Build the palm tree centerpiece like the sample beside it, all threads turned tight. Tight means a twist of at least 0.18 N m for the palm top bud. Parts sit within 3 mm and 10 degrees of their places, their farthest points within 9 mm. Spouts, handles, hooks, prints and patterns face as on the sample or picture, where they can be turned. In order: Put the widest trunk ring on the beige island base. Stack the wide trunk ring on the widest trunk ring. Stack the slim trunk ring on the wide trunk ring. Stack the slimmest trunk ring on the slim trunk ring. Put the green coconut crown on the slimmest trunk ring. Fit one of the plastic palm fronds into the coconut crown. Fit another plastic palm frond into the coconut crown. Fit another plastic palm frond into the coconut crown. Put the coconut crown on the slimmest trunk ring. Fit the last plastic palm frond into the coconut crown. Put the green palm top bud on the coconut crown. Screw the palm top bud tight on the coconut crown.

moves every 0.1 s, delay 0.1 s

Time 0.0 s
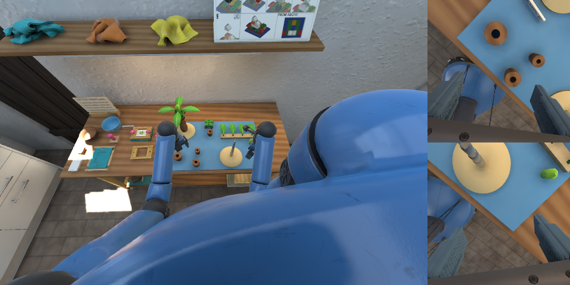C561 R553687346498600508557494582094e543653265 L451687344501600504578497563094e448645263

hold
R496494504501500501500 L494497495502500502500
R490486510503501504500 L485493488505499505500
R482476517506501508500 L474489482510499509500
R473469522509502511500 L466486477515498514500
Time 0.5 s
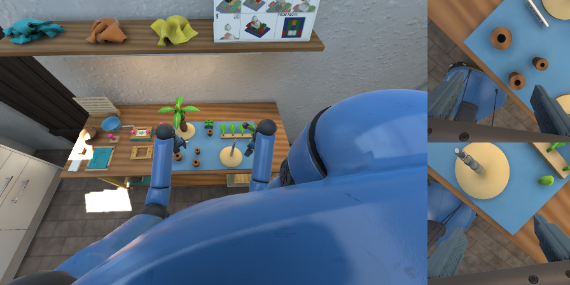C561 R550683348494599511558494581094e543653267 L446685340495599510577497563094e447647258

R466464525512502515500 L463484474518497517500
R461463524514502519500 L464483474519498518500
R456466521515503521500 L465483476520498519500
R451471517516503521500 L465482477520497519500
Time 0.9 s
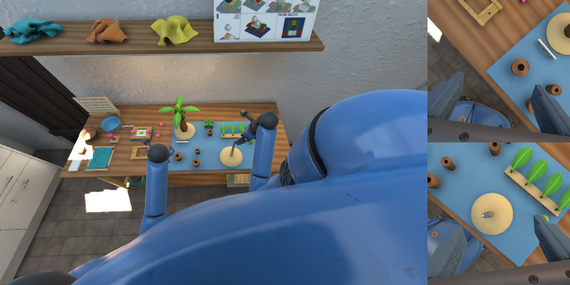C560 R535667359472591530562494578094e544653273 L431678329471589535576499565094e447652236

R448480507515502521500 L464481475520498518500
R448491496514502520500 L464481473519498517500
R454503487512501518500 L469483475515498514500
R464512481510501515500 L477486481510499509500
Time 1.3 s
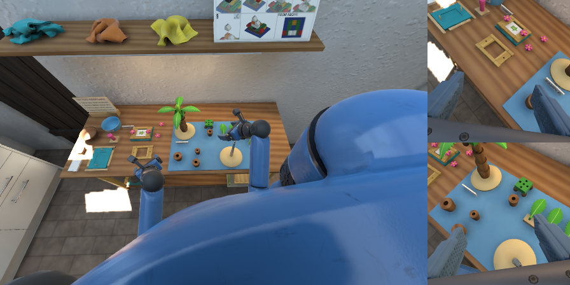C561 R512661361448571548566497575094e544652262 L416670318449565556574500568094e446651210

R475516481507501511500 L486492489506500505500
R485516484504501507500
R493512490502500504500 L499500501
R498506496
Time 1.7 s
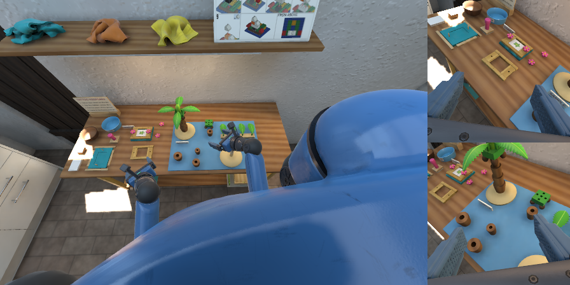C560 R503667353440558555567500574094e547648245 L411667315445557561574499568094e448649201

hold
hold
hold
hold
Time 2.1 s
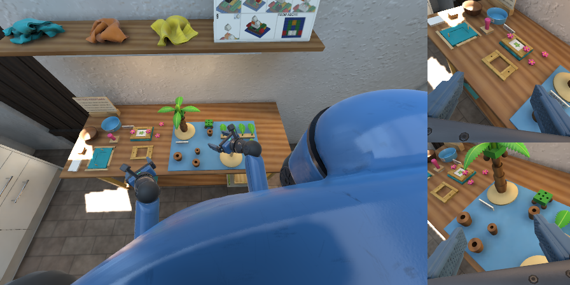C561 R502667353439558555567500574094e548648242 L411667314445558560574500568094e448649200

R500500500 B500499499
B503495490
B508489475
B513481459
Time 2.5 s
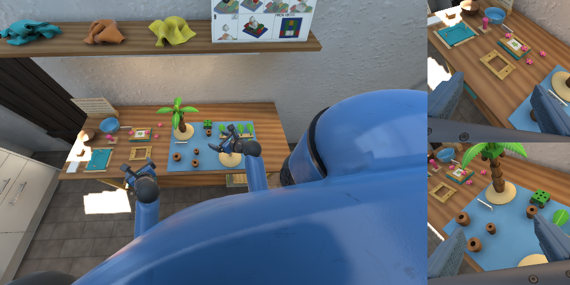C560 R503667353439558555567500574094e548648244 L411667315445557560574499568094e449649200

B516474447
B518469438
B520467433
B520467433
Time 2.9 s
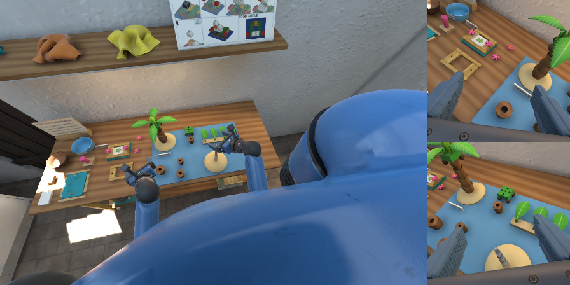C561 R503667353439558555567500574094e547648241 L411668314445558560574500568094e448649197

B518470437
R499498497501500500500 B515474446
B512480457
B508487471
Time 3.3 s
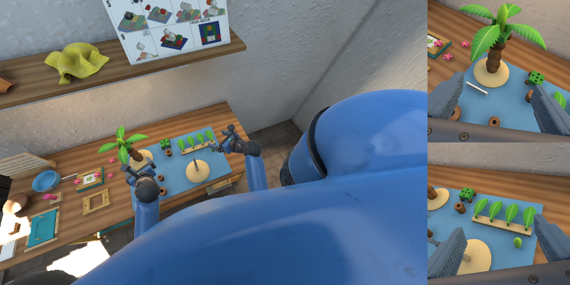C561 R502668352439557555567500574094e546648241 L410667314445558560573500568094e447649197

B503495487
hold
hold
hold
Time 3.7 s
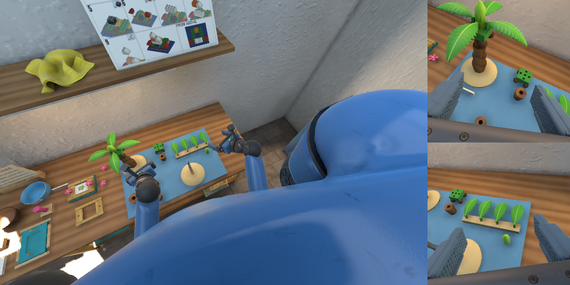C561 R502667352439557555567500574094e547648242 L410667314445558560573500568094e447649200

hold
R502501502
hold
hold
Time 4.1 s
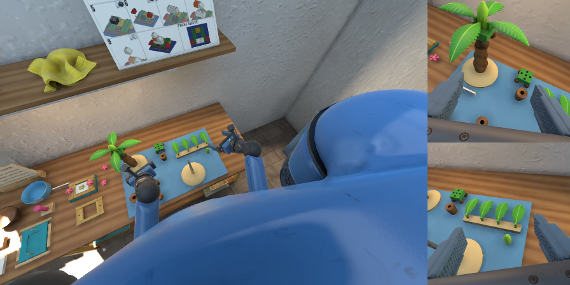C560 R502667353439557555567500574094e548648242 L410667314445557560574500568094e448649200

hold
hold
L494509493500498499500
L489520486499495498489
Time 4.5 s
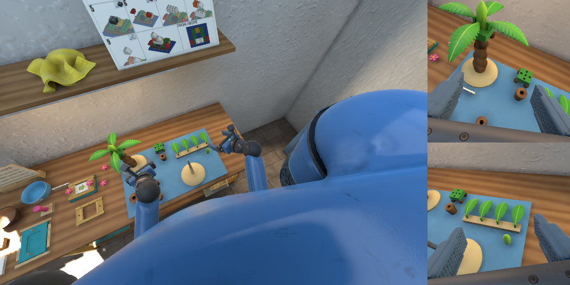C560 R502667353439557555567500574094e548648243 L410668314445557560573499568094e448649201

L484529478498490497500
L480536472497486496500
L477540468497482495500
L475541465497479495500
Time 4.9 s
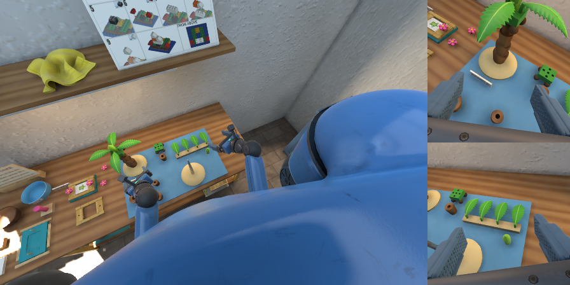C561 R502667353439557555567500574094e547648242 L402682303439562548561498580090e450647196

L475542465497479495500
L477542468497480496500
L479543476497482497500
L482542484498485498500
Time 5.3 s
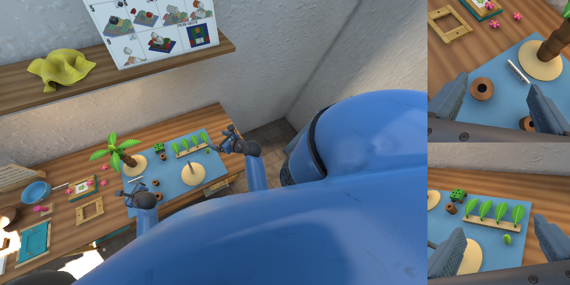C560 R502667353439557555567500574094e548648243 L392701289431568525533499594083e454648197

L487534492499490499500
L492524498499495500500
L496512500499498500500
hold
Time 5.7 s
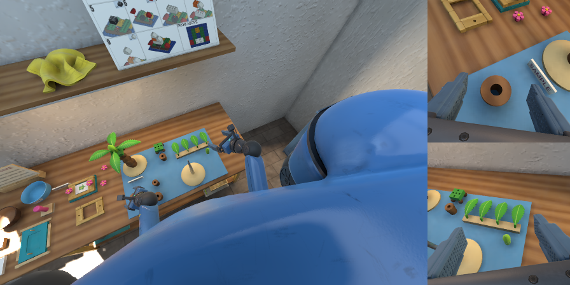C561 R502667353439557555567500574094e548648242 L387714286429569515520500598083e454650204

hold
hold
hold
L497510502
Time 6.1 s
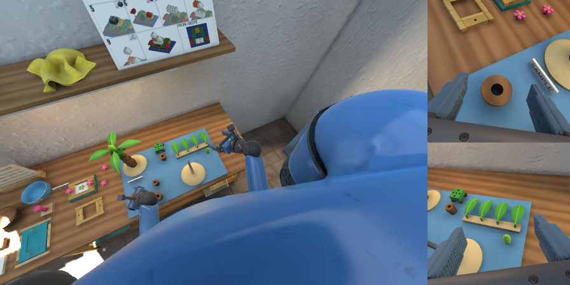C560 R502667353439557555567500574094e548648242 L387714286430570515520500598083e454650205

L494520503
L493525503
L493526502500500500460
L493523502500500500460
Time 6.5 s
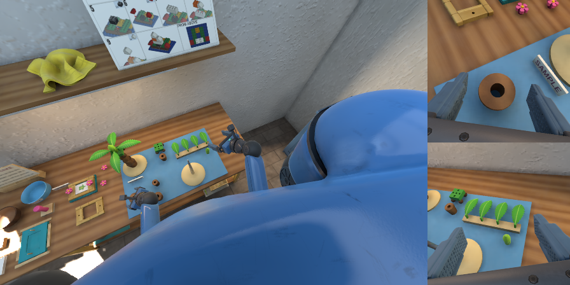C561 R502667353439557555567500574094e548648242 L384723287430569514520500598083e453651209

L495517501500500500460
L498509500500500500460
L499503500500500500460
L500501500500500500490
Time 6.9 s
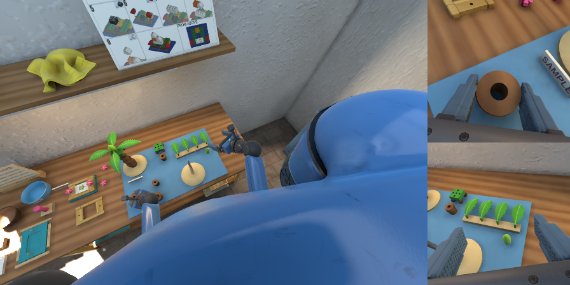C561 R502667353439557555567500574094e548648242 L382729287429569514520500598057e452652213

L500501500500500499490
L500501500500500499490
hold
hold
hold
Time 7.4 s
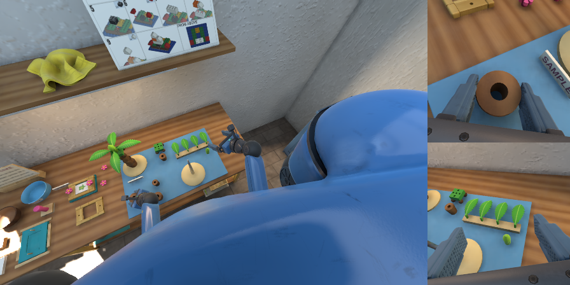C560 R502667353439557555567500574094e547648242 L382729287430570514520500598056e452652213

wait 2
L500492500
L501481501500501500500
L508469504500504499500
L519461507499508498500
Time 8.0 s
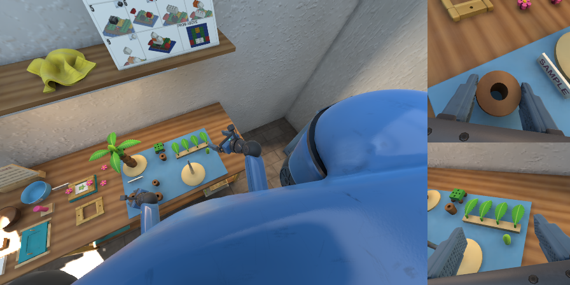C561 R502667353439557555567500574094e548648242 L383725287430570515521500598056e453651211

L530456511498512498500
L538456515498515497500
L543458518499518497500
L545460520499521497500
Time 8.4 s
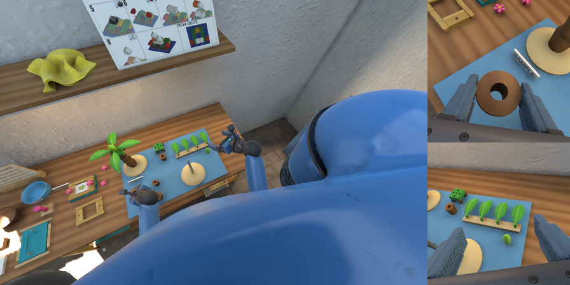C560 R502667353439557555567500574094e547648243 L395707292436573524537501593056e453649202

L546462521499522497500
L548464522499523498500
L549465522500524499500
L550466522501524499500
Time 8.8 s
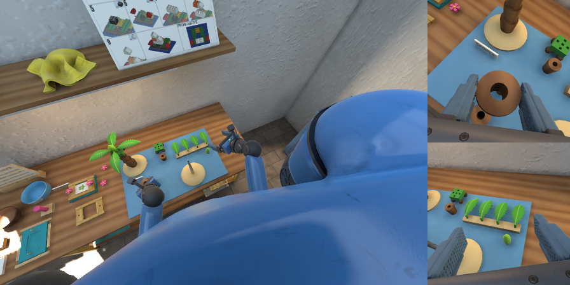C560 R502667353439557555567500574094e548648242 L415690301450575542565501576056e447648196

L552467523502524500500
L552468524502523500500
L552470526503522501500
L553473527504520501500
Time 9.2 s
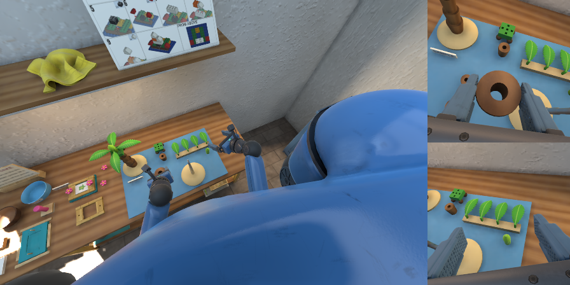C560 R502667353439557555567500574094e548648242 L434677310465575557585500553056e441649200

L552477527504517501500
L549482527503515501500
L539491523502511501500
L527498518502506501500
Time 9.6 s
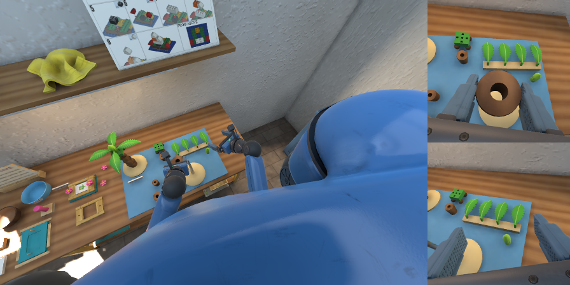C561 R502667353439557555567500574094e548648242 L459666323483571569597500524056e441652213

L513501510501503500500
hold
hold
hold
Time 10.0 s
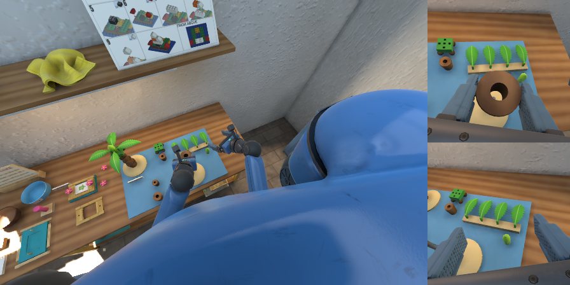C561 R502667353439557555567500574094e547648242 L466665328487570570598500518056e442652218

L500507500
L501516500
L501522500
L500527499
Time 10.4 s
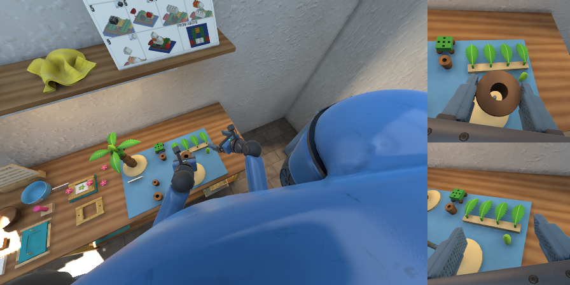C560 R502667353439557555567500574094e548648242 L466669328487570571598500519056e442652217

L500535499
L500543500
L500547500
L500548500
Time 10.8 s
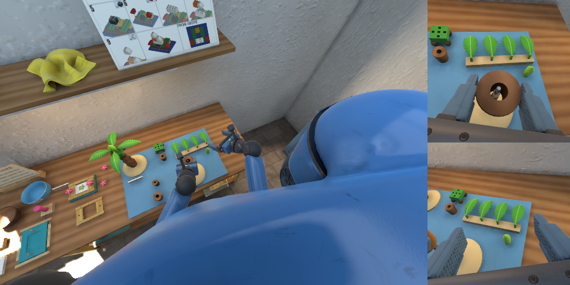C560 R502667353439557555567500574094e548648242 L466684328487570571598500519056e440652214

L500547500
L500545500
L500538499
L500531499
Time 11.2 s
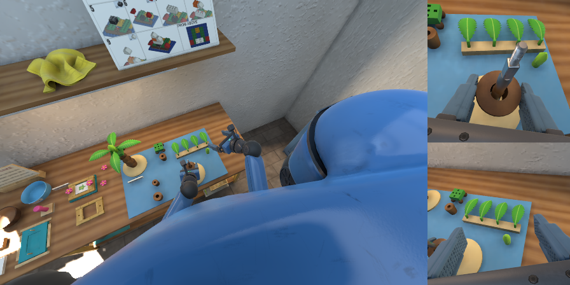C561 R502667353439557555567500574094e548648242 L466705328486569571598500519056e441652215

L501528500
L501526500
L501522500
L501517499500501500519
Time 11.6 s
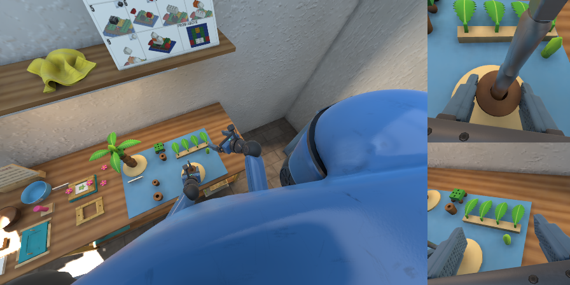C560 R502667353439557555567500574094e548648242 L466718328486569571598500519056e442652217

L501509499
hold
hold
hold
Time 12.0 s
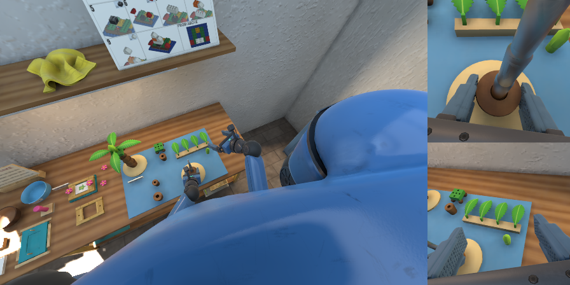C561 R502667353439557555567500574094e548648242 L466723328487569571598500518056e443652218

hold
hold
hold
hold
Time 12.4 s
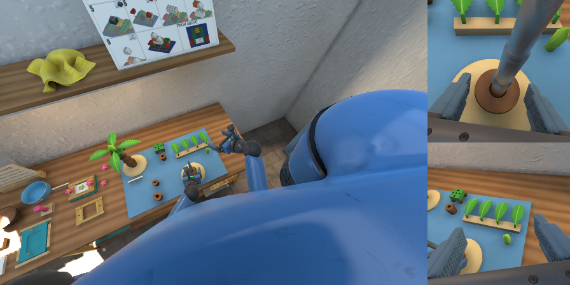C560 R502667353439557555567500574094e548648242 L466723328487569571598500518075e442652219

hold
L500486500
L500472500500499500500
L498459501500498500500
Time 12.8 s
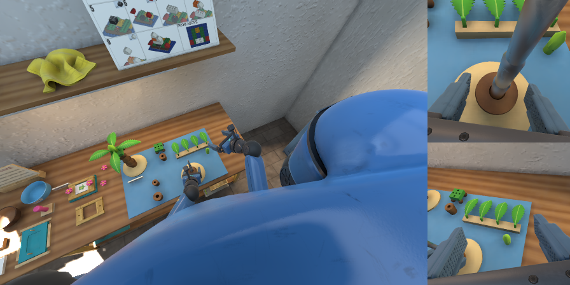C561 R502667353439557555567500574094e548648242 L466719328487569571598500518075e442652218

L497449501500497500500
L495443502500496500500
L492441502499496500500
L489441502499495500500
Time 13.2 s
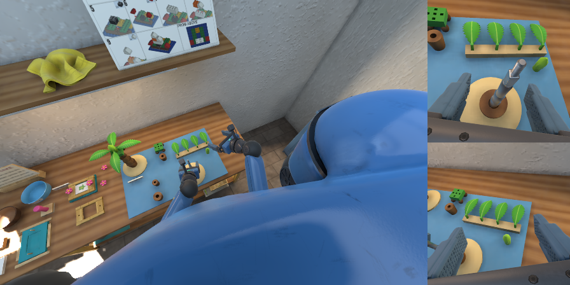C560 R502667353439557555567500574094e548648242 L464696328484570570597500523075e441652215

L486441502500495500500
L481442500500494500500
L476446496500494500500
L467457487500494500500
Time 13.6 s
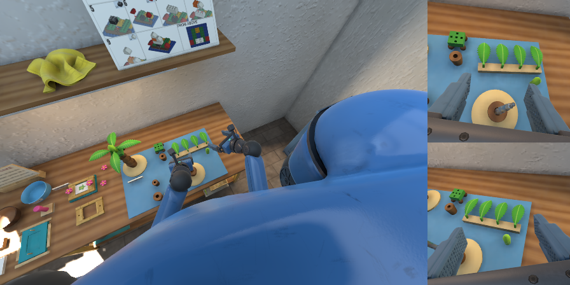C561 R502667353439557555567500574094e548648242 L457670328479570568595499530075e442652216

L459472478500493501500
L457497470500493501500
L461520465500493500500
L467535464500493500500
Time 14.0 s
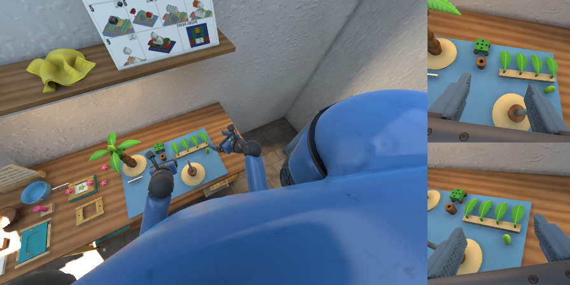C561 R502667353439557555567500574094e548648242 L441663317473571565592500539075e442651208

L472542465501494501500
L476547467501494501500
L479548469500494501500
L482549470500495500500
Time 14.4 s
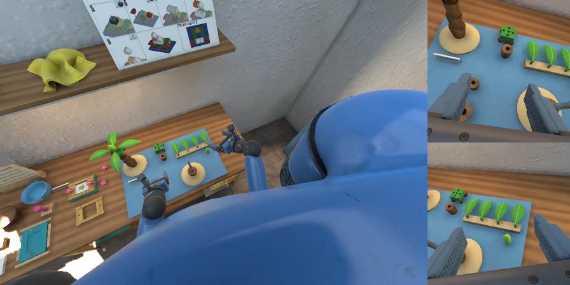C560 R502667353439557555567500574094e548648243 L430679304467570563589500546075e443644187

L483550471500495500500
L485550473500495500500
L487547477
L491538485500498500500
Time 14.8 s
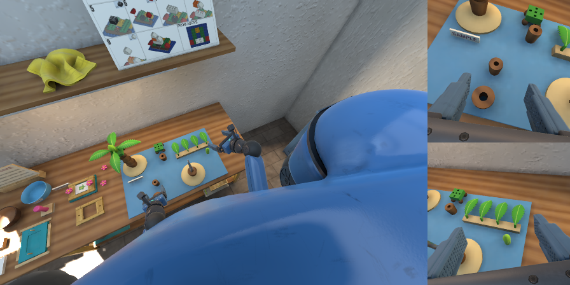C560 R502667353439557555567500574094e548648242 L422704290462570561584500554075e449639178

L494527493
L497515499
hold
hold
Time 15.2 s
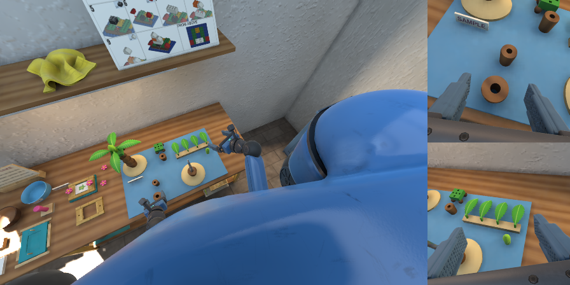C561 R502667353439557555567500574094e548648242 L419714287461570560584500555075e454639180

hold
hold
hold
L498509502
L495519505500500501500
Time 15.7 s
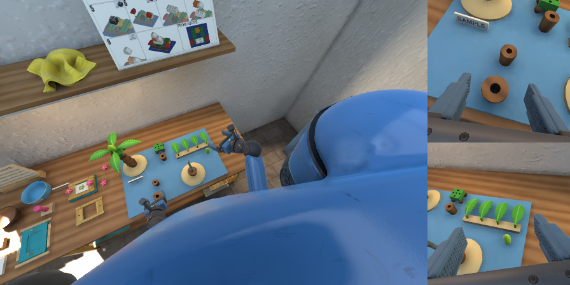C560 R502667353439557555567500574094e548648242 L419714287461570560584500555075e453640180

L494525507
L495527507500500500460
L496523507500500500460
L497517505500500500460
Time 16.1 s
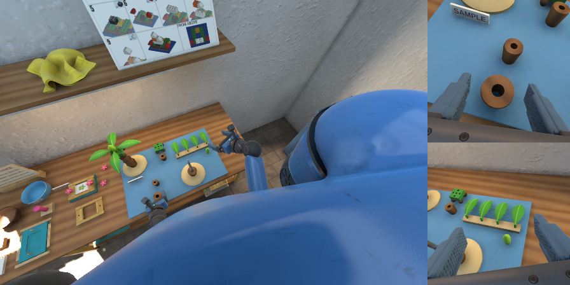C561 R502667353439557555567500574094e548648242 L417725290461569560584500555075e455643187

L499509502500500500460
L500503500500500500460
L500501499500500500490
L500501499500499499490
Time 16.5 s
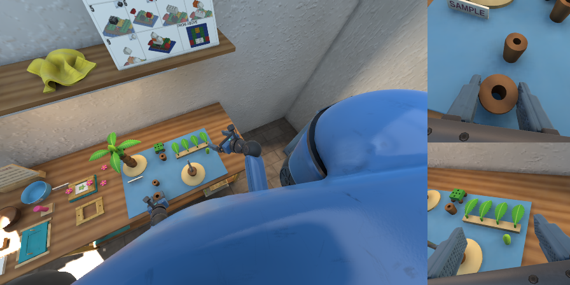C560 R502667353439557555567500574094e547648242 L416729291460569561584500555049e454645190

L500501499499500499490
L500501499499500500500
hold
hold
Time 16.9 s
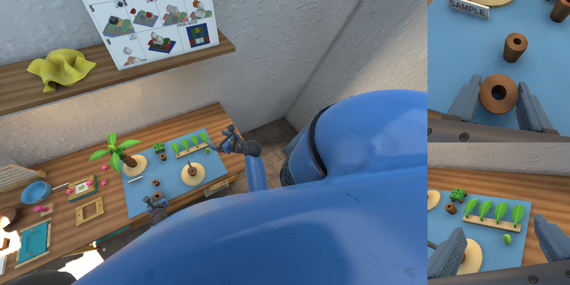C561 R502667353439557555567500574094e548648242 L416729291460569560584500555049e454645190

hold
L500493499
L501483499
L504470502500502500500
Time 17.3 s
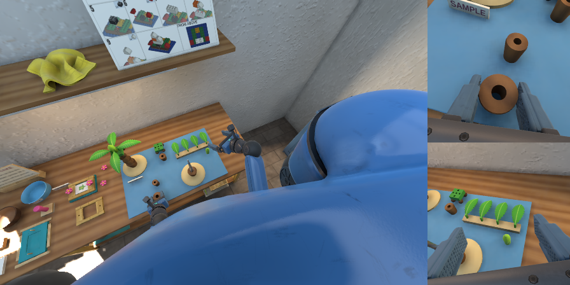C561 R502667353439557555567500574094e548648242 L416728291460569560583500555049e454644189

L508460506500504500500
L513452510500506500500
L519448514500508500500
L523449517499510500500
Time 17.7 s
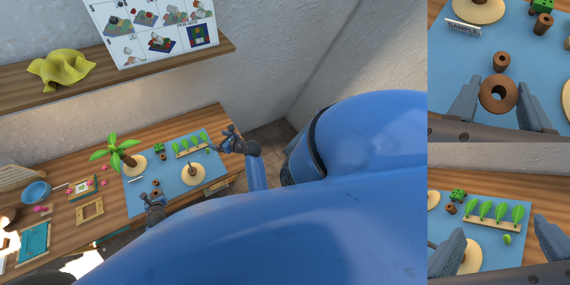C560 R502667353439557555567500574094e548648242 L420711294464570562586500550049e453642183

L525451520499511499500
L528453522500512499500
L531454523500512500500
L533457525500512500500
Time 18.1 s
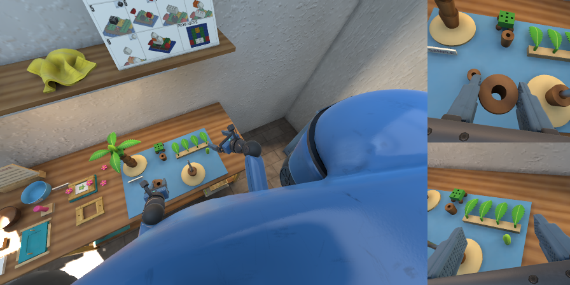C560 R502667353439557555567500574094e548648242 L431689302475571566593500535049e447642183

L535460526501512500500
L538465528501511500500
L541470530501510500500
L542477531501509500500
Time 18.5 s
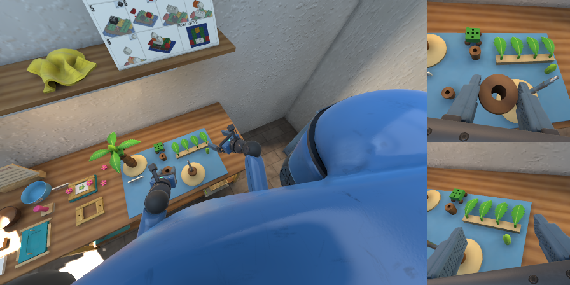C560 R502667353439557555567500574094e548648242 L446672314486570570598500519049e441647195

L540485530501508500500
L532494524500506499500
L523500517500503499500
L512502508
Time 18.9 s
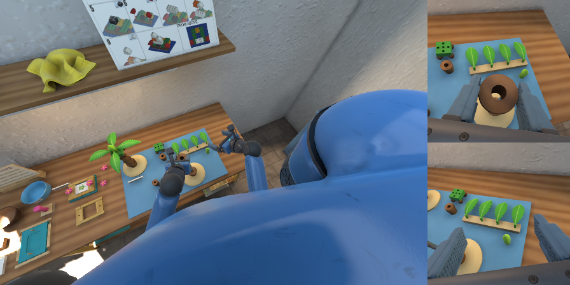C561 R502667353439557555567500574094e548648242 L463665326495570572600500507049e441652213

L503501501501501500500
hold
L499499500
L500501500
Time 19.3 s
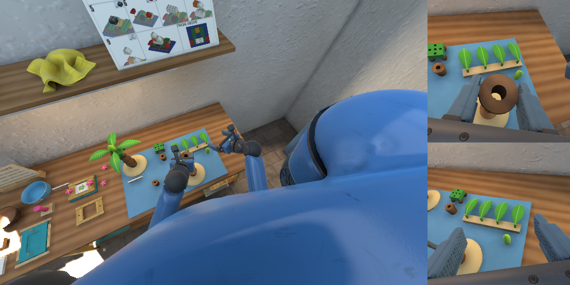C560 R502667353439557555567500574094e548648242 L466665328496569572600500506049e442652215

L500508500
L500515500
L500521500
L499527499
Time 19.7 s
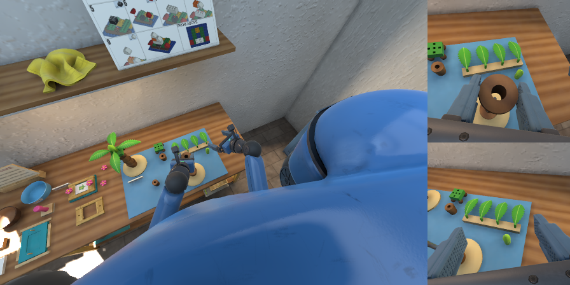C561 R502667353439557555567500574094e548648242 L466669328496569572600500506049e441652214

L499536499
L500543500
L501545500
L501544500
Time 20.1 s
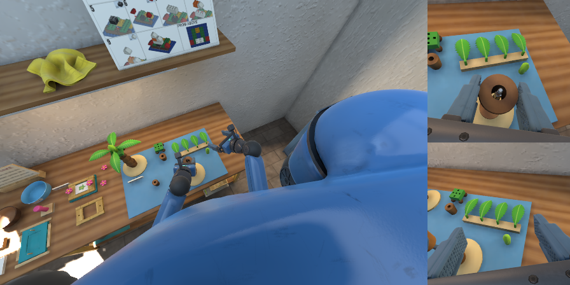C560 R502667353439557555567500574094e548648243 L466684329496569572600500506049e441651211

L500537499
L500530499
L500527499
L500525500
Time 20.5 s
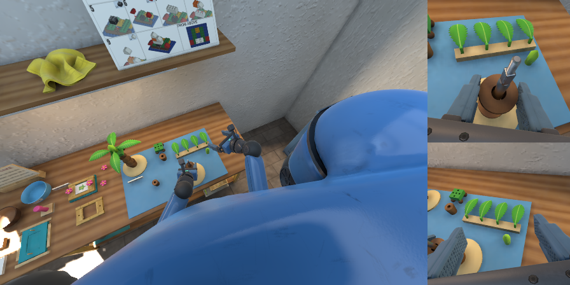C561 R502667353439557555567500574094e548648242 L466701328496569572600500506049e440651211

L500521500
L500516500500500500520
L500509500
hold
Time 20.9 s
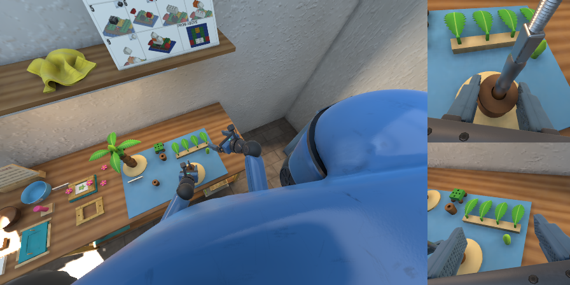C561 R502667353439557555567500574094e548648242 L466711328496569572600500506049e441652213

hold
hold
hold
hold
hold
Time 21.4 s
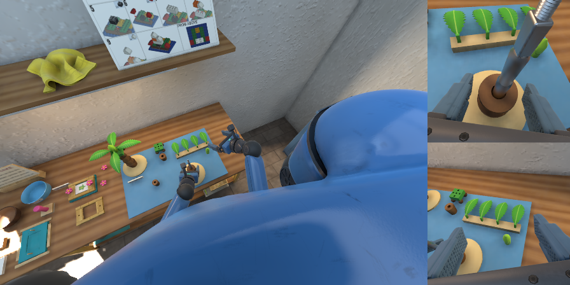C560 R502667353439557555567500574094e548648242 L466711328496569572600500506069e441652213

L500487500
L500473501
L501461504
L501453508500499500500
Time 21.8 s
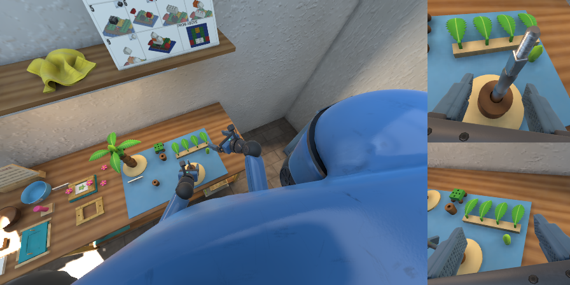C561 R502667353439557555567500574094e548648242 L466704329496569572600500506069e441651212

L496448513500497500500
L488449517500496500500
L474461521500495500500
L460477523500493501500
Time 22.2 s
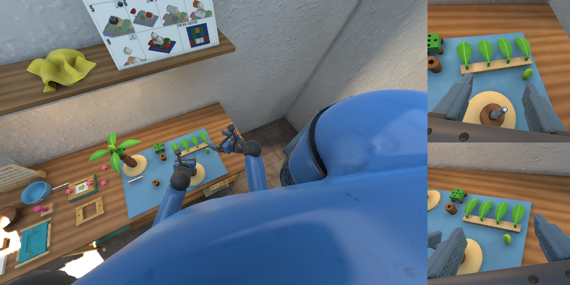C560 R502667353439557555567500574094e548648243 L464684334493569572600500509069e443652216

L451498521501492501500
L448516518501491501500
L450529514501489501500
L454536512502488501500
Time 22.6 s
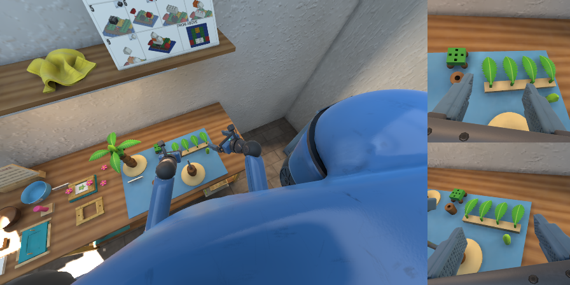C561 R502667353439557555567500574094e548648242 L441683344483568571597501523069e446653222

L457541510503487501500
L460543509503485501500
L465545509503485501500
L471543509504486502500
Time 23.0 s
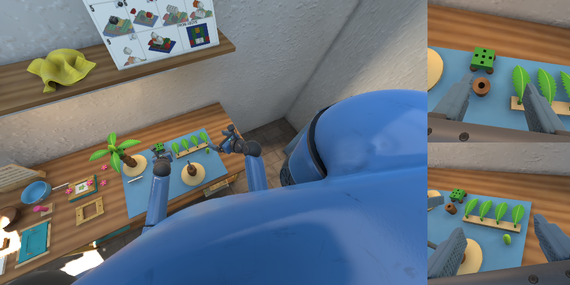C560 R502667353439557555567500574094e548648242 L422701348468565568591500542069e446653227

L481535506503489501500
L491525504502493500500
L497513502
hold
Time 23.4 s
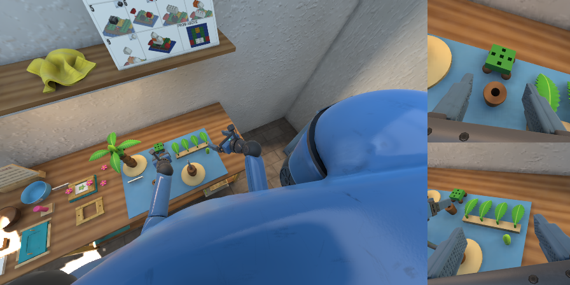C561 R502667353439557555567500574094e548648242 L415714351458562566584500555069e446652235

L501501499
hold
L500502500
L499509503
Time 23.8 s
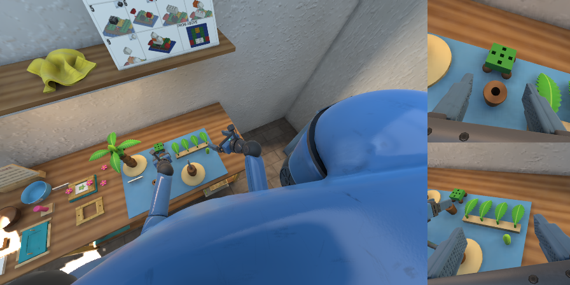C560 R502667353439557555567500574094e548648242 L415715351458562566584500555069e445652236

L497518505
L496524507500499501500
L495526507500500501460
L496523507500500500460
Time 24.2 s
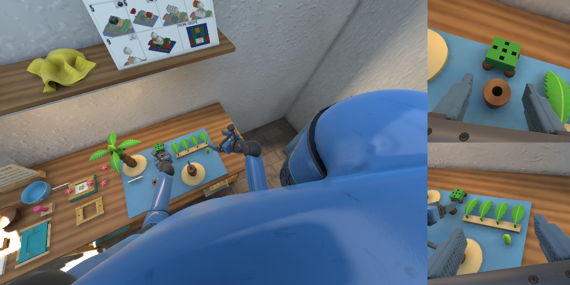C560 R502667353439557555567500574094e548648242 L413723353456562566583500555069e445652242

L497517504500500499460
L499509502
L500503500499500500460
L500500500499500500460
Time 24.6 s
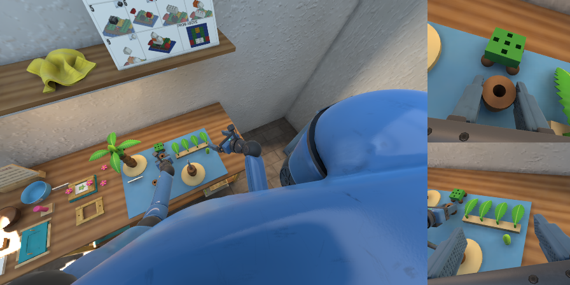C561 R502667353439557555567500574094e548648242 L412729355457562566584500555042e444650248

L500500500500500500490
L500500500500500500490
L500500500500500500490
hold
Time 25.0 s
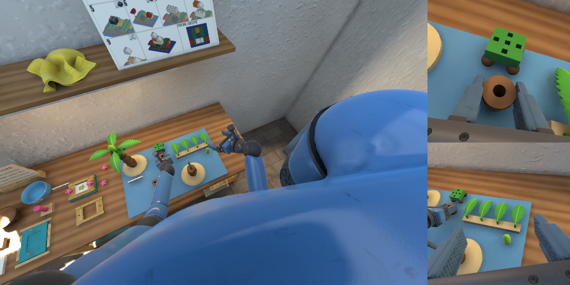C560 R502667353439557555567500574094e548648242 L412729355457562565584500555042e444650249

hold
hold
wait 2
L500492500
L501482500
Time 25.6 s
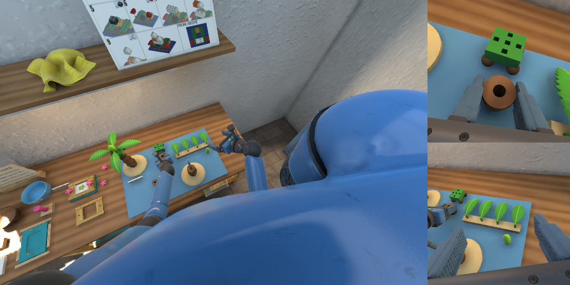C561 R502667353439557555567500574094e548648242 L412729355457562565584500555042e444650249

L503470500500502500500
L507461498500505500500
L514453497499507500500
L523449495499510500500
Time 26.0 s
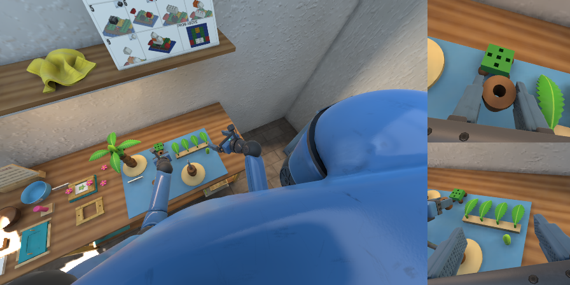C561 R502667353439557555567500574094e548648242 L415715354460563567586500551042e445652241

L530449494499512500500
L535452492499513500500
L538455491500515500500
L541457489500515500500
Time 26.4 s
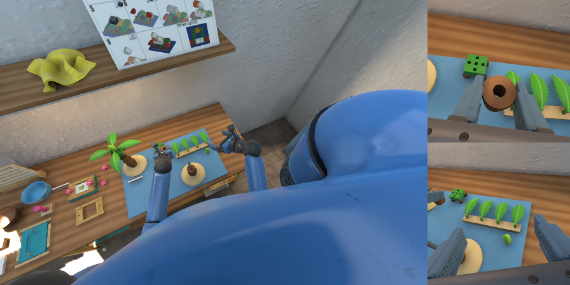C560 R502667353439557555567500574094e548648242 L429693351474564572594501534042e446653230

L543459487500515500500
L544461485500515500500
L545464482501515500500
L546467479501514500500
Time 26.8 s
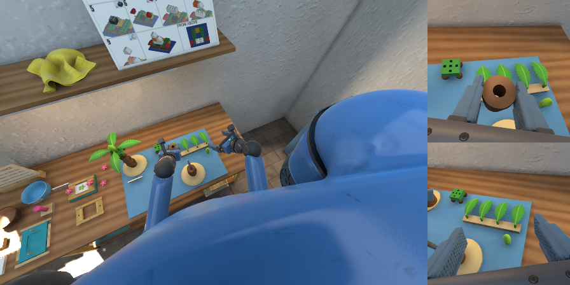C561 R502667353439557555567500574094e548648242 L448675345491564576599501512042e446653223

L543473473501511500500
L537480470501509500500
L523492472501507499500
L510502477501504499500
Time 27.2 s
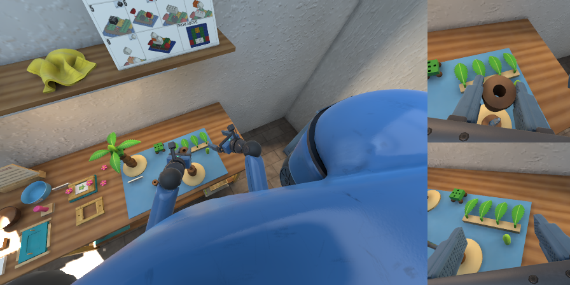C561 R502667353439557555567500574094e547648242 L465664333503563578600501495042e443652215

L502504487
L500501496500501500500
hold
hold
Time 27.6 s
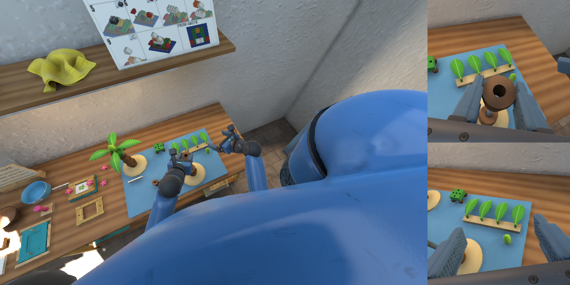C560 R502667353439557555567500574094e548648243 L466665329506562578600500492042e441651209

hold
hold
L500508499
L500516499
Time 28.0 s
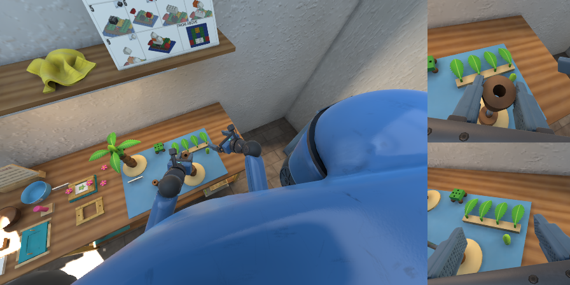C561 R502667353439557555567500574094e548648242 L466666329506562578600500492042e441651209

L500521499
L500526500
L500534500
L500539500
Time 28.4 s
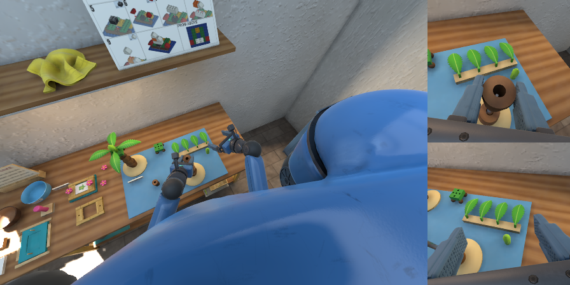C560 R502667353439557555567500574094e548648242 L466676328506562578600500492042e440650207

L500536500
L500531499
L500528499
L500526499
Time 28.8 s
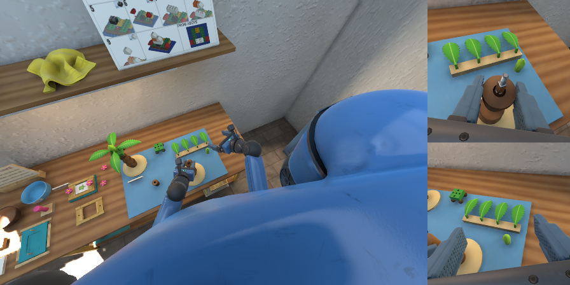C561 R502667353439557555567500574094e548648242 L466692328506562578600500492042e440650206

L500521500
L500516500500500500520
L500508500
hold
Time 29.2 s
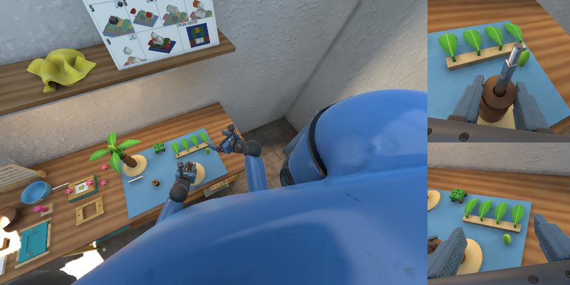C561 R502667353439557555567500574094e548648242 L466701328506562578600500492042e440650206

hold
hold
hold
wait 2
L501487500
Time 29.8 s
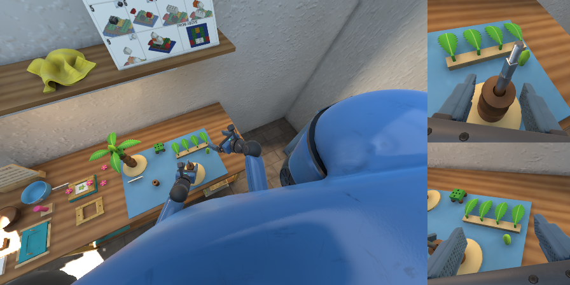C561 R502667353439557555567500574094e548648242 L466701328506562578600500492062e440650207

L499475497
L487479482500498500500
L472489468500494500500
L458494465500489500500
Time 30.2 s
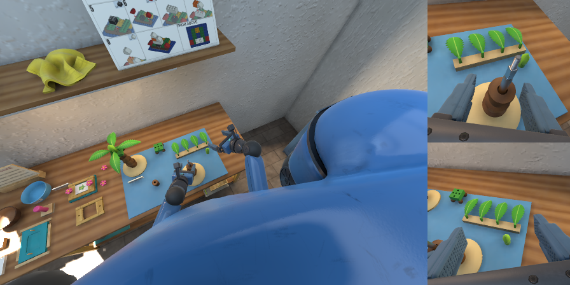C561 R502667352439557555567500574094e547648242 L462693323504563578600500495062e439649202

L446497469499484500500
L440501474499480500500
L439505479499478500500
L439513484498477499500
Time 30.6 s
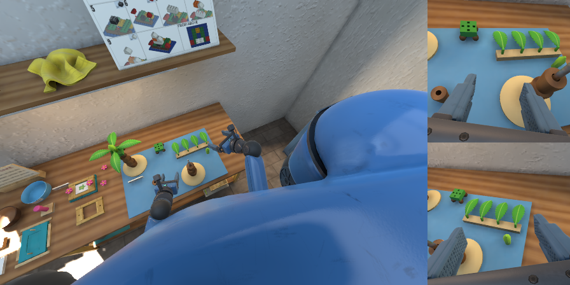C560 R502667353439557555567500574094e548648243 L439692310485563576598500520062e443644188

L441522488498476499500
L450534495497479499500
L462542501496485499500
L476539505496490499500
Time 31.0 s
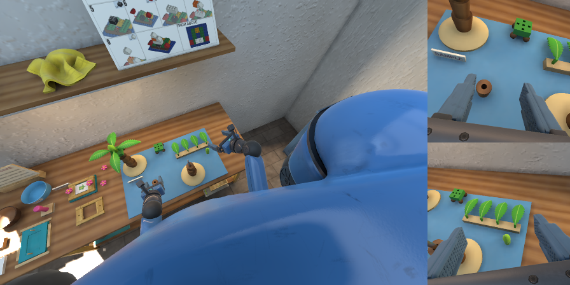C560 R502667353439557555567500574094e547648242 L416704306464567565587499549062e453645190

L488529506497495499500
L496515504498498500500
hold
hold
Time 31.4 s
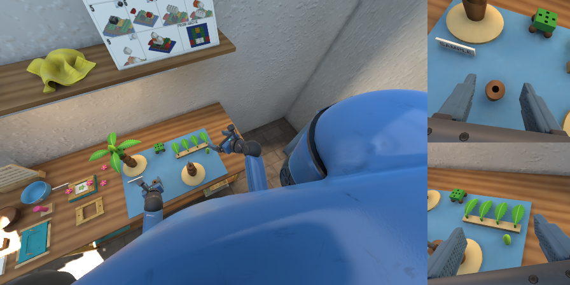C561 R502667353439557555567500574094e548648242 L412714307460569560584500555062e454648198

hold
L498510502
L495520505
L494525507
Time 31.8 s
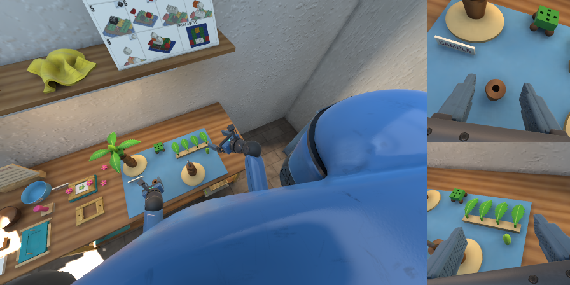C560 R502667353439557555567500574094e547648243 L411717308460569560584500555062e453648199

L495527508500500499460
L496523507500500500460
L498517504500500500460
L500509501500500500460
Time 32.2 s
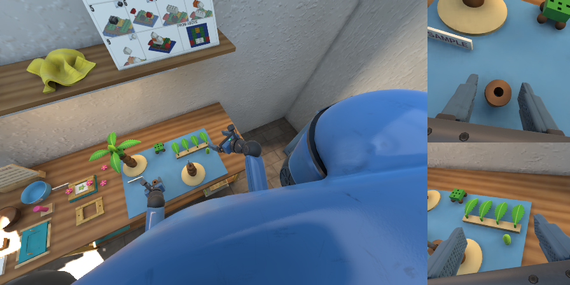C561 R502667353439557555567500574094e548648242 L409728311460569560584500555050e452650206

L500503500500500500460
L500501500500500500490
L500501500500500500490
L500501500499500500490
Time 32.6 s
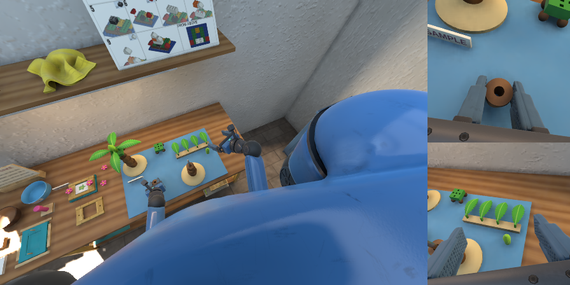C560 R502667353439557555567500574094e547648243 L409729311460569560583500555035e451651208

hold
hold
hold
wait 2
L500493500
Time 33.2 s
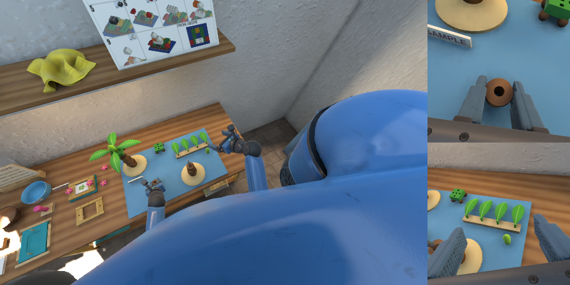C560 R502667353439557555567500574094e548648243 L409729311460569560583500555035e451651208

L500483500
L503470500500502500500
L507461501500504500500
L515454502500506500500
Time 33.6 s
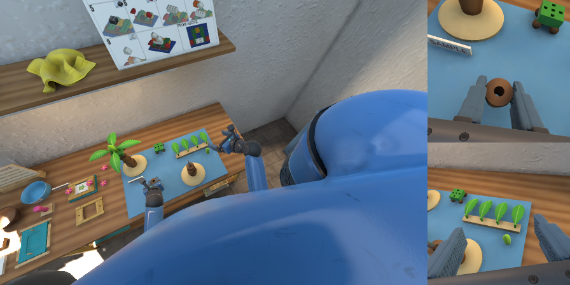C561 R502667353439557555567500574094e548648242 L410722311461570560584500554035e453650204

L523450504500508499500
L529451506500510499500
L534454508499511500500
L538456509499512500500
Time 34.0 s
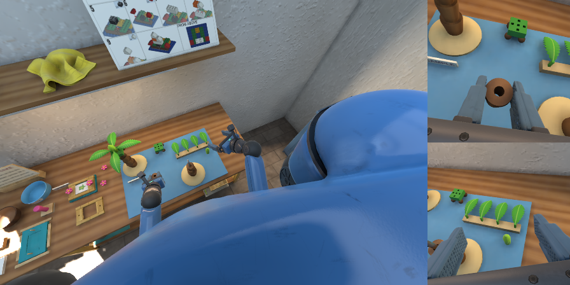C560 R502667353439557555567500574094e548648243 L421698313470570565591500542035e452648198

L540458509500512500500
L542461510501513500500
L544463511501512499500
L546465512500511499500
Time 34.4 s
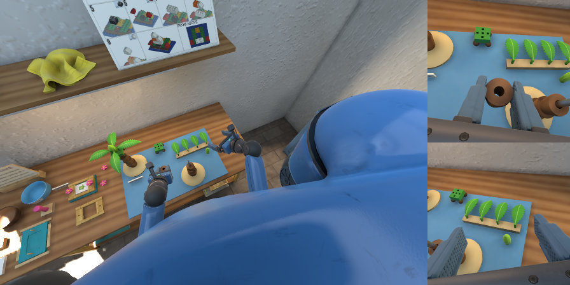C561 R502667353439557555567500574094e548648242 L438680318482570569597500525035e446648197

L547467514500511500500
L547471515501510500500
L544477516501508500500
L533488516501505500500
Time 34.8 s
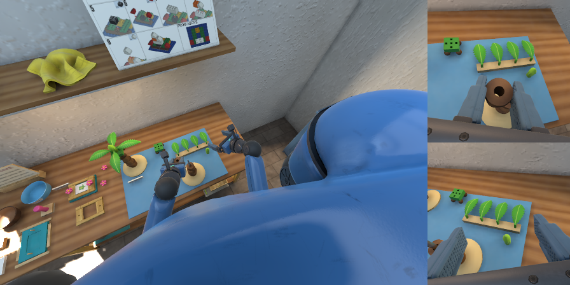C561 R502667353439557555567500574094e548648242 L459667323493570571600500510035e441650207

L520498514500503500500
L509501508500502499500
hold
hold
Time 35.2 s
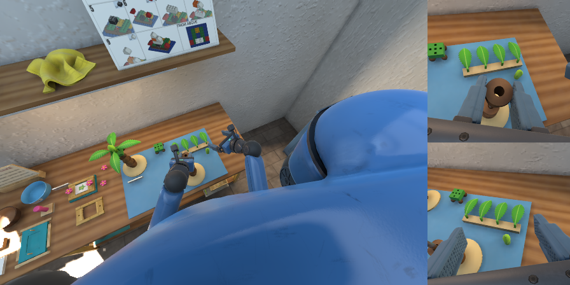C561 R502667353439557555567500574094e547648242 L466665328496570572600500506035e442652215

hold
hold
L501508500
L501516500
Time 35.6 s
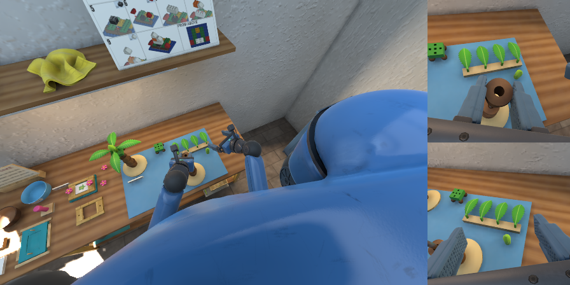C560 R502667353439557555567500574094e548648242 L466665328496569572600500506035e442652215

L500520500
L499522499
L499524499
L500526500
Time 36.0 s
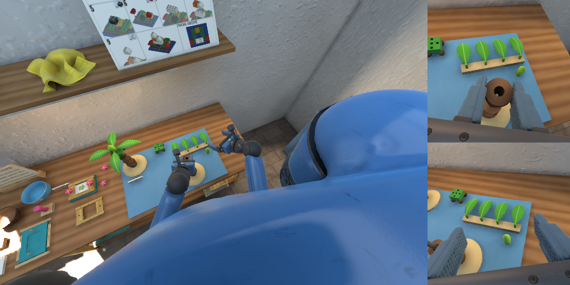C561 R502667353439557555567500574094e548648242 L466675328496569572600500506035e441652213

L500526500
L500525500
L500521500
L500515500500500500520
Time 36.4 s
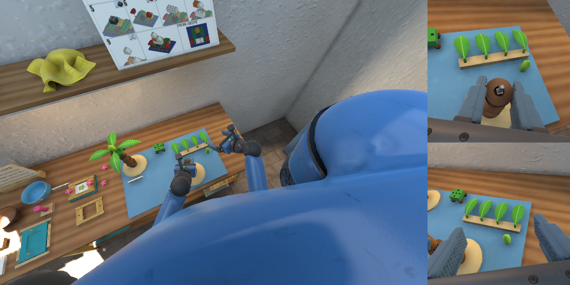C561 R502667353439557555567500574094e548648242 L466686328496569572600500506035e440651211

L500508499
hold
hold
hold
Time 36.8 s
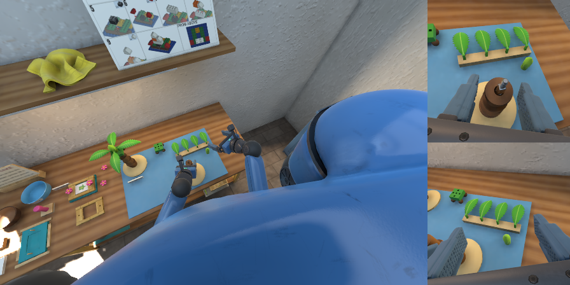C560 R502667353439557555567500574094e548648242 L466689328496569572600500506055e440651211

hold
L500486501
L499472503
L492465513501498500500
L482466526502496501531
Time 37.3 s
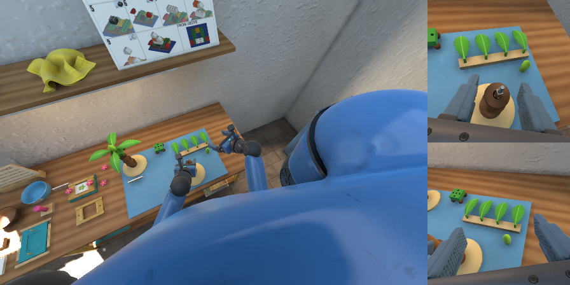C561 R502667353439557555567500574094e548648242 L466683329496569572600500506055e441651211

L472481538502494501500
L465499546502493501500
L460512547503492501500
L458519544503491501500
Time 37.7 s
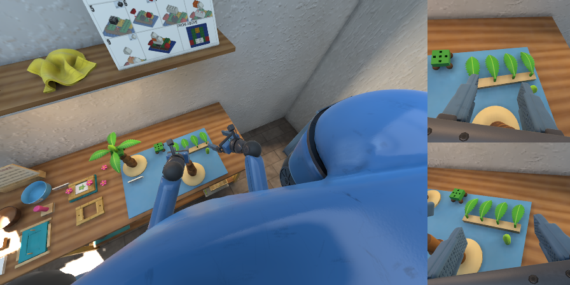C560 R502667353439557555567500574094e547648243 L454675344490567573599501514062e446653224

L456524540504491501500
L455527536504492501500
L453529530504492501500
L452530525504492501500
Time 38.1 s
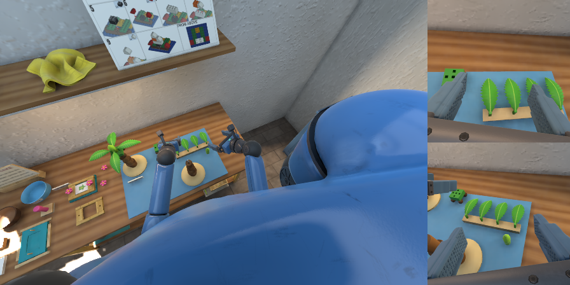C561 R502667353439557555567500574094e548648242 L435685362479563575597501526086e446652238

L451530519504493501500
L452529511503494501500
L461522502502496500500
L472515497501498500500
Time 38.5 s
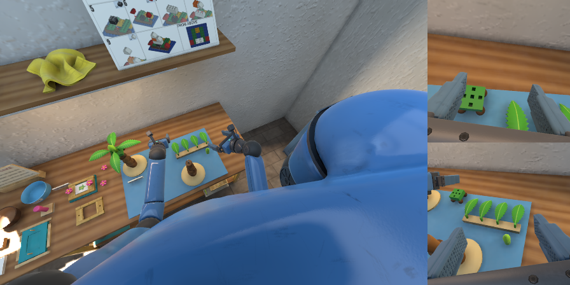C561 R502667353439557555567500574094e548648242 L414697370471559575593500536086e443650248

L486507496
L496502498
hold
hold
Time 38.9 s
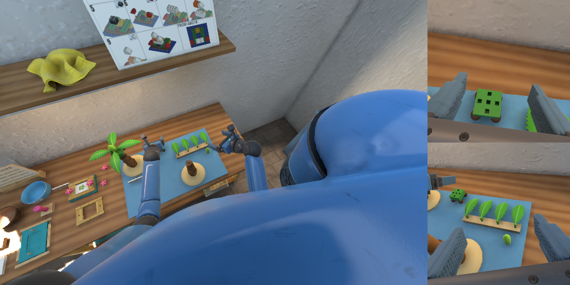C560 R502667353439557555567500574094e548648242 L406701370470558575593500538086e441650249

hold
hold
R500502500 L500503499
R500509500e500509500 L500509499e500509499
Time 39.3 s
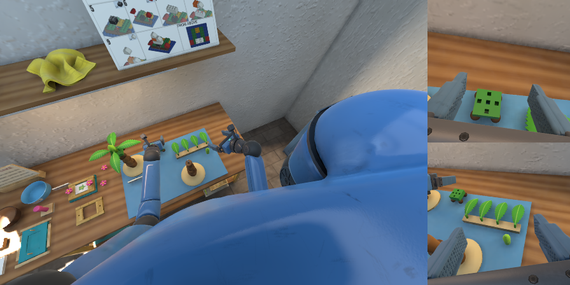C561 R502667353439557555567500574094e548648242 L406701370469558575593500538086e441650249

R500517499e500518500 L500516500e500518499
R500522499e500522500 L500522500e500522500
R500522500e500521500 L500522500e500521500
R500519500e500521500 L500519500e500521499
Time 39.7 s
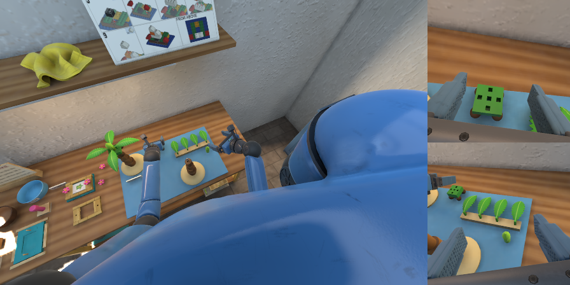C560 R502668353439557555567500574094e548648242 L406702370469558575593500538086e441650249

R500512500e500516501 L500512500e500516499
hold
hold
hold
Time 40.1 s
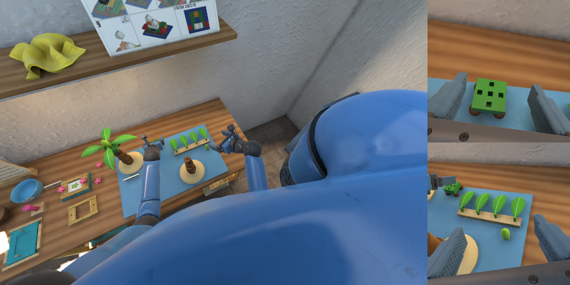C561 R502667353439557555567500574094e548648242 L406701370469558575593500538086e441650249

hold
hold
L498495496500499500500
L495491493500498500500
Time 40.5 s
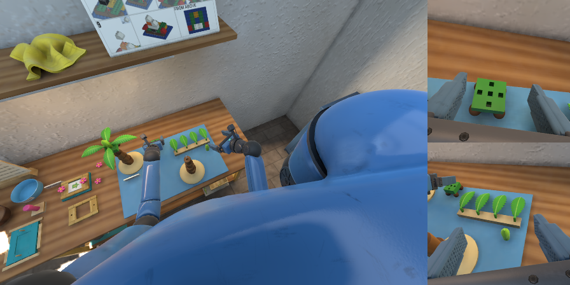C561 R502667353439557555567500574094e548648242 L406701369469558575593500538086e441650249

L495499496
L497507501
L499507502
hold
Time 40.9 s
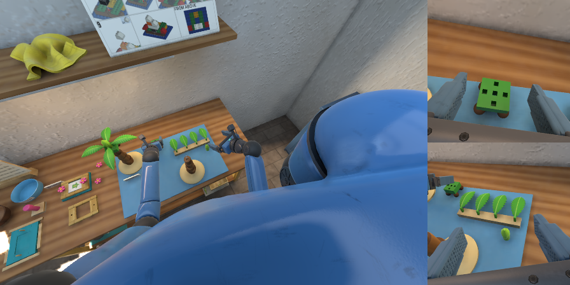C560 R502667353439557555567500574094e548648243 L404701368468558575592500539086e441650248

L500500501
hold
L500501500
L499509503
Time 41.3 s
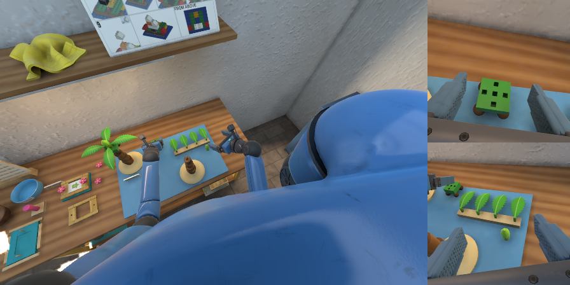C561 R502667353439557555567500574094e548648242 L404702369468558575592500539086e441650248

L497518506
L496524508
L496526509501500501460
L497522508501500500460
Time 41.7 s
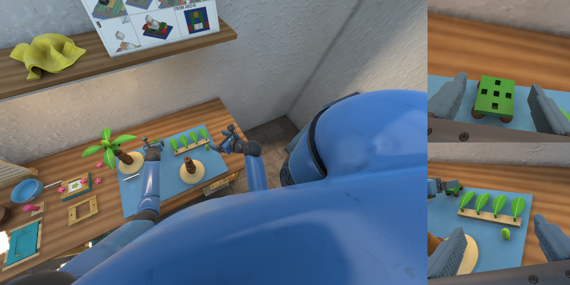C560 R502667353439557555567500574094e548648242 L403710372468558575592500539086e440649253

L498516505500500500460
L499508503
hold
L501500499500500500460
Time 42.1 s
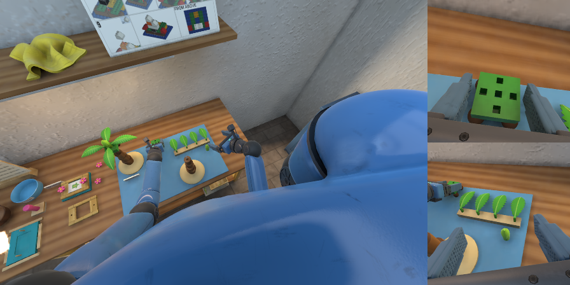C561 R502667353439557555567500574094e548648242 L402716374468557575592500539065e438646260

L501501499500500500460
L500500500500500500490
L500500500499500500490
L500500500499500500490
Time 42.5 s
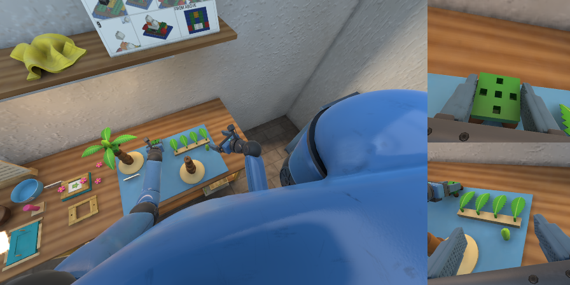C560 R502667353439557555567500574094e548648242 L402716374468557575592500539059e438646260

hold
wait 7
L500500500500500500527
hold
hold
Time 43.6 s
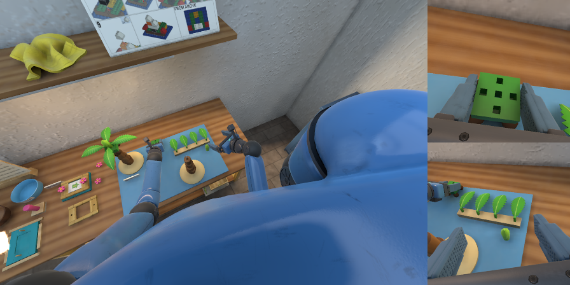C560 R502667353439557555567500574094e548648242 L402716374468558575592500539059e438646260

hold
hold
hold
L500495498
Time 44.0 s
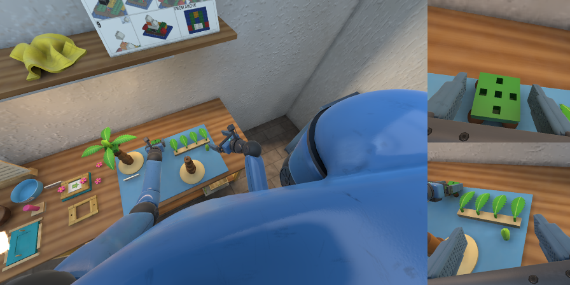C561 R502667353439557555567500574094e548648242 L402716374468558575592501539086e438646260

L501486495
L502479493
L504476491
L504476491
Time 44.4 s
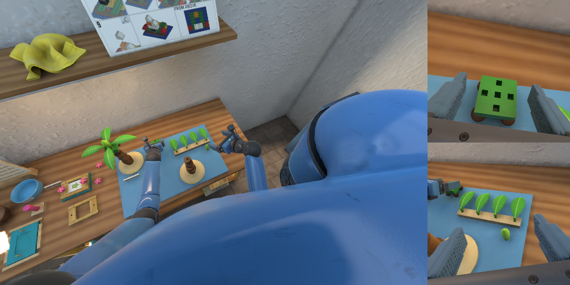C561 R502667353439557555567500574094e548648242 L403709371468558575592500539086e439648255

L503479493
L502485496
hold
L500499500
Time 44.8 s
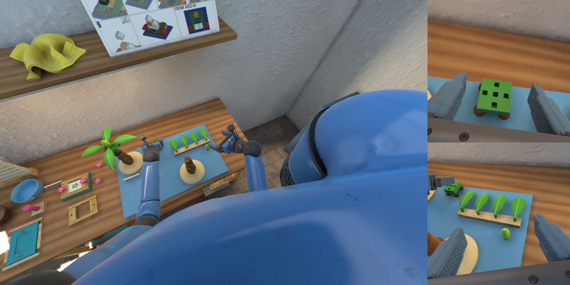C560 R502667353439557555567500574094e548648242 L404702369468558575592501539086e441650249

hold
hold
L499509503
L498518506
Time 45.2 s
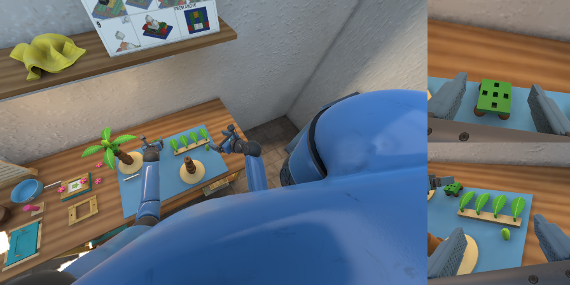C561 R502667353439557555567500574094e548648242 L404702369468558575592500539086e441650248

L497524507500499499500
L497526508500499499460
L497523507500500500460
L498516506500500500460
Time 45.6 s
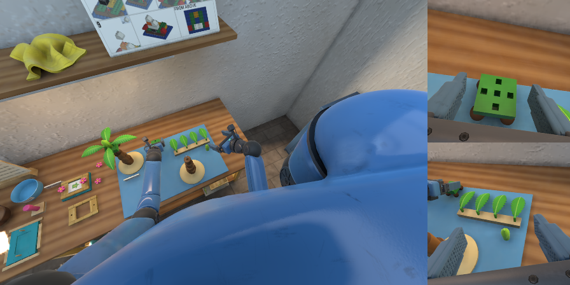C561 R502667353439557555567500574094e548648242 L403713372467558575592500540086e439648255

L499508503
hold
L500499499500500500460
L500499499500500500460
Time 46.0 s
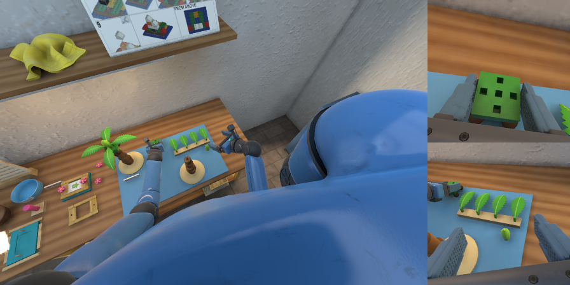C561 R502667353439557555567500574094e548648242 L402716373467558575592500540060e438646260

L500500500500500500490
L500500500500500500490
L500499500500500500490
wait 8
L500500500500500500527
hold
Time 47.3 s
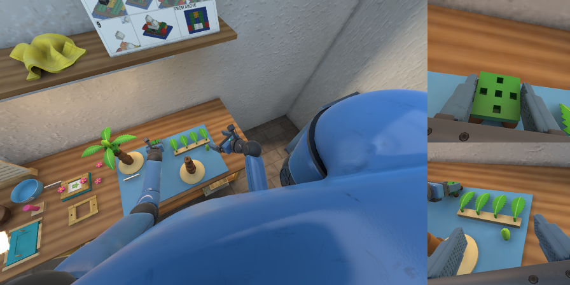C561 R502667353439557555567500574094e548648242 L402716373467558575592500540059e438646259

hold
hold
hold
hold
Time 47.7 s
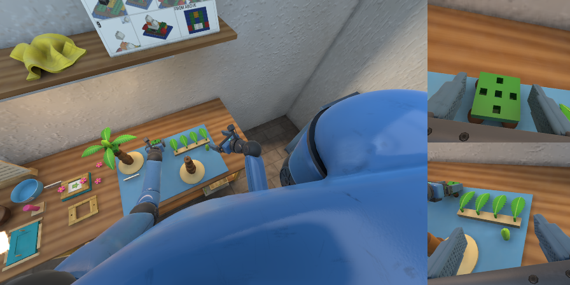C561 R502667353439557555567500574094e548648242 L402716373467558575592500540086e438646260

L501495498
L502486495
L503479493
L503476491
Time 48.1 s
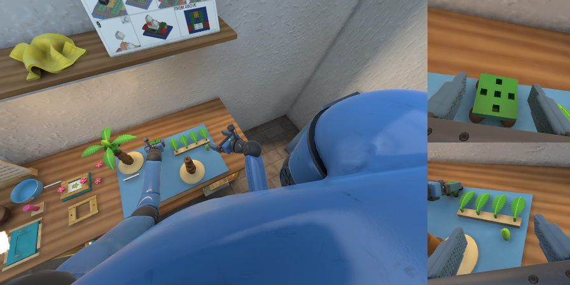C561 R502667353439557555567500574094e548648242 L403712372468558575592500540086e439647257

L503476492
L503479493
L502486495
L501494498
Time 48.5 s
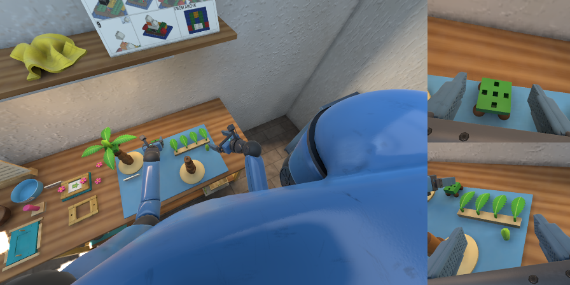C560 R502667353439557555567500574094e548648243 L404702369468558575592500540086e441650249

hold
hold
hold
L499509503
L498518506
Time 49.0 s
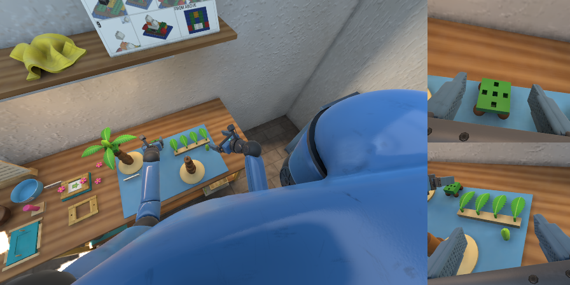C561 R502667353439557555567500574094e548648242 L404702368468558575592500540086e441650248

L496524508
L496526509500500500460
L497522508500500500460
L498516505500500500460
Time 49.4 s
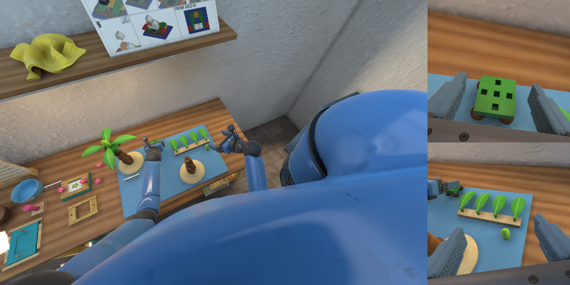C561 R502667353439557555567500574094e548648242 L403711372467558575592500540086e439648255

L499508502
L500502500
L500500500500500500460
L500500500500500500460
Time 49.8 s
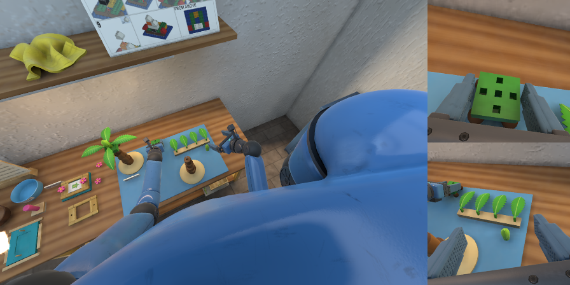C561 R502667353439557555567500574094e548648242 L402716373467558575592500540060e438646259

L500500500500500500490
L500500500500500500490
L500500500500500500490
hold
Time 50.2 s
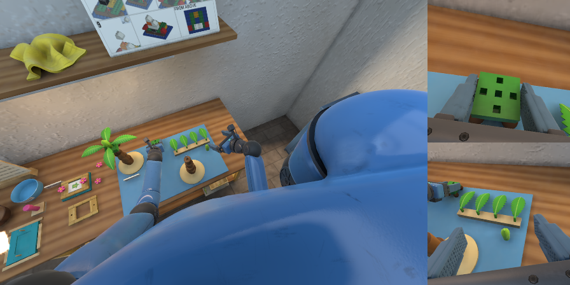C560 R502667353439557555567500574094e548648242 L402716373467558575592500540059e438646259

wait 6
L500500500500500500527
hold
hold
hold
hold
hold
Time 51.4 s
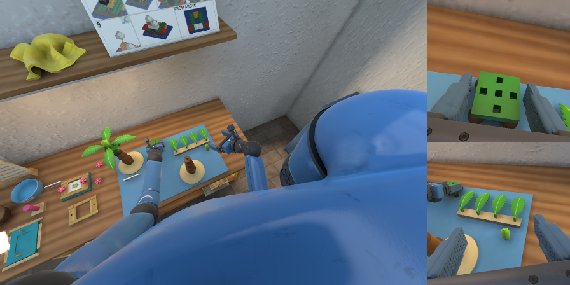C561 R502667353439557555567500574094e548648242 L402716373468558575592500540080e438646259

hold
hold
L501494498
L502486496
L503480493
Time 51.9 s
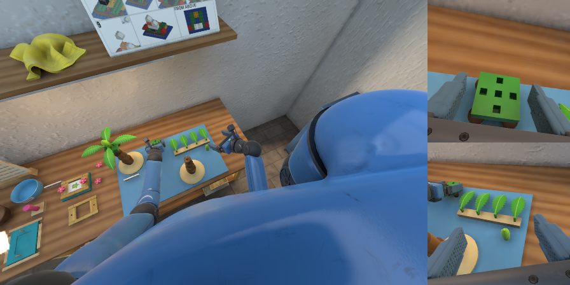C561 R502667353439557555567500574094e548648242 L402715373467558575592500540086e439647258

L503476491
L503476491
L503479493
L502485496
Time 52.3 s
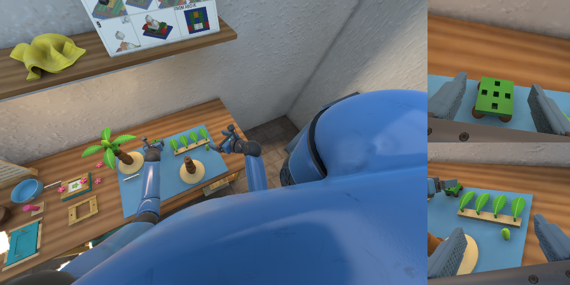C560 R502667353439557555567500574094e548648242 L404705370468558575592500540086e441649251

L501493498
hold
hold
hold
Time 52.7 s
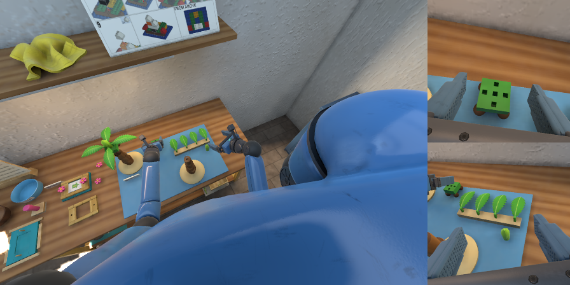C561 R502667353439557555567500574094e548648242 L404702368468558575592500540086e441650248

hold
L499509503
L498519506
L496525508
L496526509500500500460
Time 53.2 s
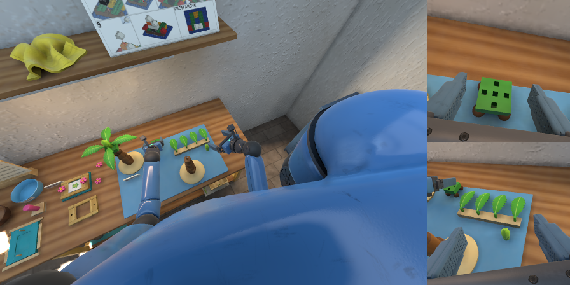C560 R502667353439557555567500574094e548648243 L404705370468558575592500540086e440649251

L497522508500500500460
L498516505499500500460
L499508502
L500502500500500500460
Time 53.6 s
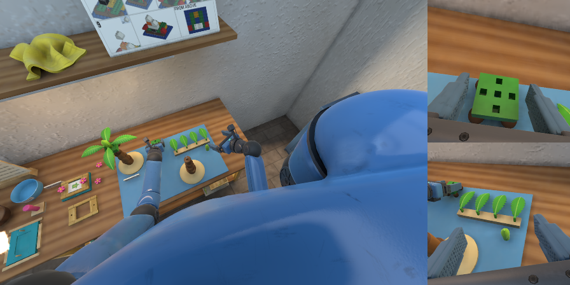C561 R502667353439557555567500574094e548648242 L402715373467558575592500540072e439647258

L500500500500500500460
L500500500500500500490
L500500500500500500490
L500500500500500500490
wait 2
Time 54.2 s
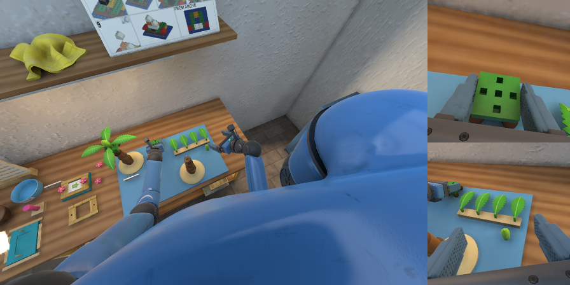C561 R502667353439557555567500574094e548648242 L402716373467558574592500540059e438646259

hold
hold
hold
hold
L500500500500500500527
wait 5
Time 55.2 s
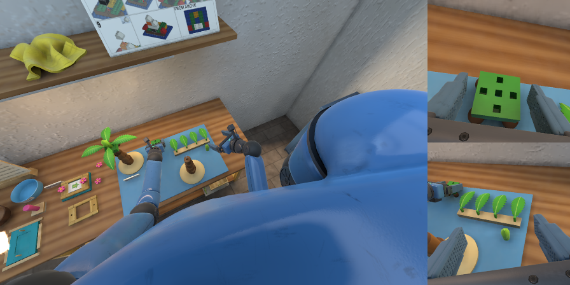C561 R502667353439557555567500574094e548648242 L402716373467558574592500540086e438646259

L501494498
L502486495
L503480493
L503476491
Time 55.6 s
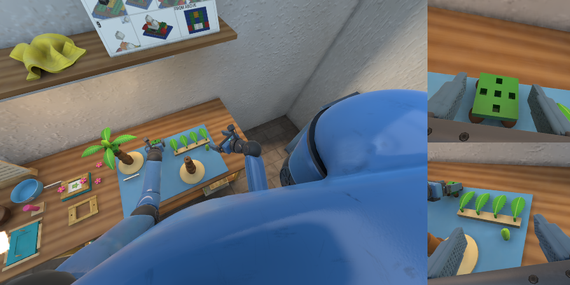C561 R502667353439557555567500574094e548648242 L403713372467558574592500540086e439647256

L503476491
L503479493
L502485496
L501494498
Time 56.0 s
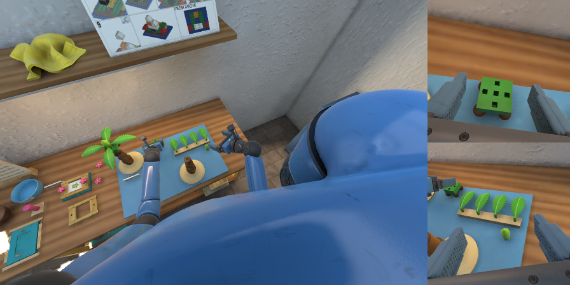C560 R502667353439557555567500574094e548648243 L404703369468558574592500540086e441650249

hold
hold
L499508503
L498518506500499500500
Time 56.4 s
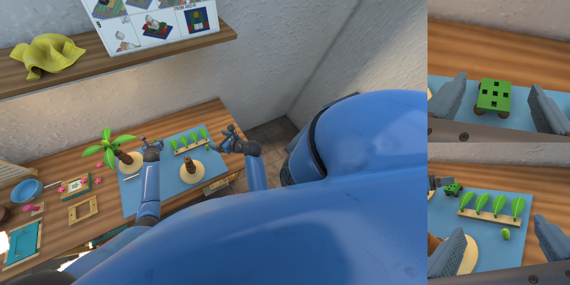C561 R502667353439557555567500574094e548648242 L404702368468558574592500540086e441650248

L496524508
L496526509500500500460
L497522508500500500460
L498516505500500500460
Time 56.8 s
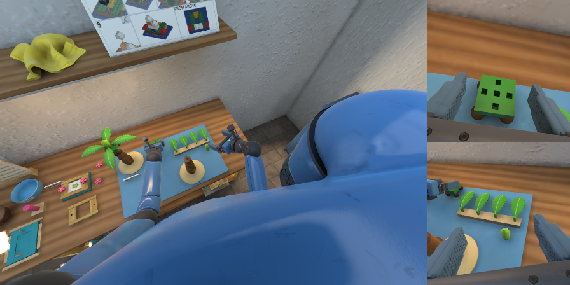C560 R502667353439557555567500574094e548648242 L403711372467558574591500541086e439648255

L499509502
L500503500500500500460
L500499500500500500460
L500499500500500500490
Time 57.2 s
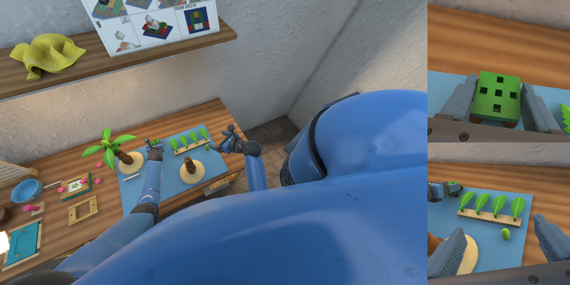C561 R502667353439557555567500574094e548648242 L402716373467558574591500541059e438646259

L500499500500500500490
L500500500500500500490
hold
hold
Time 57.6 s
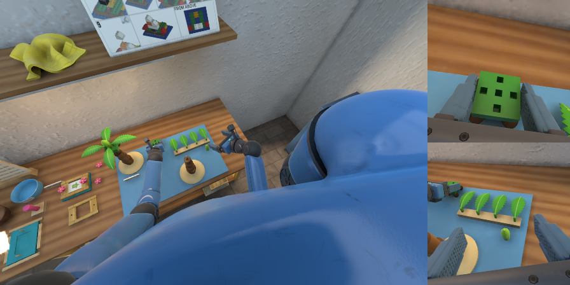C561 R502667353439557555567500574094e548648242 L402716373467558574591500541059e439646259

hold
hold
hold
L500499500500500500510
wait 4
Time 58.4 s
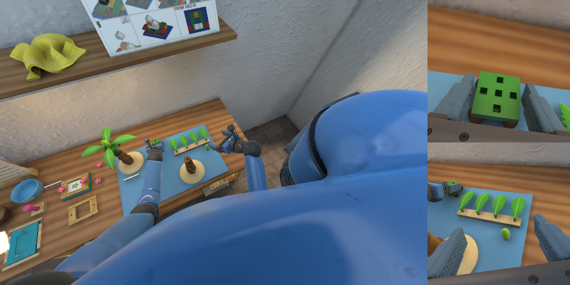C561 R502667353439557555567500574094e548648242 L402716373467558574591500541069e438646259

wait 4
L500499500
L500498500
L500497500
hold
hold
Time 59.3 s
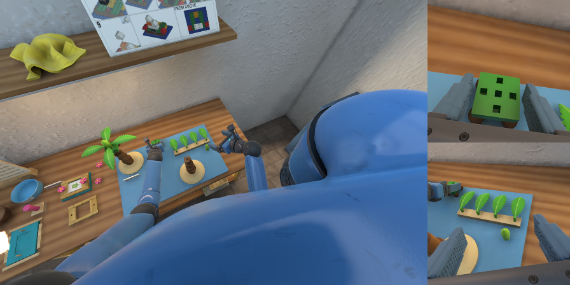C561 R502667353439557555567500574094e548648242 L402715373467558574591500541069e439647259

L500499500
L500499500500500500460
L500500500500500500460
L500500500500500500460
L500499500501500500460
L500499500501500500490
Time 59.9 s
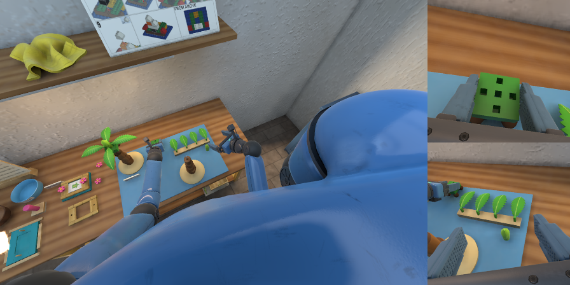C561 R502667353439557555567500574094e548648242 L402715373467558574591500541055e439647259

L500499499500500500490
L500499500500500500490
L500500500
hold
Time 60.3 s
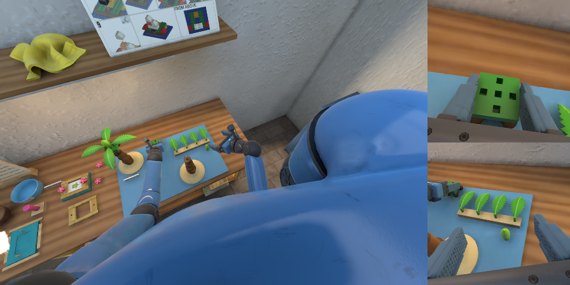C561 R502667353439557555567500574094e548648242 L402715373467558575591500541055e439647259

hold
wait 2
L500491500
L501480499501500500500
L508466498506499498500
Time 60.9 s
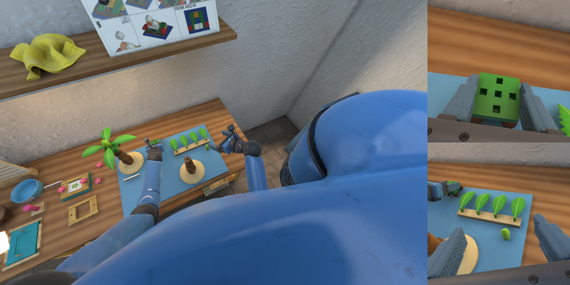C561 R502667353439557555567500574094e548648242 L402713373467558575591500541055e439647258

L516455496512498495500
L525448493516495487500
L531446490518492477500
L532450489518489467500
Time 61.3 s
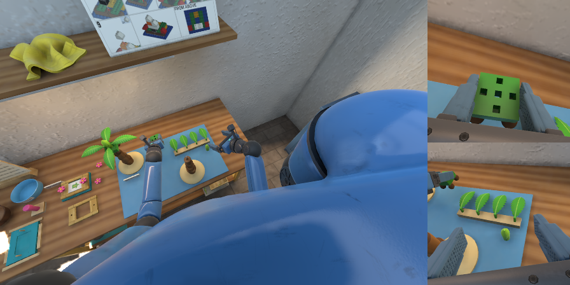C561 R502667353439557555567500574094e548648242 L409695371469549581589484543055e442651246

L531456489517486460500
L530462490514486456500
L527468490511486454500
L525472490509486454500
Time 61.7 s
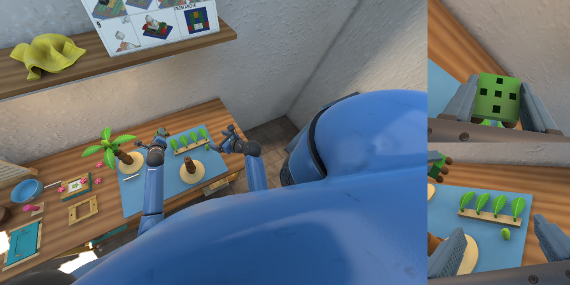C560 R502667353439557555567500574094e548648242 L423676367478543588554431547055e445652236

L523475490507487454500
L522478489505487453500
L521479489503487453500
L521481490500487454500
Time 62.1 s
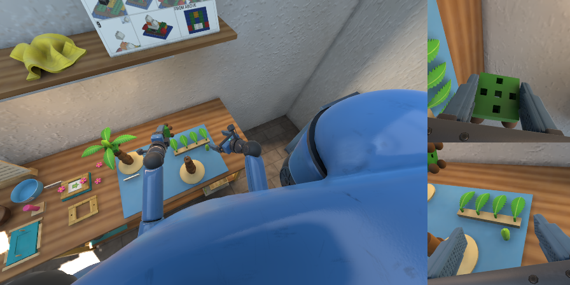C561 R502667353439557555567500574094e548648242 L433664362490544589485411542055e446653231

L521482490498487454500
L520484489497486453500
L519485488495486453500
L519486488493486454500
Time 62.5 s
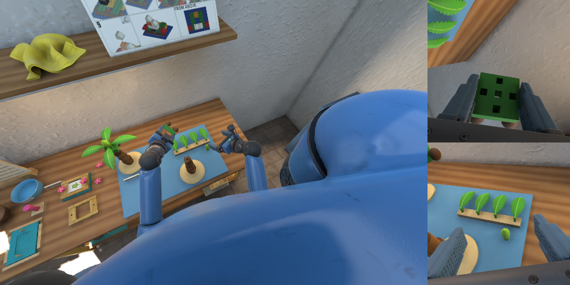C561 R502667353439557555567500574094e548648242 L442657357503548588423445533055e446653229

L519487488491486455500
L519488487489486455500
L518489487487486455500
L518492486484486456500
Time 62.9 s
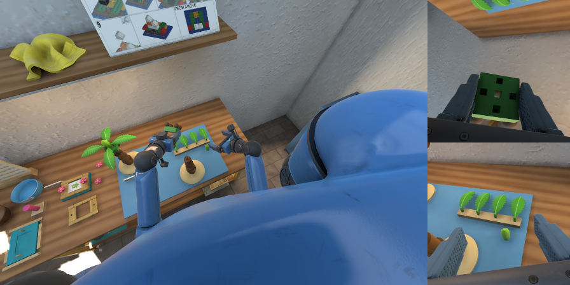C560 R502667353439557555567500574094e548648242 L450651352517551585402503518055e446653229

L517493485482486457500
L517494484480486458500
L516497484477486460500
L515500483475486461500
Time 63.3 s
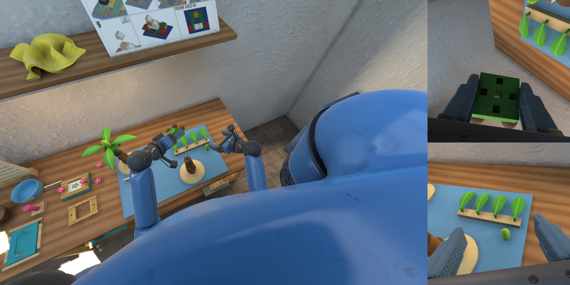C561 R502667353439557555567500574094e548648242 L459648345536554576430570484055e446653230

L514502482473486463500
L512504482470485465500
L511506482468485466500
L509509483466485468500
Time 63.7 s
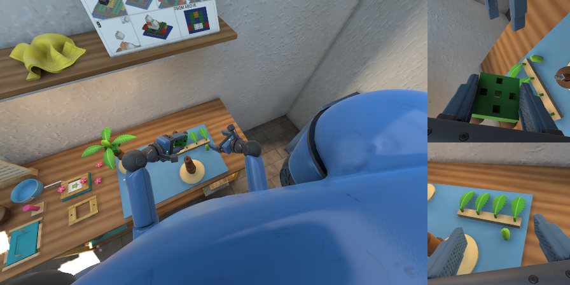C561 R502667353439557555567500574094e548648242 L465648337552558563484579441055e446653231

L506510484465485471500
L505510486465486475500
L503510489468488478500
L502509491473490482500
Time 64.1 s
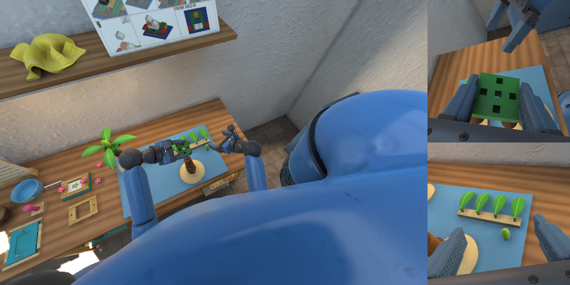C561 R502667353439557555567500574094e548648242 L468652331565559548525543413055e445653233

L501506493478492487500
L500503496488496494500
hold
L501500500500500500500
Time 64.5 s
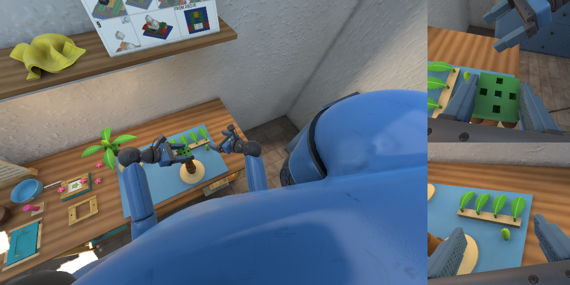C561 R502667353439557555567500574094e548648242 L469655327574558535543500410055e444652235

hold
L500500500
L500505500
L500511499
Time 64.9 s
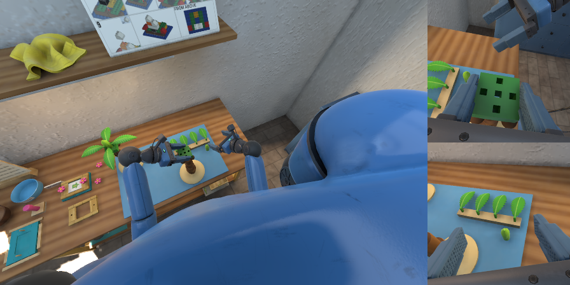C561 R502667353439557555567500574094e548648242 L469655327574558535543500410055e444652235

L500512499
L500512500500499500500
L500512500
L500510500
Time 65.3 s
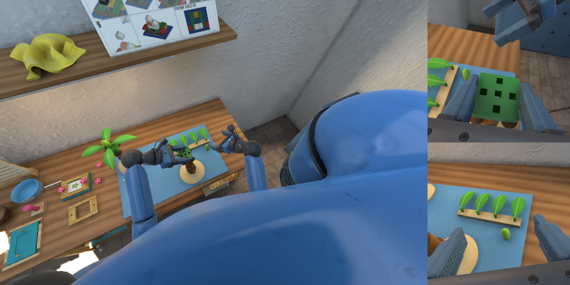C561 R502667353439557555567500574094e548648242 L469661327573558535543500410055e445653233

L500506500
hold
hold
hold
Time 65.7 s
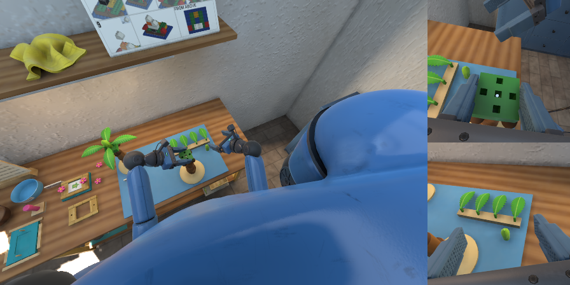C561 R502667353439557555567500574094e548648242 L469664327573558536544500410055e445653232

hold
hold
L500499500
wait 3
L500500500
L500501501
L500502501
L500504500
L500505499
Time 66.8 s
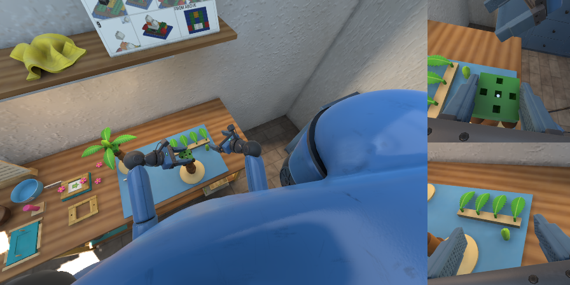C561 R502667353439557555567500574094e548648242 L469664328573558536543500410055e445653232

L500507499
L500500500
hold
hold
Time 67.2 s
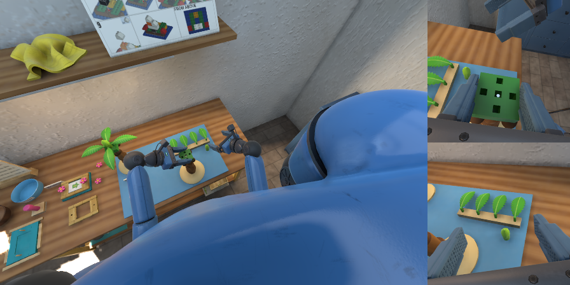C560 R502667353439557555567500574094e547648243 L469664328573558536544500410055e445653232

hold
hold
hold
L500500499500501500500
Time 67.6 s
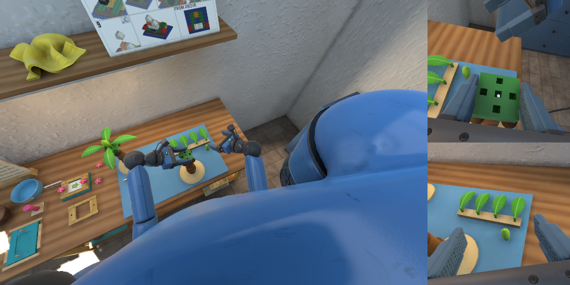C561 R502667353439557555567500574094e548648242 L469664328573558536544500410055e445653232

L500499499
L500500499
L500502499
L500504499
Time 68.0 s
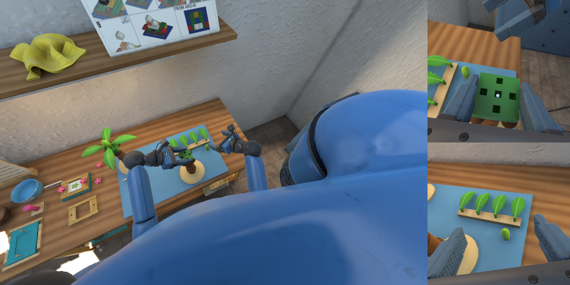C561 R502667353439557555567500574094e548648242 L469664327574558535543500410055e445653232

L500504500
L500505500
L500505500
L500505500
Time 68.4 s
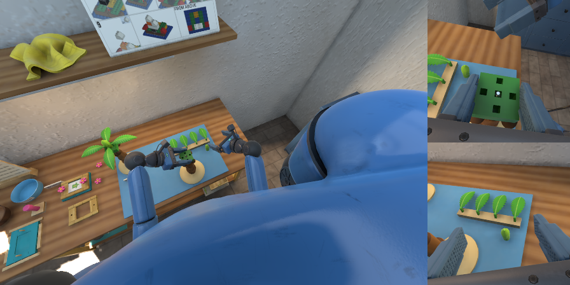C561 R502667353439557555567500574094e548648242 L469666327574558535543500410055e445653232

L500504500
L500504500
L500505500
L500504499
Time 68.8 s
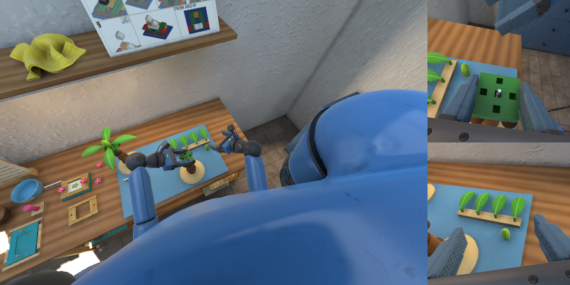C561 R502667353439557555567500574094e548648242 L469668327574558535543500410055e445653231

hold
L500501500
hold
hold
L500500500
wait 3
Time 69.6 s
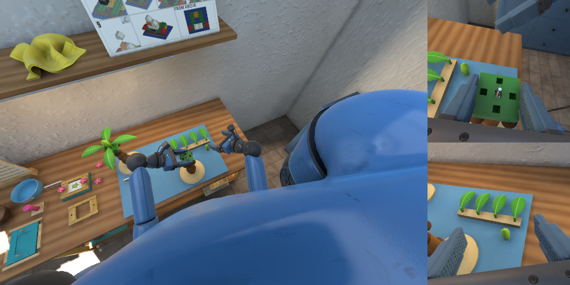C560 R502667353439557555567500574094e548648242 L469669327574558535543500410055e445653231

hold
hold
hold
hold
L500500500500500500520
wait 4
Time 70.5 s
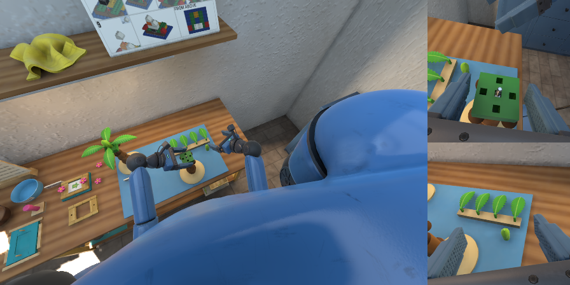C561 R502667353439557555567500574094e548648242 L469669327574558535543500410075e445653231

hold
L490493495
L480488491501502501500
L474487490509509507500
L473489493518518515460
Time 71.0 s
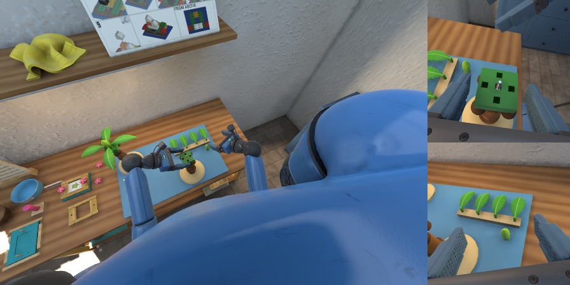C561 R502667353439557555567500574094e547648242 L464666325574558534542501409075e445653231

L475497502523525520460
L478506511526530522460
L485511516527533522460
L490513518526534521473
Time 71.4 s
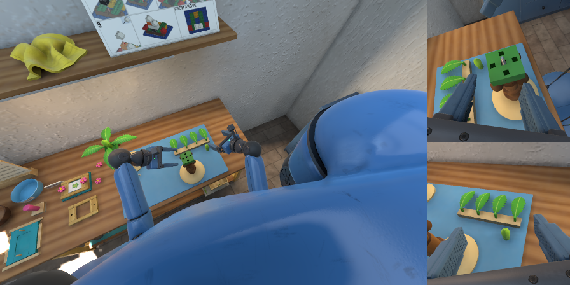C560 R502667353439557555567500574094e548648243 L453665326568567530503538408053e442652238

L493513518525535520500
L494512517524536520500
L495511516523538520500
L496510516522539518500
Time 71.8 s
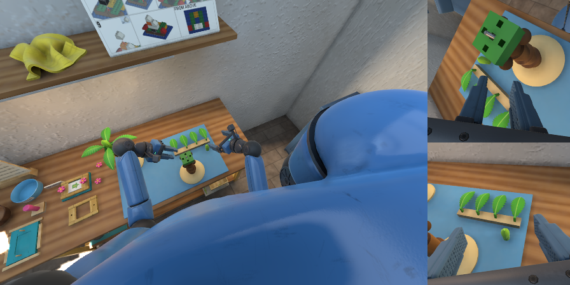C561 R502667353439557555567500574094e548648242 L450671333560577523445560442026e439650247

L496510516521540517500
L495510516520540517500
L495510516519541515500
L495510516518542514500
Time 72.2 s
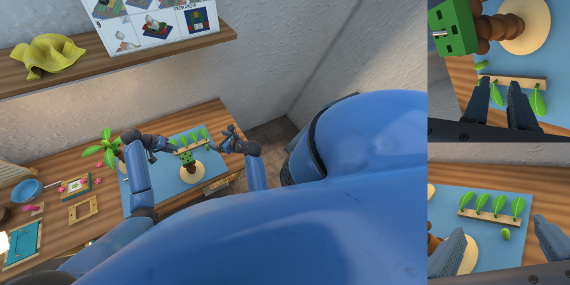C561 R502667353439557555567500574094e548648242 L448675340550585515413550505026e438647257

L495511515516543514500
L495511514515544513500
L495512514514544512500
L495513513513545511500
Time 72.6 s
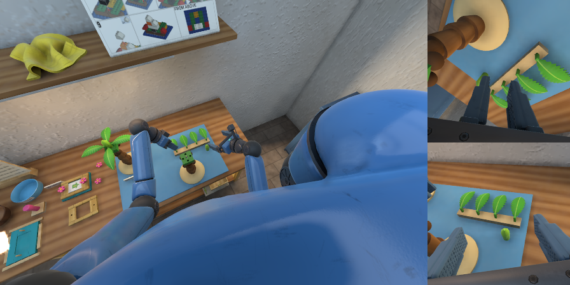C561 R502667353439557555567500574094e548648242 L445680347539592507431524568026e438643266

L495514512511546510500
L495516511509546510500
L495519509508546509500
L495520507507547507500
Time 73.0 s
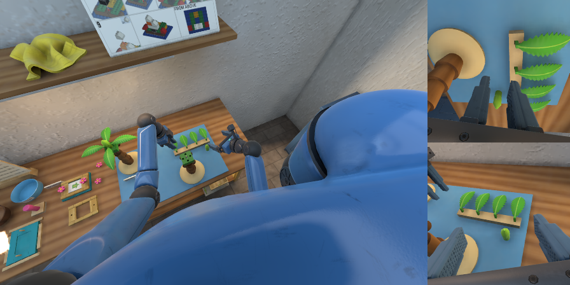C561 R502667353439557555567500574094e548648242 L443687353527596499490504599026e439639274

L495522505505547506500
L496524504504547505500
L496527502503546504500
L497528502501543504500
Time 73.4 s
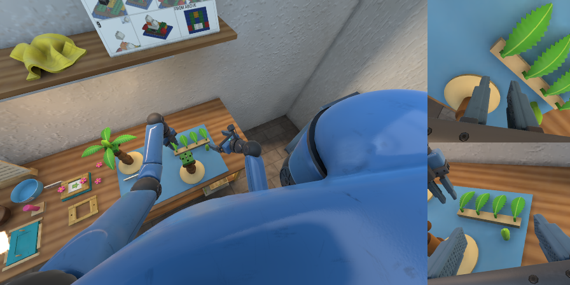C561 R502667353439557555567500574094e548648242 L441697355515598491558498582026e441635280

L498525501500531503500
L499520500500518501500
L500512499501509500500
hold
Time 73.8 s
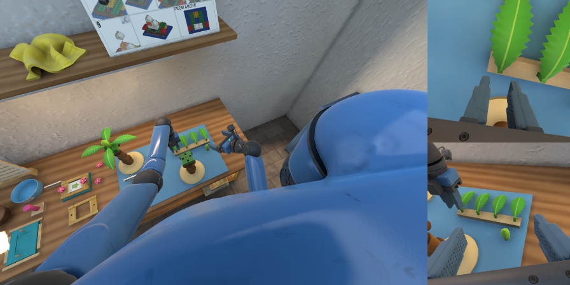C561 R502667353439557555567500574094e548648242 L440708355507599486589500545026e442631286

hold
hold
L500506499499499500500
L500512499499499500473
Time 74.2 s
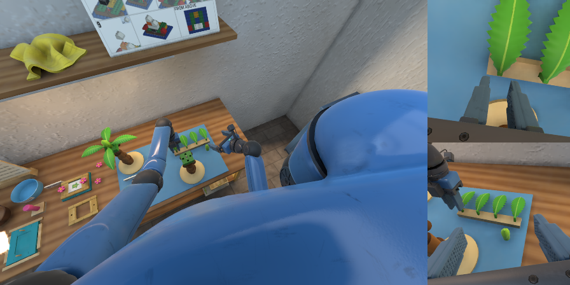C560 R502667353439557555567500574094e548648242 L440709355506599487590500543026e442631285

L499512500
L499510500
L500506499
hold
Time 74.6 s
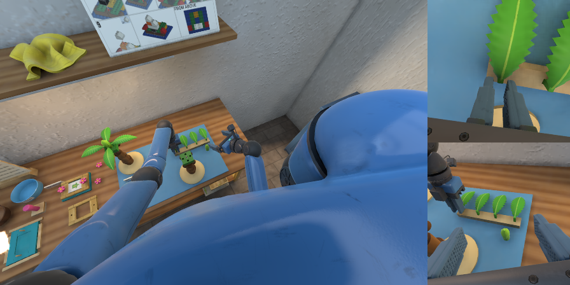C561 R502667353439557555567500574094e548648242 L440714355506599486590500544010e442629288

hold
hold
R487507503501494498500 L500495501
R474515506504486494460 L500490501
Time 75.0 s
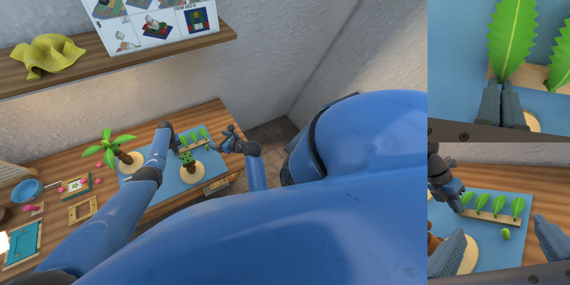C560 R502667353439557555567500574094e548648242 L440714355506599486590500544007e442629288

R466518509511476487460 L500488501
R463519509518468480460 L499488500
R465517508523465478500 L497487500
R471514506525464478500 L493487499501499501500
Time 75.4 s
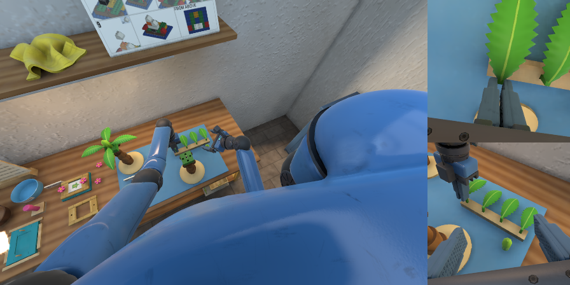C561 R488675356434562543536476590093e549651255 L440710355506599486590500544007e442631286

R476511505526464478460 L481486495504498504500
R478509505526464479462 L467484490508496506500
R480508504527464480500 L456483487512494508500
R482508503527463481500 L448483485515492511500
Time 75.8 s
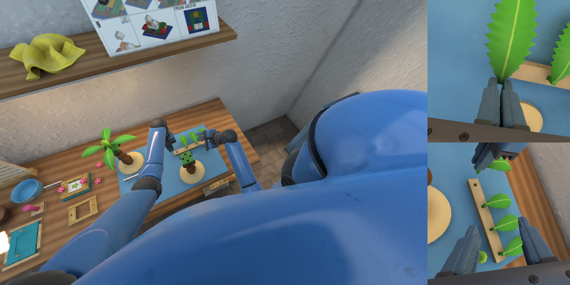C561 R477681358435569532474440576054e546653267 L432703353502600493588502547007e440637278

R483508504526462481500 L445482483517491513500
R485508504526462482500 L446480482518490512500
R486507504526462483500 L452477481518491511500
R487507503525461483500 L460474480515493509500
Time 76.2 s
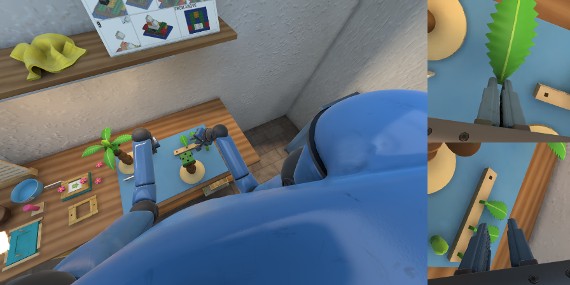C560 R470684360438574526431433527026e542653276 L412697347486598514582503557007e438646259

R487507503524460483500 L477475483510496506500
R488508503524460483500 L493479488506497504500
R489508504523459484500 L500488495503498502500
R490508503522458484500
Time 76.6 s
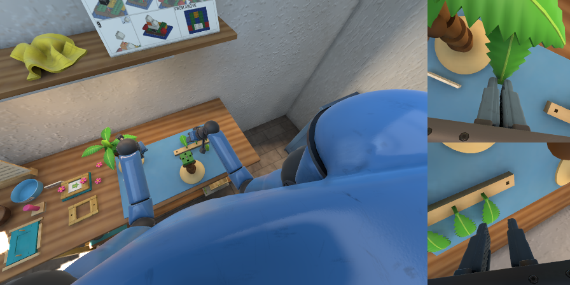C560 R463688362446582519423460450026e537652284 L398685339473591531576500565007e439650247

R490508503521458485500
R490509502519457485500
R491509502518456486500
R493509502517455486500
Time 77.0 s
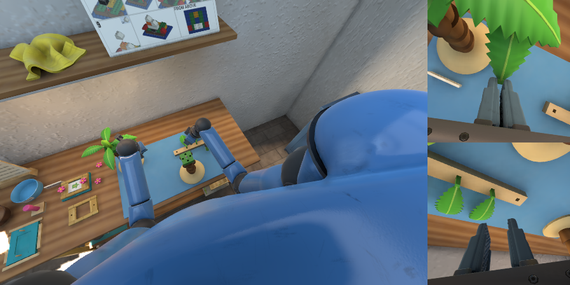C561 R459692363455588514467498406026e531650290 L398684339472591532576500566007e439650246

R494509501516455486500
R495510501514455487500
R495511501512454487500
R496510501510453487500
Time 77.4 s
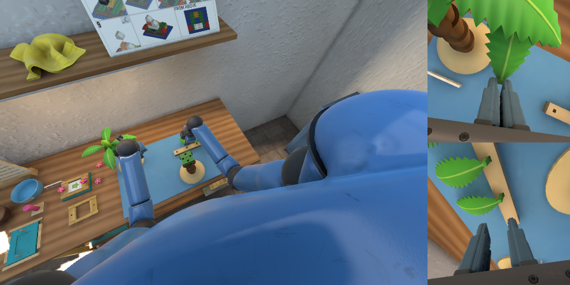C561 R456695364464593509527519406026e525647296 L398684339473591532576500566007e440650246

R498510500508452488500
R499511499506452489500
R500511499504452489500
R501510499501452489500
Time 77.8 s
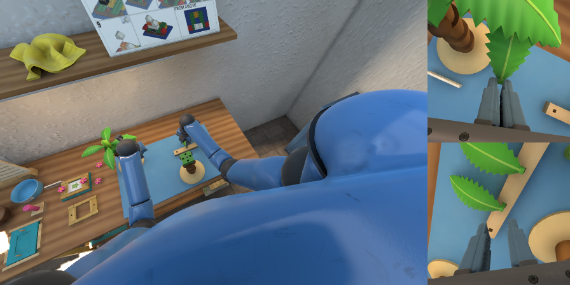C561 R455701364481598500590518459026e518643303 L398684339473591532576500566007e440650246

R502510498498455490500
R503509498495459491500
R502510499494469493500
R502510499495480495500
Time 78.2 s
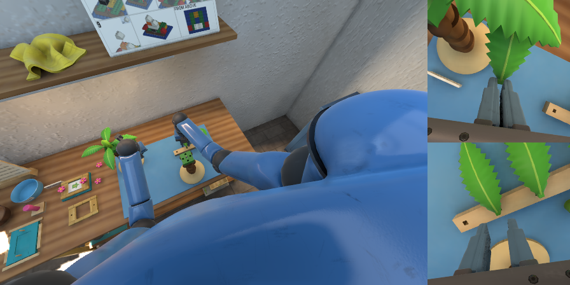C561 R455706363499600490597503526026e509637310 L398684339473591532576500566007e440650246

R501506499498490497500
R500501500500497499500
hold
hold
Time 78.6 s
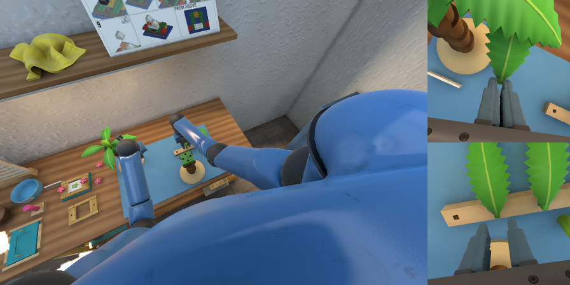C561 R456709363507599487590500544026e505633314 L398684339473591532576500566007e440650246

R500506499
R500513499500500500473
R500514499
R500511500
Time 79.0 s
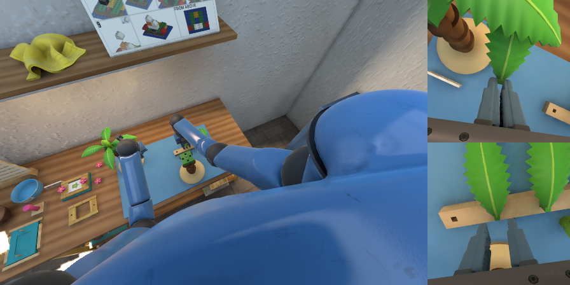C560 R456712363507599487590500544026e505632314 L398684339473591532576500566007e439650246

R501506500
hold
R500500500
R500500500
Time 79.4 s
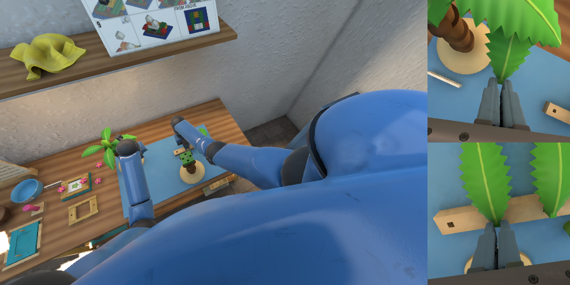C560 R456715363507599486590500544007e504631315 L398684339473591532576500566007e440650246

hold
hold
R500495500 L505496509498504499500
R500489500 L511492521495508498500
R500487501 L516488533493511496500
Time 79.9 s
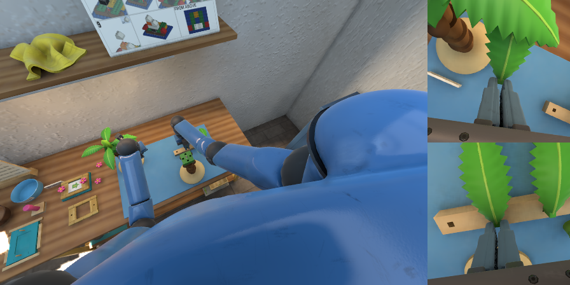C560 R456714363507599487590500544007e504632315 L399684340474591531577500564007e439650248

R500488501 L519486540492512495500
R502486502501502500500 L521483545493512496500
R506484504502505499500 L522482546495510497500
R518480509506512496500 L521482544497507497500
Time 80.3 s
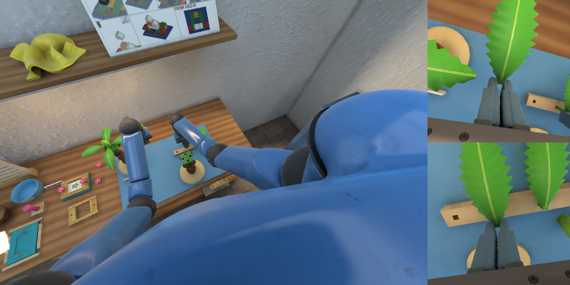C561 R456708363506599488591500542007e506633313 L407678357484596524587502549007e436642267

R531477515511520494500 L519484540498505498500
R543477520516529494500 L515487531
R549478524519535494500 L510490522501501499500
R551479525522538495500 L505495511
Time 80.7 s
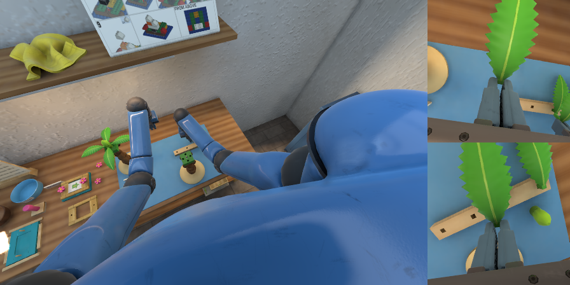C561 R468699369511599501598489513007e514640308 L415671374489597521591501542007e436631284

R551479525523538497500 L501498503500500500500
R549479524522534499500
R545480522520528500500
R536484518515520501500
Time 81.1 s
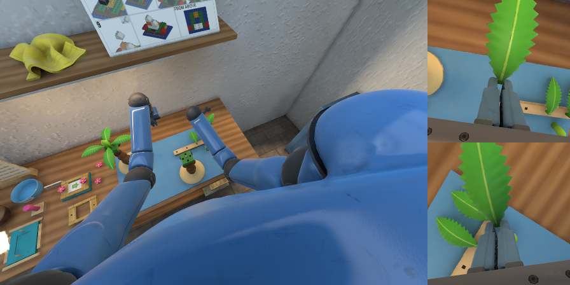C561 R490689381521595524590491456007e523645302 L416670377490597522591500542007e436629287

R525488513509512501500
R513494506504505500500
hold
hold
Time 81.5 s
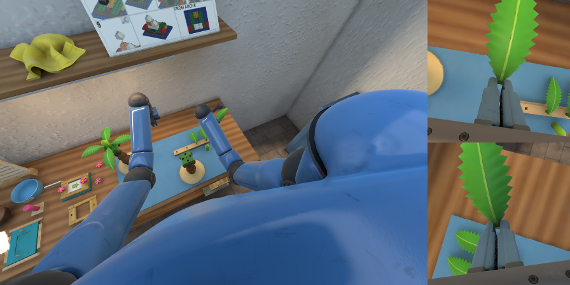C561 R501684386526591533579500438007e527647300 L416670377489597522591501542007e435629287

hold
hold
hold
L500500499
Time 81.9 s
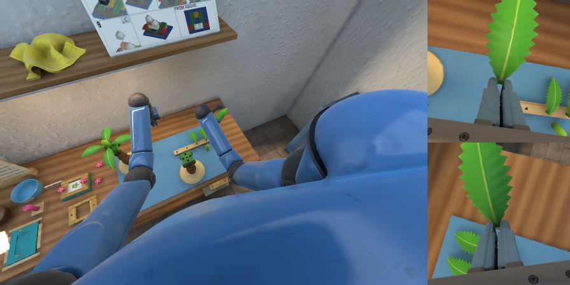C561 R501684386526591533579500438007e527647300 L416670377489597522591500542007e436629287

hold
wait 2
B497500500
B488499500
R501499499 B476497501
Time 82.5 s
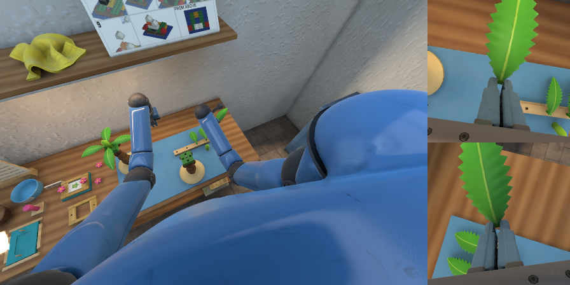C561 R501684386526591533579500439007e527647300 L416670377490597522591500542007e436629286

B464495501
B454494501
B445493501
B440493502
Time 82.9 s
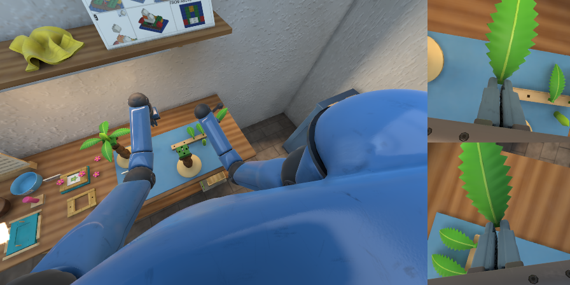C561 R502685386526591533579500438007e528647299 L416671376490597521591500542007e436629285

B438493502
B439493502
B442492502
B447493502
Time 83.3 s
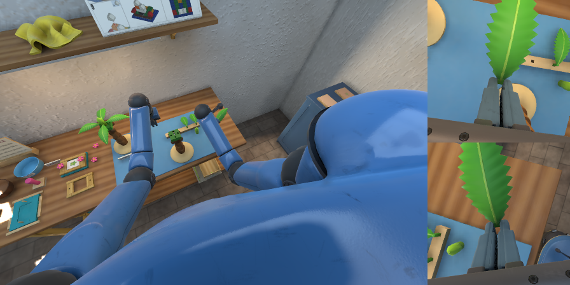C560 R501684387526591533579500439007e527647300 L416670377489597522591500542007e435629287

B455494501
B464496500
B476497500
B488499501
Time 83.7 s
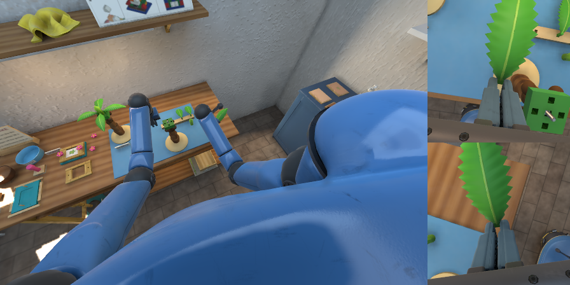C560 R501684387526591534579501439007e527647300 L415669377489597522591501542007e436629287

hold
hold
hold
hold
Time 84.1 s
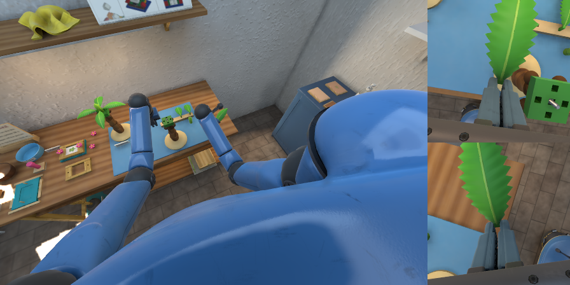C560 R501684386526591533579500439007e527647300 L416670377489597522591500542007e436629287

hold
hold
hold
hold
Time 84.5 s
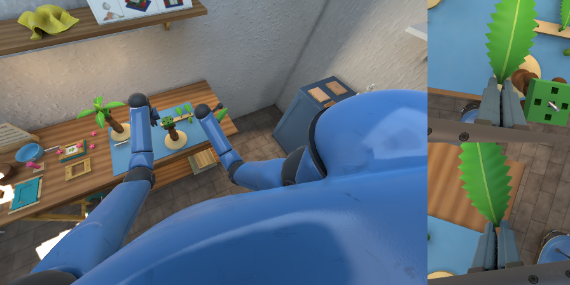C560 R501684386526591533579500438007e527647300 L416670377489597522591501542007e435629287

hold
L500499501499500500500
L501491499495500498500
L501483498491500496500
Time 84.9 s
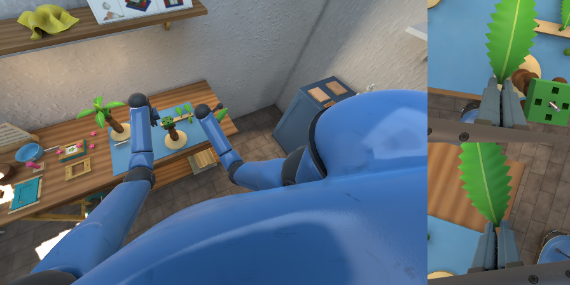C561 R502684386526591533579500439007e527647299 L416670377490597521591501542007e436629287

L501478498487500493500
L501477498484500492500
L501478499486500494500
L500482499490500496500
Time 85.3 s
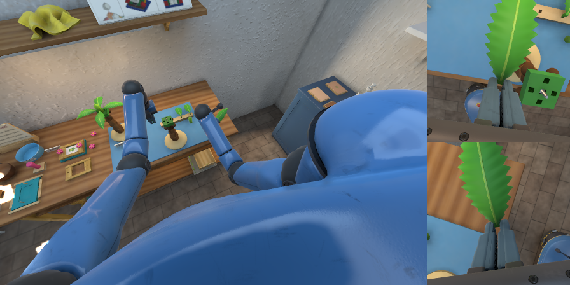C560 R501684386526591533579500439007e527647300 L416661376499600503591500542007e432617298

L500490499
L501496499499500499500
hold
hold
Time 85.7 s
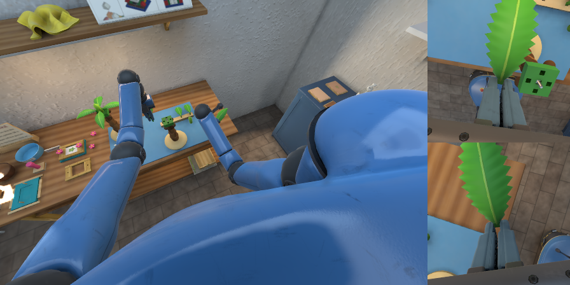C561 R501684386526591533579500439007e527647300 L416657376503600494591500542007e431610302

L510497505
L521493511
L531489516500499501500
L536488518
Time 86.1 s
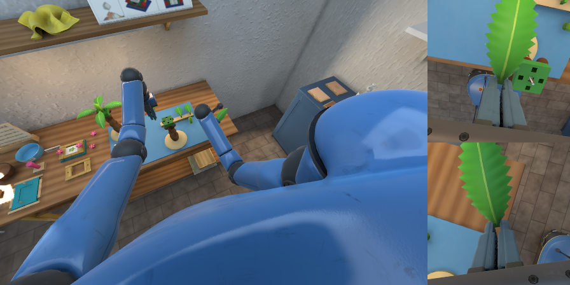C560 R502684386526591533579500439007e527647300 L421655378503600494591500542007e433608304

L528499513
L515511507
L505514502500500500500
L501511501
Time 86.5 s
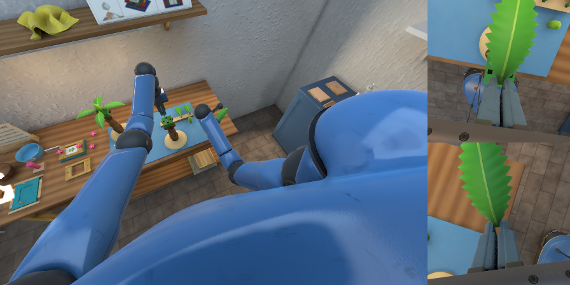C561 R501684386526591533579500439007e526647300 L432655384502600493590501543007e438601308

L499506500
hold
hold
hold
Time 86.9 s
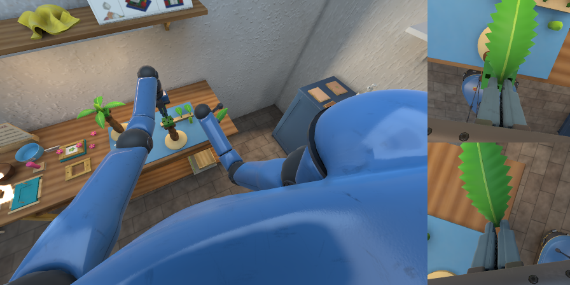C561 R502684386526591533579500439007e527647300 L433658384502600493590501543007e439601308

hold
L500500500
L500502499
L501504499
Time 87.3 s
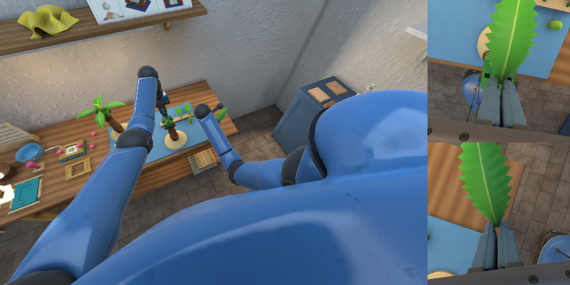C561 R501684386526591533579500439007e527647300 L432658384502600493590501543007e439601308

L501505499
L501504500
L500504500
L500505500
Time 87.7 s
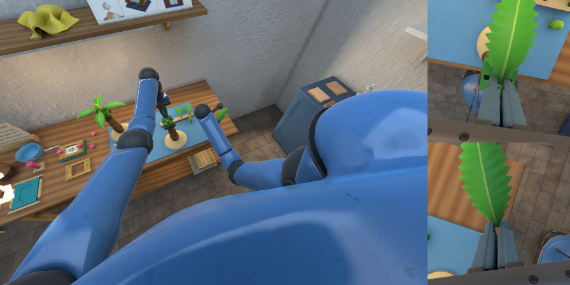C561 R501684386526591533579500439007e527647300 L433660384502600493590501543007e439602308

L500506500
L500506500
L501507499
L501507499
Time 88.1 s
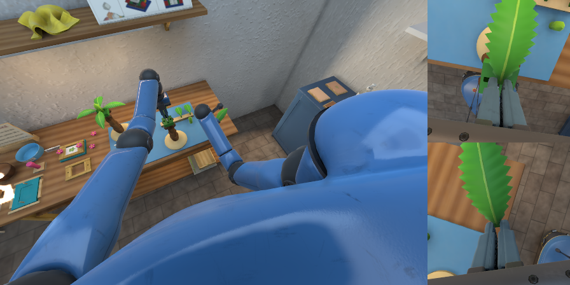C560 R501684386526591533579500439007e527647300 L433662384501600494590501543007e439601309

L500507499
L500507500
hold
hold
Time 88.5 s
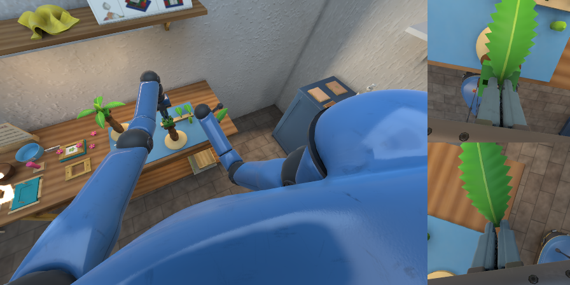C560 R501684386526591533579500439007e527647300 L432664384501600494590501543007e439601309

hold
L501502499500500500510
L501500499500500500508
hold
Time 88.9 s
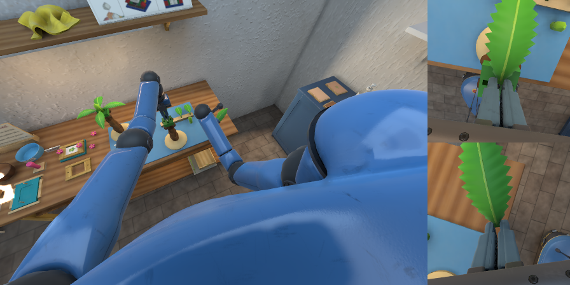C560 R501684386526591533579500439007e527647300 L433664384501600494590501543007e439601308

hold
hold
hold
hold
L500500500
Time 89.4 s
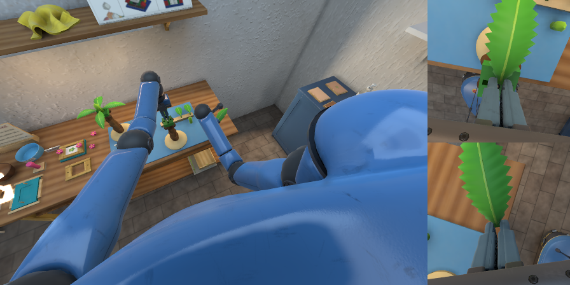C560 R501684386526591533579500439007e527647300 L433664384501600494590501543012e439602308

hold
hold
hold
R490489499504504505500 L500489500
R479478499509509511500 L499479500
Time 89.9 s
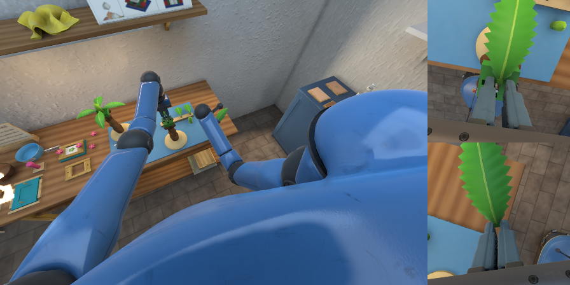C561 R501684386526591533579500439007e527647300 L433664384501600494590501543015e439602308

R467468498512516518500 L494475499500499501500
R458462498513523525500 L486476497501496502525
R452462497510528530500 L470481492502491505500
R450465496507531532500 L453488488503486508500
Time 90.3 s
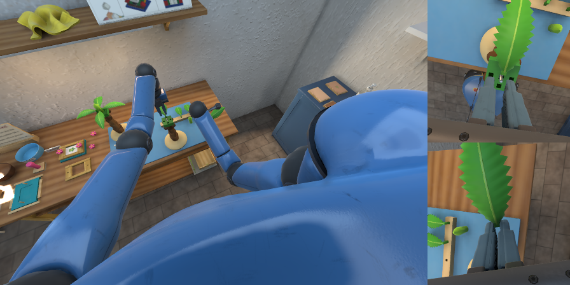C561 R488671386511589544558530424007e525647299 L430654384500600495589502545015e438602308

R449469496502533533500 L443493486505481509500
R449473496498534533500 L440496485506478511500
R449478495494534531500 L440498485508477512500
R448482494491534530500 L440499486509476512500
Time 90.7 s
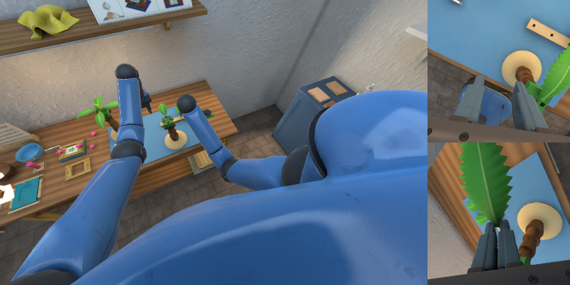C561 R466657384490587548496547412007e518643303 L407650378487599500573510568040e431611302

R447486493487535527500 L440499486510476512500
R445490492483534523500 L441499486511478511500
R443497491481533518500 L442499487511481509500
R443503490479531512500 L446499488510484507500
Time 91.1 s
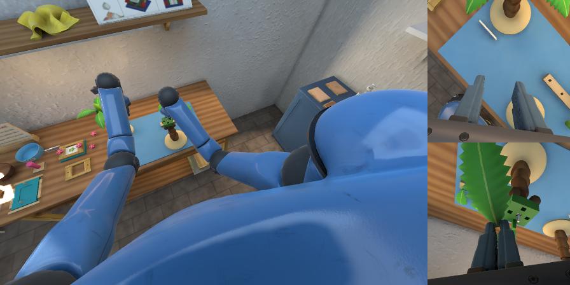C561 R442651381478589539437518424007e506636309 L380650372469595507543508590040e423617295

R452508491480525504500 L458498491507489505500
R464510493483517497500 L471498494504494503500
R477509495486511494500 L486498498
R489507496489506492500 L497498500500499501500
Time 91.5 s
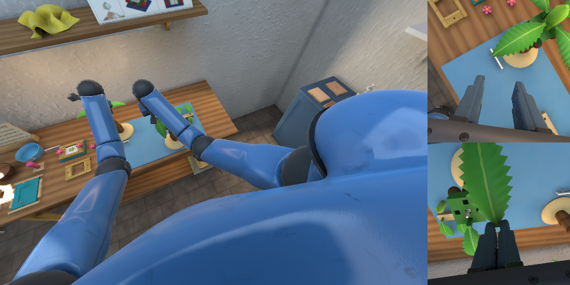C560 R421654377483597520412495452007e490620317 L362649367460591511526500597040e417619291

R496505497492503492500
R498502497494502494500
R499500498496501496500
R499500499 L500500499
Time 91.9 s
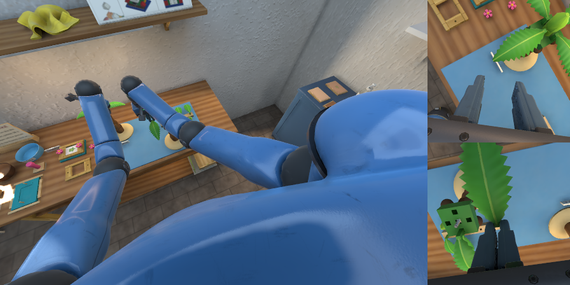C561 R417657375496600507409499459007e482606321 L360649367459591510525500597040e416618291

hold
hold
hold
hold
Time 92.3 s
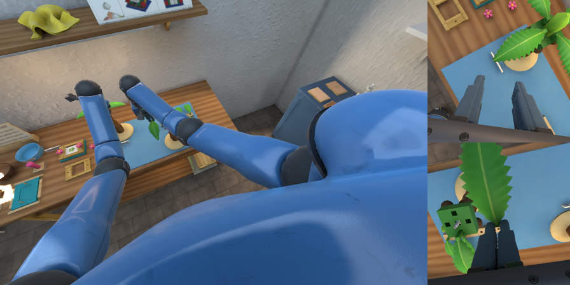C561 R417657375497600506409500459007e481604322 L360649367459591510525500597040e417618291

R501499500 L501499500
R501499499
hold
hold
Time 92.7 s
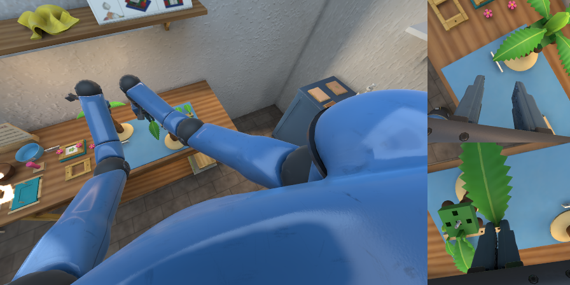C561 R417657375497600506409500459007e481605322 L360649367459591510525500597040e417618291

hold
R511497503
R523494507501500500500
R533491512
R538490513
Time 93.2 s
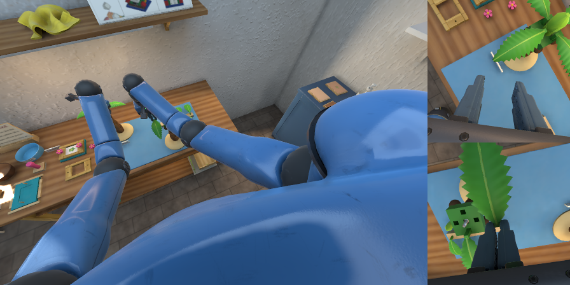C560 R422655376497600507409500459007e485609322 L361649367459591510525500597040e417618291

R529500510500500500500
R516511505
R506514502
R500511500
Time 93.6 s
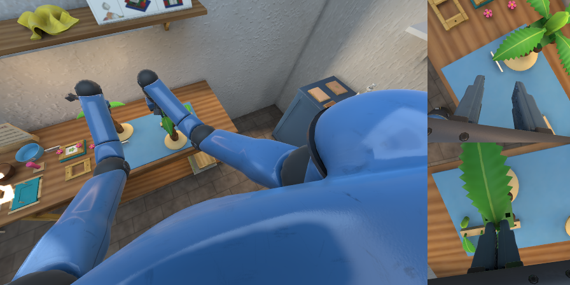C561 R433655381497600507409500459007e491616323 L360649367459591510525500597040e416618291

R499506499 L500500499
hold
R501500500
hold
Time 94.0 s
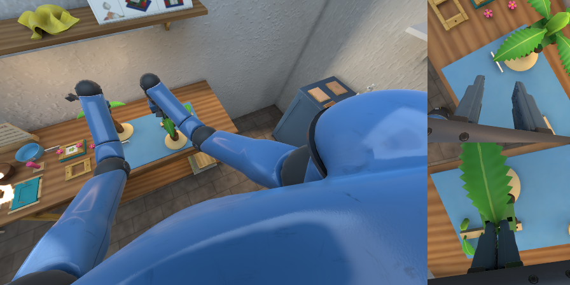C561 R434659381497600507409500459007e492617322 L361649367459591510525500597040e417619291

hold
R500502500
R500504500
R500505500
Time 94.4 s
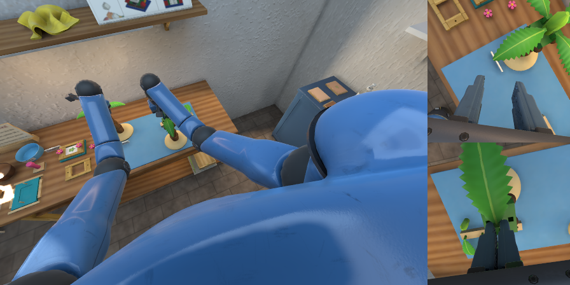C561 R434659381497600507409500459007e492617322 L361649367459591510525500597040e417619291

R500504500
R501504500
R501506500
R500507500
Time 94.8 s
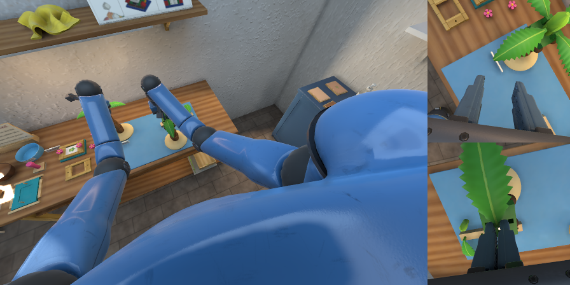C560 R434661381497600507409500459007e492617323 L361649367459591510525500597040e417619291

R500507500
R500507500
R501508500
R501508500
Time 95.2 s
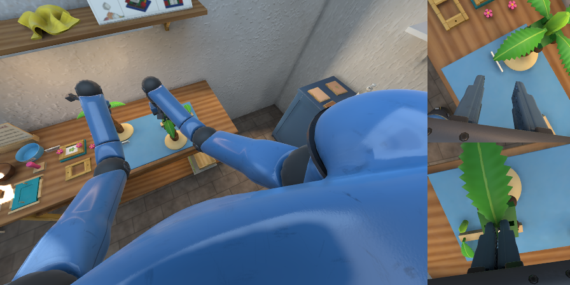C560 R434663381497600507409500459007e492617323 L361649367459591511525500597040e417619292

R501508500
hold
hold
hold
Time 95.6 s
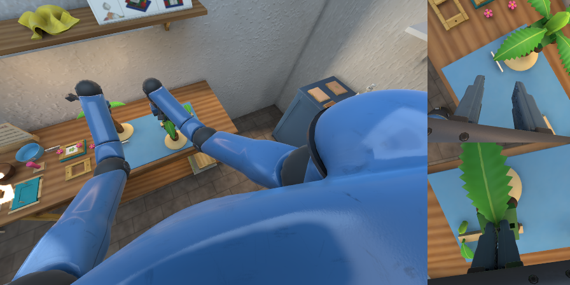C560 R434664382496600507409500459007e492618323 L361649367459591511525500597040e417619292

R501503500500500500510
R501500500500500500508
hold
hold
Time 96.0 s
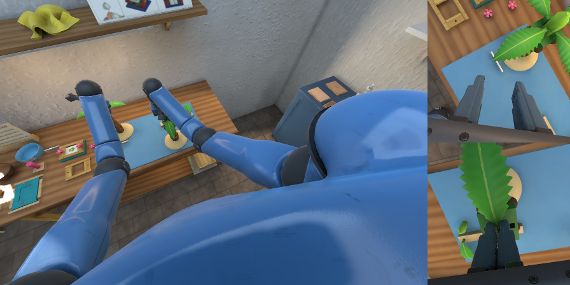C561 R434664381496600507409500459007e493618322 L361649367459591510525500597040e417619291

hold
hold
hold
hold
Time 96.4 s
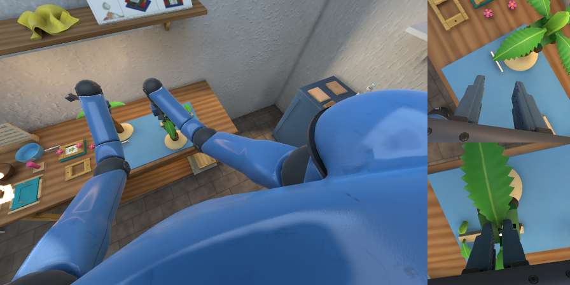C561 R434664381497600507409500459015e493618322 L361649367459591510525500597040e417619291

hold
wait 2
R500488499 L507502499502501504500
R501477498500499500500 L514505498503502509500
R506473499501494500500 L518507498504503514500
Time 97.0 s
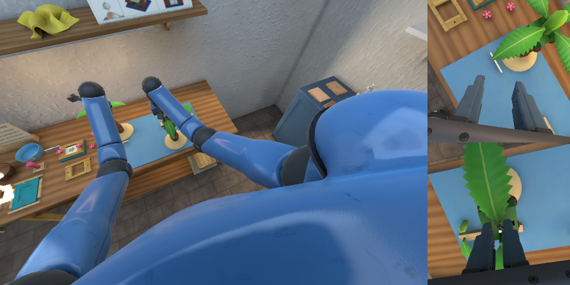C561 R434661381496600507409500458015e493618322 L363650367456589512526499597040e418620290

R514474499503486500512 L520506498506504517500
R528484498506474499500 L521506497506504518500
R540497496509463498500 L520505497505504518500
R540511491511457497500 L518505498504503514500
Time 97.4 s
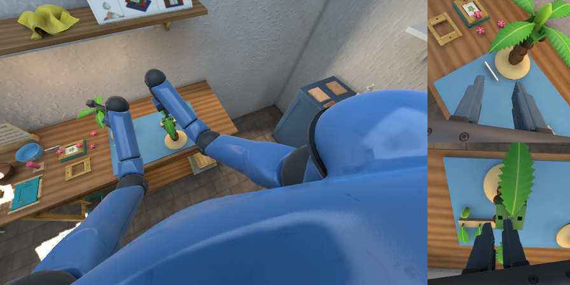C561 R443652381494599513425504434016e496622321 L371653366436574522531499595040e429632281

R534522487512454495500 L515504499503502510500
R526528485514453493500 L508503499
R519530485515453491500
R514530484515453489500 L499500500
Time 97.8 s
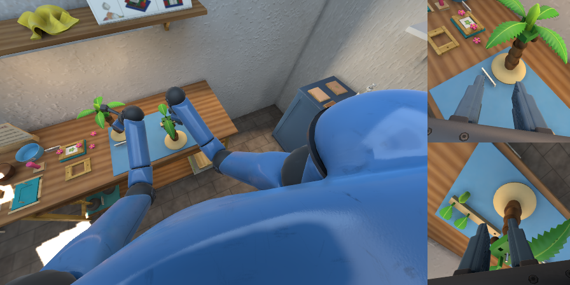C561 R456662375488596526486524404027e510638309 L376654366428564526534500594040e435638275

R511530484516454488500
R509530484517455487500
R508530483517455486500
R506531482518456484500
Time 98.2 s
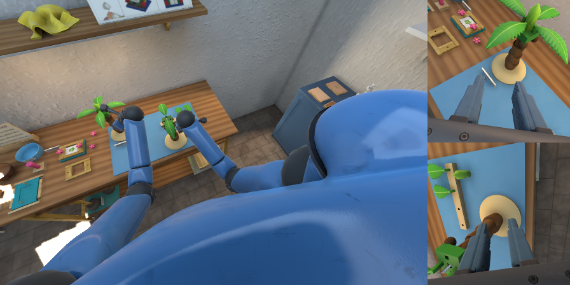C561 R461675368482590539554542427027e523648293 L376654366428564526534500594040e435638275

R505532482519457483500
R503534481519459481500
R501535479520460480500
R500538477520461479500
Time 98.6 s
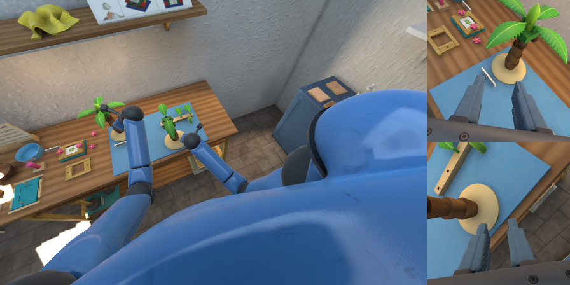C561 R463690360477583551594533489027e535652280 L376654366428564526534500594040e435638275

R500540477519465479500
R499534480515474484500
R498524484510483490500
R498513491504491495500
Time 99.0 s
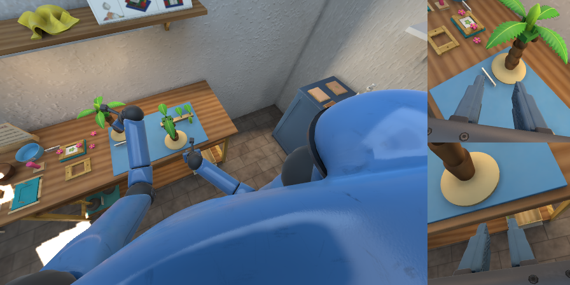C560 R463705351473576560592503538027e544653272 L376654366428564526534500594040e435638275

R499504498
R500500500500500500500
hold
hold
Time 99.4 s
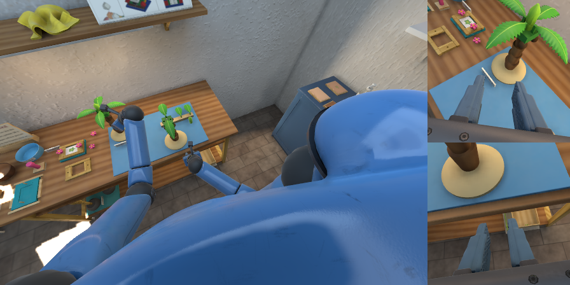C561 R463707349472575560590500543027e546653271 L376654366428565526534500594040e435638275

hold
R500500500 B502499500
B507497500
B513494500
B518491500
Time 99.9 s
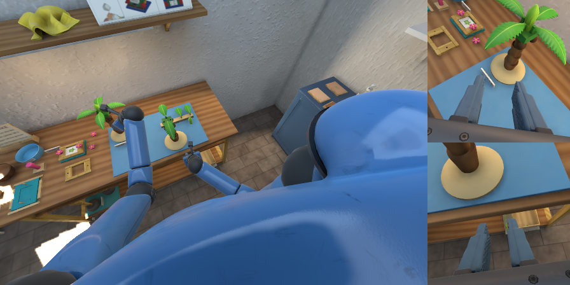C560 R463707350472575560590500543027e546653272 L376654367428564526534500594040e435638276

B523489500
B527488500
B530487500
B532486500
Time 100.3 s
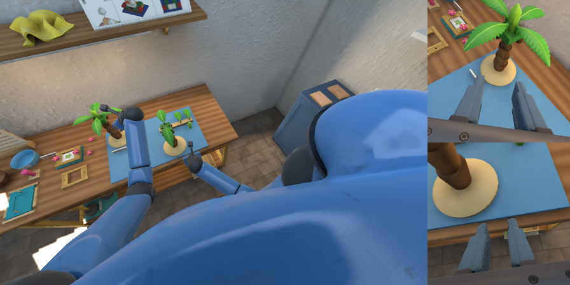C561 R462707349472575560590500543027e545653269 L376654366428564526534500594040e435638273

B534485500
B535485499
B535484499
B534485500
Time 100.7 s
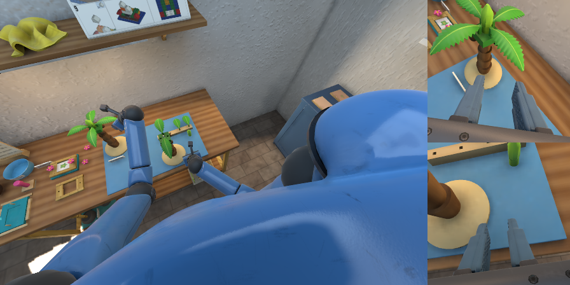C560 R463707350472575560590500543027e546653269 L376654366428564526534500594040e435638273

B532485500
B530486500
B527488500
B524490500
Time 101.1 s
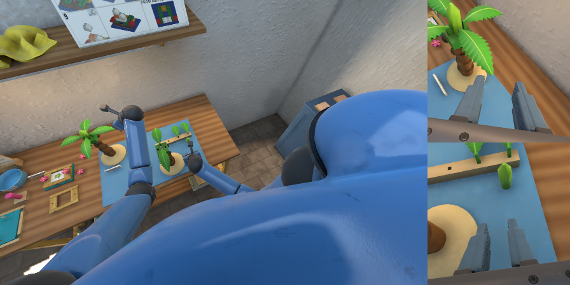C561 R463707349472575560590500543027e546653269 L376655366428565526534500594040e435638273

B519492500
B515493500
B510496500
hold
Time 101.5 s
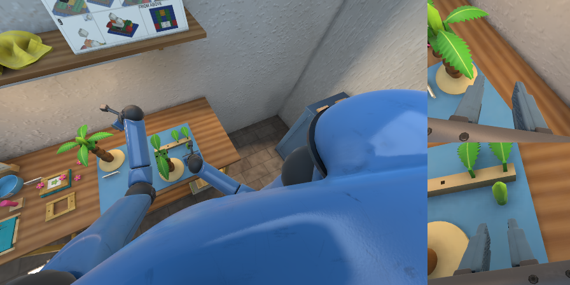C561 R463708349472575560590500543027e546653270 L376655366428565526534500594040e435638274

hold
hold
hold
hold
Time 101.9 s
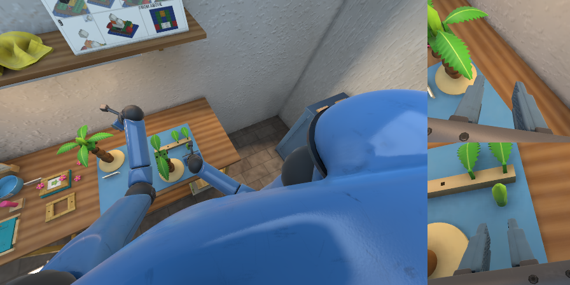C560 R463707350472575560590500543027e546653272 L376654366428564526534500594040e435638276

hold
R493499510
R484496518
R476491526
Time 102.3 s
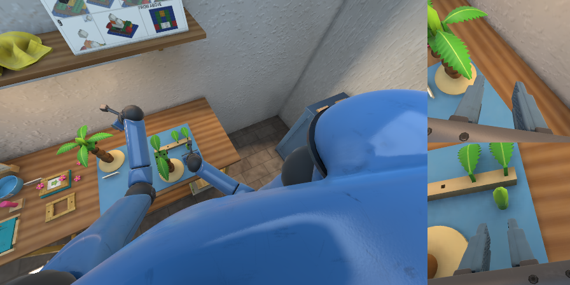C561 R460707352472575560590500543027e544653272 L376654366428564526534500594040e435638275

R471489532
R467487537
R467488538
R470496535
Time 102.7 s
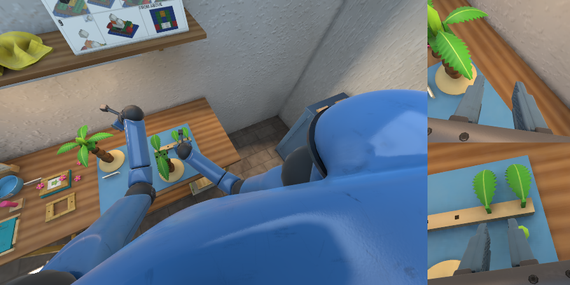C560 R447702367472575560590500543027e530651283 L376654366428564526534500594040e435638276

R475505529
R485513516
R494517505
R500512499
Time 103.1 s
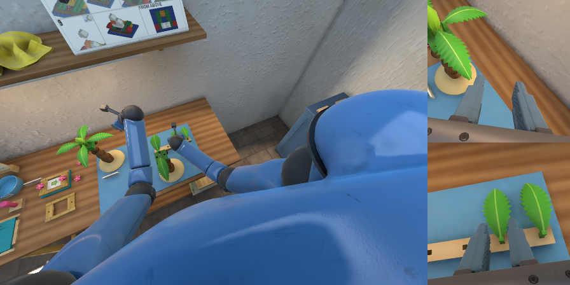C561 R438706377472575560591500542027e517646293 L376654366428565526534500594040e435638275

hold
hold
hold
hold
hold
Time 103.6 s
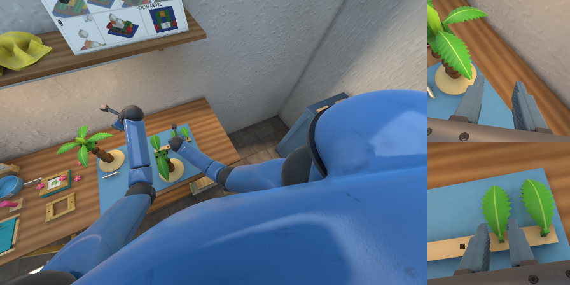C560 R438708377472575560590500543027e516646294 L376654366428564526534500594040e435638275

R499500500
hold
R499499500
hold
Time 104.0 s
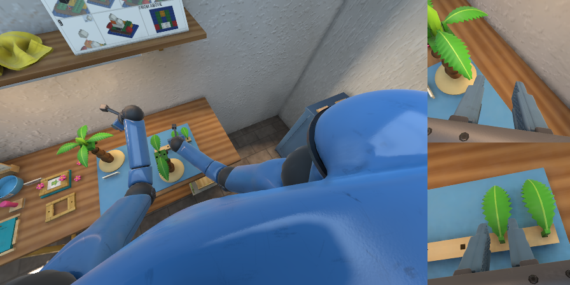C561 R438708377472575560590500543027e516645294 L376654366428564526534500594040e435638275

hold
hold
R501506498
R501512497500501500473
R501513498
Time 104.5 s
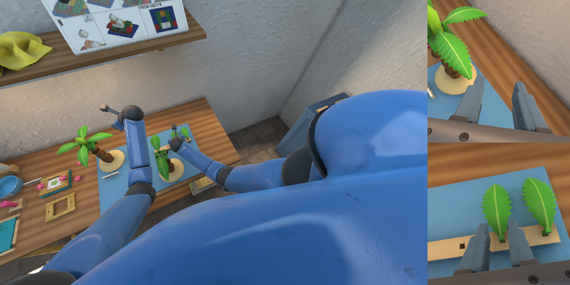C561 R438710376472575560591500542027e516645294 L376654366428565526534500594040e435638275

R500511499
R500507500
hold
hold
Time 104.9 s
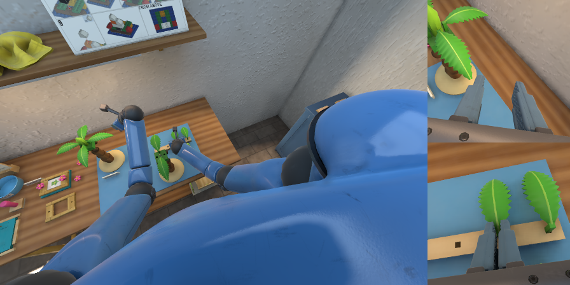C560 R438713376472575560591500542007e514645295 L376654366428564526534500594040e435638276

hold
hold
R500496501 L495498486500498500500
R500490501 L489496470500496500500
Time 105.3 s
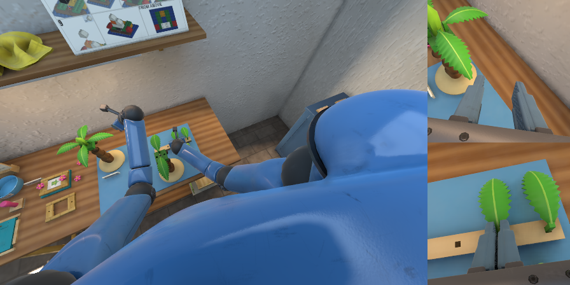C560 R438713376472575560591500542007e515645295 L376654365428564526534500594040e435638275

R499484501 L484494455500493500500
R499482500500501501500 L481492443500490500500
R500483500499505506500 L480491437500488500500
R501480503497510512500 L479491437499487500500
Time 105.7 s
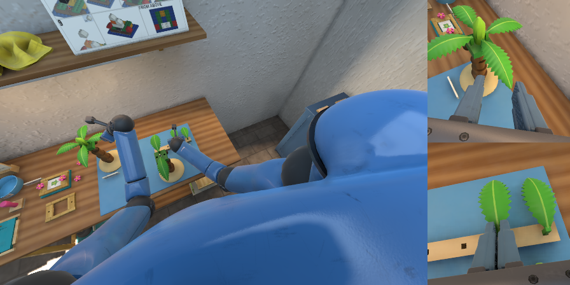C561 R438707376472575560591502540007e516646294 L369651344426565517522500597040e435643265

R503474506493519519500 L479492439499487500500
R505470508489526526500 L481492443500488500500
R506469508486530530500 L485493455500492501500
R507470509484532530500 L489495468499495501500
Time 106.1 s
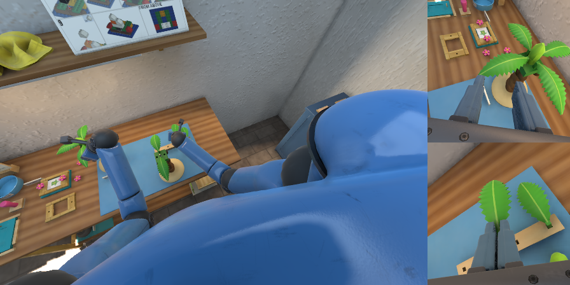C561 R439695379467573560593536508007e519647292 L360648319424565504505499600040e435648253

R508473509483532530500 L494497483
R508474509482532530500
R507476508481532530500 L500500500
R507476509480532530500
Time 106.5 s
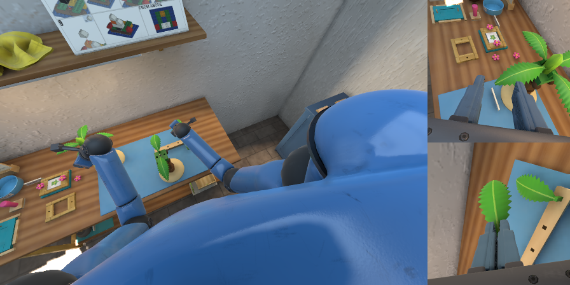C560 R442683383462573558559567454007e522647293 L358647313424564501502500600040e435649250

R507476508479531529500
R506476506479531529500
R506477504478531529500
R505476504476530529500
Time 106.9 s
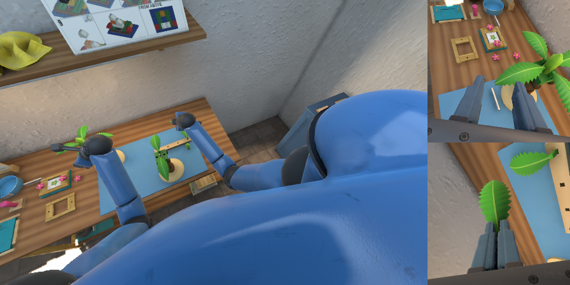C561 R445673386457573553497558419007e523647296 L358647312423564501502501600040e435649249

R505476503475530528500
R504475502475530527500
R501475499474529527500
R500474495472528527500
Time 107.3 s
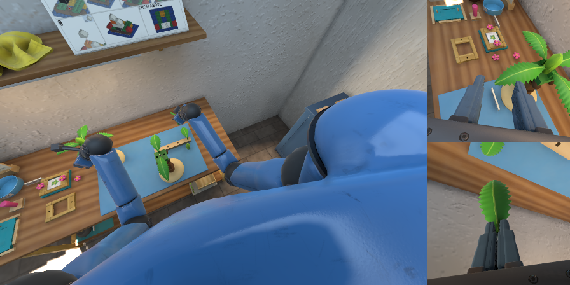C561 R447662387449572547443513419007e523646299 L358647312423564501502501600040e435649249

R497475490470527526500
R494476486469526525500
R490479482467525523500
R487483478464523521500
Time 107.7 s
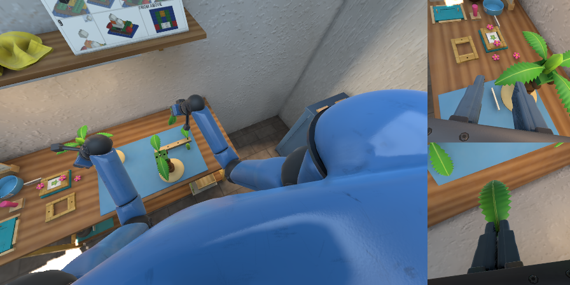C561 R446653383440570539423462450007e523645301 L358647312423564501502501600040e435649249

R485487475462522519500
R483490473460521516500
R482492470458521512500
R482494469457520508500
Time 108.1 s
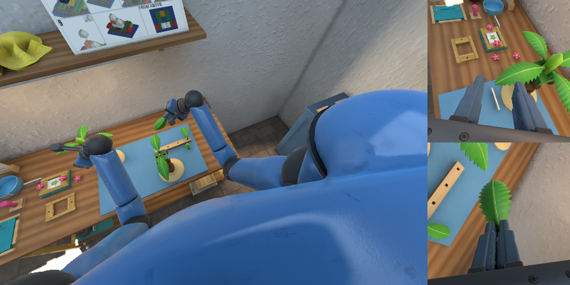C561 R438646371430569518433428518007e521644303 L358647312423564501502501600040e435649249

R481497467456519504500
R479498465456518501500
R478499463457516497500
R478500463460514494500
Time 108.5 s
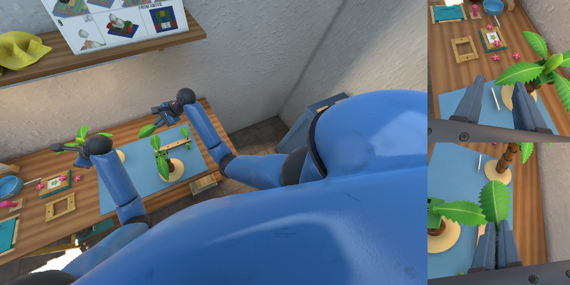C561 R431645358429570495447452570007e517642306 L358647312423564501502501600040e435649249

R481501468468510492500
R486501476478506493500
R493501487488503496500
hold
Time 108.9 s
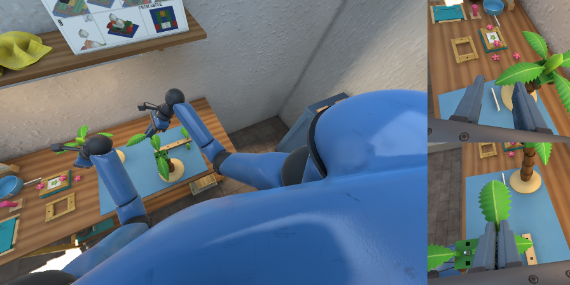C561 R423645343434569471458499591007e511639308 L358647312423564501502501600040e435649249

hold
hold
hold
L500500500
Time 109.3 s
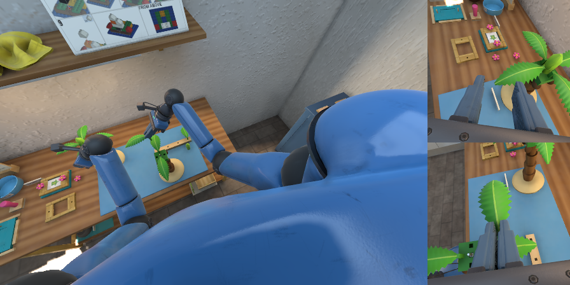C561 R422645343434569470459501591007e510638308 L358647312423564501502501600040e435649249

hold
L499500500
hold
L500500499
hold
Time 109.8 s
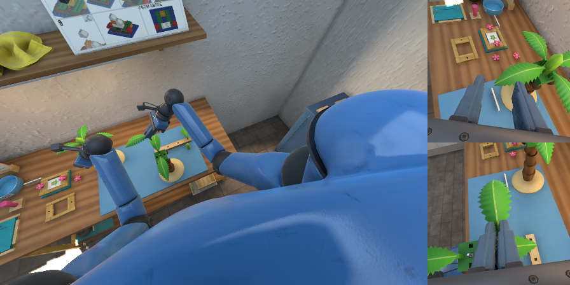C561 R422645343434569470459500591007e511639308 L358647313423564501502501600040e435649250

hold
R504503488500500501500
R508506476
R512508465499500502500
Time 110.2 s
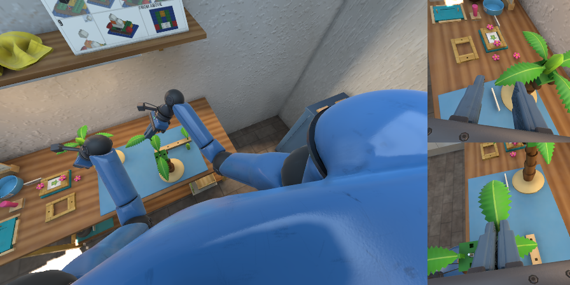C561 R423646341434569470459500591007e512640306 L358647312423564501502501600040e435649249

R514510460498499503500
R511516469
R505520485
R501518495500500501500
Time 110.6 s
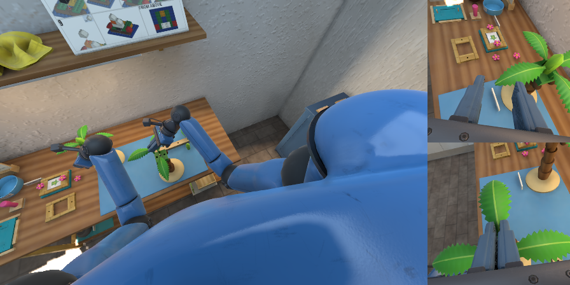C560 R428651327432566469458500591007e520647295 L358647312423564501502500600040e434649250

R500513500
R500507501
hold
hold
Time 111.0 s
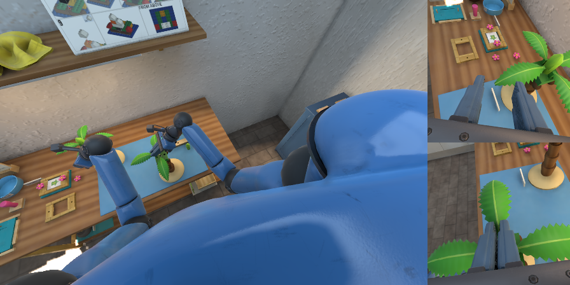C561 R429657325432566469458500591007e523648292 L358647312423564501502501600040e435649249

hold
hold
R500500500
R500502500
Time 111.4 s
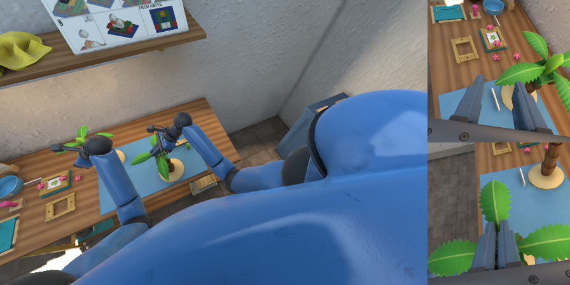C560 R429657325432566469458500591007e522648293 L358647312423564501502500600040e435649250

R500504500
R500505500
R500505500
R501505499
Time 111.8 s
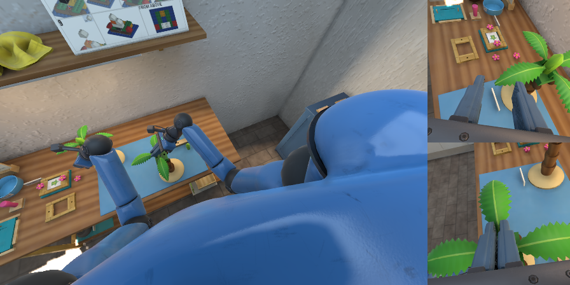C561 R428659325431566469458500591007e523648292 L358647312423564501502501600040e435649249

R501506499
R500507500
R500507500
R500507500
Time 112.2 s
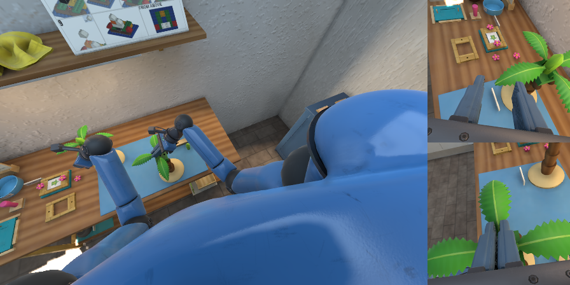C560 R429660325431565469458500591007e523648292 L358647312423564501502501600040e435649249

R500507499
R500507499
R500507499
hold
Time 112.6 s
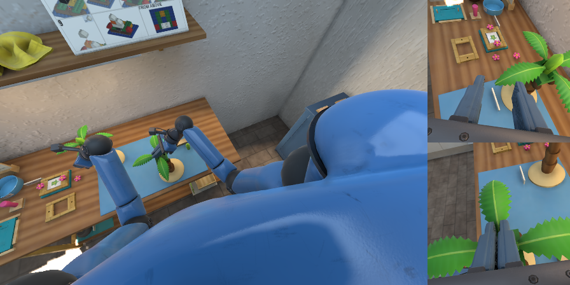C560 R428662325431565469458500591007e524648291 L358647312423564501502500600040e434649250

R500500500500500499500
hold
hold
hold
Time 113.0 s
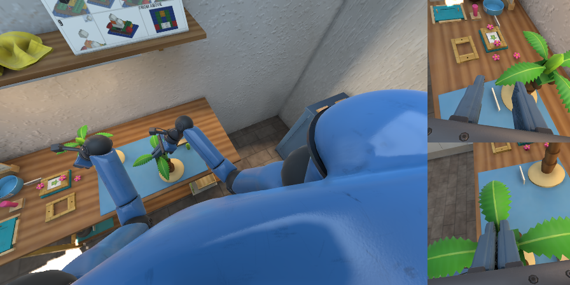C561 R429662325431565469458500591007e524648291 L358647312423564501502501600040e435649249

hold
hold
R500501499
R500503499499499499500
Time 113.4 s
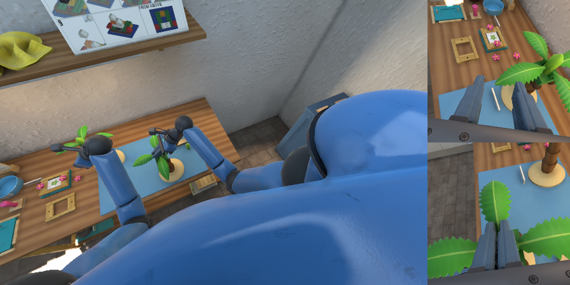C560 R428662325431566469458499591007e524648291 L358647312423564501502501600040e435649249

R501505499
R501507499
R501509499
R500511499
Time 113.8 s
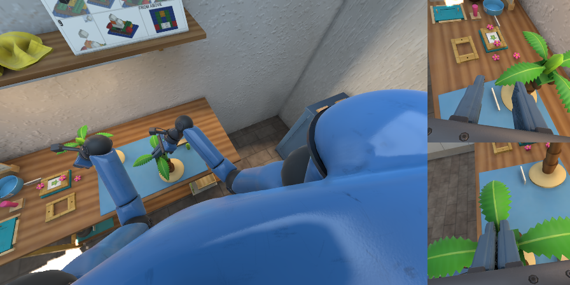C560 R428662326431565468458500591007e524648292 L358647312423564501502500600040e434649250

R500513499
hold
hold
R501513499500500496500
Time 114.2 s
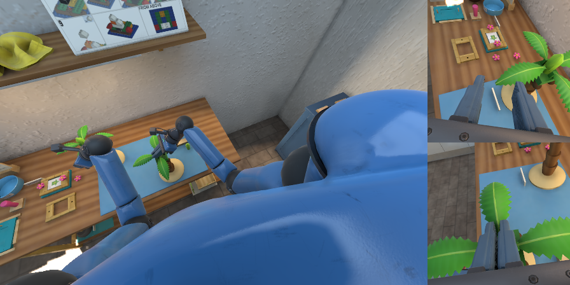C560 R428662326430564468458499591007e523648292 L358647313423564501502500600040e434649250

R501515499
R501517499
R501519499
R501520499
hold
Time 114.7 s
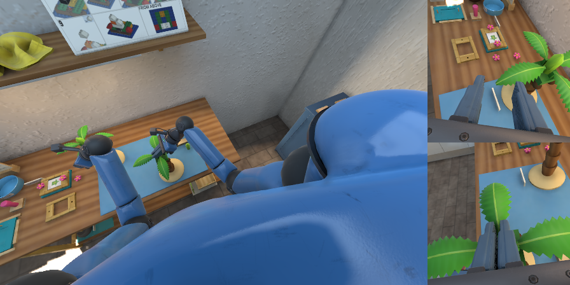C560 R428663326430563468458499591007e523649292 L358647313423564501502500600040e434649250

hold
R501518499499500495510
R501510499500500495508
R501503499
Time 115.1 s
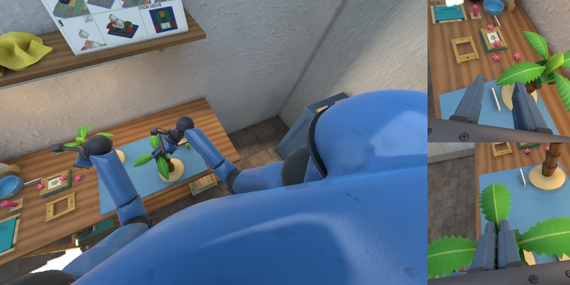C560 R428663326429563468458499591007e524649292 L358647313423564501502500600040e434649250

R501502499
R500500499
hold
R500500499500500499500
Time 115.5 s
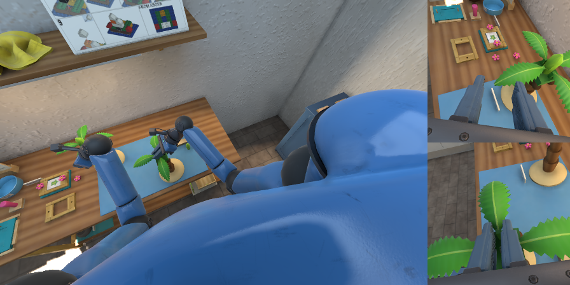C561 R429663325432566468458500591013e524648291 L358647312423564501502501600040e435649249

hold
hold
hold
R501500499
hold
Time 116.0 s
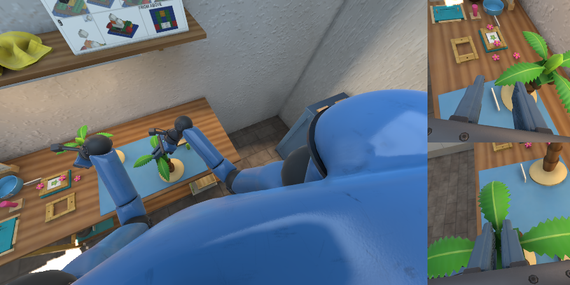C561 R429663325432566468458500591013e524648291 L358647312423564501502501600040e435649249

hold
R505491501 L508502511500502499500
R511483505 L516504524499504499500
R518480513500502500500 L525505536499506498500
R524482523500504500527 L533506544499508497487
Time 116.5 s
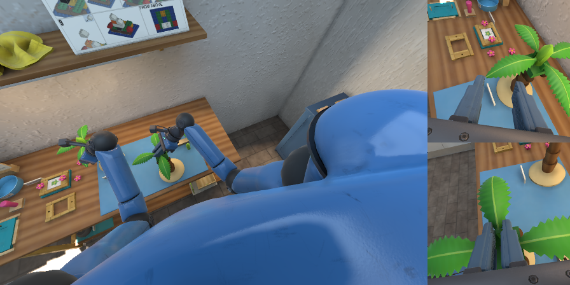C560 R432659327432566468458500591013e524648292 L363649320424565504506502600040e435649252

R531489535500507499500 L539508548498510496500
R536497546500509499500 L542509548498512496500
R537503550500511500500 L543510546498514496500
R536505550501512500500 L544511544498515496500
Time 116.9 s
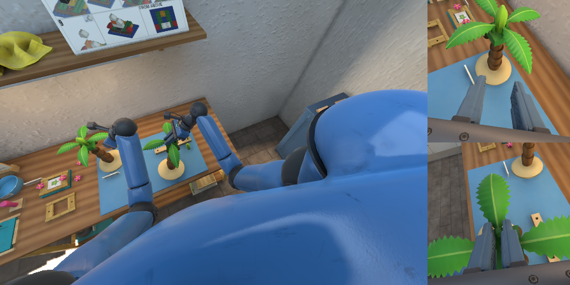C560 R444654343429566476469501595014e527648296 L379652340429570514522503597029e437646261

R535508551501513499500 L545512542499516496500
R535508552502513499500 L547513541499516496500
R535507552502513499500 L549514538499517496500
R535507550502512500500 L550515536499517496500
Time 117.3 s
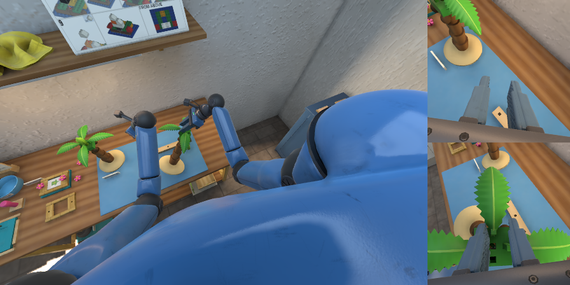C560 R460657365425565489487501599037e532647301 L400658359438574528545504589027e442643267

R534505548501511500500 L551517533499517497500
R531504543501509500500 L552519530500518498500
R524502533501506500500 L552522526501517498500
R517501522501504500500 L551526523501517498500
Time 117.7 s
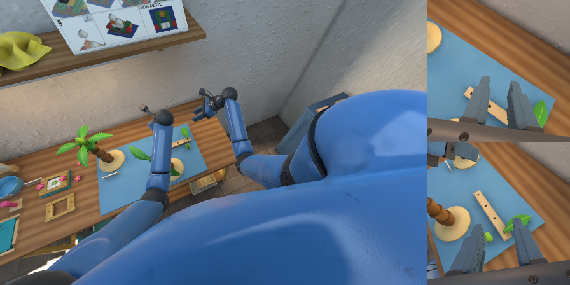C561 R473660385424565501501501600040e535645309 L422666373450576541566503575027e447641271

R508500512 L549531519501516499500
R502500503 L547536516501515499500
R500499500500500500500 L542542511502514499500
L535547508502513500500
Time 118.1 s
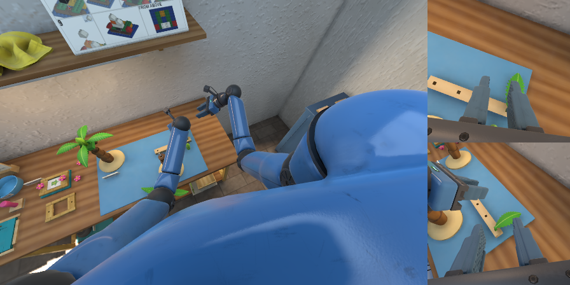C561 R477660389424565503504500600040e536643312 L443680381462577552582501557027e453640272

L526551504502512500500
L517551502502510500500
L508542500501506500500
L502529500501503499500
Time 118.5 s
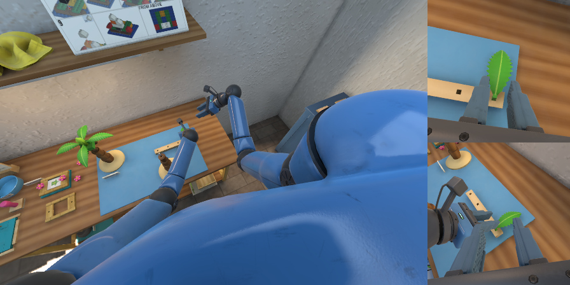C561 R477660389424564503504500600040e536643312 L454702383471575559590501544027e455640272

L499515500
R500500499
hold
hold
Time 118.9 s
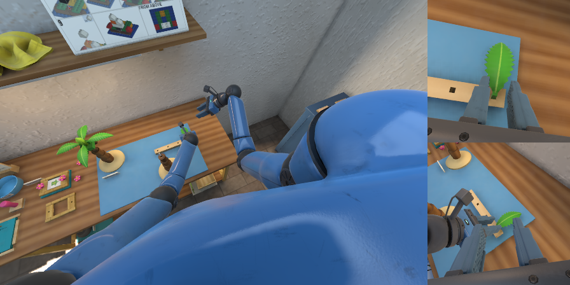C561 R477660389424564503504500600040e536643312 L454708383472575560591500542027e456639273

L499507499
L498515499500500501473
L499515500
L500511500
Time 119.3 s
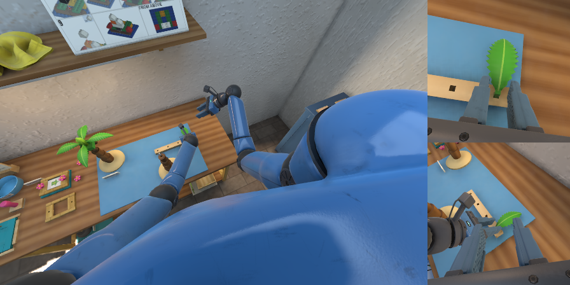C560 R477660389424564503504500600040e536643312 L453712383471575560591501542027e456639274

L501506499
L500502499
L499503499499500499500
hold
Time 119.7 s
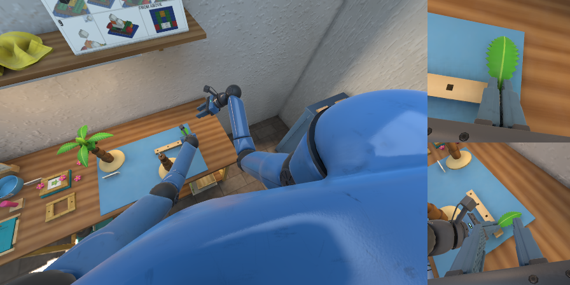C560 R477660389424564503504500600040e536643312 L453713384472574561591500542007e456638276

hold
hold
L499497500
L499491500
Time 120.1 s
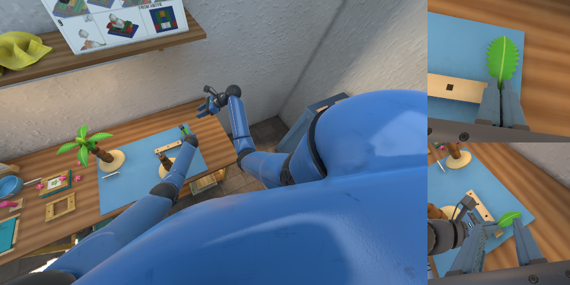C560 R477660389424564503504500600040e536643312 L453713383472575560591500542007e456638276

L500486501
L500485501
L499482501503500500500
L498477502507499498500
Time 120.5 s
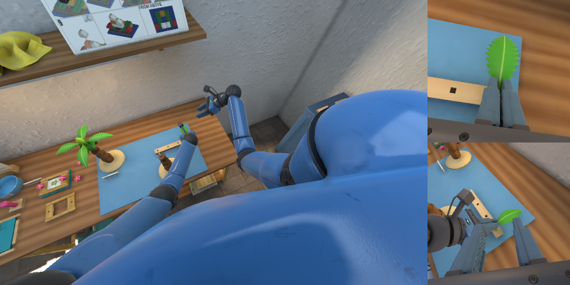C561 R477660389424564503504500600040e536643312 L453708384472575560591500542007e455639274

L494464503512495494500
L489450506516491490500
L482445506518485483500
R499501499501499499500 L474444505518480477500
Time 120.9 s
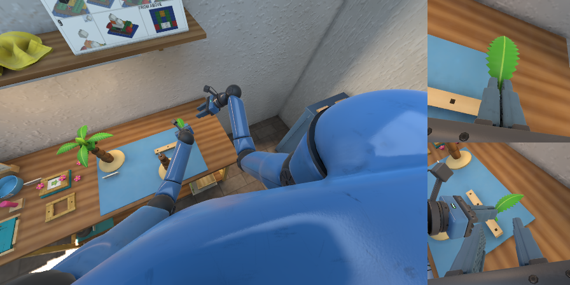C561 R477660389424564503504500600040e536643312 L450690386474565571585480549007e453644266

R494509495506494496500 L468449503517476471500
R489518490512489492510 L464455502516473466500
R485525485518481488500 L463463499515472464500
R483527483523474485500 L463469496513472464500
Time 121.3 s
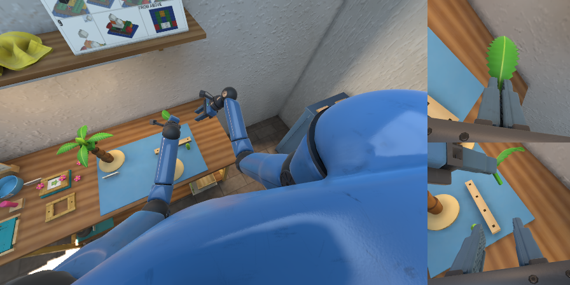C561 R473665386429570502491488599040e535644310 L436669387474558577542435563007e448646262

R483527482524470483500 L465475494512472463500
R484525483524468482500 L467479492512473462500
R485523484521466482500 L468484491511473462500
R486522485519464482500 L469487490509473461500
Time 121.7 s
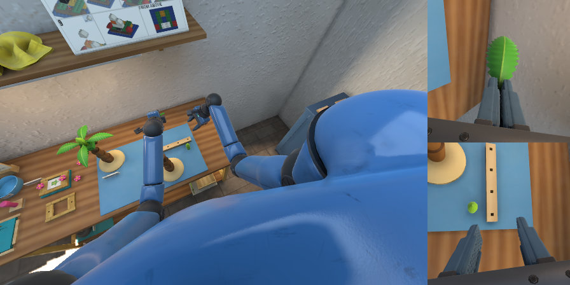C561 R466677379448586502442464573050e529645307 L421659383474558577473419552007e444646261

R486521485516462482500 L471488489509473461500
R487522485514462482500 L473491488508473462500
R487524485511461482500 L474493486508473461500
R488527486508461483500 L475493486507473461500
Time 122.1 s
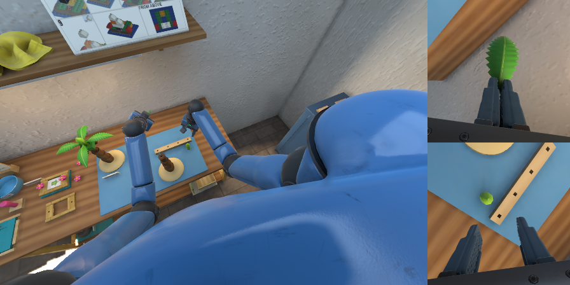C561 R460687372473596501406474520050e522643306 L408654378478562575416448519007e439646261

R490531488506461484500 L476496485506473461500
R493534490504464485500 L477497486505473461500
R497530494502475490500 L479498485504473461500
R500522498500486494500 L480498485504473461500
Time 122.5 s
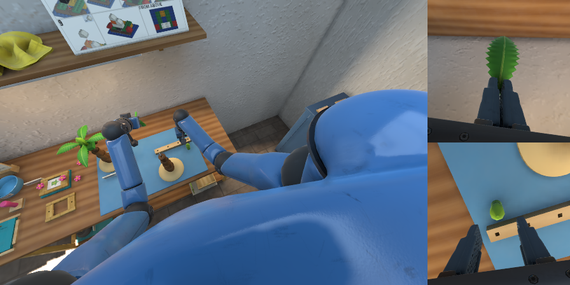C560 R457701367497600500406497465050e513639308 L398652372486566574403505477007e434645260

R501511500 L481499485503473461500
R500503499500499500500 L482499484501473461500
R500500499 L484500484500473460500
L484501484499473460500
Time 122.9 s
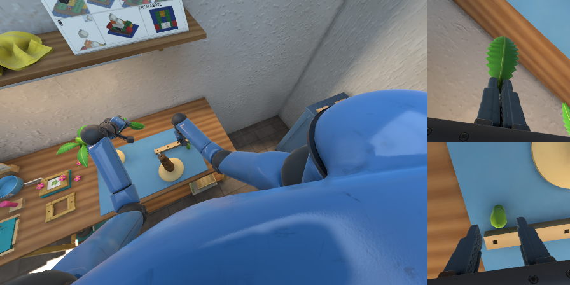C561 R457706367500600500410500457050e510638309 L389652365496569572440556443007e428645259

L484502484498473461500
L485502484497473460500
L487502484495474460500
L488502484494474460500
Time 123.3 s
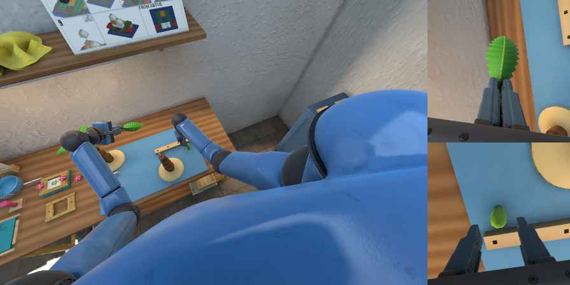C561 R457706367500600500409500458050e510638309 L383653358509570571508570429007e423644258

L489503484492474460500
L490503484491475461500
L491503485491478463500
L492503486491480466500
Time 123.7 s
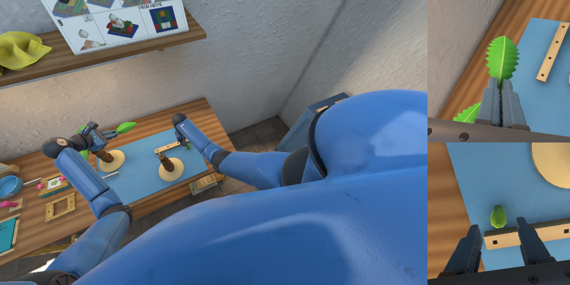C561 R457706367500600500409500458050e510638309 L378654351524568569568539438007e417643257

L494502489491484472500
L496501492493488479500
L498500496496493488500
L500500498
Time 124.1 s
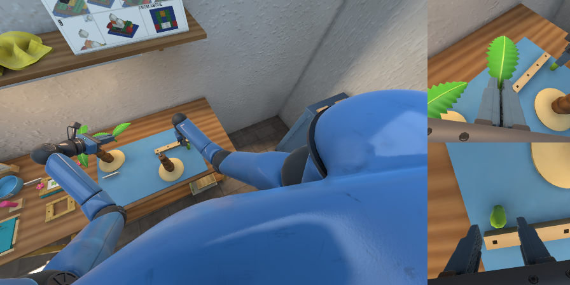C561 R457706367500600500409500458050e511638309 L376655346535565568589501454007e413641256

hold
L500500500
R500502500
R500512501
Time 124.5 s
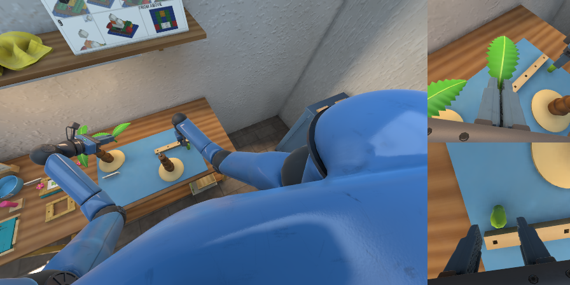C561 R457706367500600500409500458050e510638309 L375655346535565568589500454007e413641256

R500522501500500500460
R500525500500500500460
R500522500501500500460
R501513500
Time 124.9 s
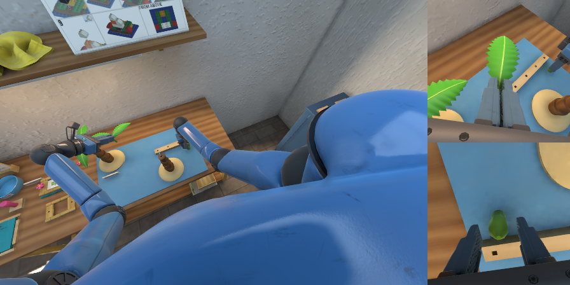C561 R457715367500600500409500458050e509637310 L375655346535565568589500454007e413641256

R501504499500500500500
R500499499500500500462
R500499500
hold
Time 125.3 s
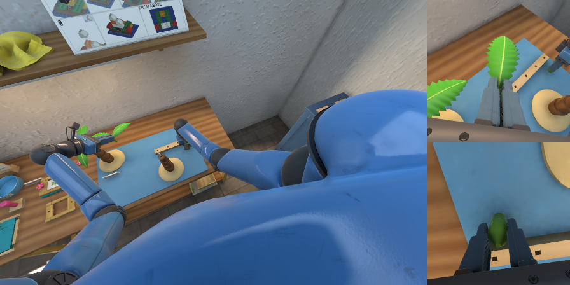C561 R457717367500600500409500458026e509636310 L375655346535565568589500454007e413641256

hold
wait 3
R500490499
R500480500500497500500
R501470502505485499500
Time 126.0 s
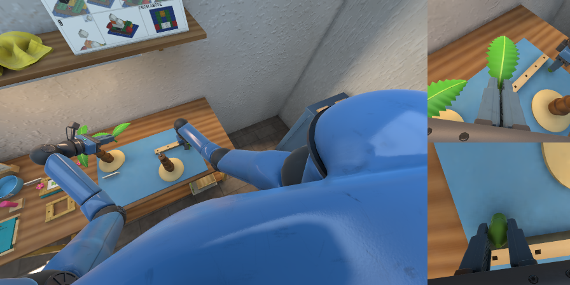C561 R457715367500600500409500458026e509637310 L375655346535565568589500454007e413641256

R502463505510471497500
R503461507512461493500
R504463510514456490500
R504466511514454488500
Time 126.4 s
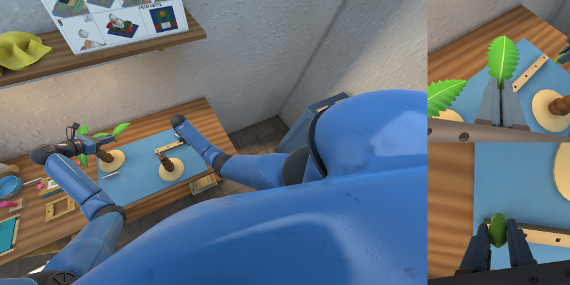C561 R457700369502599513432511427026e512640305 L375655346535565568589500454007e413641256

R504469513514454485500
R505470514513456482500
R505471514513457480500
R506470514512458477500
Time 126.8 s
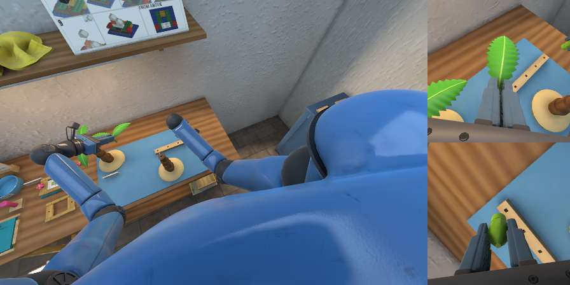C561 R459686375506593536498536407026e514643300 L375655346535565568589500454007e413641256

R506470514512459475500
R505469514512460472500
R506468515511462470500
R506465515510465469500
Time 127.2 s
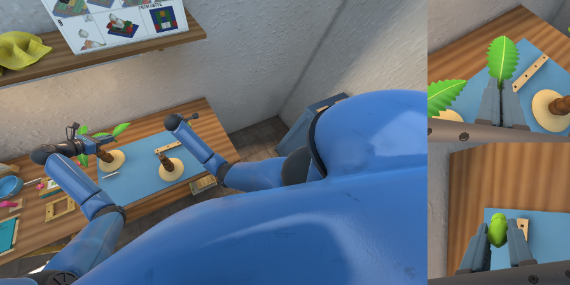C561 R461673381509581558565539435026e515644297 L375655346535565568589500454007e413641256

R506464515510469469500
R504468513508476474500
R503475509505484482500
R502486505503492490500
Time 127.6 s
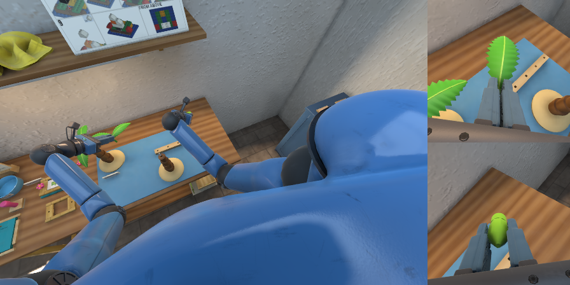C561 R464658387512567573597508477026e515645296 L375655346535565568589500454007e413641256

R501495502
R500499500
hold
B499500500
B492498500
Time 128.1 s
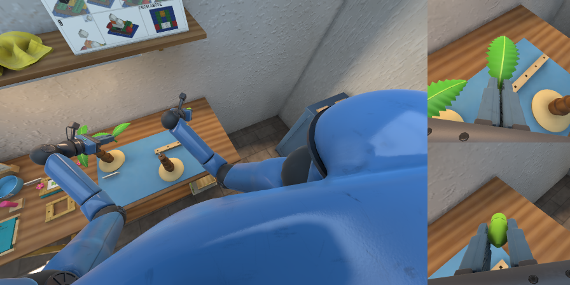C561 R464654389512564576599500484026e515644296 L375655346535565568589500454007e413641256

B478496500
B463493500
B452490500
B445489500
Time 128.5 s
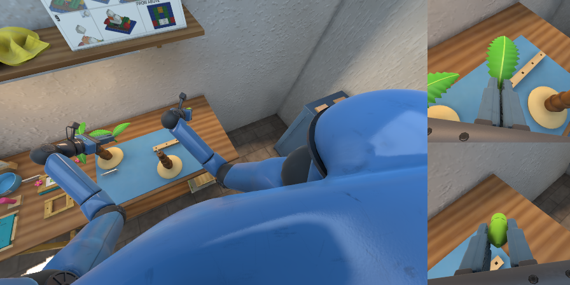C561 R465656388513565575599499484026e518644292 L376656345535565567589499454007e416641251

B444489501
B450490501
B460492500
B473495500
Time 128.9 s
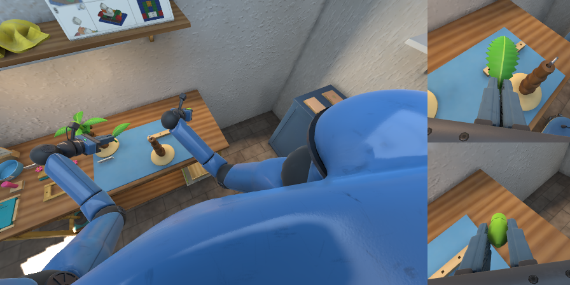C560 R464653389512564576599500484026e513645299 L375654347535564568589501454007e411641258

B489498500
R497503504
hold
hold
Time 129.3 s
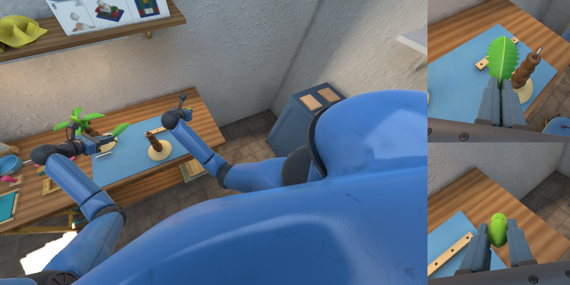C560 R464654389512564576599500484026e514645297 L375654346535564568589500454007e412641257

hold
hold
hold
hold
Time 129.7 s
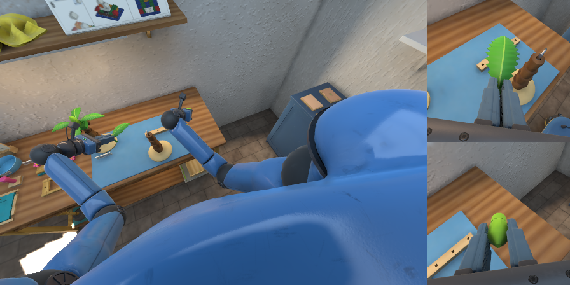C561 R464655388512564576599500484026e515644296 L375655346535565568589500454007e413641256

hold
hold
L507492509499504501500
L516481516499508501500
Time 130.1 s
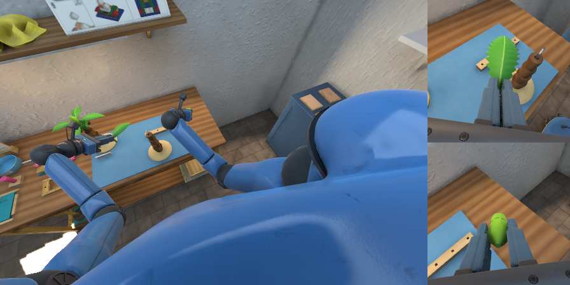C561 R464655388512564576599500484026e515645296 L375655346535565568589500454007e413641256

L526475526498515502500
L535474534497522503500
L539479540497526503500
L540487542497527501500
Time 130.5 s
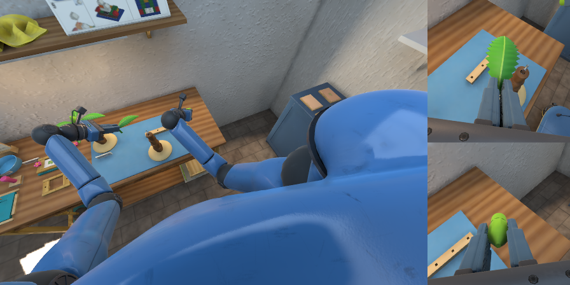C560 R464654389512564576599500484026e515645297 L386645357547568557576501436007e409634269

L538496540498525500500
L534503535500520500500
L525506525501513500500
L516507516501507500500
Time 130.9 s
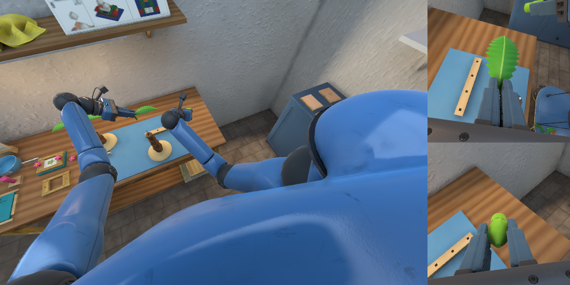C561 R464655388512564576599500484026e515644296 L403643374564569534548499412007e408617287

L507505507500503500500
hold
hold
hold
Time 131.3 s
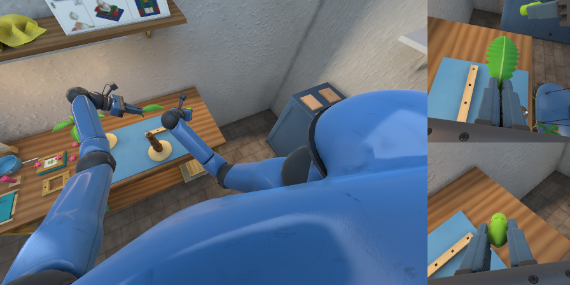C561 R464654389512564576599500484026e515644296 L407645379566569529541499409007e408611293

hold
R512501498500506509500 L504496504508506505500
R524502496501513519500 L507493509517513511500
R534503494501520528500 L510492512523520517500
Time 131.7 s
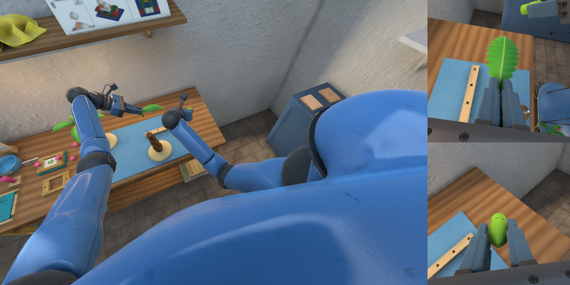C561 R466655388512565575598505481026e517645296 L407645380565570530538505408007e409612293

R538504493500526534500 L512491513528525521500
R537505494498529537500 L511491513529528524500
R535504494498530537500 L509492513529529525500
R532504494497531537500 L508493512528530526500
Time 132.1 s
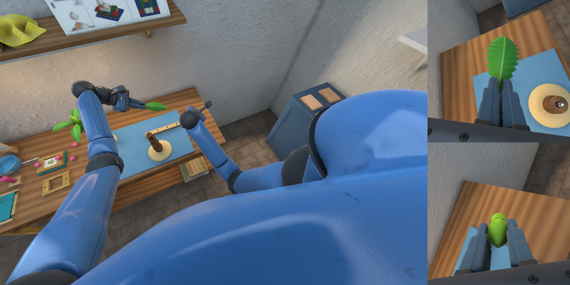C561 R481657386505570572571548448026e527649291 L411641386555575537496547412007e413614293

R529504495497531536500 L507493511526530527500
R528503495496532536500 L506493511525531529500
R528503495495533535500 L507493510523532530500
R527503495495533534500 L507493509521532531500
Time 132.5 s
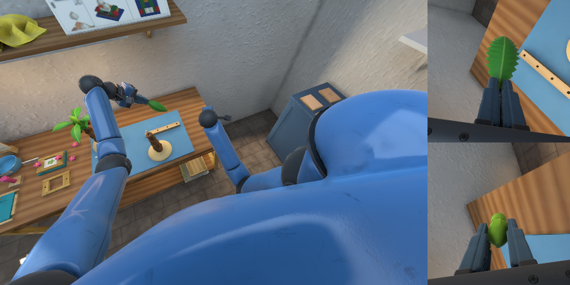C561 R495658384498574567506567426026e535651285 L415638391542578546439562451007e419617293

R526503495494533534500 L507493510520532531500
R526503495494534534500 L506494510518532532500
R525503496493535533500 L506494510516532533500
R524502496493535533500 L506493509515532534500
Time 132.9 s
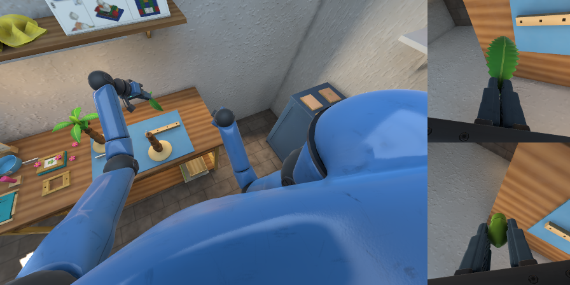C561 R506660382491577563438545435026e540652281 L417636395528580552405530506007e424619294

R524502496492535533500 L506493509513532534500
R525502495492535533500 L506494509511532535500
R525503495491535532500 L505493509510532536500
R524502496491535531500 L506493509508532536500
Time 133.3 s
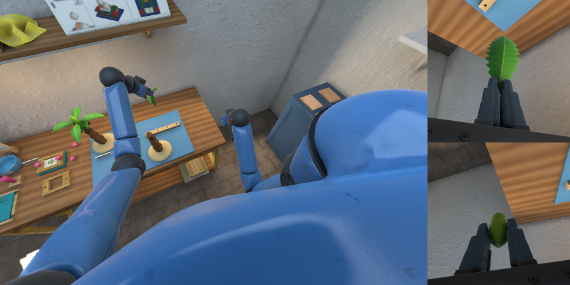C561 R517661380484579560403497477026e543653276 L420633400513580558418476553007e429619295

R524502496491535531500 L506493509506532537500
R524502496490535532500 L506492510504532538500
R524502497490535532500 L507492510502531538500
R525502497490535531500 L507492510500530538500
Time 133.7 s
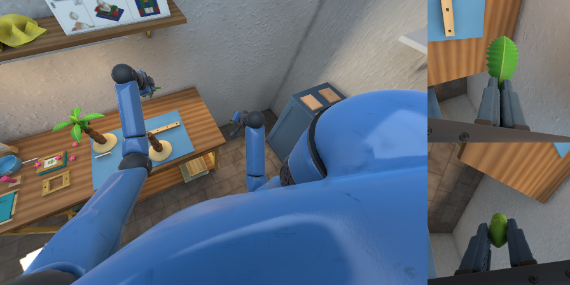C561 R528662378477578558418452532026e544653273 L422630404498578562477439576007e435619296

R526502496489535531500 L507492510499530538500
R526502496489535531500 L508491511497530539500
R526502496489535531500 L508490511495529539500
R527502496489535532500 L509489512494528538500
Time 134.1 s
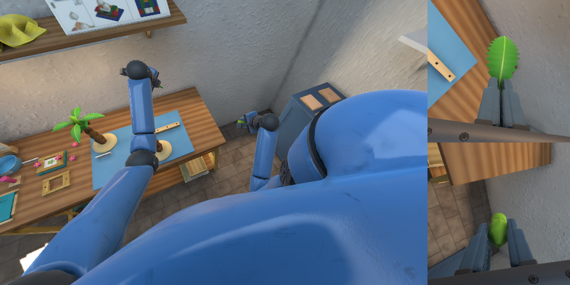C561 R539663377472576559475435572026e544653271 L425626409483574565547448571007e441617298

R529502497489535532500 L510490512493525535500
R531502497490534532500 L509491511493520528500
R532502496490534532500 L507493508495514520500
R534502495490533532500 L504496504498507511500
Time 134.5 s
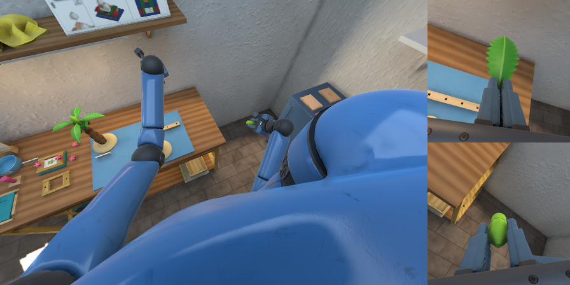C561 R552664376468571563545453576026e543653270 L429622414471570566587491548007e446613302

R534502495491530530500
R530501496493524523500
R522501498495517516500
R512501499498509508500
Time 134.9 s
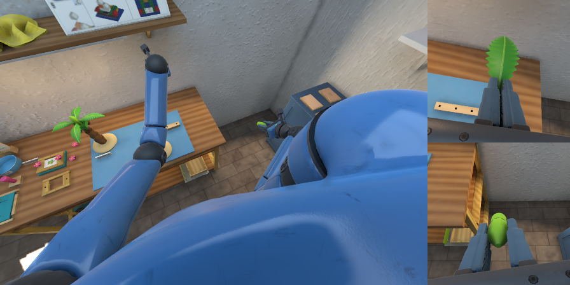C561 R566665374467565568586492550026e543653271 L430621415468568566590500543007e448612302

R504500500499503502500
L500499500
R499499500500500500500
hold
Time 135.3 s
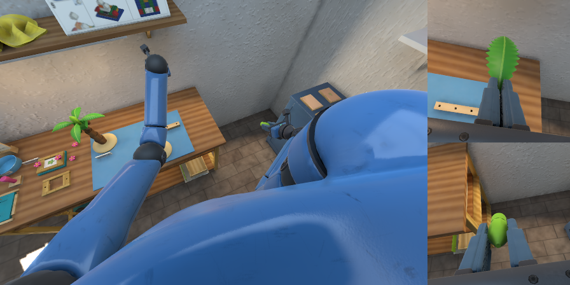C561 R569665374468565569591500542026e544653272 L430621415468568566590500543007e448612302

R500500499
R500501499 L500501500500501500500
R500503500e500504500 L500504500e499503500
R500507500e500508500 L500507499e500507501
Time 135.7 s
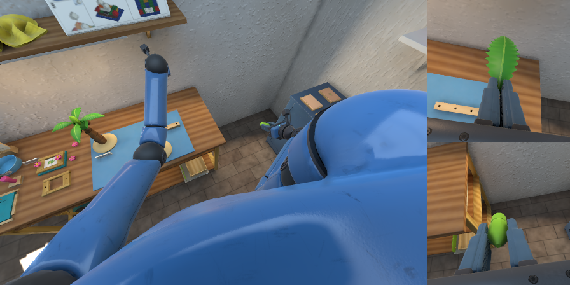C561 R569665374468564569591500542026e544653272 L430621415469568566591500543007e447612302

R500511500e500512500 L500511499e500511501
R500515500e500516500 L500515500e500515501
R500518500e500519500 L500519500e500518501
R500521500e500520499 L500521500e500520500
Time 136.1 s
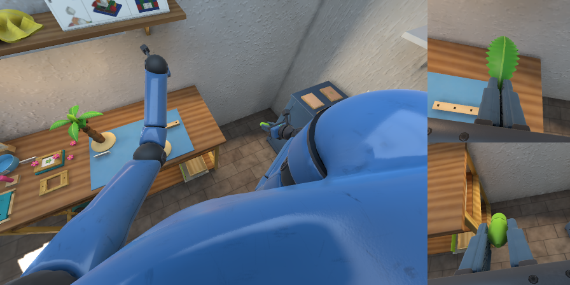C561 R569666374468564569591500542026e544653272 L430622415469568566591500542007e447612302

R500525500e499520499 L500524500e500521499
R500524500e499520499 L500523500e500521500
R500520499e500520500 L500520499e500520500
R500518499e500520500 L500518499e500519501
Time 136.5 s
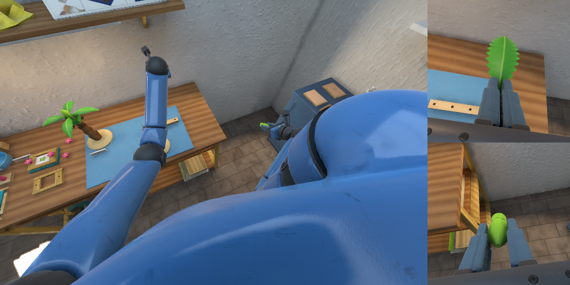C561 R569667374468564569591500542026e543653271 L430623415469568566591500542007e447613302

R500519500e500520500 L500519500e500519501
R500520500e500520500 L500519500e500519501
R500519500e500520500 L500519500e500519501
R500519500e500520500 L500520499e500519500
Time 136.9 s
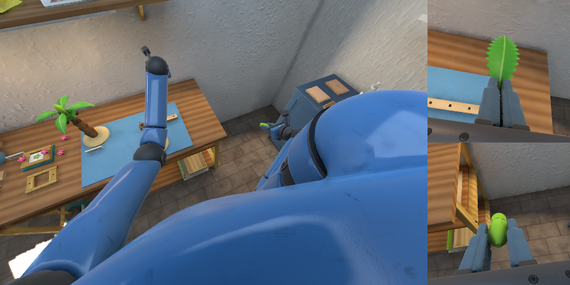C561 R569667374468564569591500542026e543653271 L430623415469568566591500542007e447613302

R500519500e500520500 L500519499e500519500
R500518499e500520500 L500518500e500519501
R500519499e500520500 L500519500e500519501
R500520500e500520500 L500520500e500519500
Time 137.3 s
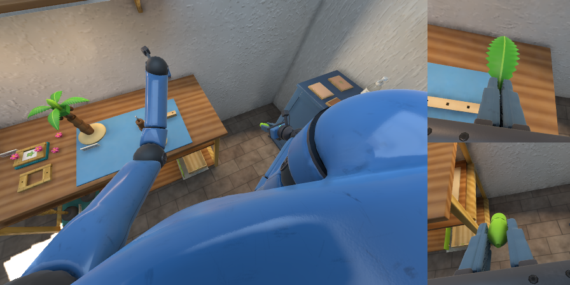C561 R569667374468564569591500542026e543653271 L430623415469568566591500542007e447613302

R500519500e500520500 L500520499e500519500
R500519500e500520500 L500519499e500519501
R500518500e500520500 L500518500e500519501
R500518500e500520500 L500518500e500518501
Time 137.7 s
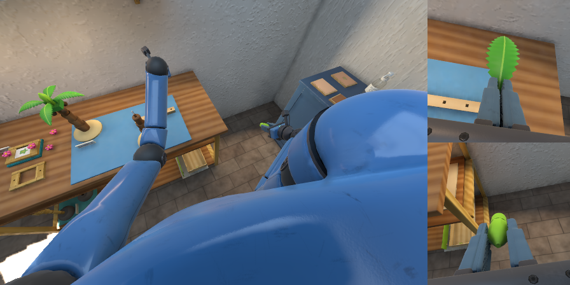C561 R569667374468564569591500542026e543653271 L430623415469568566591500542007e447613302

R500518499e500520500 L500518500e500518501
R500520499e500520500 L500519499e500519500
R500519500e500520500 L500519499e500519500
R500519500e500520500 L500520500e500519500
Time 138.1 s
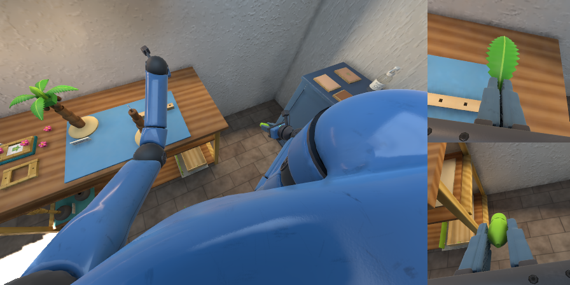C561 R569667374468564569591500542026e543653271 L430623415469568566591500542007e447613302

R500520500e500520500 L500520500e500519501
R500520500e500520500 L500520500e500519501
R500519500e500520500 L500519500e500519501
R500518500e500520500 L500518499e500519501
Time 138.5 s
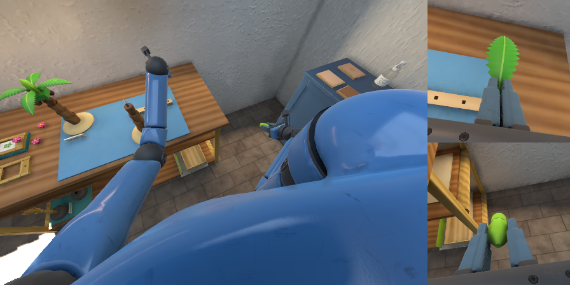C561 R569667374468564569591500542026e543653271 L430623415469568566591500542007e447613302

R500519499e500520500 L500518499e500519501
R500520499e500520500 L500520500e500519500
R500519500e500520500 L500520500e500519501
R500519500e500520500 L500519500e500519501
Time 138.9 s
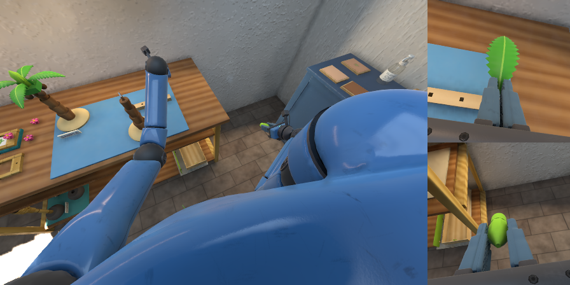C561 R569667374468564569591500542026e543653271 L430623415469568566591500542007e447613302

R500518500e500520500 L500518499e500519501
R500516500e501520501 L500516499e500518501
R500512500e501519502 L500512500e500516502
R500508500e501513501 L500508500e500510502
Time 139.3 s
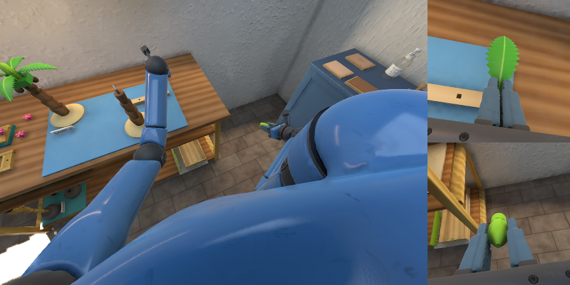C561 R569666374468564569591500542026e544653271 L430622415469568566591500542007e447613302

R500504500e500505500 Le500504501
Re500501500
hold
hold
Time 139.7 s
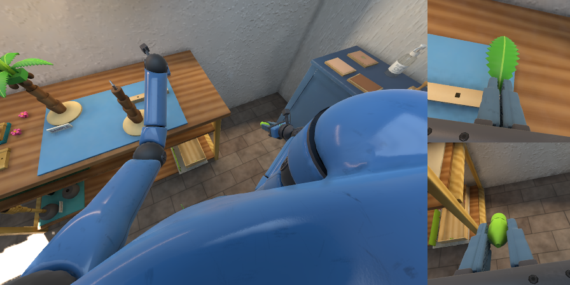C561 R569665374468564569591500542026e544653272 L430621415469568566591500542007e447612302

hold
L500511500499500500500
L500520499
L500520499
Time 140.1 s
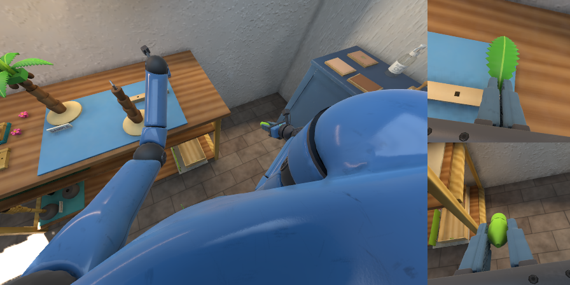C561 R569665374468564569591500542026e544653272 L430624415469569566591500542007e447613302

L500515500
L500509500
hold
hold
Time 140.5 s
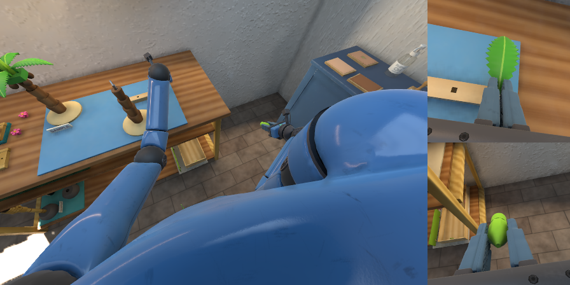C561 R569665374468564569591500542026e544653272 L430630415469569566591501542007e447615300

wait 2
L500501500
L501503500
L501505500501501501500
L500505500
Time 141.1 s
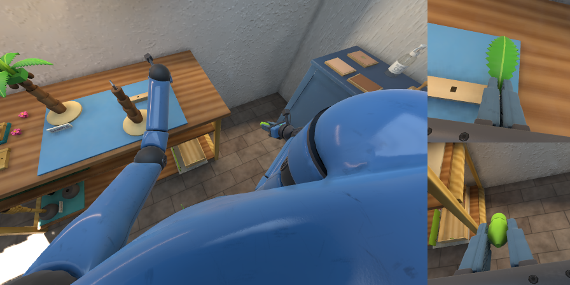C561 R569665374468564569591500542026e544653272 L431631415469568566591501542007e447615300

L500505499500500500500
L500504499
L500504500
L500505500
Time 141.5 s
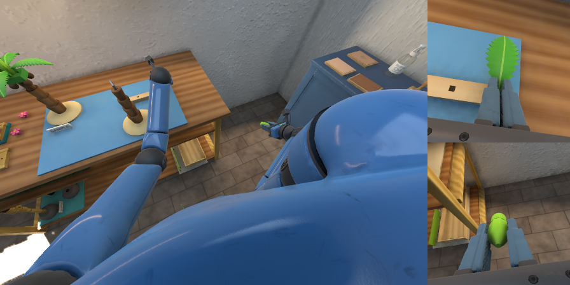C561 R569665374468564569591500542026e544653272 L431633415469568566591501542007e448616299

L500504500
L500504499
hold
hold
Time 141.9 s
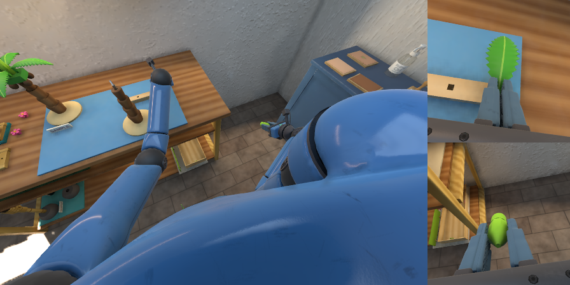C561 R569665374468564569591500542026e544653272 L431634415469568567591501542007e447617299

hold
hold
hold
L500500500500500500520
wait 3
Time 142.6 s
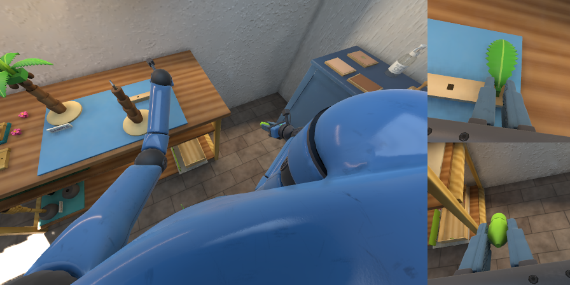C561 R569665374468564569591500542026e544653272 L431635415469568567591501542022e448617299

hold
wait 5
L500489499
L500477499
L501469499
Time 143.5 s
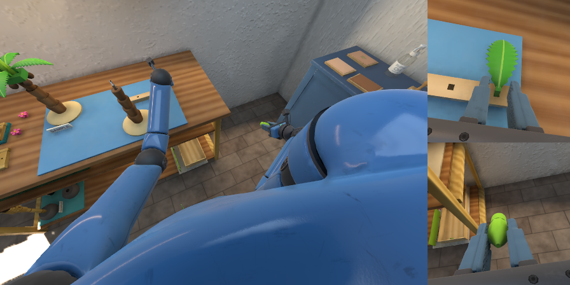C561 R569665374468564569591500542026e544653272 L431633415469568566591501542027e448617299

L501463498
L503454493499500499500
L506447486499499499500
L510453472499499498500
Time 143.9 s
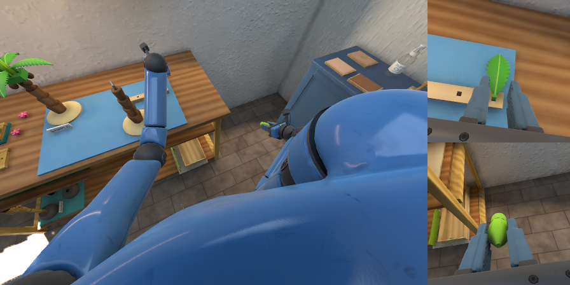C561 R569665374468564569591500542026e544653272 L431616414469568566591500542027e448612303

L514465459499498498540
L516487448499498497540
L516506443499498497540
L514521443498497496540
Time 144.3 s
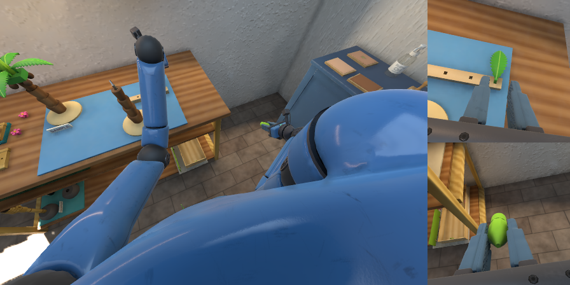C561 R569665374468564569591500542026e544653272 L437601397470570565590498544027e451615300

L511529445498497495540
L509535446498496495540
L508538447497496495500
L507540449497496494500
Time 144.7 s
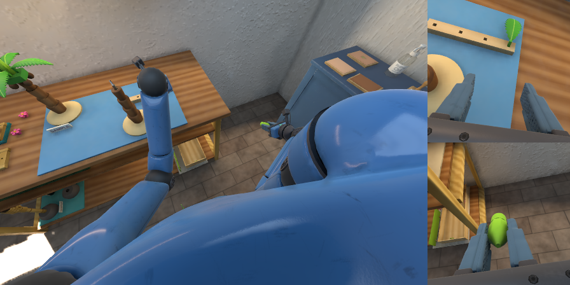C561 R569665374468564569591500542026e544653272 L443613373472573563588492548067e453631285

L507541450497495493500
L505542451496494493500
L504543451496494493500
L503545452496494492500
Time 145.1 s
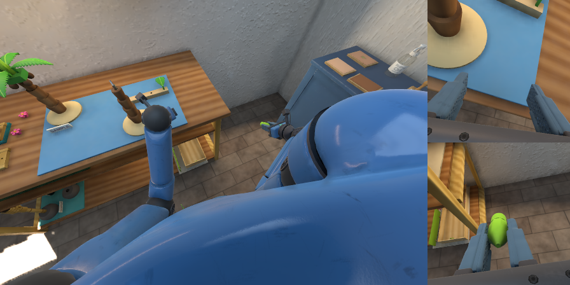C561 R569665374468564569591500542026e544653272 L446630351475578558583486554083e452644265

L502545453496493491500
L501544453495492491500
L501544454495492491500
L500544454495492491500
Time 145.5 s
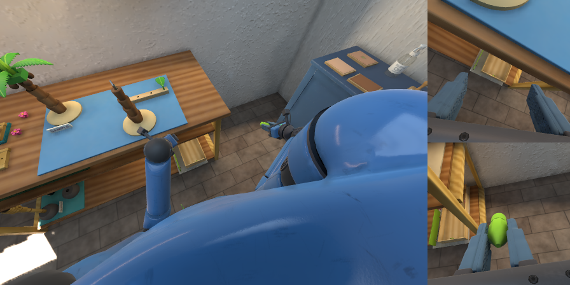C561 R569665374468564569591500542026e544653272 L447649330480584551574479564083e448652240

L499545454494491491500
L498545455493490491500
L498545455493489490500
L498545455493489490500
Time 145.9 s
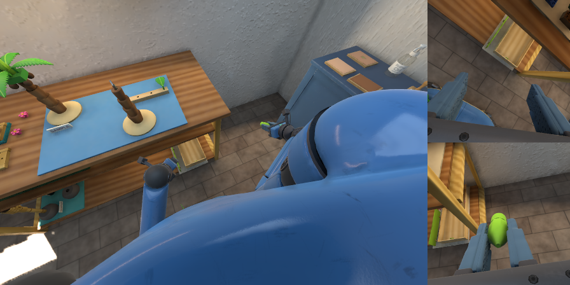C560 R569665374468564569591500542026e544653272 L447669310485590541562476575083e444652215

L497546455493488490500
L496545456492487490500
L495545456491487491500
L494545456491487491500
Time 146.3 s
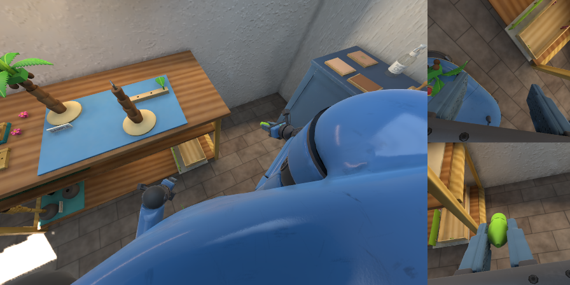C561 R569665374468564569591500542026e544653272 L446687292492595531545476586083e444647194

L493546456491486491500
L493545456490485491500
L492545456489484492500
L491543457488484493500
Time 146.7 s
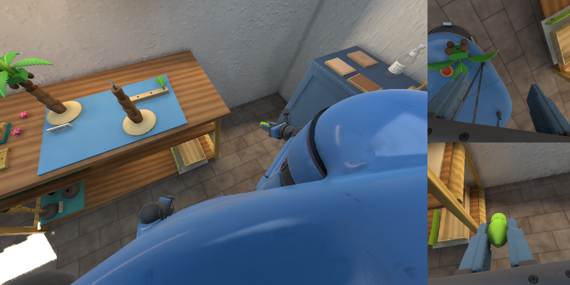C560 R569665374468564569591500542026e544653272 L443710270502599515520485597083e452641183

L491540461488485494500
L492532469490488495500
L494522478493491497500
L496511488496495499500
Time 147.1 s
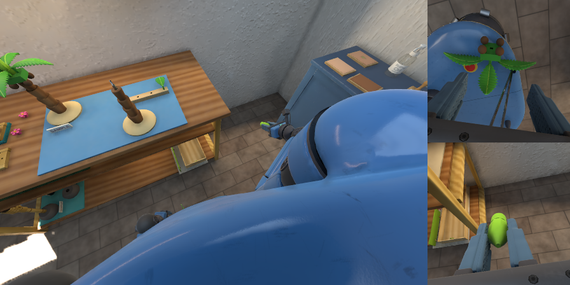C561 R569665374468564569591500542026e544653272 L439727254511599500497501600083e466641186

hold
hold
hold
hold
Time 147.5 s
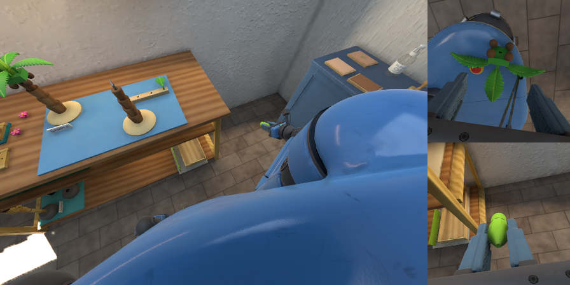C560 R569665374468564569591500542026e544653272 L439730251512599497492504600083e468641188

hold
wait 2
L502509500500500500497
L505518500
L506522500501500501500
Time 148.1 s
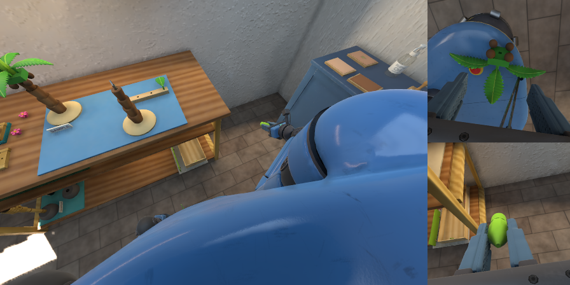C561 R569665374468564569591500542026e544653272 L439733251512599496492505600083e467641188

L506523499
L506524499501500501500
L506524500501500501500
L506523500501500501500
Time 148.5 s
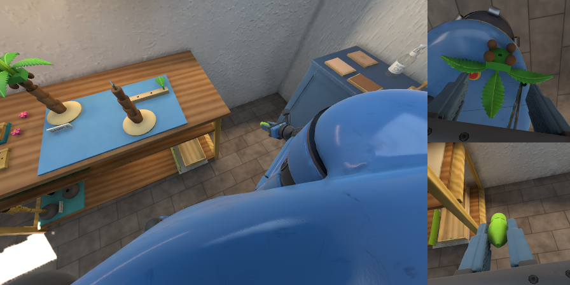C560 R569665374468564569591500542026e544653272 L442743250510599498492503600080e463643188

L506523499501499501500
L506523499501499501500
L506523500501500501500
L506521499
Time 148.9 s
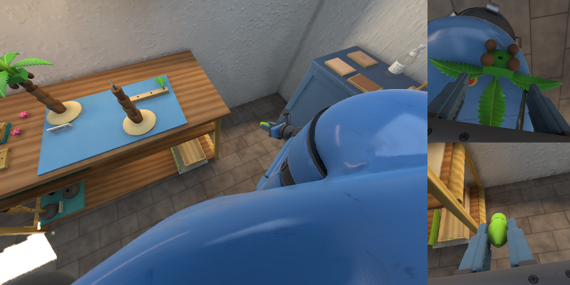C560 R569665374468564569591500542026e544653272 L445754250509600499491502600080e457645190

L505518500501500501500
L503510500
hold
L500500500
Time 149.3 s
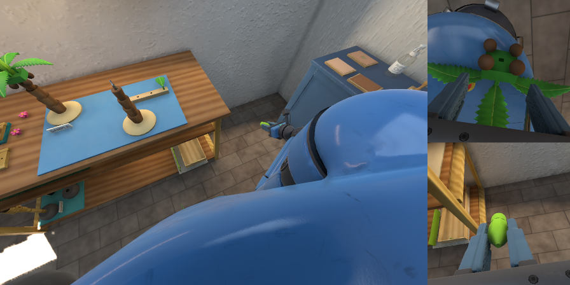C561 R569665374468564569591500542026e544653272 L446760250507600500492501600080e452646193

hold
L500501500
L501508500
L502516500
L502519500
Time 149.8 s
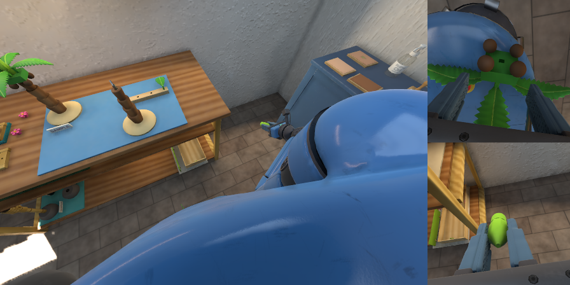C560 R569665374468564569591500542026e544653272 L447763250507600500492501600080e452647194

L502518500
L502515500
L502512500
L502510499
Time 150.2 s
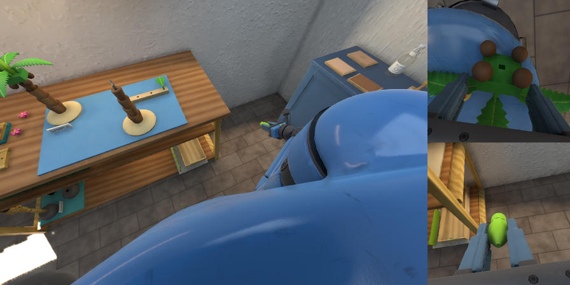C561 R569665374468564569591500542026e544653272 L447770250507600500492501600080e450649200

L501509500
hold
L500502500
hold
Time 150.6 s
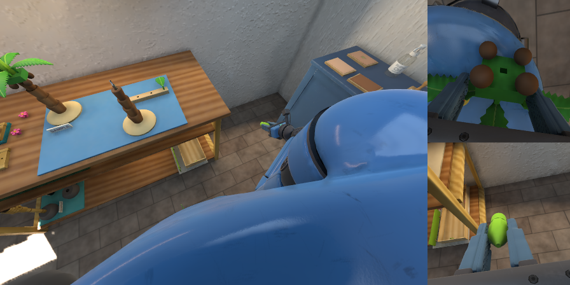C561 R569665374468564569591500542026e544653272 L448774250508600500492501600080e449650203

hold
L500500500500500500460
L500500500500500500460
L500500501500500500460
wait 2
L500500499500500500460
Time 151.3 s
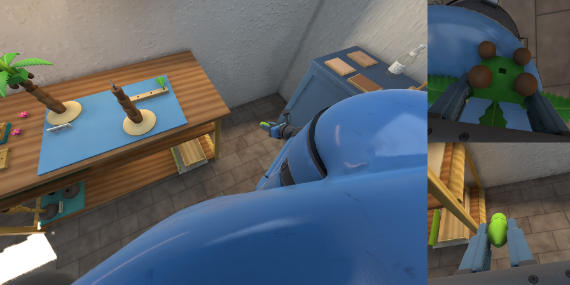C561 R569665374468564569591500542026e544653272 L448774250507600500492501600068e449650204

L500500500500500500490
L500500500500500500490
L500500500500500500490
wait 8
L500500500500500500510
L500500500500500500508
hold
hold
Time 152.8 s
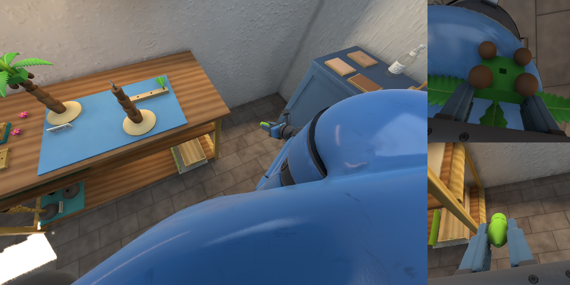C561 R569665374468564569591500542026e544653272 L448774250507600500492501600059e449650204

hold
hold
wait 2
L500498500
L500496500
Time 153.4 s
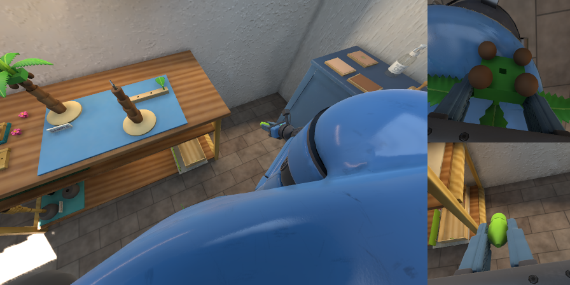C561 R569665374468564569591500542026e544653272 L448774250508600500492501600067e449650204

L500496499
L500496500
L500496500
hold
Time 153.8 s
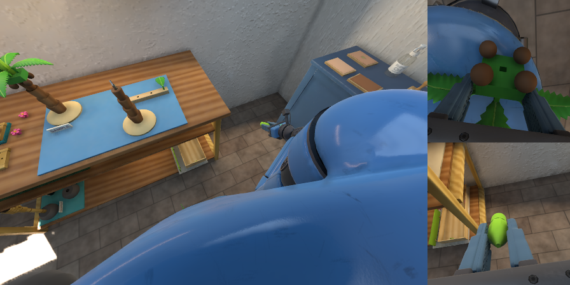C560 R569665374468564569591500542026e544653272 L448772250507600500492501600067e449650203

hold
L500500500500500500460
L500500500500500500460
L500500500500500500460
L500500500500500500460
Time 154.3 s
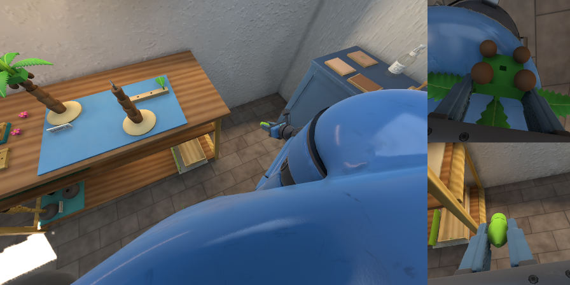C561 R569665374468564569591500542026e544653272 L448772250507600500492501600066e449649202

L500500500500500500490
L500500500500500500490
L500500500500500500490
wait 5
L500495500
L499490500
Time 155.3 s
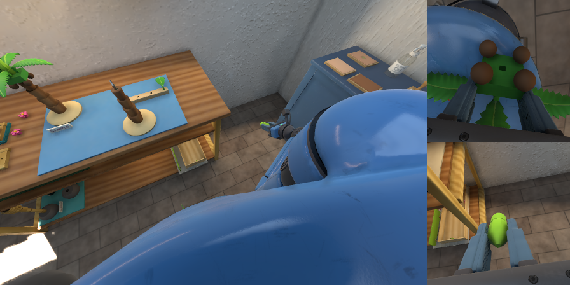C561 R569665374468564569591500542026e544653272 L448772250507600500492501600055e449649202

L497487499
L494483500
L491481499
L490480499
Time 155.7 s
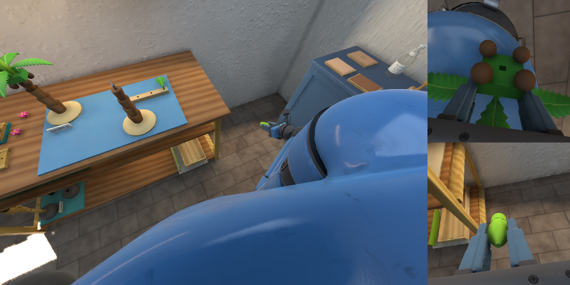C560 R569665374468564569591500542026e544653272 L446765250508600500492501600055e451648197

L490481499
L491484500
L495491500
hold
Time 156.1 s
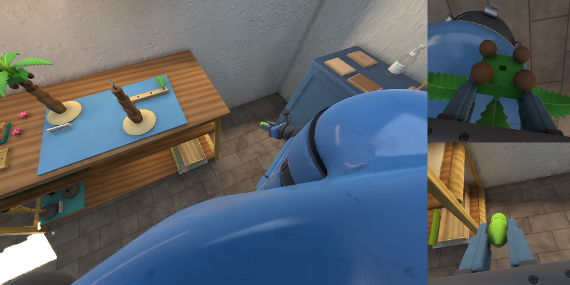C560 R569665374468564569591500542026e544653272 L442758250508600500491501600055e458646194

hold
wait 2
R501499500 L500499500
R501496500e500496500 L500496500e498496500
R500489500e500489499 L500489500e498489500
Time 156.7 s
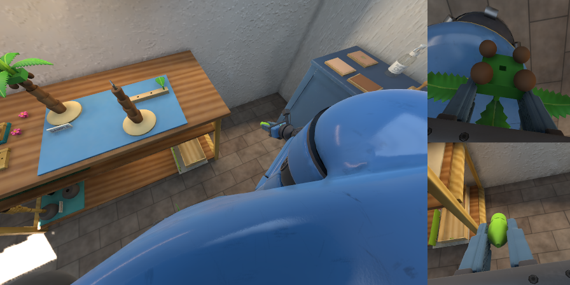C561 R570665374468564569591500542026e544653272 L442757250508600500492501600055e459646194

R500483500e499482499 L500482500e499482500
R500478499e500479500 L500477499e499479499
R500473499e501479501 L500473499e500477496
R500475500e501480501 L500476500e500479498
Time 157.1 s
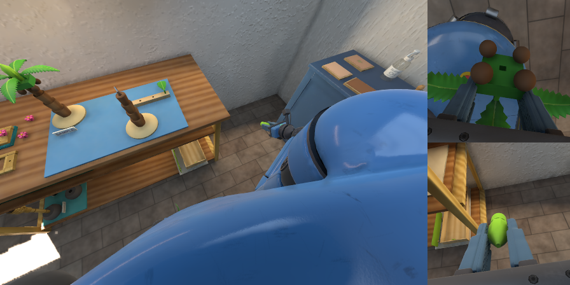C561 R570664374468564569591500542026e544654272 L442757250508600500492501600055e459647193

R500479500e500480500 L499479501e499480500
R499479500e500480500 L499479501e499480500
R500479500e500480500 L500479500e499480499
R500481500e500480500 L500481499e498480500
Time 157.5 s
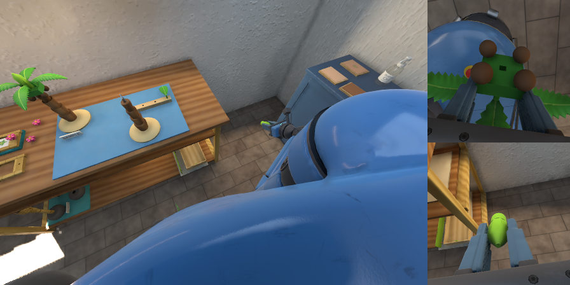C561 R569663374468564569591500542026e544654272 L442756250507600500492501600055e459646192

R500480500e500480500 L500480500e499480500
R500481500e499480499 L500480501e499480500
R500481500e499480499 L500480500e499480500
R500483500e499480498 L500483500e498481502
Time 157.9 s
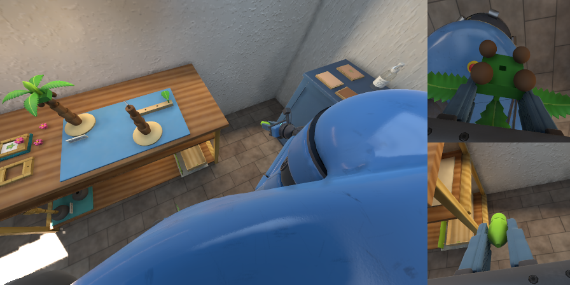C560 R569663374468564569591500542026e544653272 L442756250508600500492501600055e459645193

R500489500e499483498 L500489500e498485504
hold
R500499500
hold
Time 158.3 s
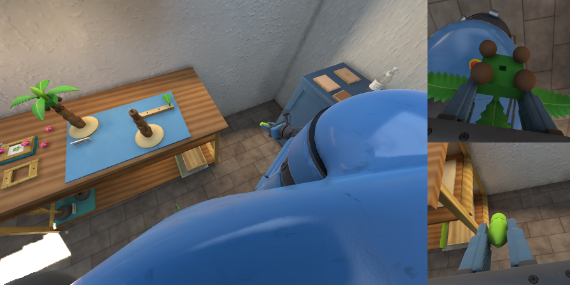C560 R569666374468564569591500542026e544653272 L442758250508600500492501600055e458646194

hold
hold
L501487508503504502500
L501474518507507503500
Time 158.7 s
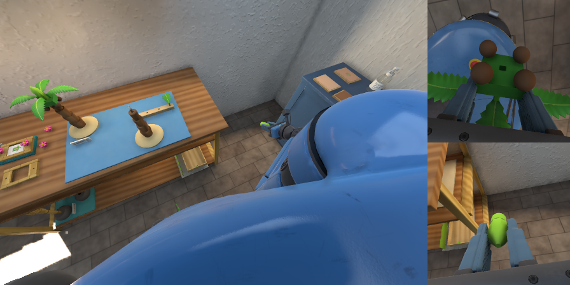C561 R569665374468564569591500542026e544653272 L442757250507600500492500600055e459646194

L502463526511507502500
L502455532514505502500
L501450535515503501500
L501448536515500500500
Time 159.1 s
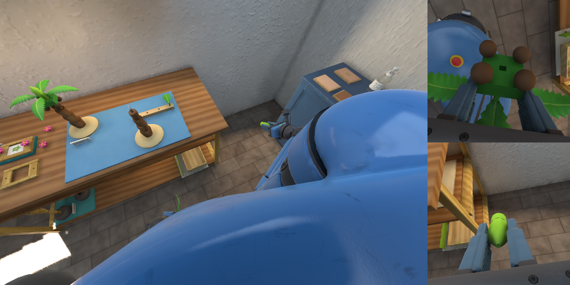C560 R569665374468564569591500542026e544653272 L443740262504598517502483598055e456642185

L500447536515497499500
L499447536515496497500
L497447535514495496500
L497446534514494495500
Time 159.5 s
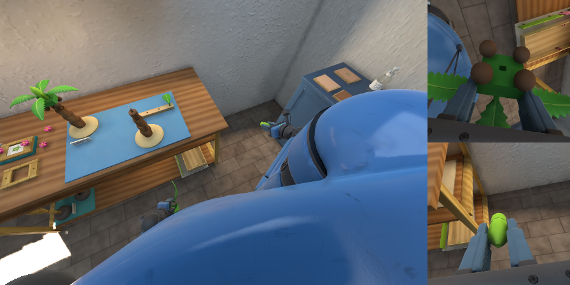C561 R569665374468564569591500542026e544653272 L442717278505592539497461592055e457640181

L496446534514493494500
L495446534514493494500
L495446534514493493500
L495445534514494491500
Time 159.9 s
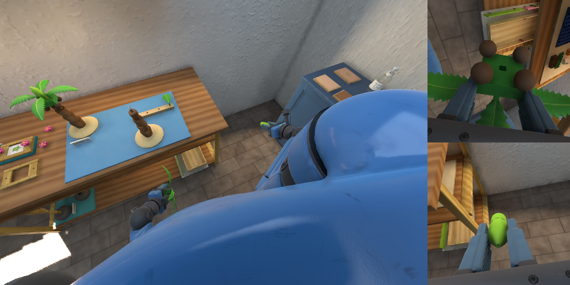C561 R569665374468564569591500542026e544653272 L440693293507581558484444581055e460640182

L494445533514495490500
L492446532515495491500
L492445532515496490500
L492444532515498489500
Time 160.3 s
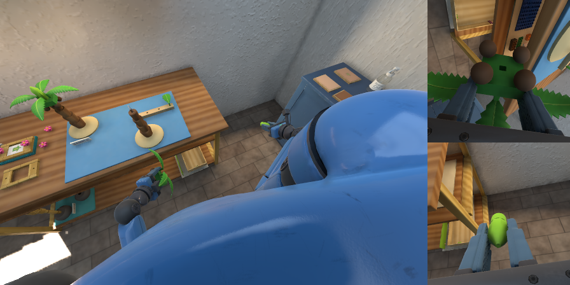C561 R569665374468564569591500542026e544653272 L437669308512565575469431566055e462644190

L491445532514499489500
L490445532514501489500
L490445531514503489500
L489445531514505489500
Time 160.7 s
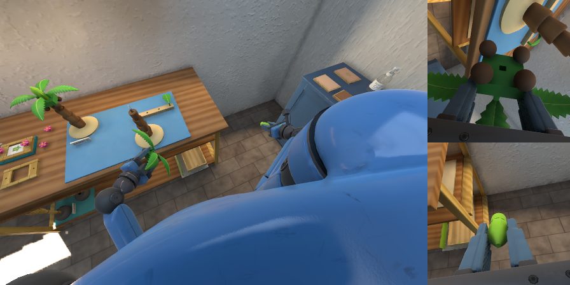C561 R569665374468564569591500542026e544653272 L433644322522545587456425550055e458649205

L489446530513507489500
L488446530511509489500
L488447530510512489500
L487448529508514489500
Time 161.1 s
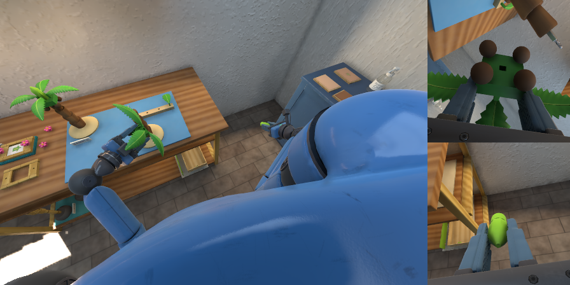C560 R569665374468564569591500542026e544653272 L428620335538524589449425542055e446653227

L485450529505516487500
L483451529503519486500
L482454529500521484500
L480460528496521481500
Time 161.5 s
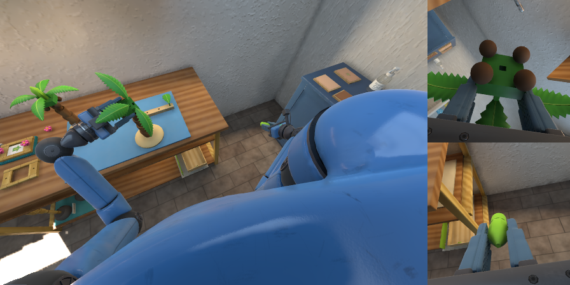C561 R569665374468564569591500542026e544653272 L422601347561509579447431549055e425646252

L479472526493519479500
L479487524490517478500
L482507518486517474500
L487523511483517471500
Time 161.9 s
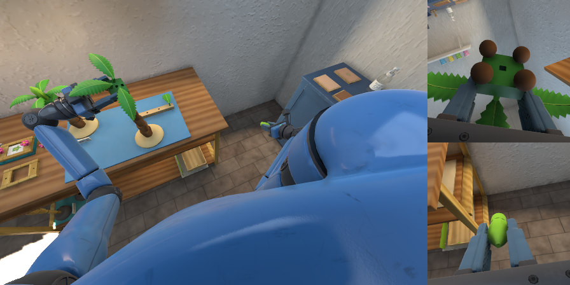C561 R569665374468564569591500542026e544653272 L411589359583491554447458574055e409632271

L492530505484515471500
L496529501487513474500
L498526500492509483500
L500522500496504493500
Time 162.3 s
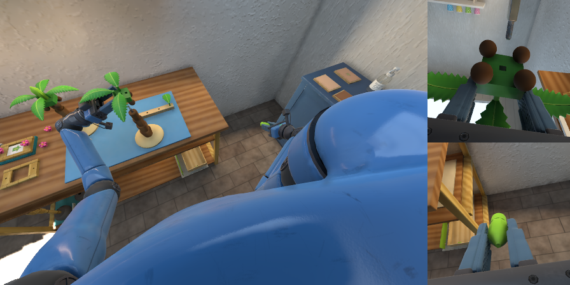C561 R570665374468564569591500542026e544653272 L408601361585465540456497590055e408629274

L501517500499501498500
L500513499
hold
L500501500
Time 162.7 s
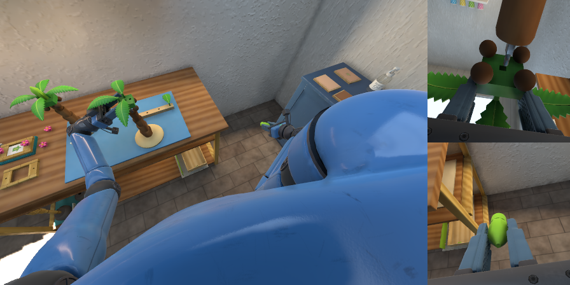C561 R569665374468564569591500542026e544653272 L408608361584462539458500591055e408629275

hold
hold
L499502500499504500500
L497503501499506500500
L498502501500504500500
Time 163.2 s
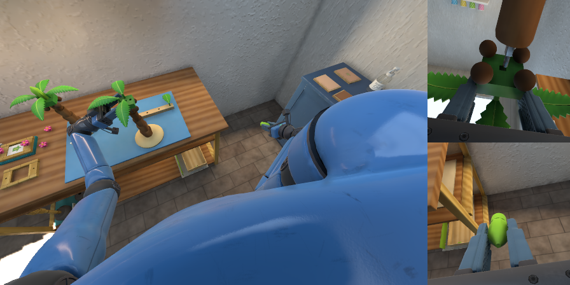C561 R569665374468564569591500542026e544653272 L408609361585463537460500592055e407628276

hold
hold
hold
L500499500
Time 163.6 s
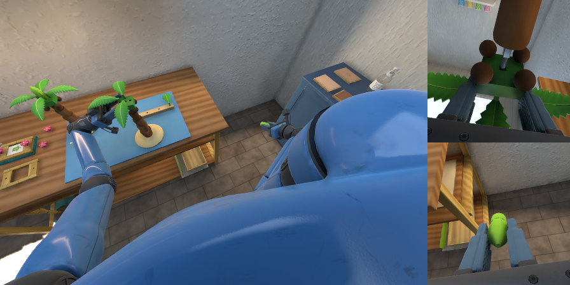C561 R569665374468564569591500542026e544653272 L407609361586463534463500593055e406625278

hold
L499502500
L499504500500501499500
L500504500
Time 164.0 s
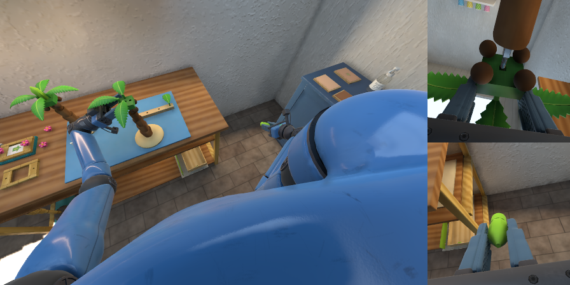C561 R569665374468564569591500542026e544653272 L407610361586463534463500593055e406625278

L500504500
L500505499
L500505499
L500505500
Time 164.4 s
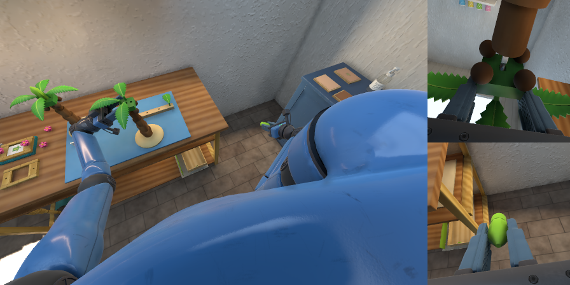C561 R569665374468564569591500542026e544653272 L407612361586462533464501593055e405624279

L500505500
hold
hold
hold
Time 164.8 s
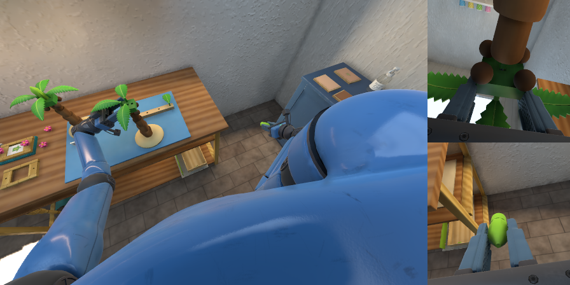C561 R569665374468564569591500542026e544653272 L407614361586462533464501593055e405624279

hold
hold
L501500499
hold
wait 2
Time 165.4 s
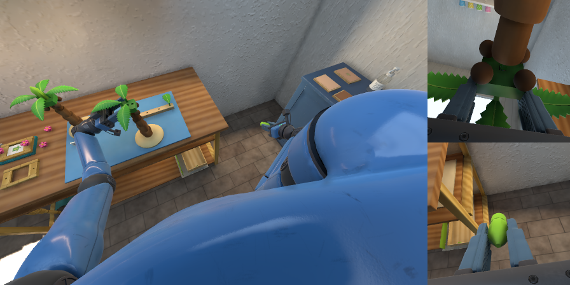C561 R569665374468564569591500542026e544653272 L407614361586462534464501593055e405624279

L500500500
L500502500
L500504500
L500506500
L500500500500500500500
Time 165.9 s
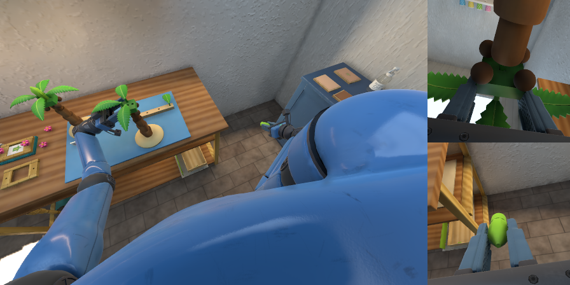C560 R569665374468564569591500542026e544653272 L407614361586461533464500593055e405623280

L500500500499500501500
hold
hold
hold
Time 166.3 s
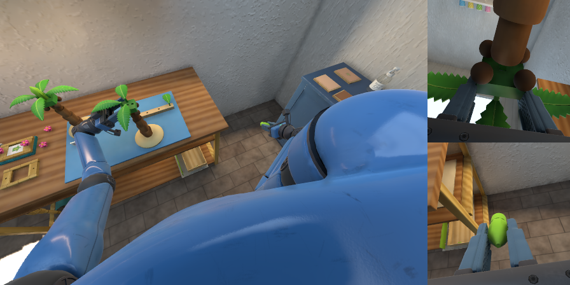C561 R569665374468564569591500542026e544653272 L407614361586462533464500593055e405624279

hold
hold
L501500500499503500500
L501499500499506500500
L501501500500505500500
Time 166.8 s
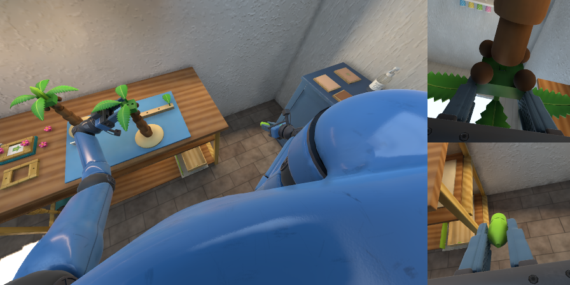C561 R569665374468564569591500542026e544653272 L407614361587462532465501594055e405623280

L500503500
L500505500
L500500500500500500500
hold
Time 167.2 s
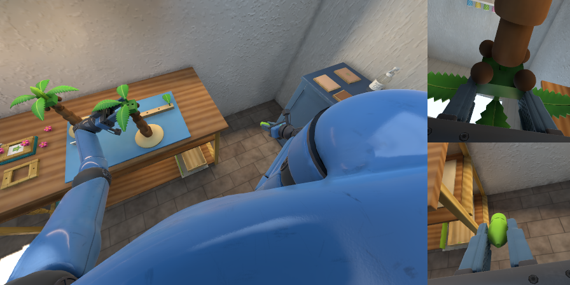C560 R569665374468564569591500542026e544653272 L407614361588461528469500595055e403619283

hold
hold
hold
hold
L500500500500500501500
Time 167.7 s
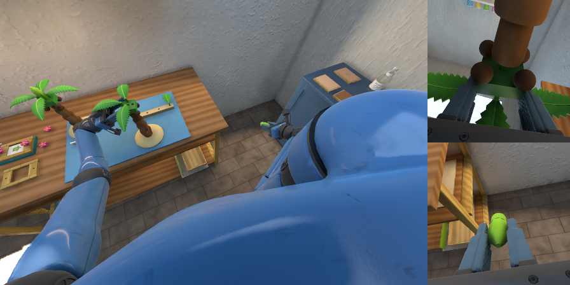C560 R569665374468564569591500542026e544653272 L407614361588461528470501595055e403619283

L500499500
hold
L499501500
L500503500
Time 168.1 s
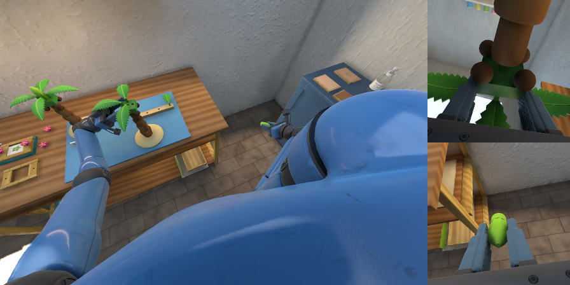C561 R569665374468564569591500542026e544653272 L407614361588462528470500595055e403619282

L500505500499500500500
L500500500500500500500
hold
hold
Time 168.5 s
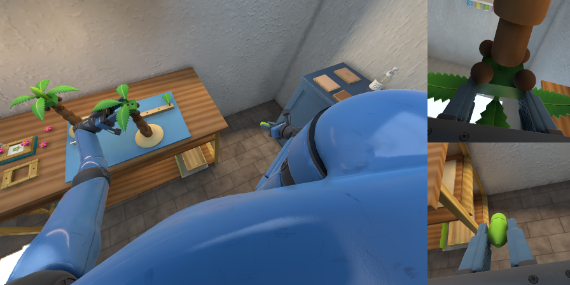C560 R569665374468564569591500542026e544653272 L407614361588461528469500595055e403619283

hold
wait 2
L500500500499500500500
hold
L500501499
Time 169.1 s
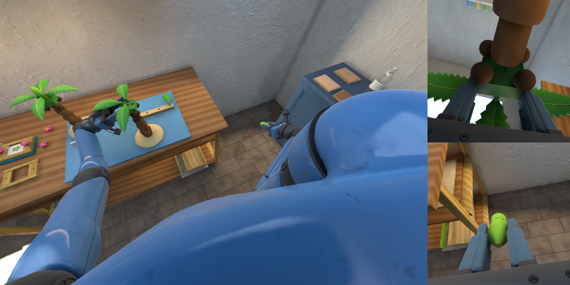C561 R569665374468564569591500542026e544653272 L407614361588462528469501595055e403619283

L500502499
hold
hold
L500501500499501501500
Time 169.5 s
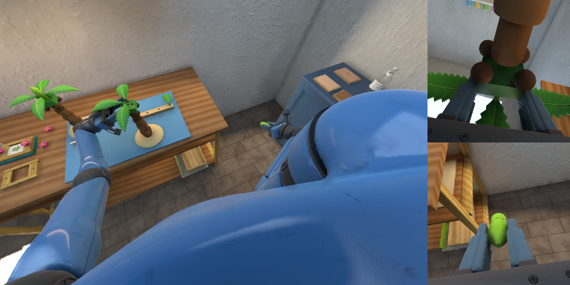C560 R569665374468564569591500542026e544653272 L407614361588461529469500595055e403619283

L500502500
hold
L501502500
L501502499
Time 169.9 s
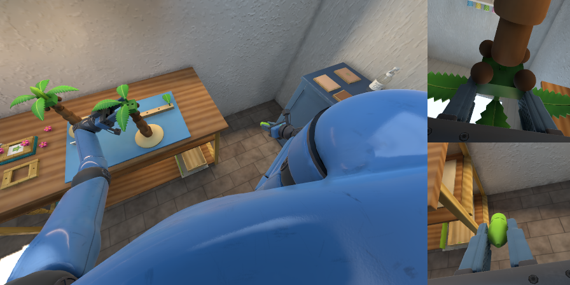C560 R569665374468564569591500542026e544653272 L407614361588462528470501595055e403619283

L500502498
hold
L500501499
L499501500
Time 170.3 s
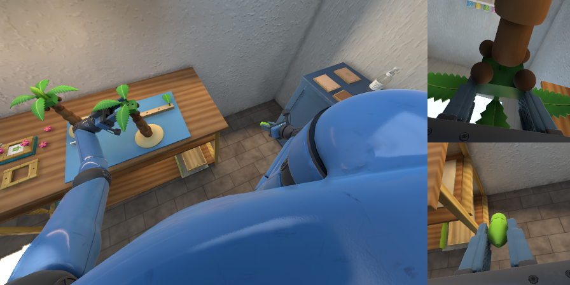C561 R569665374468564569591500542026e544653272 L407614361588462528470501595055e403619282

L498502500
L498502501
L499502501
L499502502
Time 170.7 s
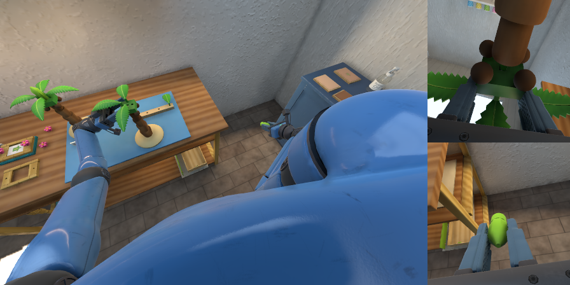C560 R569665374468564569591500542026e544653272 L407614361588462528470501595055e402618283

L500502503
L500500501
L500500499
hold
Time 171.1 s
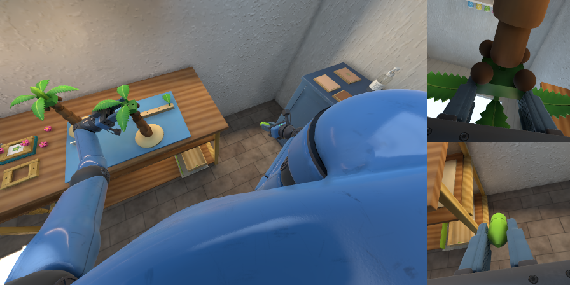C560 R570665374468564569591500542026e544653272 L407615361588462528471501596055e403618284

L500500500
L500501500
L500502500
L500502500
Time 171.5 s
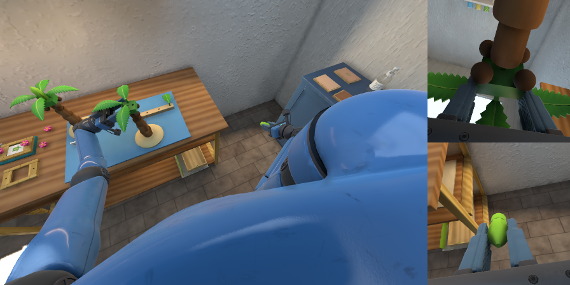C561 R569665374468564569591500542026e544653272 L407615361588462528470501595055e402618283

L500502500500501501500
L500502500
L500501500
L500502500
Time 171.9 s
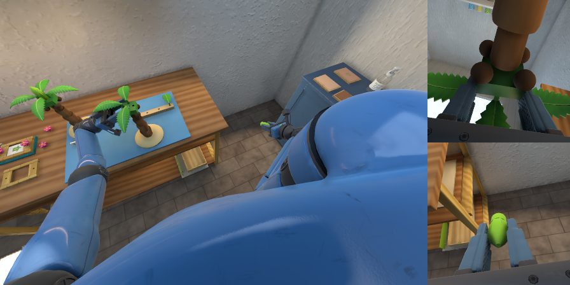C561 R569665374468564569591500542026e544653272 L407616361589463527471501596055e402616284

L500502499
hold
L500502500
L500502500
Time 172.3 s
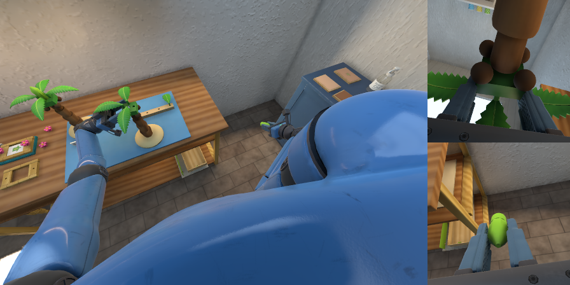C561 R569665374468564569591500542026e544653272 L407617361589463527471501596055e402616284

L500502500
hold
L500501499
L500502499
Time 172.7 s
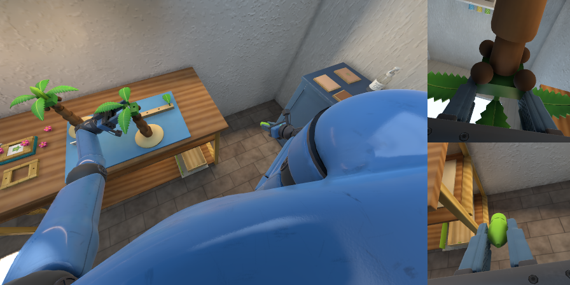C561 R569665374468564569591500542026e544653272 L407618361589463527471501596055e401615285

L500502500
L500502500499500501500
hold
L500502499
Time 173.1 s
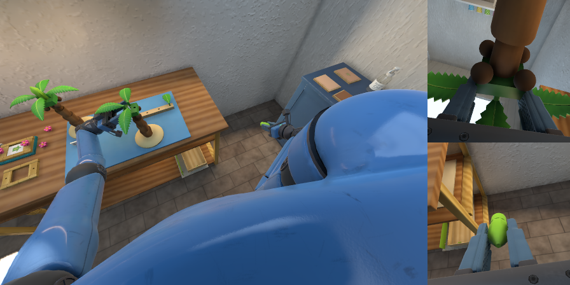C561 R569665374468564569591500542026e544653272 L407619361589464527471501596055e401615285

L500503500
L500504500500500500500
L500503500
L500502500500500500500
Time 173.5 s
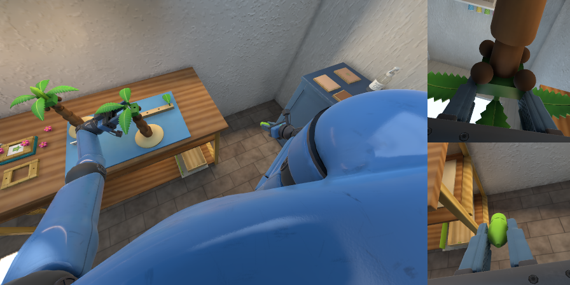C560 R569665374468564569591500542026e544653272 L407619361589463527471500596055e401614286

L500502500500500499500
hold
L500502500
L500500500500500500500
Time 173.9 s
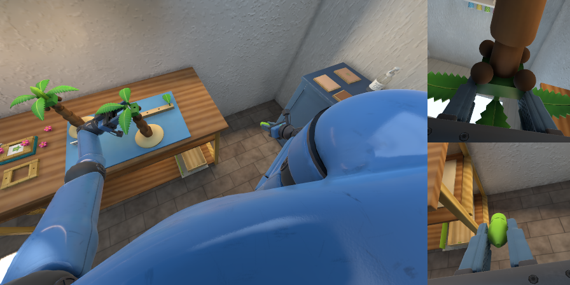C560 R569665374468564569591500542026e544653272 L407619361588461527470500596055e401614286

hold
hold
hold
hold
L500500500500500500536
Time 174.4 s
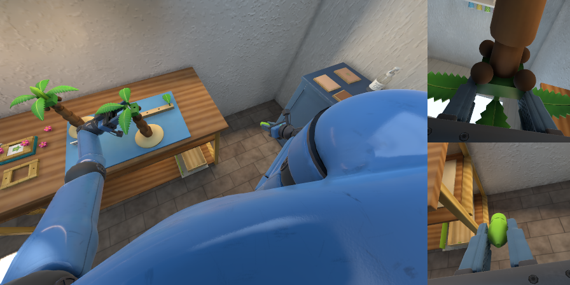C561 R569665374468564569591500542026e544653272 L407619361588461527471500596055e401614286

hold
hold
hold
hold
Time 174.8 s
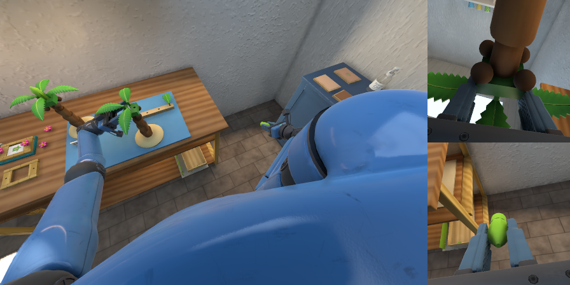C561 R569665374468564569591500542026e544653272 L407619361588461527471500596059e401614286

hold
hold
hold
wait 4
L497503499500496500500
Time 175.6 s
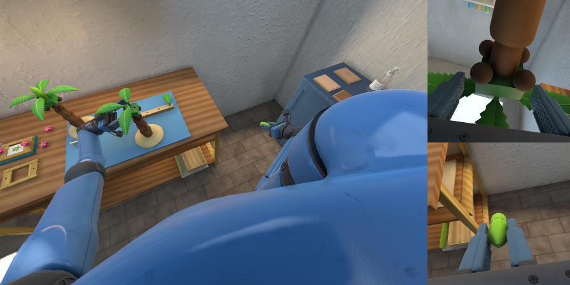C561 R569665374468564569591500542026e544653272 L407619361588461527471500596091e401614286

L493506497500493500500
L491508495500492500500
L491507496500492500500
L491507496500492500500
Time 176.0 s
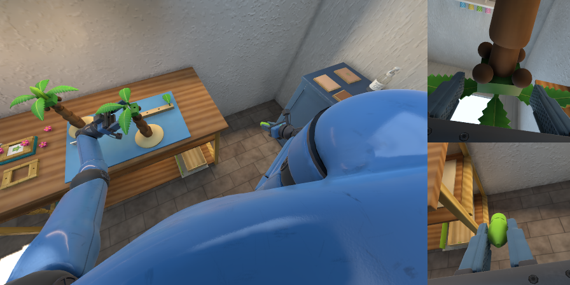C561 R569665374468564569591500542026e544653272 L404622360586461534463500593091e402620281

L492507497500491500500
L492507497500491500500
L491507496500492500500
L491507496500492499500
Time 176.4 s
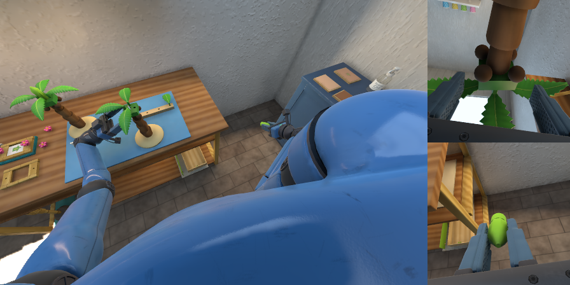C561 R569665374468564569591500542026e544653272 L401625359580462545451500587091e405628274

L492506496500493499500
L496504497500496500500
hold
hold
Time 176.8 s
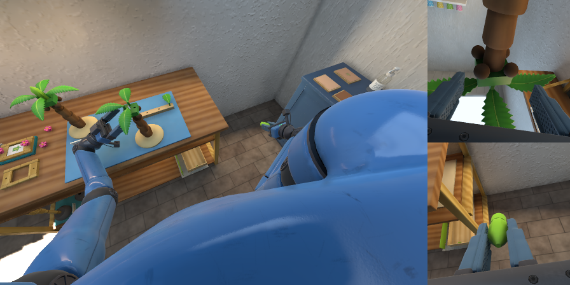C560 R569665374468564569591500542026e544653272 L397628357576461553443501582091e406632269

L500499500
hold
hold
L498503491
L496505482
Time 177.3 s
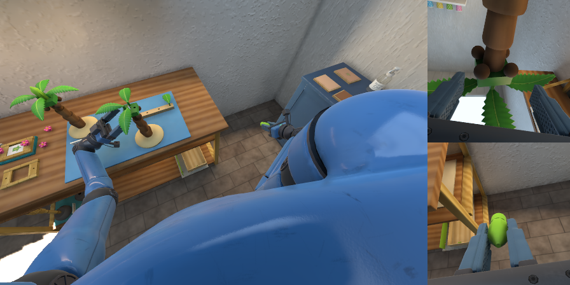C561 R569665374468564569591500542026e544653272 L397628357576461553443500582091e406632269

L495506477501499500500
L494506474501498501500
L493507467502496505500
L492506459503493509500
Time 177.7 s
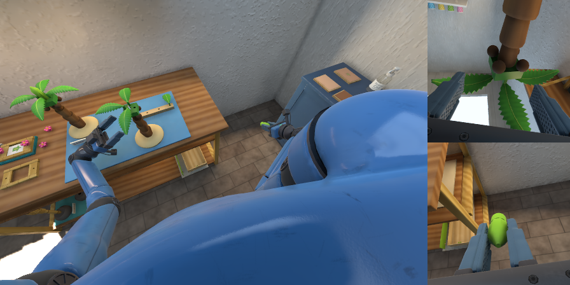C561 R569665374468564569591500542026e544653272 L395631346575462554441499581091e408636262

L493500453505490512500
L496491451506488515460
L504477462506488517460
L511465478506489518460
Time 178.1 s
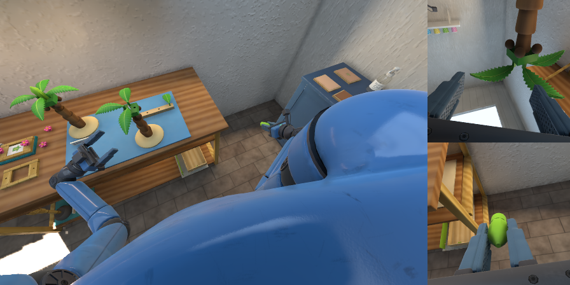C560 R570665374468564569591500542026e544653272 L393629326572473564431480569091e417645247

L518457498507488521460
L522453515507487524460
L525455528507487528466
L525461536507487530500
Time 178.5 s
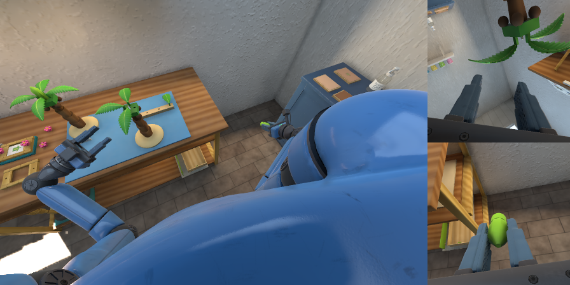C561 R569665374468564569591500542026e544653272 L401610328565491576431450553039e423649241

L524467542506488532500
L524473547505490534500
L524480551504492535500
L523487554502493536500
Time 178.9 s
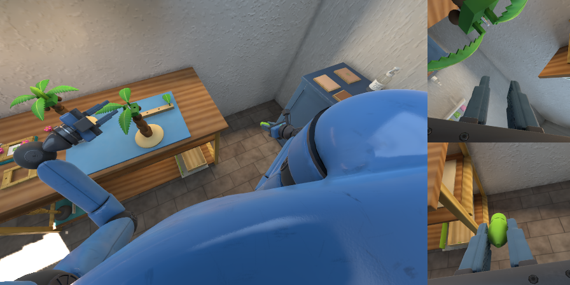C560 R569665374468564569591500542026e544653272 L412597347550514586458418538026e421646252

L521495556501494538500
L520502557499496538500
L519511557497498538500
L518518556495500537500
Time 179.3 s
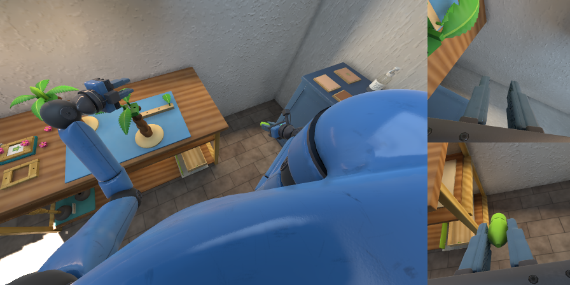C561 R569665374468564569591500542026e544653272 L421596372529536588506407536026e424638271

L516526554493501536500
L514533551492502536500
L512540547490504534500
L510545543489505532500
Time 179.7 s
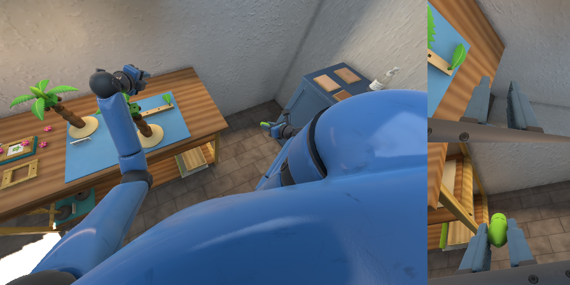C561 R569665374468564569591500542026e544653272 L427607395507555583554428544026e433630286

L507551537488505530500
L506555532487506527500
L505558526487507524500
L503560520487506522500
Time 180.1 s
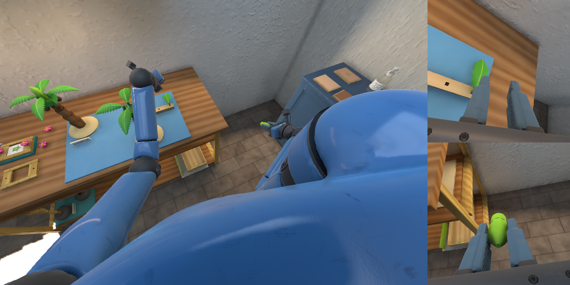C561 R569665374468564569591500542026e544653272 L430629410487568572581466547026e441623294

L502561514488506519500
L501558509490505516500
L500548503492504511500
L500534500495502505500
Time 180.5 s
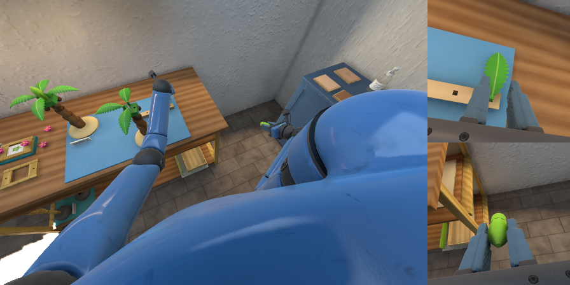C561 R569665374468564569591500542026e544653272 L430653416473574562590496544026e446617299

L500519499498501502500
hold
hold
hold
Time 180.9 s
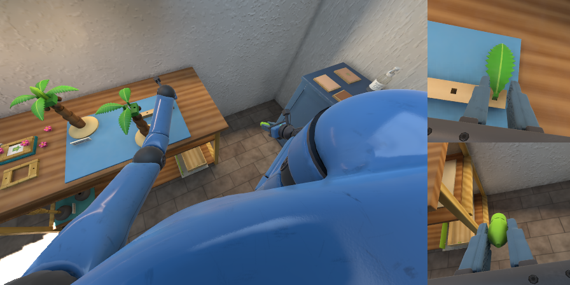C561 R569665374468564569591500542026e544653272 L430660416472574561591500542026e446615300

hold
hold
hold
L499500500
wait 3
L501507500
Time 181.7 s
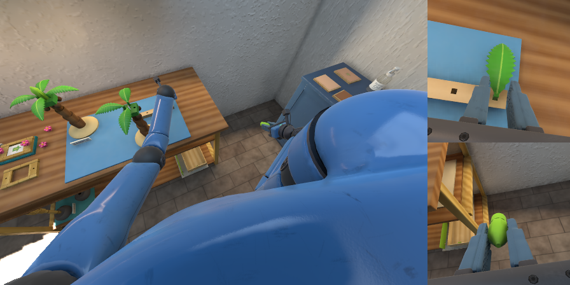C561 R569665374468564569591500542026e544653272 L430660416472575560591500542026e446615300

L501514500499500500473
L500515499
L500512500
L500507499
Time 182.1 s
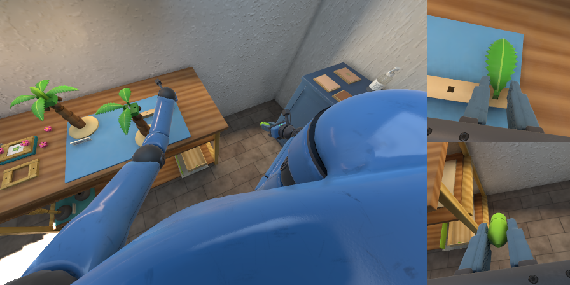C561 R569665374468564569591500542026e544653272 L430665416472575560591500542023e446614301

hold
hold
L499503501
hold
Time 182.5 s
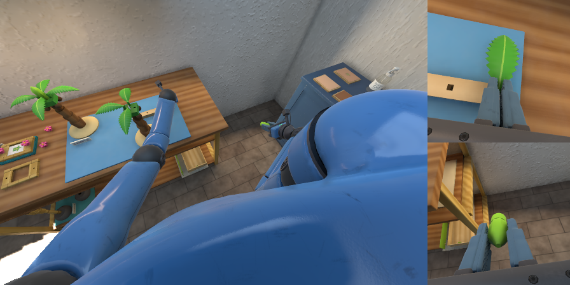C560 R569665374468564569591500542026e544653272 L430666416472575560591500542007e446614301

hold
L499498501
L499492501
L499486502
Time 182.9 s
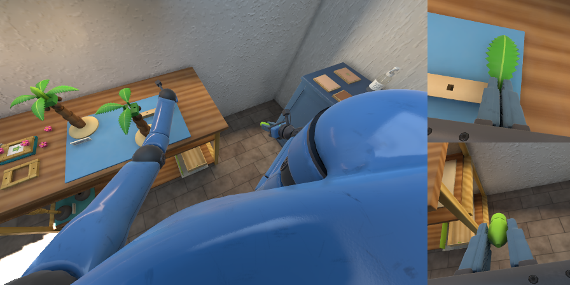C561 R569665374468564569591500542026e544653272 L430666416472575559591500542007e446614301

L499484501501499500500
L499481501
L498477500500498500500
L493466501499495500500
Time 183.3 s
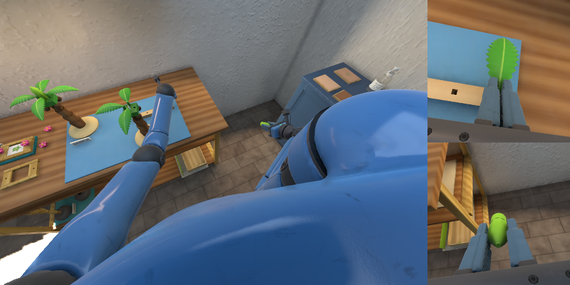C560 R569665374468564569591500542026e544653272 L430658417471575560590500543007e446614301

L488455502499492500500
L479450501499490500500
L470450498499488501500
L462454495500487501500
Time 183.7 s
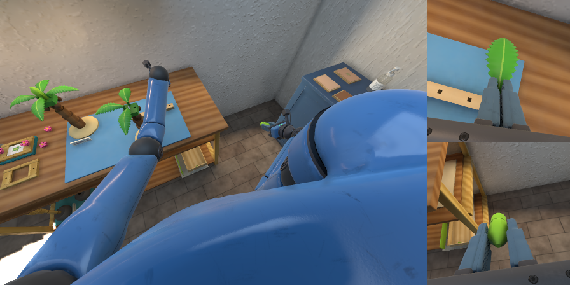C561 R569665374468564569591500542026e544653272 L422639417464576555584501554007e445608305

L457459491500486501500
L453464487500485501500
L450468482500484502500
L449473477501483502500
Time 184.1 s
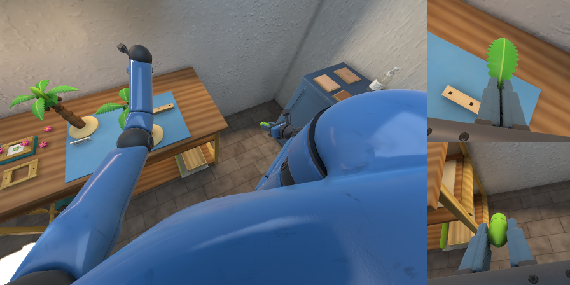C561 R569665374468564569591500542026e544653272 L403621412452575545570502571007e440601309

L449476474501484502500
L450480470501484503500
L451482466501484504500
L453484462502485504500
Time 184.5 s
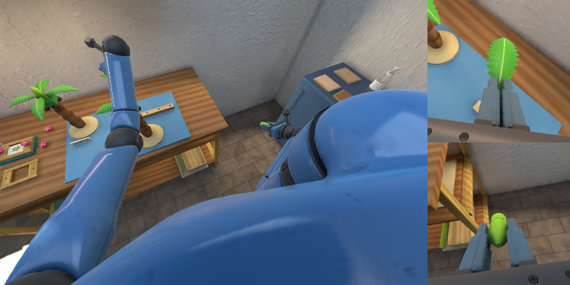C561 R569665374468564569591500542026e544653272 L381611400439572533550503586007e432600308

L456485460502485503500
L458487457502486503500
L460488455502488504500
L464489454502489504500
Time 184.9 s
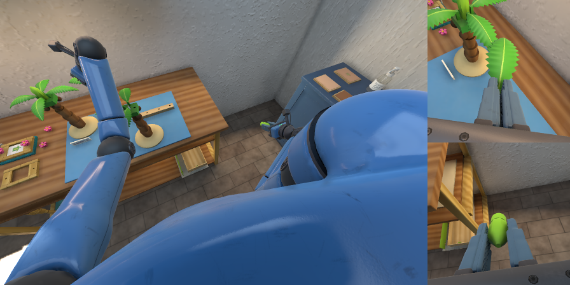C561 R569665374468564569591500542026e544653272 L362605381430568522531501595007e424605303

L469490457502491503500
L477493465501494502500
L485495475500496501500
L493497487500498501500
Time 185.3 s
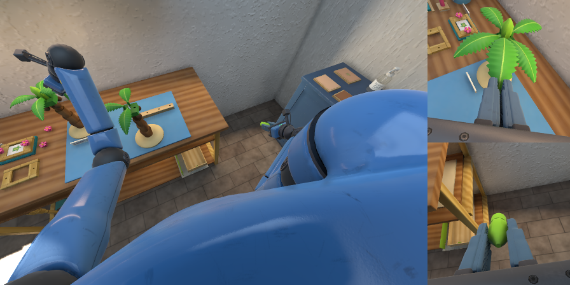C560 R570665374468564569591500542026e544653272 L350601364425565515520500598007e418612297

L498499496
hold
hold
hold
hold
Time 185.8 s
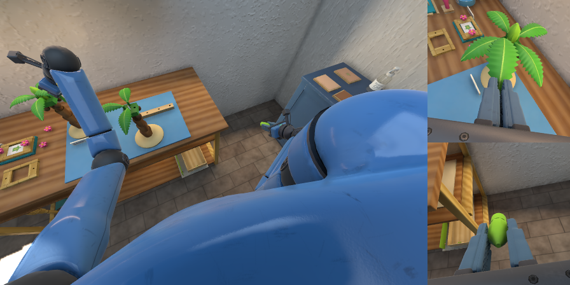C561 R569665374468564569591500542026e544653272 L349601362425564514519500598007e417613296

R500497500 L500497500
R500492500e500492500 L500492500e500491500
R500486500e500484500 L500486500e500485500
R500481499e500480500 L500481499e500480500
R500477499e500480501 L500477499e500478501
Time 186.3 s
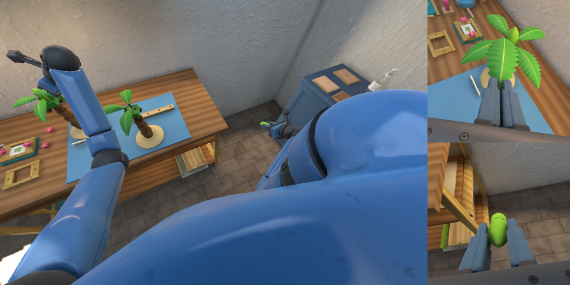C561 R569665374468564569591500542026e544653272 L349601362425564514519500598007e417613296

R500473499e501479502 L500473500e499476502
R500476500e501479501 L500476500e500477501
R500478500e500479500 L501478500e500479500
R500479500e500479500 L500479500e500479500
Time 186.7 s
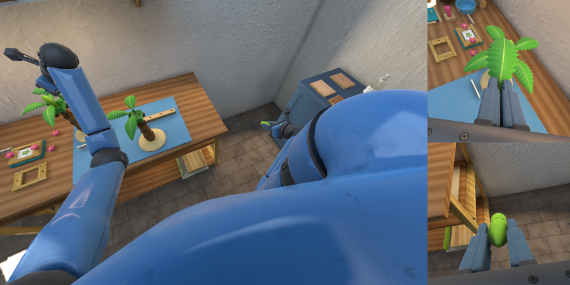C561 R569663374468564569591500542026e544653272 L349599362425564514519500598007e417612297

R500479500e500479500 L500479500e500479500
R500479500e500479500 L500479499e500479500
R500480499e500479500 L500480499e500480500
R500480499e500480500 L500480500e500480500
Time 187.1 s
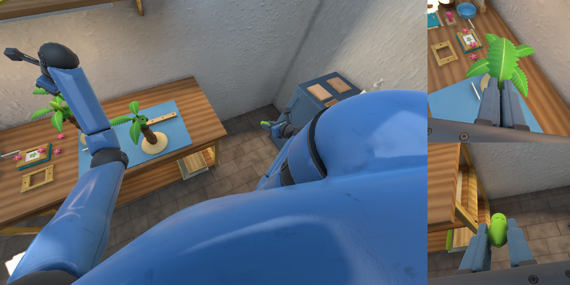C561 R569663374468564569591500542026e544653272 L349599362425564514519500598007e417612297

R500480500e500480500 L500480500e500480500
R500479500e500480500 L500479500e500479500
R500480500e500480500 L500480499e500480500
R500480500e500480500 L500480499e500480500
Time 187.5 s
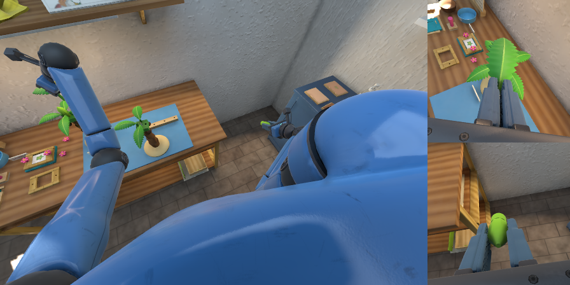C561 R569663374468564569591500542026e544653272 L349599362425564514519500598007e417612297

R500480500e500480500 L500480500e500480500
R500480500e500480500 L500480500e500480500
R500480499e500480500 L500480500e500480500
R500482499e499480499 L500482500e501481499
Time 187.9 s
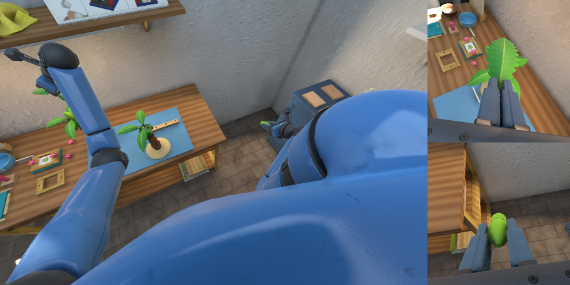C561 R569663374468564569591500542026e544653272 L349599362425564514519500598007e417612297

R500487500e499480498 L500487499e501484498
R500493500e499487499 L500493499e501491498
hold
L500499500
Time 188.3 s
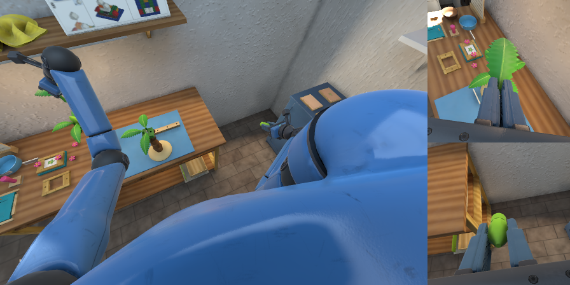C561 R569666374468565569591500543026e544653272 L349601362425564514519500598007e417613296

hold
hold
hold
L505501510507496495500
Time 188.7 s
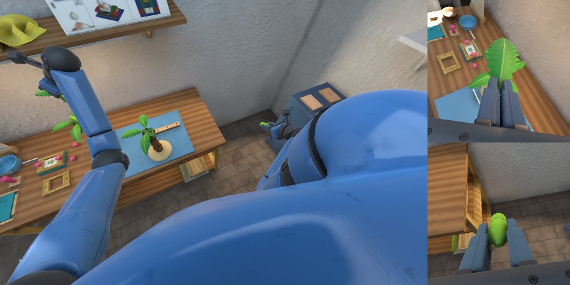C561 R569665374468564569591500542026e544653272 L349601362425564514519500598007e417613296

L511505522516491489500
L517510528523485483500
L520513530528481478500
L522514526529478475500
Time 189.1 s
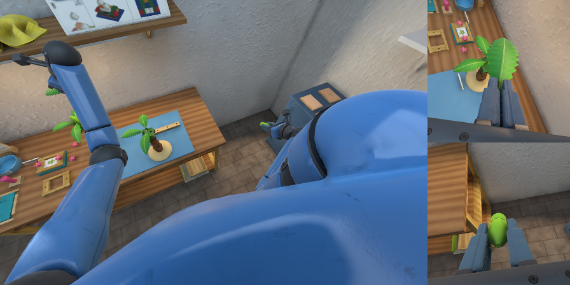C560 R569665374468564569591500542026e544653272 L353604370433571519503477597007e417609299

L522515521529475474500
L522516517526473472500
L522515514524472471500
L521515511521470471500
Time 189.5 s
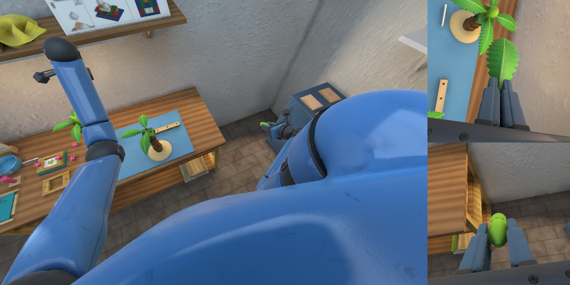C561 R569665374468564569591500542026e544653272 L362611380453583531455448573007e416606300

L521516509518469469500
L522515508514469468500
R500499500 L522515506511468468500
L521515505508468468500
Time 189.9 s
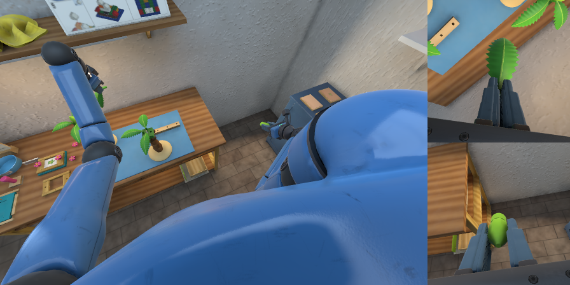C561 R569665374468564569591500542026e544653272 L372618385477589538410465527007e414606299

L521516503506467467500
L520515502502467467500
L521515501499468467500
L521514499496468467500
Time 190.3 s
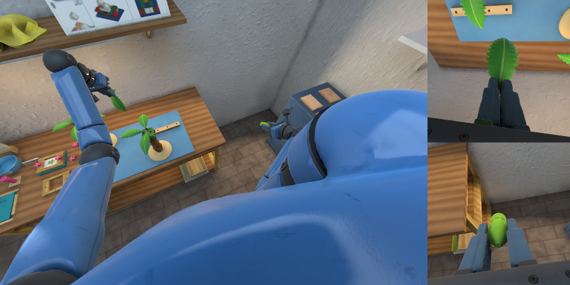C561 R569665374468564569591500542026e544653272 L381625387502591541404512476007e412606298

L521515498492468467500
L521516497488469468500
L521515496486469468500
L522515495483470469500
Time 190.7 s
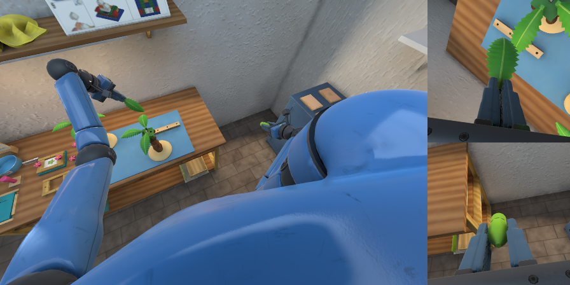C561 R569665374468564569591500542026e544653272 L391631386527589537442546433007e409606297

L521515494480472470500
L518513494479477474500
L515511494479483478500
L515510494480485481500
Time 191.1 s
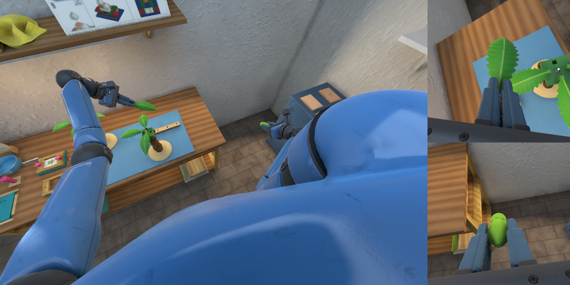C561 R569665374468564569591500542026e544653272 L400638384551581529496537407007e407604297

L515510494482485484500
L515511493485487486500
L514511493488489488500
L508507496493493494500
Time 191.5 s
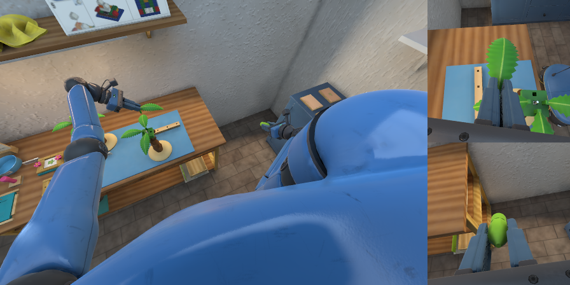C561 R569665374468564569591500542026e544653272 L406643381566572521523508403007e406600299

L502502499498498498500
hold
hold
L502501495
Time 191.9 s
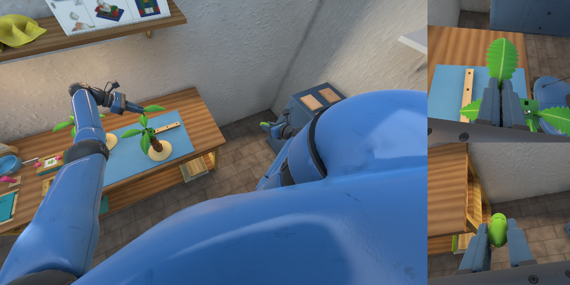C561 R569665374468564569591500542026e544653272 L408645380569569521529500404007e406601298

L504502489
L507504481500500499500
L510505475501500498500
L513508469501499498500
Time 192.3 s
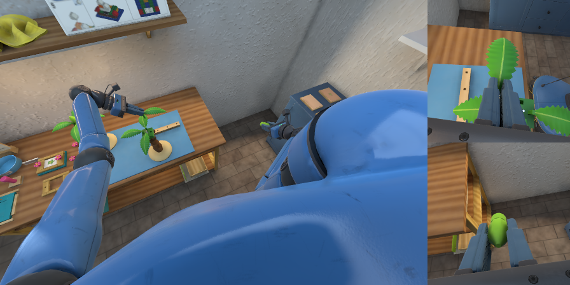C561 R569665374468564569591500542026e544653272 L410646376569569521529500404007e408610294

L513511467500500498500
L509515477500500498500
L504518490500500498500
L502516498
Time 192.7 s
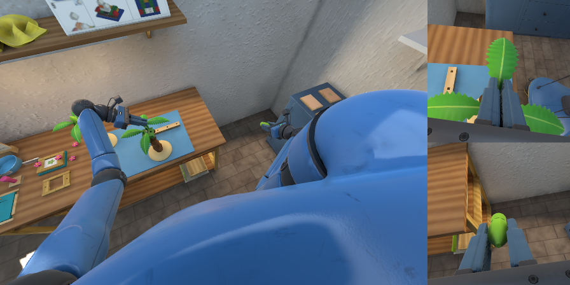C560 R569665374468564569591500542026e544653272 L415651364571567522530500405007e413625283

L500512500
L500506500
hold
hold
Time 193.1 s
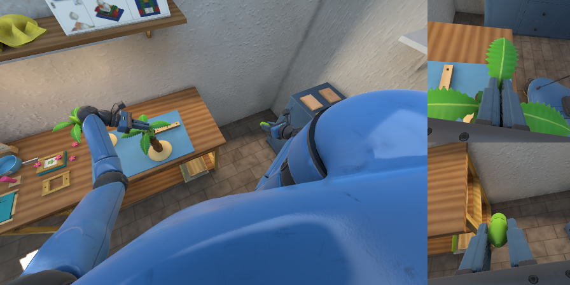C561 R569665374468564569591500542026e544653272 L415656363571566522529500404007e414627281

hold
L500500500
L500501501
L499503501
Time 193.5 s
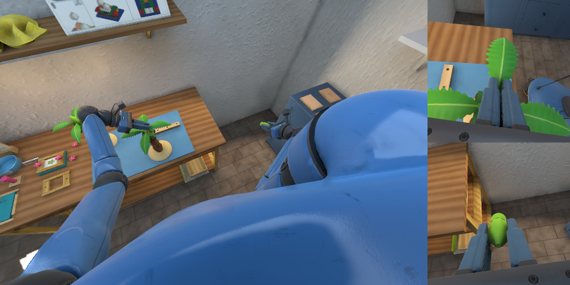C560 R569665374468564569591500542026e544653272 L415656363571566522530500404007e414627282

L499505500
L500505499
L500505499
L500505499
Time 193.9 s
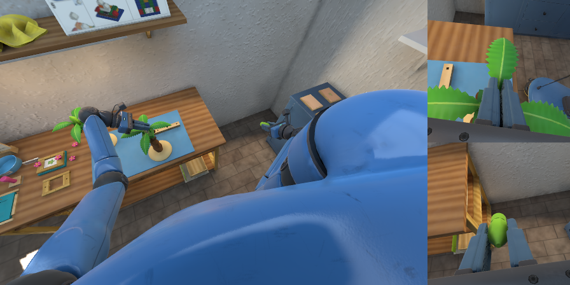C561 R569665374468564569591500542026e544653272 L415658363571566522530500404007e414627281

L500506500
L500507500
L500507500
L500507499
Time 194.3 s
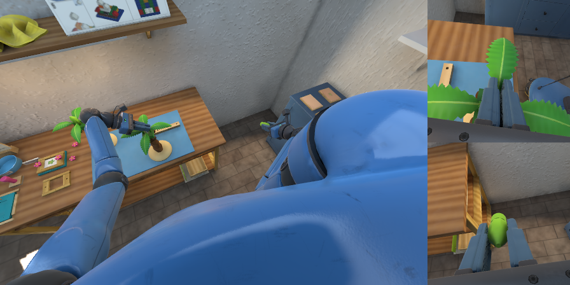C560 R569665374468564569591500542026e544653272 L415660364572566522529500404007e414627282

L500507499
L500508500
L500507500
hold
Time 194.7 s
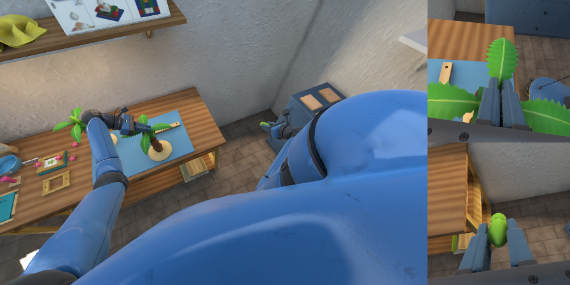C560 R569665374468564569591500542026e544653272 L415662364572566523529501404007e414627282

hold
hold
L500503499499500501510
L500501499499500501509
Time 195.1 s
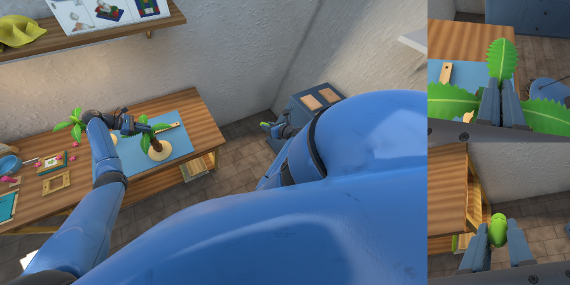C560 R569665374468564569591500542026e543653272 L415662364572566523529501404007e413627282

L500500500
hold
hold
hold
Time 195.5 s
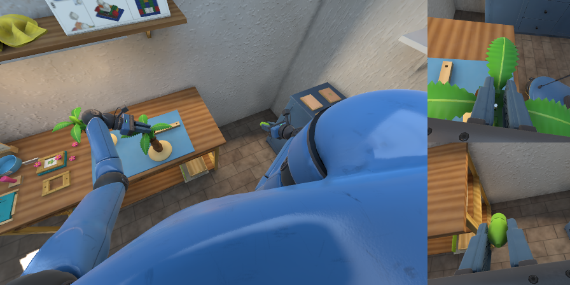C561 R569665374468565569591500542026e544653272 L415662363571567522530500404016e414627281

hold
hold
hold
L498494499
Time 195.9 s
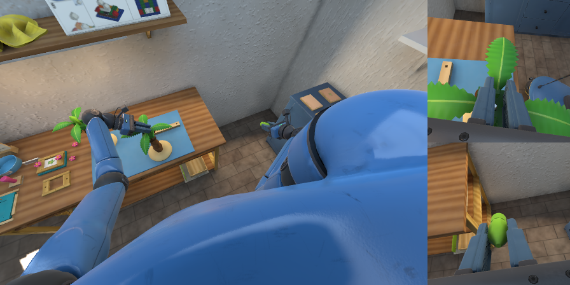C561 R569665374468564569591500542026e544653272 L415662363571567522529500404016e414627281

L497488498
L498491499
L499497499
hold
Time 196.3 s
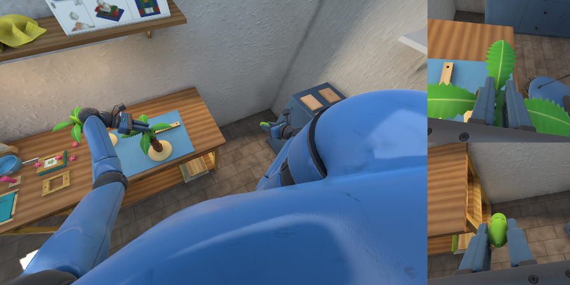C561 R569665374468564569591500542026e544653272 L414659363571567522530500404016e414627281

hold
L498493500500500499540
L495488499501501498540
L491490497501501498540
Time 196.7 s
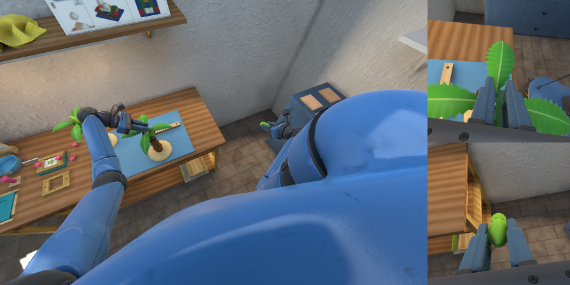C561 R569665374468564569591500542026e544653272 L414657363572566522529500404016e413626281

L488494496500500498540
L487498496500500497540
L487501496501500497540
L486501496501500498540
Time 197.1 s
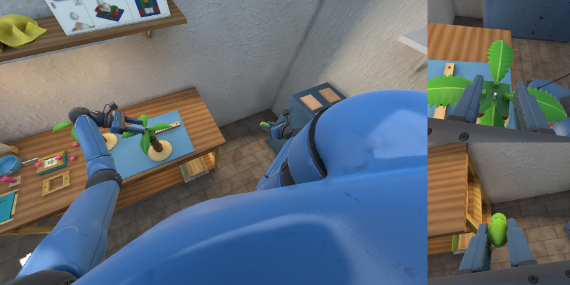C560 R569665374468564569591500542026e544653272 L408655361574563522529500404051e410624282

L487501496501500498538
L488501496
L488501496500500499500
L492500498500500499500
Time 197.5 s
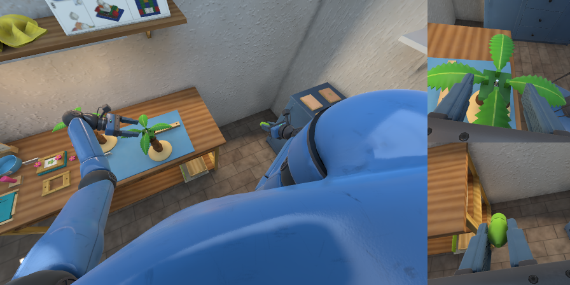C561 R569665374468564569591500542026e544653272 L403655360576561523529500404075e406622281

hold
hold
hold
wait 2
L500505499
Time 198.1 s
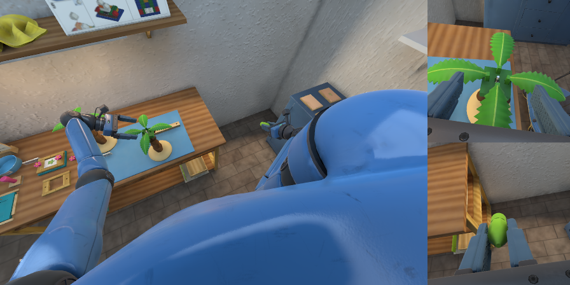C561 R569665374468564569591500542026e544653272 L401655359577560523529500404094e405621282

L500511499
L500513500
L500511500
L500507500
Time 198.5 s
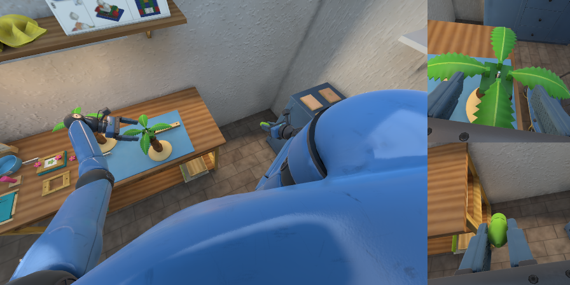C561 R569665374468564569591500542026e544653272 L401660359577560523529500404094e405621282

L500502500
hold
hold
L502500500
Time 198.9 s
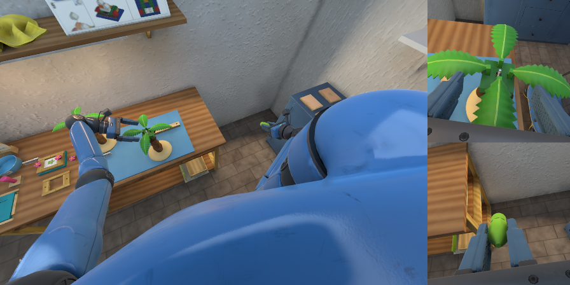C561 R569665374468564569591500542026e544653272 L401661359577560523529500404094e405621282

L503500501
L503500501
L503499501
L503499500
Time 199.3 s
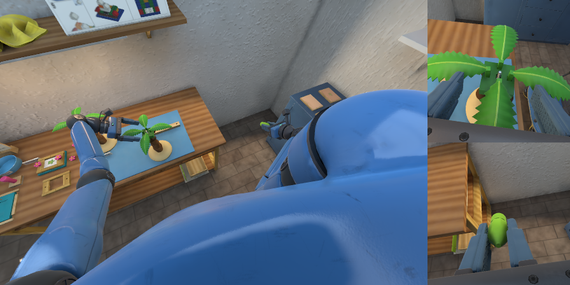C561 R569665374468564569591500542026e544653272 L402661360577560523529500404094e405621282

L502500500
L502500500
hold
L502500501
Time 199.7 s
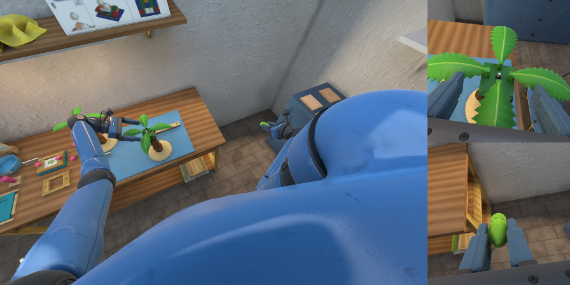C560 R569665374468564569591500542026e544653272 L403661360577560523529500404094e406622282

hold
hold
L501500500
hold
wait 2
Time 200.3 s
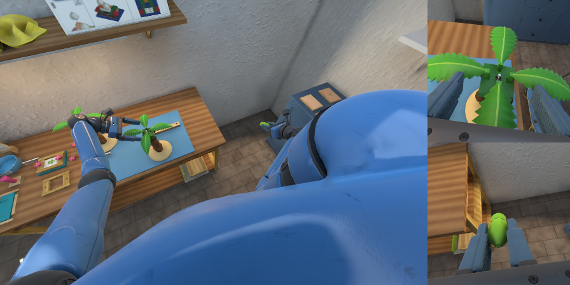C561 R569665374468564569591500542026e544653272 L404661360577560523529500404094e406622282

L502500500
hold
L502500501
L502500501
L502500501
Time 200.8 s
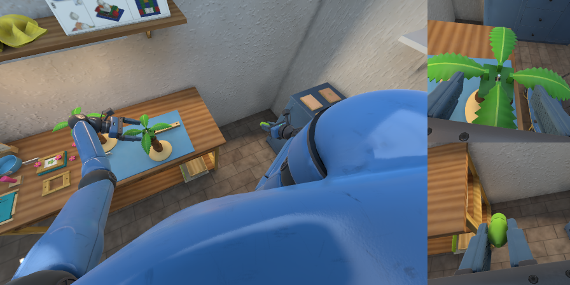C560 R569665374468564569591500542026e544653272 L404661360577560523529500404094e406622282

hold
hold
L501500500
hold
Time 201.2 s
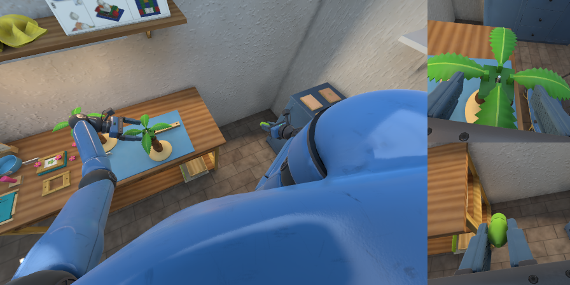C560 R569665374468564569591500542026e544653272 L404661360577560523529500404094e406622282

hold
L501500500500499500500
hold
L502500500500499500500
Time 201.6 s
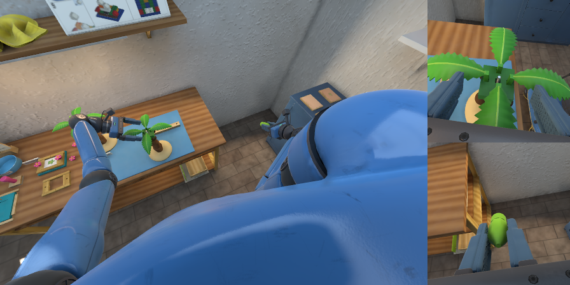C561 R569665374468564569591500542026e544653272 L404661360576560524529500404094e407622282

L502499501500499500500
L501500501500499500500
hold
hold
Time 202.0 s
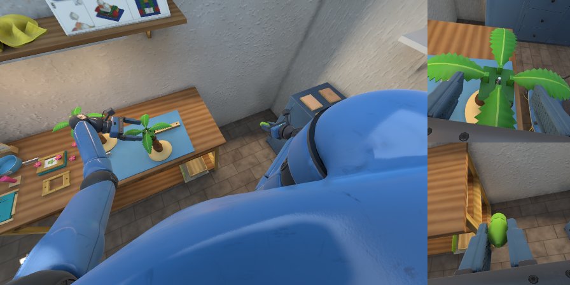C560 R569665374468564569591500542026e544653272 L405661360576560524531500405094e407623281

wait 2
L499500499
L496499499
L494499498
L494498498
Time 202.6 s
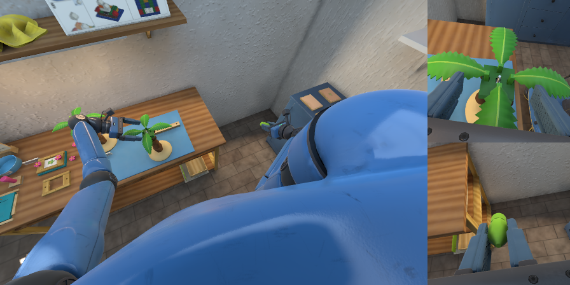C561 R569665374468564569591500542026e544653272 L404661360576560524531500405094e406623281

L495498498
L496499499
L497499499
hold
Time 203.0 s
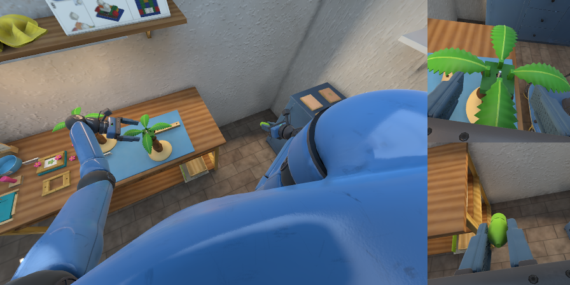C561 R569665374468564569591500542026e544653272 L402660359576560524531500405094e405622281

L500500500
hold
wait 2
L502500500500501500500
L504500501500503500500
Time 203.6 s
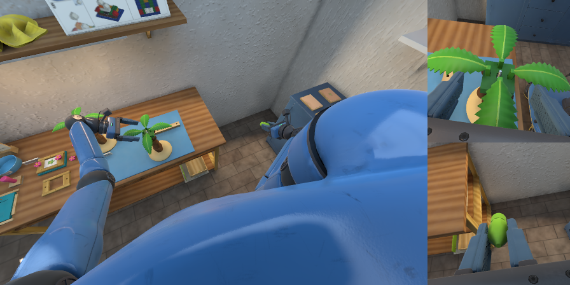C561 R569665374468564569591500542026e544653272 L402660359576560524531500405094e405622281

L505501502500503500500
L504501502500502500500
L504501501
L503499501
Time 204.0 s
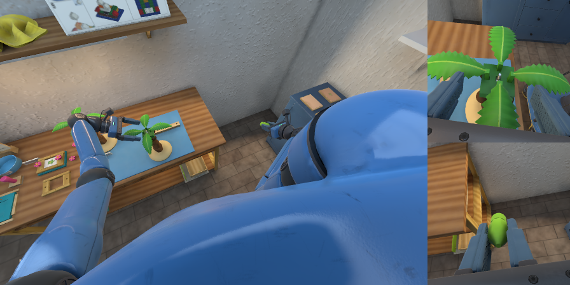C561 R569665374468564569591500542026e544653272 L403661360577560522527500404094e405620283

L502499501
L502500500
L502500500
L501500500500501500500
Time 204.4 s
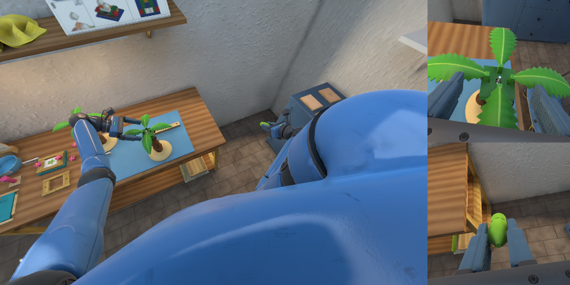C561 R569665374468564569591500542026e544653272 L404661361577560522527500404094e406621283

hold
hold
hold
R486496497503492493500 L495498498
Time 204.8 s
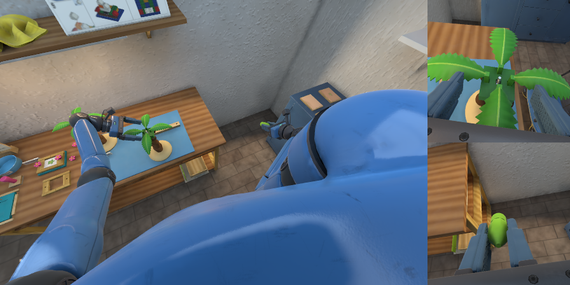C561 R569665374468564569591500542026e544653272 L405661361577560521526500404094e406620283

R471493494506483486500 L489495496
R459491492509474479500 L487487496
R453490490511467475500 L489479496500499500500
R452490490513464473500 L487474496500497501500
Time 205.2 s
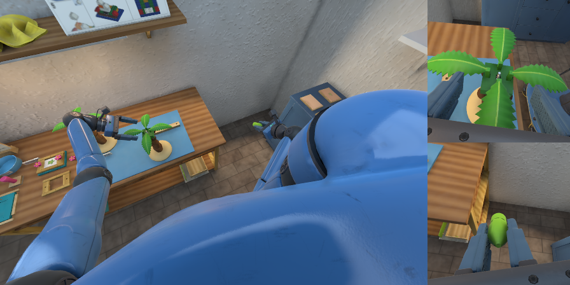C561 R556662371464566566571474566026e542653268 L400657359577560521526500404094e404619283

R455491492514463472500 L483476495499494501500
R458491493515462473500 L471487492498484503500
R460492493516462474500 L459500489497473504500
R462493492517461474500 L454507488498466503500
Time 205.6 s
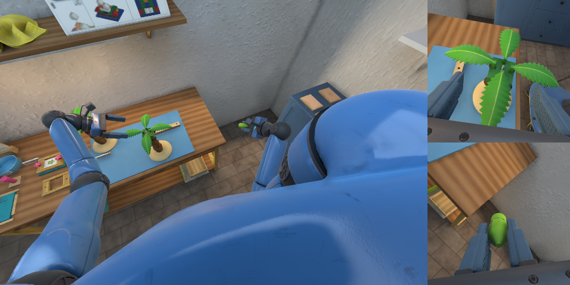C561 R538659368458569559517442580026e541652264 L392649357572563530539499408094e401621279

R463493493517461474500 L454508488499465502500
R464493494518462475500 L455508488500466501500
R465494494518462477500 L457507489502468500500
R466495495519461477500 L465506490502476500500
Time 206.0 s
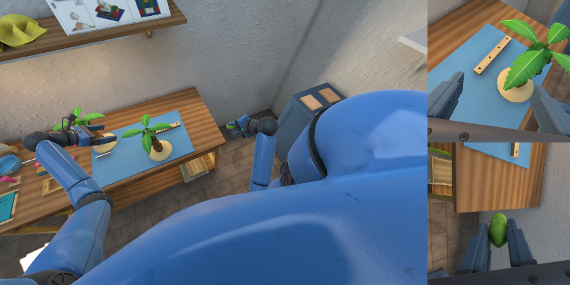C560 R520656364453572550444431546026e544653265 L370653351542566562583500444094e403632265

R467495496520461477500 L474504492502485500500
R467495496520461478500 L486502496501493500500
R466495495520461479500
R467495495520461480500
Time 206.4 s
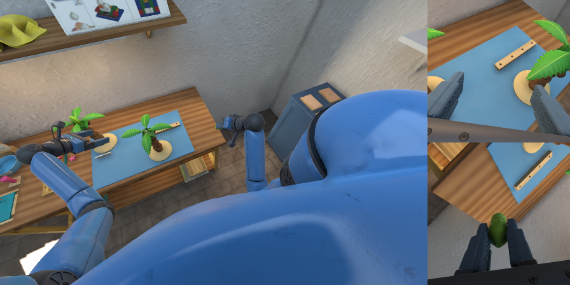C560 R505653362450575543414452482026e544653270 L360655348529564571592500462094e405636259

R467495496521460480500 L500500500500500500500
R467495496521460480500 L500499500
R467496496521460481500
R467496496522460481500
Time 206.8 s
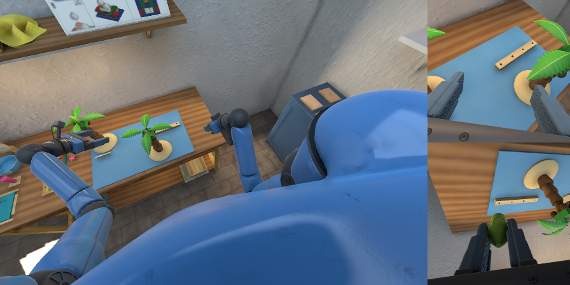C561 R490652360449578537434492425026e542653277 L360655348529564571592500462094e404636259

R466496496522460482500
R465496497521460482500
R465496497521460482500
R465496497521460483500
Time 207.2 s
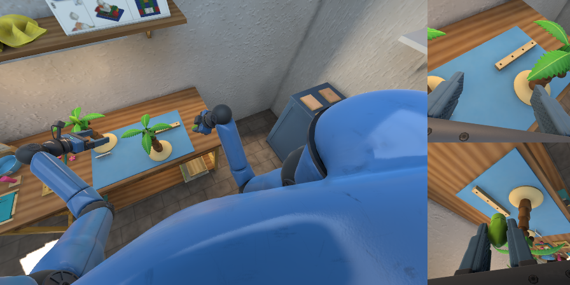C561 R475650359450581532493532406026e537652284 L360654348529564571592500462094e404636259

R464496498521459483500
R463497498520458483500
R462498497520458483500
R461498498519458483500
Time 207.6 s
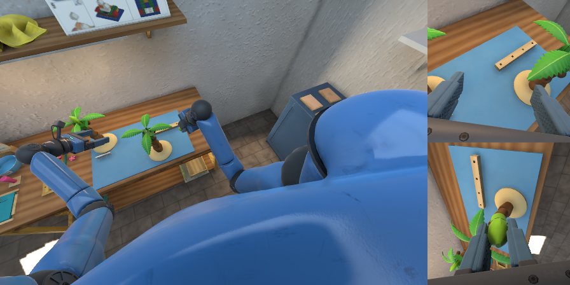C561 R459649357453584527557552436026e528649292 L360654348529564571592500462094e404636259

R459498498517458482500
R457498499516458482500
R455499499514457482500
R454500500511457481500
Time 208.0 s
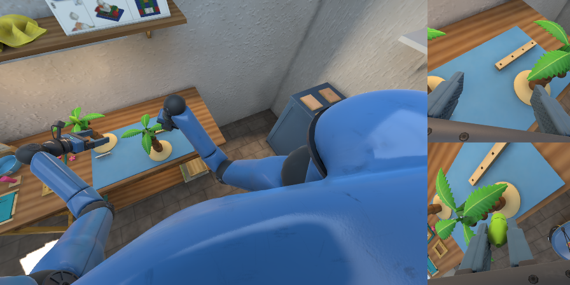C561 R440649357462590521592539499026e513643300 L360655348529564571592500462094e404636259

R453501501508459480500
R458502501503465481500
R466503501498473483500
R477502501496481486500
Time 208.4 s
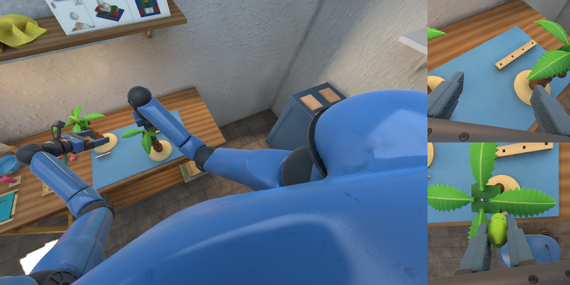C561 R421650357480597511584511553026e494629308 L360655348529564571592500462094e405636259

R486501501495488488500
R492501501495493490500
R495501501496495492500
R497501500497498495500
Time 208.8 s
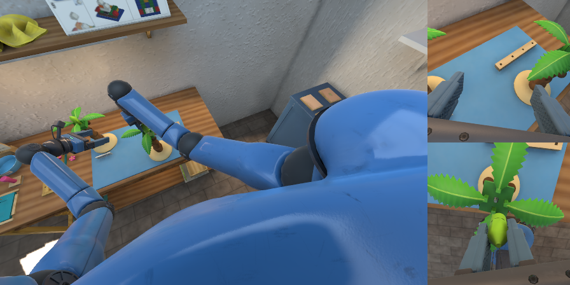C561 R414651357497600502574501567026e482613313 L360655348529564571592500462094e405636259

hold
R500499500500500500500
R501499500
hold
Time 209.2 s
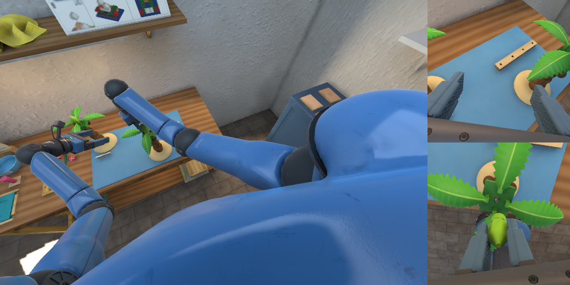C561 R414651357500600500573500568026e479609315 L360655348529564571592500462094e405636259

hold
hold
R501500500 L501500500
hold
hold
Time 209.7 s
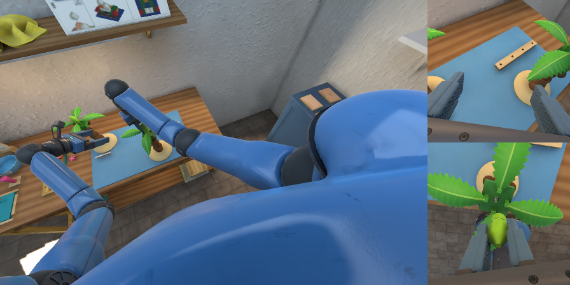C561 R414651357500600500573500568026e479610314 L360655348529564571592500462094e405636259

hold
R494503506
R489508512
R490510512
R494511507
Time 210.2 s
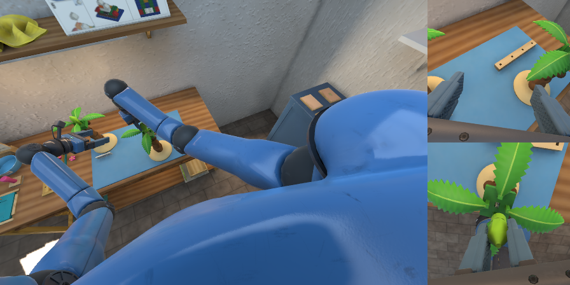C560 R412653360500600500573500568026e477605316 L360654348529564571592500462094e404636259

R497506503
hold
R501499499
hold
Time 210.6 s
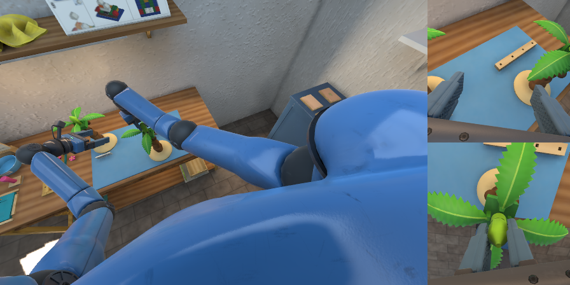C561 R410656362500600500573500568026e476602317 L360655348529564571592500462094e405636259

hold
R500502500
R500505500 L500499500
R500506500
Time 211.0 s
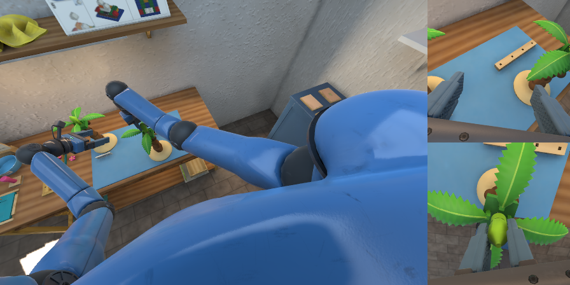C561 R410656362500600500573500568026e476603317 L360655348529564571592500462094e405636259

R501505500
R500504500
R500505500
R500505500
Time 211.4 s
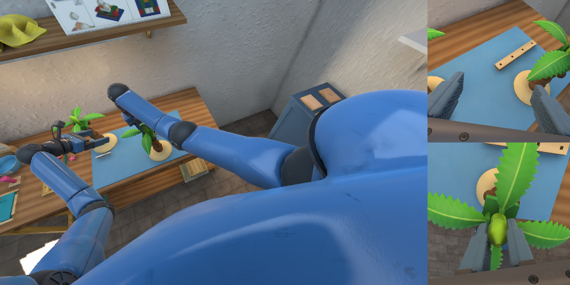C561 R410659362500600500573500568026e476603317 L360654348529564571592500462094e405636259

R501505499
R501503500
R500500500
hold
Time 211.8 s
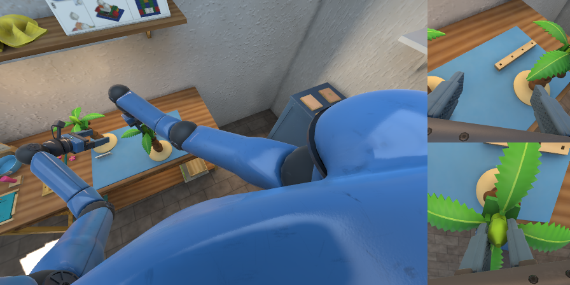C560 R410660362500600500573500568026e476602318 L360654348529564571592500462094e405636259

hold
hold
hold
hold
R501500500500525500500
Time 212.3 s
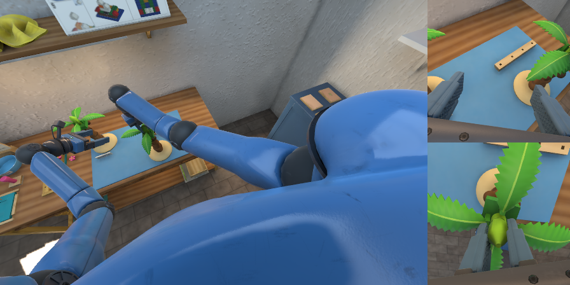C560 R410660362500600500573500568026e476602317 L360654348529564571592500462094e405636259

R501500500500549500500
R501500500500558500500
R501500500500558500500
R501500500500559500500
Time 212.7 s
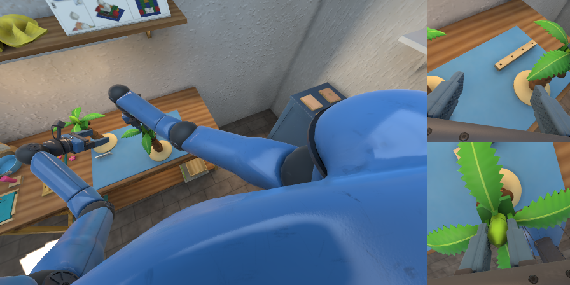C560 R410660362500600500600500505026e477603317 L360654348529564571592500462094e405636259

R501500500500559500500
R502500500500559500500
R502500500500558500500
R502500500500558500500
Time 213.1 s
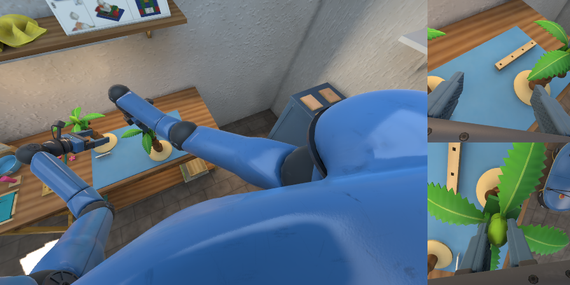C561 R410660362500600500567500425026e477603317 L360654348529564571592500462094e405636259

R502500500500559500500
R502500499500559500500
R502500499500559500500
R501500499499558500500
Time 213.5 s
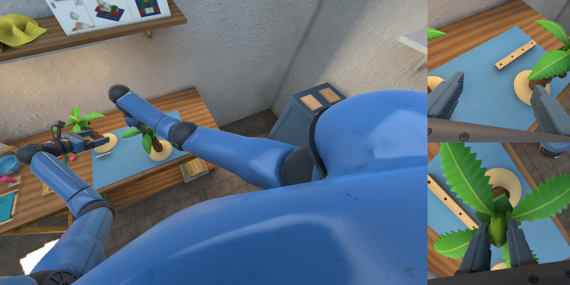C561 R410660362500600501484500401026e477603317 L360655348529564571592500462094e405636259

R501500499499558500500
R501500499500559500500
R501500499500559500500
R501500499499559500500
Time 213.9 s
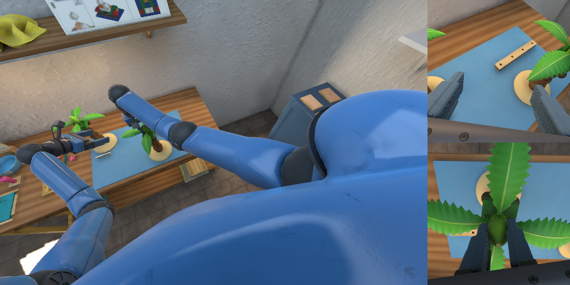C561 R410660362500600501413500450026e477603317 L360655348529564571592500462094e405636259

R501500498500559500500
R501500498500558500500
R501500498500558500500
R501500498500558500500
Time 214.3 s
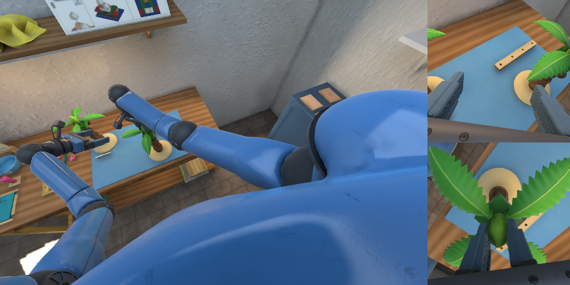C561 R410660362500600500407500536026e476603317 L360654348529564571592500462094e405636259

R501500498500559500500
R500500498500559500500
R500500498500558500500
R500500498500558500500
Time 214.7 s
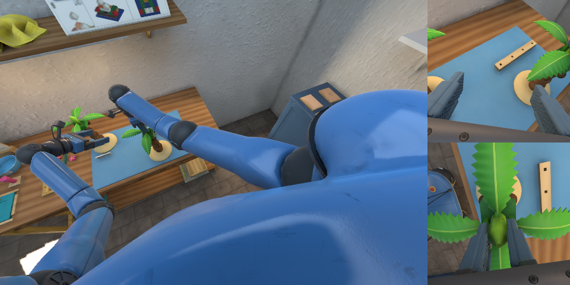C561 R410660362500600500469500595026e476602317 L360654348529564571592500462094e405636259

R500500498500555500510
R500500499500534500508
R500500499
R500500499500502500500
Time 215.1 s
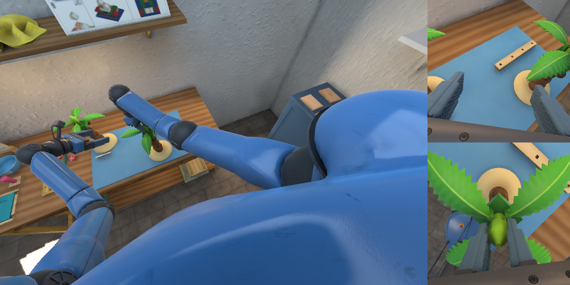C561 R410660362500600500531500595026e476602317 L360654348529564571592500462094e405636259

hold
hold
R500499500500495500500
R500499500500475500500
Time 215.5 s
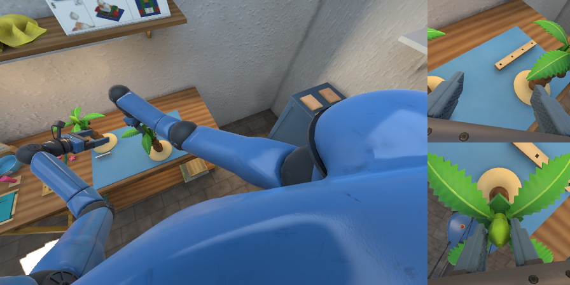C561 R410660362500600500531500595034e476603317 L360654348529564571592500462094e405636259

R500500500500453500500
R500500500501444501500
R500499500500442501500
R501500500500441500500
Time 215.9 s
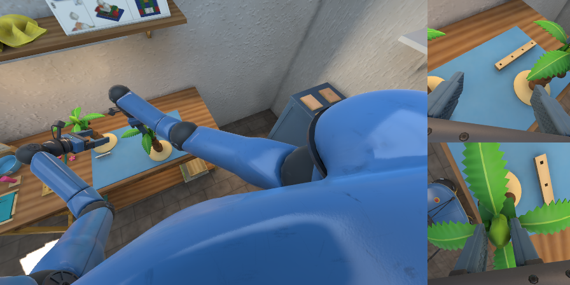C561 R410660362499600500463499593034e477603317 L360654348529564571592500462094e405636259

R501499500501441500500
R501500499501442499500
R500499500500442499500
R500499500500441500500
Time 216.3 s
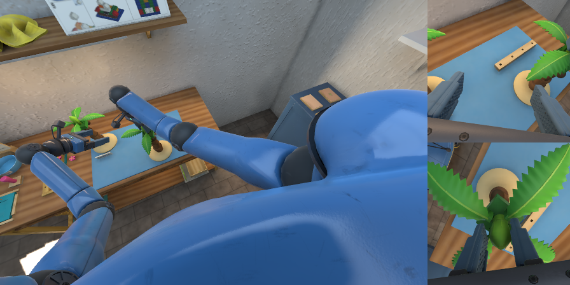C561 R410660362500600501405500530034e477604317 L360654348529564571592500462094e405636259

R500500500500441500500
R500500500500442500500
R500499500500442500500
R501500500500442500500
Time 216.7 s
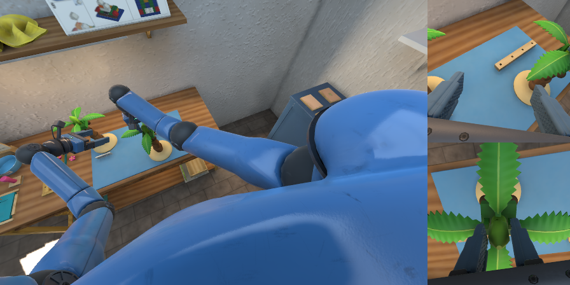C561 R410660362499600500417500445034e477603317 L360654348529564571592500462094e405636259

R501500499500441500500
R500500499501441500500
R500500500501442500500
R500499500501442499500
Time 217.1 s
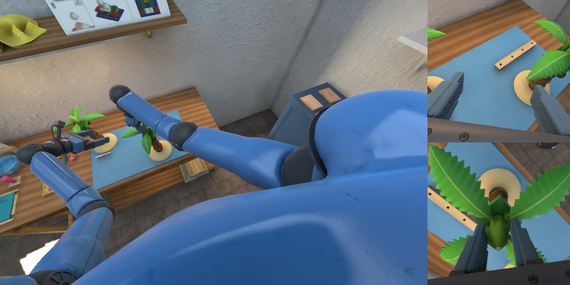C561 R410660362499600500490500400034e477604317 L360654348529564571592500462094e405636259

R500499500500441499500
R500500500500441500500
R500500500500442500500
R501500500500442500500
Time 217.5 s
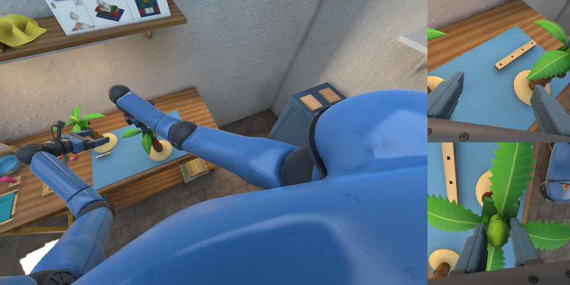C561 R410660362500600500571500430034e477603317 L360654348529564571592500462094e405636259

R500499500500441500500
R500499499501441500500
R500499499501441500500
R501500500500442500500
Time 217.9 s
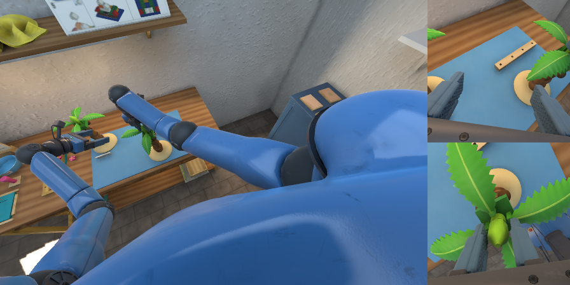C561 R410660362500600500600500500034e476603317 L360654348529564571592500462094e405636259

R500500500500446500466
R500500500500466500500
R500500500500488500500
hold
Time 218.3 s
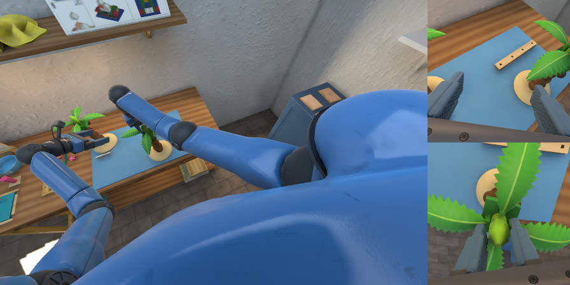C561 R410660362500600500573500568034e477603317 L360654348529564571592500462094e405636259

hold
hold
hold
hold
R501499499500525500500
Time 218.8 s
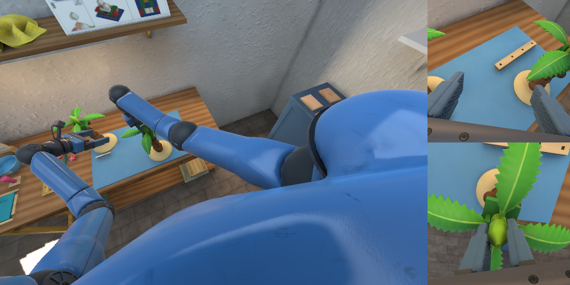C561 R410660362500600500573500568026e477603317 L360654348529564571592500462094e405636259

R501499499500549500500
R501499499500557500500
R501499499500558500500
R501499499500559500500
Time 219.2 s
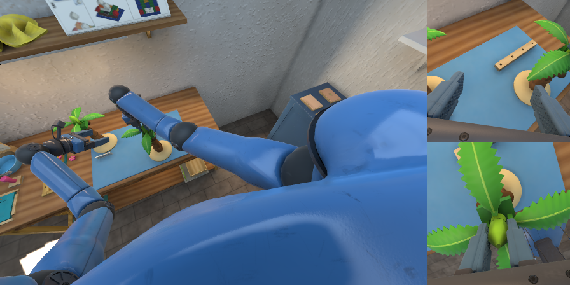C561 R410660362500600501600500505026e477603317 L360655348529564571592500462094e405636259

R501499500499559500500
R501499500499559500500
R501499499500558500500
R501499499500558501500
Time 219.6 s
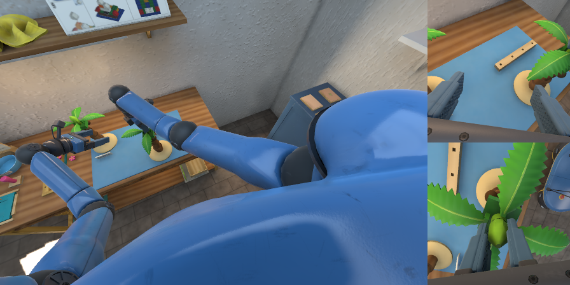C561 R410660362500600500574500433026e477603317 L360654348529564571592500462094e405636259

R502499499500559501500
R501500499500559501500
R501500499499558500500
R501500500499558500500
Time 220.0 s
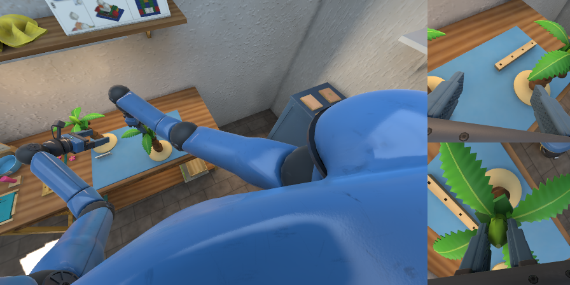C561 R410660362500600501484501401026e477603317 L360654348529564571592500462094e405636259

R501500499500559501500
R501500499500559501500
R501500499500558500500
R501500499500559500500
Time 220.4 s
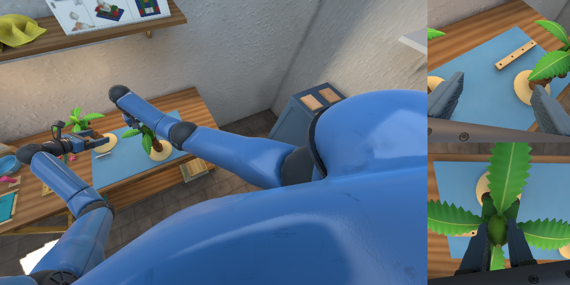C561 R410660362500600500414500450026e477603317 L360655348529564571592500462094e405636259

R501500499500559501500
R501500499500558501500
R500500499500558500500
R500500499500559500500
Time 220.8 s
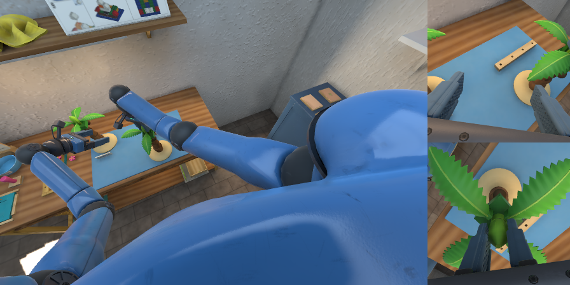C561 R410660362500600500406500535026e477603317 L360654348529564571592500462094e405636259

R500500498500559500500
R500500498500559500500
R500500498500558500500
R500499498500558500500
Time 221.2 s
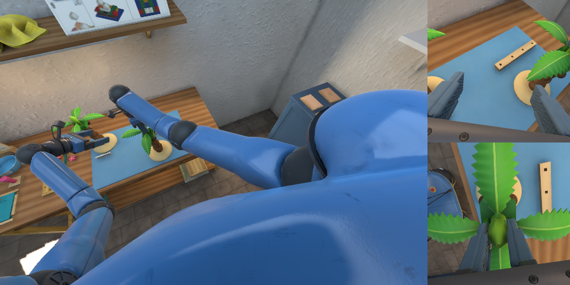C561 R410660362500600500469500595026e476602317 L360654348529564571592500462094e405636259

R500499498500555500510
R500499499500534500508
hold
R500499499500502500500
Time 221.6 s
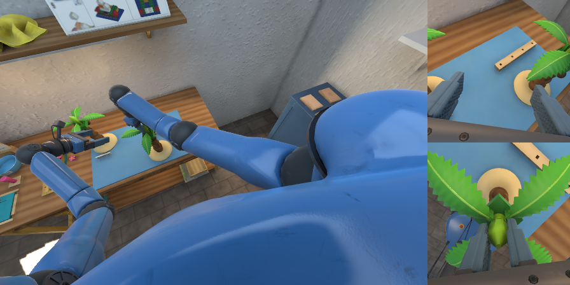C561 R410660362500600500531500595027e477603317 L360654348529564571592500462094e405636259

hold
hold
R500500500500495500500
R501500500500475500500
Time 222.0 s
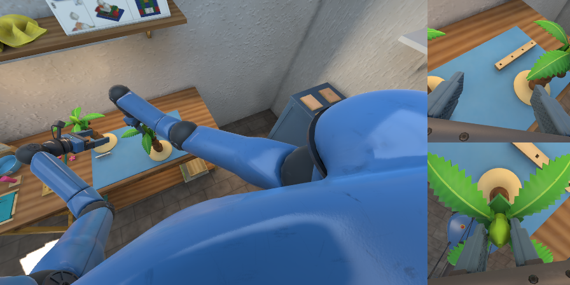C560 R410660362500600500531500595034e476603317 L360654348529564571592500462094e405636259

R501500500500454500500
R500500500500444500500
R500499500500441500500
R500499499501441500500
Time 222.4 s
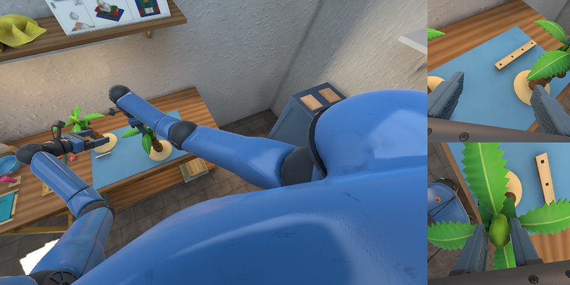C561 R410660362500600500463500593034e476603317 L360654348529564571592500462094e405636259

R500500499500441500500
R500500500500442500500
R501499501500442500500
R501500500500441500500
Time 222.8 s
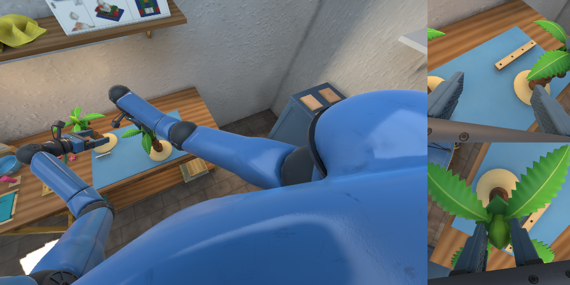C561 R410660362500600500405500530034e476603317 L360654348529564571592500462094e405636259

R500500500500441500500
R500500499500442500500
R500499499500442500500
R500499500500441500500
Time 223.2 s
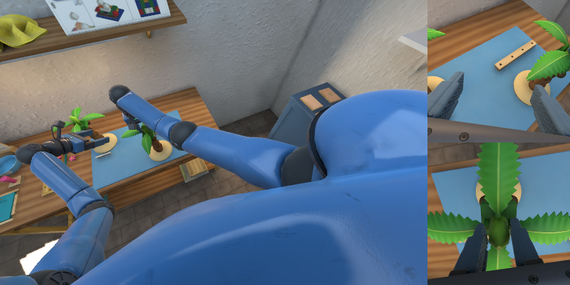C561 R410660362500600500416500445034e477603317 L360654348529564571592500462094e405636259

R501499500500441500500
R501500500501442500500
R500500500501442500500
R500500499500441500500
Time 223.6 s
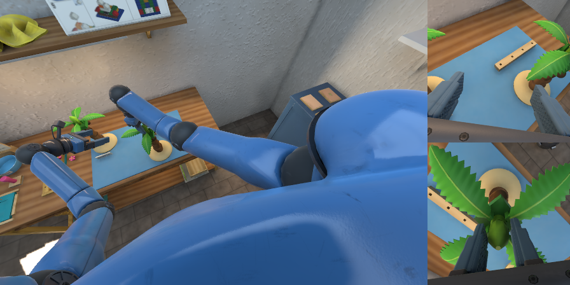C561 R410661362500600500490500400034e477603317 L360654348529564571592500462094e405636259

R500499500500441500500
R500500500500442500500
R500500500501442500500
R501500500501441500500
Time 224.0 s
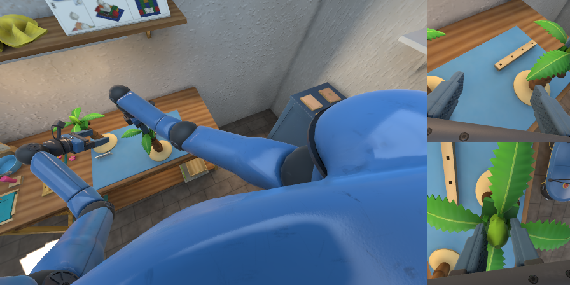C561 R410660362500600500571500430034e477603317 L360654348529564571592500462094e405636259

R501499499500441500500
R500499500500442500500
R500499500500442500500
R500500500501441500500
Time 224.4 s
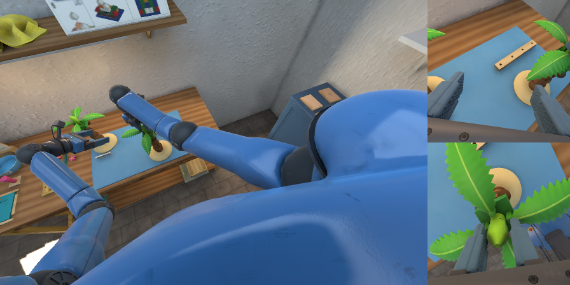C561 R410660362500600500599500511034e477603317 L360654348529564571592500462094e405636259

R500500500501446500466
R500500499500466500500
hold
hold
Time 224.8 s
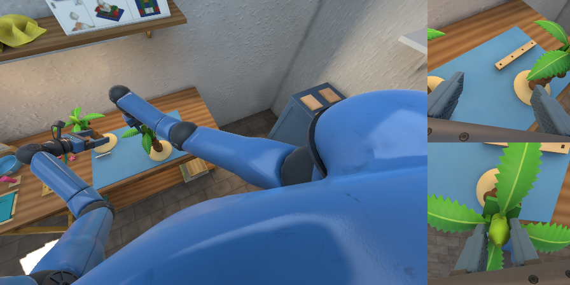C561 R410660362500600500573500568027e477603317 L360654348529564571592500462094e405636259

R500500500500500500500
hold
hold
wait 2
R500499500500525500500
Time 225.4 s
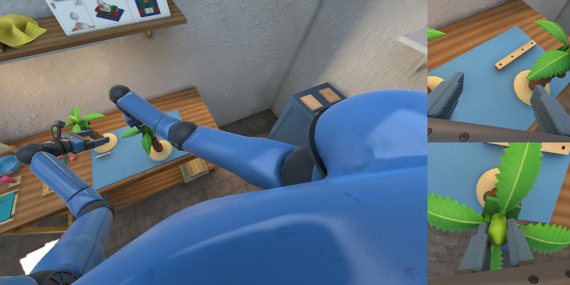C561 R410660362500600500573500568026e477603317 L360654348529564571592500462094e405636259

R500499500500550500500
R500499500500558500500
R500499500500558500500
R500499500500558500500
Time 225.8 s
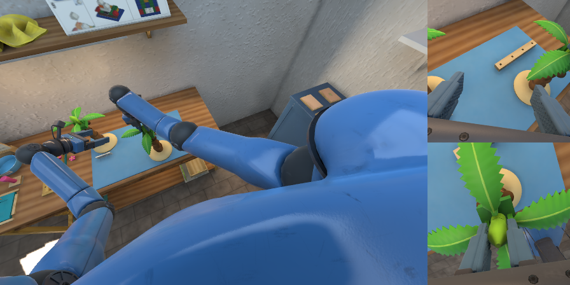C561 R410660362500600500600500505026e477603317 L360654348529564571592500462094e405636259

R501500500500559500500
R501500500500559500500
R501500500500559500500
R502500500500559500500
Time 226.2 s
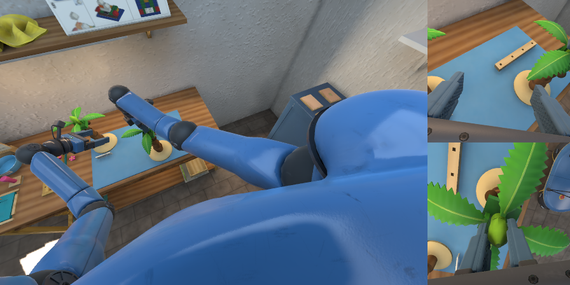C561 R410661362500600500567500426026e476603317 L360654348529564571592500462094e405636259

R502500499500558501500
R502500499500558501500
R501500499499559500500
R501500499499559500500
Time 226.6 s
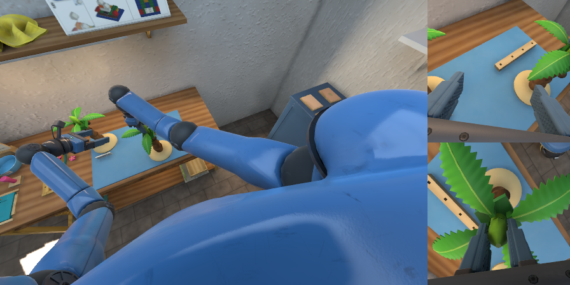C561 R410660362500600500485500401026e477603317 L360654348529564571592500462094e405636259

R501500499500559500500
R501500498500558501500
R501500498500558501500
R501500498500559501500
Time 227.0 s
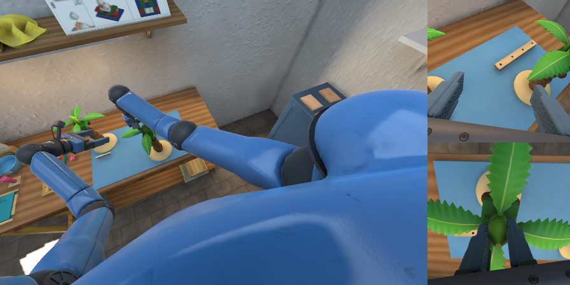C561 R410660362500600500414500450026e476602317 L360655348529564571592500462094e405636259

R501500499500559500500
R500500499500558500500
R500500499500558501500
R500500498500559501500
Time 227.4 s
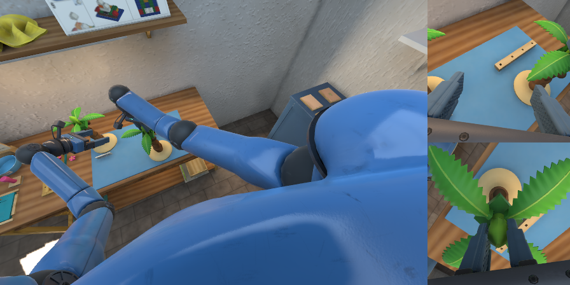C561 R410661362500600500406500535026e476602317 L360654348529564571592500462094e405636259

R500500498500559500500
R500500498500559500500
R500500498500558500500
R499500498500558500500
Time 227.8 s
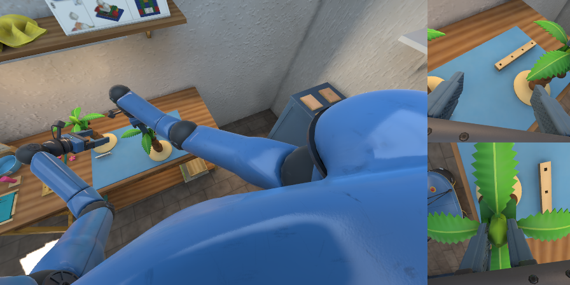C561 R410661362500600500469500595026e476602317 L360654348529564571592500462094e405636259

R499500498500554500510
R499500499500534500508
R499500499500512500500
hold
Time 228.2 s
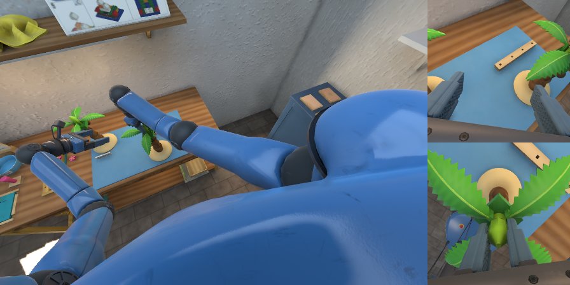C561 R410661362500600500531500595032e476603317 L360654348529564571592500462094e404636259

R500500499500496500500
R501500500500475500500
R501499500500453500500
R501499500500444500500
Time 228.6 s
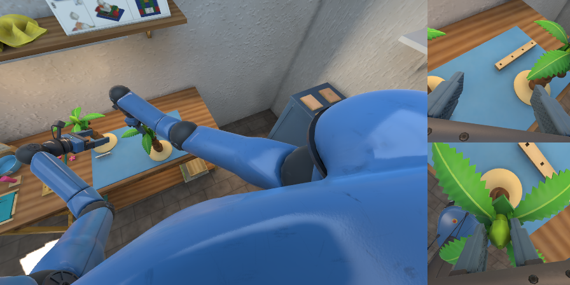C561 R410661362500600500506500600034e477603317 L360654348529564571592500462094e405636259

R500500500500442500500
R500500500501441500500
R500499499501441500500
R500500499500442500500
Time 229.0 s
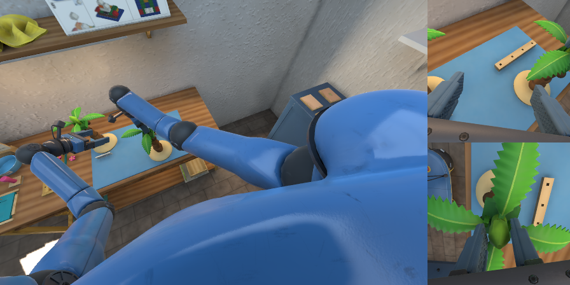C561 R410661362500600501427500568034e477603317 L360654348529564571592500462094e405636259

R500500500500442500500
R501499500500441500500
R501499500500441499500
R500500500500442499500
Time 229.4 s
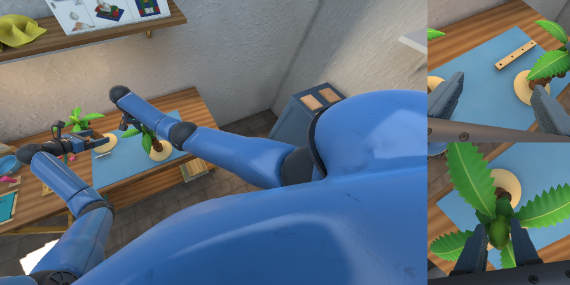C561 R410661362500600500401500486034e477603317 L360654348529564571592500462094e405636259

R500500500500442500500
R500500499500441500500
R500499499500441500500
R500499500500442500500
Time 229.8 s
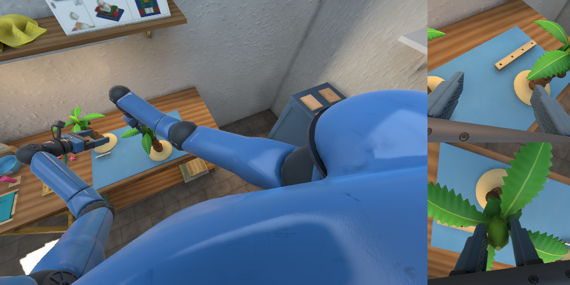C561 R410661362500600500449500414034e477603317 L360654348529564571592500462094e405636259

R501499500500442500500
R501500500500441500500
R500500500500441500500
R500500500500442500500
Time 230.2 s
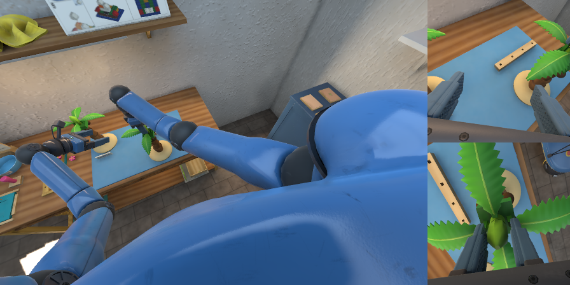C561 R410661362500600500524500403034e476603317 L360654348529564571592500462094e405636259

R500499500500442500500
R500500500501441500500
R500500500501441500500
R501500499500442500500
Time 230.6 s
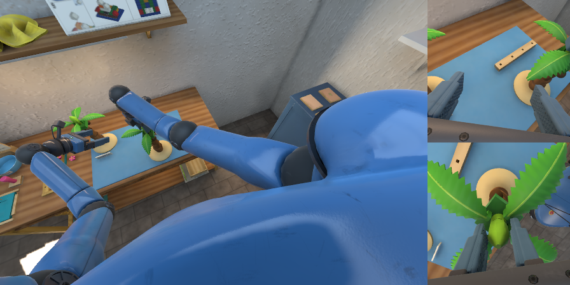C561 R410661362500600500595500467034e476602317 L360654348529564571592500462094e405636259

R500499499500442500500
R500500500500441500500
R500500500500445500466
R501499500500466500500
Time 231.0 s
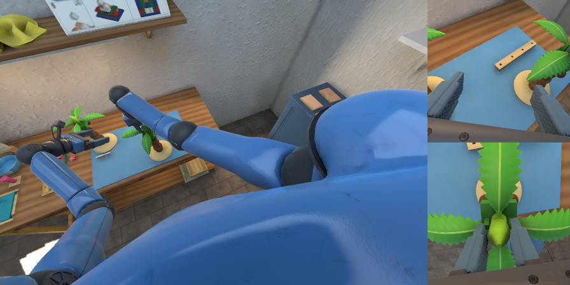C561 R410661362500600500585500552034e476603317 L360654348529564571592500462094e405636259

hold
hold
R500500500500500500500
hold
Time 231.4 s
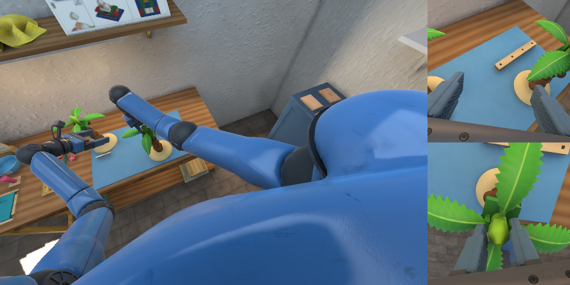C561 R410661362500600500573500568034e477603317 L360654348529564571592500462094e405636259

hold
hold
hold
hold
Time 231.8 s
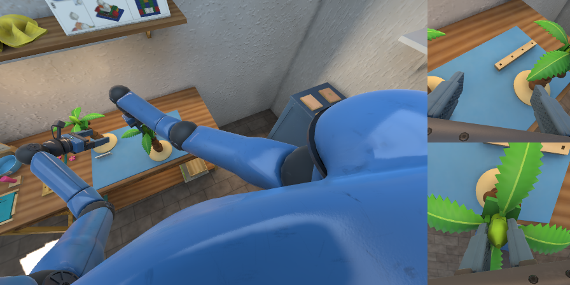C561 R410661362500600500573500568026e476603317 L360654348529564571592500462094e405636259

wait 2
R500501499
R500503499500503500500
R500503499500516500500
R500503499500530500500
R500503499500537500500
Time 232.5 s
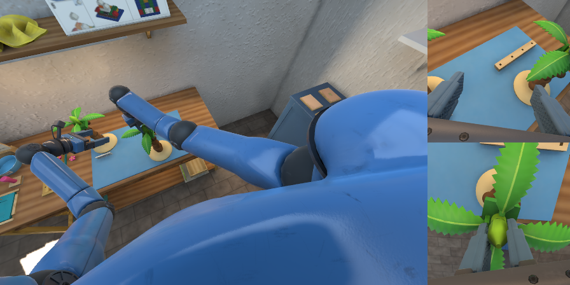C560 R410661362500600500580500560026e476602317 L360654348529564571592500462094e404636259

R500503499500539500500
R500503499500539500500
R500503499500538500500
R500503499500538500500
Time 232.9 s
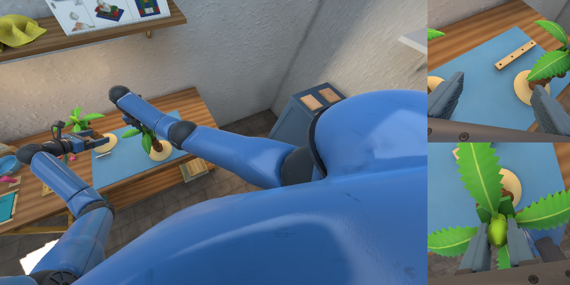C560 R410661362500600500600500508026e476602317 L360654348529564571592500462094e405636259

R501503499500539500500
R501503499500539500500
R501503499500539500500
R501503499500538500500
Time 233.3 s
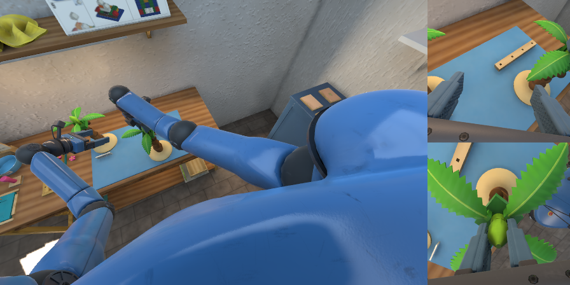C561 R410661362500600500588500452026e476602317 L360654348529564571592500462094e405636259

R501503499500538500500
R501503499500539500500
R501503499500539500500
R501503499500538500500
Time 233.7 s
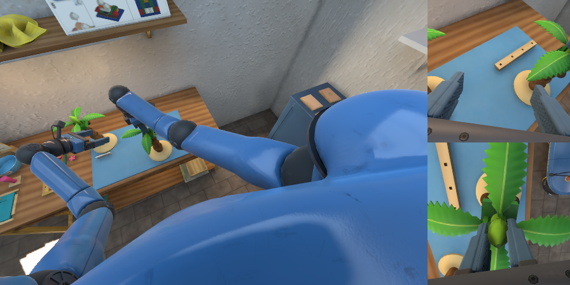C561 R410661362500600500547500412026e476602317 L360654348529564571592500462094e405636259

R501503499500538500500
R501503499500539500500
R502503498500539500500
R502503498500539500500
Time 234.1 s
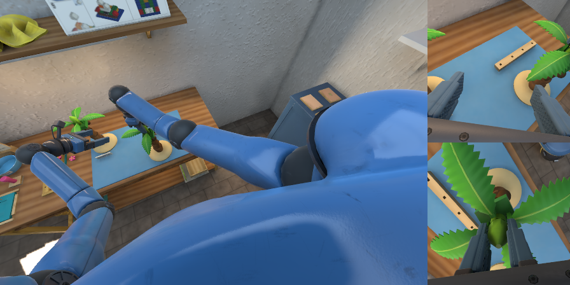C561 R409661362500600500492500400026e476601318 L360654348529564571592500462094e405636259

R501503498500538500500
R501503498500538500500
R501503498500539500500
R501503498500539500500
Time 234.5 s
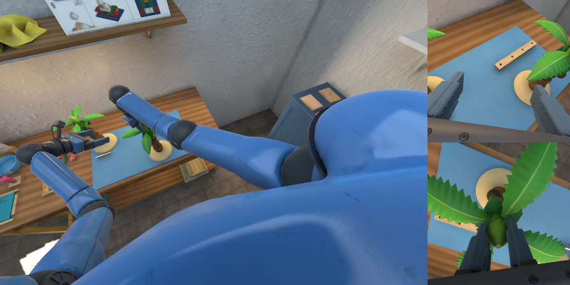C561 R410661362500600500439500421026e476602317 L360654348529564571592500462094e405636259

R501503498500538500500
R501503498500538500500
R501503498500539500500
R501503498500539500500
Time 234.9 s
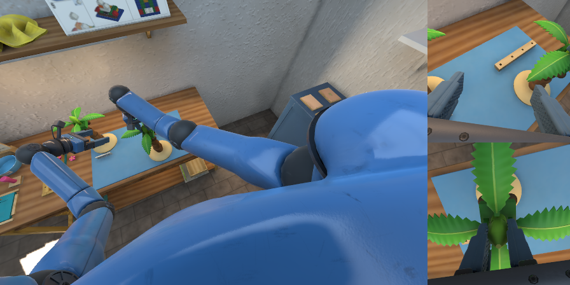C561 R410661362500600500405500467026e476602317 L360654348529564571592500462094e405636259

R501503498500538500500
R500503498500538500500
R500503498500539500500
R500503497500539500500
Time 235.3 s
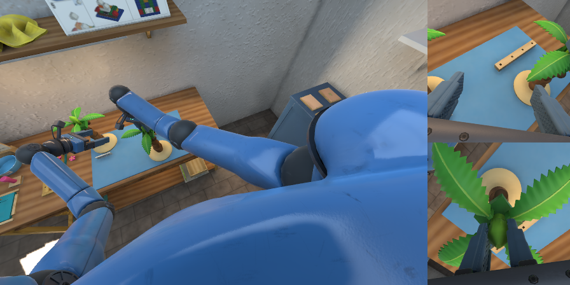C561 R410661362500600500403500524026e476602317 L360654348529564571592500462094e404636259

R500503497500538500500
R500503498500538500500
R500503498500538500500
R500503498500538500500
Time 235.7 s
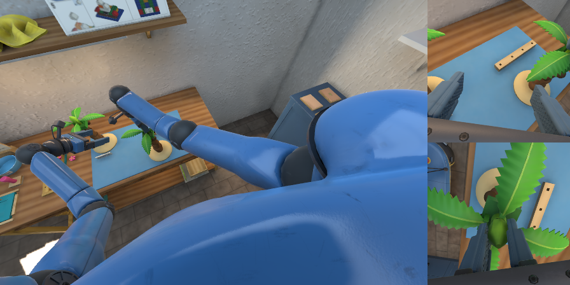C561 R410661362500600500432500573026e476602317 L360654348529564571592500462094e404636259

R500503498500539500500
R499503498500539500500
R499503498500538500500
R499503498500538500500
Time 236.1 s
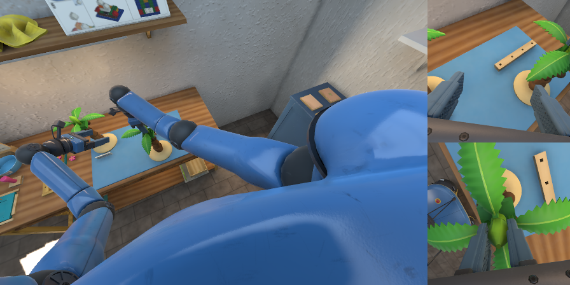C561 R410661362500600500483500599026e476602318 L360654348529564571592500462094e404636259

R499503498500536500500
R499503499500523500500
hold
hold
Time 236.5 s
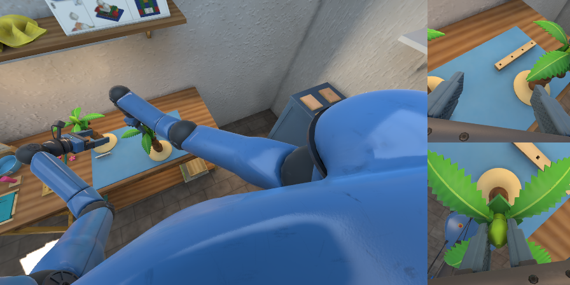C561 R410661362500600500530500595026e476602318 L360654348529564571592500462094e404636259

hold
R499501499
R499499499500500500510
R499499499500500500508
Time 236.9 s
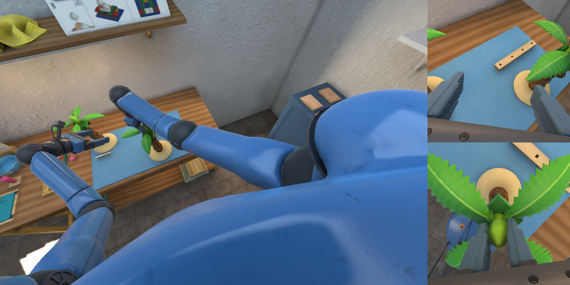C561 R410661362500600500531500595026e476602317 L360654348529564571592500462094e404636259

hold
hold
R500499499500496500500
R501499499500476500500
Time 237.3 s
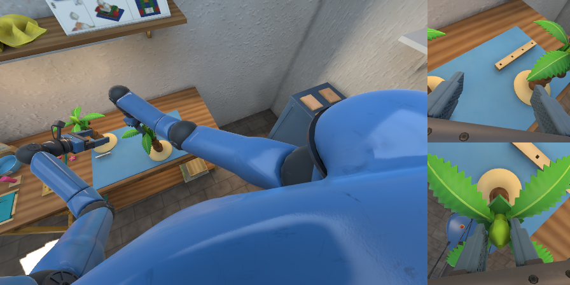C560 R410661362500600500531500595034e476602317 L360654348529564571592500462094e405636259

R501499500500454500500
R501500500500444500500
R500500500500443500500
R500500500500442500500
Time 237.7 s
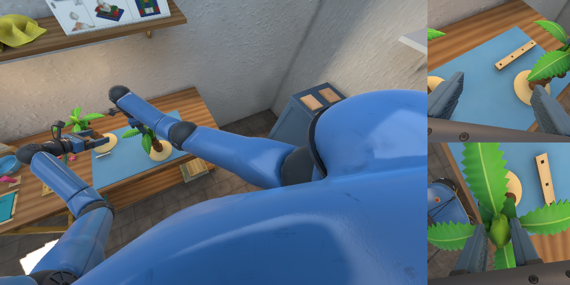C561 R410661361500600500464500593034e476603317 L360654348529564571592500462094e405636259

R500499500500442500500
R500499500500442500500
R500500500500442500500
R501500500500442500500
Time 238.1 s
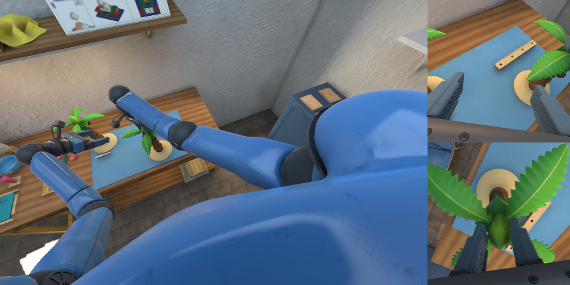C561 R410661362500600500405500531034e476603317 L360654348529564571592500462094e405636259

R501500500500442500500
R500500500500442500500
R500499499500442500500
R500499499500443500500
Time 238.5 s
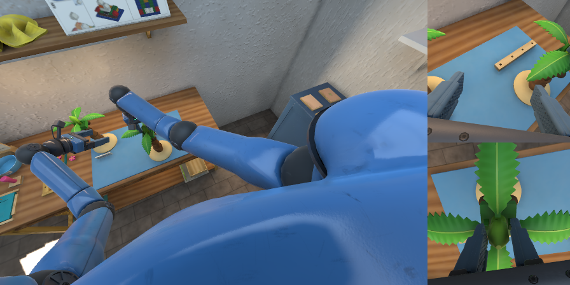C561 R410661362500600500415500447034e476603317 L360654348529564571592500462094e405636259

R500500500500443500500
R500500500500442500500
R501499500500442500500
R501499500501442500500
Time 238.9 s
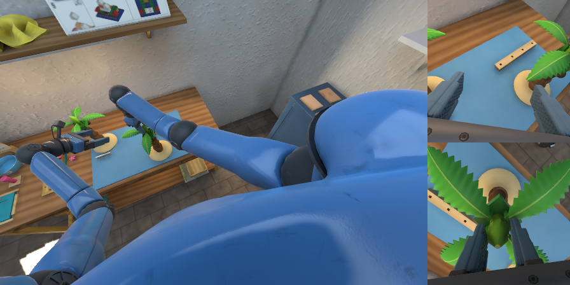C561 R410661362500600500487500401034e476602317 L360654348529564571592500462094e405636259

R500500500501442500500
R500500499500442500500
R500499499500442500500
R500500500500442500500
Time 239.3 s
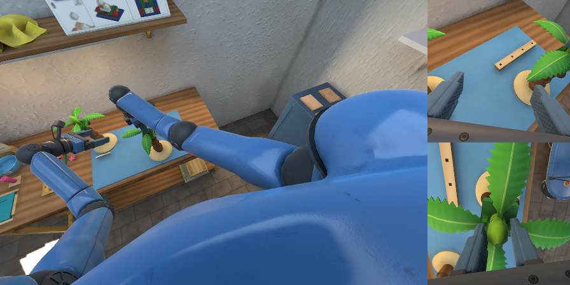C561 R410661362500600500568500427034e476603317 L360654348529564571592500462094e405636259

R500500500500442500500
R501499500500442500500
R501500500501446500466
R500500500501467500500
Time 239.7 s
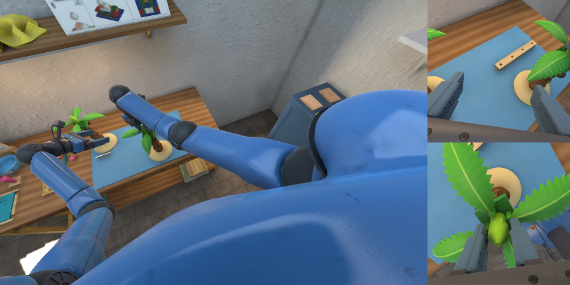C561 R410661362500600500600500505034e476603317 L360654348529564571592500462094e405636259

R500500499500488500500
R500499500
hold
hold
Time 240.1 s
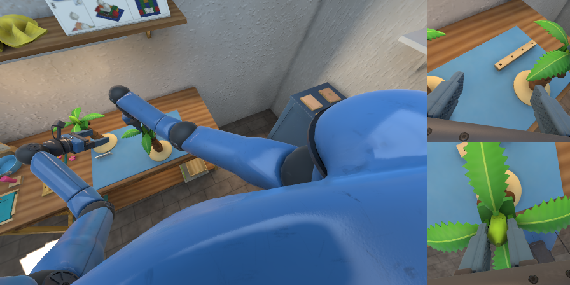C560 R410661362500600500597500525026e476603317 L360654348529564571592500462094e405636259

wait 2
R500502500
R500504500500503500500
R500504500500516500500
R500504500500529500500
R500504500500535500500
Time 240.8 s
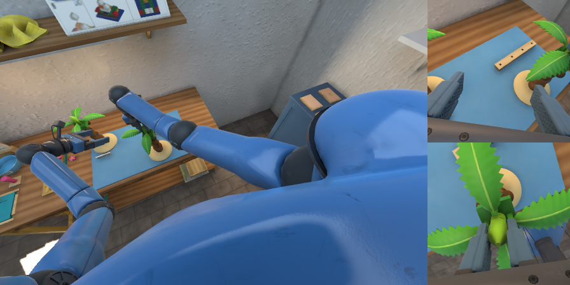C560 R410661362500600500600500509026e476602318 L360654348529564571592500462094e404636259

R500504500500536500500
R501504500500536500500
R501504500500536500500
R501504500500537500500
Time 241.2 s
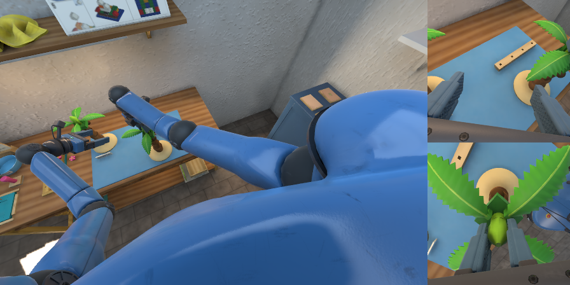C560 R410661362500600500590500457026e476602318 L360654348529564571592500462094e405636259

R501504500500537500500
R501504500500536500500
R502504500500536500500
R502504500500537500500
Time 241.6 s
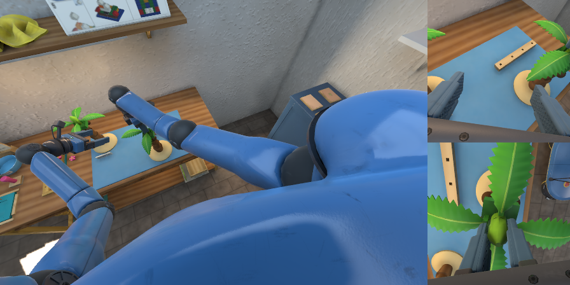C560 R409661362500600500561500420026e476602318 L360654348529564571592500462094e405636259

R502504499500537500500
R502504499500536500500
R502504499500536500500
R502504499500537500500
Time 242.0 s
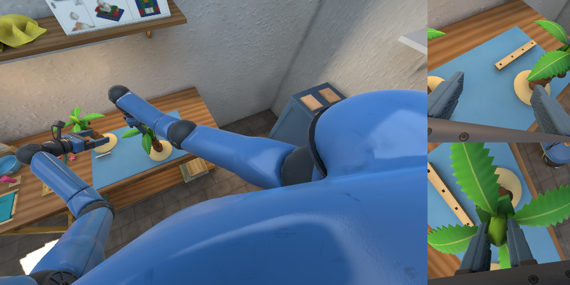C561 R409661362500600500504500400026e476602317 L360654348529564571592500462094e405636259

R502504499500537500500
R502504498500537500500
R502504498499537500500
R502504498499537500500
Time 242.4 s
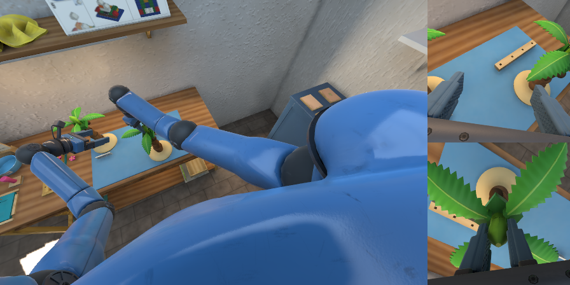C561 R409661362500600501452500412026e476602317 L360654348529564571592500462094e405636259

R502504498499536500500
R500500500500492500500
hold
hold
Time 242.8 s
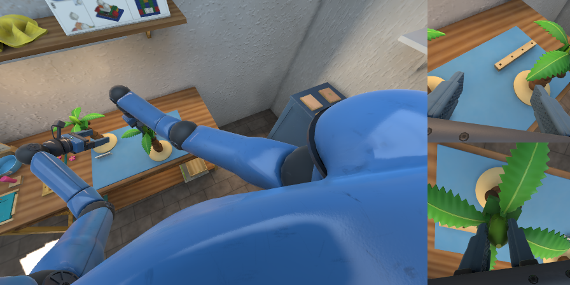C560 R409661362499600500440500420026e476602317 L360654348529564571592500462094e405636259

hold
hold
R500502499500505500500
R501503498500510500500
R501504498500512500500
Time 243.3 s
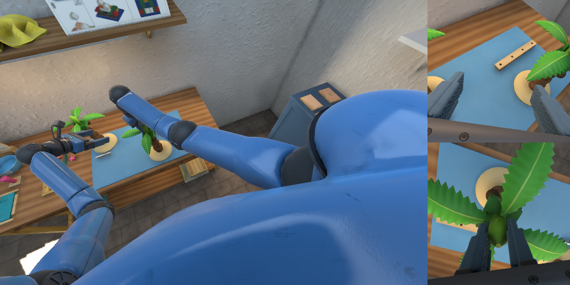C561 R409661362499600501439500421026e476602317 L360654348529564571592500462094e405636259

R501504498499512500500
R501504498499510500500
R500504498499508500500
R500503498500506499500
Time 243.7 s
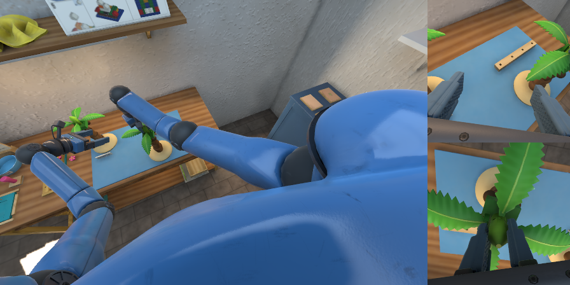C560 R409661362499600501428500431026e476603317 L360654348529564571592500462094e404636259

R500503498500504499500
R501503498499503500500
hold
hold
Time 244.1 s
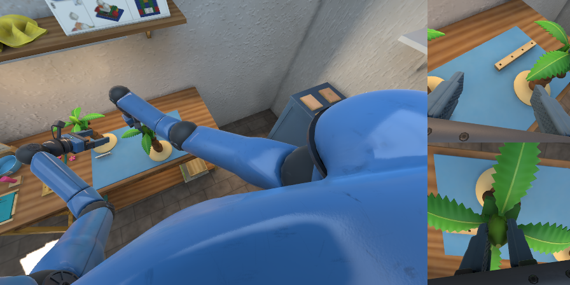C561 R409661362499600501424500435026e476603317 L360654348529564571592500462094e404636259

R500503498
hold
hold
R500501498499501500516
R500500498
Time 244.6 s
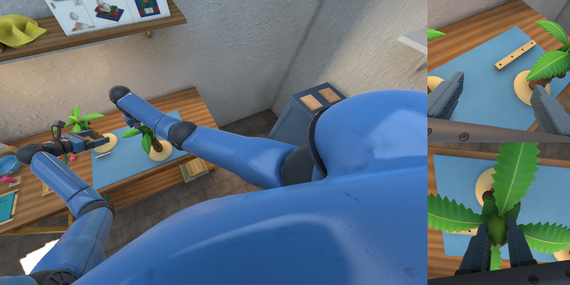C561 R409661362499600501424500435026e476603317 L360654348529564571592500462094e404636259

hold
hold
R501499499
R501499500500500500500
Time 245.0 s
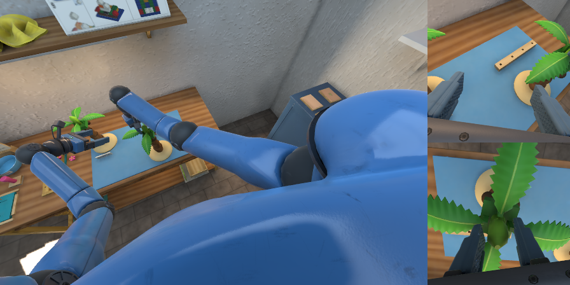C561 R410661362499600500424500435041e477603317 L360654348529564571592500462094e405636259

hold
hold
hold
hold
R500486499
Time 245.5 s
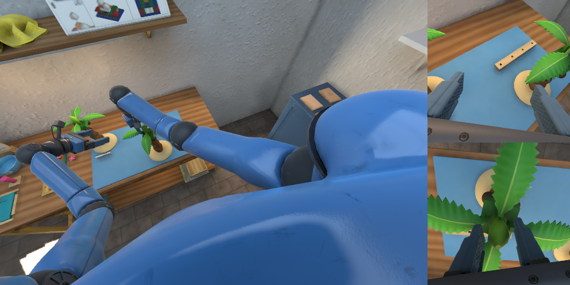C561 R410661362499600500424500435042e477603317 L360654348529564571592500462094e405636259

R500473499
R500466500500502501500
R503466503500506502500
R512476515498519507500
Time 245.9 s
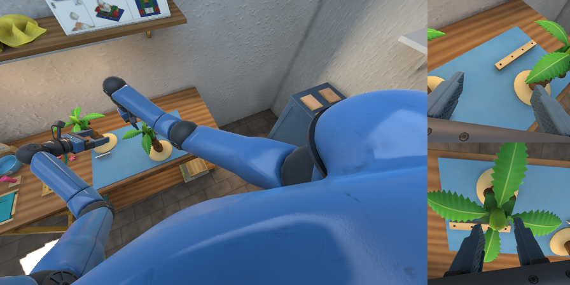C561 R410649362498600500422499437042e476603317 L360654348529564571592500462094e405636259

R521488526495533513500
R523497531492541516500
R522501530489543516500
R520503526486543516500
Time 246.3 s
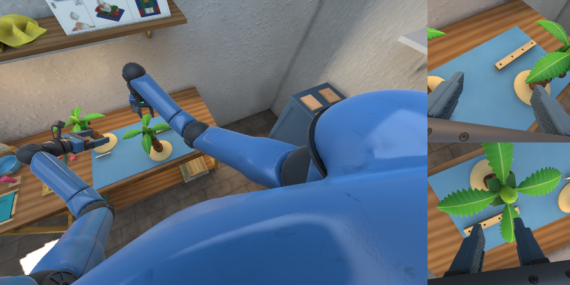C561 R418645373478598498404478483042e485610322 L360654348529564571592500462094e405636259

R518503524484542516500
R517503523481541516500
R517502523478540516500
R518502524475538515500
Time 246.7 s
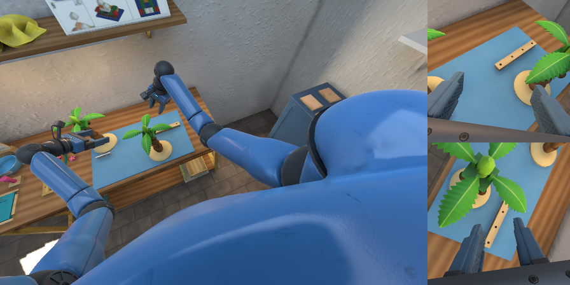C560 R426646384453588494422462550042e499618327 L360654348529564571592500462094e405636259

R519502526473536514500
R521502528471533514500
R523502528471530513500
R520501525477523510500
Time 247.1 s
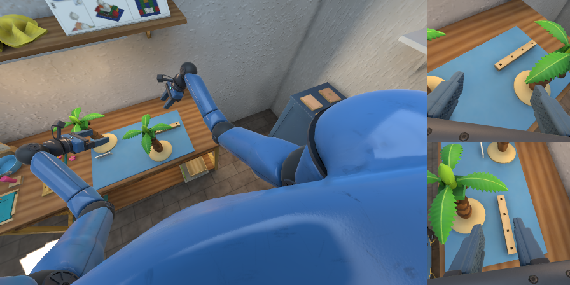C561 R434647396432572491468482593042e510622332 L360654348529564571592500462094e405636259

R516500519484515507500
R509499511492507503500
R502499503498502501500
hold
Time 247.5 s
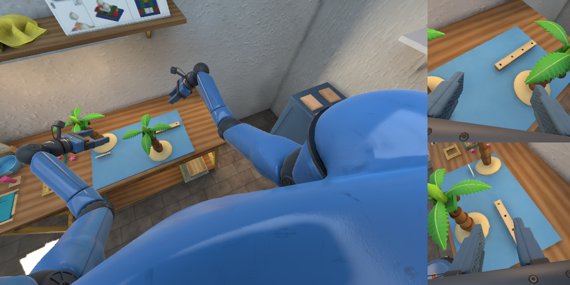C561 R440647403424564491488500599042e516621336 L360654348529564571592500462094e404636259

R500500499
L502499501
L509499508498499500500
L518498517496498501500
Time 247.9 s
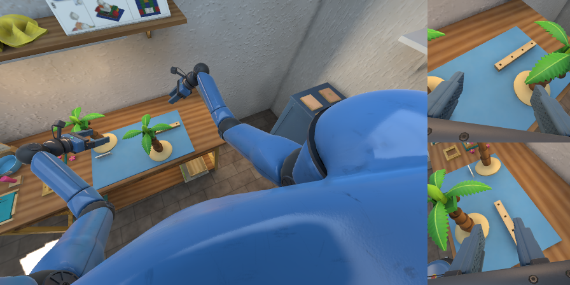C560 R440647403424564491488500599042e516621336 L361654349529564571592500462094e405636259

L528497526493496501500
L535497532490493502500
L538495535487492503500
L538494536486491503500
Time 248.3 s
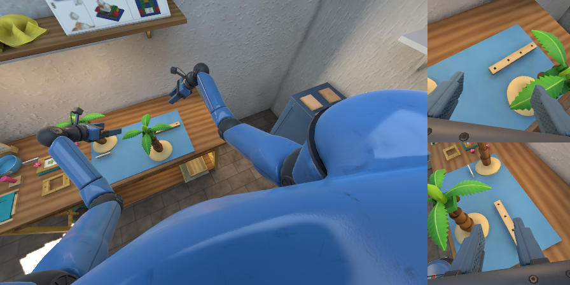C561 R440647403424564491488500599042e516621336 L374654361522574564595498469094e410636265

L538494536486490503500
L539495536486489503500
L539496536487490504500
L537498534489491504500
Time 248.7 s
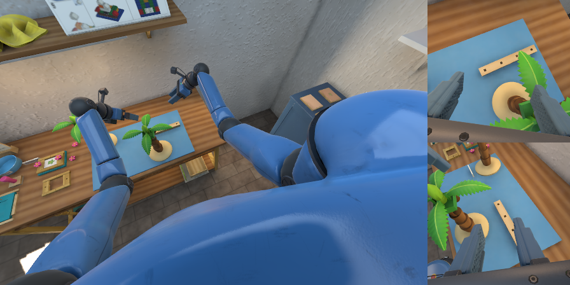C561 R440647403424564491488500599042e516621335 L390651377510587549599497485094e417630280

L530504528492493503500
L522510520495496502500
L511516510498498501500
L503520502
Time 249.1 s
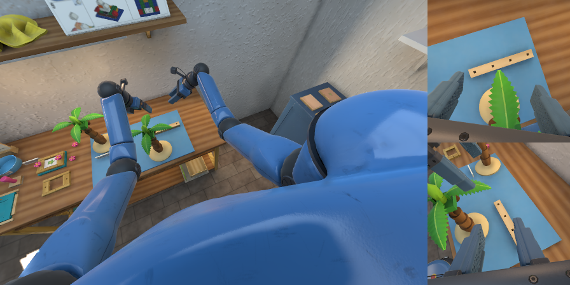C561 R440647402424564491488500599042e516621335 L402654388502592539600501494094e424622291

L500521498
L499518499
L499510500
hold
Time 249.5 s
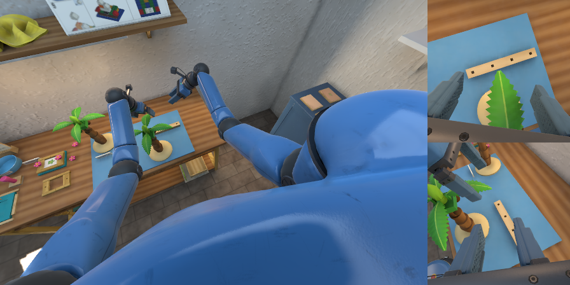C560 R440647403424564491488500599042e516621336 L402663389502592539600500494094e426623291

L501500500
hold
hold
L498499499
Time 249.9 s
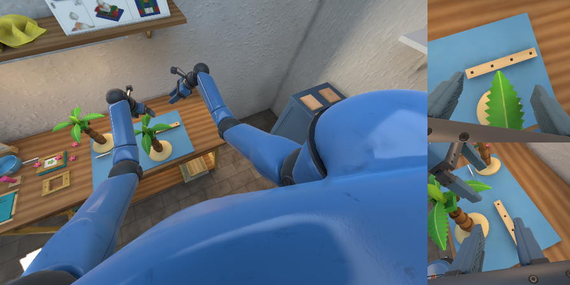C561 R440647403424564491488500599042e516621335 L402663389502592539600501494094e426623290

L496500498500500499500
L495500499
L496500499
L497499499
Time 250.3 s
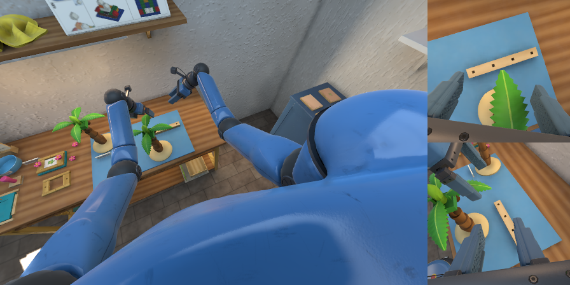C561 R440647403424564491488500599042e516621335 L401663388503592539600500494094e425623290

L498499499
L498499499
hold
L499500499
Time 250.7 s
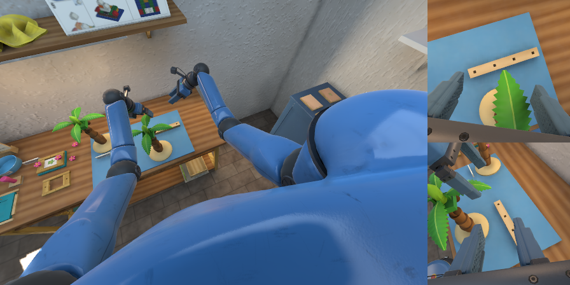C561 R440647403424564491488500599042e516621335 L400663388503592539600500494094e424623290

L499500499
hold
hold
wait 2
L499500500
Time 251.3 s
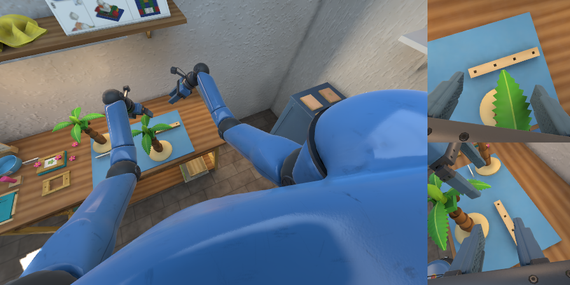C561 R440647403424564491488500599042e516621335 L400663388503592539600500494094e424623290

hold
L499499499
hold
hold
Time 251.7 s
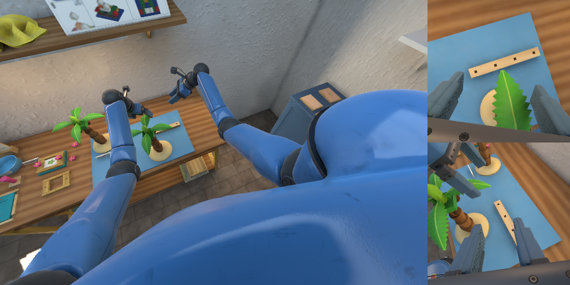C561 R440647403424564491488500599042e516621335 L399663388503592539600500494094e424623290

hold
L505499501
L509497502
L507488502
L502478501
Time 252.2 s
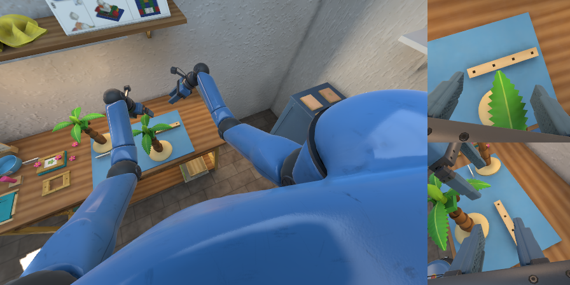C561 R440647403424564491488500599042e516621335 L401663388503592539600500494094e425623290

L499471500
L493471498501499501500
L475481496505496501500
L457492493509493502500
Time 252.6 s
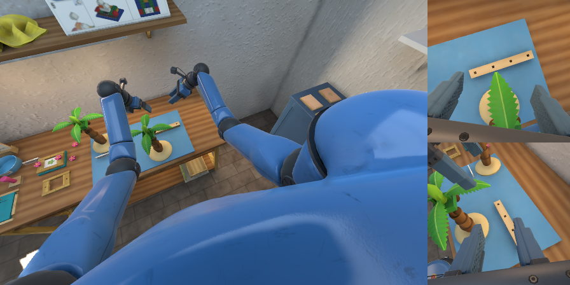C561 R440647403424564491488500599042e516621335 L400651388502592540600500495094e424621292

L446501492513490502500
L443505492515489502500
L442507491516489502500
L445506492517489502500
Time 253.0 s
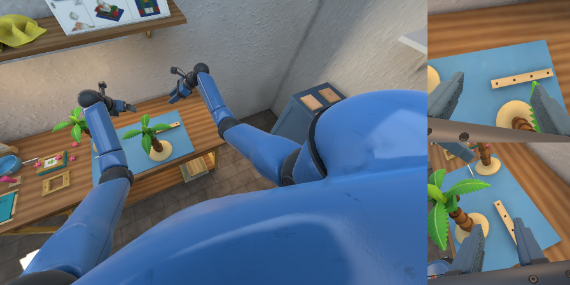C561 R440647403424564491488500599042e516621335 L379651385493583555600503509094e417626284

L457505493513492501500
L471503495508495501500
L485501498504497501500
hold
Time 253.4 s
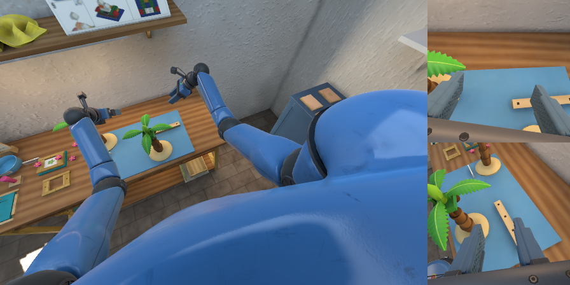C560 R440647403424564491488500599042e516621336 L359653382484571569598502521094e413630277

hold
hold
hold
hold
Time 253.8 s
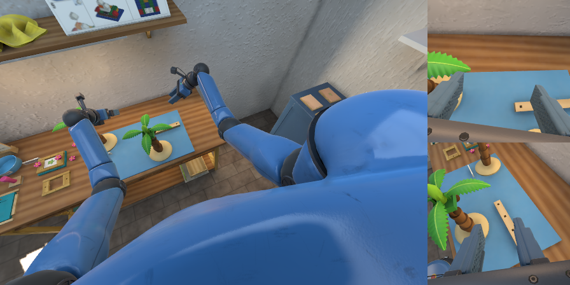C561 R440647403424564491488500599042e516621335 L358653382483570569597502523094e412630277

hold
hold
hold
hold
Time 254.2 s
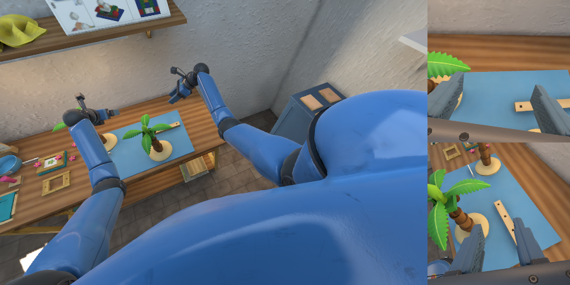C561 R440647403424564491488500599042e516621335 L358653382483570569597502523094e412630277

hold
hold
hold
hold
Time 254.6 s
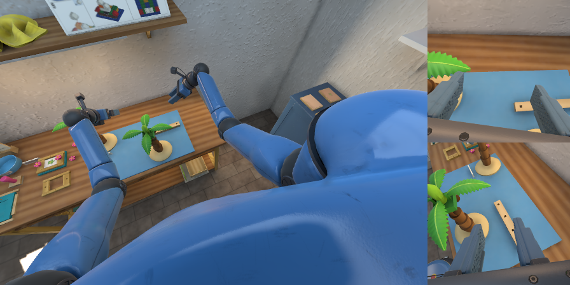C561 R440647403424564491488500599042e516621335 L358653382483570569597502522094e412630277

done
